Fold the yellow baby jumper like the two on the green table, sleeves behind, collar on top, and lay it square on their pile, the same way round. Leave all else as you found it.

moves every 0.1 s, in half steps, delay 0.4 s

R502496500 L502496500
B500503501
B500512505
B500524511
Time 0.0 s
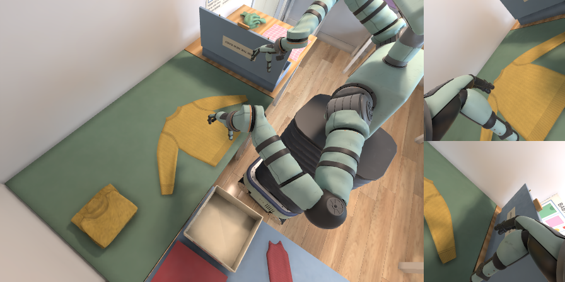C559 R571647445500600500430500571080t513490603i518589604m503590605e637574477 L526655358500600500570500428080t513510603i518411604m503411605e581616279

R498498491 B499536516
L494504489 B499546520
B499554523
B499559525
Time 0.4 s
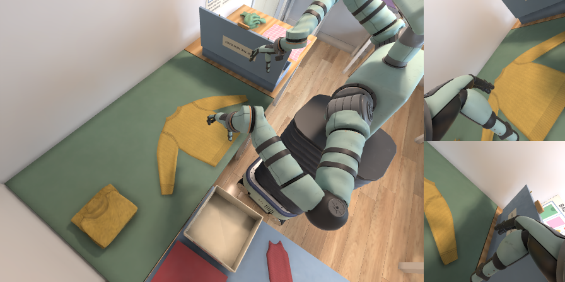C559 R569647442500600499429500571080t513490603i518589604m503590605e635574475 L524655355500600499571500429080t513510603i518411604m503411605e580616277

B499561527
B498561527
B498560526
B499555524
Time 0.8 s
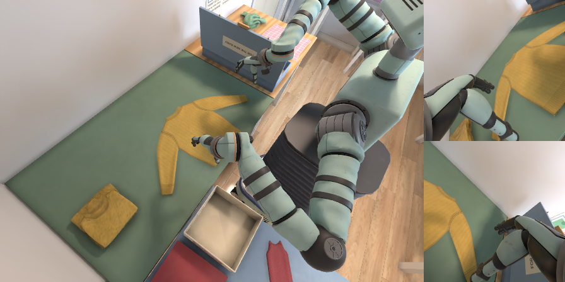C559 R547647416500600500424500565080t513490603i518589604m503590605e609574453 L509656325500600500576500435080t513510603i518411604m503411605e571616251

B499548521
B499539517
B500529513
B500517508
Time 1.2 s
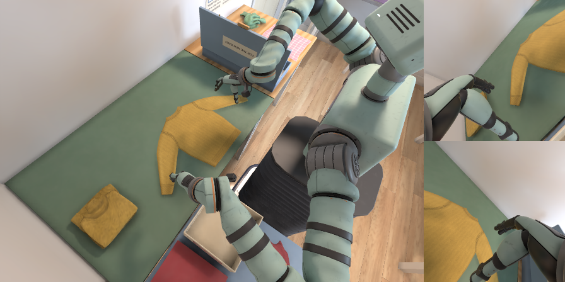C559 R528647390500600500420500560080t513490603i518589604m503590605e591574435 L497656297500600500580500440080t513510603i518411604m503411605e565616231

hold
hold
hold
hold
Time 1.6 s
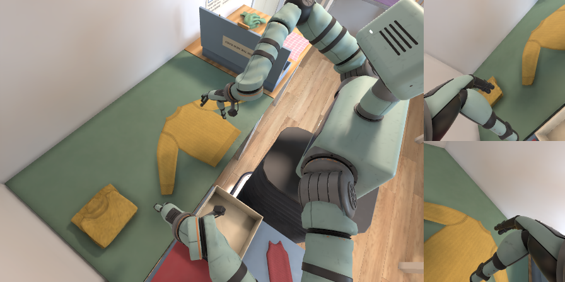C559 R516647371500600500417500555080t513490603i518589604m503590605e575574418 L490656276500600500583500444080t513510603i518411604m503411605e561616211

hold
hold
hold
hold
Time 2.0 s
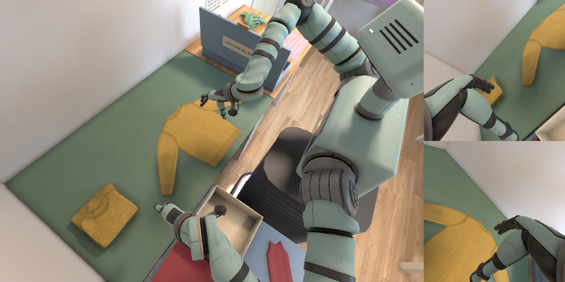C559 R517647373500600500417500555080t513490603i518589604m503590605e575574417 L491655278500600500583500444080t513510603i518411604m503411605e561616211

R521502528500512500500
R537510554500522500500t500501500
R542514561500524500500t500505501i500497501m500498500
R544516559500526500500t500501501i500498501
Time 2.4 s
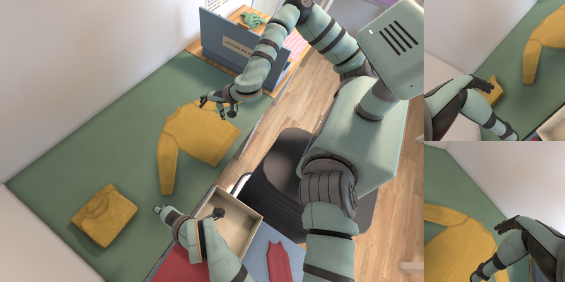C559 R517647372500600500417500555080t513490603i518589604m503590605e574574417 L490656277500600500583500444080t513510603i518411604m503411605e561616211

R542518557500526500500m500498500
R540518556500526500500t500501500i500499500m500498500
R540520558500526500500
R540520556500526498500i500499500m500498500
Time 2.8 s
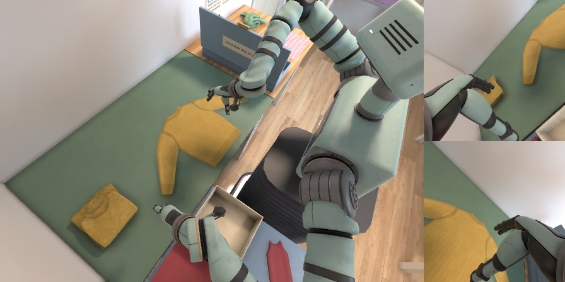C559 R524650383500600500426500568080t513492604i518588605m503589605e577573422 L490655277500600500583500444080t513510603i518411604m503411605e561616211

R541522554500526498500t500508502i500498500m500497500
R539524554502526500500t500500501i500503499m500498500
R537526554502526500500t500504501i500501499m500497500e517518530
R537526554500526500500t500514502i500494501m500494500e519522530
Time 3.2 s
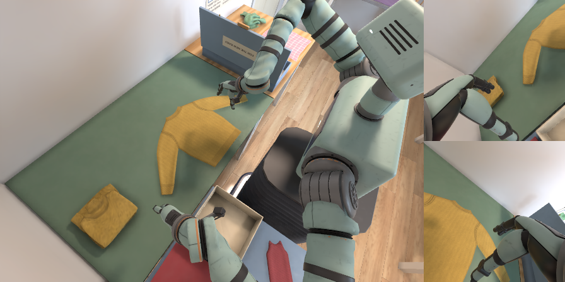C559 R532655395500600499441500581079t513493604i518583606m503587605e582574430 L490655277500600500583500444080t513510603i518411604m503411605e561616211

R539526552500520500500t500501500i500502499m500499500e521518530
R539528552500516498500i500505498m500499500e525520531
R537530552500514500500t500493498i500507498
R538536550500514500500t500498499i500505498m500499500
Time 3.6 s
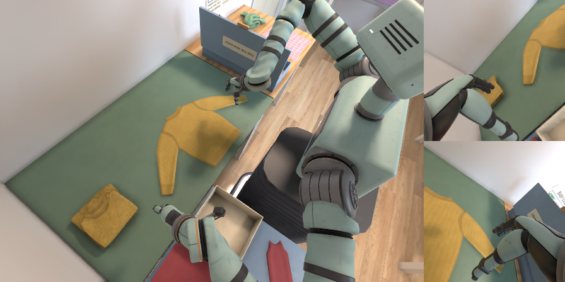C559 R540661407500600500459500591072t513497605i517580607m503583605e586577436 L490655277500600500583500444080t513510603i518411604m503411605e561616211

R536536547502514500500i501504498m500499500
R536538545502514500500t500502500i501504498m500498500
R538540546500514500500t500508501i500503499m500497500
R538542546500512500500t500501500i500507498m500498500
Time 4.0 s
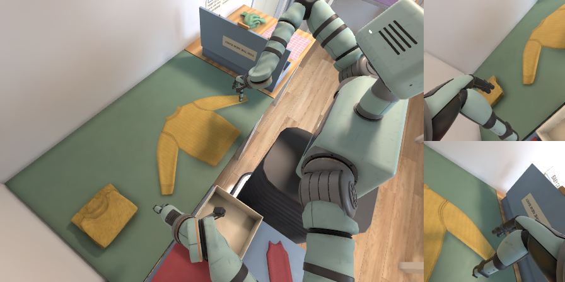C559 R549670420500600499472501596069t513498605i517578607m503581605e594582445 L490655277500600500583500444080t513510603i518411604m503411605e561616211

R536544545500512500500t500500499i500501498m500498500
R533542541500512500500t500501500i500502499m500498500
R522524524500508500500t501518500i500493501m500493500
Rt500499500i500501499m499500500
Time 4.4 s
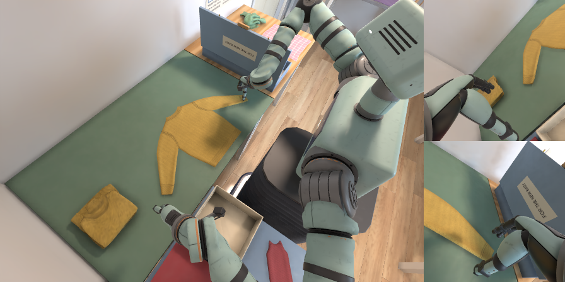C559 R556678429500600500481500598064t513502605i518579607m504579605e598587449 L490655277500600500583500444080t513510603i518411604m503411605e561616211

Rt500495499i500500499m500502500
hold
Ri500499499
hold
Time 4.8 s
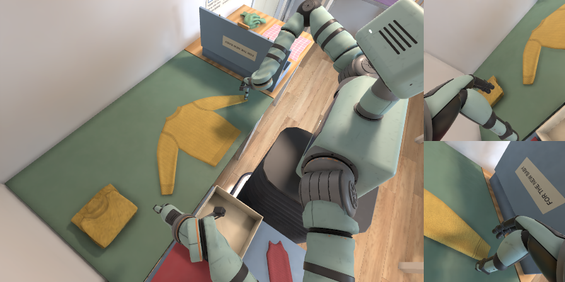C559 R561685437500600499488501599054t513510605i517578607m504574605e602592453 L490655277500600500583500444080t513510603i518411604m503411605e561616211

R502496502
hold
R504496501
hold
hold
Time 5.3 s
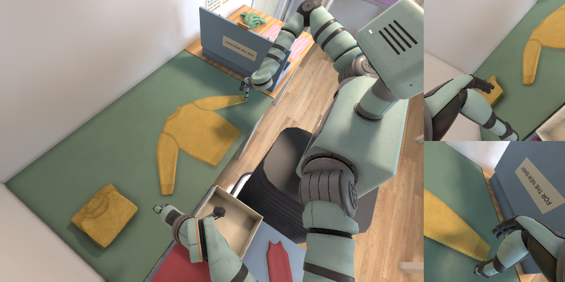C559 R561685436500600500488500599064t513501604i518577605m504577605e602592453 L490655277500600500583500444080t513510603i518411604m503411605e561616211

hold
Re493492495
Re475472479
R502498498e461458466
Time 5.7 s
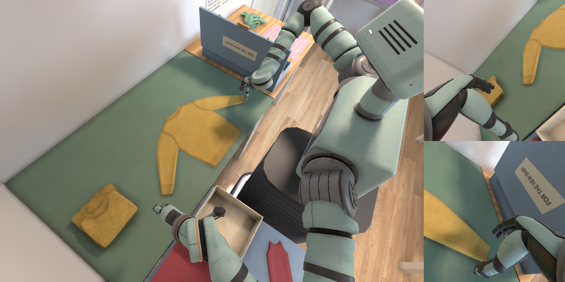C559 R561685436500600500488500599064t513501604i518577605m504577605e602592453 L490655277500600500583500444080t513510603i518411604m503411605e561616211

Re460454462
R502496500e464462463
hold
hold
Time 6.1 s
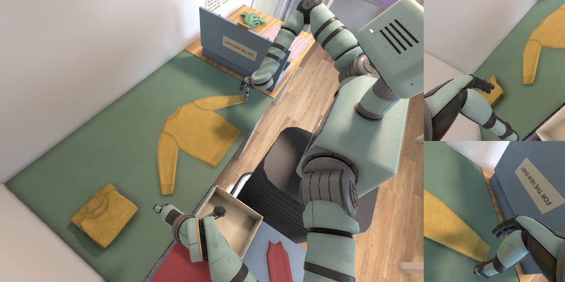C559 R561685436500600500488500599064t513501604i518577605m504578605e598586449 L490655277500600500583500444080t513510603i518411604m503411605e561616211

hold
hold
hold
R510508512
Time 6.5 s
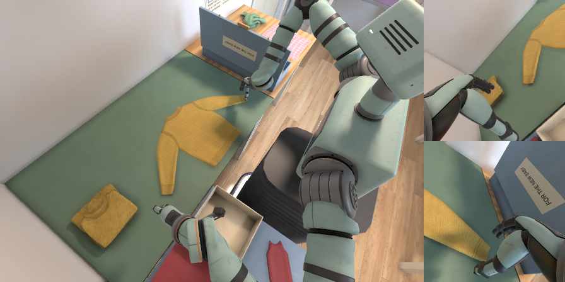C559 R561685436500600500488500599064t513501604i518577605m504578605e593581444 L490656277500600500583500444080t513510603i518411604m503411605e561616211

R520518524
R522524526
R520528524
R515532519
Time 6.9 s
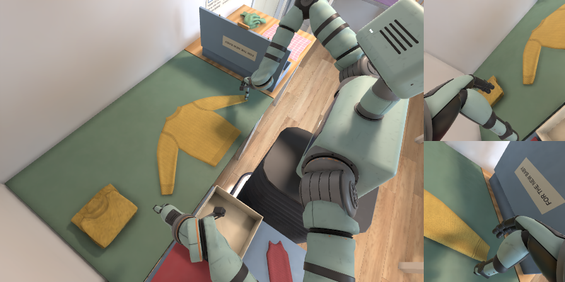C559 R562686437500600500488500599064t513501604i518577605m504578605e594582445 L490655277500600500583500444080t513510603i518411604m503411605e561616211

R510534512
R507534507
R506532503
R504518501
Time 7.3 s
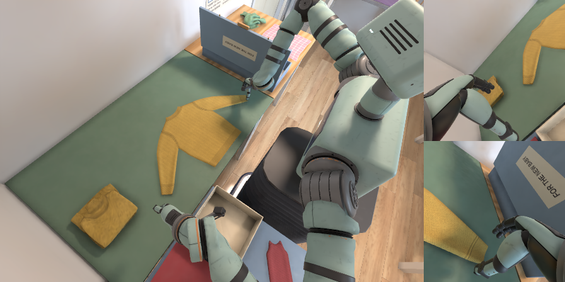C559 R565692443500600499488501599064t513501604i518577605m504578605e596587448 L490655277500600500583500444080t513510603i518411604m503411605e561616211

R502504500
hold
hold
hold
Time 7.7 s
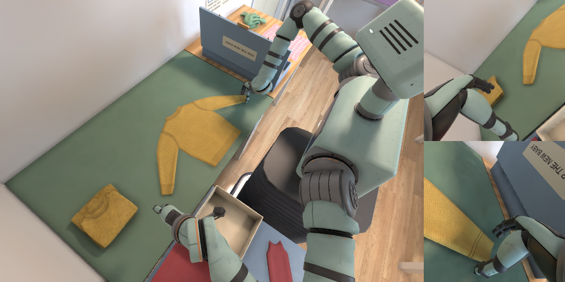C559 R566699444500600500488500599064t513501604i518577605m504578605e595592448 L490655277500600500583500444080t513510603i518411604m503411605e561616211

R500502500
R498506502
R498506502
R500504500
R502504500
R502502500
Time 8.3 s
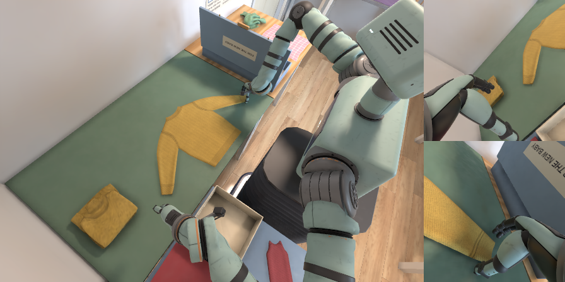C559 R566700443500600500488500599064t513501604i518577605m504578605e594593448 L490655277500600500583500444080t513510603i518411604m503411605e561616211

R502498500
hold
hold
hold
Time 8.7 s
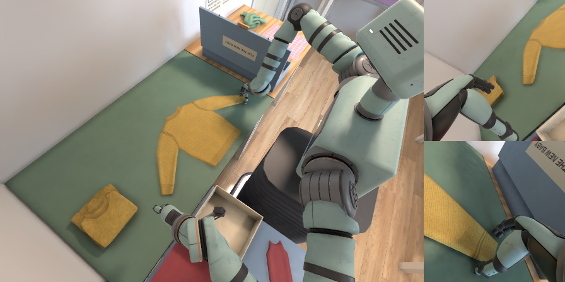C559 R565701444500600500488500599064t513501604i518577605m503577605e594594448 L490655277500600500583500444080t513510603i518411604m503411605e561616211

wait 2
Rt500501500i500498500
Rt500504500i500497500m500499500
Rt500510500i500493500m500497500
Rt501520499i500487500m500492500
Rt502532495i500479498m500487499
R502500498t501525495i500482498m500487499
Rt499487501i500508500m500500501
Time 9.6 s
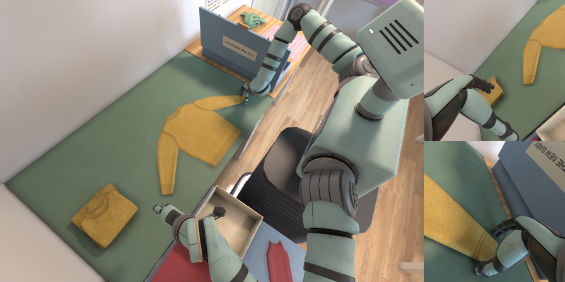C559 R565701444500600500488500599062t513502604i518576605m503578605e594594448 L490655277500600500583500444080t513510603i518411604m503411605e561616211

R502498500m500505501
Ri500513501m500507501
hold
Rm500504501
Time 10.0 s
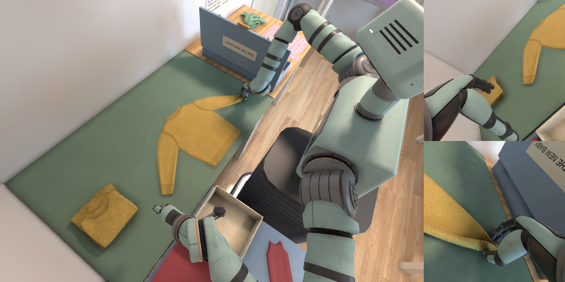C559 R565701444500600500488500599017t514531601i518556604m503566604e594594448 L490655277500600500583500444080t513510603i518411604m503411605e561616211

Rt500499500m500504501
Rt500502500i500499500m500502501
Rt500505500i500497500m500499500
Rt501515498i500491499m500495499
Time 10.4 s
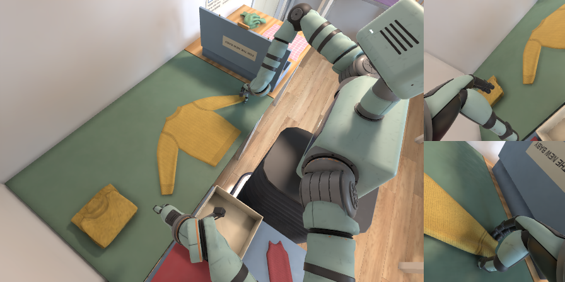C559 R565701443500600500488500599048t513509605i518570605m503569605e594594448 L490655277500600500583500444080t513510603i518411604m503411605e561616211

Rt502526495i500484498m500491499
Rt500499500i500500501m500500501
Rt499495502i500502501m500501501
Rt499500501i500498500m500498500
Rt500505499
R502498500t500499500i500500501m500499500
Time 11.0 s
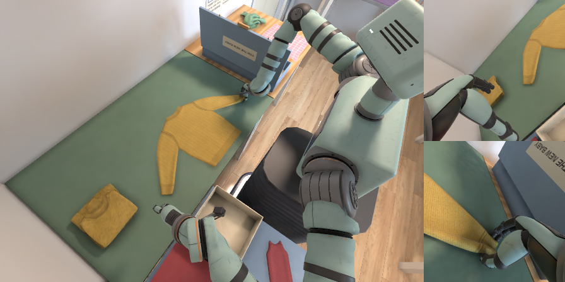C559 R565701444500600500488500599028t514523603i518561604m504565604e594594448 L490655277500600500583500444080t513510603i518411604m503411605e561616211

Rt500497501i500501501m500496501
R502498500t500504500i500497500m500499500
Rt501517495i500490497m500495498
Rt502521493i500487496m500494498
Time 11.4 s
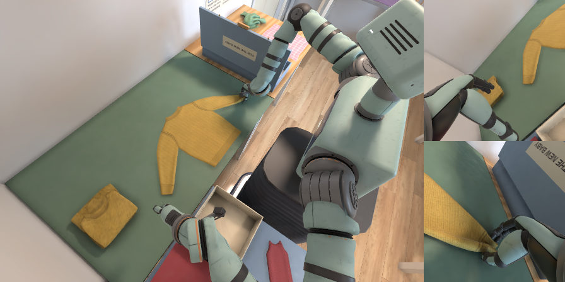C559 R565701443500600500488500599026t513523604i518559605m504563605e594594448 L490655277500600500583500444080t513510603i518411604m503411605e561616211

Rt502520492i500487496m500493498
Rt501511496m500495499
R504498501t500506499i499495499
R504500501t500502500i499497499m500499501
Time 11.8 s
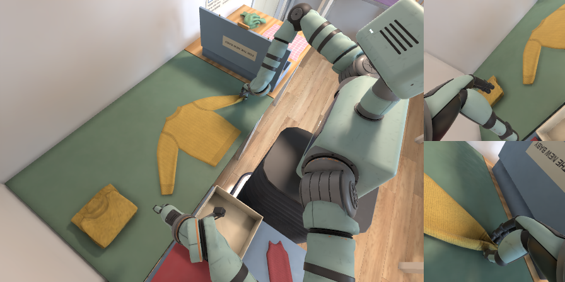C559 R565701443500600500488500599012t513531602i518552604m504559604e594594448 L490655277500600500583500444080t513510603i518411604m503411605e561616211

R502500500t500499501i499498500m500500501
Rt500497501i500499500m500501501
Rt500496502
Rt500496502i500501501m500501501
R502500500
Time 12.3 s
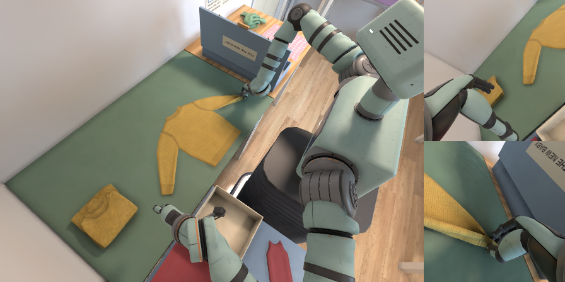C559 R565701444500600500488500599002t514537601i517550604m504554603e594595448 L490655277500600500583500444080t513510603i518411604m503411605e561616211

Rt499495501i500503501m500501501
Ri501501501m500496501
Rt500503499i500499500m500499500
R502500500t501514495i500492497m500496498
Rt503522491i499487495m500495497
Rt504527485i499482491m500492496
R504498501t504527484i499481491m500492497
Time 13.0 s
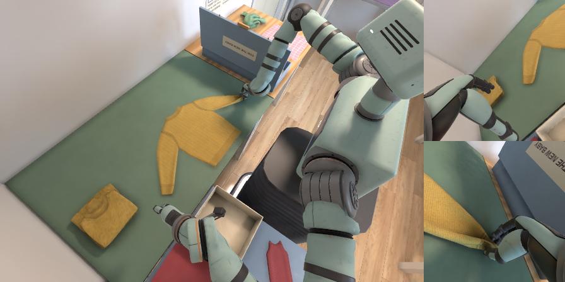C559 R565701444500600500488500599010t513529604i518550605m504554605e594594448 L490655277500600500583500444080t513510603i518411604m503411605e561616211

Rt504528483i499480490m500492497
Rt504528483
Ri498478489m501493498
Rt504527483m501494498
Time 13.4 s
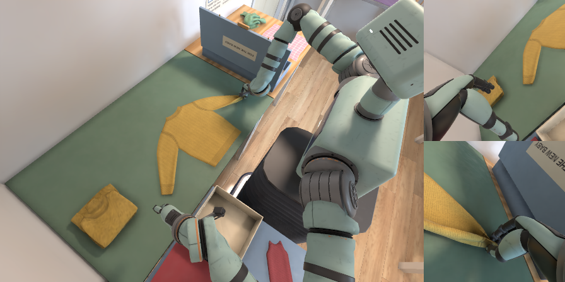C559 R565701443500600500488500599000t513536602i518548604m503550603e593595448 L490655277500600500583500444080t513510603i518411604m503411605e561616211

Rt504528483
Ri498477489m500493497
Rt504528482i497477488
Ri498476488
Rt504529482
Rm501493497
Ri498475487
R500490498500500498500t505529481m501492496
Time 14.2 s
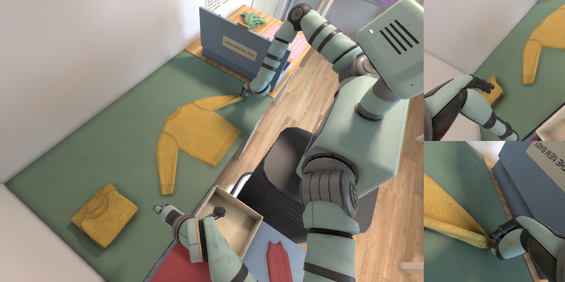C559 R565701443500600500488500599000t513539602i518549605m503547603e594594448 L490655277500600500583500444080t513510603i518411604m503411605e561616211

R497474493501498496500
R494462489501496494500
R492458486501496494500
R491458484501496494500
R491458484503496494500
R489458482505496495500
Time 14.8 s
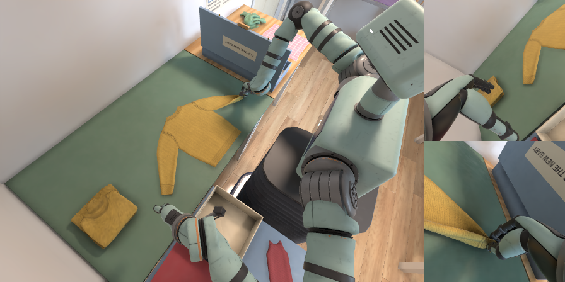C559 R564698443502600500487500599000t514539602i519549605m504547603e593592447 L490655277500600500583500444080t513510603i518411604m503411605e561616211

R489456482505494493500
R490454480505494493500
R488456477505494495500
R488456477505494495500
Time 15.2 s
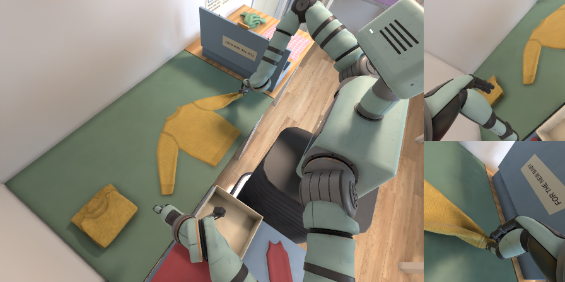C559 R562689439506600502483499599000t514539602i519549605m504547603e592585444 L490655277500600500583500444080t513510603i518411604m503411605e561616211

R486456477505494493500
R486458477505494493500
R484458475505494495500
R485458473505494495500
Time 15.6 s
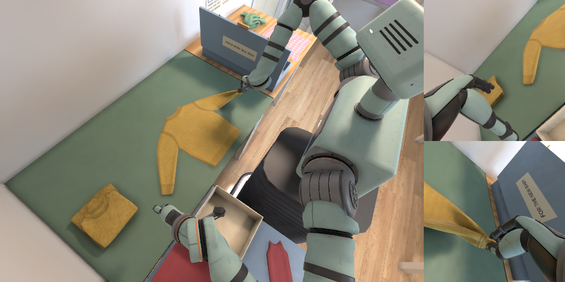C559 R559679434511599507479496598000t514539602i519549605m504547603e589577439 L490655277500600500583500444080t513510603i518411604m503411605e561616211

R485458471505492493500
R483460470505490493500
R481460468505492495500
R482462466505492495500
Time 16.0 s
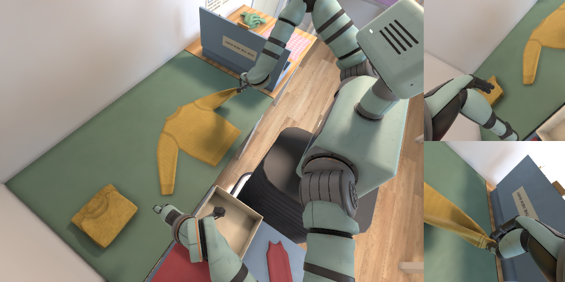C559 R555669428515598512473492596000t514539602i519549605m504547603e587568431 L490655277500600500583500444080t513510603i518411604m503411605e561616211

R482464466505490493500
R482466466507490493500
R480468464507492495500
R480470464505492495500
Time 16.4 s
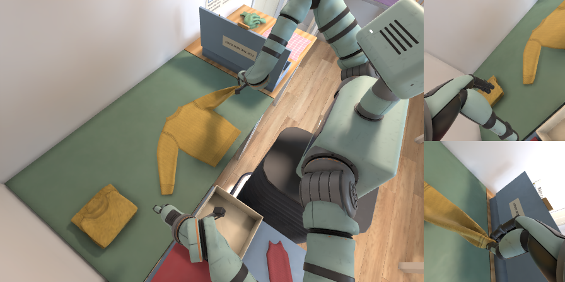C559 R551661421519597518466490594000t514539602i519549605m504547603e584563423 L490655277500600500583500444080t513510603i518411604m503411605e561616211

R480472466505492495500
R482476466505492495500
R480478464505490495500
R480480464505490495500
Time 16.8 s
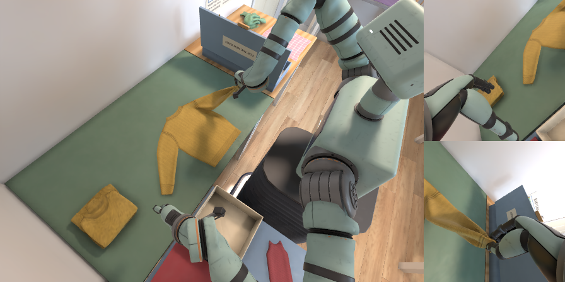C559 R546654413522595524460487590000t514539602i519549605m504547603e582559414 L490655277500600500583500444080t513510603i518411604m503411605e561616211

R480482464505492495500
R480482464505492495500
R480484464505492495500
R482486466505492495500
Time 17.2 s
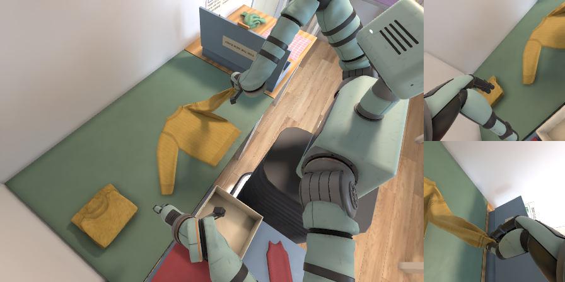C559 R541649405524592530453485587000t514539602i519549605m504547603e580557406 L490655277500600500583500444080t513510603i518411604m503411605e561616211

R482488466503492496500
R486490475502494498500
hold
R502498500500500500500
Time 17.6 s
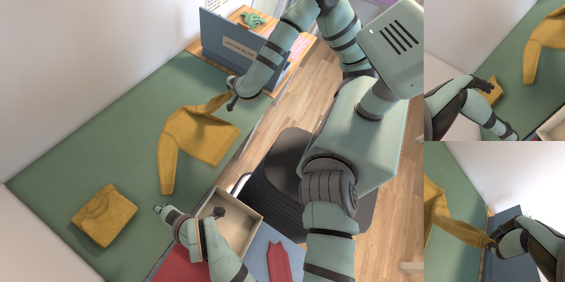C559 R537646398527590534448484584000t514539602i519549605m504547603e578557399 L490655277500600500583500444080t513510603i518411604m503411605e561616211

hold
hold
hold
hold
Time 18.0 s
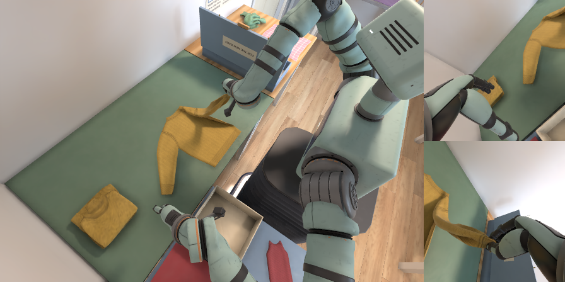C559 R534645394527589537445483582000t514539602i519549605m504547603e577557394 L490655277500600500583500444080t513510603i518411604m503411605e561616211

hold
hold
hold
hold
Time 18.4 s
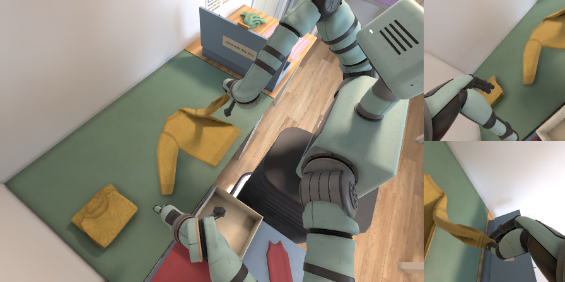C559 R534645394527589536445483582000t514539602i519549605m504547603e577558394 L490655277500600500583500444080t513510603i518411604m503411605e561616211

R512500514498502502500
R519502528497502504500
R520504532495502503500
R520506534495504503500
R520510536495504505500
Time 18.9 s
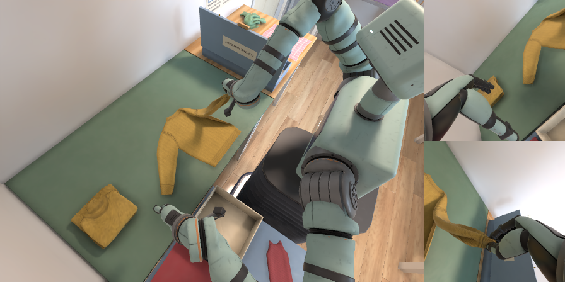C559 R535646394527589536445483582000t514539602i519549605m504547603e577557395 L490655277500600500583500444080t513510603i518411604m503411605e561616211

R518512536495504505500
R516510535495504503500
R515512537495504503500
R515516537495506505500e508512542
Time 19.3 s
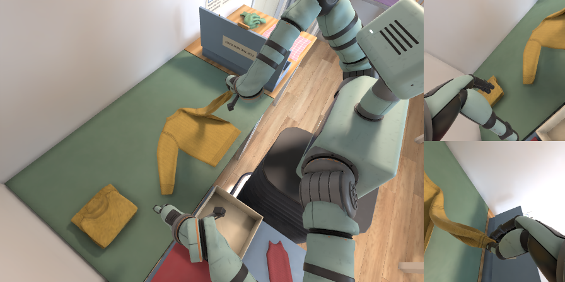C559 R538647400526591533447485584000t514539602i519549605m504547603e579557401 L490655277500600500583500444080t513510603i518411604m503411605e561616211

R512516535493506507500
R508518534493506505500
R506518534495506505500
R506518532495506505500
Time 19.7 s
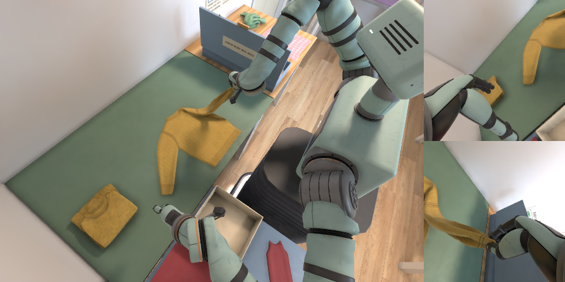C559 R541651409523593528451487586000t514539602i519549605m504547603e581558411 L490655277500600500583500444080t513510603i518411604m503411605e561616211

R505516527497504506500
R503510517497502504500
hold
hold
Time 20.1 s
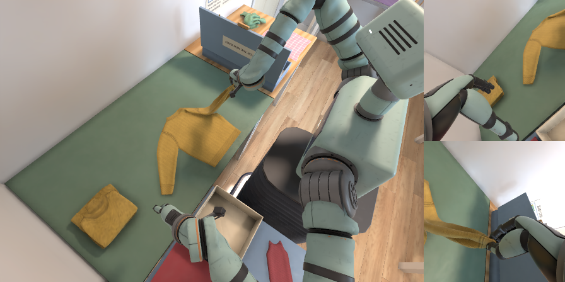C559 R542655416521595523455489589000t514539602i519549605m504547603e582560417 L490655277500600500583500444080t513510603i518411604m503411605e561616211

hold
hold
hold
R504500503
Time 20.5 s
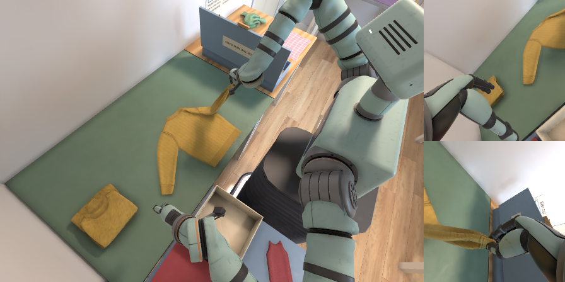C559 R542658420520596520457490590000t514539602i519549605m504547603e583562421 L490655277500600500583500444080t513510603i518411604m503411605e561616211

R512510514497504504500
R520522526495508505500
R525528531495508507500
R525530531495508507500
R523530529495508505500
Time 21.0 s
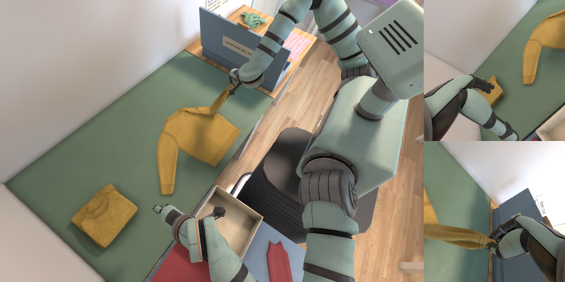C559 R543659421519596519458490590000t514539602i519549605m504547603e584563422 L490655277500600500583500444080t513510603i518411604m503411605e561616211

R524530527495510505500
R524530527495510507500
R524530527495508507500
R524530527495508507500
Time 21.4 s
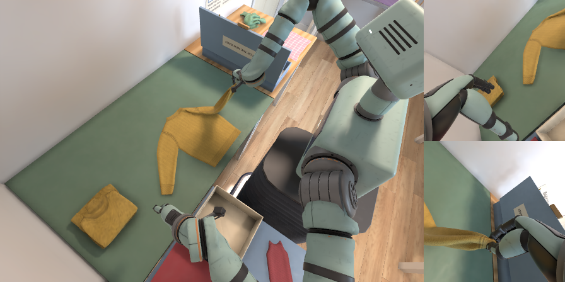C559 R547665427516598515464492593000t514539602i519549605m504547603e585566427 L490655277500600500583500444080t513510603i518411604m503411605e561616211

R522532526495510507500
R522534524495510505500
R524532523495508505500
R525532521495508507500
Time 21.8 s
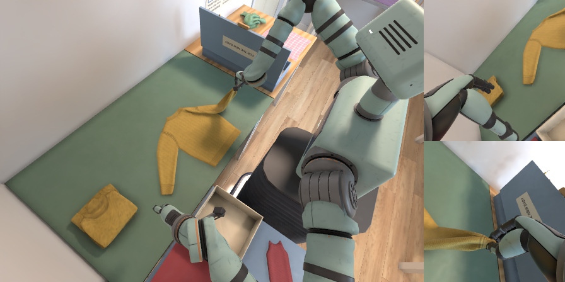C559 R552673432512599510471494595000t514539602i519549605m504547603e588571434 L490655277500600500583500444080t513510603i518411604m503411605e561616211

R525534521495510507500
R527534521495510505500
R525532519497508506500
R514520511497506504500
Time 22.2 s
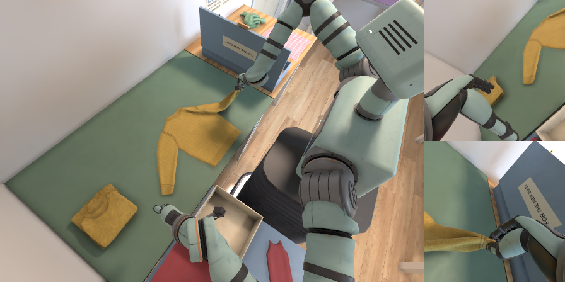C559 R556681438507600504479498598000t514539602i519549605m504547603e591578441 L490655277500600500583500444080t513510603i518411604m503411605e561616211

R506504503
R502496500500500502500
R502496500
hold
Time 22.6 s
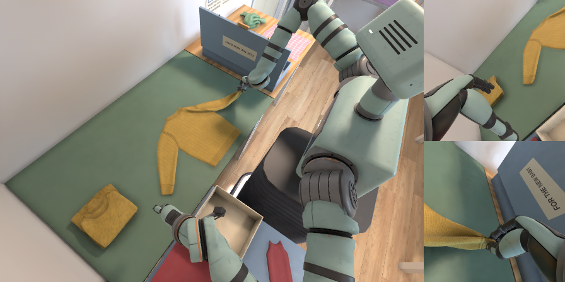C559 R561688442504600501484500599000t514539602i519549605m504547603e593583445 L490655277500600500583500444080t513510603i518411604m503411605e561616211

R504500501
R508506503
R509514504500502502500
R511520506
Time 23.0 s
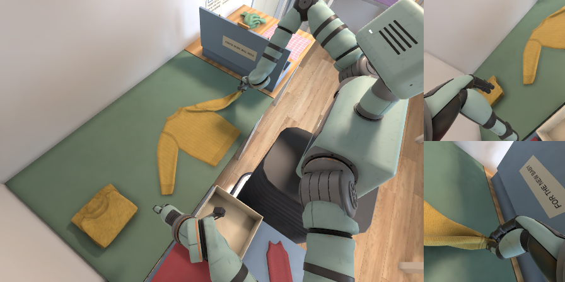C559 R561688442503600500485500599000t514539602i519549605m504547603e594584446 L490655277500600500583500444080t513510603i518411604m503411605e561616211

R513522508500502502500
R513522506499502504500
R513520506499502504500
R513520506500504502500
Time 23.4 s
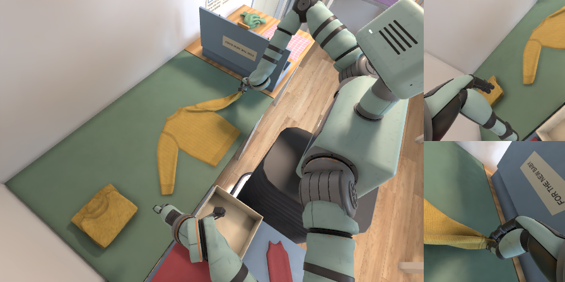C559 R562691442503600500486500599000t514539602i519549605m504547603e594585446 L490655277500600500583500444080t513510603i518411604m503411605e561616211

R511516506
R508510503
R504502503502500502500
hold
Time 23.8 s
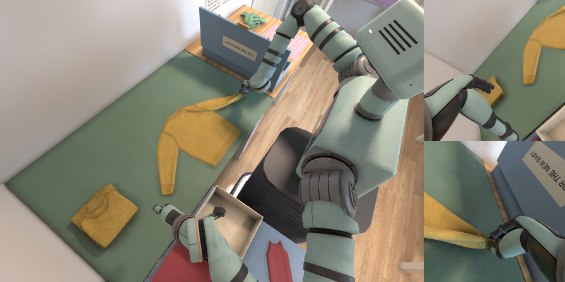C559 R564696444501600500487500599000t514539602i519549605m504547603e594590448 L490655277500600500583500444080t513510603i518411604m503411605e561616211

hold
R504500499
R502504498t503521488i498481491m500495497
R502506498t500501498i499495497m500502500
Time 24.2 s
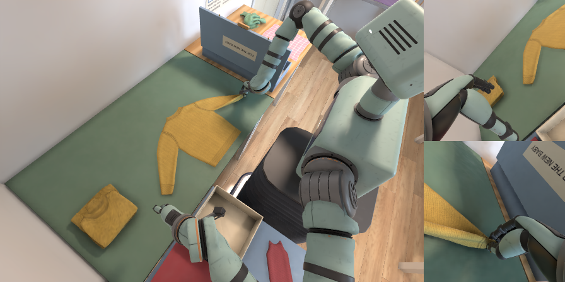C559 R565699445500600500488500599000t514539602i519549605m504547603e594592448 L490655277500600500583500444080t513510603i518411604m503411605e561616211

R502506498t499491502i499500500m500503502
R502504500t500483502i500507500m500509502
Rt500479502i500512500m499512501
Rt500486501i500509500m500508500
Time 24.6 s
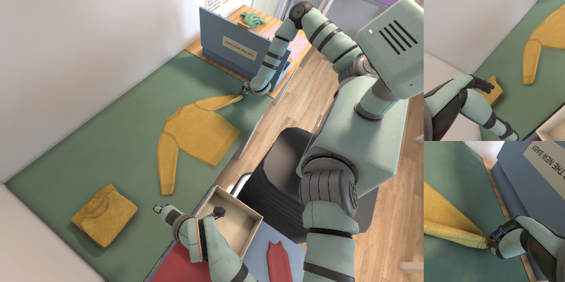C559 R565700444500600500488500599000t513538602i517549605m504547603e594593448 L490655277500600500583500444080t513510603i518411604m503411605e561616211

Rt500495500i500504500
Rt500501500
Rt500499500i500502500m500502500
Rt500497500i500504500m500504500
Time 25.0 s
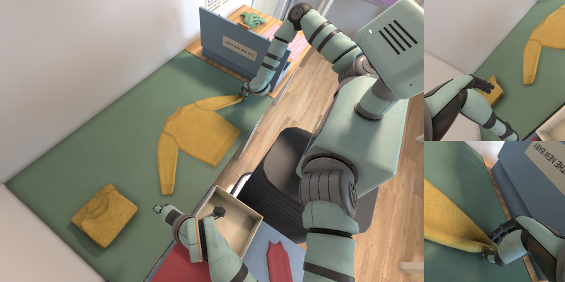C559 R565700444500600500488500599024t513521604i518557605m503557605e594594448 L490655277500600500583500444080t513510603i518411604m503411605e561616211

Ri500503500
hold
Rt500497500i500502500m500502500
Rt500496500i500504500m500504500
Rt500496500
hold
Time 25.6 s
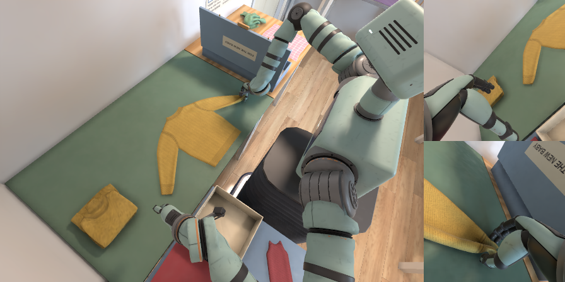C559 R565700444500600500488500599033t513517604i518562605m504563605e594594448 L490655277500600500583500444080t513510603i518411604m503411605e561616211

Rt500498500i500502500m500502500
Rt500497500i500504500m500503500
Rt500497500
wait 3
R502486498 L494496513500508500500t500499500
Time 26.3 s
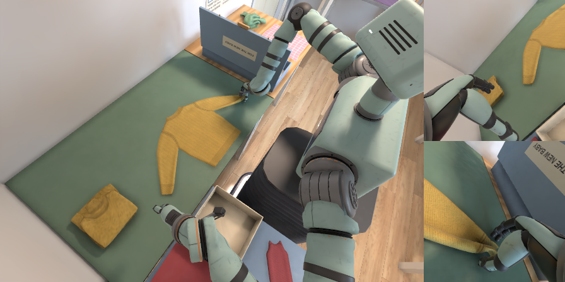C559 R565700444500600500488500599047t512510604i518569605m504569605e594594448 L490655277500600500583500444080t513510603i518411604m503411605e561616211

R500474498500498500500 L485496526500518500500t500498501i500502501m500502500
R498472498 L482496531500520500500t500491502i500507502m500505500
R498472498500498500500 L484498532500520500500t500498501i500502501m500502500
R498472498 L486498534500522502500m500501500
R496472499500498500500 L485496536502522502500t500501500i500500499m500501500
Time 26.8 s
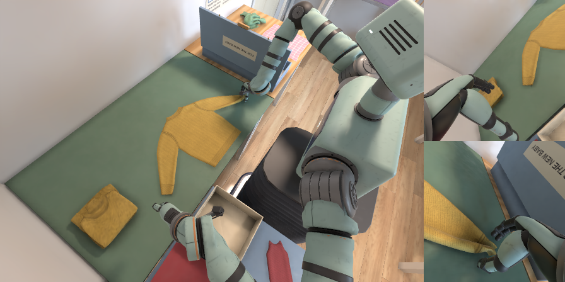C559 R565698444500600500488500599047t512509604i518570605m504569605e594591448 L488655280500600500579500439080t513509604i518411604m503411605e557615212

R496476497 L487498538502522500500i500501500
R494480497500498500500 L489500539500524500500t500498500i500502500m500503500
R494482497500496500500 L490500541500524500500t500494501i500504501m500502500
R492484497500494500500 L492498541500524500500t500499500i500502500m500502500
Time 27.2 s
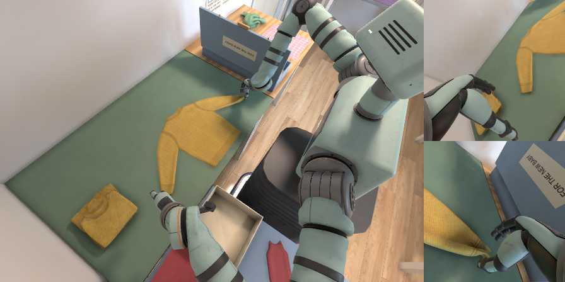C559 R564693443500600501487499599047t512509604i518570605m504569605e595588448 L485656286500600500570500428080t513507604i518414605m504414605e551613214

R489488496500494500500 L496498542500524502500t500495501i500504501m500502500
R487488494498494500500 L498500544502524502500t500487501i500509501m500505500
R485488493498494502500 L498500544502524500500t500499500i500501500m500501500
R481488492500494502500 L502500543500524500500t500491500i500506500m500504500
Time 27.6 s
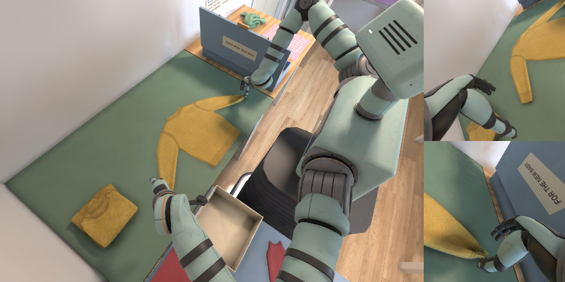C559 R562689443500600501484499599047t512509604i518570605m504569605e596584447 L481657295501600499556499417073t513503605i518418606m504416605e541609219

R479488494500494500500 L504500543500524500500t500506499i500496499m500501500
R477488492500494500500 L506502544502526500500t500499500i500501500m500503500
R475490491500492500500 L510502543502526500500t500487499i500508500m500507500
R473490491500492500500i500499500 L514502543500526500500t500502499i500499499m500501500
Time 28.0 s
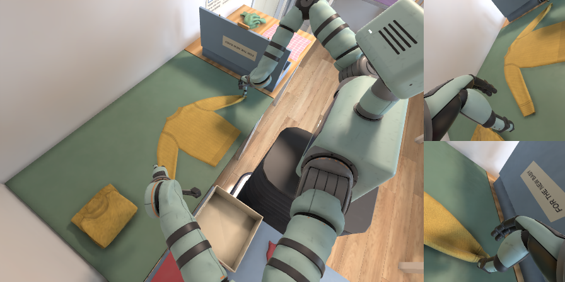C559 R558687441500600500479500598047t512509604i518570605m504569605e595582446 L480657305500600499539499408063t513497606i518423606m504419605e532604224

R471490491500494500500 L518502544500526500500t500496500i500503500m500503500
R471490493500494502500t500502500 L520502544500526500500t500507499i500497499m500499500
R471490493500492502500t500501500m500499500 L525504543500526500500
R469490492500492500500m500500501 L529504544502524500500t500503499i500499499m500501500
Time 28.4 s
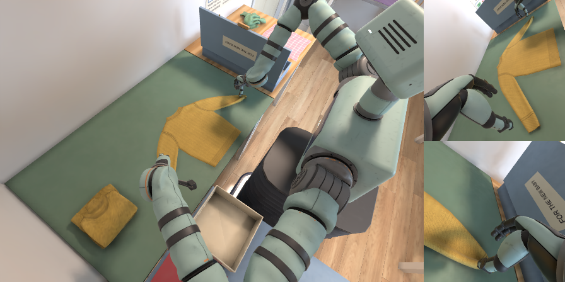C559 R552685439501600500473500596047t512509604i518570605m504569605e592581444 L481659316500600499518499402051t513490605i518427606m504425605e523609232

R469492492500494500500t500501500i500499500m500499500 L530506546502522500500m500501500
R469492492500494502500 L533510551500522500500t500499500i500501500m500502500
R469494492500492502500t501506500i500496500m500498500 L537512556500522500500
R471496493500492500500t500501500i500498500 L540512558500522500500t500498500i500502500m500502500
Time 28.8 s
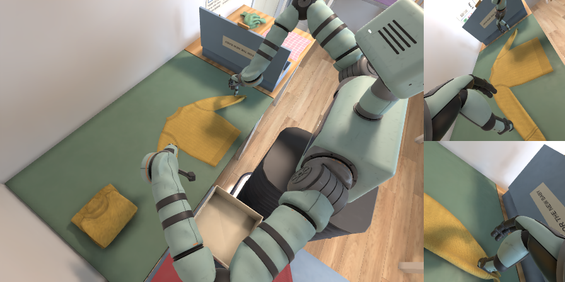C559 R545683437500600500469500595046t512510604i518569605m504569605e590581442 L485660324500600499500499400058t513496605i518425605m504424605e519616237

R470496495500494500500t500506500i500496500m500498500 L542512561500522500500t500494500i500505500
R472496495500494502500t500499500i501500500m500499500 L543514563502522500500t500498500i500503500m500502500
R474496495500494502500t500499500i500501500 L543516565502522500500t500494500i500505500m500503500
R474496495500494500500i500501500m500499500 L543518565500522500500t500487499i500509500m500506499
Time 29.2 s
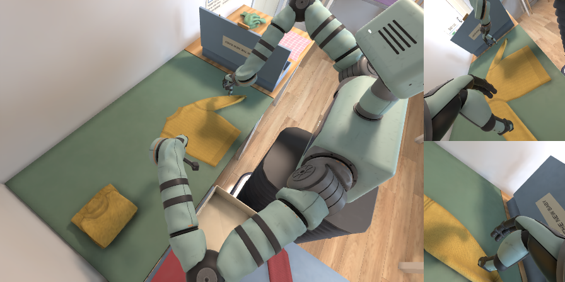C559 R537682435501600500463500593041t513513604i518566605m504567605e587582439 L493664338500600499481499402056t513495605i518426605m504426605e512625248

R476498496500494500500 L543518563500522500500t500499500i500502500m500501500
R476500496 L544518561500522500500m500501500
R476502498498496500500t500505500i500497500m500499500 L542518561502522500500t500505500
R476504498t500502500i500498500 L540518558502520500500t500501500i500499500m500502500
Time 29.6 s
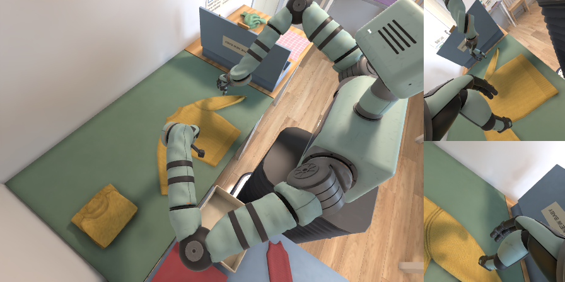C559 R531682434500600500460500592040t513513604i518566605m504566605e585583437 L501667350500600500466499406047t513490605i518431605m504429605e508631257

R476504498500496502500t500506500i500496500m500497500 L539518554500518500500e504528566
R478504496500496502500t500499500i500500501m499500500 L539516552500516500500t500498500i500502500m500502500
R478506496500496500500t500499500i500500501m500499500 L540516548t500496500i500503500m500501500
R478508498500496500500t500499500i500500499m500499500 L543520541t501488498i500508499m500503499
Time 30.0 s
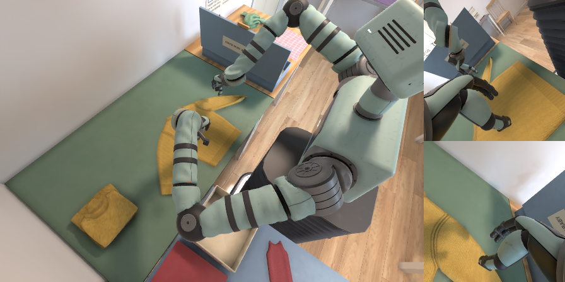C559 R524683433501600499456501590037t513515604i518564605m504565605e582585435 L511673366500600500449500414045t513489604i518432605m504431605e505638276

R478508498498496500500i500499499 L546518537500498502500t500497500i500502500m500501500
R478508498498496500500m500499500 L549518533t500489498i500507499m500505499
R478508498500496502500 L552520528500498502500t499503501i500499501m500501501
R478508498500496502500 L556520525t500499500i500502500m500501500
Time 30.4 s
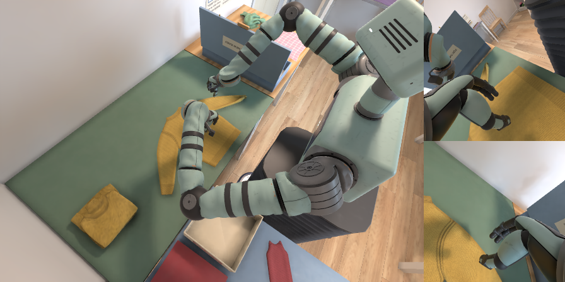C559 R519685433501600499454502589036t513515605i518564606m503564605e580588433 L518677375500600499443499418040t513486604i518435605m504433605e506642285

R480508498500496500500t500505499i500497500m500498500 L557518523500498500500t500505501i500498501m500501501
R480510498500496500500t500502500i500499500 L555520520t500501500i500500501m500502500
R480510500t500507499i500496500m500498500 L556520518498498502500t500498500i500501500m500501500
R480512500500496500500t500500501i500499500 L556520516t500491499i500506499m500502500
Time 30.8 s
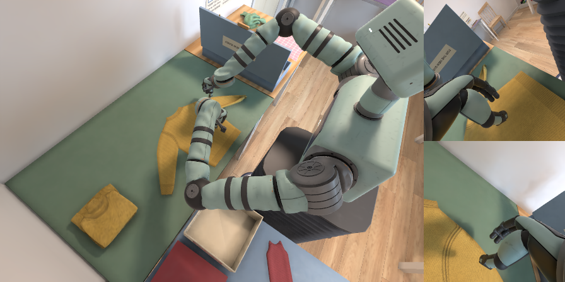C559 R513688432501600498451503587034t513516605i518563605m503563605e577593431 L530683383499600498444498417031t513481604i518439605m504436605e509647295

R482510501t500499500 L554520516t500499500i500503499m500501500e524528525
R484510499498498502500 L550518513t501493498i500506498m500504499
R490504498 L531510508t500504501i500498501m500502500
L512500502i500497501
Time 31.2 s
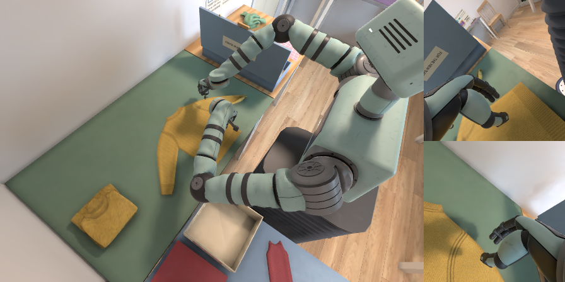C559 R508691432502600498449503586027t513521604i518560605m504561605e575598429 L542688388498600497445496416027t513479604i518441605m504438605e513651301

hold
hold
hold
hold
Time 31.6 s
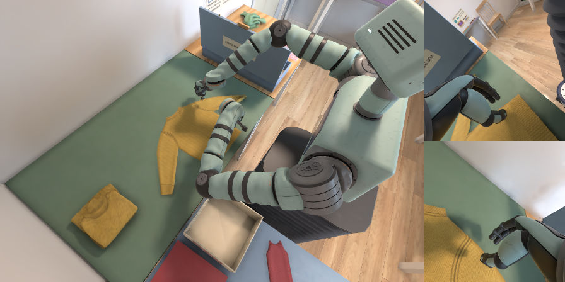C559 R506693432502600497448504585029t513518604i518560605m504560605e574600428 L549691390498600497445496416023t513478604i518443605m504440605e516655304

L500496498
hold
L502496498
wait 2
R500508500 L509510504
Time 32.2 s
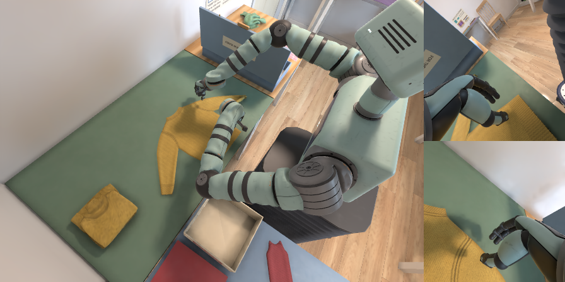C559 R506692432502600497448504585029t513518604i518560605m504560605e574600428 L549691390498600497445496416028t513481605i518441605m504440605e516655304

R498520500 L517522507
R496524499 L519526508
R496522497500498500500 L519526506
R498518498 L512524502
R500514498 L506518501
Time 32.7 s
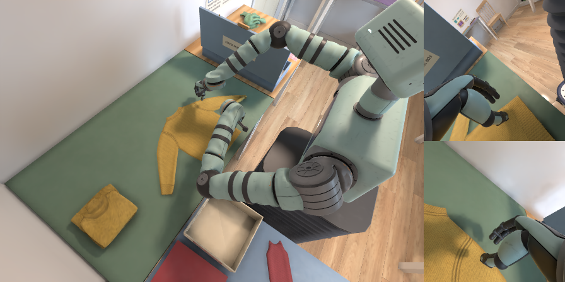C559 R505694432502600497448504585029t513518604i518560605m504560605e574601428 L550693391498600497445496416028t513481605i518441605m504440605e517656304

R502510498 L502512498
R504506501 L500508498
R502502500 L500504498
hold
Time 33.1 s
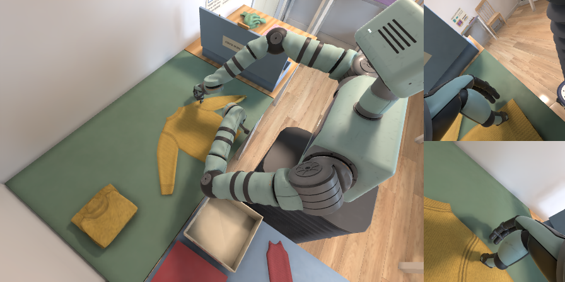C559 R504699432502600497447504585029t513518604i518560605m504560605e573607426 L553699392498600497445496416028t513481605i518441605m504440605e520659305

Rm500501500 L502498500
Ri500501500
Ri500502501
Rt500500501
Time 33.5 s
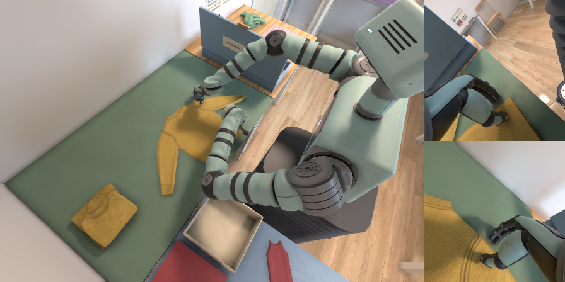C559 R504701432502600497447504585029t513518604i518560605m504560605e573608426 L553701392498600497445496416028t513481605i518441605m504440605e521660305

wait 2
L500500498
hold
Ri500503500
L502498500
R502498498t500499499 L502500500
hold
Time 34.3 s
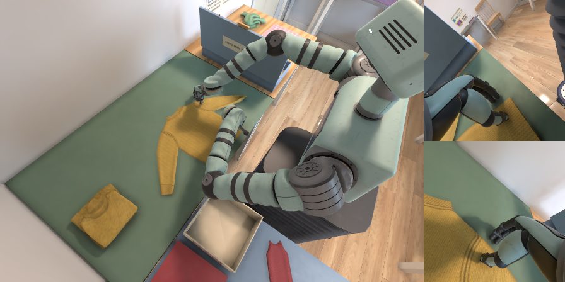C559 R504701432502600497447504585029t513518605i518560605m503561605e573608426 L553701392498600497445496416028t513481605i518441605m504440605e521660305

Rt500501499i500499500m500499500 L500500498t500496499i500501500
R504500499 Lt501490498i500506499m500503499
R505500497t500501500 L499500496t501481495i500512497m500506498
R505500495t501508499i500494499m500498500 Lt503472489i499518494m500509497
R505500495t502518495i500487497m500495498 L500498498t503476490i499515495m500508498
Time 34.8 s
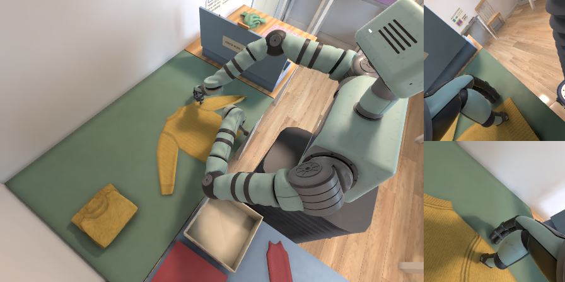C559 R504701432502600497447504585030t513518604i518561605m503561605e573608426 L553701392498600497445497416027t513481605i518441605m504440605e522660305

R505498495t503529490i499480494m500490497 L500498498t503479488i499515493m500509497
Ri499484495m500491497 L501498496t503478488i500517493m500508498
R505496497t502521489i499485494m500490497 L501498496t504480489
R505498495t503518490i500484493m500492498 L499500496t505478488i503519492m500506498
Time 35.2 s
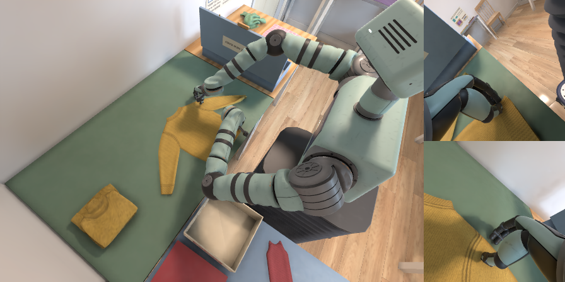C559 R505701431502600497447504585018t513526603i518555604m504558604e573608426 L553701391498600497445496416000t514463600i517451603m504449603e521660304

R505500497t503519489i501482492m500493498 Lt505480489i503518492m500506498
R505500497t504520489i502481492m501494499 L501500496t504479488i502520492m501507498
R503498496t504521488i502480491m501493498 L501502496t503480489i498518492
R503498494t504522487i501479490m501493498 L499500496t504483490i498515493m501507498
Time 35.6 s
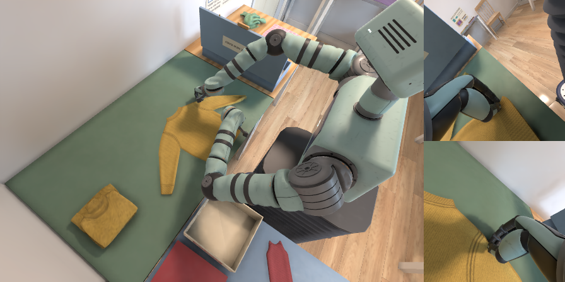C559 R505701431502600497447504585000t513540599i515548603m503547601e572608426 L552701391498600497445497416000t512461601i515451604m503452602e521660303

R505500495i500479490m500494498 L499500496t505484491m500506498
Rt503523485i499478489m500494498 L498502498t505481488i498515492m500507497
Rt503524485i499477489 Lt506479487i499516491m500508497
R502500498 L500502498
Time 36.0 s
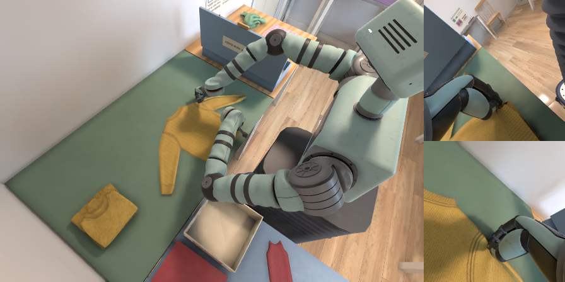C559 R505701430502600497447504585000t514540600i517548604m504543601e572608426 L552702390498600497445497416000t511456598i518457602m504455602e521660303

Rt503525484i498477488m500497499
Rt503526484i498476488m500497499 Lt506479486i498515491
Rt503526483
Ri498476487m500497498 L500504498m501508496
Rm500497499
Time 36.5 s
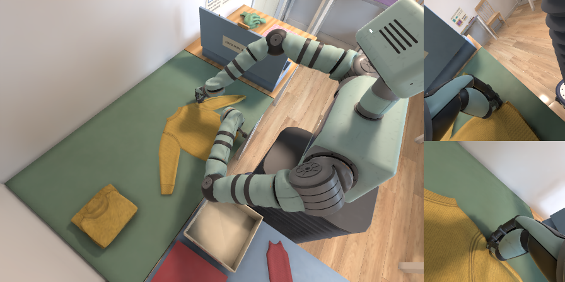C559 R506701430502600497447504585000t515540601i518547605m504538601e572608426 L552702390498600497445497416000t511455599i518459602m503455603e521660302

R500498498
Rt505522485 L500502498
hold
L500498498
Rt505522485
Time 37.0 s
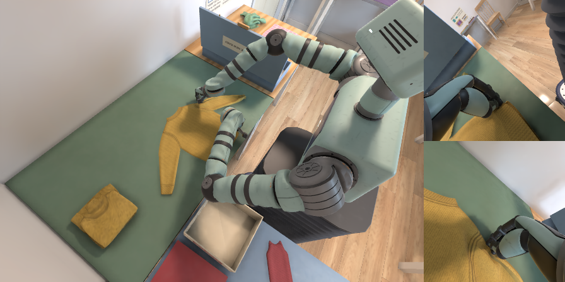C559 R506701430502600497447504585000t513544600i518544604m504535598e572608426 L552702390498600497445497416000t512455599i518460602m505455602e521661302

L502498500
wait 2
R502492498 L500494498502500500500
R502488498502500500500 L500490498502500498500
R502486500504500503500 L501486496
R502486498 L501486496502500498500
R502486498502500500500i497479488 L500486498
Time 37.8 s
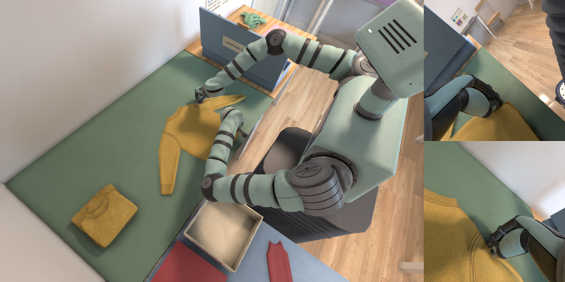C559 R506701430502600497447504585000t512545600i518544604m504534599e572608426 L552702390498600497445496416000t512455599i518460602m505455602e521660303

R502486498502500500500 L500486498
R502488498502500500500 L500488498502500498500
R502490500502500500500 L500490498t501507505i499497503m499500502
R502492500
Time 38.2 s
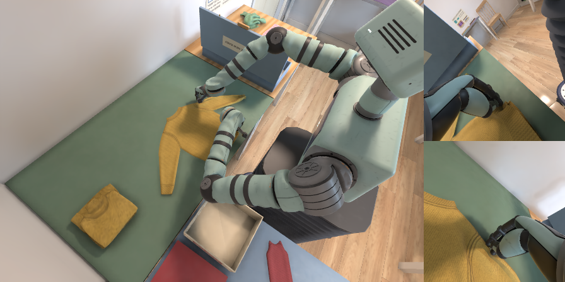C559 R506699430501600498447502585000t512545600i518544604m504534599e572605426 L552700389499600499445498416000t512455599i518460602m505455603e520660301

Lt501505504i499500502m499501502
Lt501502503i500505500m500504501
Li500507499m500505500
Rt504520486i498481490 Lm500506499
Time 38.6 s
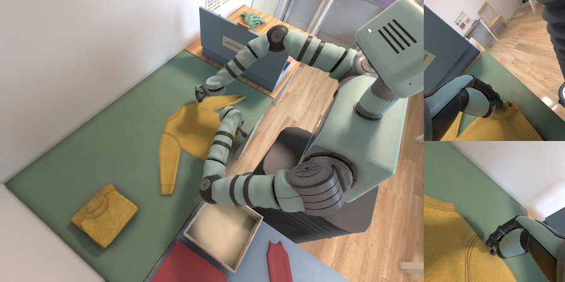C559 R506697430501600500447501585000t512545599i519543604m504534599e572604426 L551698389500600500445500416000t512456600i518458603m504455603e520659301

Rt503513491i499486494m499503503 Lt503492497i498511496m500507497
Rt501507495i500491497m499505504 Lt504478489i497519491m501510494
R504496499500498500500t502504496i502492497m498507505 L502494500t505475487i496520490m501511494
R506492501500490500500t501498499i503495499m497510507 L502488500t504487494i498511495m501505496
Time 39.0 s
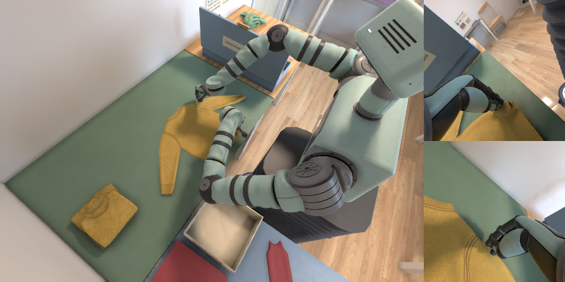C559 R506697430501600500447501585000t512545599i519542604m504534598e572603426 L551698389500600500445500416000t511458604i519457606m503457606e520659301

R506486501500484500500t499488502i500504502m497512507 L502482500t502498499i499502499m500502498
R508486499500482500500t498481504i500510503m498513506 L502480500t501512501i500492501m499494500
R510486500500482500500t498484503i500507502m499511504 L502478502t501507501i499497500m500500499
R510486502500480502500t499488502i500509501m500510501 L502478502t502512502i500493501m500495500
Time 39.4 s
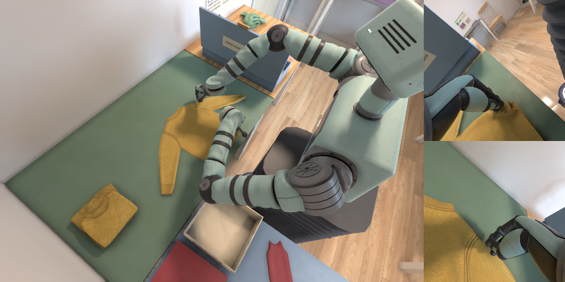C559 R506697430501600500446501584000t513545599i520542605m504534599e573603426 L551697389500600500445500416000t512458604i518461605m505458606e519659301

R510486502500480502500t500495501i499503499m500506500 L504478503t502510502i500496501m500498500
R510488500500478500500t501495501i499507499m501507500 L504476503t501515502i501490501m500492500
R510488500500478500500t501497501i499502499m501503500 L502476502t501506501i499497500m500498500
R512490502500478500500t501496501i499504499m501505500 L502478502t500507500i499494500m500494500
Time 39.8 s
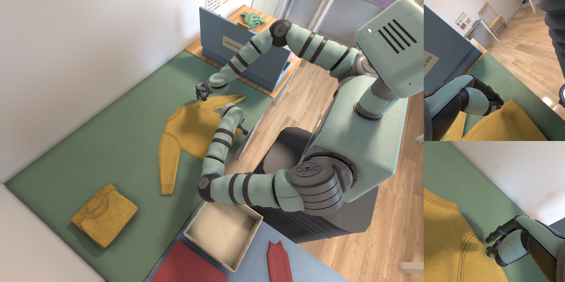C559 R507694430500600500435500576009t511528602i520551608m502548606e575599430 L551693390500600500445500416000t511459602i518458605m504456605e518657302

R512492502500478500500 L504478503t500503500i499497500m500497500
R512494500500478500500t501496501i499504500m500505500 L502478502t500505500i500495500m500495500
R512496500500478500500i499503499m501504500 L502482502t500503500i500498500m500498500
R512498500500476500500t501496501i499504499m501504500 L502490500t500504500i500497500m500497500
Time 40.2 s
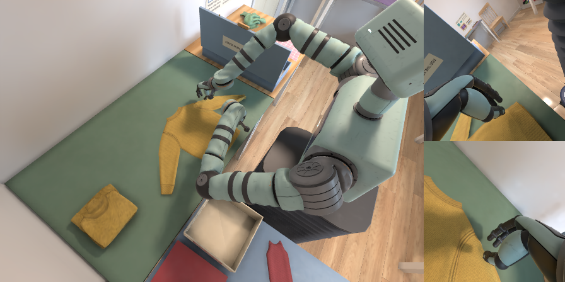C559 R509692430500600500424500565020t511523603i519556607m503554605e578597433 L552689390500600500445500416008t512471604i518450606m504450605e516655303

R514498503500476500500 Li500497500m500497500
R514498501498476500500t500496500i500504500m500504500 Lt500503500i500497500m500497500
R514498501498478500500 Lt501503500i500497500m500497500
R514498501500478500500t500495500i500504500m500505500e519510520
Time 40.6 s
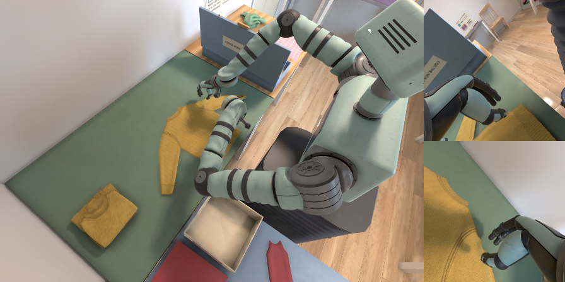C559 R511692431500600500413500549029t512519604i518560606m503560605e582595438 L552685391500600500445500416017t512476604i518446606m504446605e515653305

R514496501500476500500t500497500m500503500e522512522 Lt500503500i500497500m500497500
R514496501500476500500t500495500i500505500m500504500 Lt500502500m500498500
R516498501500478500500t500497500i500503500e517506515 Lt500503500i500497500m500497500
R516498501500478500500t500495500i500505500m500504500e519510518
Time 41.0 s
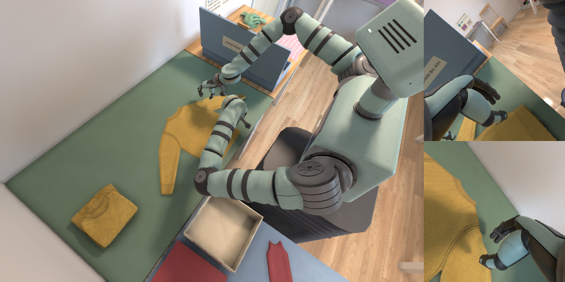C559 R514692431500600500406500533037t513515604i518564605m504564605e586595442 L552685391500600500445500416024t513479604i518442606m503442605e515653305

R514498501500476500500t500497500i500502500e519508516 Lt500503500i500498500m500498500
R516498501500476500500t500496500i500504500m500504500e511502508
R516498501500478500500e509498506 Lt500503500i500498500m500498500
R516500501500480500500i500502500e506496503 Lt500502500
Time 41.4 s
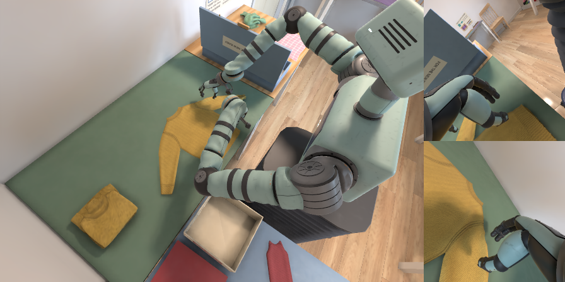C559 R516692432500600500402500517045t512510604i518568605m504568605e590596445 L552685391500600500445500416029t513482604i518439606m503439605e515653305

R516500501498480500500e498492498 Lt500503500i500497500m500497500
R514498501498478500500e495488495 Lt500502500
R516502501500480502500e493494495 Lt500503500i500497500m500497500
R518512501500480502500e500506500 Lt500502500
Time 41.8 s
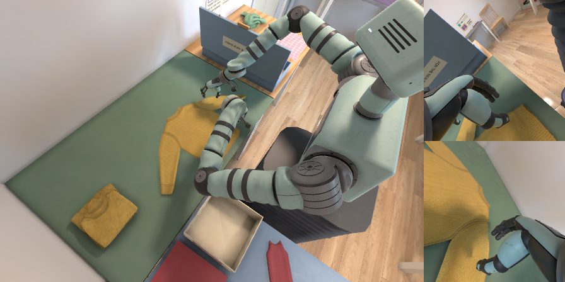C559 R520692433500600501400500497054t512506604i518573605m504573605e594596449 L552685391500600500445500416035t513485604i518437606m503437605e515653305

R520522500500482502500e501520504 Lt500502500i500498500m500498500
R514532501500484502500
R510532500500488500500
R504518499
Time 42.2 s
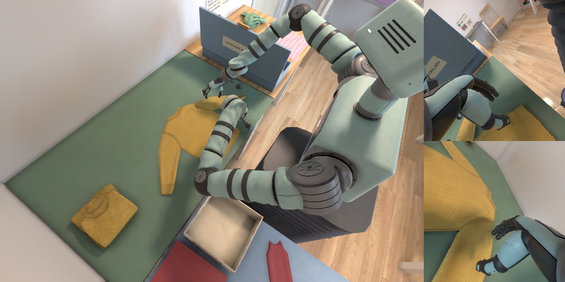C559 R523693433499600500402499481055t512506604i518573605m504573605e594595449 L552685391500600500445500416041t512488604i518434606m503434605e515653305

hold
hold
L502496498
hold
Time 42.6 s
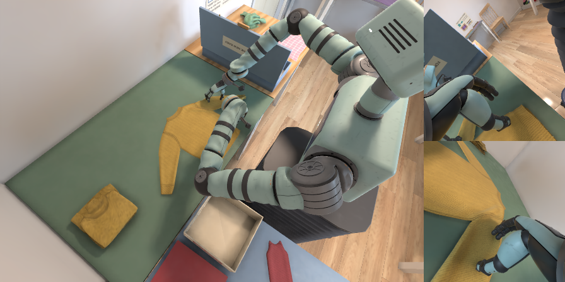C559 R525700434499600499404499471055t512506604i518573605m504573605e594601449 L552685391500600500445500416043t512489604i518433606m503432605e515653305

hold
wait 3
R501500496500500502500
R499502496499500504500
hold
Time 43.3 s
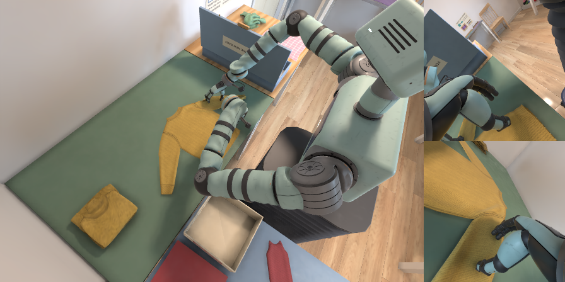C559 R525700434499600499404499471055t512506604i518573605m504573605e594601449 L552685391500600500445500416043t512489604i518433606m503432605e515653305

hold
Rt501501500
R502500498
hold
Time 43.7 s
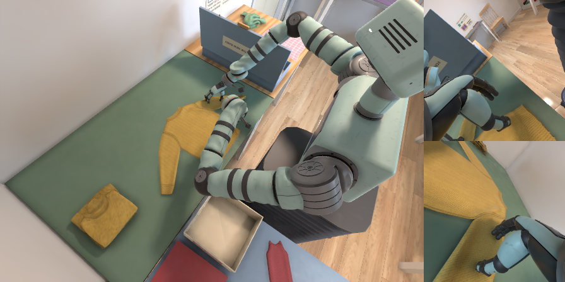C559 R525701433497600499404497471055t512505604i518573605m504573605e595602450 L552685391500600500445500416043t512489604i518433606m503432605e515653305

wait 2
R500500498t501502500i500499500
R498502498t501508500i500495500m500497499
R498500498t501515500i500491500m500495500
R496500497t501520498i500489499m500494499
Rt501518498i500490499m500493499
R496500497t501514498i500491499m500493499
R496498497i500493499m500493500
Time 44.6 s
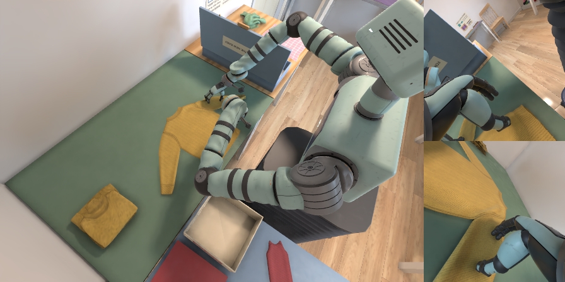C559 R525701433497600499404497471047t512509604i518568605m504570605e595602450 L552685391500600500445500416043t512489604i518433606m503432605e515653305

R498498498m500494500
R498498498t500501500i500498500
R497500495t500496501i500501501m500499501
Rt499493502i500503501
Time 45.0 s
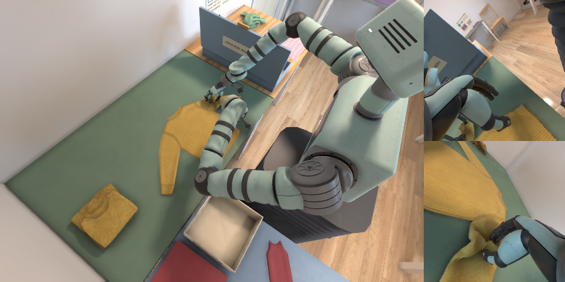C559 R524701433497600499404497471019t513528602i518557604m504562604e594603449 L552685391500600500445500416043t512489604i518433606m503432605e515653305

R498500498t499492502i500504501
R496502499t500495502i500502501
Rt500503500i500497500m500499500
R498502498t501510497i500492498m500497499
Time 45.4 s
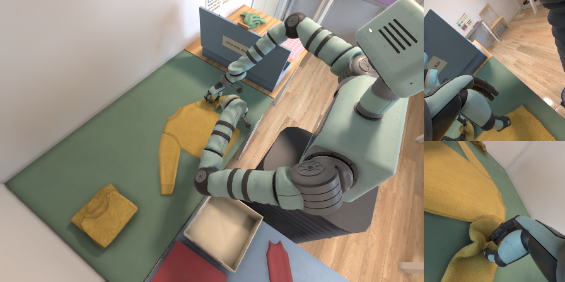C559 R523701433497600499404497471018t513526603i518556605m504558605e594603449 L552685391500600500445500416043t512489604i518433606m503432605e515653305

R496502497t501514496i500490498m500495499
R496500497i499492498m500495499
R498498498t500507498
R498500498t500506499i500495499m500497500
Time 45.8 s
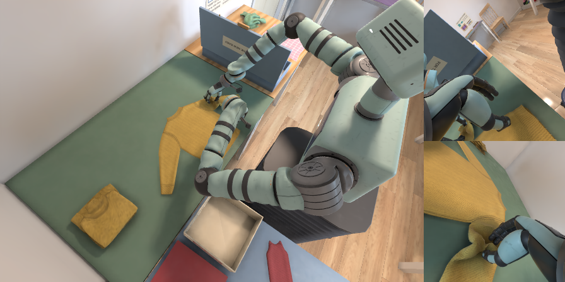C559 R522701432497600499404497471016t513528603i518555605m504557605e593603448 L552685391500600500445500416043t512489604i518433606m503432605e515653305

R496498497t501507498i500495499
Ri500494499m500497500
R496500497t501508497i500493498m500496499
hold
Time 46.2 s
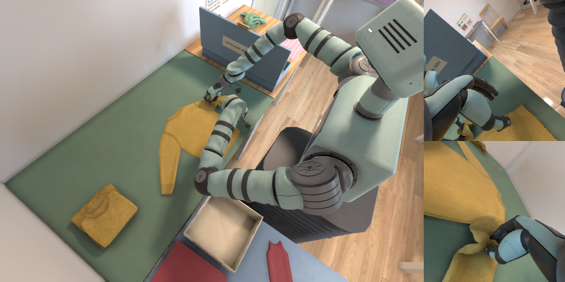C559 R521701432497600499404497471004t513534602i517550604m504553604e592603448 L552685391500600500445500416043t512489604i518433606m503432605e515653305

R498498498t501509497
Ri499493498
R500500498
Rt501510496m500497499
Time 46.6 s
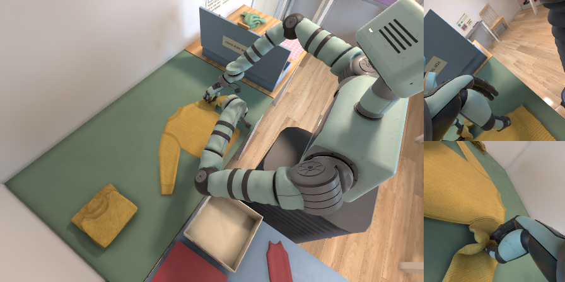C559 R520701432497600499404497471003t514534602i518549604m504551604e591603447 L552685391500600500445500416043t512489604i518433606m503432605e515653305

hold
Ri500492497
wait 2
R499488496
R497476493m500497499
R495470493500502500500
R494468491
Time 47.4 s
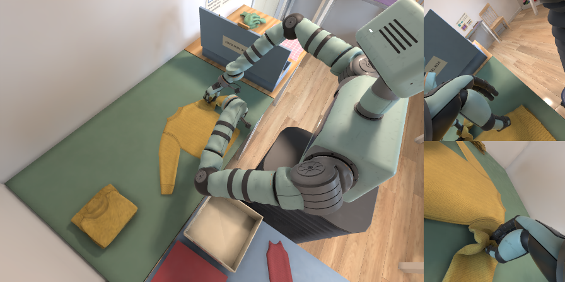C559 R520701432497600499404497471003t514534602i518549604m504550604e591603447 L552685391500600500445500416043t512489604i518433606m503432605e515653305

R494468489500502502500
R492468486500504502500
R491470484
R489470482500504500500
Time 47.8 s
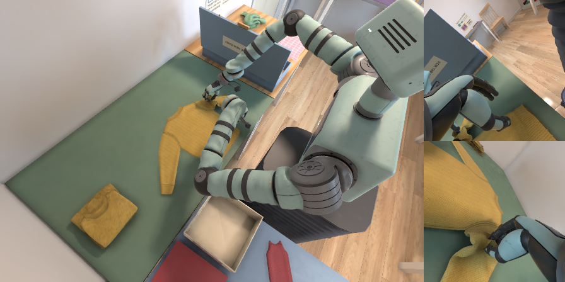C559 R519696431497600499404497472002t514534602i518549604m503550604e590598446 L552685391500600500445500416043t512489604i518433606m503432605e515653305

R488470479500504502500
R486472477500504502500
R486476475500504502500
R486482475500504502500
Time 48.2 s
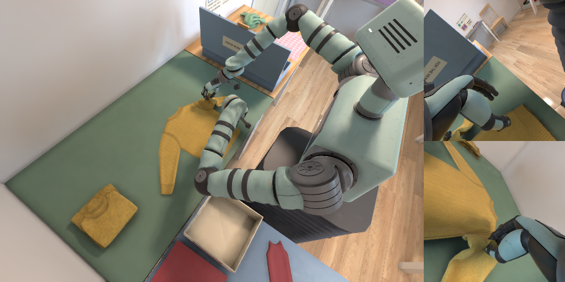C559 R516689428496600499403496475002t514534602i518549604m503550604e589593444 L552685391500600500445500416043t512489604i518433606m503432605e515653305

R484482475500506502500
R481484472e488504490
R481486470500504502500e486508489
R481488468500506502500e484502485
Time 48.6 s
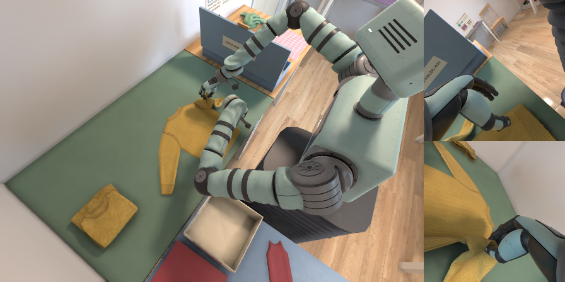C559 R513685423495600499403494478002t514534602i518549604m503550604e588590442 L552685391500600500445500416043t512489604i518433606m503432605e515653305

R481488468500506502500e481504482
R481492468500506502500e481506482
R481498470e481510482
R481502470500504502500m500497499e483516485
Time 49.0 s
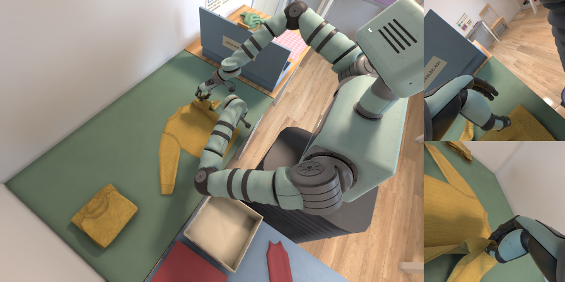C559 R509683417494600499402494481002t513534602i518549604m503550604e586590441 L552685391500600500445500416043t512489604i518433606m503432605e515653305

R483506470502506502500e483522485
R483510470502506502500e483526485
R485512473500506502500
R486514475500506502500
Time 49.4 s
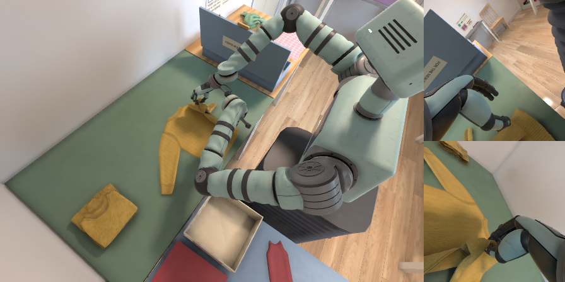C559 R504682411493600498401493485002t513534602i518549604m503550604e582591437 L552685391500600500445500416043t512489604i518433606m503432605e515653305

R488516477500506502500
R490516480500506502500
R491518482500506500500
R493520482500504500500
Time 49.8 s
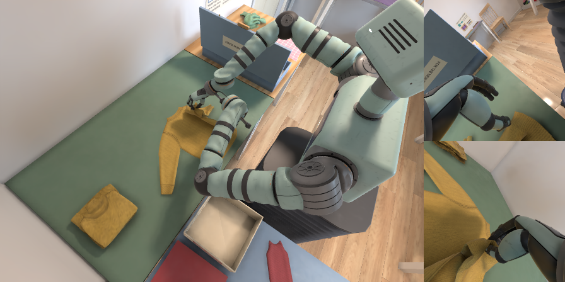C559 R500685404492600499401492490002t513534602i518549604m503550604e578597433 L552685391500600500445500416043t512489604i518433606m503432605e515653305

R493520484500504502500
R494520487500504502500
R498512491
hold
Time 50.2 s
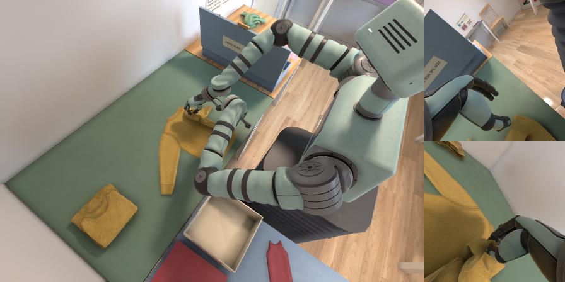C559 R497690400492600499401491494002t513534602i518549604m503550604e575602430 L552685391500600500445500416043t512489604i518433606m503432605e515653305

hold
hold
hold
hold
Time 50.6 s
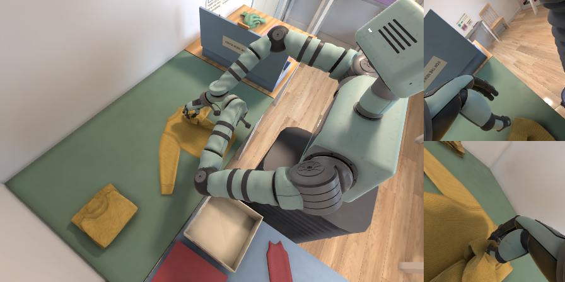C559 R496693398491600499401491496002t513534602i518549604m503550604e574606428 L552685391500600500445500416043t512489604i518433606m503432605e515653305

R504496501
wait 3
L488500498498492502500t500505500i500495500m500495500
L476502498495484503500t500511500i500489500m500489500
L472504499493482503500
L472506497493482503500
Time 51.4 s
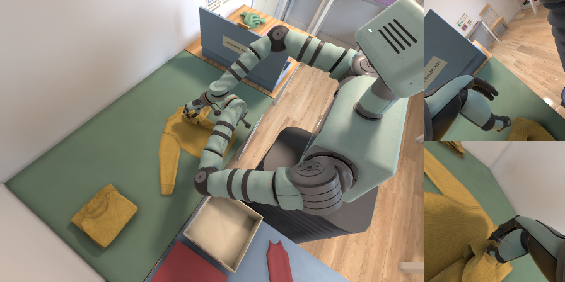C559 R496693398491600499401491496002t513534602i518549604m503550604e574606429 L552685391500600500445500416043t512489604i518433606m503432605e515653305

L474508497493480505500
L476512498493478505500
L480514496493478503500
L484514497491480502500
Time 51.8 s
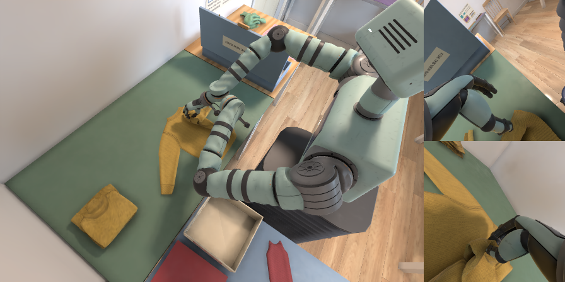C559 R496693398491600499401491496002t513534602i518549604m503550604e574606429 L546686391499600496455496411063t512498604i518423606m503422606e514651304

L487516495493484503500
L491518496495488503500
L492524497
R504496499500500500500 L495528495500498500500
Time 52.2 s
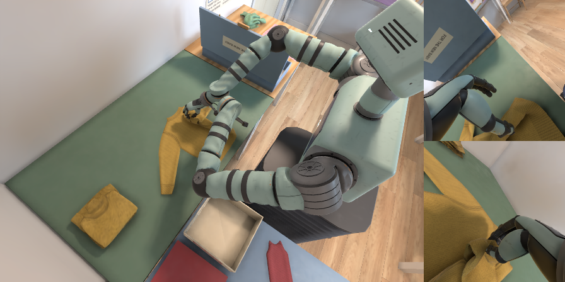C559 R496693398491600499401491496002t513534602i518549604m503550604e574606429 L541689390498599490470490405065t512500604i518422606m503421605e514651303

L495528493
L494522491
L493516484
L493510480
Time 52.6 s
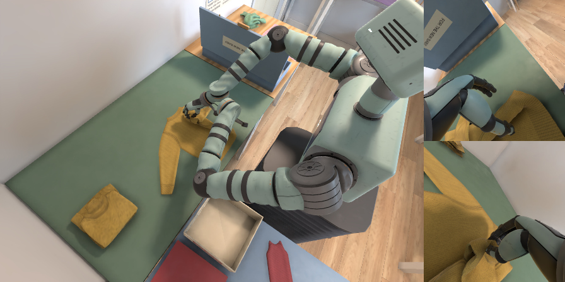C559 R496694398491600500400491497002t513534602i518549604m503550604e574606428 L539694389496599487478486404065t512500604i518422606m503421605e515653303

R502496498 L498502479
L502498480
L501496482
L501496484
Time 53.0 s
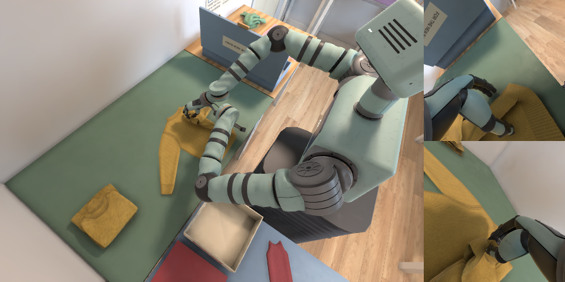C559 R496693398492600500400492497002t513534602i518549604m503550604e574605428 L537699387495599487478486403065t512500604i518422606m503421605e516655299

L501494486
L501492486
L501490486
L501486486
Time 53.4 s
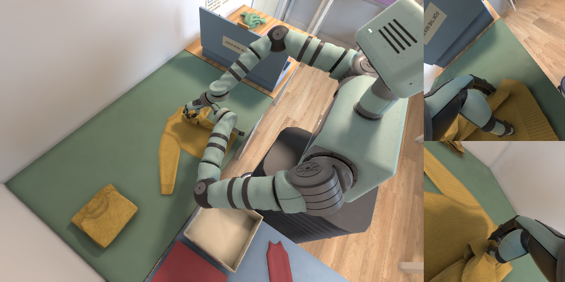C559 R496693398491600500400491496002t513534602i518549604m503550604e574606428 L537699383497599487478486403065t512500604i518422606m503421605e515655295

L499486486
L499488486
L499490486
L501490486
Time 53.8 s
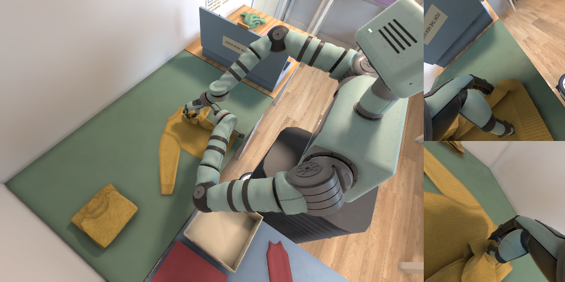C559 R496693398491600500400491496002t513534602i518549604m503550604e574606429 L537698380497599487478487403065t512500604i518422606m503421605e514654292

L501492484
L501492484
L501494484
L501498484
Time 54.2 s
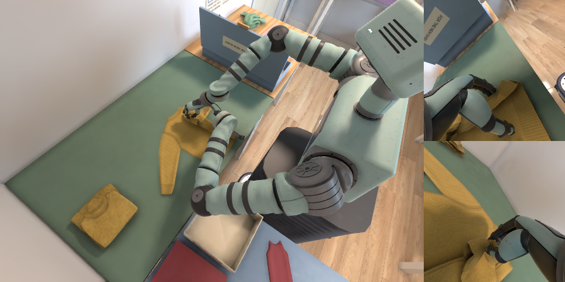C559 R496693398491600500400491496002t513534602i518549604m503550604e574606429 L536696377497599487478487403065t512500604i518422606m503421605e513653289

L503498484
L505498485
L505502485e506508487
L505502485
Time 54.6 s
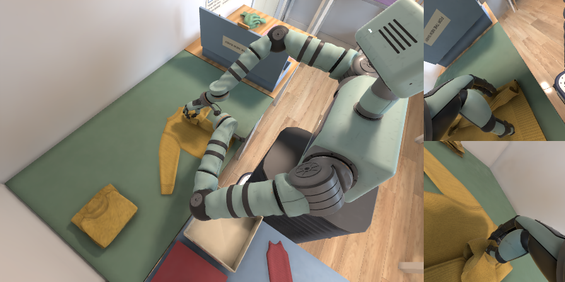C559 R496693398491600500400491496002t513534602i518549604m503550604e574606428 L536695373497599487478487403065t512500604i518422606m503421605e512652286

L504500491
hold
hold
hold
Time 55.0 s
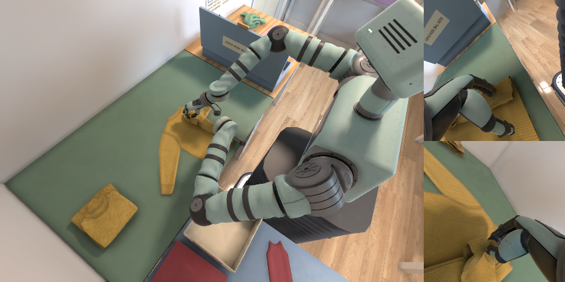C559 R496693398491600500400491496002t513534602i518549604m503550604e574606429 L536696370497599487478487403065t512500604i518422606m503421605e513653283

hold
L504498501
hold
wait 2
R502502500500500498500 L501484492
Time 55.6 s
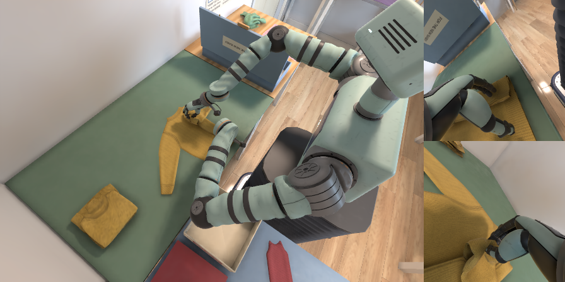C559 R496693398491600500400491496002t513534602i518549604m503550604e574606429 L537696369497599487478486404065t512500604i518422606m503421605e514653282

R504508501 L501472484502500500500
R504510501500500498500 L499470482504500499500
R504510501501500496500 L497472481504500499500m500501500
R502510500 L493476480504498499500
R502508500500500498500 L489480482504496499500t501499500i500501500
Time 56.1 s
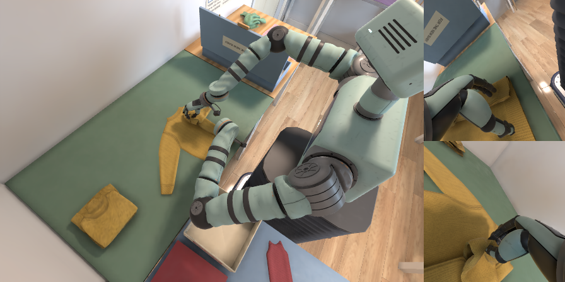C559 R496695398492600500400492496002t513534602i518549604m503550604e574606428 L536693367497599488478487403065t512500604i518422606m503421605e513652280

R504504501t501505498i499495498m500499499 L485484483502496500500
Rt500497501i500501500m500502501 L479484482502496500500t500499500
Rt500489502i500507501m500506501 L477484483502496498500
Ri500505501m500504501 L472484485502494498500t500499500i500499500
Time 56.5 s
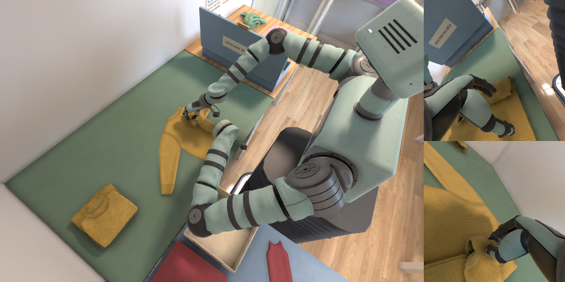C559 R496698398494600500400494496002t513534602i518549604m503550604e573608426 L535689363498600491479491403065t512500604i518422606m503422605e512649274

Rt500488501i500508500m500507500 L468486484502494500500i500501500m500501500
Rt500496500i500503500m500502500 L464486485504494501500
Rt500493500i500506500m500506500 L462486485504494501500
Rt500497500i500502500m500502500 L462486487502494500500m500501500
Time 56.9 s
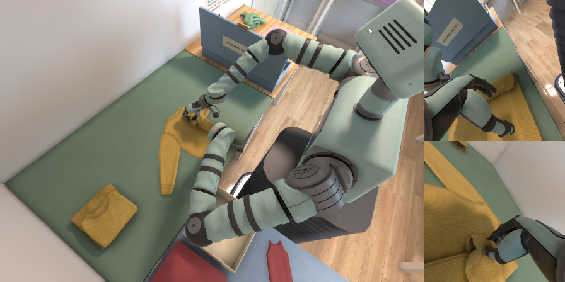C559 R497698399495600500400495496015t513526604i518554605m503554605e573608426 L529686359499600493483493402064t513499604i518422606m503422605e511645269

Rt500494500i500506500m500506500 L460488486502496500500
Rt500497500i500503500m500502500 L459490488504496501500t500499500i500501500
Rt500494500i500506500m500506500 L459490488504494499500
Rt500497500i500502500m500503500 L457490490502494498500m500501500
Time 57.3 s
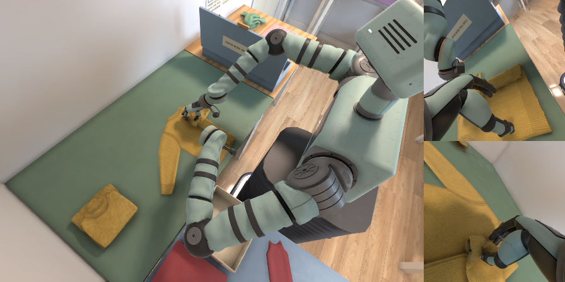C559 R496698399495600500400495496026t513520604i518559605m503559605e573608426 L521684356499600495486495401062t513498604i518423606m503423605e511642264

Rt500494500i500505500m500506500 L459494490502494500500
Rt500497500i500502500m500502500 L461494493504494501500t500499500i500499500m500500499e503500492
R504490501t500495500i500505500m500505500 L463494493504494501500i500501500m500501500e503502494
R504480501500502498500 L465496493502494500500e500500498
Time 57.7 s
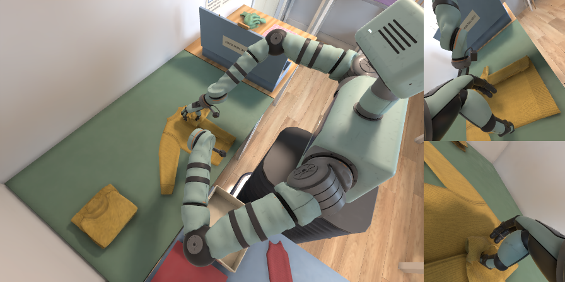C559 R496698399495600500400495496038t513514604i518565605m503565605e573608426 L510682353500600498491498400061t513498604i518424606m503424605e510637259

R504476501500504498500 L466500496502494500500
R506476499 L468500496502494502500t500499500
R506478501498502498500 L468502496500492502500
R506480503498504498500 L466504498500492500500i500501500
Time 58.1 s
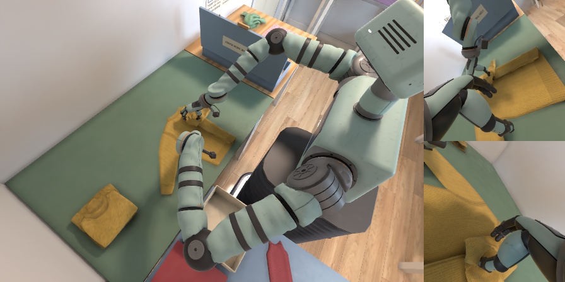C559 R496696399495600500400495497047t513510604i518569605m503570605e573606426 L501681352501600500495500400059t513497604i518424606m503425605e511637257

R506480503500506498500 L467506500502494500500
R508482503500506498500 L467508500502494500500t500499500m500501500
R508482503500508498500 L467508500502494500500
R509482504500508498500 L469508502502494502500t500499500i500499500
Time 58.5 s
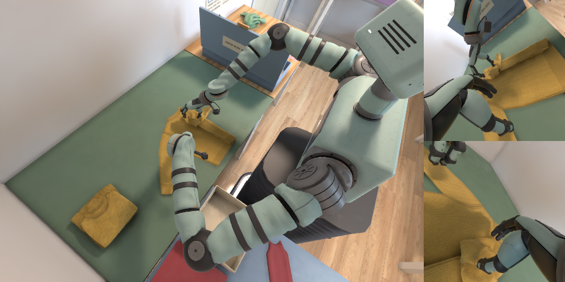C559 R497692399496600500400496499049t513509604i518570605m503571605e573602426 L494682351500600501500501400059t513496604i518425606m503425605e511637257

R509484506500508498500 L469510502500494502500i500501500
R509486508500508498500 L469512504500494500500m500501500
R511488508500508498500 L471512505502494500500
R511490508498506500500 L471512503502494502500t500499500i500501500
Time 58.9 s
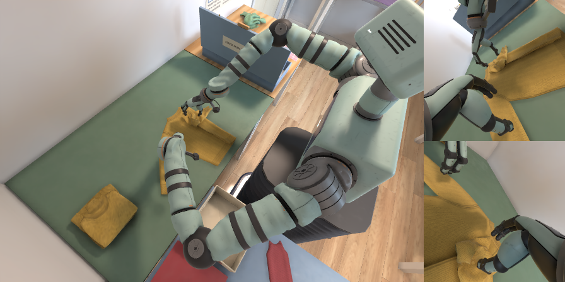C559 R498688400498600500400498505049t513509604i518570605m503571605e573598426 L485685351500600502505502400057t513496604i518425606m503426605e511638259

R511490508498506500500 L473512503500494502500
R511492506500506498500 L475512505500494502500
L487506504
hold
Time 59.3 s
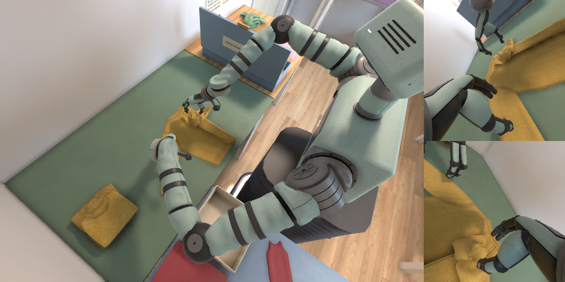C559 R499686401499600500401499511049t513509604i518570605m503571605e573596427 L479688352500600503509503400056t513495604i518426606m503426605e510640261

hold
hold
L502496500
R504496503500502500500i500499500m500499500
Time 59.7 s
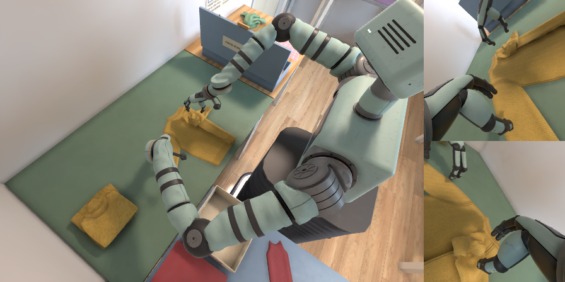C559 R500685402500600500401500514049t513509604i518570605m503571605e574594428 L474691352500600503512503401055t513495604i518427606m503427605e510641264

R512498510500508500500
R523498520500514500500
R528500525500518500500
R529502528500520500500
R527506527500520500500
R528508525500520500500
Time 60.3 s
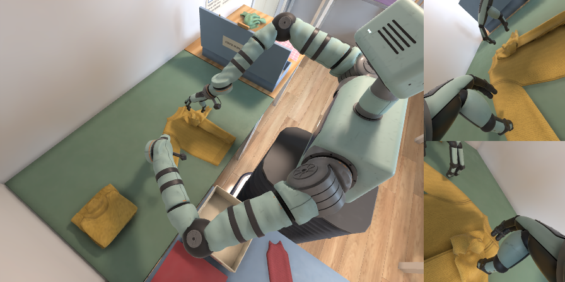C559 R502686404500600500402500518048t513509604i518569605m503570605e575594428 L474691352499600503512503401055t513495604i518427606m503427605e510641264

R528508525500520500500
R528510525500520500500
R530514526500518500500
R530516526502516500500
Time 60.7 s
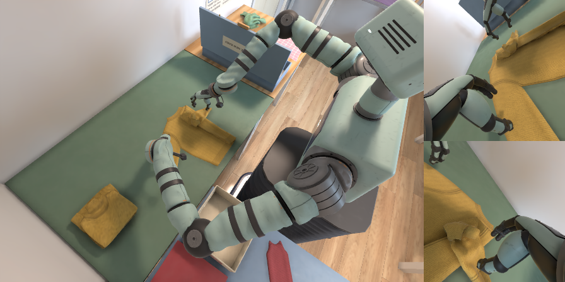C559 R507687410500600500405500532048t513508604i518569605m503570605e577594432 L474691352499600503512503401055t513495604i518427606m503427605e510641264

R526520523500516500500
R523524520500514500500
R516526515500510500500
R509528508500506500500
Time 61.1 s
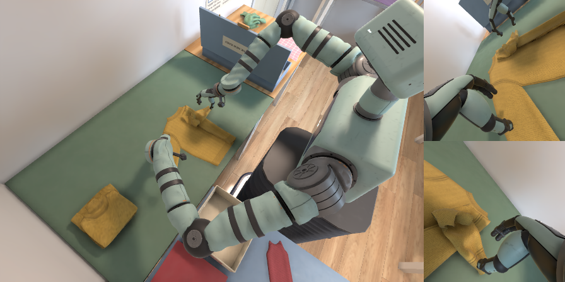C559 R513690416500600500411500546048t513508604i518569605m503570605e580595435 L474691352499600503512503401055t513495604i518427606m503427605e510641264

R506528503
R506528501
R504516501
hold
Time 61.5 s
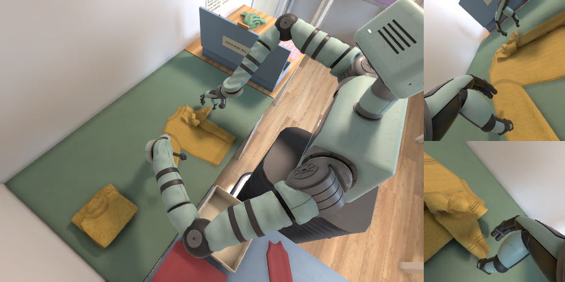C559 R517697420500600500416500554048t513508604i518569605m503570605e581600437 L474691352499600503512503401055t513495604i518427606m503427605e510641264

hold
hold
Ri500501500
R502496500t500502500i500499500
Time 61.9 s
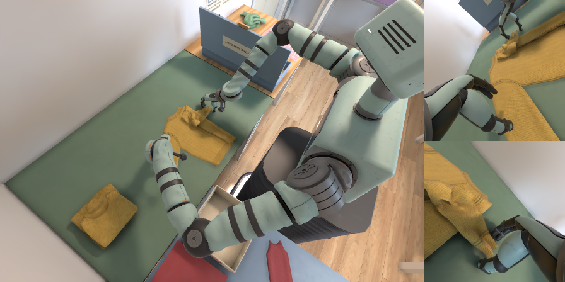C559 R517701420500600500416500554048t513508604i518569605m503570605e580604437 L474691352499600503512503401055t513495604i518427606m503427605e510641264

Rt500506500i500496500m500498500
Rt501511500i500493500m500497500
Rt501515498i500491499m500495499
Rt500510499m500495500
Rt499496501i500502501m500498501
Rt499495501i500501501m500497501
Rt500501500i500499500m500499500
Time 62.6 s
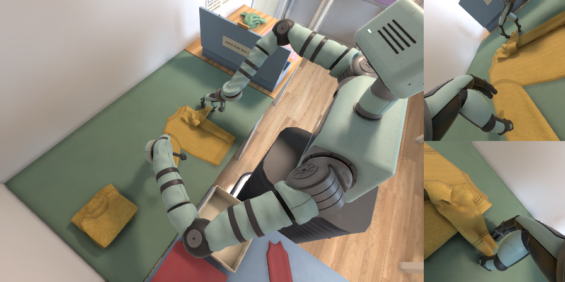C559 R517701420500600500416500554033t513518604i518563605m503567605e580604437 L474691352499600503512503401055t513495604i518427606m503427605e510641264

Rt500499500i500499500m500497500
R502496500
Rt500499500m501500500
Rt500505500i500497500m500499500
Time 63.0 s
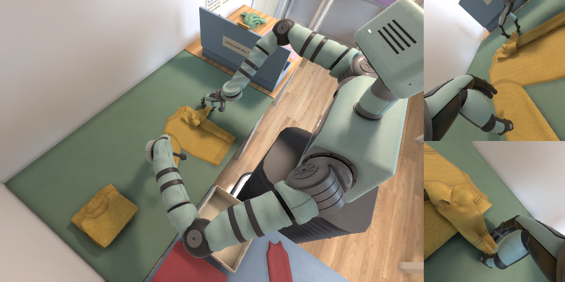C559 R517701420500600500416500554030t513519604i518561605m503563605e580604437 L474691352499600503512503401055t513495604i518427606m503427605e510641264

Rt500501500i500497500m500497500
Rt500502500m500498500
Rt501507499i500494499m500496499
Rt501513497i500491498m500495499
Rt501512497i500492498m500495499
Rt500509498i500494499m500496499
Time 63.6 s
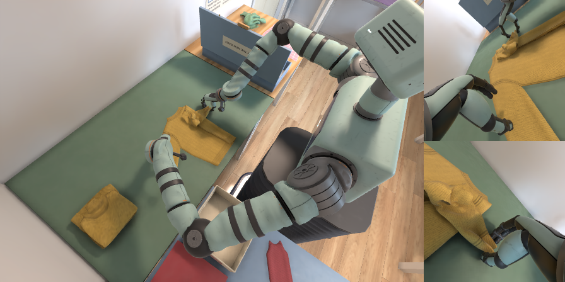C559 R517701420500600500416500554027t513521604i518559605m503561605e580604437 L474691352499600503512503401055t513495604i518427606m503427605e510641264

Ri500496499m500496499
Rt500503499
Rt500504499i500497499m500497500
Ri500496499
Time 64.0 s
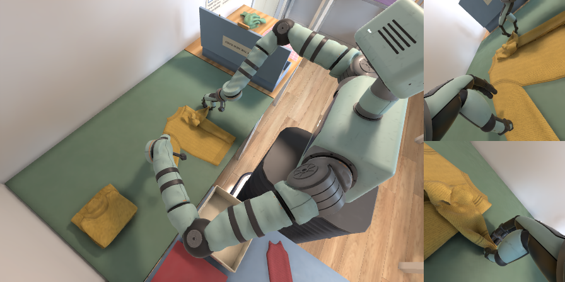C559 R517701420500600500416500554010t514531602i518551604m504556604e580604437 L474691352499600503512503401055t513495604i518427606m503427605e510641264

Rm500498500
Rt500504499m500497500
Rt500505499i499495499
hold
Rt500506498m500498499
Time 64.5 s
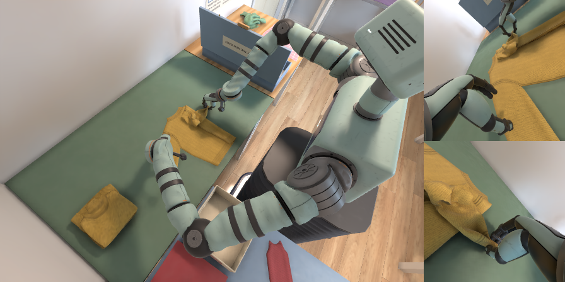C559 R517701420500600500416500554002t513534602i518548604m504550604e580604437 L474691352499600503512503401055t513495604i518427606m503427605e510641264

Ri500494498m500497499
Rt501507498
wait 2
Ri500493498m500497499
hold
R504496501
R504486499502504498500t500508497
R505474495504506499500
R505468493505506497500
R506466491505508497500
R508466489505512497500
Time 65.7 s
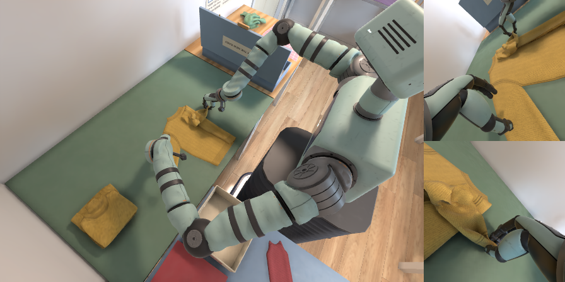C559 R517701420500600500416500554001t514534603i518548605m503548604e580604437 L474691352499600503512503401055t513495604i518427606m503427605e510641264

R508466489505514495500
R507466485507516493500
R507464483507520493500
R508464479507524493500
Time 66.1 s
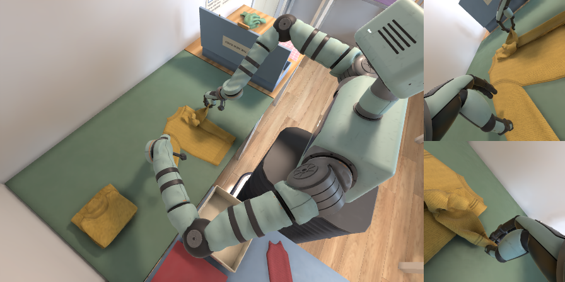C559 R518694418502600504420500560001t513534603i518548605m503548604e578596434 L474691352499600503512503401055t513495604i518427606m503427605e510641264

R510468477507524493500
R511474474505524493500
R511478472505526493500
R511484472505526493500
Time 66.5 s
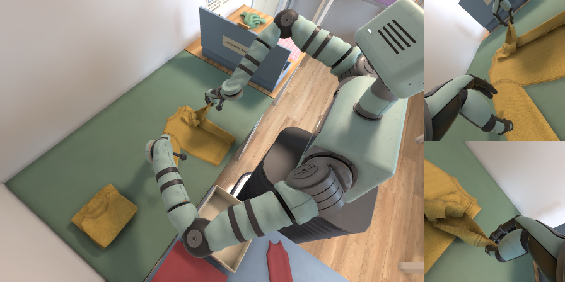C559 R519688415507599507427500569001t513534603i518548605m503548604e576592429 L474691352499600503512503401055t513495604i518427606m503427605e510641264

R510486469503528494500
R510488465501528496500
R511488463501528496500
R511490461503528496500
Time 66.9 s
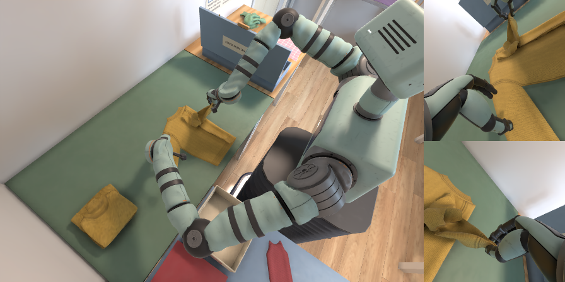C559 R521682410514599510442500581001t513534603i518548605m503548604e572588421 L474691352499600503512503401055t513495604i518427606m503427605e510641264

R513492462503528496500i499493497
R513494464501528496500
R512498466500528498500i499493498
R514504468500526502500
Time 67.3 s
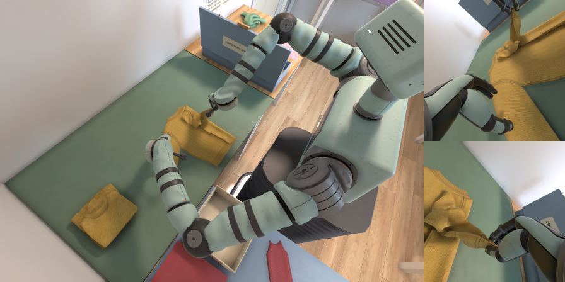C559 R524680401520598508463500593001t513534603i518548605m503548604e567588411 L474691352499600503512503401055t513495604i518427606m503427605e510641264

R514508468499526504500
R514512468501526504500t502509497m500497499
R516516468501524504500i499493497
R516520470499524506500
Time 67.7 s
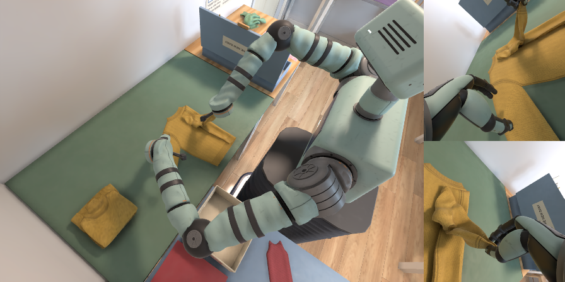C559 R526680393523597504484500599001t512534603i518547605m503548604e565591405 L474691352499600503512503401055t513495604i518427606m503427605e510641264

R515520474499524506500
R514520478501522506500
R514520480501520506500
R513520484501518508500
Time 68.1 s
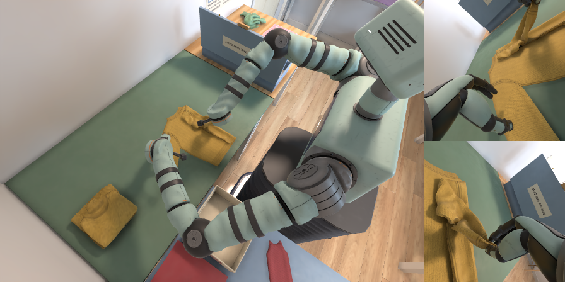C559 R529683385520598500504499600001t512534603i518547605m503548604e563596401 L474691352499600503512503401055t513495604i518427606m503427605e510641264

R513524486502516509500
R513526486502514509500
R512524488501514508500
R507514493501508506500
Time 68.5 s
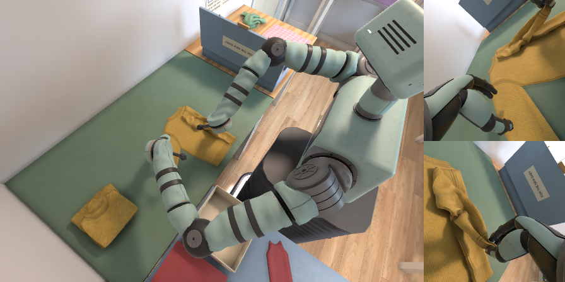C559 R531688380515599497521499598001t512534603i517547605m503548604e563601399 L474691352499600503512503401055t513495604i518427606m503427605e510641264

R504504499
hold
hold
R506498499500502500500
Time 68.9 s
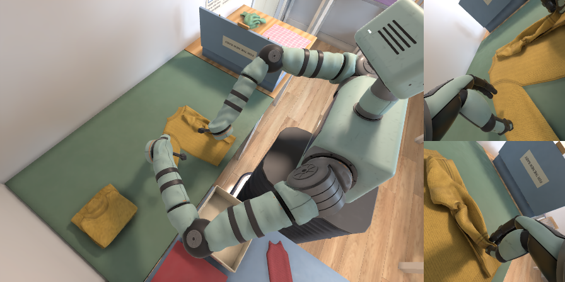C559 R533694378509600497531500595001t512534603i517547605m503548604e563606398 L474691352499600503512503401055t513495604i518427606m503427605e510641264

R509502496500504502500
R511502494
R511502494502502502500
R511502494
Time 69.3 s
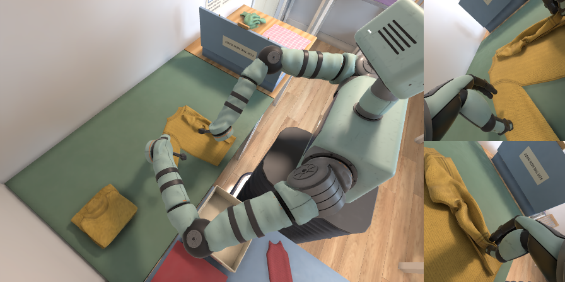C559 R533695377508600498532500595001t512534603i517547605m503548604e563606398 L474691352499600503512503401055t513495604i518427606m503427605e510641264

R511502496500502502500
R511502496500504502500
R511502496
R511504494500502502500
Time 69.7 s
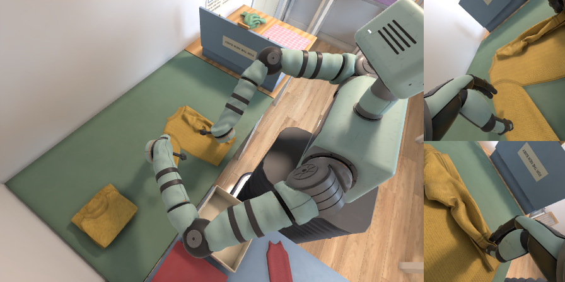C559 R535696376507600498533499594001t512534603i517547605m503548604e563607398 L474691352499600503512503401055t513495604i518427606m503427605e510641264

R511502494502504502500
R509500498
R504498501500500500500
hold
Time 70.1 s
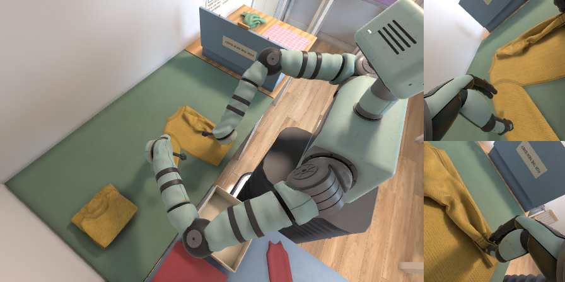C559 R537697375506600498535500594001t512534603i517547605m503548604e563608398 L474691352499600503512503401055t513495604i518427606m503427605e510641264

hold
hold
Rt502505499i500497499m501499500
Rt501497500i500502500m500503500
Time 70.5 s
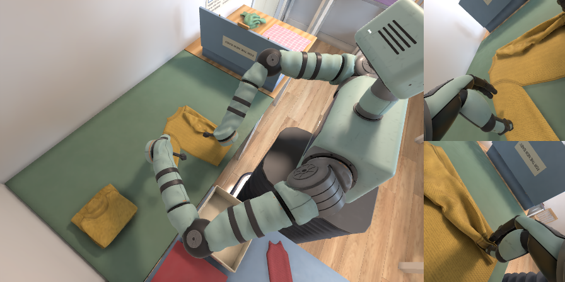C559 R538698375505600498536500593001t512534603i517547605m503548604e563609398 L474691352499600503512503401055t513495604i518427606m503427605e510641264

Rt501493501i500505501m500505501
Rt501492501i500505501
hold
Rt500496501i500504500m500503500
Rt500496500m500503500
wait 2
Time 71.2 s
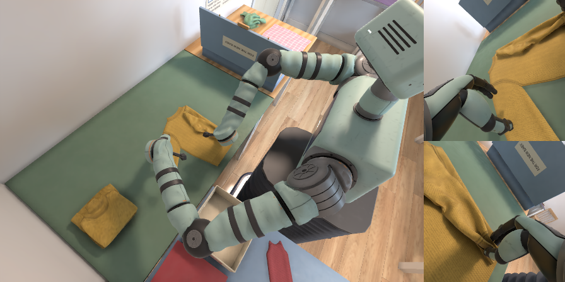C559 R538698375505600498536500593010t513528604i517551605m503552605e563609398 L474691352499600503512503401055t513495604i518427606m503427605e510641264

Rt500497500i500503500m500503500
hold
hold
hold
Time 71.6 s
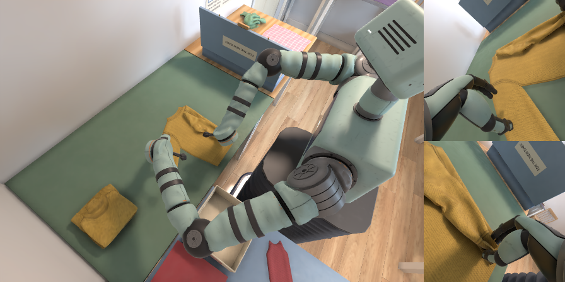C559 R538698375505600498536500593018t513524604i517555605m503555605e563609398 L474691352499600503512503401055t513495604i518427606m503427605e510641264

Rt500497500i500503500m500503500
Rt500497500i500503500
hold
hold
Rt500497500i500503500m500503500
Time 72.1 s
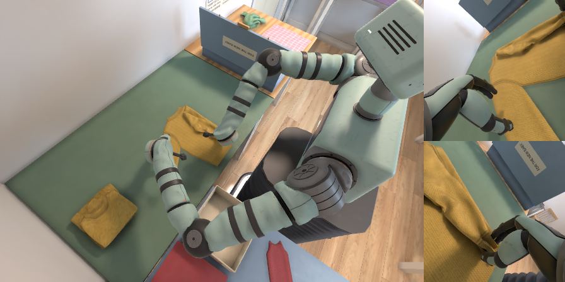C559 R538698375505600498536500593024t513521604i517558605m503558605e563609398 L474691352499600503512503401055t513495604i518427606m503427605e510641264

Rt500497500
hold
hold
R504492501t500497500i500503500m500503500e501504504
R506474503500492502500
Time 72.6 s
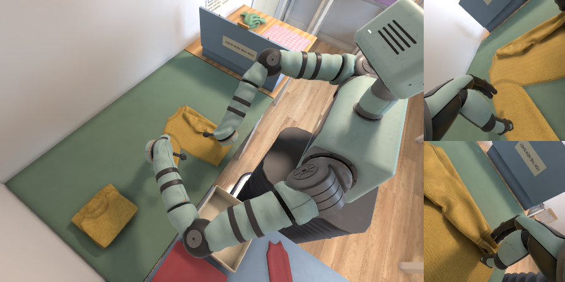C559 R538698375505600498536500593032t512517604i517562605m503562605e563609398 L474691352499600503512503401055t513495604i518427606m503427605e510641264

R507458507501484504500t500497500
R508458510501480504500 L502500500
R506464513501478504500t501498500i500502500m500501500 L502504502
R505468517502478502500 L502508502
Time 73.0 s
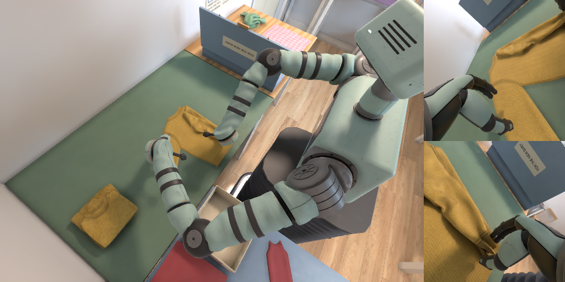C559 R538695375504600499534500594038t512514604i518565605m503565605e563607399 L474691352499600503512503401055t513495604i518427606m503427605e510641264

R505470519500476500500t500498500i500502500m500502500 L502508502
R504474521500474502500 L502506502
R504476523500474502500t500498500i500502500m500502500 L502506502
R504478525502474502500 L502506502
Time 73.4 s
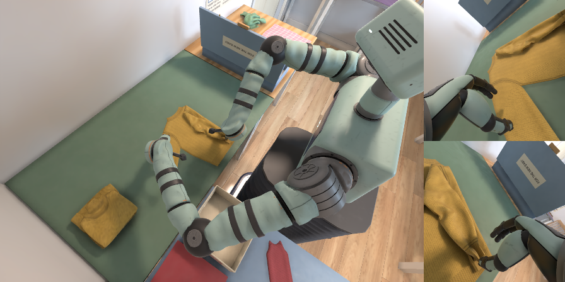C559 R539688377502600500520500598042t513512604i518567605m503566605e563600402 L474692352499600503512503401055t513495604i518427606m503427605e510642264

R504480525502474502500t500498500m500502500 L502506502
R502480525500474500500i500501500 L502506502
R501482527500474500500t500498500i500502500 L502506502
R501484529500474500500 L502508502
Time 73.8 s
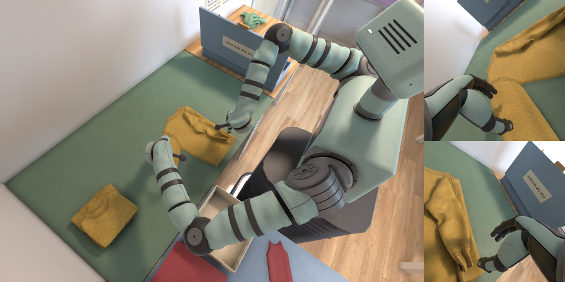C559 R539683382500600500500500600045t513510604i518568605m503568605e565592406 L474694353500600503512503401055t513495604i518427606m503427605e511643265

R499484528500474500500t500498500m500502500 L502508502
R499486528500476500500t500499500i500501500 L502506500
R499486528500476500500t500498500i500502500 L502506500
R497488528500476500500t500499500e519488532 L502506500
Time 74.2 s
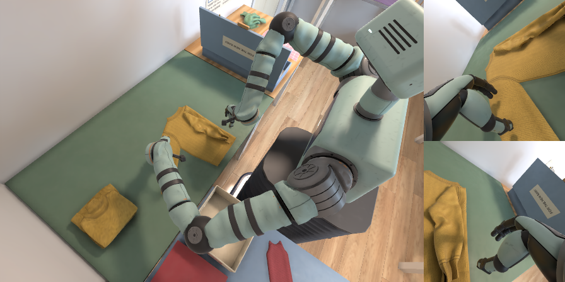C559 R539680388500600500480500598049t513509604i518570605m503570605e568586411 L473696353499600503512503401055t513495604i518427606m503427605e511644266

R497492528500478500500t500498500m500502500e517494530 L502506500
R497494528500478500500i500501500e517492528 L502504500
R498494524500480500500e516492523 L502502500
R501496514e508496512
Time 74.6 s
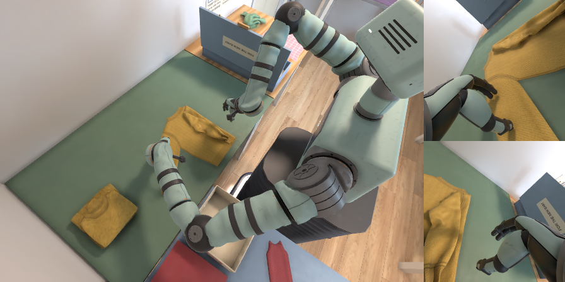C559 R537677395500600500459500591052t512507604i518572605m503572605e573580418 L473699354499600503512503401055t513495604i518427606m503427605e511646267

Re503502507
hold
hold
hold
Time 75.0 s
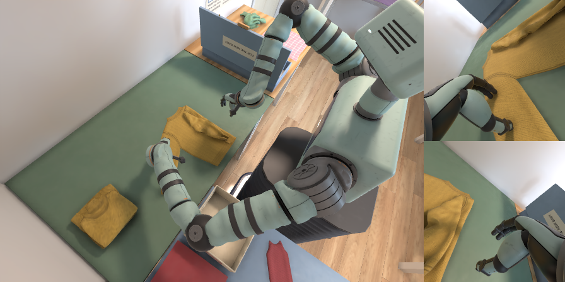C559 R537676400500600500448500585055t512506604i518573605m503573605e576578423 L473700354499600503512503401055t513495604i518427606m503427605e512646267

L504498501
L504500501
hold
hold
hold
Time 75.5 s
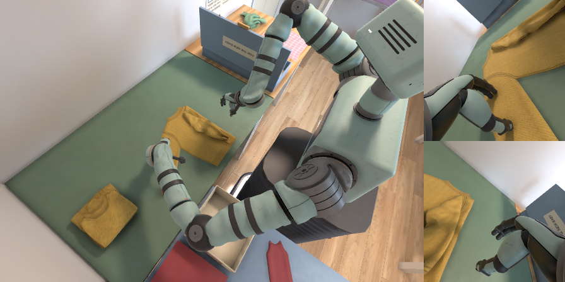C559 R537676400500600500448500585055t512506604i518573605m503573605e576579423 L473700354499600503512503401055t513495604i518427606m503427605e512646267

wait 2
Lt500497501i500503500m500503500
L502498502t500494501i500502500m500502500
L501500504t501488500i500506500m500503500
L503500505t501482498i500509499m500504499
L503498505t501483497i500509499m500505499
L501498504t501484497i500510499m500508499
L501498504t501489498i500509499m500509499
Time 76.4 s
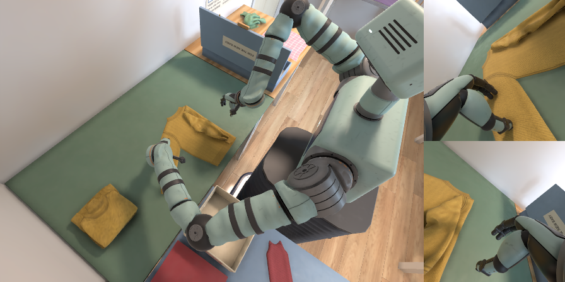C559 R537676400500600500448500585055t512506604i518573605m503573605e576579423 L473701354499600503512503401051t513493605i518429606m503428605e512646268

L501496504m500508499
L501496504t500497500m500506500
L501498504t499501501
L501498504t499503501
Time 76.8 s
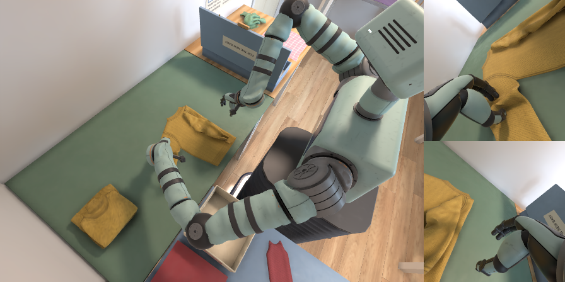C559 R536676400500600500448500585055t512506604i518573605m503573605e576579423 L473701355500600503512503401023t514474602i518440605m503436604e512647269

L503498505t499505502i500499501
L503498505t499508502i500498502m500500501
L501500504t499508502m500500501
L501500504t499504502i500501501m500502501
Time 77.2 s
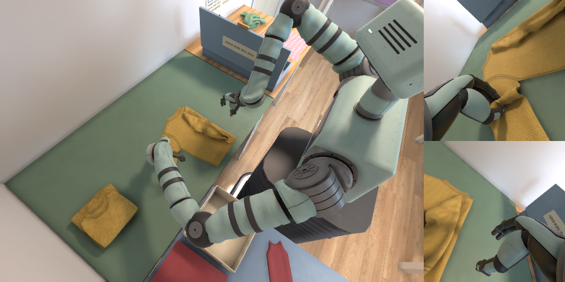C559 R537676400500600500448500585055t512506604i518573605m503573605e576579423 L473701356499600503512503401014t514471602i518445604m503443604e511647270

L501502504t500498500i500502499m500501500
L501502504t501490498i500506498m500503499
L501502504t501483495i500510497m500505498
L501500504t501485495
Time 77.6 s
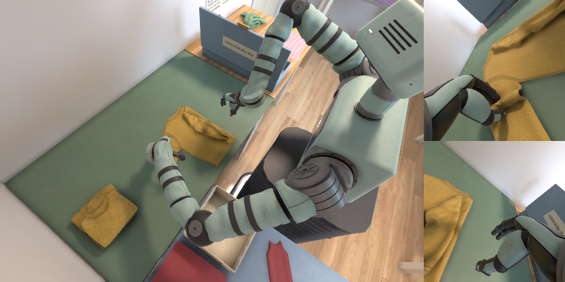C559 R537676400500600500448500585055t512506604i518573605m503573605e576579423 L473701357499600503512503401019t513476604i518445606m503443605e511647271

L503500505i500506498m500503499
L503500505i499506498m500502500
Lt501492497m500502500
L503500505
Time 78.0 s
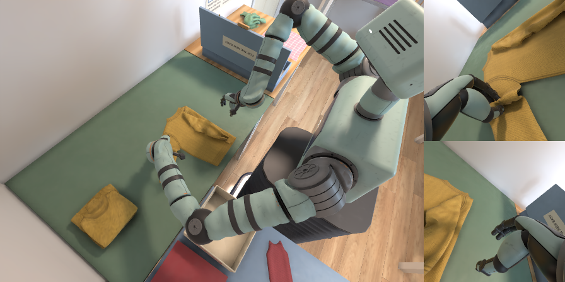C559 R536676400500600500448500585055t512506604i518573605m503573605e576579423 L472701358499600503512503401004t513466602i518451604m503448604e511647272

Lt501491497i500507498m500502500
L502502502
hold
Lt501490496i500507498m500502499
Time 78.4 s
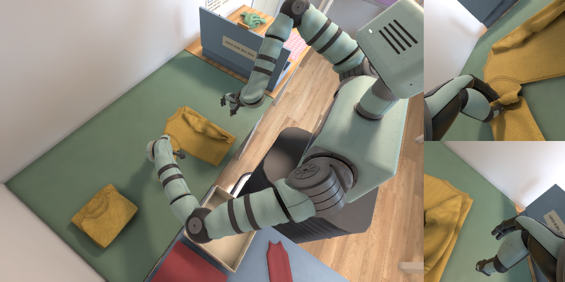C559 R537676399500600500448500585055t512506604i518573605m503573605e576579423 L473701358499600503512503401003t513466602i517451604m503449604e511647272

hold
hold
L504502501
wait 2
L504490503
L505480505500498498500
L507472507i499508497
L506468509500498500500
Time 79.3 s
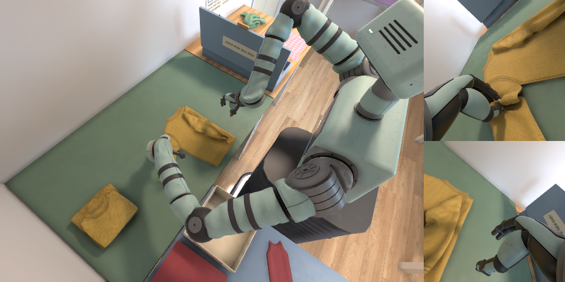C559 R537676400500600500448500585055t512506604i518573605m503573605e576579423 L472701359499600503512503401003t514466602i518451604m503450604e511647273

L508470510500498500500
L510472512502496500500
L511470516502496500500
L513472517502496500500
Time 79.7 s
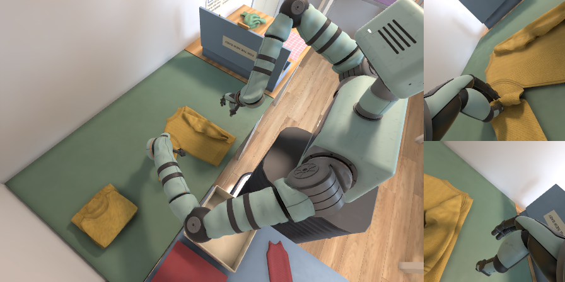C559 R536676400500600500448500585055t512506604i518573605m503573605e576579423 L473698360500600503513503401002t514466602i518451604m503450604e510646272

L515474519502496500500
L516474521500496500500
L518478524500496500500
L516482523502494500500
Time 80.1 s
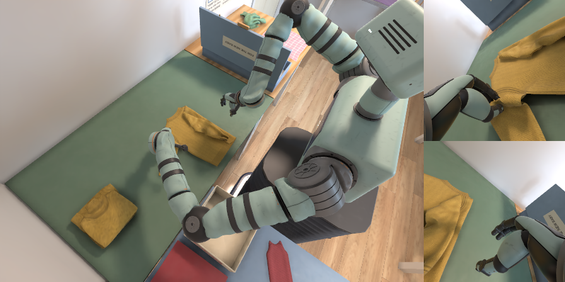C559 R537676400500600500448500585055t512506604i518573605m503573605e576579423 L475691363500600504516504401002t513466602i517451604m503450604e509643273

L518484526502494500500
L520486526502496500500
L522486526502496500500
L521488528502494500500
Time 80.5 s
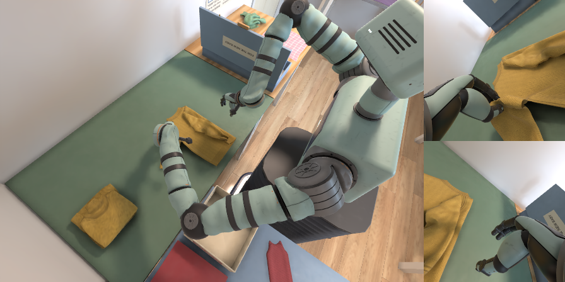C559 R537676400500600500448500585055t512506604i518573605m503573605e576579423 L478687368500600505519505402002t513466602i517451604m503450604e508643275

L521492528502494500500
L520494526502494502500
L522498526502494502500
L522504526502494500500
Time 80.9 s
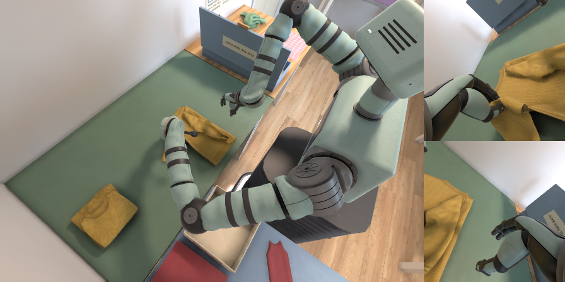C559 R537676400500600500448500585055t512506604i518573605m503573605e576579423 L481685373499600506523506403002t513466602i517451604m503450604e507643278

L520508526502494500500
L518510526500494500500
L518510524500494500500
L517512519502494502500
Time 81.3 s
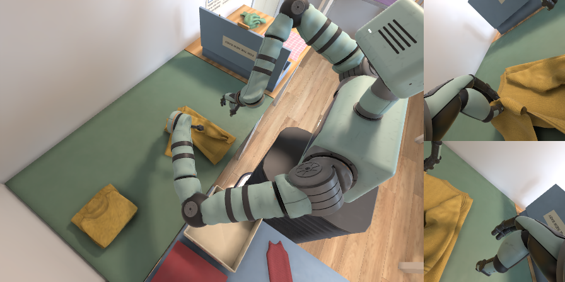C559 R537676400500600500448500585055t512506604i518573605m503573605e576579423 L485685380498600508528508404002t513466602i517451604m503450604e508646283

L514514515502494502500
L512516514500494500500
L512520512500494500500
L510520510500494500500
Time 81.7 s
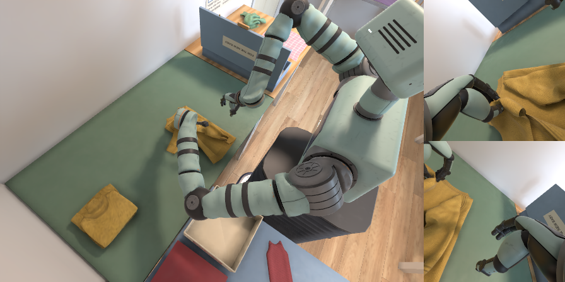C559 R537676400500600500448500585055t512506604i518573605m503573605e576579423 L489688385498600508532508406002t513466602i517451604m503450604e510649288

L507510505
hold
hold
hold
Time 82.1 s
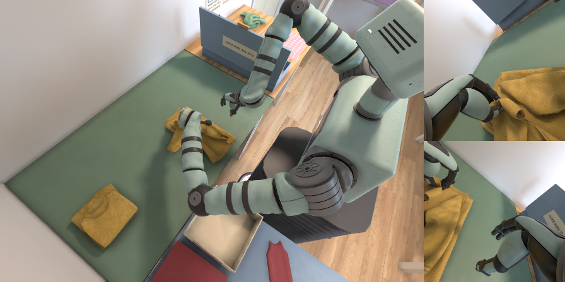C559 R537676400500600500448500585055t512506604i518573605m503573605e576579423 L491692388497600508536509407002t513466602i517451604m503450604e512651290

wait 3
R500496498500496500500
R497496485500488500500t500494500i500506500m500506500
R495498473500478500500t500489500i500511500m500510500
R494498466498472500500
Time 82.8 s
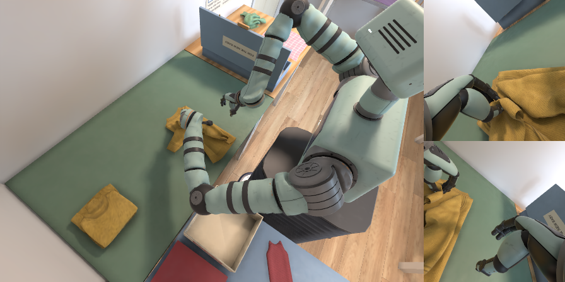C559 R537676400500600500448500585055t512506604i518573605m503573605e576579423 L491693389497600508537509408002t513466602i517451604m503450604e513652291

R494498464498472498500
R492498466498472498500
R492498466498474500500
R494498468498474500500
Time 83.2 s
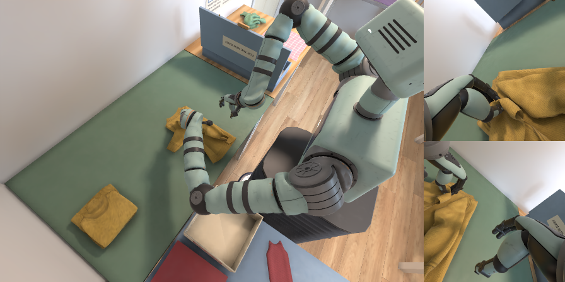C559 R535676396501600500438500578070t512498605i518581606m503581606e575578421 L491693389497600508537509408002t513466602i517451604m503450604e512652291

R494500468498472500500
R492500468498472498500
R492500468498472498500
R491498470498474500500
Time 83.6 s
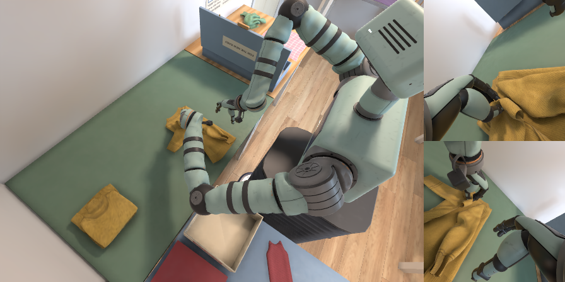C559 R534676389502600499425502566076t512495604i518584605m503583605e574578419 L491693389497600508537509408002t513466602i517451604m503450604e512652291

R493500470498474500500
R493500470498472498500
R491500470498472498500
R491502472498474498500
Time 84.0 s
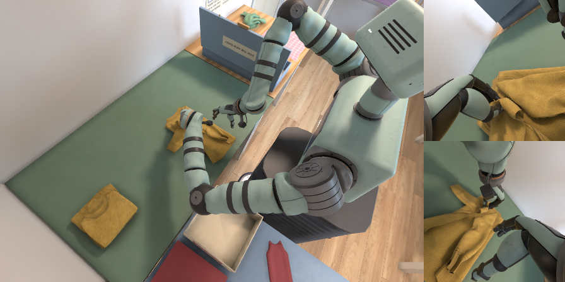C559 R532677381504600499412504548076t512495604i518584605m503583605e573579418 L491693389497600508537509408002t513466602i517451604m503450604e512652291

R491504472498474498500
R491506472500472498500
R491508472500472498500
R491508472498472498500
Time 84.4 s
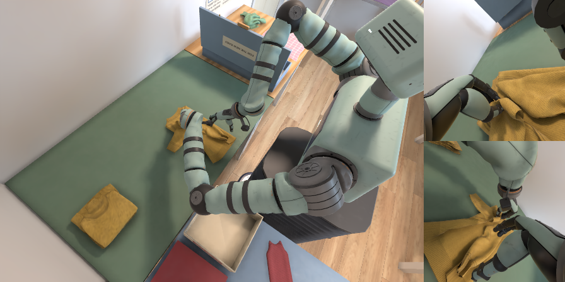C559 R529678374506600499404506526076t512495604i518584605m503583605e571580416 L491693389497600508537509408002t513466602i517451604m503450604e512652291

R489508472499472496500m501501500
R489510472501472496500m501502500 L506500503
R489512473501472496500
R491514474501472496500
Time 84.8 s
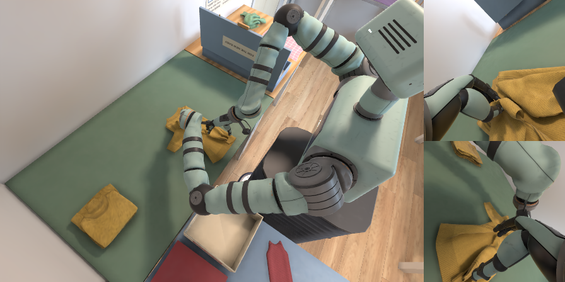C559 R527680368508600501400508506076t512495604i518584605m502582606e570583414 L491693389499600509536509407002t513466602i517451604m503450604e512652291

R491516474500474498500m500499500 L502496500499498504500
R493518474500474498500m500499500
R492518476501472496500
R490518476499472496500
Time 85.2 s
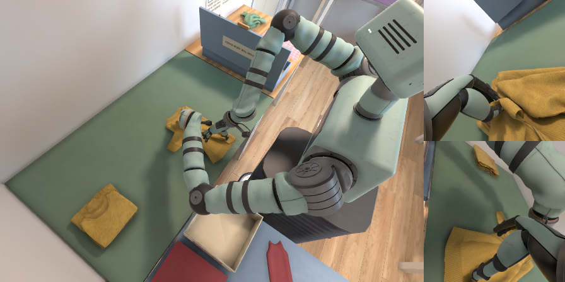C559 R524683362510599503402511484077t512494604i518584605m503584606e568585410 L491693389498600508537508407002t513466602i517451604m503450604e512652291

R492518478498476498500e491522482
R496520487500486500500e494530497
R501522496e497534508
R504522501
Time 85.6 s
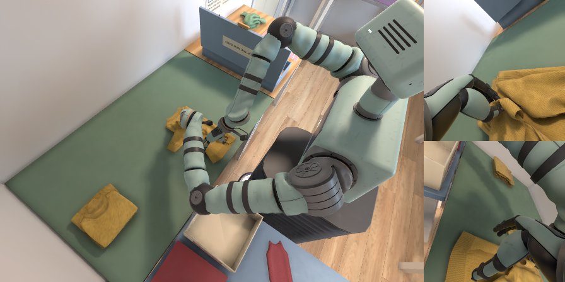C559 R522687357512599505407513466076t512494604i518584605m504583605e566588406 L491693389497600508537508408002t513466602i517451604m503450604e513652291

R506520503
R504516503
R504516501
R506512501
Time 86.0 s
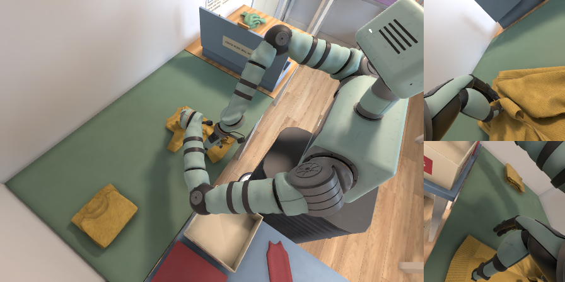C559 R520693353513599507411514456076t512494604i518584605m504583605e565593405 L491693389497600508537509408002t513466602i517451604m503450604e513652291

R508508503
R512506510
R516504515
R518500513
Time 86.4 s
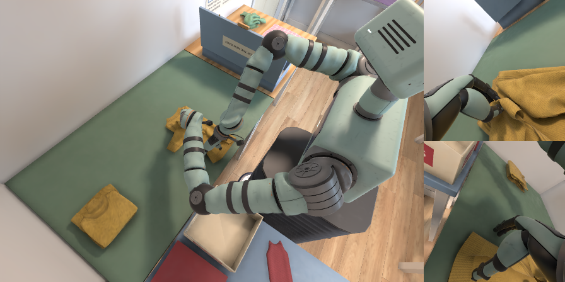C559 R521698354512599507411514456076t512494604i518584605m504583605e564598405 L491693389497600508538509408002t513466602i517451604m503450604e512652291

R518498513
R516496511
R516496511
R514494511
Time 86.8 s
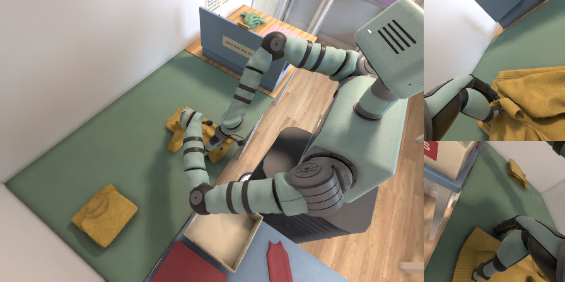C559 R523699356512599506411514456076t512494604i518584605m504583605e565600408 L491693389497600508538509408002t513466602i517451604m503450604e512652291

R513492508
R513488508
R513486508
R513486508
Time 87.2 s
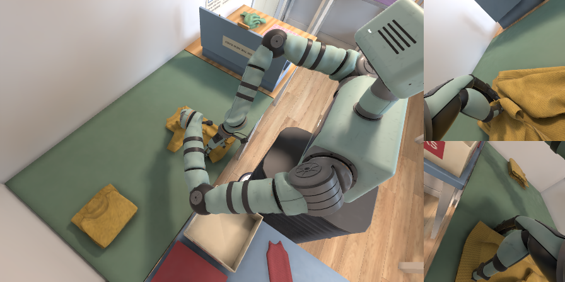C559 R526699358512599506411514456076t512494604i518584605m504583605e566599412 L491693389497600508538509408002t513466602i517451604m503450604e512652291

R513486508
R515488509
R517490509
R517492509
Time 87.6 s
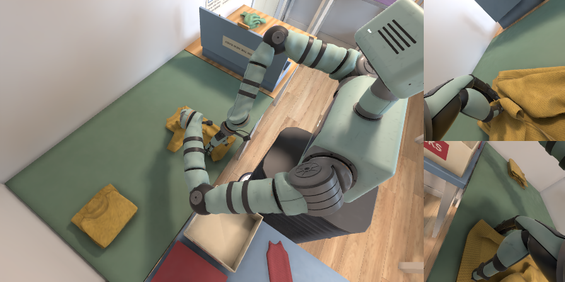C559 R528697360512599506411514456076t512494604i518584605m504583605e567597415 L491693389497600508538509408002t513466602i517451604m503450604e512652291

R517496507
R517498507
R517500505
R518502503
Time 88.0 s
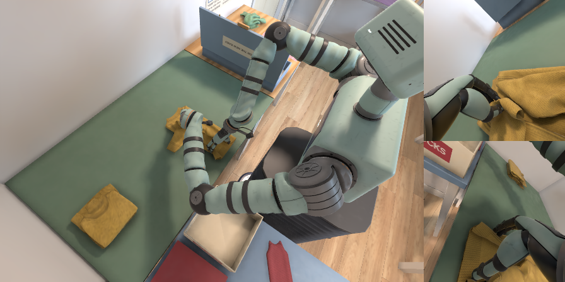C559 R531695362512599506411514456076t512494604i518584605m504583605e568596417 L491693389497600508538509408002t513466602i517451604m503450604e512652291

R518502503
R512500502
hold
hold
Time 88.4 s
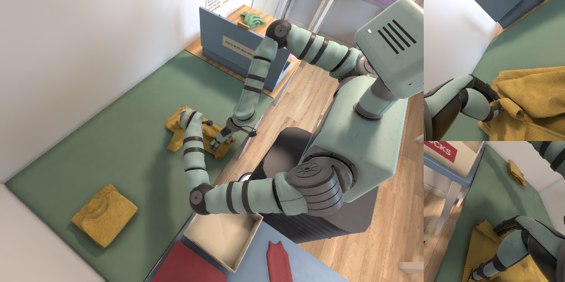C559 R534695364512599506411514456076t512494604i518584605m504583605e569596419 L491693389497600508538509408002t513466602i517451604m503450604e512652291

R508498501
R513500505
R516500503
R516500503
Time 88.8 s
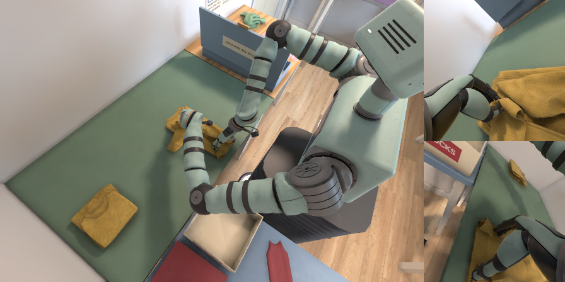C559 R536696364512599506411514456076t512494604i518584605m504583605e570597421 L491693389497600508538508408002t513466602i517451604m503450604e512652291

R518500503
R518500501
R518500501
R518498501
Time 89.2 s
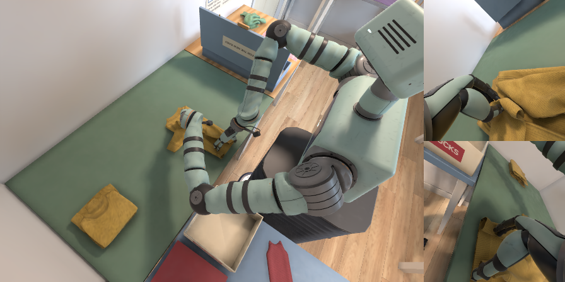C559 R538697365512599506411514456076t512494604i518584605m503583605e571598422 L491693389497600508537508408002t513466602i517451604m503450604e512652291

R518498499
R519498497
R519498497
R517498497
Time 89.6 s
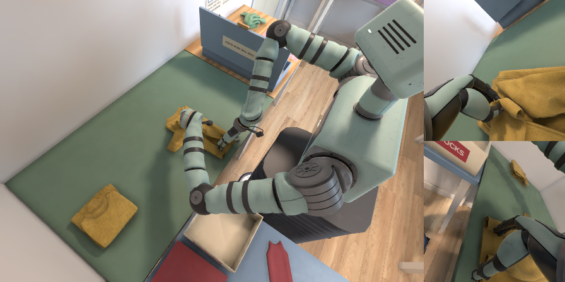C559 R542697365512599506411514456076t512494604i518584605m504583605e571599424 L491693389497600508538508408002t513466602i517451604m503450604e512652291

R517496497
R515496495
R515496495
R515496495
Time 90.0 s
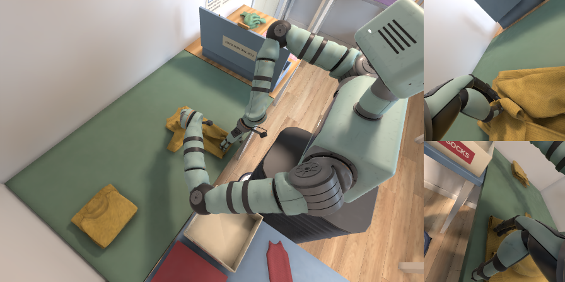C559 R545697365512599506411514456076t512494604i518584605m504583605e572599425 L491693389497600508538508408002t513466602i517451604m503450604e512652291

hold
hold
hold
R499488504500502498500 L502502500
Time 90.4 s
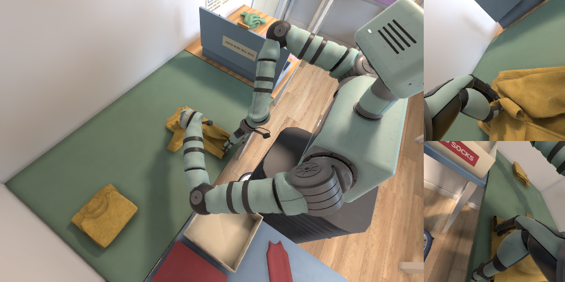C559 R548697364512599506411514456076t512494604i518584605m504583605e572600425 L491693389497600508538508408002t513466602i517451604m503450604e512652291

R497478506500506498500t500502500 L502506500498500500500
R495474507500510498500t500501500i500499500 L502508498496500497500
R492474509503510496500t500501500 L502508498
R492476509503510496500i500499500m500499500 L502508500498500500500
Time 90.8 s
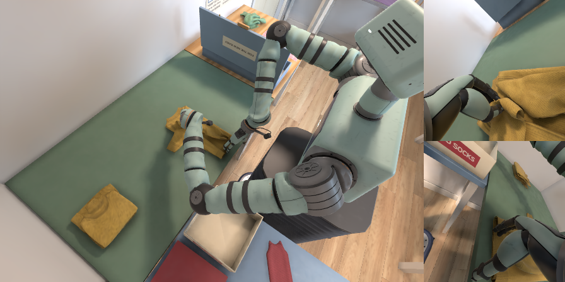C559 R549697364513599506411514456076t512494604i518584605m504583605e572600425 L491694389497600508538509408002t513466602i517451604m503450604e512652291

R492478511500510498500t500501500i500499500m500498500 L502508500496500499500
R492482513500512500500t500505501i500498501m500499500 L502504500t501495498i500505498m500501500
R491482515500512500500t500501500i500499500m500499500 Lt500503501i500499500m500498501
R491482517500512500500t500504501i500498500 Lt500511502i500493501m500494501
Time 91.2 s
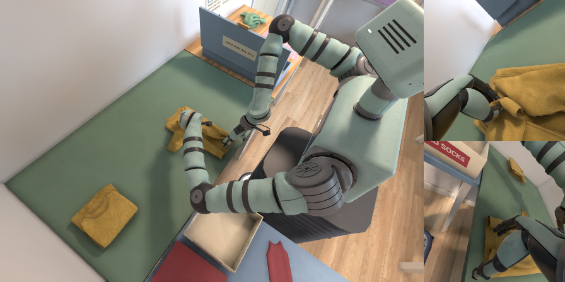C559 R547691365515599507409517462074t513496604i518583605m504583605e573595425 L491696389498600506538506408002t513466602i517451604m503450604e513653292

R490484519500512500500t500499500i500501500m500498500 L502496498t500510502i500494501m500496501
R490484521500512500500t500501500i500501500m500499500 Lt500512501i500492501m500493501
R490484521500512500500t500505500i500498500m500498500 Lt500504500i500497500m500498500
R490486523502512500500t500498500i500501500m500500499 Lt500506500i500494500m500494500
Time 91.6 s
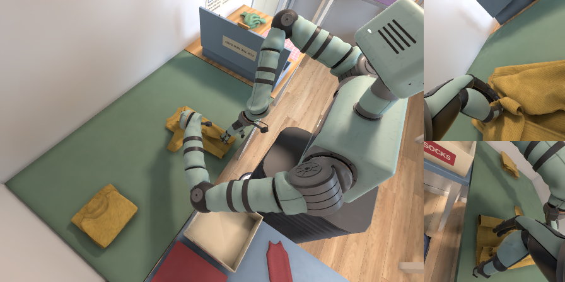C559 R544688368517598505406517471070t513498605i518581606m504582605e574591426 L491697389499600505538505407006t513468603i517450604m503449604e513653293

R489488524502512500500t500503500i500499500m500498500 Lt500502500i500498500m500498500
R489488524500512500500t500498499i500500499m500499500 Lt500506500i500494500m500494500
R489488526500512500500t500501500i500501500 Lt500503500i500498500m500498500
R487488528500512502500t500505500i500497500m500497500 Lt500506500i500494500m500494500
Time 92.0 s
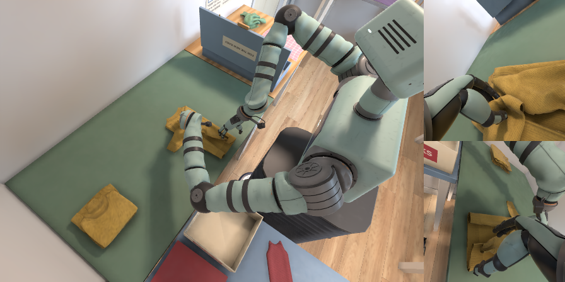C559 R541685374517598504403518481067t513501605i518581606m504580605e576587428 L491697389499600505538505407024t513479604i517442605m503442605e513653293

R487488526500514502500t500499500i500499500m500499500 Lt500502500i500498500m500498500
R489490526500514500500t500503500i500498500m500499500 Lt500506500i500494500m500494500
R489492526500512500500t500498499 Lt500502500i500498500m500498500
R489492526502510502500t500501500m500499500 L502484498t500507500i500493500m500493500
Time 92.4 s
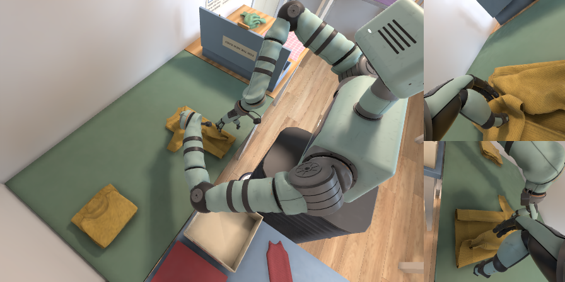C559 R539683379517598502402518489067t513501605i518582606m504579605e578586430 L491697389499600505538505407033t512483604i517438605m503438605e513653293

R489492526502510502500t500505500i500496500m500497500 L502472498500498500500t500507500i500493500m500494500
R489492526501508504500t500499500i500498500m500499500 L500470498498496500500
R489492526501508504500t500504500m500499500 L501472496498494500500i500498500
R489494528501508504500t500498500 L501474496498494500500
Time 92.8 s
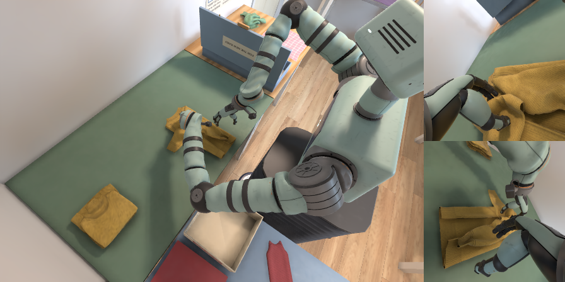C559 R535681385517599500401517500063t513502605i517579606m504578605e580585433 L491696389499600505538505407044t512489604i517432605m503432605e513653292

R487494528499508504500i500499500 L499478494498492500500
R487494528499508504500 L499480492498490500500
R489494528501508504500t500500499m500499500 L498482491498490500500
R489494528501510504500t500502500i500501500 L496484489498490500500
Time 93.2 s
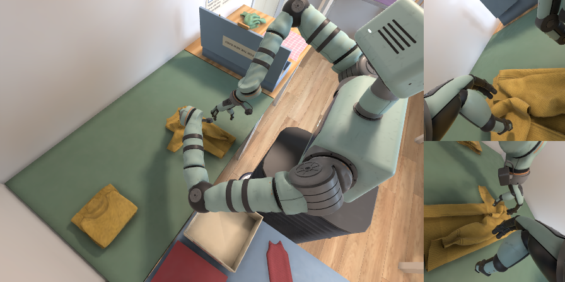C559 R532680391514599500401514506059t513505605i517577606m504576605e582584435 L491691388499600503541503409055t512494604i517427605m503427605e511651292

R489494526501510504500t500507500i500497500m500497500 L497484485498490500500
R489494526501508504500t500501500i500501500m499500500 L495486483498490500500
R489494528502506502500t500504500i500499500m500499500 L493488482498488498500
R489496528502508502500t500498500i500499500 L493488482498488498500
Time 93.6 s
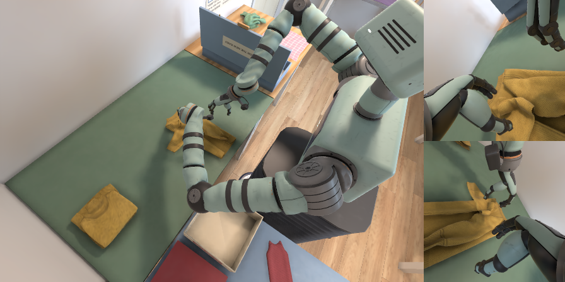C559 R529679397512599499401512512059t513504604i517576606m504575605e584584437 L490688386499600502547502412055t512495604i517427605m503427605e511650292

R489496524499508504500i500500499 L491490482498490500500
R489496524499506504500i500498500m500499500 L491494482500492500500
R492496523501506504500 L493496482500492500500
R497496514 L498496489
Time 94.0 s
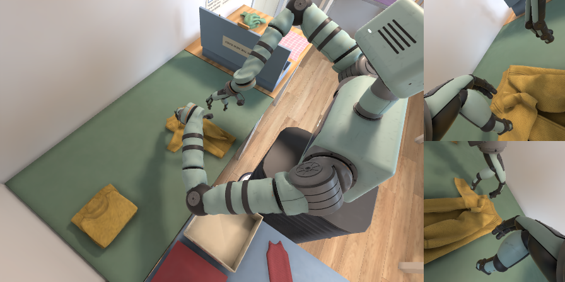C559 R526679403509600499402509518054t513508605i517575606m503574605e586585439 L488685383500600501555501416055t512495604i517427605m503427605e510649290

L501496496
R502498500
hold
hold
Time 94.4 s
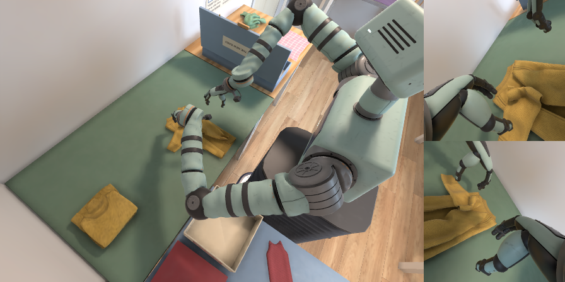C559 R523679409507600499403507523055t513506605i517573606m503573605e587586441 L486685379500600501560500420055t512495604i517427605m503427605e510649287

Le484472501
Le470446498
Le467438500
Le471438503
Le477444506
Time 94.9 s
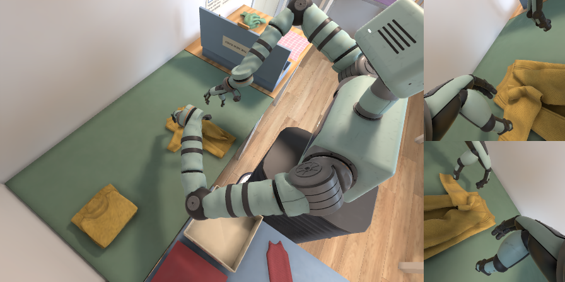C559 R523679409507600499403507523055t513506605i517573606m503573605e587586441 L486685379500600500560500420055t512495604i517427605m503427605e508646286

hold
hold
hold
L495498485500502500500t500501500i500499500m500499500
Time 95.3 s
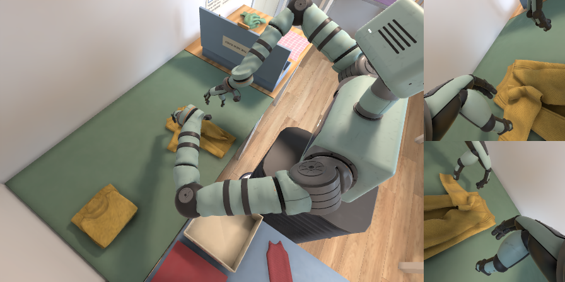C559 R523679409507600499403507523055t513506605i517573606m503573605e587586441 L486685379500600500560500420055t512495604i517427605m503427605e503636286

L489500470500504500500m500498500
L488502465500506500500
L486504465500506500500
L488508465500508500500
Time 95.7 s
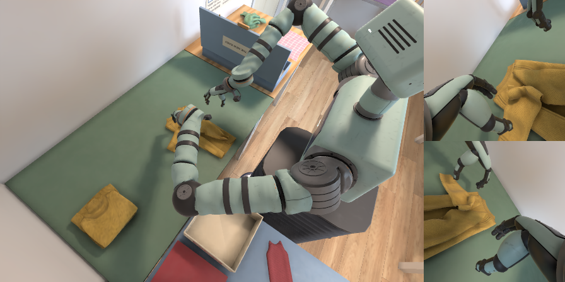C559 R523679409507600499403507523055t513506605i517573606m503573605e587586441 L486685379500600500560500420055t512495604i517427605m503427605e502632286

L490512468500508500500
L489514470500506500500
L490518468498506502500
L491522470500508502500
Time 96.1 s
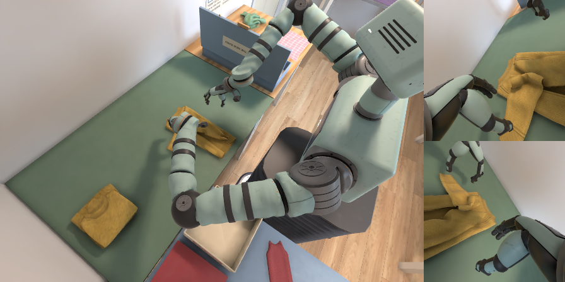C559 R523679409507600499403507523055t513506605i517573606m503573605e587586441 L483686371501600500556500417057t512495604i518426605m503425605e502631279

L491528474500506500500
L495530483500504500500
L501530492500504500500
L502530498
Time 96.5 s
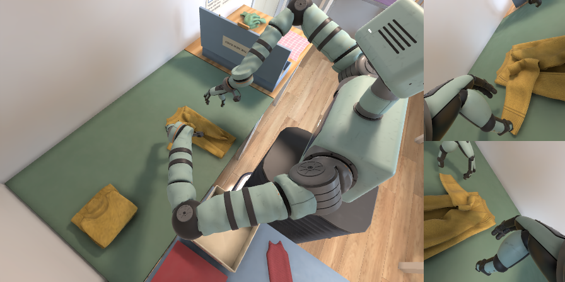C559 R523679409507600499403507523055t513506605i517573606m503573605e587586441 L480691363500600500551500414057t512495604i518426605m503425605e503631271

L502528500
L502516500
hold
hold
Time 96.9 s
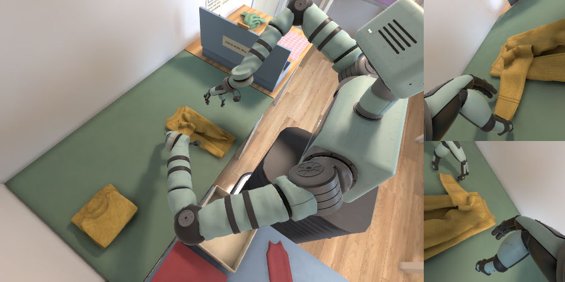C559 R523679409507600499403507523055t513506605i517573606m503573605e587586441 L479698361500600500548500412057t512495604i518426605m503425605e504633270

hold
hold
Lt501498500i500501500
Lt501493500i500504500m500502500
Lt500496500m500505500
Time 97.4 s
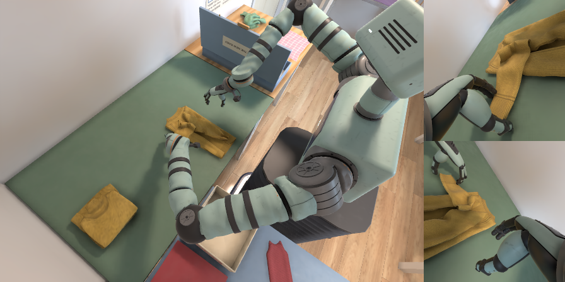C559 R523679409507600499403507523055t513506605i517573606m503573605e587586441 L479701361500600500548500413057t512495604i517426605m503425605e505635271

Li500504500
Lt500496500i500504500m500502500
Lt500490499i500507500m500502500
Lt501485498i500510499m500504499
Lt501490499i500508500
Lt500493499i500506499m500505499
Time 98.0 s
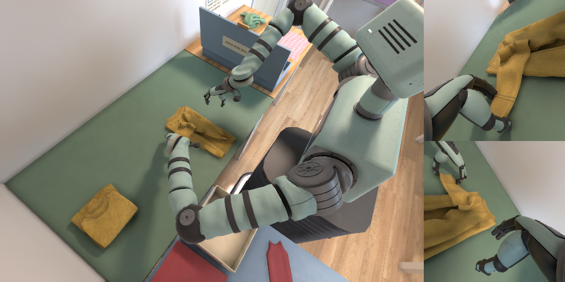C559 R523679409507600499403507523055t513506605i517573606m503573605e587586441 L479701361500600500548500413049t513491604i517429605m503429605e505635271

Lt500498500i500503500m500504500
hold
Lt500504501i500500501m500501501
Lt499506502m500502501
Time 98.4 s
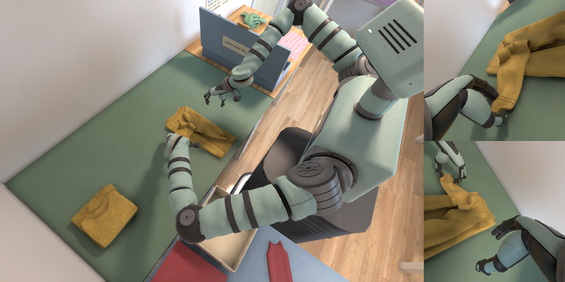C559 R523679409507600499403507523055t513506605i517573606m503573605e587586441 L479701361500600500548500413031t513479603i517437605m503433604e505635271

Lt500499500i500502500m500501500
Lt500492498i500505499m500502499
Lt501486497i500509498m500504499
hold
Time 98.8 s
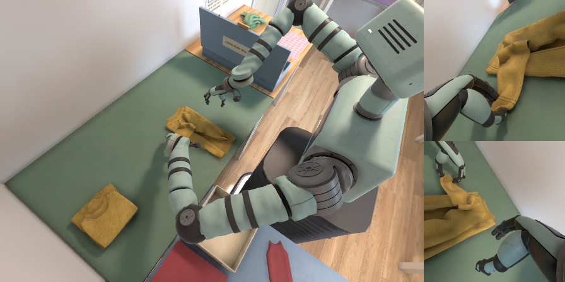C559 R523679409507600499403507523055t513506605i517573606m503573605e587586441 L479701361500600500548500413028t513478604i517439605m503436605e505635271

Lt501493498i500505499m500503500
Lt500495499i500503500m500503500
L502498498i500503500m500503500
Lt500497500
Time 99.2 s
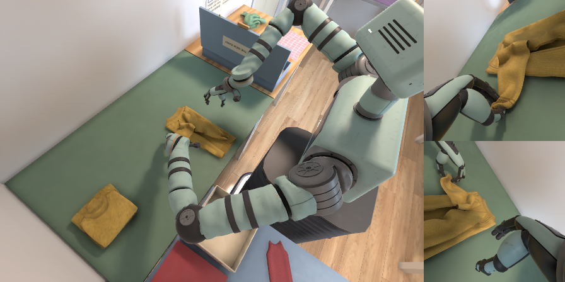C559 R523679409507600499403507523055t513506605i517573606m503573605e587586441 L479701361500600500548500413015t513471602i517445604m503440604e505635271

Lt500497499i500504499m500503499
Lt500496499m500503500
Li500504499
hold
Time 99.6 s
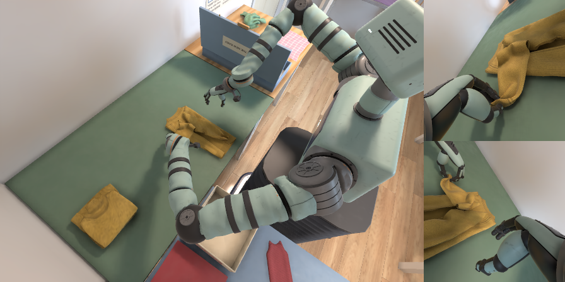C559 R523679409507600499403507523055t513506605i517573606m503573605e587586441 L479701361500600500548500413005t514465601i517450604m503444604e505635271

Lt500496499i500505499m500502500
Lt500495499
hold
L504498501t500494498m500502499
Li500506498
L502498500t500494498
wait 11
L504484499
L506472499500498500500
L508468501500496500500
L508466499
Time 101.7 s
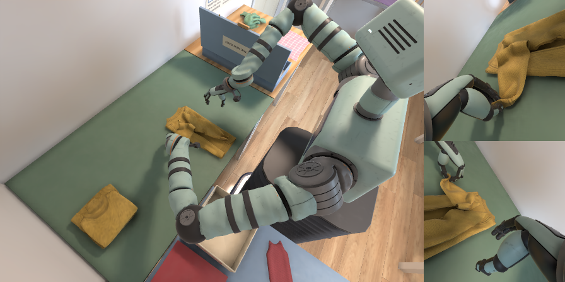C559 R523679409507600499403507523055t513506605i517573606m503573605e587586441 L479701361500600500549500413002t514464602i518450604m503448604e505635271

L510466500500496500500
L514468501500492500500
L516466501500490500500
L518466501500488500500
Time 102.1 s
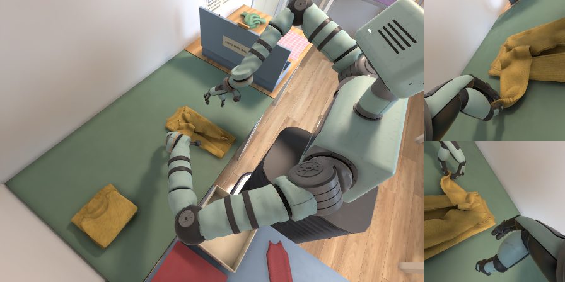C559 R523679409507600499403507523055t513506605i517573606m503573605e587586441 L480696361500600500550500413002t514464602i518450604m503448604e504633270

L522466502500486498500
L526468503503484496500
L528472503502484498500
L530478503500486498500
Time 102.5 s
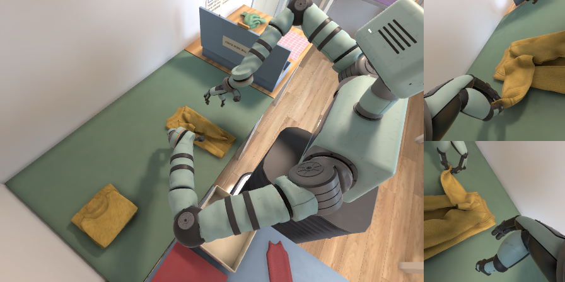C559 R523679409507600499403507523055t513506605i517573606m503573605e587586441 L482690361500600500554500416002t514464602i518450604m503448604e504631269

L531482506501488496500
L531486506502488498500
L536490505502488498500
L540490503503488496500
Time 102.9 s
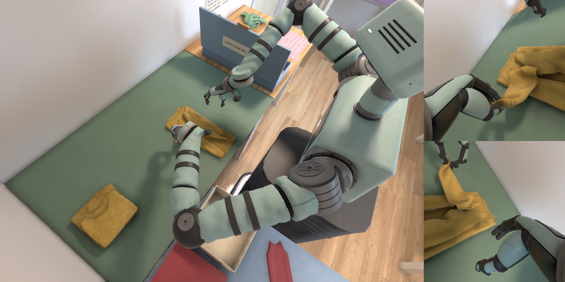C559 R523679409507600499403507523055t513506605i517573606m503573605e587586441 L487684361502600502564500423002t514464602i518450604m503448604e504630268

L540490503503488496500
L540492505502488498500
L542494506502488498500
L540496505502488498500
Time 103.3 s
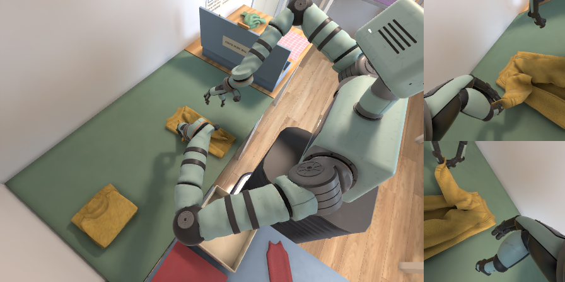C559 R523679409507600499403507523055t513506605i517573606m503573605e587586441 L495681363504600504572500431002t513464602i518450604m503448604e504631270

L538498505500488498500
L538502505500488498500
L538506505502490498500
L538510505502490498500
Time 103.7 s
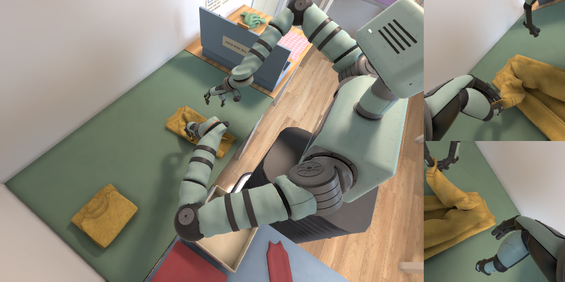C559 R523679409507600499403507523055t513506605i517573606m503573605e587586441 L504680364505600506578500438002t513464602i518450604m503448604e504635273

L538512503502490498500
L536516503500490500500
L534516502500490500500
L533516500502490498500
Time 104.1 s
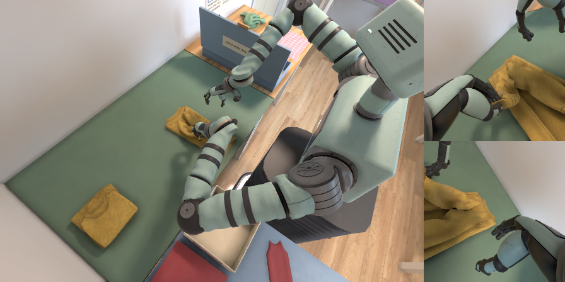C559 R523679409507600499403507523055t513506605i517573606m503573605e587586441 L511681365505600508583500444002t513464602i518450604m503448604e505638277

L529518497502490498500e512522512
L527518497502488500500e512522512
L525516496502488500500
L525518495500488500500
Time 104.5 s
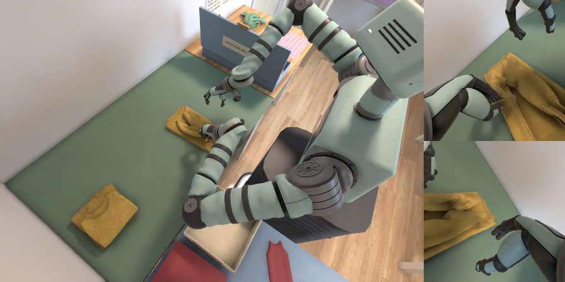C559 R523679409507600499403507523055t513506605i517573606m503573605e587586441 L519685366505599510587500452002t513464602i518450604m503448604e509646281

L523520494500488500500
L521520494502490500500
L521520494502490500500
L520520493500490500500
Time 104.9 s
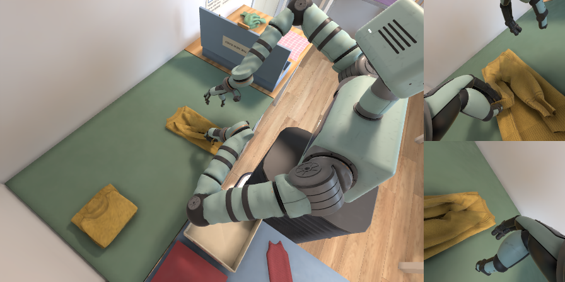C559 R523679409507600499403507523055t513506605i517573606m503573605e587586441 L524689365505599512591500458002t513464602i518450604m503448604e511650283

L511512496
L504502499
hold
hold
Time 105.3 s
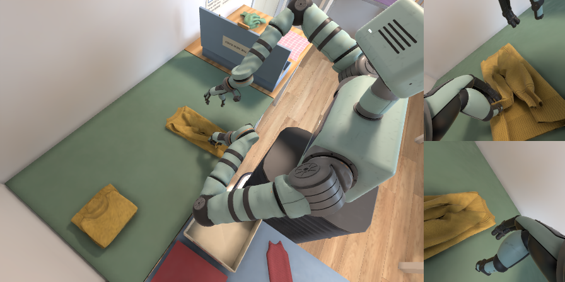C559 R523679409507600499403507523055t513506605i517573606m503573605e587586441 L529695364504599513595500467002t513464602i518450604m503448604e517658284

hold
L498498500
L494500499
L494502497
L494502497
Lt501498499i499503499m500501500
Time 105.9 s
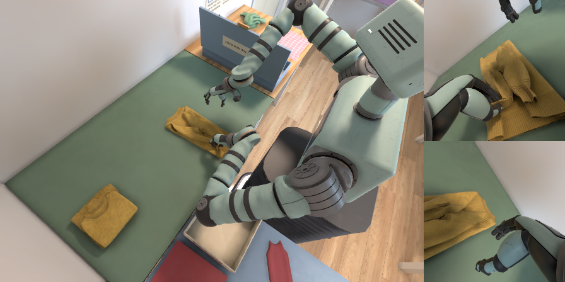C559 R523679409507600499403507523055t513506605i517573606m503573605e587586441 L530696364504599513595500469002t513464602i518450604m503448604e517658284

L500498500t500506501i500498500m500499501
Lt500511502i500495501m500497501
L502498498t500512502i500494501
Lt500508501i500496501
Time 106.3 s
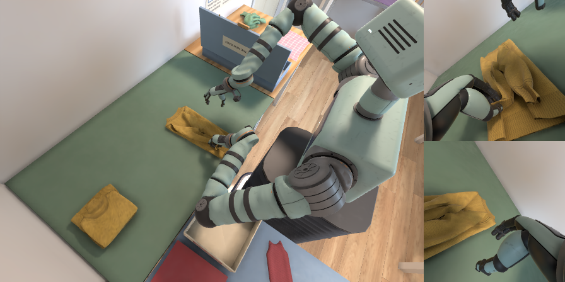C559 R523679409507600499403507523055t513506605i517573606m503573605e587586441 L528697363504599513595500469002t513464602i518450604m503448604e517657283

Lt500505501i500497501m500498501
Lt500504500i500497500m500497500
hold
hold
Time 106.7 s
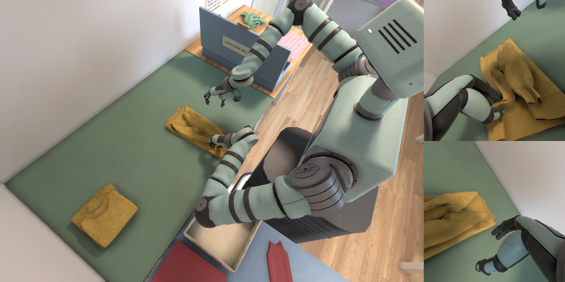C559 R523679409507600499403507523055t513506605i517573606m503573605e587586441 L528698363504599513595500469017t512475604i518446605m503445605e517657283

Lt500502500i500498500m500498500
Lt500503500i500497500m500497500
hold
hold
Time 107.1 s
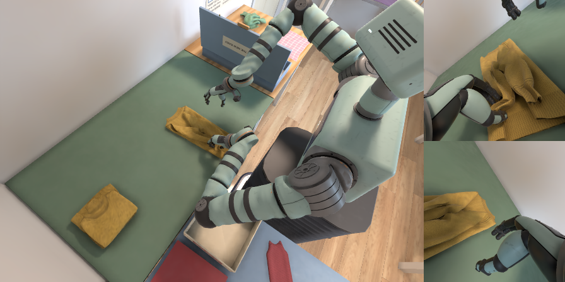C559 R523679409507600499403507523055t513506605i517573606m503573605e587586441 L528698363504599513595500469024t512479604i518442605m503442605e517657283

Lt501503500i500497500m500497500
Li500497500m500497500
hold
hold
L502494500t500503500i500497500m500497500
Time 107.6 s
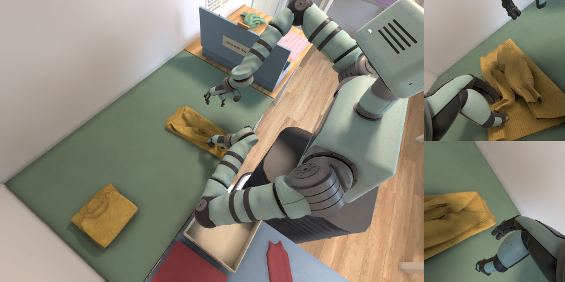C559 R523679409507600499403507523055t513506605i517573606m503573605e587586441 L528698363504599513595500469030t512482604i518439605m503439605e517657283

L500480500502502498500t500506500i500495500m500495500
L500466498504504499500e485480495
L498462498504506499500
L498466498504508499500
L494472499504508499500
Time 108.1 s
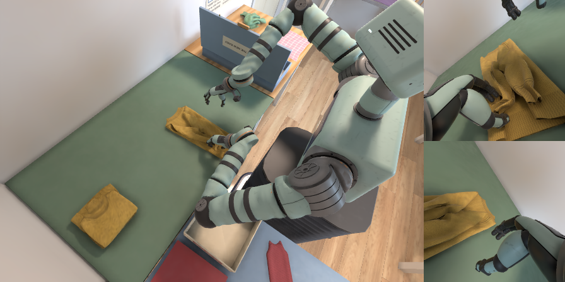C559 R523679409507600499403507523055t513506605i517573606m503573605e587586441 L528697363504599513595500469036t513485604i518436605m503436605e517658283

L489478502502506498500
L483482505502506498500
R500498500t500502500i500499500m500497500 L476482508502508498500
R491498502500502500500t500504500i500497500m500495500 L470482511502508498500
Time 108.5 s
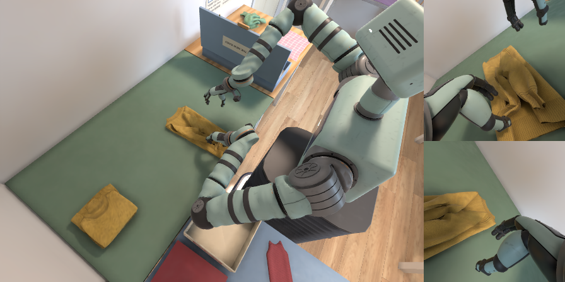C559 R523679409507600499403507523055t513506605i517573606m503573605e587586441 L527690363506599516593500464045t513490604i518432605m503432605e514653281

R483500505500506500500m500496500 L465484512502508498500
R477500506500508502500i500497500 L461484513504508499500
R477500506500508502500t500502500i500500499 L456484516504506499500
R477502506500506502500t500507500i500497500m500497500 L454486518502506498500
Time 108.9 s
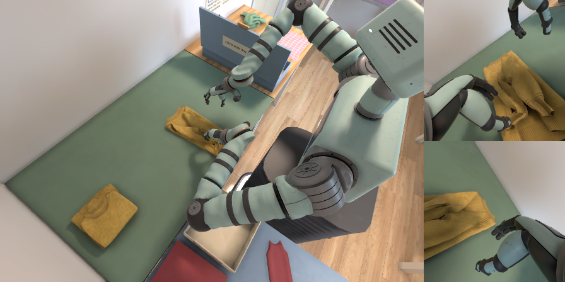C559 R522679409507600499403507523053t513506605i517573606m503572605e587586440 L522686365508598517591500458045t513490604i518432605m503432605e510647279

R476504508500506502500t500501500i500499500m500499500 L452486520502508498500e486472499
R474504507502508502500t500499500m500501500 L452490520504508499500e488474500
R474504507502508502500 L452490520504508501500
R474504507500508502500m500501500 L454492520504508501500
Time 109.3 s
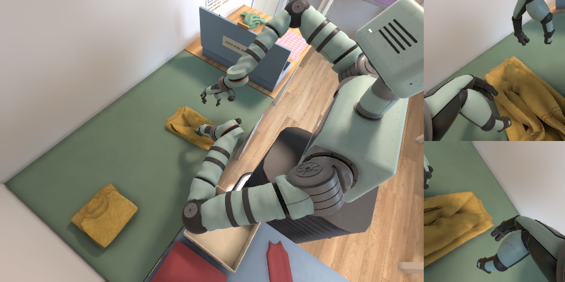C559 R517679410506600498404506528046t513510605i517570605m504569605e584588438 L513683368511598519589499454045t513490604i518432605m503432605e507641277

R474504507499508504500 L458492521504508499500
R474504507499508504500 L460496521502508498500
R474506509500508502500 L462498519500506500500
R474508507500508502500 L461500521500506500500
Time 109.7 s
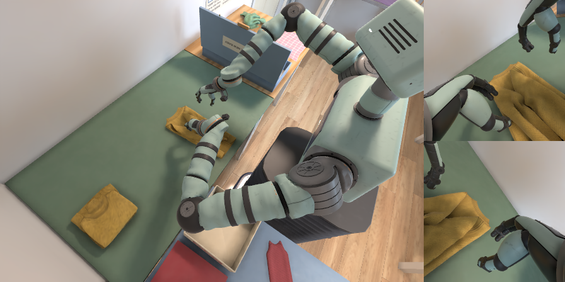C559 R511681412505600498406505533045t513511605i517568606m504569605e582590436 L503682372513597520586500449045t513490604i518432605m503432605e505637277

R474506507502508502500 L461502523500508500500
R474506509502508502500 L459504523500508500500
R474508509500508502500 L459506523500506500500
R472508509500508502500 L461508523500506500500
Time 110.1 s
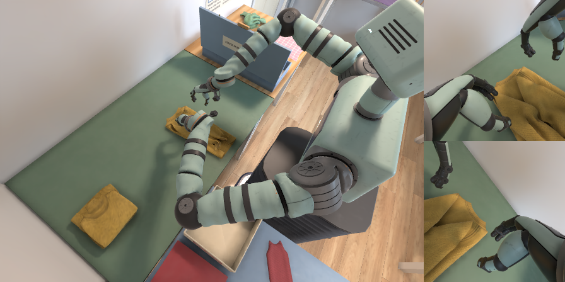C559 R504683414504600497408504539045t513510605i517568606m504569605e578595433 L492682377515597520582499443045t513490604i518432605m503432605e503635281

R472508509499506504500 L463508522500506500500
R474510509499506504500 L468510520500506500500
R476512508500506502500 L472510519502508502500
R480512507502506502500 L474512518502508502500
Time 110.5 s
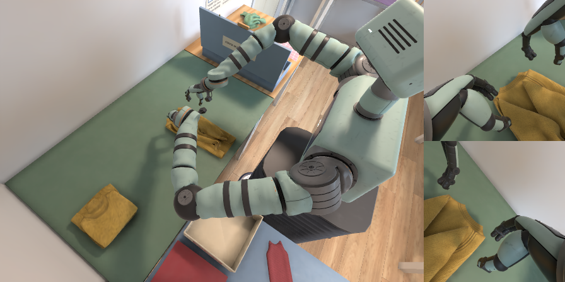C559 R498685415503600497411504545045t513510605i517568606m504569605e576598430 L484683382517597519579498439045t513490604i518432605m503432605e503634285

R487512506502506502500 L477512514500506500500
R491514504500504502500 L484514511500504500500
R495518503500502502500 L488518510
R500520502 L493524507500502500500
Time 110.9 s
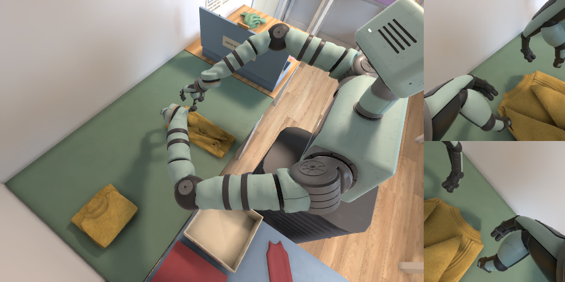C559 R491689417501600496413503549045t513510605i517568606m504569605e572605425 L475687387518597518575499434045t513490604i518432605m503432605e503635292

R500520502 L495526505
R502512500 L498516502
hold
hold
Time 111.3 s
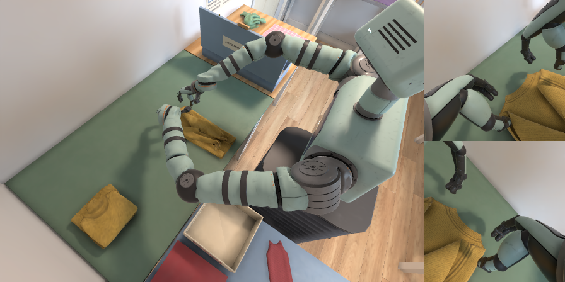C559 R489692418500600496414502552045t513510605i517568606m504569605e571609423 L471690389519597518573498432045t513490604i518432605m503432605e503636296

R504496499
hold
hold
R502502500500502500500 L504502501500498502500
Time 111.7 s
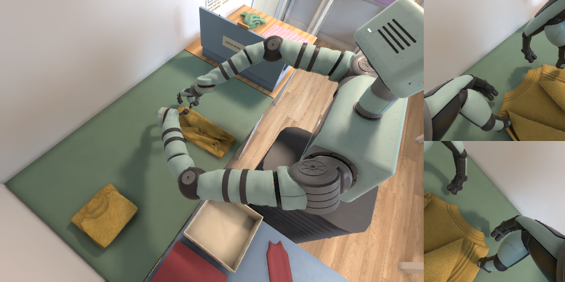C559 R488696419500600496414502552045t513510605i517568606m504569605e571612422 L470695390519597517573498431045t513490604i518432605m503432605e505638298

R502506500 L504508501501496506500
R504506499500502500500 L504510499501496506500
R504506499500504500500 L504510499501496506500
R502508498 L504510499501496506500
R502508498500502502500 L504510499
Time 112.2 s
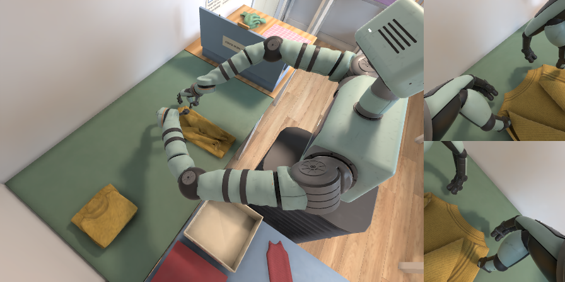C559 R488696419500600496415502552045t513510605i517568606m504569605e571613422 L470695390518597517573498432045t513490604i518432605m503432605e505638298

R504506499500502502500 L504508501500498502500
R504506501 L502506500
L502504498
hold
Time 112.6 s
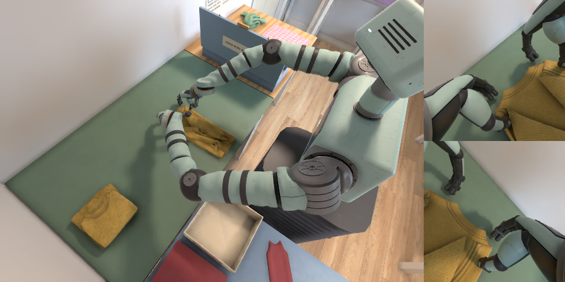C559 R488699418500600496416502554045t513510605i517568606m504569605e570615420 L470699390513597519575503434045t513490604i518432605m503432605e506641297

R504498499
hold
hold
hold
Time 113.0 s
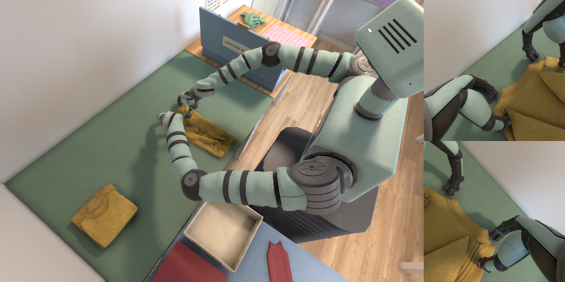C559 R488700418499600496416502555046t513510605i517568606m504569605e570616420 L470700390512597519576503435045t513490604i518432605m503432605e506641298

hold
L504500501t499500500
R502498498 Lt499500501
Rt500499500
R504500501 L502502500
Lt500501500
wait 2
R502498498t500501500i500499500 Lt500499500i500501500
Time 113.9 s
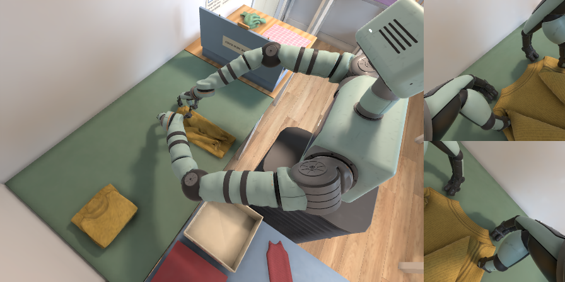C559 R488700418499600496416502555046t513510605i517568606m504569605e570617420 L470700390513597518576503435045t512489605i518432605m503432605e506641298

R504498499t500506500i500496500m500498500 L504502499t500494500i500504500m500502500
R507498497t500504500m500495500 L507502497502500502500t500496500m500504500
R507498497i500498500m500498500 L507502497i500502500m500501500
R504500499t500501500i500498500m500499500 L505502497t500499500i500501500m500501500
R504500499m500499500 L505502497
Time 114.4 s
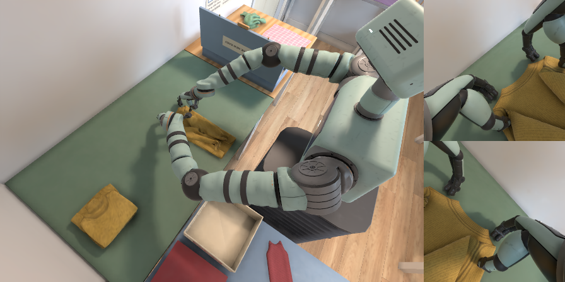C559 R488700418499600496416502555043t513512605i517567606m504568605e570617420 L470700390513597518576502435043t512489605i518433605m503432605e506641298

R507498497t500505499i500496499m500497499 L507502497t500495500i500503500m500502500
R507500497t500503500i501496500m500496500 L507502497t500496500i500504500m500504500
R506500499t500504500i501495500m500495500 L507502497t500496500i500504500m500505500
R506498499m500496500 L505502497t500496500i500504500m500505500
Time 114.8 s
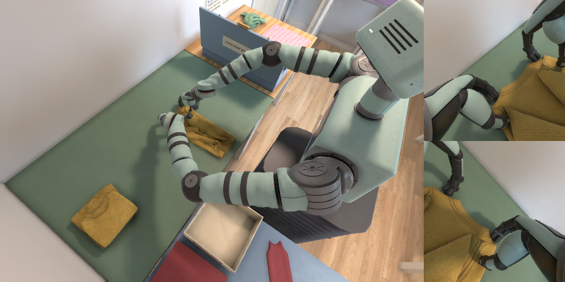C559 R489700418499600496416502555038t513514604i517564606m504566605e571616420 L471700389512597519576503435038t513486605i518436605m503434605e506642297

R506500499t500503500i500496500m500495500 L505502497t500496500i500504500m500505500
R506500499t500503500m500496500 Li500504500m500505500
R506500499t500503500i500496500m500495500 L504502499t500496500i500504500m500505500
R504500499t500503500 L507502497t500496500i500503500
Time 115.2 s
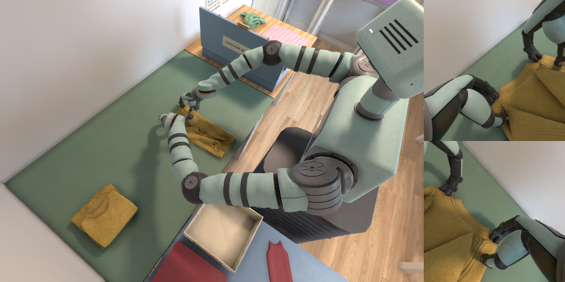C559 R490700417499600496416502555029t512518604i518559605m504561605e571615421 L472700389512597519576503435030t513482604i518440605m503438605e506642296

R505500497t500503500i500495500m500495500 Lt500496500i500504500m500505500
R507500497t500503500 L504502499t500496500
R506500499t500503500i500496500m500496500 L505502497t500496500i500504500m500504500
R506500499t500503501 L505502497t500496500
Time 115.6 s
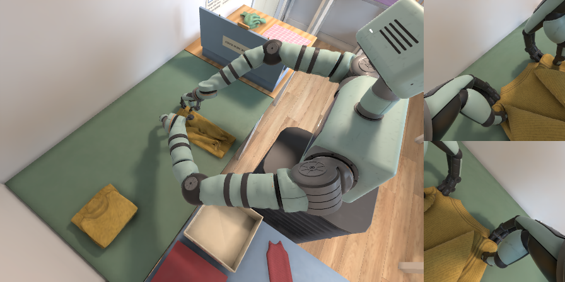C559 R491701417499600496416502555020t513522604i518555605m504555605e571615421 L472700388512597519575503434020t513478604i518445605m503445605e507642295

R507500497t500503501i500496500m500496500 L507502497t500496500i500504500m500504500
Rt500504501 Lt500495500
R506500499t500505500i500493500m500494500 L504502499i500505500m500506500
Rt500506499i500493499m500494499 L504502499t500495500i500506500m500506500
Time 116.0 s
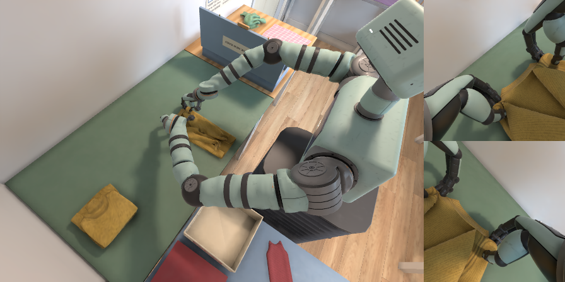C559 R491700416499600496416502555014t513525604i518552606m504552605e571614422 L473700387512597519576503435013t513475604i518448605m503449605e507642295

Rt500507499i499492498m500493499 Lt500495500i500506500m500506500
Rt500502499i499492498m500493499 Lt499494500i500508499m500507499
R502500500i499494499m500493499 Lt499498500i500508498m501508499
Rt501508498m500496498 Lt500493498m501504498
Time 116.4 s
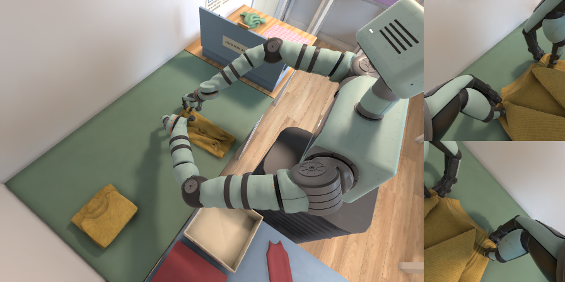C559 R492700416499600496416501555006t513528605i518547606m504548606e571613422 L473700387512597519576503435005t513471605i518452606m503453606e507643294

Rt501514496i499493497m500496497 Lt501486496i499509497m501506497
Rt502520494i499490496m501494496 L504502499t501481494i498512496m500507496
R504500501 L502502498t501480493i498512495m500508496
Ri499491496
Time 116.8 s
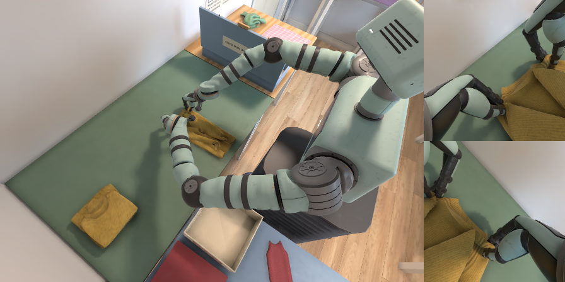C559 R492700416499600496416501555005t512526605i518544606m503544607e571613422 L473700387512597519576504435002t513471606i519456606m503457607e507643294

hold
Rt502520494 Li497512495m502508496
hold
hold
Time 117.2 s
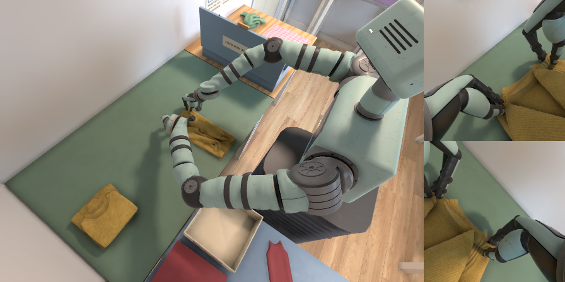C559 R492700416499600496416502555003t512528605i517542605m504545606e571613422 L474700387512597519576504435000t513470606i520457606m502457607e507643293

Rm500493497
Rt502520493i500491496
R502500500
R504498501 L502500500
R504492501t502521493m500492496 L504494499
R502488500502500500500 L504488499
R504484499 L504484499
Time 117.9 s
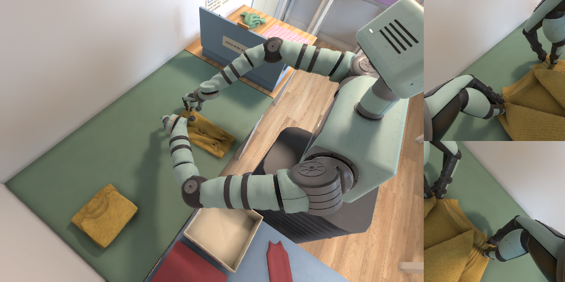C559 R492700416499600496416502555002t512528606i518541605m504545606e571613422 L473700387512597519576504435000t514470606i520457606m504457607e507643293

R507482497502500502500 L504482499t500485495i497509496m500507496
R506480499i497489495 L505480497t500488496i497507497m500506497
R506482499502502502500 L505480497
R504482499 L506482499502502498500
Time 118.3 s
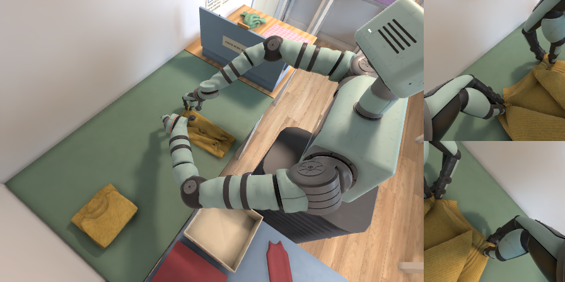C559 R492699416499600497416501555002t513529606i520542606m504545606e571612422 L474699387512597519576503435000t513470606i520457606m504457607e506642293

R505482497502502500500i496490496 L506482499
R507482497502502500500 L505482497502502500500
R509482498502502500500 L507482497
R507482497502502502500 L509482498500502500500
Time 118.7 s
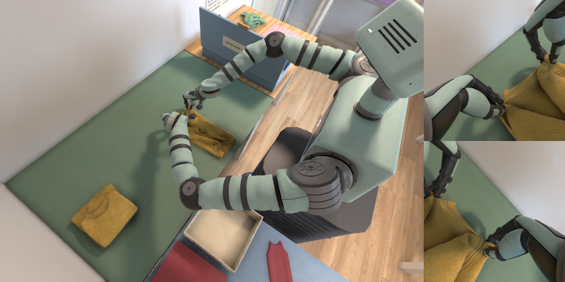C559 R493695415498600498417499555001t513529606i520542605m504545606e571608424 L474695386512597520575504434000t513470606i519457606m503457607e505641291

R507484497502502502500 L507484497500502500500
R509486498502502500500 L507484497502502500500
R507488497502502500500 L505488497502502500500
L502492498
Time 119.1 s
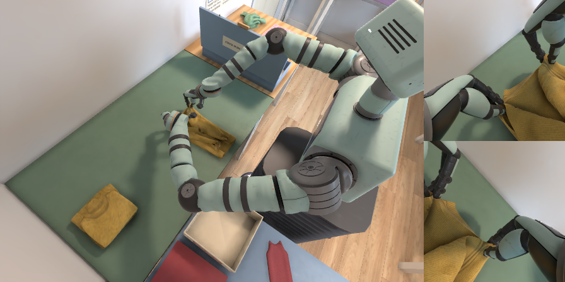C559 R493691415497600500418498557002t511529606i517542605m504545606e571604424 L475692386513597520574504433000t513470606i519457606m503457607e505639290

hold
hold
R504494501 L504494499
R511484496500502500500 L511484494502502500500
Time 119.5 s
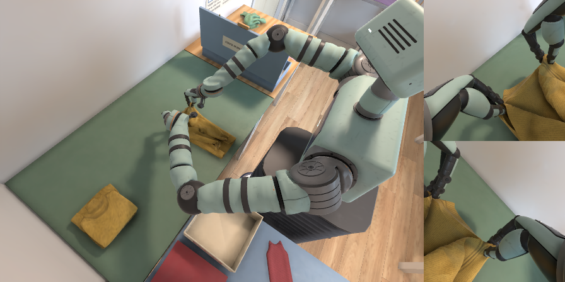C559 R494689414496600501418496558002t511529606i517542605m504545606e571603424 L476690385513597521573505432000t513470605i519457606m503457607e504638288

R520472490502504500500 L518472489
R523466486502504500500 L523466486502502502500
R525466484502504500500 L525466484504504503500
R528468483502504502500 L526468482
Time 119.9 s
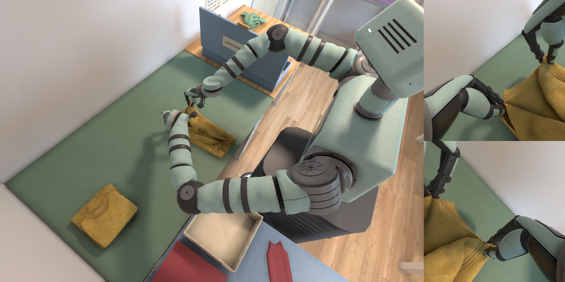C559 R495688414496600501419496558002t511529606i517542605m504545606e572601424 L476689385513597522573506432000t513470605i519457606m503457607e504638287

R528472483502504502500 L526472482502502500500t500488497
R528476481502506500500 L530474483504504501500
R530478479504506501500 L532478481504504501500
R535480478504504501500 L532482480504504503500
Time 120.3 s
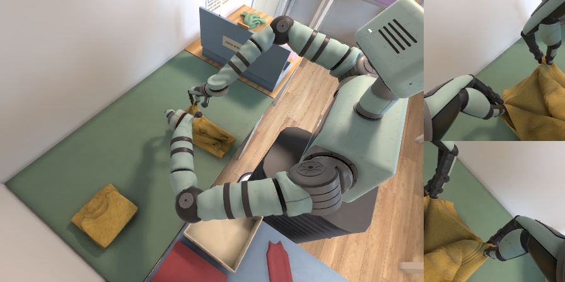C559 R500682410495600503421494561002t511529606i517542605m504545606e573593425 L481682382512596523572508431000t513470605i519457606m503457607e504636281

R537484478504506501500 L535484478504504503500
R537486478504506501500 L539484477504504501500
R539488477504506501500 L539488475504504501500
R541490475504506503500 L539490475504506501500
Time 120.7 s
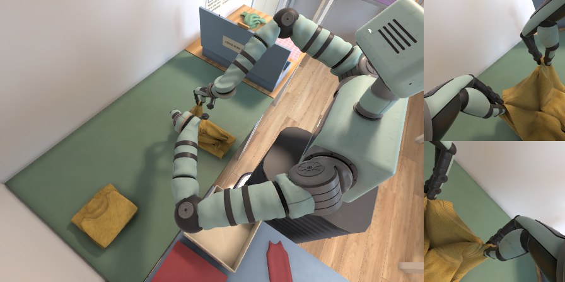C559 R505678407494600505423492563002t511529606i517542605m504545606e573589424 L487678378511596526570510429000t513470606i519457606m503457607e504635277

R542494473504506503500 L539494475504506503500
R539498475504506501500 L541498475504504503500
R539504475504508501500 L541504475504504501500e511504474
R539508475504506501500 L539510477504504501500e511504474
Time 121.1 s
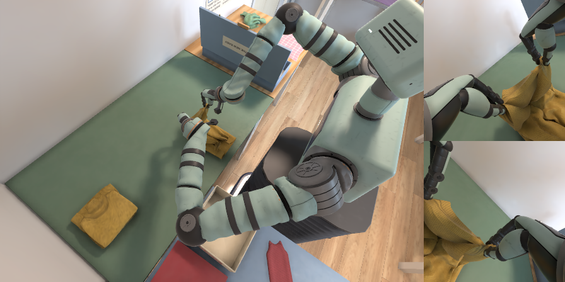C559 R514675401493599508426489567002t511529606i517542605m504545606e573583420 L496675372511595529567514427000t513470606i519457606m503457607e506635268

R537512478504504501500 L535512478504504501500
R523508486504504501500 L523506486
R509500496
hold
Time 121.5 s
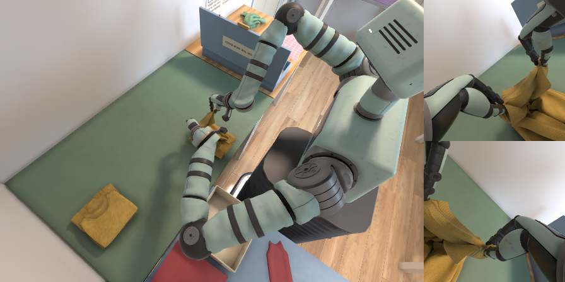C559 R522676395492599512430486570001t511529606i517542605m504545606e571581416 L504677367510594531565518426000t513470606i519457606m503457607e509636261

hold
hold
hold
R516506491502502502500 L516506491502502500500
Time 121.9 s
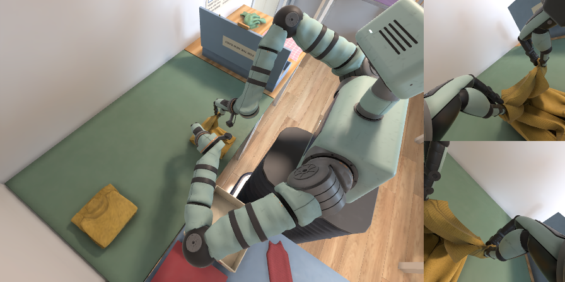C559 R525677393492599514431484571001t511529606i517542605m504545606e570582413 L507678365511594532564518425000t513470606i519457606m503457607e510637259

R530516481502504502500 L530516481504502501500
R535520478504506501500 L533518478504502503500
R532520481504506501500 L530518481504504503500
R528522483502504500500 L528522483504504501500
R525524484502504500500 L527526485504504501500
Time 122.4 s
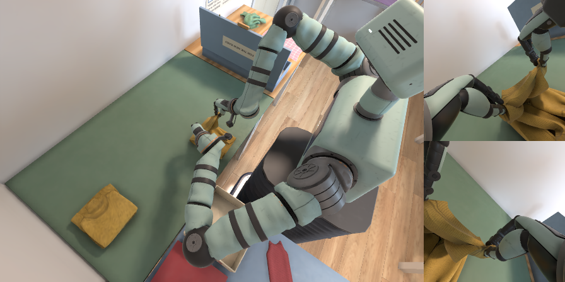C559 R527679392491599514432483571001t511529606i517542605m504545606e568583411 L509679364511594533563519425000t513470606i519457606m503457607e512639257

R525526486504506501500 L525528486504504501500
R523528488502506500500 L523528486504504501500
R521530488502504500500 L521528488
R518526489502504500500 L518526489502502502500
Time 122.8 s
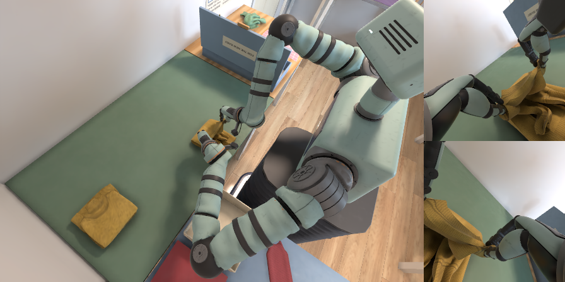C559 R533684388491598517435481573001t511529606i517542605m504545606e566588405 L515684359511593536561522424000t513470606i519457606m503457607e517643252

R511514494 L511516494
hold
R504498503
hold
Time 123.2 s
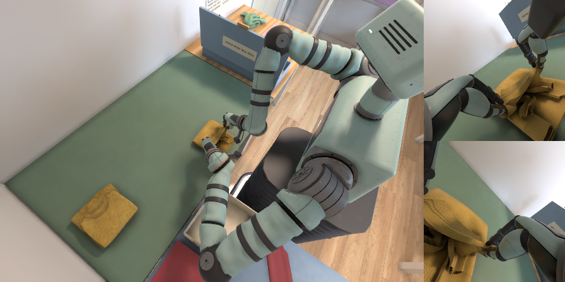C559 R537690385491598519437480575001t511529606i517542605m504545606e564592401 L519690357511592538559524423000t513470606i519457606m503457607e521646249

R502498500
hold
hold
hold
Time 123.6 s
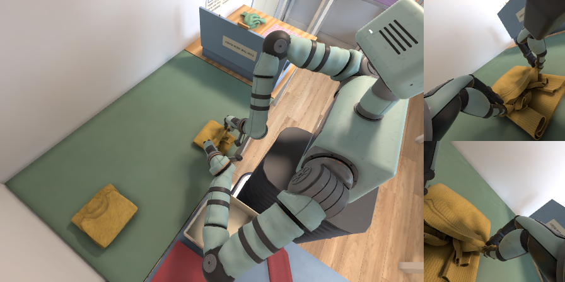C559 R539692385491598519438480576001t511529606i517542605m504545606e563595400 L520693356510592538559525423000t513470606i519457606m503457607e523648248

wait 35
R506502499 L507502497
R509508498 L509508496
R511510498 L507510495
R511508498 L507508495
R506504499 L507504497
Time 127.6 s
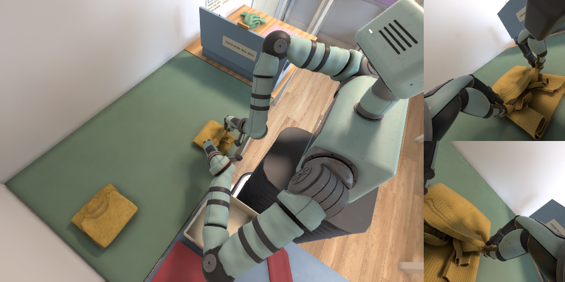C559 R539693385492598519438480576001t511529606i517542605m504545606e563595400 L520693356510592538559525423000t513470606i519457606m503457607e523648248

hold
R502498500
hold
hold
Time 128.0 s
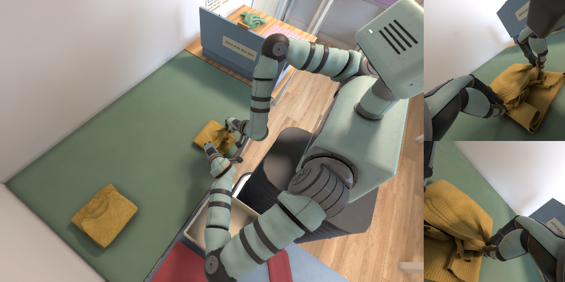C559 R540695384492598519438480576002t511529606i517542605m504545606e563597399 L521695355510592538559525423000t513470606i519457606m503457607e525649247

Rt503516495i500492497m500494497 Lt500491497i499505498m500504498
Rt502508497i501500499m500499498 Lt500496498i499500499m500498498
Rt502501499i501509501m499504499 Lt500500499i499495500m500494499
Rt502500499i500508500m500504499 Lt500501499i499494500m501494499
Ri500510499m500504499 Li500495499m501495499
Rt501501499i500507498m500502499 Lt500501499
Rt501501499i500504499 Li500499500m500499500
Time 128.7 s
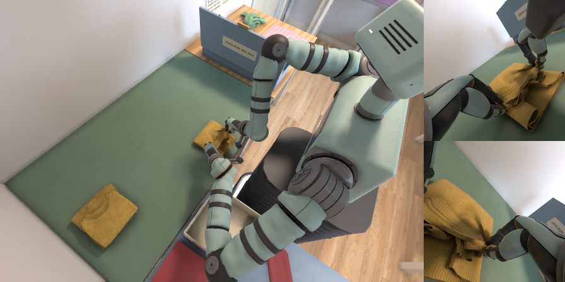C559 R540695384492598519438480576003t511528605i517542605m504546606e563597399 L521695355510592538559525423001t513470605i518455606m503455606e525649247

Rt501499499m500502500 Lt500502500i500498501m500499501
Rt501496499i500501500m500502500 Lt500504500i500497500m500497500
Rt500497500
Ri500501501
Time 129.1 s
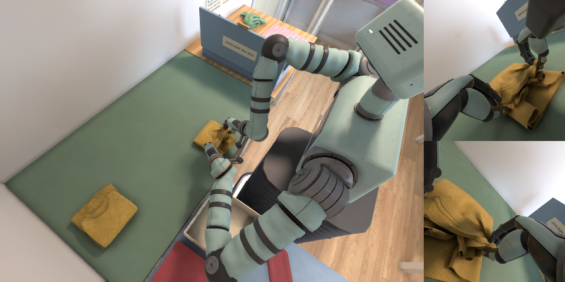C559 R540695384492598519438480576010t513529604i517552605m504551605e563597399 L521696355510592538559525423008t513471604i518450605m504450605e525649247

Rt500501500m500499500
Rt500507498i500497499m500498499
Rt501510498i500494498m500496499 Lt500503500i500497500m500498500
Rt500506498i500496498m500498499 Li500496500m500497500
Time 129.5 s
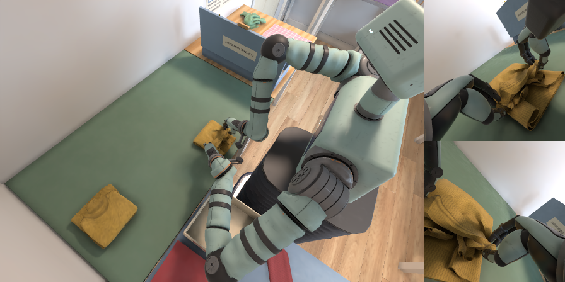C559 R540695384492598519438480576015t513525604i517553605m504553605e563597399 L521695355510592538559525423014t513474604i518447605m504447605e525649247

Rt500498500i500502500m500503500 Lt500503500
Rt499491502i500506501m500506501
Rt500491502
Ri500504501m500503501
Rm500502500 Lt500503500i500498500m500497500
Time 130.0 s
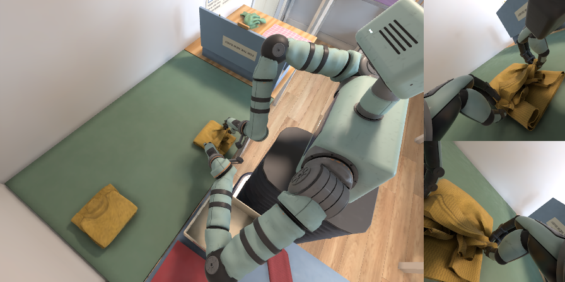C559 R540695384492598519438480576006t513532603i518550604m504550604e563597399 L521695355510592538559525423019t513476604i518445605m504445605e525649247

R506492501t500497500i500503500m500503500e501500506 L502492498
R510484502t500499500i500501500m500501500e502494509 L503484494
R508478503498500500500t500495500i500504500m500504500 L501478494498500500500t500504500i500497500m500497500
R503476505t500498500i500501500m500501500 L498474498496498497500t500502500
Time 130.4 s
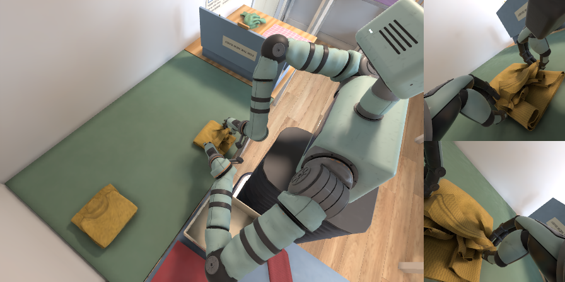C559 R540695384492598519438480576020t513523604i518556605m504556605e563597399 L521695355510592538559525423021t513478604i518443605m504444605e525649247

R501476504496500497500t500495500i500505500m500505500 L498474502t500504500i500496500m500496500
R499474506496500497500t500499500i500501500m500501500 L496474501496498497500t500502500m500498500
R497474506496500497500t500495500i500505500m500505500 L495472503496500497500t500505500i500496500m500496500
R495474505m500504500 L495474505496500497500
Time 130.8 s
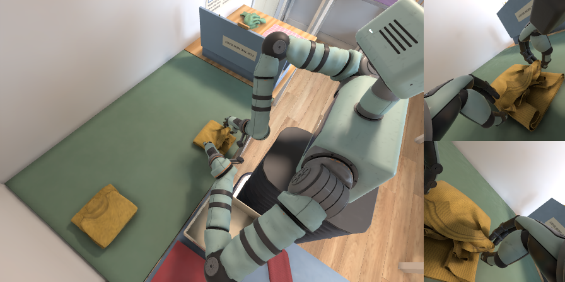C559 R541693384492598519438480576026t513520604i518559605m503558605e564595401 L521693354511592537559525423027t512481604i518441605m504440605e524647247

R493474507498500498500 L495476507496500497500
R491476506498500498500 L494476509496500499500
R491480506 L494478511496498499500
R491480506498500500500 L492480511496498497500e481482515
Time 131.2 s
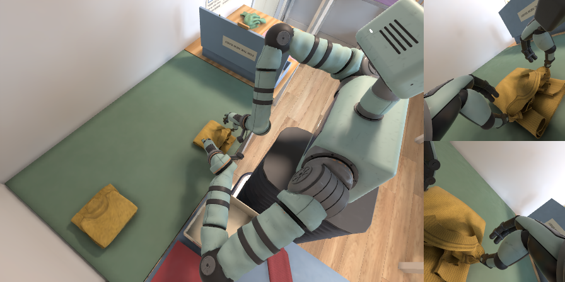C559 R540687385494598516438484577035t513516604i518564605m503563605e565589405 L520687354513593535560521423037t512485604i518436605m504436605e519642248

R495486503 L495486505e484484509
R500494502 L502492502
hold
hold
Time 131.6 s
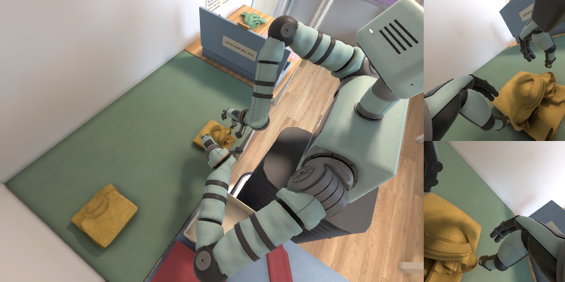C559 R538683387495599515438485577039t513514604i518565605m503565605e566586407 L518683356514594533561518423040t512487604i518435605m504434605e517640250

R499500492498498500500t500499500i500501500m500501500 L506500499498500498500t501502500i500498500m500498500
R497504483496496497500t500493500i500506500m500507500 L511504498497502495500t501507500i500492500m500493500
R495506481494496497500t500488500i500512500m500512500 L515506497495502495500t500512500i500487500m500487500
R495506481494496497500t500484500i500516500m500516500 L515506497495502495500t500512500i500488500m500487500
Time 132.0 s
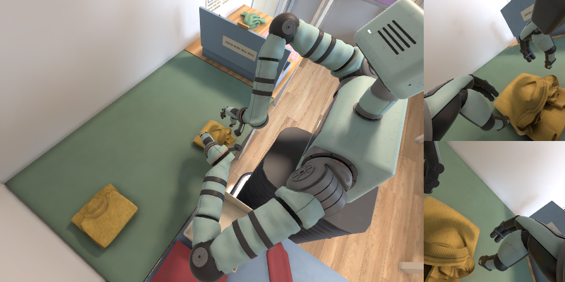C559 R537682387495599515438486577039t513513604i518565605m503565605e567585408 L517682357514594532561517423040t512487604i518435605m504434605e515638251

R497508481494494497500t500486500i500513500m500513500 L513506498495502495500i500492500m500492500
R497510483494494497500 L513508498495500495500
R499510486494494497500 L513510496495500495500t500502500
R503512486494494499500 L513512496495502493500
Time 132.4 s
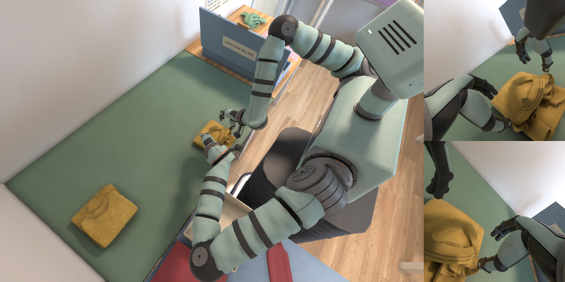C559 R536683384497599512436489576051t512508605i518572606m503572605e567586407 L519683356517594530561513422053t513493604i518427605m504427605e514638252

R504512491496494499500 L511512498495502495500
R505514495496494497500 L509512498495502495500
R507514495 L509514496
R507514495 L509516496
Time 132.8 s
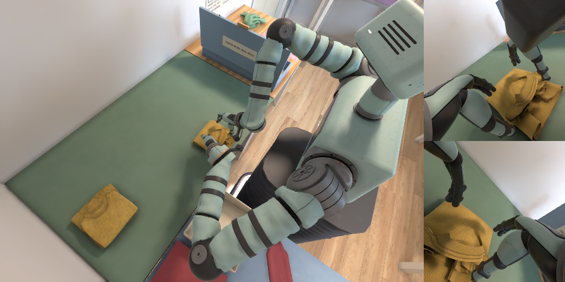C559 R535686380499600508432494573078t512494604i518585606m503585605e566589407 L522686355522594526561507421069t513502604i518419605m504420605e514639253

R507516497 L509516498
R507518497 L507516497
R507518497 L507516497
R506514499 L506514499
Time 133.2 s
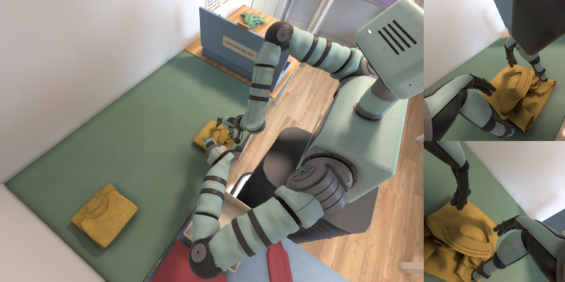C559 R536689378500600506429496571078t512494604i518585606m503585605e565592407 L523689355526594523560503420070t513502604i518419605m504420605e514639253

R506506499 L504506499
R504500499
L502498500
R502498500
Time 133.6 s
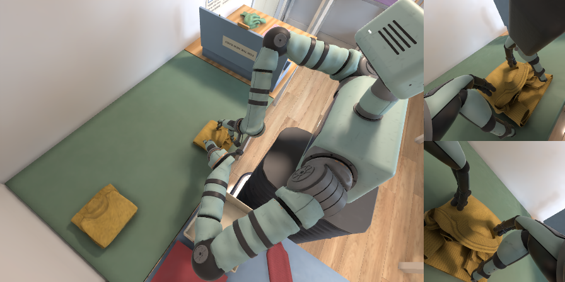C559 R537694377500600506429496571078t512494604i518585606m503585605e565595406 L525693354526594523560503420070t513502604i518419605m504420605e516642252

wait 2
R506500499t500501500 L506498499t500496500i500503500m500501500
R508504499t500505501i500497501m500498500 L508500499t500492501i500506501m500503500
R511504498t500502500i500499500 L508500499t500498500i500501500m500501500
R511502498t500504500i500497500m500495500 L508500499t500495500i500504500m500503500
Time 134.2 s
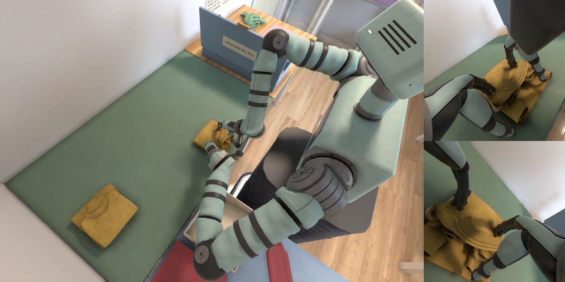C559 R537695377500600506429496571078t512494604i518585606m503585605e564596405 L525695354526594523560503420070t513502604i518419605m504420605e517643252

R511500498i500497499m500495500 L509500498t500499500i500501500
R510498500t500503500i500495499m500495500 L509500498t500498500
R510498500t500503500m500495500 L509498498t500493500i500504500m500503500
R511498498t500503500i500499499m500495500 L509498498t500496500m500505500
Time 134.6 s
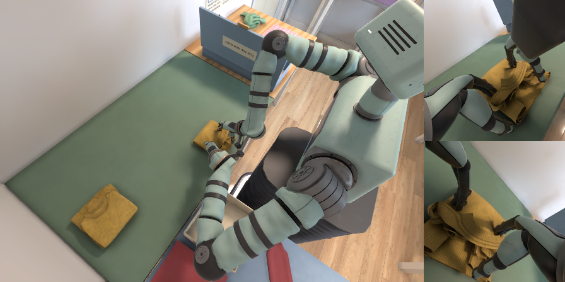C559 R538696377500600505429496571074t513497605i518583606m503584605e564597405 L526695354526594523560503420062t513497605i518423606m504421605e517644252

R513498496t500503500i500498500m500495500 L509498498t500498500i500504500m500505500
R513498498t500503500i500497500m500495500 L511498498t500497500m500502500
R511496498i500496500e501506504 L511496498t500492500i500504500m500502500
R511494496t500503500i500497500m500495500 L509496498t500497500i500504500m500505500
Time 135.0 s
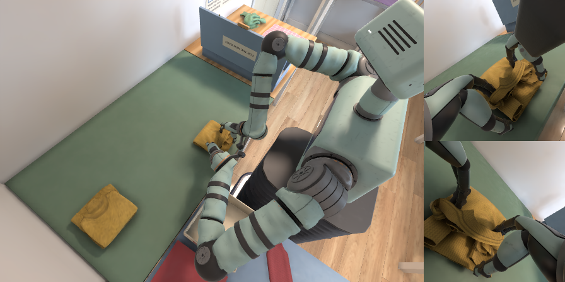C559 R540696376500600506430496571064t513500605i518576606m503577605e564597404 L527696353525594523560503420057t513494605i518425606m504424605e518645252

R511496496i500496500 L509496498i500504500
R511496496t500505500i500496500m500495500 L509496498t500498500i500502500m500501500
R511496496t500508500i500496500 L509498498t500492499i500504500m500501500
R511496496t500505500i500496500m500496500 L509498498t500497500i500504500m500505500
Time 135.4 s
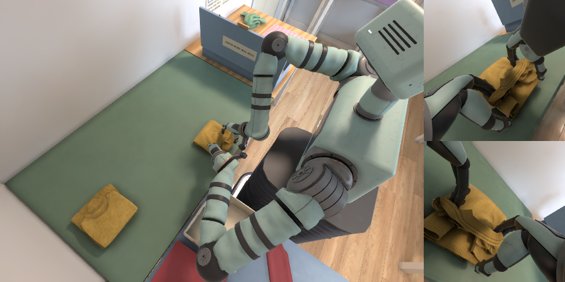C559 R542696376500600506429496571056t513504605i518573606m503572605e564598404 L529696352526594523560503420047t513489605i518430606m504428605e519645251

R511496498i500495500 L509498496
R511496496t500504500i500495500m500496500 L509498496t500499500i500504500m500505500
R513498496i500495500 L509496498t500499500i500502500m499500500
R513498496t500504500i500494500m500495500 L511496498t500494499i500505499m500501499
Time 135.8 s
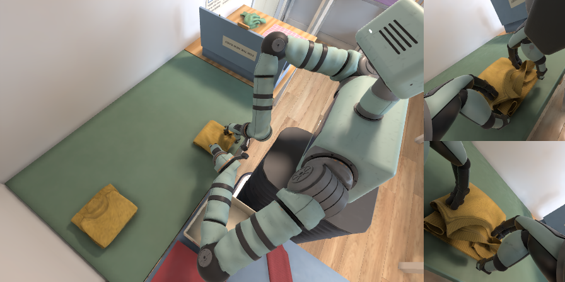C559 R544696375500600506429496571044t513510605i517568606m503566605e564598404 L530696352526594523560503420037t513483604i518435606m504432605e520646250

R511498496t500505500 L511498498t500497500i500503500m500504500
R509496496t500505500 L509498498t500497500i500503500m500502500
R506496499t500504499i500497499 Lt500500501i500501500
R504498501i500499500 Lt500499500i500501500m500501500
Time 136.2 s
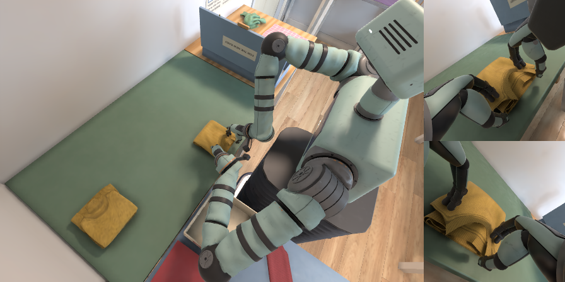C559 R546696374500600506429496571035t513514605i517562606m504562605e564598403 L532696351525594523560503420032t513482604i518439606m503437605e521646250

Rt500501500 Lt500501500i500499500m500502500
Ri500501500 Li500499500
R502494502 L502494500
R501480506500502500500 L495472503499508504500m500501500
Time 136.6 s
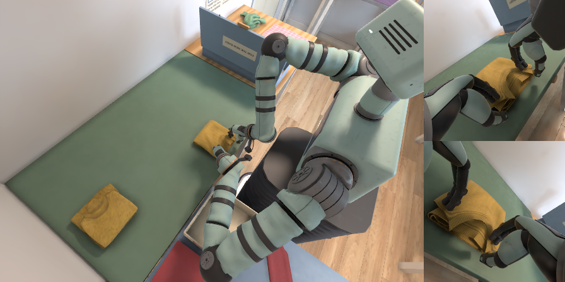C559 R548696373500600506429496571026t513520604i517558605m504558605e564598402 L533696350526594523560503420025t513479605i518442605m503439605e521646249

R498468510500504500500 L487450506497518506500
R495466513500504500500 L486456508497524506500
R495468517500506500500 L488472510497526506500
R498470520 L490480510497526506500
R500474524502502500500t500498500i500502500m500503500 L492480511499526506500t500503500i500497500m500497500
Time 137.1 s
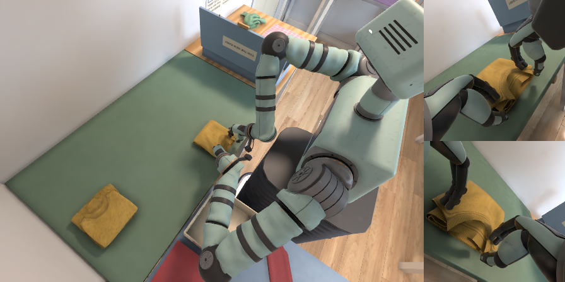C559 R547694374500600506430496571026t513520605i517558605m504558605e564596403 L532694350525594522558504419026t513480604i518441605m503441605e519644250

R498476530504502501500t500492500i500508500m500508500 L492482509499526506500t500509500i500492500m500491500
R500476535504502499500t500487500i500513500m500513500 L492484509497526506500t500514500i500487500m500486500
R501478541502504498500t500488500i500512500m500511500 L492486511497526508500t500517500i500484500m500483500
R502480545502504498500 L492488511497528508500t500518500i500482500m500483500
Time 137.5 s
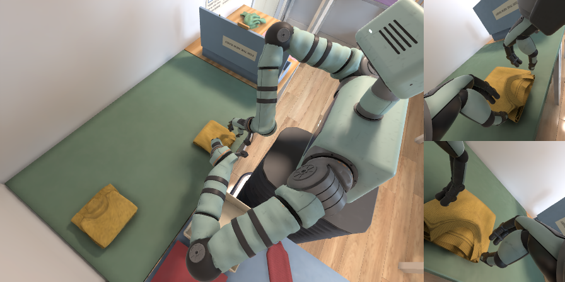C559 R546688377501600505432496574026t513520605i517559605m504558605e566590407 L529687352525596515542504409026t513480604i518441605m503441605e512634253

R503482547m500503500 L492488511497528506500t500517499i500483499m500483500
R503484547504502501500 L494488511499528506500t500511498
R503486547504504499500 L496490511499530508500
R501486547504504499500 L494492509497530508500
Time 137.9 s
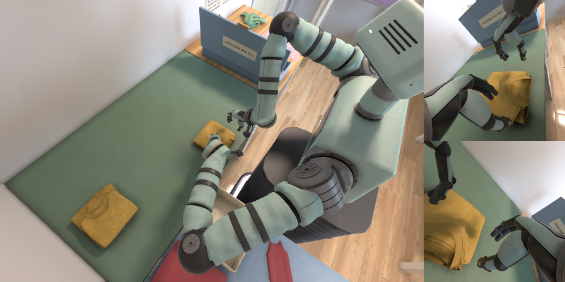C559 R545682386501600508434495575051t513508605i517572605m503571605e569584414 L526684354522597508519503402058t513496605i518425606m503425605e506626258

R500488545 L494494511497530506500
R500492545502500498500e520496532 L496496511499530506500e489488528
R500492545502498498500 L498496512499530506500
R500492545502498500500 L498496512501530506500
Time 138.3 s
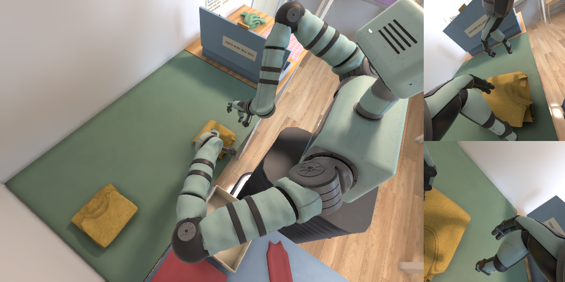C559 R545680397502599510436494576055t513505605i517573605m503573605e573580420 L524682356518598502497502400080t513510603i518411604m503411605e503621263

R500492545504498501500 L498496512503532505500
R500492543 L498498512503532505500
R498494542502500498500 L499498514503530505500
R498494542502500498500 L499498516503530505500
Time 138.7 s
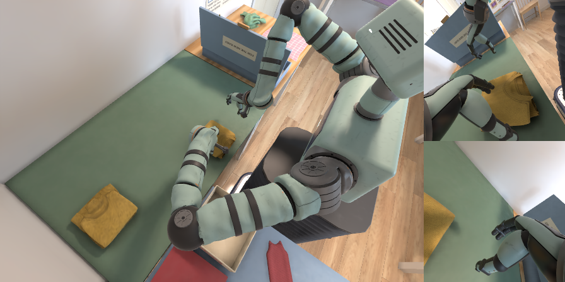C559 R545678407503599512435493576055t513505605i517573605m503573605e578578427 L522682359514599497474500403080t513510603i518411604m503411605e501620269

R500494543502498498500 L501498518503530505500
R499494540 L501500518503530505500
R499496540 L503500517501530504500
R499496538502500500500 L503500517501530504500
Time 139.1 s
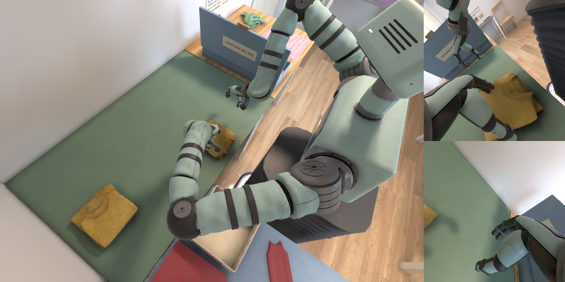C559 R544677416504599513435492575055t513505605i517573605m503573605e581577430 L521682361510599496454502411080t513510603i518411604m503411605e501621273

R497496536502498498500 L503500519504530503500
R498496532502498498500 L505500517504530503500
R500496520 L505500515503530505500
L506500513503530505500
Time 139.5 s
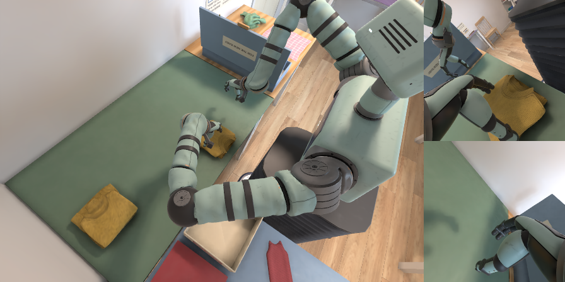C559 R543677426504599515434492575055t513505605i517573605m503573605e587575436 L521683366506600496432501427080t513510603i518411604m503411605e500625282

L506502513503528505500
L506502511503528505500
L506502509502528502500
L507504507502526502500
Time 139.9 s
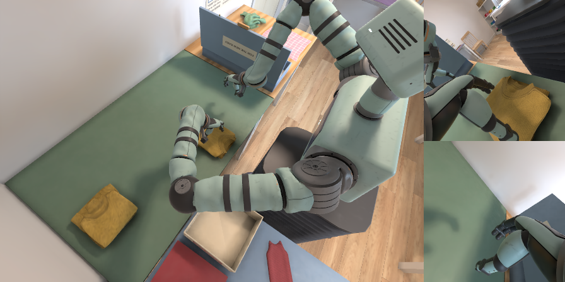C559 R542676432505599516433492574055t513505605i517573605m503573605e589575438 L521683369503600498417501445080t513510603i518411604m503411605e500627289

L507508507502526500500
L507512507500526500500
L505514507500526502500
L505516505500526502500
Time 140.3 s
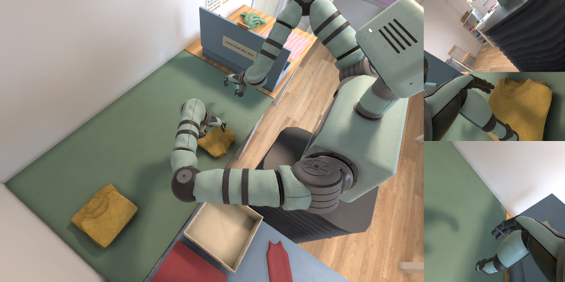C559 R542676432505599516433491574055t513505605i517573605m503573605e589575438 L522684372501600500407500464080t513510603i518411604m503411605e501628296

L505518505500524500500
L506516503500522500500
L504510501
L502502500500504502500
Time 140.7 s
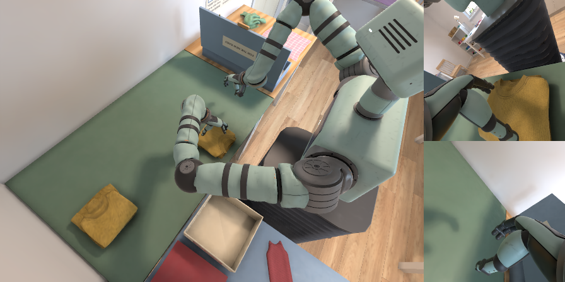C559 R542676432505599516433491574055t513505605i517573605m503573605e589575438 L523688374500600500401500484080t513510603i518411604m503411605e502630303

hold
L502496498500500500500
hold
hold
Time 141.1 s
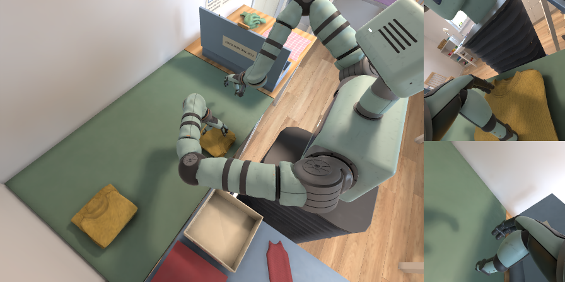C559 R542676432505599516433492574055t513505605i517573605m503573605e589575438 L523691375500600500400500496080t513510603i518411604m503411605e504632306

hold
L502500498
L502504498
L502506498
L500508500
L500508500
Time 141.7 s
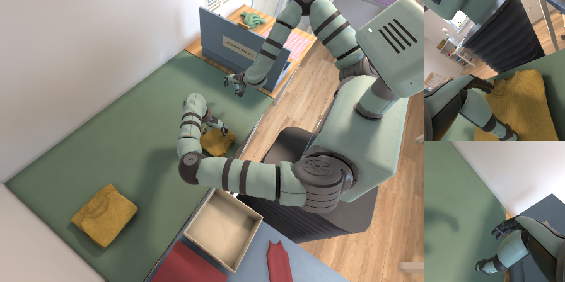C559 R542676432505599516433492574055t513505605i517573605m503573605e589575438 L524692375500600500400500497080t513510603i518411604m503411605e504632307

L502508498
L502508498
L502508498
L502508498
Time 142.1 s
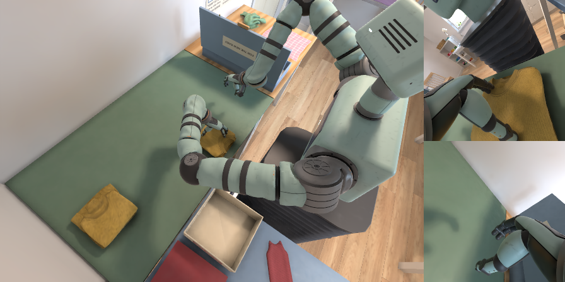C559 R542676432505599516433491574055t513505605i517573605m503573605e589575438 L523694375500600500400500497080t513510603i518411604m503411605e504633307

L500508498
L500508498
L502510498
L502496498
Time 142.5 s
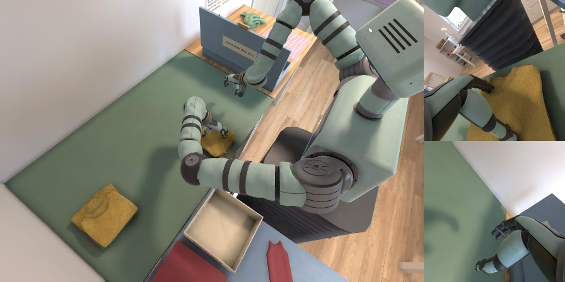C559 R542676432505599516433491574055t513505605i517573605m503573605e589575438 L524696375500600500400500497080t512510603i518411604m503411605e505635307

Lt501500500
hold
hold
hold
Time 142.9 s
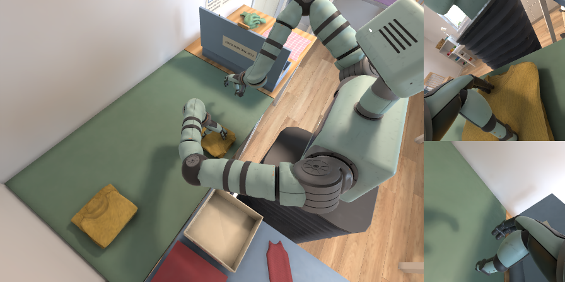C559 R542676432505599516433491574055t513505605i517573605m503573605e589575438 L524698375500600500400500497080t512510603i518411604m503411605e506636307

hold
Lt501500499
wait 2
Lt500498500
L502498500t500496501
Lt501495502
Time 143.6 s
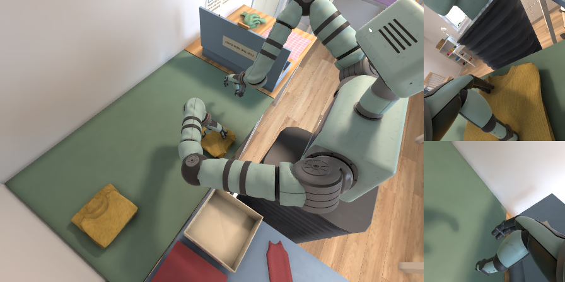C559 R542676432505599516433491574055t513505605i517573605m503573605e589575438 L523697375500600500400500497080t513510603i518411604m503411605e505635307

Lt501495502
L502500498
Lt500499500
hold
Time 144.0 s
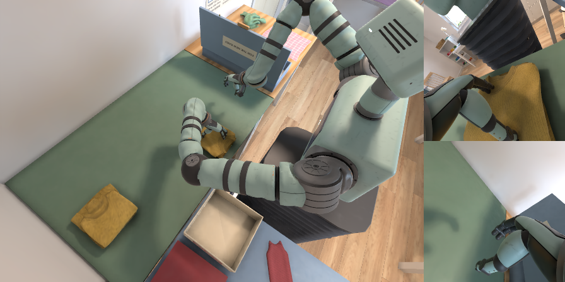C559 R542676432505599516433491574055t513505605i517573605m503573605e589575438 L523697375500600500400500497080t513508602i518411604m503411605e505635307

hold
hold
L502500498
Lm500499500
hold
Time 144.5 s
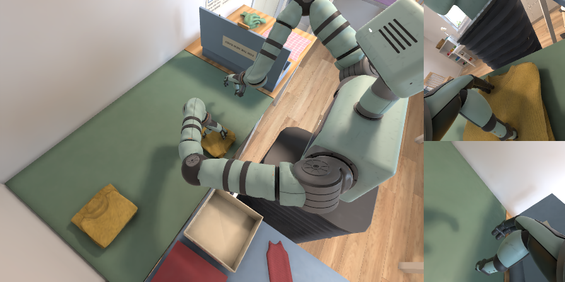C559 R542676432505599516433491574055t513505605i517573605m503573605e589575438 L524698375500600500400500497080t514506603i518411604m503411605e506636307

hold
hold
Lt500499500
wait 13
Lm501500500
hold
hold
hold
hold
hold
Lm499500500
hold
hold
hold
Lt499499500
hold
hold
L500500500501494504500
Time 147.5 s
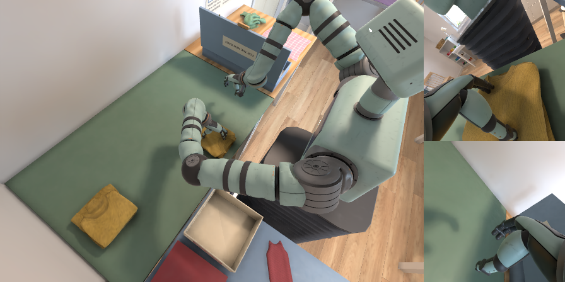C559 R542676432505599516433491574055t513505605i517573605m503573605e589575438 L524698375500600500400500497080t513506603i518411604m503410605e506636307

L500500500501488506500
L500498500501486504500t501500500
L500498502500482502500
L500500502500478502500
L498500502500478500500
L497498504500480500500
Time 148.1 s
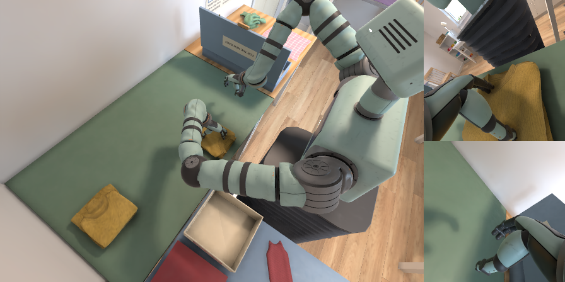C559 R542676432505599516433491574055t513505605i517573605m503573605e589575438 L523698375497600500400497491080t512506603i518411604m503410605e505636306

L497498504500478500500
L497498504500478500500t501500500
L497498504500480500500
L497498504500482500500
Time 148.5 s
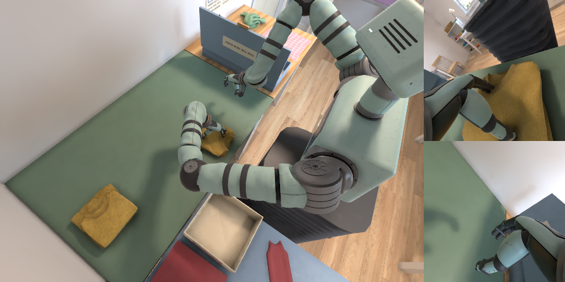C559 R542676432505599516433491574055t513505605i517573605m503573605e589575438 L523698376497600499404497474080t513506603i518411604m503410605e505636303

L497500504502484500500t501500500
L498498502502490500500
L500498500500496500500t501500500
Li499500500
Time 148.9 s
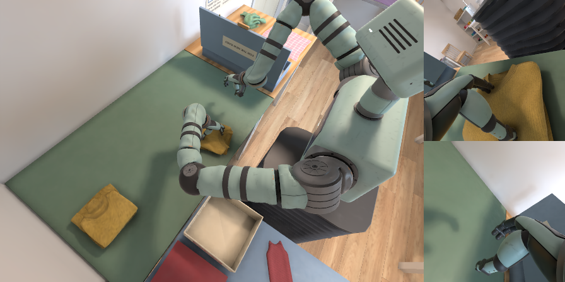C559 R542676432505599516433491574055t513505605i517573605m503573605e589575438 L522698377497600499408497461080t513506603i518411604m503410605e504636301

hold
hold
hold
hold
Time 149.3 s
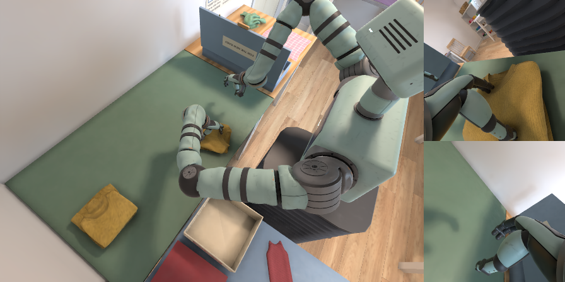C559 R542676432505599516433491574055t513505605i517573605m503573605e589575438 L521698377497600499411497455080t513506603i517410604m503410605e504637299

Li500501500
hold
Li501500500
hold
hold
hold
Li500501500
Lm500501499
Lm500501500
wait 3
Li500502500
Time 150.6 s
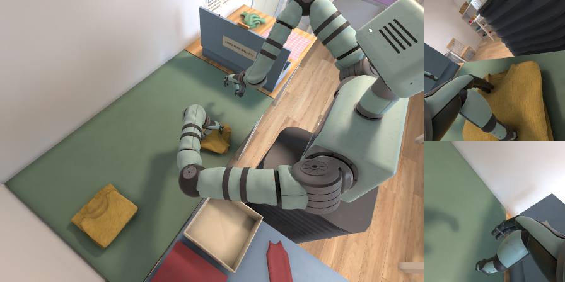C559 R542676432505599516433491574055t513505605i517573605m503573605e589575438 L521698377497600499411497455080t513506603i518411604m504411605e504636299

Li500503501
Li500504501
Li500505501
Li500505501
Li499505501
Li499505501
Li500506501m499500500
Li500505501
Li500505501m499499500
Li500505501
Li500504501
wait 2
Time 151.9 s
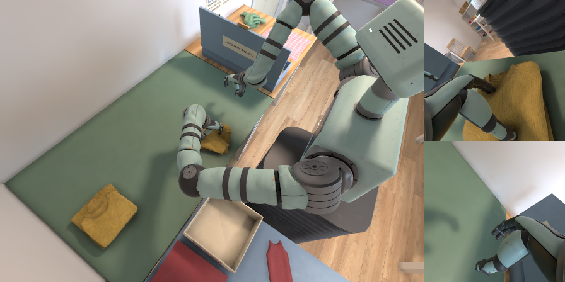C559 R542676432505599516433491574055t513505605i517573605m503573605e589575438 L521698377498600499411497455078t514506603i517421606m503411605e504636299

hold
Lm500499500
Li500501500
Lt500499500
L500498498500498502500
L498498502500490502500i500501500
L497500508500480500500
L494500509500478500500
L494498509500476500500
L494498509500474500500i500500501
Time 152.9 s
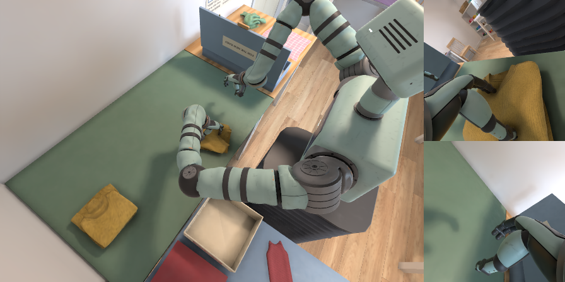C559 R542676432505599516433491574055t513505605i517573605m503573605e589575438 L521698377497600499412497452077t513506603i517422606m503410605e504636299

L494498511500474500500
L494498511500474500500i499500500
L492500511500474502500i499500499
L492500511500472502500i500498499
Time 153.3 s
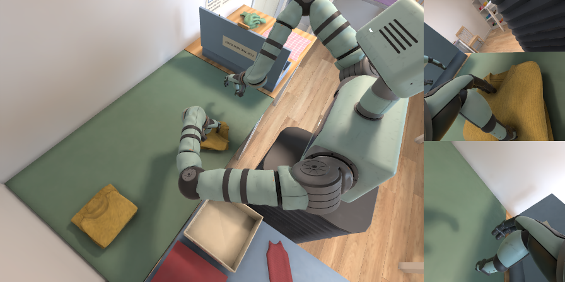C559 R542676432505599516433491574055t513505605i517573605m503573605e589575438 L520698379498600498421497439077t513506603i518422606m503410605e504636298

L492498513502472500500i500497499
L494498513502472500500
L494498511500472500500e497492504
L492498511500472500500m500501501
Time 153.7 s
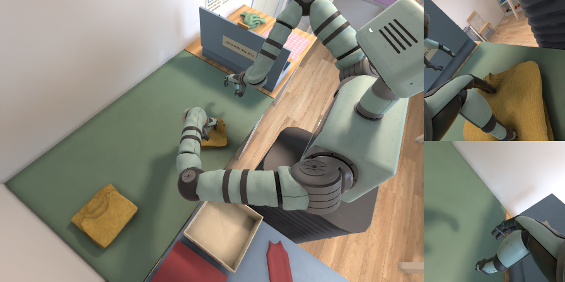C559 R542676432505599516433491574055t513505605i517573605m503573605e589575438 L518698382498600497434497425077t514506603i517422606m503410605e504636297

L492498513500472500500
L492500513500472500500i499500500
L492498513500470502500t499500500m500501500
L492498513500470502500i500501500
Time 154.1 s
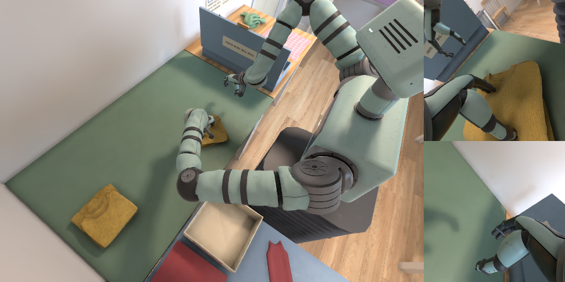C559 R542676432505599516433491574055t513505605i517573605m503573605e589575438 L516698385499600497454497411078t514506603i518419606m503410605e503635296

L492500513500472500500
L494498513500474500500
L494498511500474500500i500501501
L492498511500472500500
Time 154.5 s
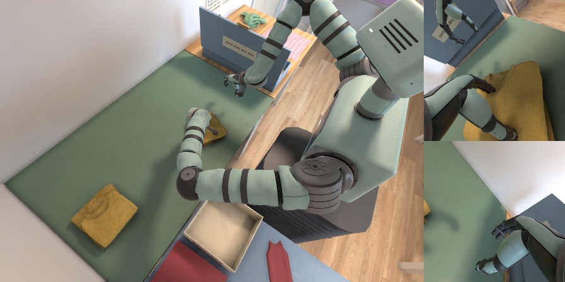C559 R542676432505599516433491574055t513505605i517573605m503573605e589575438 L514698387499600497473497404078t513506603i517420606m504410606e503634296

L492498513500472502500t501500500m500500499
L492500511500474502500
L492500511500476500500
L494498511500476500500i500498499m499499500
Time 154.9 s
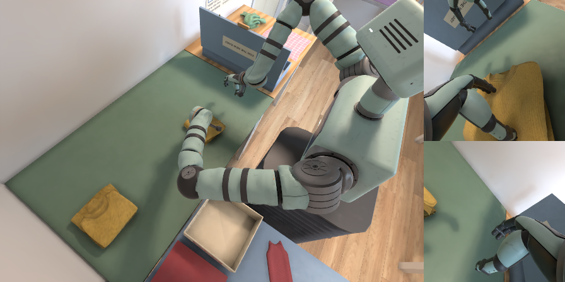C559 R542676432505599516433491574055t513505605i517573605m503573605e589575438 L511698390501600497496497400077t513506603i517421607m504411606e503635298

L494498511500476500500
L494500511500478500500i500497499
L494498509500480502500
L497498504500488502500
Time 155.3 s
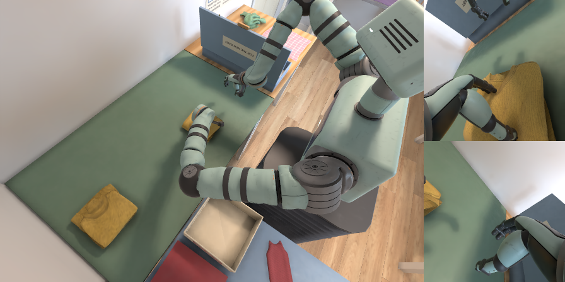C559 R542676432505599516433491574055t513505605i517573605m503573605e589575438 L509698393501600497515497401077t513507603i517422607m504411605e505637300

Li499499500
hold
Lm500500501
hold
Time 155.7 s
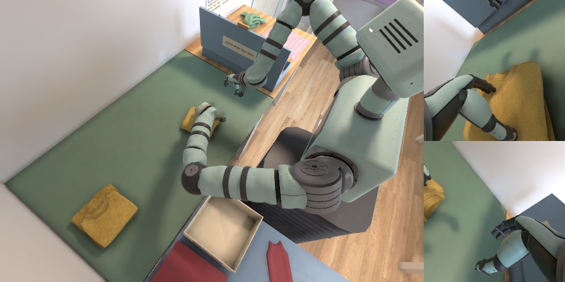C559 R542676432505599516433491574055t513505605i517573605m503573605e589575438 L508698395501600497529497404079t513507603i518419606m503410605e506639302

hold
hold
hold
hold
Li501500500m501500500
hold
Lm500500499
Lm500500499
hold
Lt501500500
hold
Li499500500
hold
hold
Lm499500501
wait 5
Lm500501500
hold
hold
Lm500500499
hold
hold
Li501500500
Lt501499500
Lm501500501
hold
Lt501500500
Li499500500
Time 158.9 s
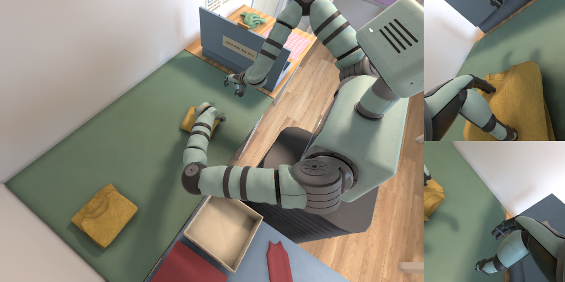C559 R542676432505599516433491574055t513505605i517573605m503573605e589575438 L508698395501600497529497404079t514507602i518420606m504410605e506639302

hold
L500498502500492500500m499500500
L497498508500482500500i500501500
L494498509500478500500
L494498509500476500500
L494498509500474500500
L494498509500474500500
L494498511500472500500
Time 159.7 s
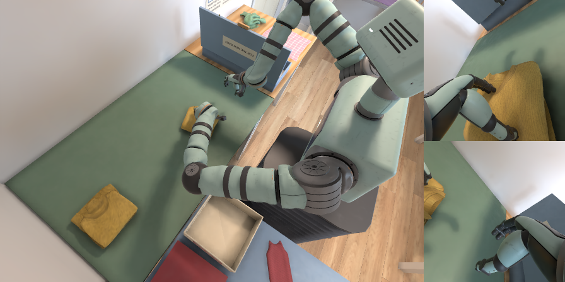C559 R542676432505599516433491574055t513505605i517573605m503573605e589575438 L507698396501600497535497406079t515507602i517420606m504410605e506639303

L494498511500472500500
L494498511500472500500i499500500
L494498511500472500500e511502528
L494498511500472502500t500499500
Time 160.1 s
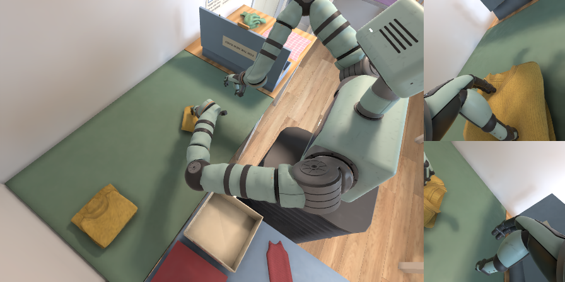C559 R542676432505599516433491574055t513505605i517573605m503573605e589575438 L505698398502600498555497416078t515507602i518421606m503411605e509642307

L492498509500472502500
L494498509500472500500
L494498509500474500500
L494498509500476500500m500499499
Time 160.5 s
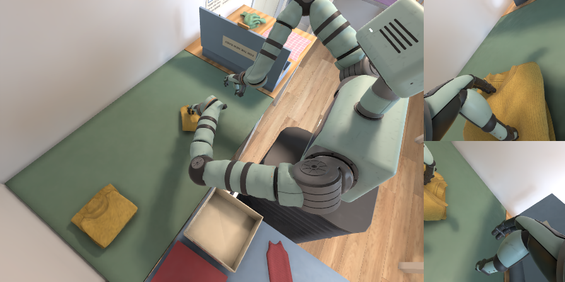C559 R542676432505599516433491574055t513505605i517573605m503573605e589575438 L504698401503600498569497428078t515507602i517421606m503411605e511643311

L494498509500478500500i501500500
L497498506500484500500
hold
hold
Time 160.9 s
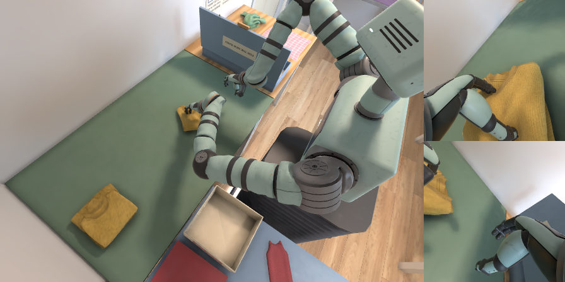C559 R542676432505599516433491574055t513505605i517573605m503573605e589575438 L502698404503600499584497446078t514506602i517421606m503411605e514645317

hold
Lm500500501
hold
hold
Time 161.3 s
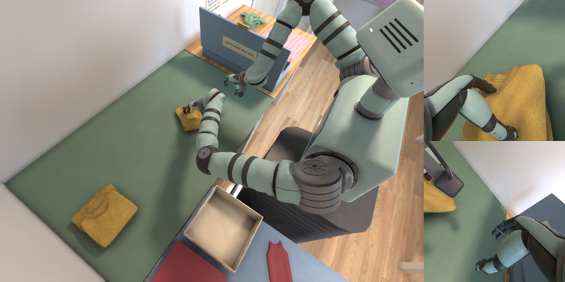C559 R542676432505599516433491574055t513505605i517573605m503573605e589575438 L501698405503600499589497454078t514506602i518421606m503410605e516645319

B500500501
Lm501499500 B501500502
B501500503
Li499500500 B501500504
B501500504
Lm499500500 B501500505
B501500505
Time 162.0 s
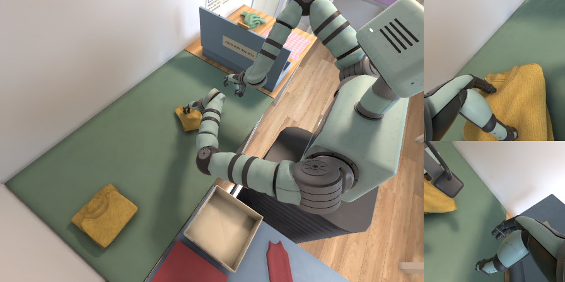C559 R542676432505599516433491574055t513505605i517573605m503573605e588575438 L501698404503600499589497455078t514506602i518421606m504410606e515645319

B501500506
B502500506
Lt499500500 B502500507
Lm500499499 B502500507
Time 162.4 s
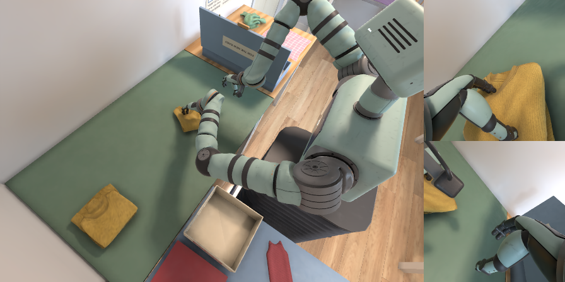C559 R540676431505599516432491573055t513505605i517573605m503573605e586575437 L499698403503600499590497456078t515506602i517421606m504410606e515645318

B502499508
B502499508
B502500508
B502500508
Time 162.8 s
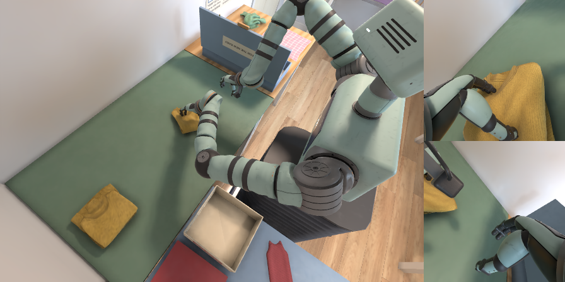C559 R537676429504599516430492571055t513505605i517573605m503573605e583575437 L497698401503600499591497458078t514506602i517421606m504410605e515645316

Lm499500500 B502500509
B502500509
B502500508
Lm500500501 B502500508
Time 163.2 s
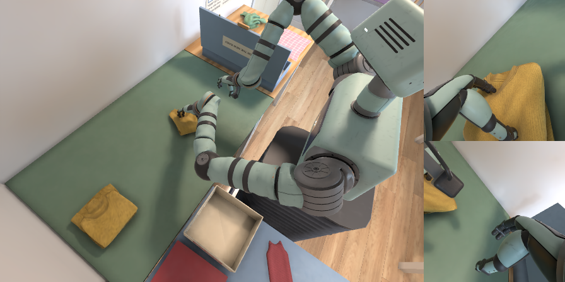C559 R534676428504599516429491570055t513505605i517573605m503573605e581575437 L495698399503600499592497460078t514506602i517421606m504410605e515645315

B502500509
Li501500500 B502500509
B502500508
B502500508
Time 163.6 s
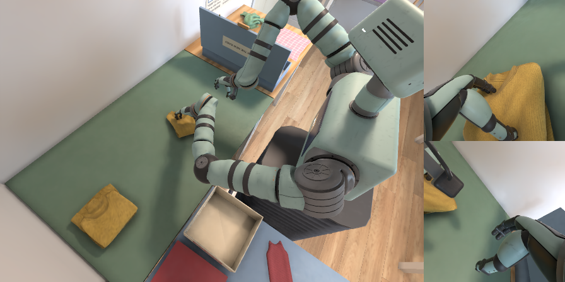C559 R531676426504599516427491568055t513505605i517573605m503573605e577575436 L492698396503600499593497462078t514506602i517421606m503410605e514645312

B502500508
Li499500500 B502499507
B501499507
B501500506
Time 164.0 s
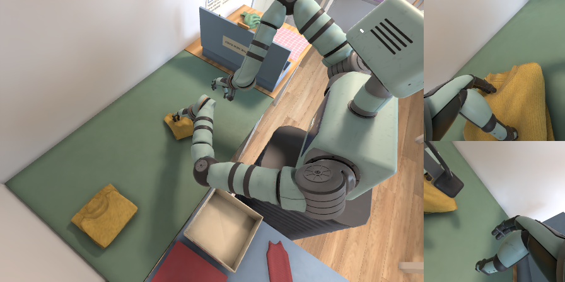C559 R527676424503599516425491565055t513505605i517573605m503573605e572575435 L489698392503600499594497465078t514506602i518421606m503410606e514645309

B502500506
B502500506
Lm500500499 B501500505
B501500504
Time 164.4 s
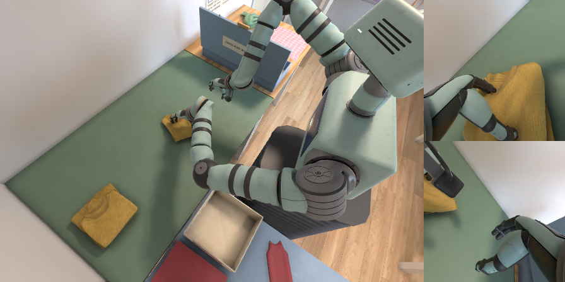C559 R525676423503599516424492564055t513505605i517573605m503573605e570575435 L488698390503600499594497467078t514506602i517421606m503410606e514645308

B501500503
B500500503
hold
B501500502
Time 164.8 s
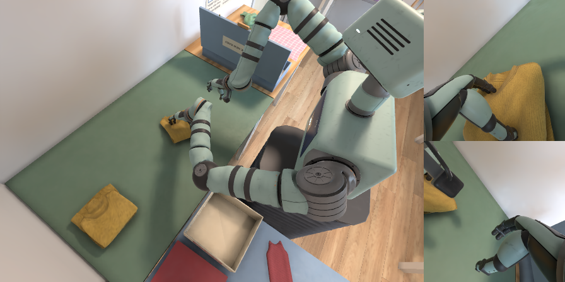C559 R523676422502599516423492563055t513505605i517573605m503573605e567575434 L486698388503600500595497469078t514506602i517421606m503410605e514645306

hold
Lm500500501
hold
B500500501
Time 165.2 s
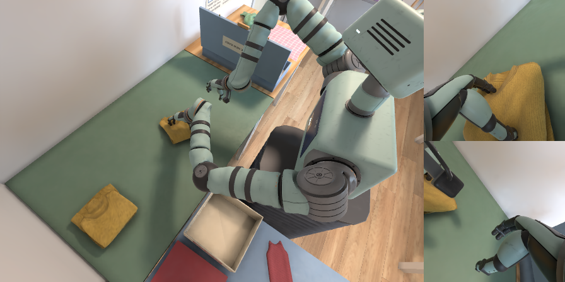C559 R522676421502599516422491562055t513505605i517573605m503573605e567575434 L486698388503600500595497469078t514506602i517421606m503410605e514645306

B500500502
B500500503
B501500504
B501500504
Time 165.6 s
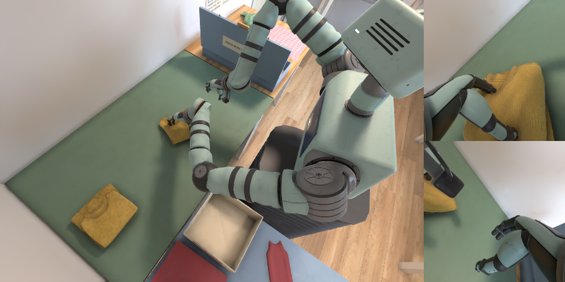C559 R522676421502599516422492562055t513505605i517573605m503573605e566575434 L485698387503600500595497469078t514507602i517421606m503410605e514645306

B501500504
Lm501500500 B501500505
B502500506
B502500507
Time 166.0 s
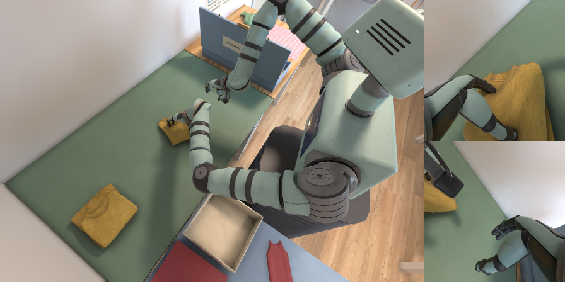C559 R520676420502599516421491561055t513505605i517573605m503573605e565575434 L485698386503600500596497471078t514507602i517421606m503410606e514645305

B502500507
Lm499500499 B502499507
B502499507
B502500508
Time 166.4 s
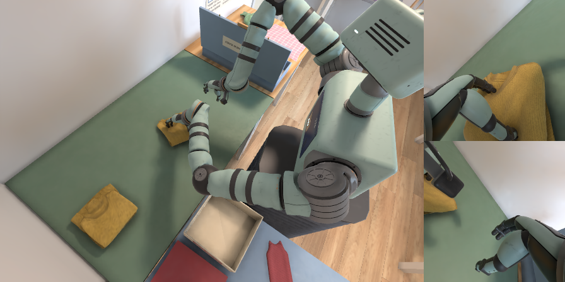C559 R518676418502599516420491560055t513505605i517573605m503573605e562575433 L483698384503600500596497472078t514507602i517421606m504410606e514645303

B502500508
B502500508
B502500509
Lm500500501 B502500509
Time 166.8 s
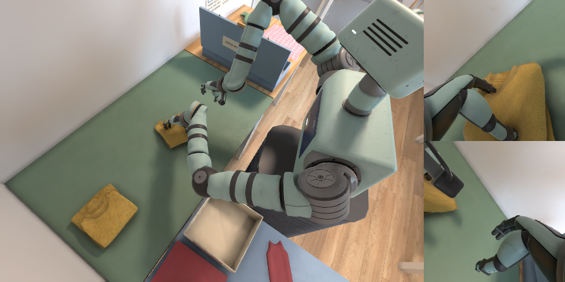C559 R516676417501599516419492558055t513505605i517573605m503573605e560575433 L481698382503600500597497474078t514507602i517421606m504411605e513645302

B502500509
B502500508
B502500508
B502500509
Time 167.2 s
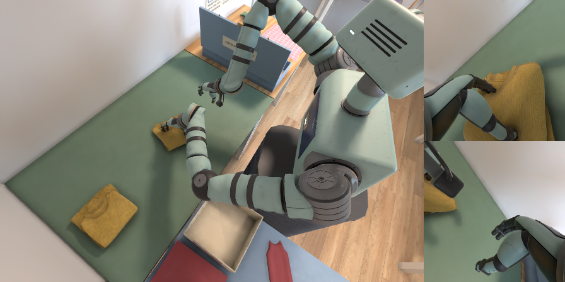C559 R512676414501599517417491556055t513505605i517573605m503573605e556575431 L479698378503600500597497477078t514507602i517421606m504410605e514645299

Lm499500500 B502500509
B502500508
B502499507
B502499507
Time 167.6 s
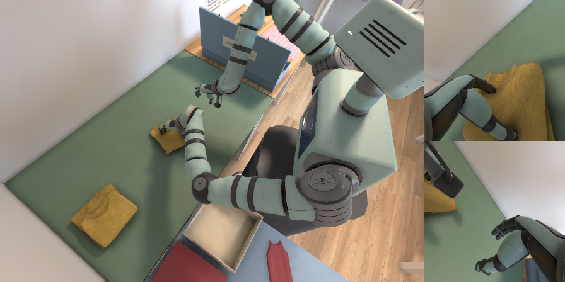C559 R510676412501599517416491553055t513505605i517573605m503573605e552575430 L477698375503600500598497480078t514507602i517421606m504411605e514645297

B501500507
B501500506
B502500506
Lm500499500 B502500505
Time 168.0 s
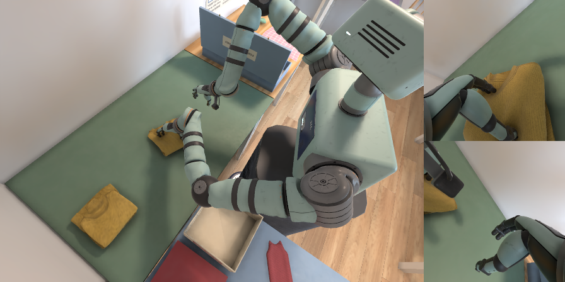C559 R507676410500599517415491552055t513505605i517573605m503573605e550575429 L475698372503600500598497482078t514507602i517421606m503411605e514645295

B501500505
B501500504
B501500503
B500500503
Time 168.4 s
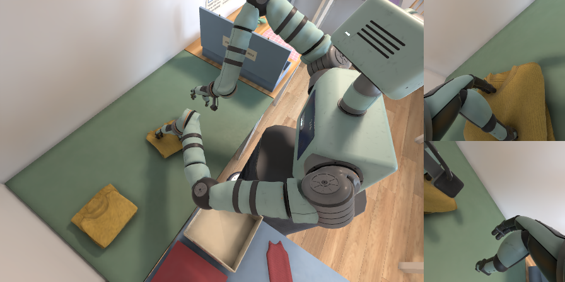C559 R505676408500599517414491550055t513505605i517573605m503573605e548575428 L474698370503600500599497484078t514507602i517421606m503411605e514645293

Lm500500499
B500500501
hold
hold
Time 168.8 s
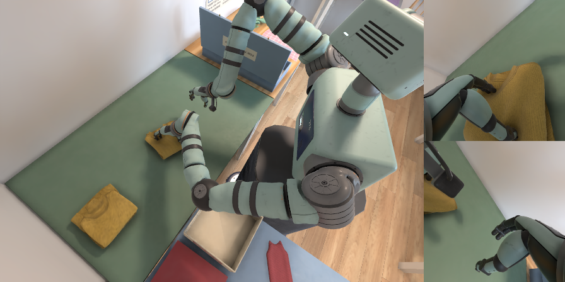C559 R504676407500599517413492549055t513505605i517573605m503573605e546575427 L473698368503600500599497485078t514507602i517421606m503410606e514645292

B501500501
B501500502
Lm501500501 B501500503
B500500503
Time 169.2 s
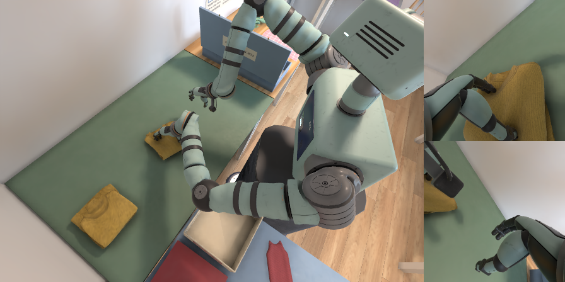C559 R504676407500599517413491549055t513505605i517573605m503573605e546575427 L473698368503600500599497485078t514506602i517421606m503410605e514645292

B501500503
B501500504
B501500505
Lm499500500 B501500505
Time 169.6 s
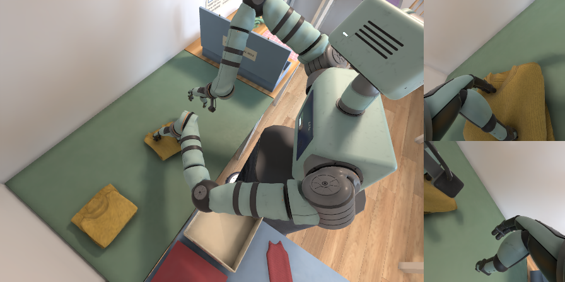C559 R503676406500599517413492548055t513505605i517573605m503573605e545575427 L473698367503600500599497486078t514507602i517421606m504410605e514645291

B502500506
B502500507
B501500507
B501499507
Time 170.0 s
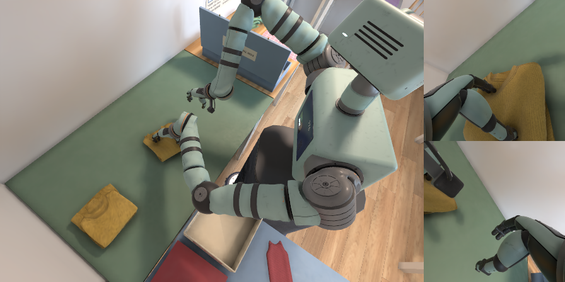C559 R501676405499599517412492547055t513505605i517573605m503573605e543575426 L472698365503600500599497487078t514507602i517421606m504410605e514645290

Lt501500500 B502499508
B502500508
B502500508
B502500508
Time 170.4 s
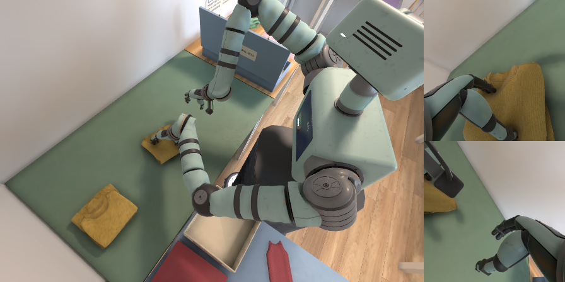C559 R499676403499599517411492545055t513505605i517573605m503573605e541575425 L470698363503600500599497489078t514507602i517421606m504410605e514645289

Lt499500500 B502500508
B502500509
B502500509
B502500509
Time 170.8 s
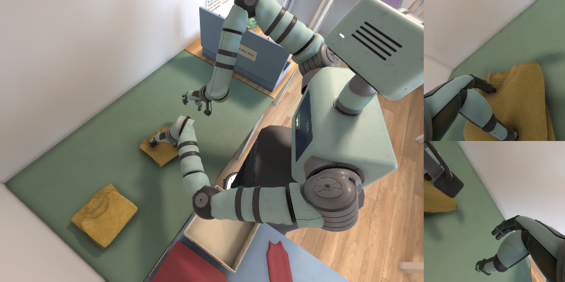C559 R497676401499599517410492543055t513505605i517573605m503573605e538575424 L469698360503600500600497492078t515507602i517421606m504410605e515645287

Lt499499500 B503500508
Lm499500499 B503500508
Li501500500 B502500508
B501499508
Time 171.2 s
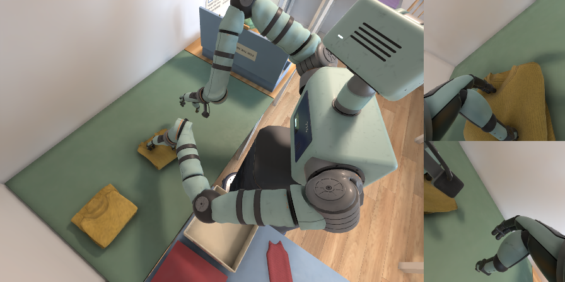C559 R494676397498599516409491540055t513505605i517573605m503573605e534575422 L467698356503600500600497495078t515507602i517421606m504410605e515645284

B502499508
Li500499500 B502500508
B502500507
Li499500500m501500501 B501500506
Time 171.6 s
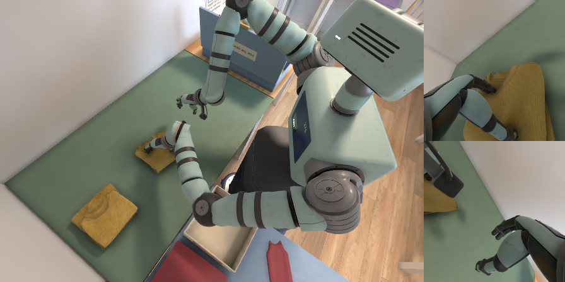C559 R492676395498599516408492538055t513505605i517573605m503573605e531575420 L466698353503600501600497497078t514506602i518421606m503411605e515645282

B501500506
Li499500500 B501500505
B501500504
B501500504
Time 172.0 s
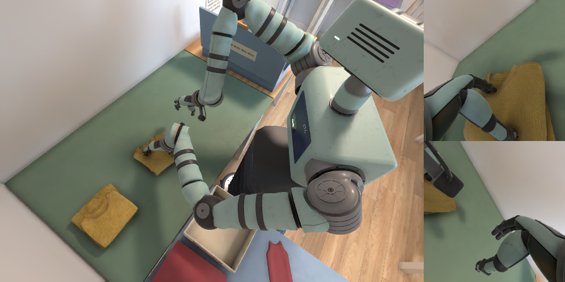C559 R489676392497599516407492536055t513505605i517573605m503573605e528575418 L465698350503600501600497499078t514506602i518421606m503410605e516645280

Li499500500 B501500504
B501500503
B501500502
Li499499500
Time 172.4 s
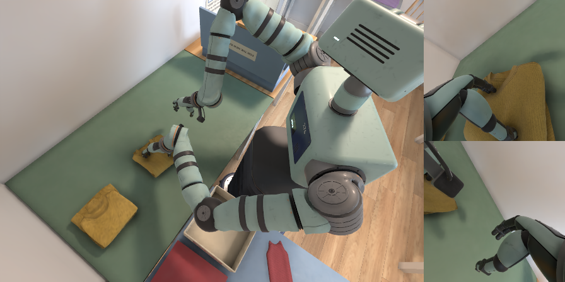C559 R488676391497599516407491534055t513505605i517573605m503573605e526575417 L464698348503600501600497501078t514506602i518421606m504410605e517645279

B500500501
hold
Lm499500500
Li500499500 B501500502
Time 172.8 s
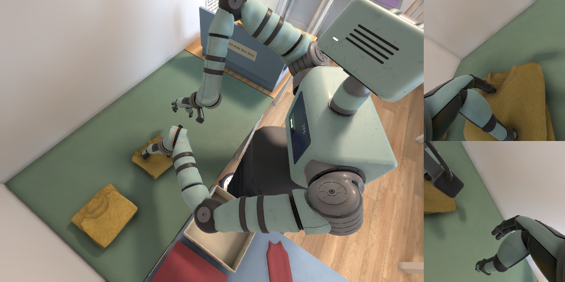C559 R487676390497599516406491534055t513505605i517573605m503573605e526575417 L464698347503600501600497501078t514506602i517421606m504410605e517645278

B501500503
B501500504
Li500499499 B501500504
Li500498499 B501500505
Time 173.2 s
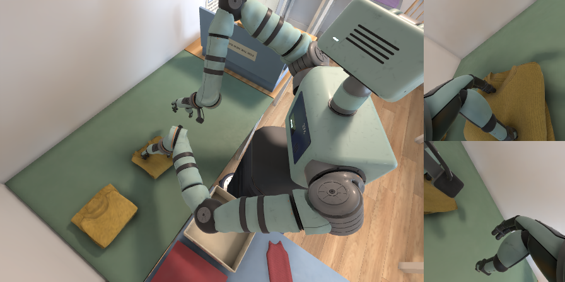C559 R487676390497599516406491534055t513505605i517573605m503573605e525575417 L464698346503600501600497502078t514506602i517420606m503410605e517645278

Li501498499 B501500506
Lm501500500 B502500507
B502499507
Li500500501 B502499508
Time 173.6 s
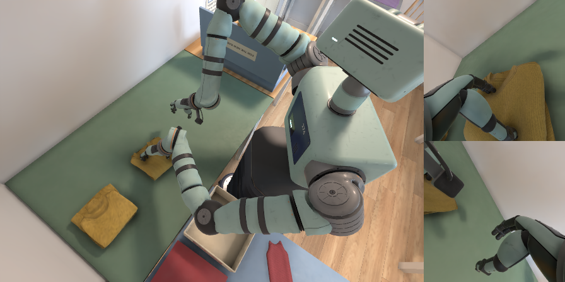C559 R486676388497599516406492532055t513505605i517573605m503573605e524575416 L463698345503600501600497503078t514506602i517420606m503410605e517645277

Li500501501 B502500508
B502500508
Li499501500m499500500 B502500508
B502500509
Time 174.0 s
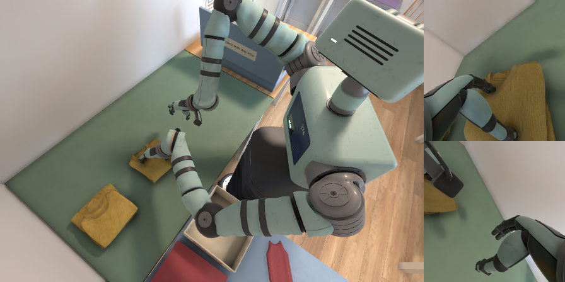C559 R484676386496599516405492530055t513505605i517573605m503573605e521575414 L462698341503600501600497505079t514506602i518419606m504410605e518645275

B502500509
Li500499500 B502500508
B502500508
B502500508
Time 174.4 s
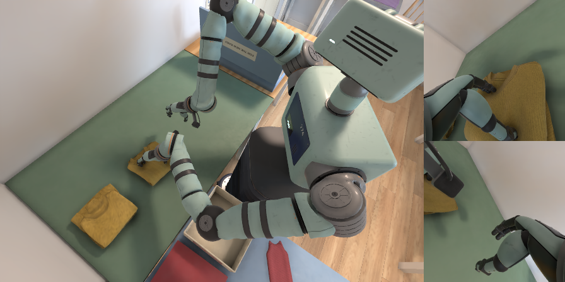C559 R482676383496599516404491528055t513505605i517573605m503573605e519575412 L461698338503600501600497508078t514506602i518420606m504410605e518645274

B502500507
Li499499499 B501500506
Lm500501499 B501500506
Li500498499 B501500505
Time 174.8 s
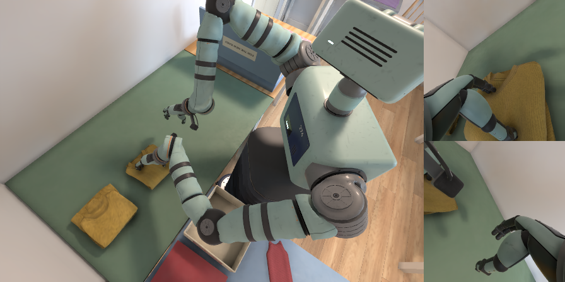C559 R480676380496599516404491525055t513505605i517573605m503573605e516575410 L460698335503600501599497510079t514506602i518419606m503410605e519645271

Lm500501500 B501500504
Li500499500 B501500504
Li500501500 B501499503
hold
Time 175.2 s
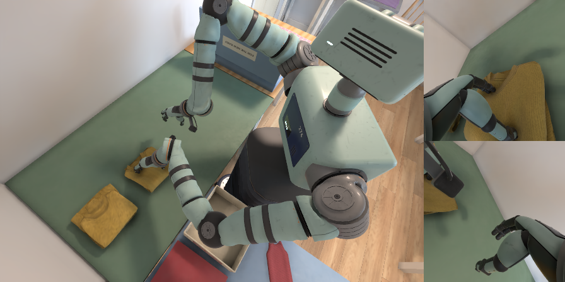C559 R479676378495599516403491524055t513505605i517573605m503573605e514575408 L460698332503600501599497512079t514506602i517419606m503411605e519645270

Li500501500 B500500501
Li500502501m500499501
hold
Li499503501
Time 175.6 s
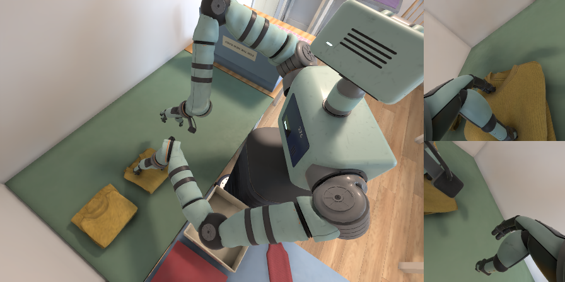C559 R478676376495599516403491523055t513505605i517573605m503573605e513575408 L459698331503600501599497513078t514506602i517419606m503411605e520645269

hold
hold
hold
L502496498i500501500m500500499
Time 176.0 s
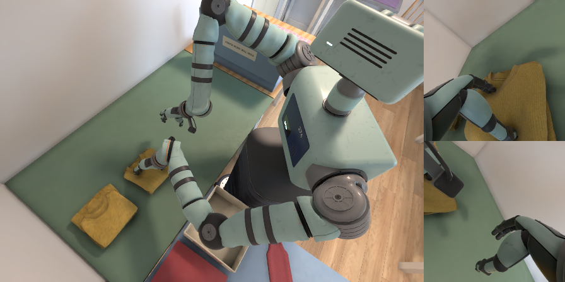C559 R478676376495599516403491522055t513505605i517573605m503573605e512575407 L459698330503600501599497513078t514506602i517420606m504410606e520645269

hold
hold
Li501500500m499499500
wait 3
Li499500500
hold
L502498500m501500500
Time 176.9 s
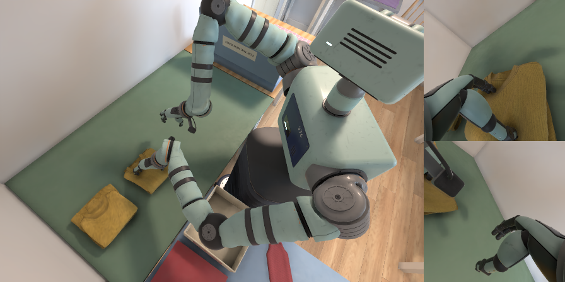C559 R478676376495599516403491522055t513505605i517573605m503573605e512575407 L459698330503600501599497513078t514506602i517420606m503410605e520645269

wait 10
Li500499500m500501500
hold
hold
Li501500500
hold
hold
Li500499499
hold
hold
hold
Li499501501
Li499502501
Rt500501500i500498500m500498500 L502496498
Ri500499500m500499500 L502478498500502502500
Rt500505500i500496500m500498500 L502458498499504506500i500501500
Rt500503500i500497500m500498500 L503452496499508506500t499503501i500496499
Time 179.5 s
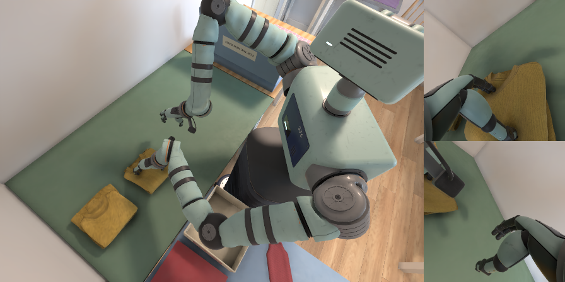C559 R478676376495599516403491522055t513505605i517573605m503573605e512575407 L459698330503600501599497513078t514506602i517419606m504411605e520645269

R502496498t500503500i500497500 L505458495501510506500t499504501i501491498
R502492488500498502500t500500499i500499500 L503466492501514506500i501491498
R501488474501496504500 L502472490503518507500t499494502i501500500m500503500
R502488466501494504500i500501500 L503474486502518509500t500485502i500511501m500508500
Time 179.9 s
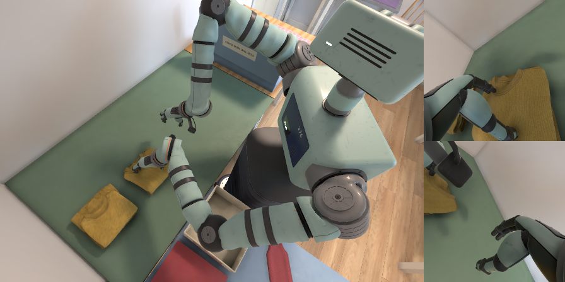C559 R478676376495599516403492522050t513508605i517571605m503571606e512575407 L459692330501600501599499511078t514506602i517421606m504411605e519644267

R503486464501494504500 L503476484502520509500t500484501i500514501m500512500
R500486465501494506500t500500501 L503476484505520507500t500488500i500512500m500512500
R501488464501494506500 L503478482505520507500t500497499i500503499m500512500
R501490462501494506500 L503480482502520509500t500497500i500504500m500505500
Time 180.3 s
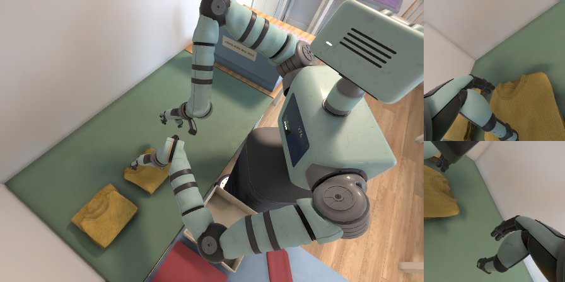C559 R478675372493598516403489520048t513509604i517569605m503570606e512575404 L459685328494600502600506498075t513504605i518418605m504414605e519641259

R501490462501494506500 L504480480502520509500i500501500m500501500
R503490460501494506500 L503480482505520507500t500493500i500503500m500499500e509482461
R503492460501494506500 L505482483505520507500t500499500i500501500m500502500e509482463
R501492460501494506500 L505482483505522507500t500497500i500503500
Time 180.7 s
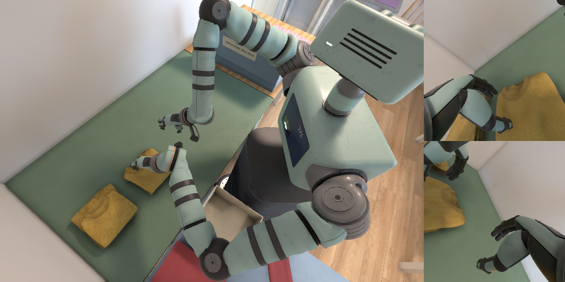C559 R477673364488598516402485516049t513509605i517570605m503570606e512574399 L460681325490599506598511484053t513493604i518428605m504428605e521639253

R501492460501494506500 L507480485507522505500t500502500i500501500
R503492460501494508500 L507480485507520505500m500501500
R503494462501492508500 L507482485505520505500i500499500
R503494462501492506500 L506484487505520505500
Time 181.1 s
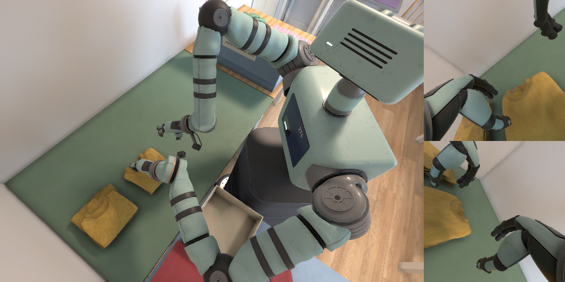C559 R477671354482597517403480511048t513509605i517570605m503570606e512574389 L460677320485598511593518467046t513489605i518431605m504429605e524635242

R503494462501494506500 L506484487507518505500
R503494464501494506500 L507484485507518505500
R502496466501494506500 L509486485505518505500
R502496468501494506500 L508488487506516503500
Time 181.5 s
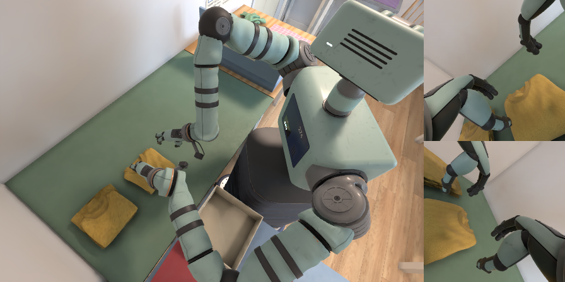C559 R477671346477596517403475506048t513509605i517570605m503570606e512575383 L461674317483597518587523456047t513490605i518431605m504430605e526633236

R503496470501496506500 L508488489506516503500
R503496482 L505490495
R503498496500498500500
R502498502
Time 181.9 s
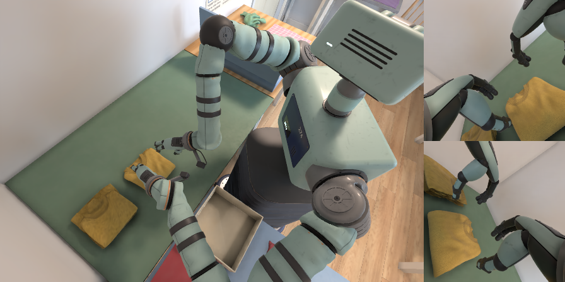C559 R477670337471594516404471501048t513509605i517570605m503570606e513576374 L462671314482595525578529445047t513491605i518431605m504430605e530628229

hold
R502498502
R502508502e499510496 L502508500e498512502
R502524502e498520487 L502526500e496536499
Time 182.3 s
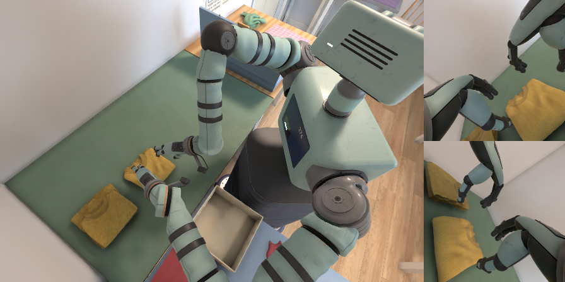C559 R478670334470594516405469499048t513509605i517570605m503570606e514576372 L463670313483595527575531442047t513491605i518431605m504430605e530627228

R502540500e495532483 L502542502500502500500e494560499
R500550502500500498500e493540480 L500550502e494570499
R500548502e493538482 L500548502500500498500e494566497
R502540502e493536484 L502540502e492560497
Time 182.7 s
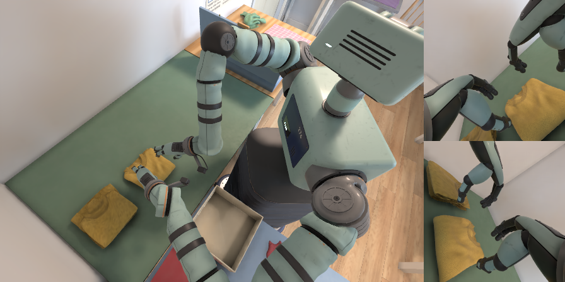C559 R478673334470594516405469499048t513509605i517570605m503570606e514579371 L463673313483595527575531442047t513491605i518431605m504430605e530630228

R504534503e492534486 L504534501e493558495
R504534501e492534488 L504532503500500502500e493558495
R502532500500500502500e494532487 L504532503e491556496
R502524502e498524489 L502524502e489552494
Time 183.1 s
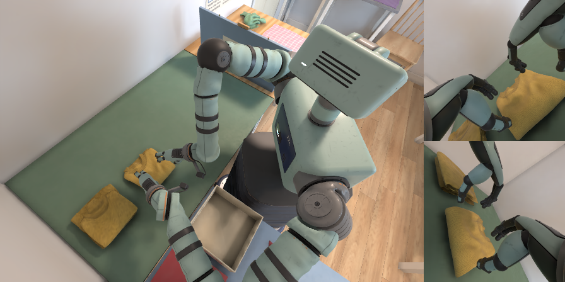C559 R477685334471594516404471499048t513509605i517570605m503570606e512587366 L462685313484595528575530441047t513491605i518431605m504430605e529645227

Re501510492 L502506502500500502500e491538494
R502494500500500502500 L504492501
hold
hold
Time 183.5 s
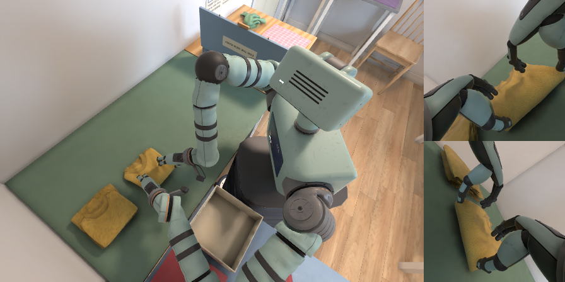C559 R477692334470594516405470499048t513509605i517570605m503570606e511592364 L463692313483595528575530441047t513491605i518431605m504430605e528655226

hold
Rt500499500i500501500m500501500 Lt500499500i500501500
R500502502t500497500i500503500m500503500 L502504502t500498500m500501500
R502502502498500498500 L504506503498500500500t500493500i500504500m500502500
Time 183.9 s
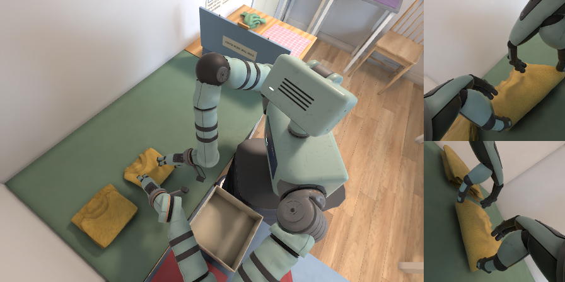C559 R478692334469594516405469499048t513509605i517570605m503570606e512593363 L463691313482595527575531441047t513491605i518431605m504430605e527659225

R502504502497500495500 L506506503496500501500t500498500i500501500m500501500
R502506502497500495500 L504506503t500493500i500505500m500503500
R502506502497500495500 L504508501496500499500t500502500i500499500m500501500
R502506500499500496500 L504510501
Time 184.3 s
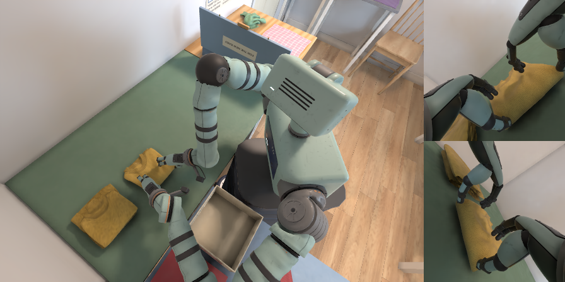C559 R477692334470594516405469499052t513507605i517572605m503572606e512593363 L463692313483595527575531441046t513489605i518431605m504430605e527659225

R502508500499500496500 L504508503498498502500
R502508500497500495500 L502508502498498502500
R500508502 L502508502498500500500
R500508502498500498500 L502508502
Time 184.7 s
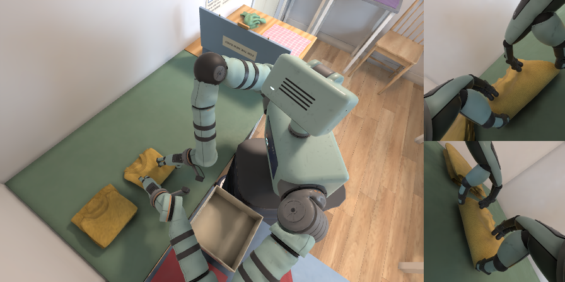C559 R477694334474595514404473500054t513506605i517573605m503573606e510594365 L464695313483595525575529440041t513487605i518433605m504432605e527660225

R502510502 L502508502
R502510502 L502508500
R502508502 L502506500
R502508502 L502504502
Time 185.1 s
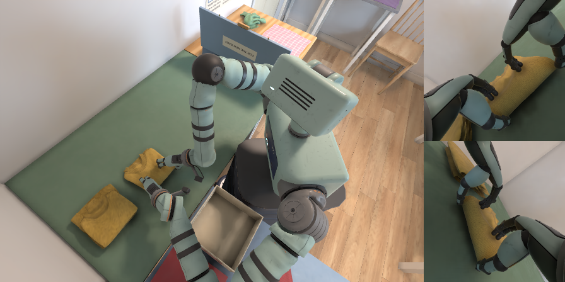C559 R477696334476596513403476500054t513506605i517573605m503573606e509596366 L463697313482596523575528440043t513488605i518432605m504432605e527662226

L502502502
R502498502 L502496502t500501500
hold
Rt500499499
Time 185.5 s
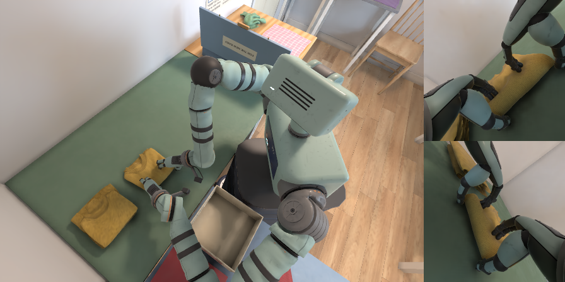C559 R477699334476596513403476500054t513506605i517573605m503573606e508598366 L463699313482596523575528441043t513488605i518432605m504432605e528663226

hold
hold
L502498500
Ri501499500
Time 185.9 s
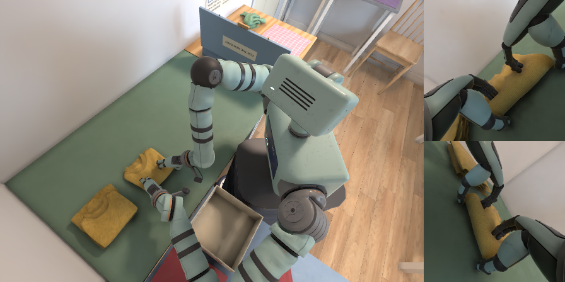C559 R477699334477596513403476500054t513506604i517573605m503573606e508598366 L463699313482596523575528441044t513489605i518432605m504432605e528663226

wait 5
Ri499500501
Lm499501500
Ri499500500
hold
hold
Lt499500500
hold
Lm501500500
Ri501499500
hold
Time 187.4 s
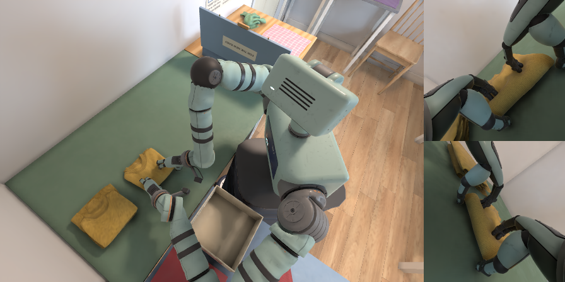C559 R477699334476596513403476500055t513505604i517573606m503573606e508598365 L463699313482596523575528441043t513489605i518432605m503433605e528663226

hold
hold
hold
Lt500501500
hold
Ri500500499
hold
hold
Ri499500500 Lm499500500
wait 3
Ri500500501 Lm500499500
L502498502498500500500
R502498502499500494500 L502498502494500497500
R502498502498500489500 L500500502491500492500m501500500
R500500502496500489500 L499500504489500492500
R500500502496500491500t500503501i500497500m500497500 L499498504491500494500t500499500i500501500
R500500502t500506501i500499500m500498500 L499498504t500494500i500504500m500502500
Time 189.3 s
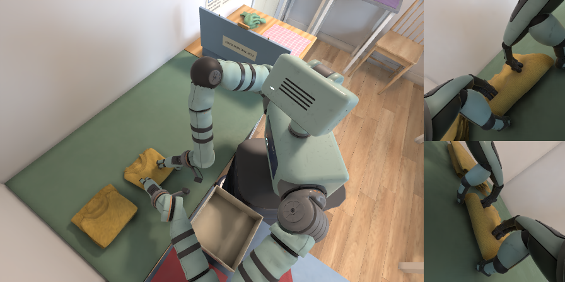C559 R477699334476596513403476500055t513506604i517573605m503573606e508598365 L463699313483596523575528440044t513489605i518432605m503432605e527663226

R498498502t500502501i501500500m500499500 L499498504498498498500t500499500i500501500m500501500
R498498502t500503500i500496500m500496500 Lt500498500i500501500
R498498502t500503500i500496500m500495500 L499498504t500494499i500505499m500503499
R496498501i500496500m500495500 Lt500498500i500503500m500504500
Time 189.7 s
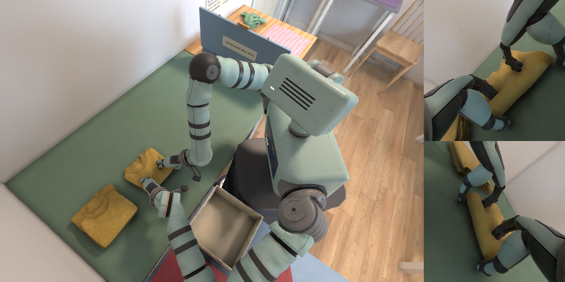C559 R477699334484598510401484501053t513507604i517572606m503572605e507598370 L463699313488598516576520439044t513489605i518433605m504432605e524660228

R496498501t500503500i500496500m500495500 L499498504t500497500m500501500
R498498502t500503500i500495500m500496500 L497496504t500492499i500506500m500503500
R498498502t500504499i500497499m500498499 L499496504t501485497i499510498m500505499
R498498502t500511498i500493499m500496499 L499498504t501485496i499511498m500506499
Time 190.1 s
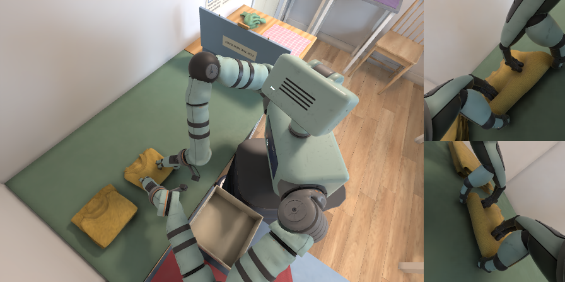C559 R476699334484598510401484501046t513511605i517570606m503569606e506598370 L463700314488598516577519439036t513484604i518436605m504435605e523660229

R498498502t501517496i500489498m500493498 L499498504t501488497i500509498m500506499
R498496502i500489499 L499498504i500507498
R498496502t501511498i500491499m500494500 L499496504t500494499i500507499m500504500
R498498502t500507499i500493499m500495500 L499496504m500504500
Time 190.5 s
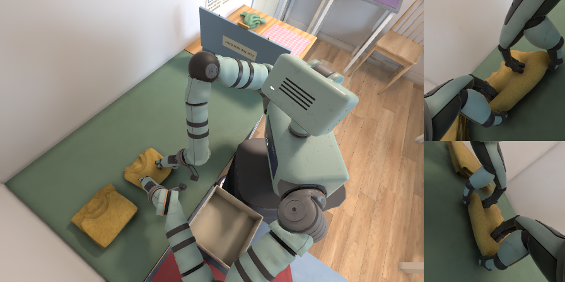C559 R475699334484598510401484501037t513515604i517565605m503565605e506598371 L462699314488598516577519439021t513474603i517442604m504439604e523660229

R497498504t500506499i500493499m500495500 L499498504t500493498i500507499m500504500
R495498503t500506498i500492498m500494499 L499498504t500492498i500508498m500504499
R496498501t500507498 L497498504
R498498502i500493498m500495499 L497498504t501491497m500504499
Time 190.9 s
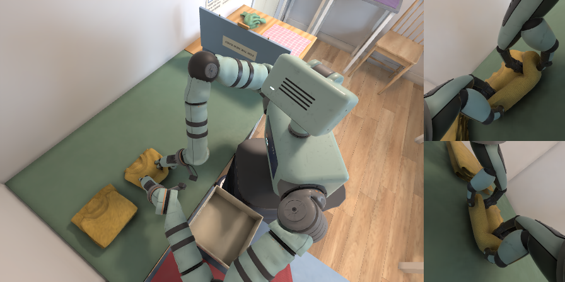C559 R474699334484598510401484501015t514530602i517556604m503558604e506598371 L461699315488598516577519439011t514469602i518446604m504443604e522660230

R498498502t500507498 L499498504i499508498
R497498504i500493498m500496499 L499498504
R497498504t500508498 L499498504t501491497i499509497m500503499
Rm501496499 L499498504t501490497i500509497m500504499
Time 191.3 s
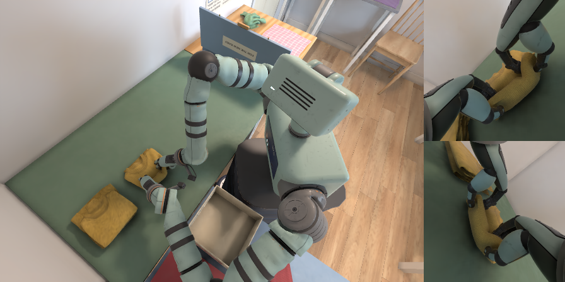C559 R473699334484598510401484501010t514531602i518553604m503555604e506598371 L461699315488598516577519439009t513469602i518448604m504446604e522660230

Ri499493498
Ri499492498m500495499
Rt500509497 L502498502
hold
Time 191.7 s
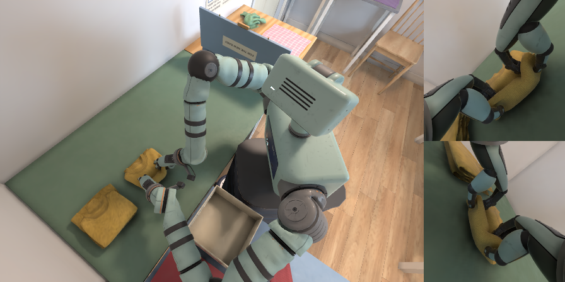C559 R472699334484598510401484501009t514531602i518553604m503554604e506598372 L460699315488598516577519439009t513469602i517448605m504447604e522660231

Ri500492498
Rm501495498
hold
Rt500510497i500491497
hold
hold
hold
Rm500494498
hold
hold
Rt500511496
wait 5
R500484502502498502500 L500484502502500502500
R499470504501498504500 L499470504503500505500
R499464504499498506500 L499464504503500505500t501490496i499509497
R499462504499498506500 L497462504503500505500
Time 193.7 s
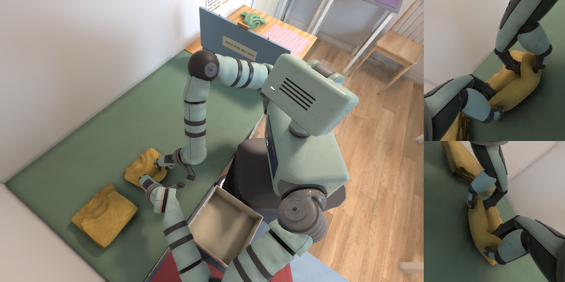C559 R472699334484598510401484501008t514531603i518552605m504552605e506598372 L460699315488598516577519439008t513469603i518448605m504447604e521660231

R497462508501500506500 L495460505503498505500
R492462509501498506500 L493462507503498505500
R490462508501498506500 L490462510505498505500
R488462510501498506500 L488462512505498505500
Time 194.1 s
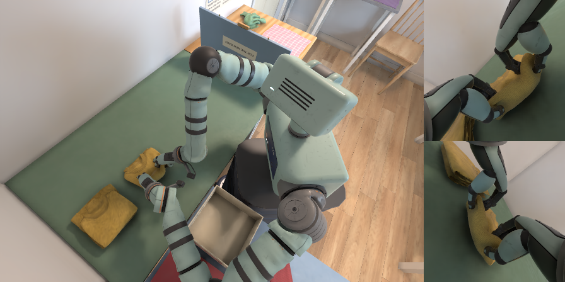C559 R472693335481598510402481499008t514531603i518552605m504552605e508592373 L459693316486597518577522440008t513468603i517448605m504448604e521657230

R485464514501498506500 L485462514505498505500
R485464516503496507500 L485462516505496505500
R483464515503496507500 L483464515505496505500
R483462515501498508500 L483464513505498505500
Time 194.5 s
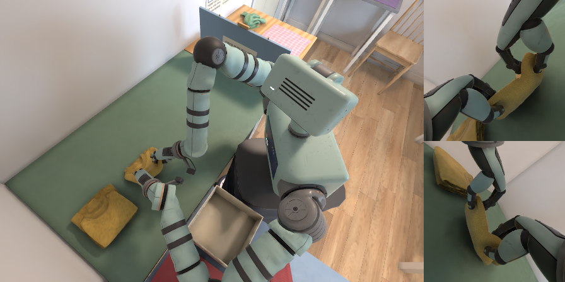C559 R470686336477597511403477498008t514531603i518552605m504552605e510588375 L457686317483596520577526441007t513468602i517448605m504448604e520656231

R485462516501498508500 L485462514505498505500
R485464514501496508500 L485464514505496505500
R485466514501496508500 L486464512505496507500
R485466514501496506500 L485466514505496507500
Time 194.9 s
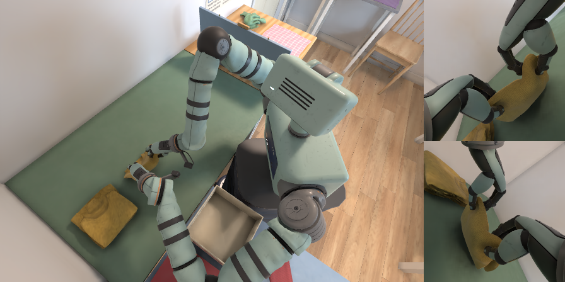C559 R466678339472595511404472495008t514531603i518552605m504552605e512583378 L453679320479595524577531444007t513468602i517448605m504448604e517654233

R485466514501496506500 L485468514505496505500
R485468514501496508500 L486468512505496505500t501490497
R486470512501498508500 L486468512505496505500
R488472510501498506500 L488472512503498505500
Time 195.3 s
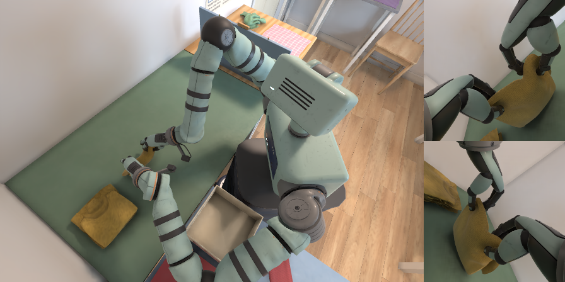C559 R461670342466593511406466493008t514531603i518552605m504552605e515578384 L449670323474593527577537448007t513468602i517448605m504448604e514652236

R495482507 L495482507i500510497m500504499
R499492504
Lt501489496
Li500510497
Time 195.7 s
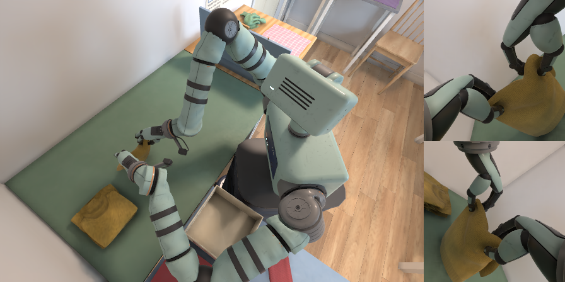C559 R457663344461591510408462490008t514531603i518552605m504552605e517575387 L445664325470591530577541451007t513468603i517448605m504448604e512650239

hold
hold
hold
Lm500504499
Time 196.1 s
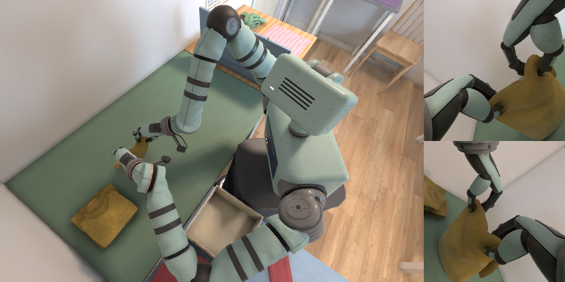C559 R456662345460591510408461490008t514531603i518552605m504552605e517575388 L444663326469590530577542451007t513468603i517448605m504448604e512650239

hold
Li499511496
Lt501488496
hold
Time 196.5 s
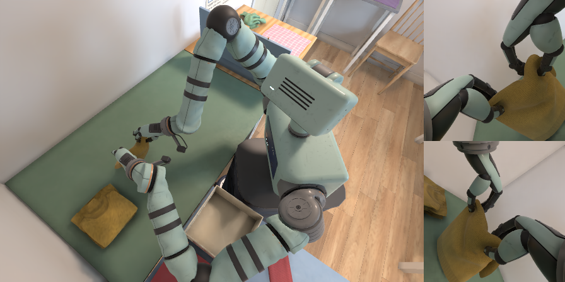C559 R456662345460591510408461490008t514531603i518552605m504552605e517575387 L444663326469590530577542451007t513468603i518448605m504448605e512650239

Lm500504498
hold
hold
hold
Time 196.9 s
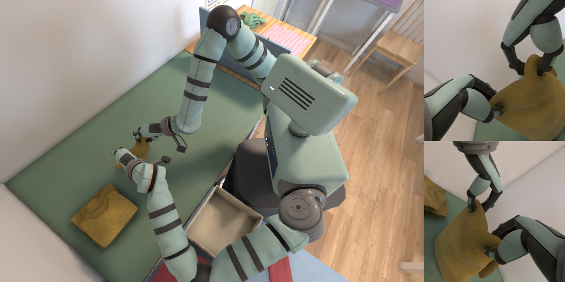C559 R456662345460591510408461490008t514531603i518552605m504552605e517575387 L444663326469590530577542451007t513468603i517448605m504448605e512650239

hold
hold
hold
hold
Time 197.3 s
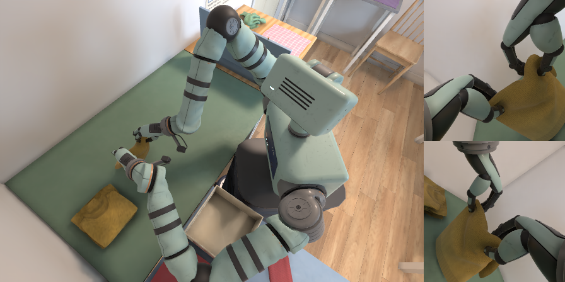C559 R456662345460591510408461490008t514531603i518552605m504552605e517575387 L444663326469590530577542451007t513468603i517448605m504448605e512650239

hold
hold
hold
hold
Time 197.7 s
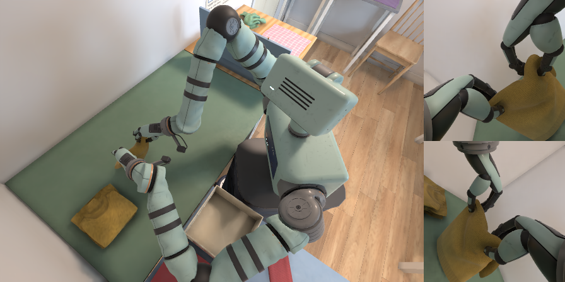C559 R456662345460591510408461490008t514531603i518552605m504552605e517575387 L444663326469590530577542451007t513468603i517448605m504448605e512650239

hold
hold
hold
hold
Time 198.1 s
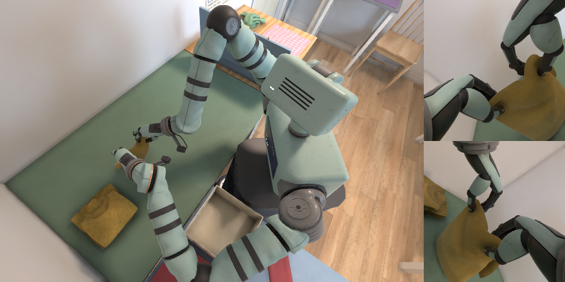C559 R456662345460591510408461490008t514531603i518552605m504552605e517575387 L444663326469590530577542451007t513468603i517448605m504448605e512650239

hold
hold
R493488495500496502500e490510510 L493488495502498502500
R484480487499494504500e486514520 L484480487502496502500
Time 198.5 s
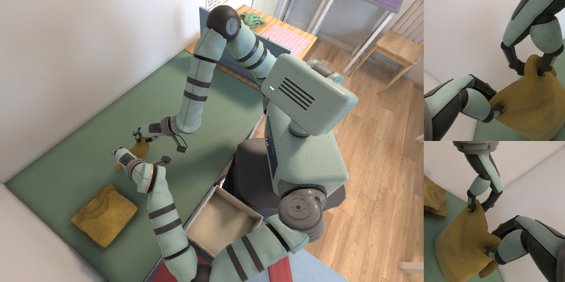C559 R456662345460591510408461490008t514531603i518552605m504552605e517575387 L444663326469590530577542451007t513468603i517448605m504448605e512650239

R479478484499494504500e487514514 L479476484502494502500
R477478483499494504500 L477478482502494502500
R477482482499492504500 L477482480501494504500
R477488480499492504500 L477486480501494504500
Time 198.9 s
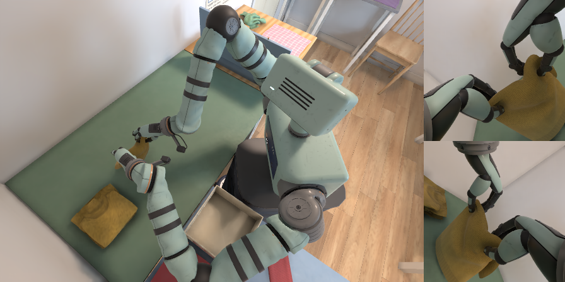C559 R456661344459591510409461489008t514531603i518552605m504552605e517575388 L443662325469590530577543452007t513468603i517448605m504448605e512650239

R476490477499494504500 L475490479501494504500
R474492477499494504500 L474492477501496504500
R472494476499494504500 L472494475501494504500
R472496476497494504500 L472494475501494504500
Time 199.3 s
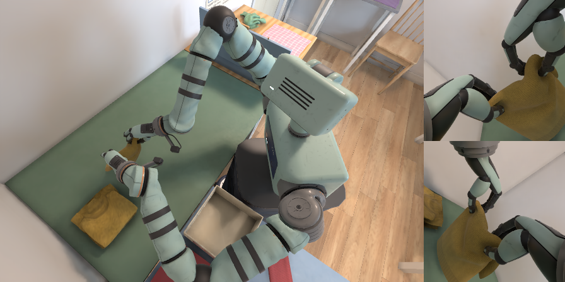C559 R450657340457590507410458484008t515531603i518552605m504552605e515577390 L438658321466589530578545456007t513468603i517448605m504448605e512648238

R472494475497494504500 L472494475501494504500
R473494473497494504500 L473494473501494504500
R471496472497494504500 L473496471499494504500
R471496472499494506500 L471496472499494504500
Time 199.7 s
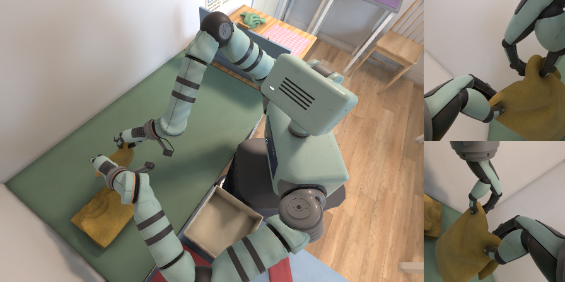C559 R443656333454589505412456480007t515532603i518552605m504552605e512581387 L430657315462588529579547460007t513468603i517448605m504448605e512647238

R473496473499494506500 L471494472501494504500
R473496473497494504500 L473496473501494504500
R473496473497494504500 L474496473501496504500
R474496473497496504500 L474496473499496504500
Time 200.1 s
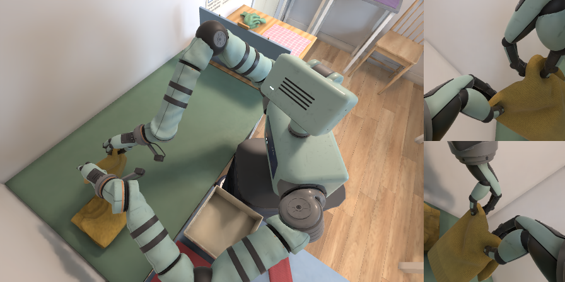C559 R436656327452588502414454477007t515532603i518552605m504551605e510586383 L424657308458587527579549464007t513468603i517448605m504448605e512647237

R474496473497496504500 L475498471499494504500
R474498475497494504500 L476498473501494504500
R476500475497494504500 L476500473499496504500
R478498476497496504500 L476500475499496504500
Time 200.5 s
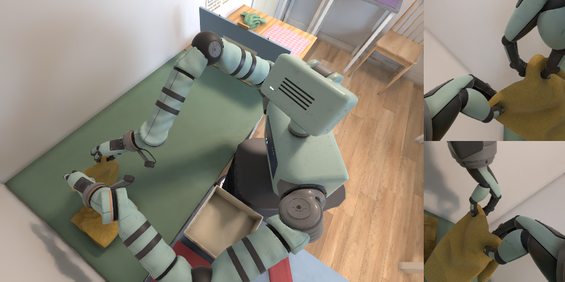C559 R430656321450587499416452474007t515532603i518552605m504551605e508590380 L417656302456585527579552466007t512468603i517448605m504448605e512647237

R478498476499496504500 L478498476501494504500
R480500476499496504500 L480498476
R480500476497496504500 L482500476499496504500m500505498
R483500481497496504500 L483500481499496504500
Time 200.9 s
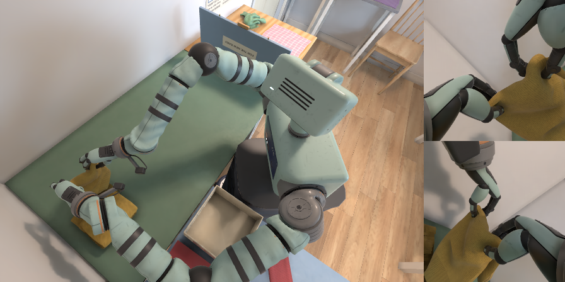C559 R423657314449586496418450472007t515532603i518552605m504551605e505597375 L410657295452584525579554469007t512468603i517448605m504448605e511646238

R492498490 L492498490
L500496498
hold
hold
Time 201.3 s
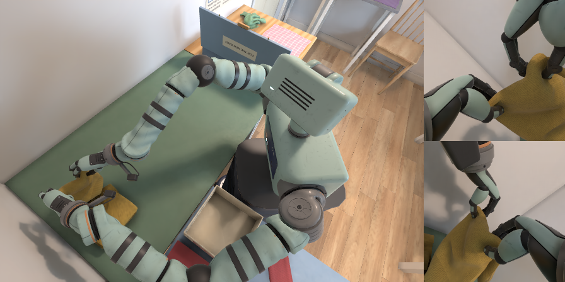C559 R418657308448585494420448471007t515532603i518552605m504551605e504602371 L406658289450583524578556472007t512468603i517448605m504448605e511646239

hold
hold
L503496505
L505494505
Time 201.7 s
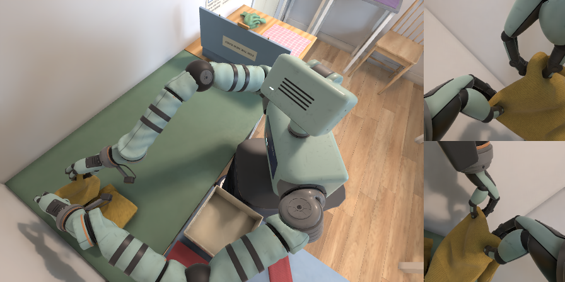C559 R417657307447584493421447470007t515532603i518552605m504551605e504604370 L404658288449583524578556473007t512468603i517448605m504448605e511646239

hold
hold
hold
hold
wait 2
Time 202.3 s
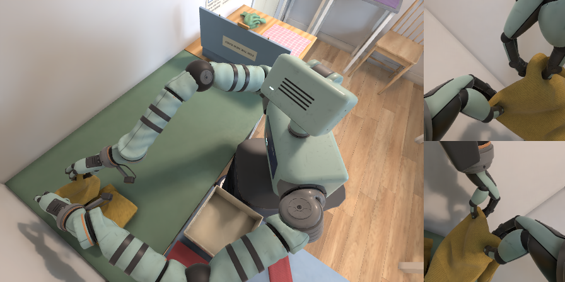C559 R417657307447584493421447470007t515532603i518552605m504551605e504604370 L404658288449583524578556473007t512468603i517448605m504448605e511646239

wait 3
R502488502 L504488503
R502480502 L501482504
R501478504 L501478504
R501480506 L501478504
R501478506 L501478504
R499478504 L501478506
R499478504 L501478504
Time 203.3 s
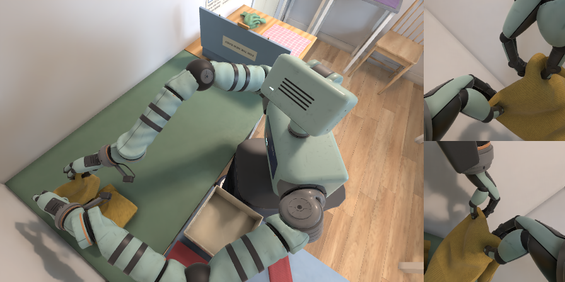C559 R416655307447584493421447470007t515532603i518552605m504551605e504603370 L404656288449583524578556472007t512468603i517448605m504448605e510645239

R501480504 L501480504
R503486505 L502486502
hold
hold
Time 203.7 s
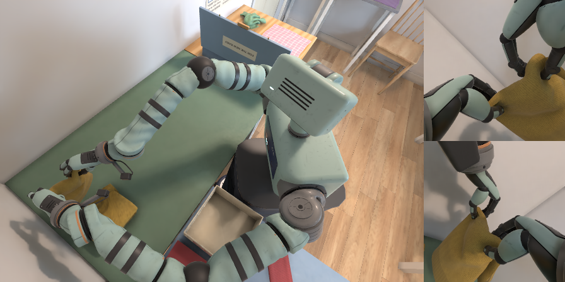C559 R415651307447584493421447470007t515532603i518552605m504551605e505601370 L404651289449583524578556472007t512468603i517448605m504448605e509642240

L504496503
hold
hold
hold
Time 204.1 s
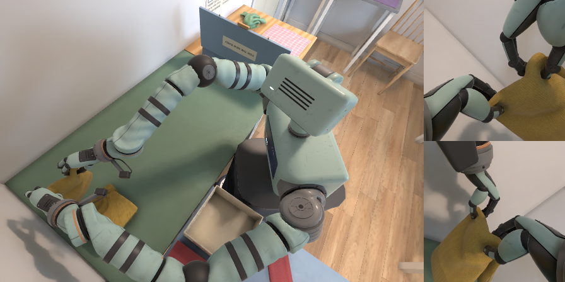C559 R415649307447584493421447470007t515532603i518552605m504551605e505601371 L403650289449583524578556473007t512468603i517448605m504448605e509641241

hold
hold
hold
R505496505
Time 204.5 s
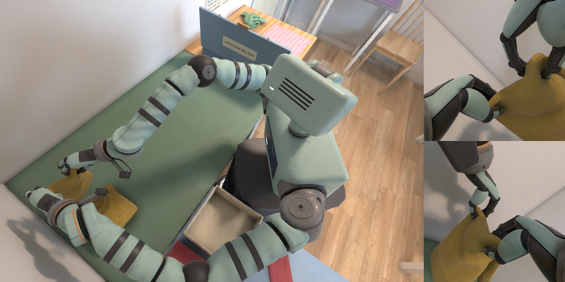C559 R415649307447584493421447470007t515532603i518552605m504551605e505601371 L403650289449583524578556473007t512468603i517448605m504448605e509641241

hold
R504496503
hold
hold
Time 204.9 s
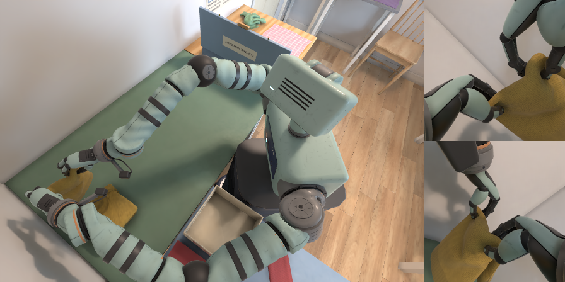C559 R415649307447584493421447470007t515532603i518552605m504551605e505601371 L403650289449583524578556473007t512468603i517448605m504448605e509641241

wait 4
R510502500 L508500499
R515508495 L515506495500502498500
R518510493500502500500 L518508491
R518510493 L518510491498502498500
R520510491500502500500 L518510493498502498500
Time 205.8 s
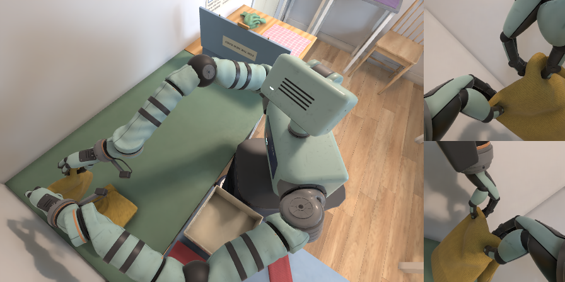C559 R416649307447584493421447470007t515532603i518552605m504551605e505600371 L403650289449583524578556473007t512468603i517448605m504448605e509642240

R520510493500502498500 L520510493498502498500
R520510493501502496500 L520510491497502495500
R520510491501502496500 L520510491497502495500
R520512490499502496500 L520510491
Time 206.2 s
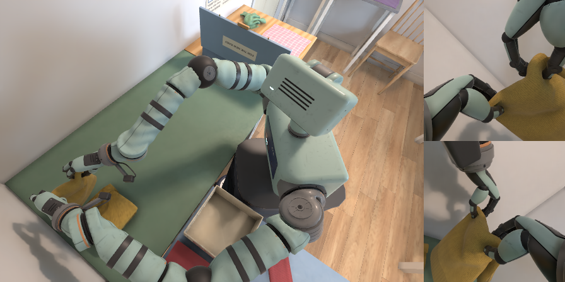C559 R419653305447584493420447471007t515532603i518552605m504551605e506600369 L407653286451584524579554471007t512468603i517448605m504448605e512643237

R518512491499502496500 L520512491499502496500
R518514493501500496500 L518514491
R518514493501500496500 L516514493496502497500
R518516493501502496500 L516516493496502497500
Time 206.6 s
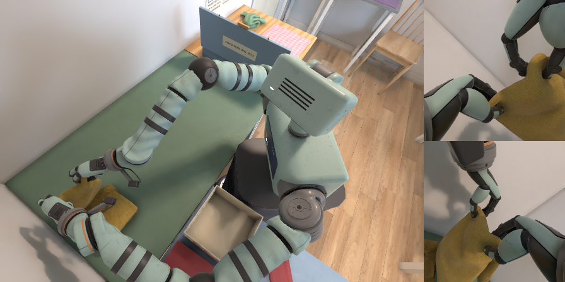C559 R423656303449586495418450472007t515532603i518552605m504551605e506601367 L410656284453585523580552469007t512468603i517448605m504448605e514644233

R515516495 L517516495499500496500e505500493
R513516494501500496500 L515514495499500496500
R513516494501500496500 L513514494497502495500
R513516496501502496500e494522497 L513516496
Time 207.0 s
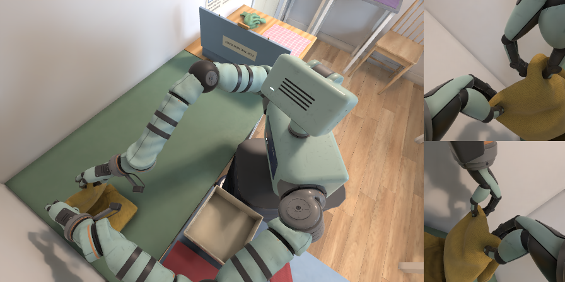C559 R426660301452588495416453473007t515532603i518552605m504551605e507602365 L414660282456587522581549467007t512468603i517448605m504448605e517645230

R513516496501502496500e491526502 L511516496498500498500
R511514498501500496500e494520497 L511514498498500498500
R509512498e497518495 L511512498496502497500
R506506499500500498500e497516495 L506506499498500498500
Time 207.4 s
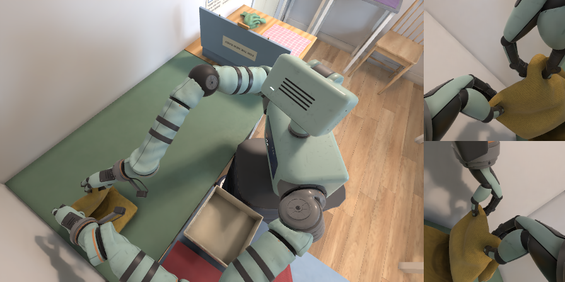C559 R428664299454589496415455473007t515532603i518552605m504551605e507603364 L416664280459589522582546466007t512468603i517449605m504449605e518644229

hold
L504496503500500500500
R504496503
hold
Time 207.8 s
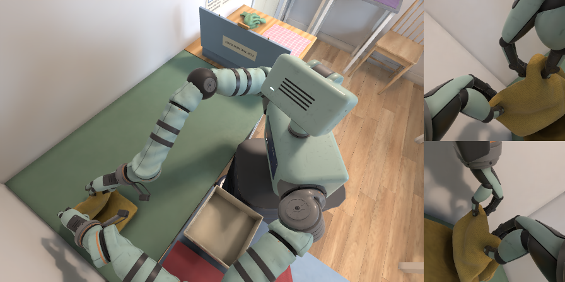C559 R430668298456590497414457473007t515532603i518552605m504551605e506606363 L418668279461590520583544465007t512468603i517449605m504449605e519646227

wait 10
R510498500498502500500 L509498498498500500500
R515502495498502498500 L513502494498500498500
R518502491501500496500 L518504493498500498500
R520504491501500496500e497514495 L518504493496500497500
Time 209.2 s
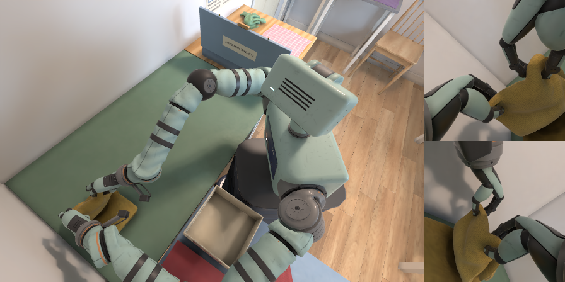C559 R430668298457590497413458473007t515532603i518552605m504551605e506606363 L418668279461590520583544465007t512469603i517449605m504449605e519646227

R520504491501502496500e497516495 L518504493497502495500
R518506491501502496500e496520497 L518504493499502496500
R518506491501500496500 L516504493499500496500
R518506491499500496500 L516506493497500495500
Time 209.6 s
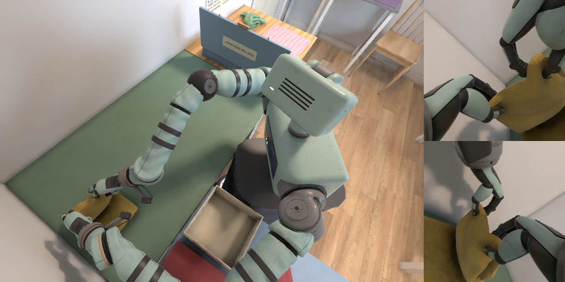C559 R433669296459591497412459474007t515532603i518552605m504551605e506606362 L420670278462591519583542465007t512469603i517449605m504449605e521646226

R520508491499502494500e497520495 L518508493497502495500
R518508493501502494500e495524495 L516508493497502495500
R516510493501502496500 L513510494
R516510493499502496500 L513510494497500495500
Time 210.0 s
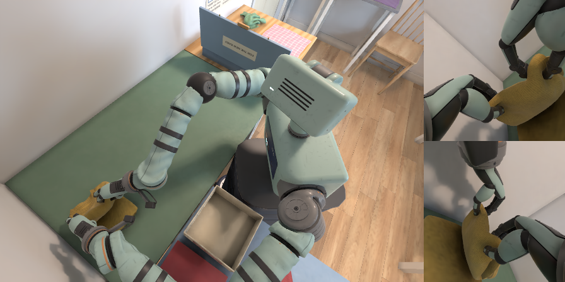C559 R437671293462592498411463475007t515532603i518552605m504551605e506609361 L424672275466592518585538463007t512469603i517449605m504449605e523645223

R516510493501502496500 L513508494497502495500
R515508495501502496500e499520494 L513506498496502497500
L508504499498500498500t502487495
R504498503
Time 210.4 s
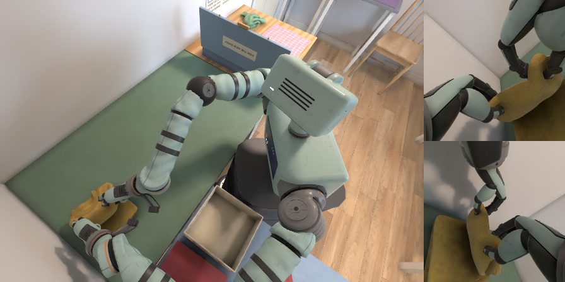C559 R440674292465594499409466476007t515531603i518552605m504551605e506611361 L426674273468593516585536462007t512469603i517449605m504449605e525645222

hold
L504496503
hold
R504500501500500498500 L504500501
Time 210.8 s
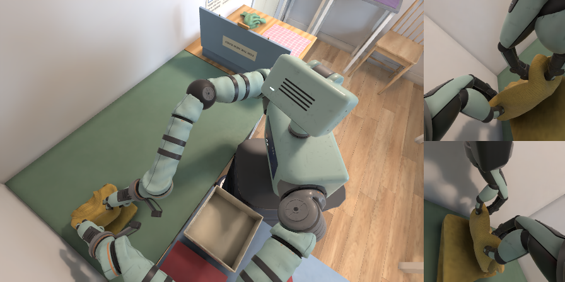C559 R442676290468595500408469477007t515531603i518552605m504551605e506613360 L428677272471595515586532461007t512469603i517449605m504449605e526645221

R506504501 L506504499498500498500
R506508501501500496500 L508506499
R506508499501500496500 L508506499498502498500
R506508499501500496500 L507508497498502498500
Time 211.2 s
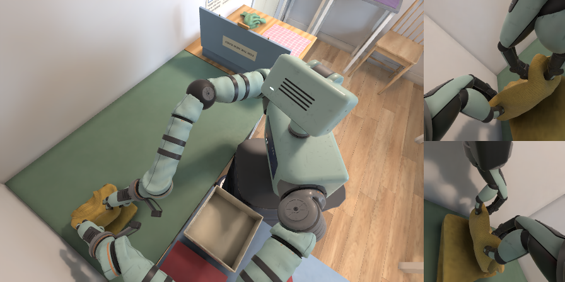C559 R442676290468595500408469477007t515531603i518552605m504551605e506613360 L429677272471595515586532461007t512469603i517449605m504449605e526645221

R506510501501502496500 L507508497497500495500
R504510501501502496500 L506510499
R504510501501500496500 L506510501498500498500
R504510501 L506510501499502496500
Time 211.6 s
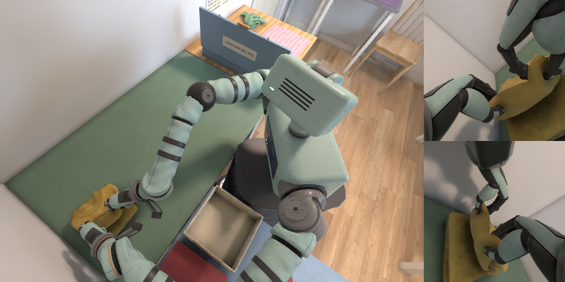C559 R443679289471596500407472477007t515531603i518552605m504551605e506615359 L430679271473595514586530460007t512469603i517449605m504449604e526645220

R504510503501500496500 L506510501497502495500
R504510503e496526499 L506508501
R504510501501500496500 L506508499498502498500
R504510503 L504510501499502496500
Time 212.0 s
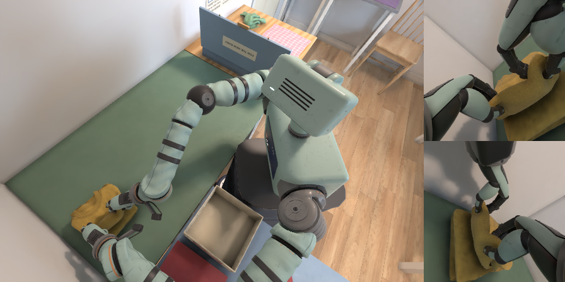C559 R443682289474597501406475478007t515531603i518552605m504551604e506617358 L431682271476596513587527459007t512469603i517449605m504449604e526646220

R502508502500500498500 L504510501499500496500
R502504502 L504504501498500498500
hold
hold
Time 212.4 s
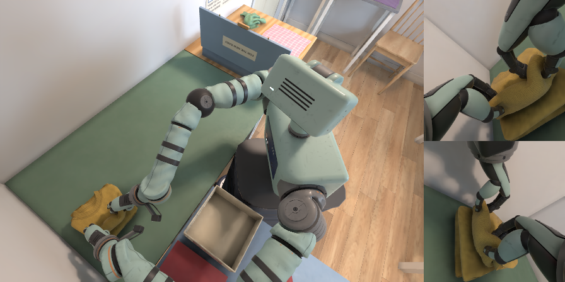C559 R444685289477597502405478478007t515531603i518552605m504551604e506620358 L431685270479597512587524457007t512469604i517449605m504449604e526646221

hold
hold
hold
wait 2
R504498503t499510497m500496499 L502500500t502488496i500509497m500503499
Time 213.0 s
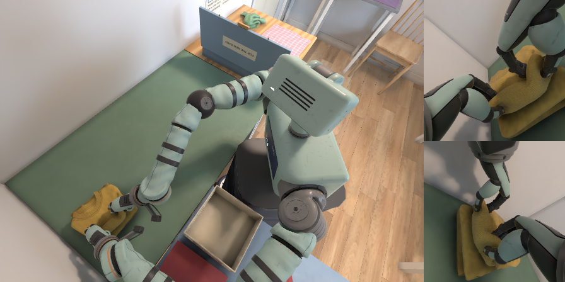C559 R444686289477597502405479478007t515531603i518552605m504551604e506622357 L432686270480597511588523457007t512469604i517449605m504449604e526647221

R508500503t498503499i499496499m500499500 L504500501t501495498i500505499m500501500
R507500505t498493501i500503500m500505501 L506500501t500505500i500497500m500496500
R507500505t498493501 L506500499t500506501m500497501
R507500505t498488501i500509500m500510500 L506498499t500510501i500491501m500492501
R507498505t498493501i500504500m500505500 L506498501t501507501i500494501m500496501
R508498503t498489500i500509500m500509500 L506498501t501509500i500491500m500492500
R508498503t499497500i500505500m500505500 L508498499t500501500i500496500m500496500
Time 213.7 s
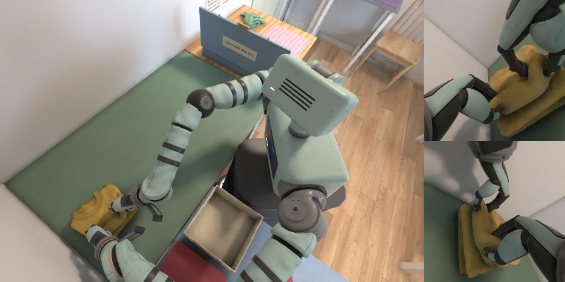C559 R445687289477597502405479478014t514527604i518554605m504554605e506621358 L432687270480597511588523457012t512473604i518448605m504447605e526647221

R508500503t500495500i499509500m499510500 L508498499t500504499i500492499m500492499
R508500503t501499500i499506500m499507500 L506498501t500501500i500495500
R509498504t501495500i499509500m500509500 L506498501t500505500i500492499m500494499
R508498503t500497500i500506500m500506500 L506498499m500498500
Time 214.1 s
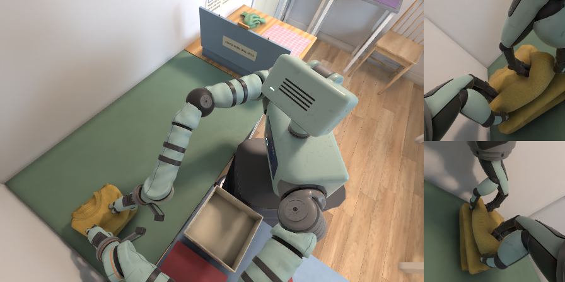C559 R446687289477597502405479477033t512516605i518562605m504562605e506620358 L433687269480597511588523457030t513482605i518439605m503440605e527647220

R508498503t500494500i500507500m500508500 L506498499t500505500i500493500m500499501
R508498503 L506498499t500504500m500499501
R508496503t500494500i500505500m500506500 L506496499t500505500i500499501m500497501
R508496503t500495500i501504500m500504500 L506496501i500502500m500497500
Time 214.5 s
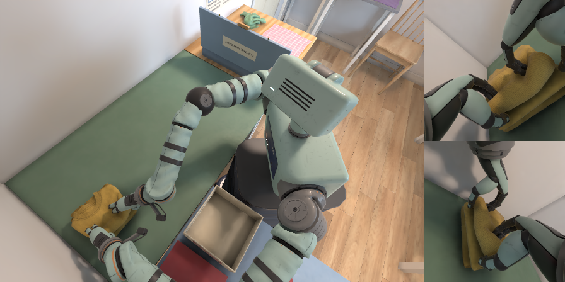C559 R447687290477597502405478478047t513512605i517572605m503572605e505619358 L435688269480597511588523457041t513486605i518431605m503432604e528647219

R508498503t500495500i501504500m500504500 L506496501t500504500i500501500m500496500
R508498503t500495500i500501500 L506498499t500503500m500496499
R508496503t500495500m500501500 L508498499t500504500i500497500m500496500
R508496503t500497500i500499500 Li500497500
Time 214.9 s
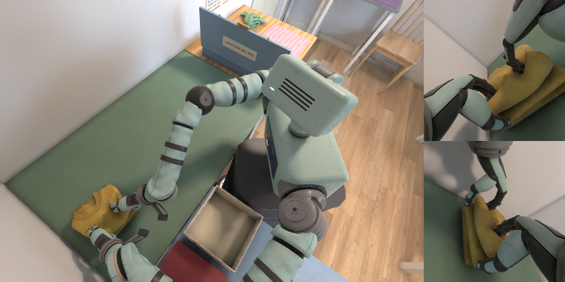C559 R449687290477597502405478478060t513506605i517578605m503579605e505619359 L435688268480597511588523457049t512491605i518428605m503430606e529646218

Rm500499500 L504496501i500497500m500499500
R503498505m500498500
Ri500499500 Li500500501
Li500501500
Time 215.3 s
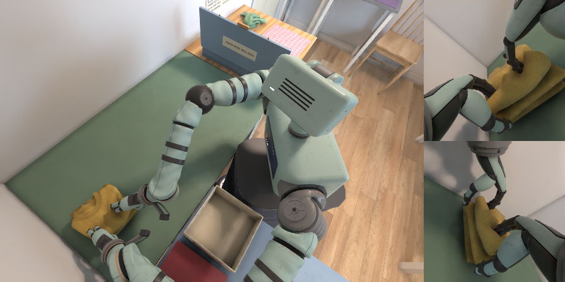C559 R450687290477597502405478477067t513501605i517580605m503581605e505618359 L436688268480597511588523457055t512494605i518426605m503426605e530646218

Rm500499501
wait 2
Rm501499500
hold
Li500501500
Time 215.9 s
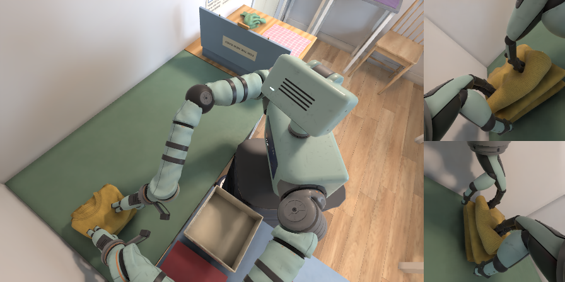C559 R450688290477597502405479478066t513500605i518579605m504579605e505618359 L436688268480597511588523457057t512496605i518425605m503425605e530646217

Ri500499501m500499500
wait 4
Li501501501
hold
Ri500500499m499499500
hold
hold
Li499500499
hold
Rm500499499
hold
hold
hold
Rm501500501
Rm501501501
hold
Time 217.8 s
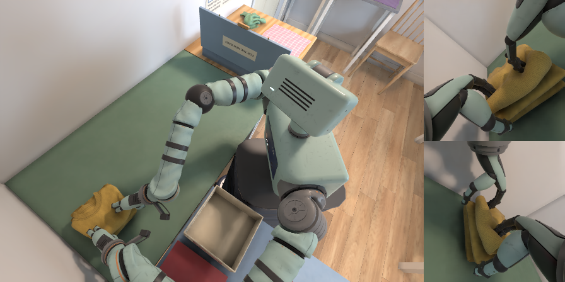C559 R450688290477597502405479478066t513500605i518579605m504579605e505618359 L436688268480597511588523457057t512496605i517425606m503425605e530646217

Ri500500501 Li500500501
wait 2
Ri500499500
R504496501 L504496501i501501500
R506496499m499500500 L506496499
R508496499 L509496498
R510496500 L509496498i500500499
R512496500m500499500 L509496498
R510496500 L509494498
R508494499 L509494498
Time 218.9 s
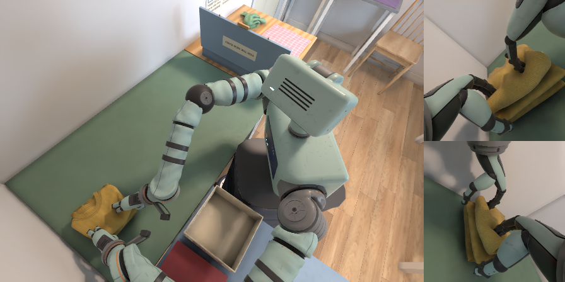C559 R450688290477597502405479478066t513500605i518579606m503579605e505618359 L437688267480597511588523457057t512496605i518426606m503425605e531646217

R510494500 L509494498
R510494500i500499499 L509494498
R510492500 L508492499
R510490500 L508490499
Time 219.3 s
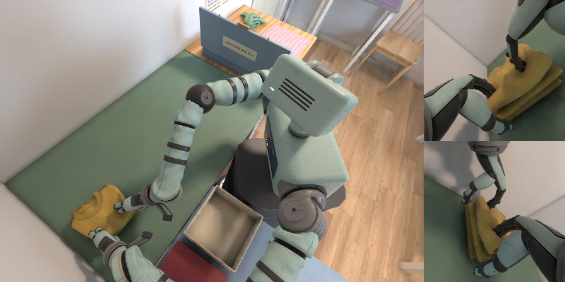C559 R452687290477597502405478478066t513500605i518579606m503579605e506617359 L438687266480597511588523457057t512496605i518425605m503425605e532645216

R510484502 L508484499
R508478503i500501501 L508478499502500502500
R508474503500500502500 L506474501
R508474503499500504500 L504474501502500502500
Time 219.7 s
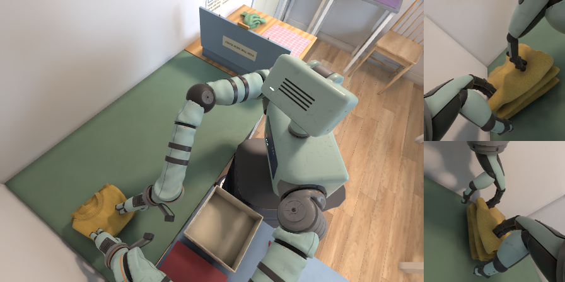C559 R454686289477597502405479477065t513500605i518578605m503579605e506615358 L440687266480597511588523457057t512496605i518425605m503425605e533644215

R505474505499500504500 L502472502502502502500
R503474507499500504500e496496509 L502472502502502502500
R501472508501500504500 L501472504502502502500
R500474510501500504500 L501472506502502502500
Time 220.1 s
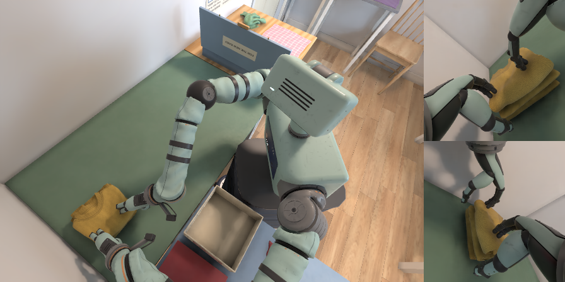C559 R455683289477597502405478478066t513500605i518579605m503578605e506613359 L441683265479597512587524457057t512496605i518425605m503425605e534643214

R500474510499500506500 L501474508504502503500
R502478509 L501478508
hold
L502494502
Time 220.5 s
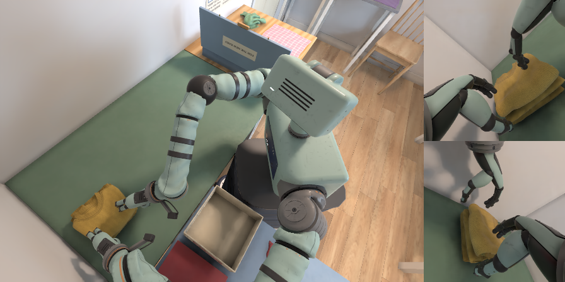C559 R455678290474596502406475477066t513500605i518579606m503578605e506609361 L440678265478597513586526457057t512496605i518425605m503425605e534641213

R502496502
R502496502
hold
hold
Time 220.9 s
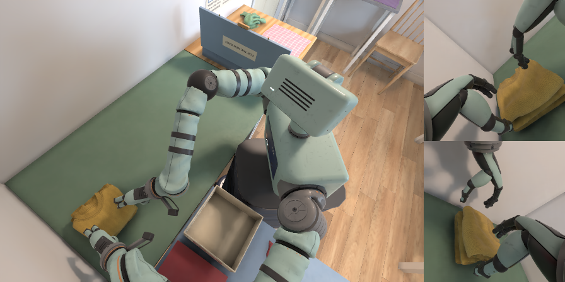C559 R455674291471596502407472478066t513500605i518579606m503578605e506606362 L440674266477596515586528456057t512496605i518425605m503425605e534640213

R502496502
R500496502
hold
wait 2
R504500501 L504500503
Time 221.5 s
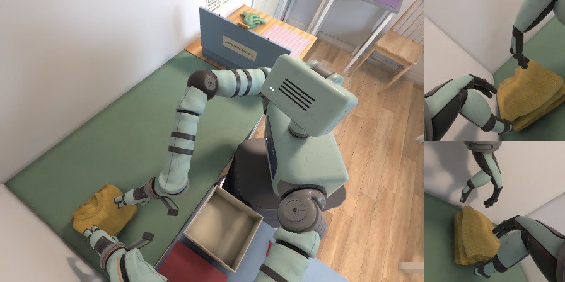C559 R455674291471596502406473478066t513500605i518579606m503578605e506606362 L440674266477596515586528456057t512496605i518425605m503425605e534640213

R504504499500500498500 L506504501498500498500
R505506497501500496500 L508506501
R505506497499500496500 L508504501496498497500
R504506499499500496500 L508506501496498497500
R504506499499500496500 L506506503498500498500
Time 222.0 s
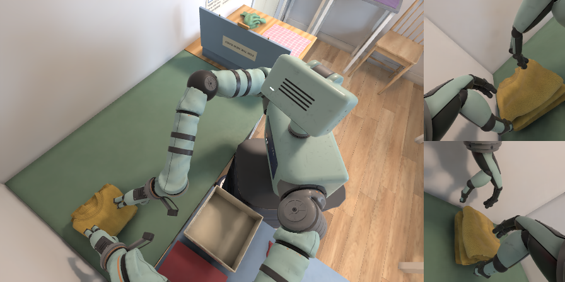C559 R455674291472596502406473478066t513500605i518579606m503578605e506607362 L440675266477596515586527456057t512496605i518425605m503425605e534640213

R502506498499500496500 L506506503498500498500
R502506498501500496500 L506506501496498497500
R504506499501500496500 L506506503496498497500
R504506501499500496500 L506506503498500498500
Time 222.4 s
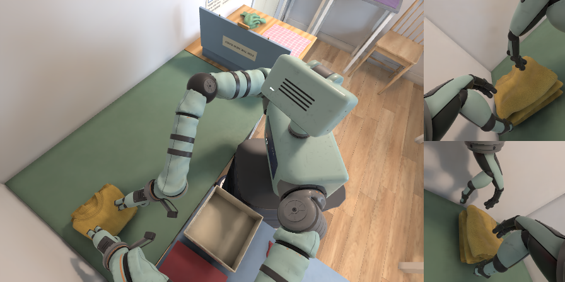C559 R455677290475597502405476477066t513500605i518579606m503578605e506609361 L442677266480597513587524456057t512496605i518425605m503425605e534640213

R502506500 L506506503498500498500
R502508500498500498500 L504506503498500498500
R502508500499500496500 L502506502498500498500
R502508500 L502508502498500498500
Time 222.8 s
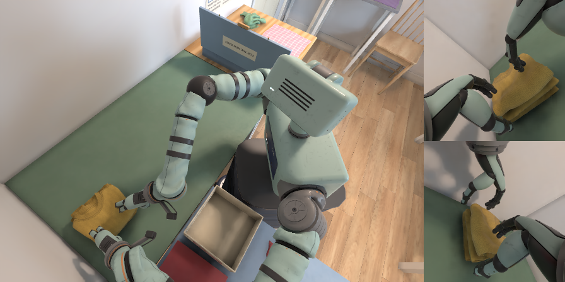C559 R456679289479598502405480478066t513500605i518579606m503578605e506611361 L442679266482598511587522457057t512496605i518425605m503425605e534640213

R504508503500500498500 L504508503
R504506503 L504506501
R502506502 L502506500
R502508502 L502508502
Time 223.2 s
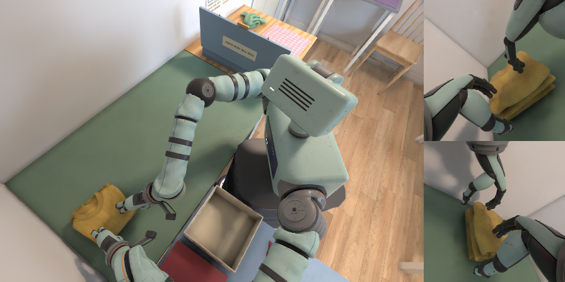C559 R456681289481598501404482478066t513500605i518579606m503578605e506612361 L443681266483598510588520457057t512496605i518425605m503425605e534641214

R502508502 L504508503
R502508502 L504506503
R504508503 L502506502
R504508503 L502506500
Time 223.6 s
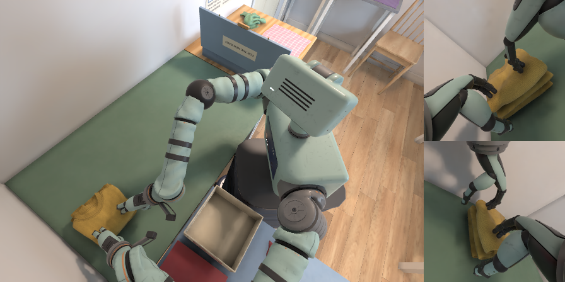C559 R456684289482598501404483478066t513500605i518579606m503578605e505614360 L443684266484598510588519456057t512496605i518425605m503425605e534642214

R502508502m500501500 L502506502
R502508502 L502506502
R504506503 L502506502
Li499500501
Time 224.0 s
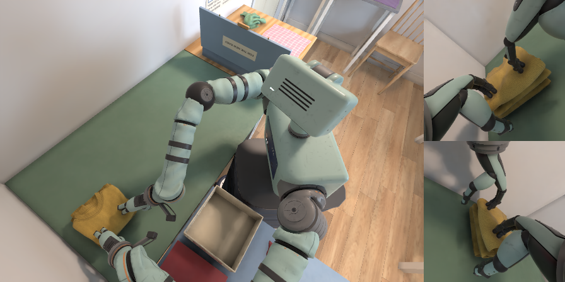C559 R456686289482598501404482478066t513500605i518579606m503578605e505615360 L443686266484598510588519456057t512495605i518425605m503425605e534643214

R502500502m501500500
hold
Ri500499500
Ri500499499
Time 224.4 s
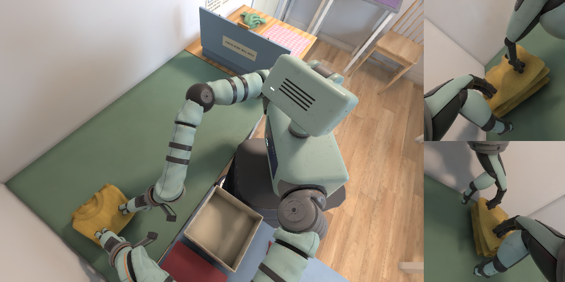C559 R456688289481598501404482478066t513500605i518579606m503579605e505617359 L443688266483598510588519456057t512496605i518425605m503425605e534644214

Lm500500501
Ri500499500
hold
R502488502 L502492502i500500499
R502470502i500498500m500501500 L502482502
R504458503 L502474502
R504454503i500500501 L504468503
R504456511500498500500i500501500 L504466503m500500499
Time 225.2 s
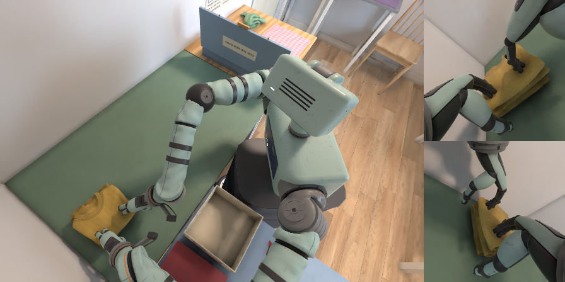C559 R456688289481598501404482478066t513500605i518579605m504578605e505617359 L443688266483598510588520456057t512496605i517425606m503425606e534644214

R505460519500494500500m500499500 L502468502498498500500
R503462529500492500500t500494500i500506500m500505500 L502468502t500506500i500495501m500495500
R503464541500492502500t500489499i500508500m500511500 L504466503500496502500t500511500i500489501m500489500
R501466551502494502500i500508499 L508466503502494502500t500514499i500490500m500486500
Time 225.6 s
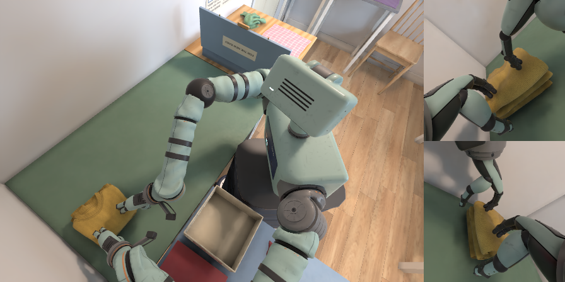C559 R456680289482598501404482477066t513500605i518578606m504579605e506610362 L443683266483598510588519456057t512496605i517425605m503425606e534641214

R500468557502494500500i500505499 L509466504502494502500i500492498
R498472557500492500500e491484561 L509464504501494504500
R494476554500492500500e491492559 L511464506501494504500i500497499
R489480551502492500500 L511466506502492502500
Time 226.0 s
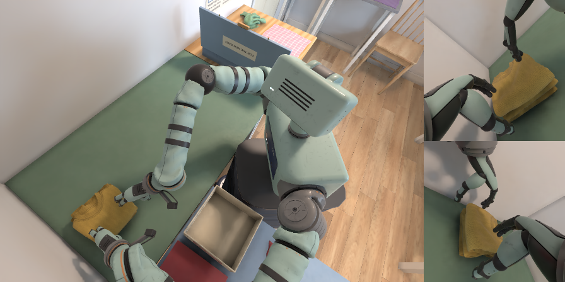C559 R456672296480598500406481472080t513493604i518586605m504587605e504602372 L443676266483598509589520459074t512504605i518417606m503418606e534638213

R487484546502492502500 L513466506502492502500
R484486544502492502500 L513466506502494502500
R481486545500492500500 L511466506500494502500
R479488545500492500500 L513468506500492502500
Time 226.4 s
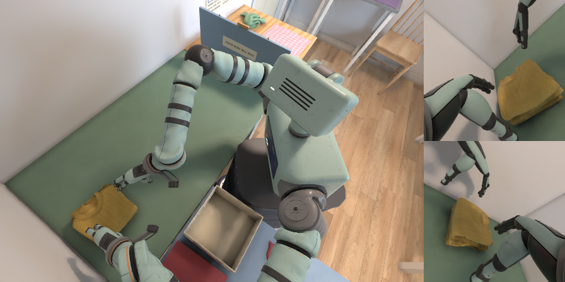C559 R454667308480598500408481466080t513490603i518588604m504590605e503598385 L445669267480597510590522463080t512510603i518411604m503411605e536634212

R478488545500490500500 L513468508502492502500
R475488546500490500500 L513466508502492502500
R473488546500492502500 L513468508502490500500
R472490544500494502500 L513470508502490500500
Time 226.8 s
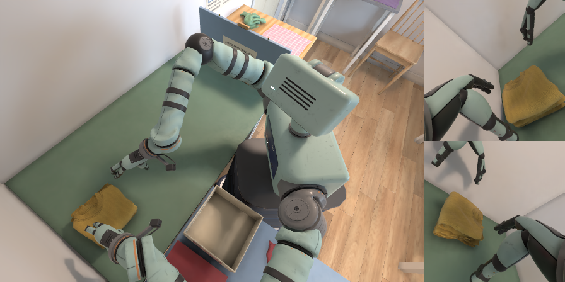C559 R450664318479598499410480460080t513490603i518588605m504590605e503598395 L447662268477597509592524469080t512510603i518411604m503411605e537631211

R470492541500492500500 L514470511502492502500
R468492541502492500500 L514472511500492502500
R468492539500492502500 L515472509500492502500
R468494539500492502500 L515472509502492502500
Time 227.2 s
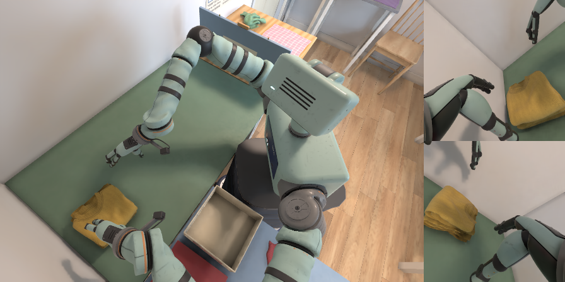C559 R445662326478598498413480454080t513490603i518588605m504590605e503598402 L449657269476597509593525475080t512510603i518411604m503411605e537629211

R467496537500494502500 L514474511502492500500
R475496528500496502500 L511480508
L505490505500498500500
R502496502
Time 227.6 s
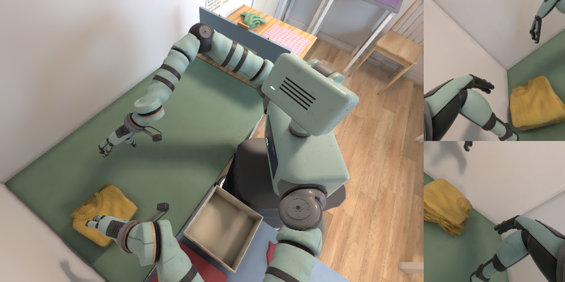C559 R436661336478597496417479448080t513490603i518588605m504590605e504600410 L452650271474596508594527482080t512510603i518411604m503411605e538626211

hold
hold
hold
hold
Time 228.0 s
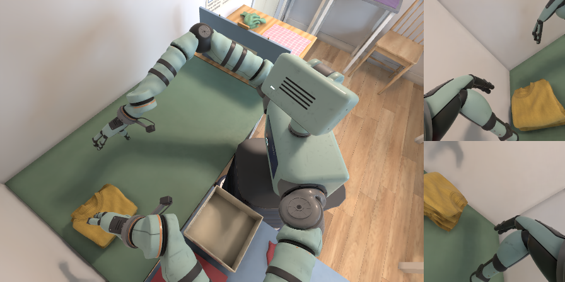C559 R432661340477597496418479446080t513490603i518588605m504590605e504602412 L453647272473596507595528485080t512510603i518411604m503411605e537624211

hold
R504498501
hold
hold
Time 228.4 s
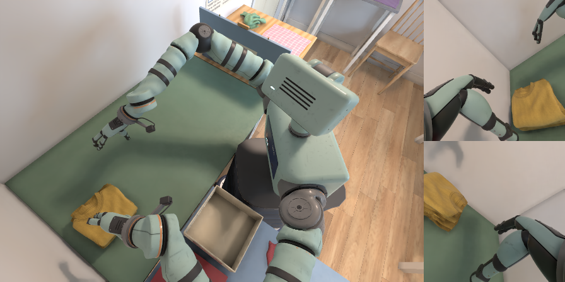C559 R432661340477597496418479446080t513490603i518588605m504590605e504602412 L453647272473596508595528485080t512510603i518411604m503411605e537624211

hold
hold
hold
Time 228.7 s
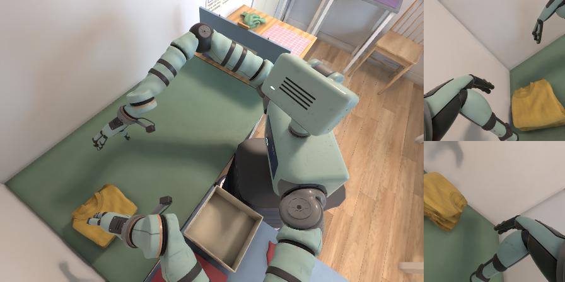C559 R432661340477597496418479446080t513490603i518588605m504590605e504602412 L453647272473596508595527485080t512510603i518411604m503411605e537625211

hold
hold
hold
hold
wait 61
done
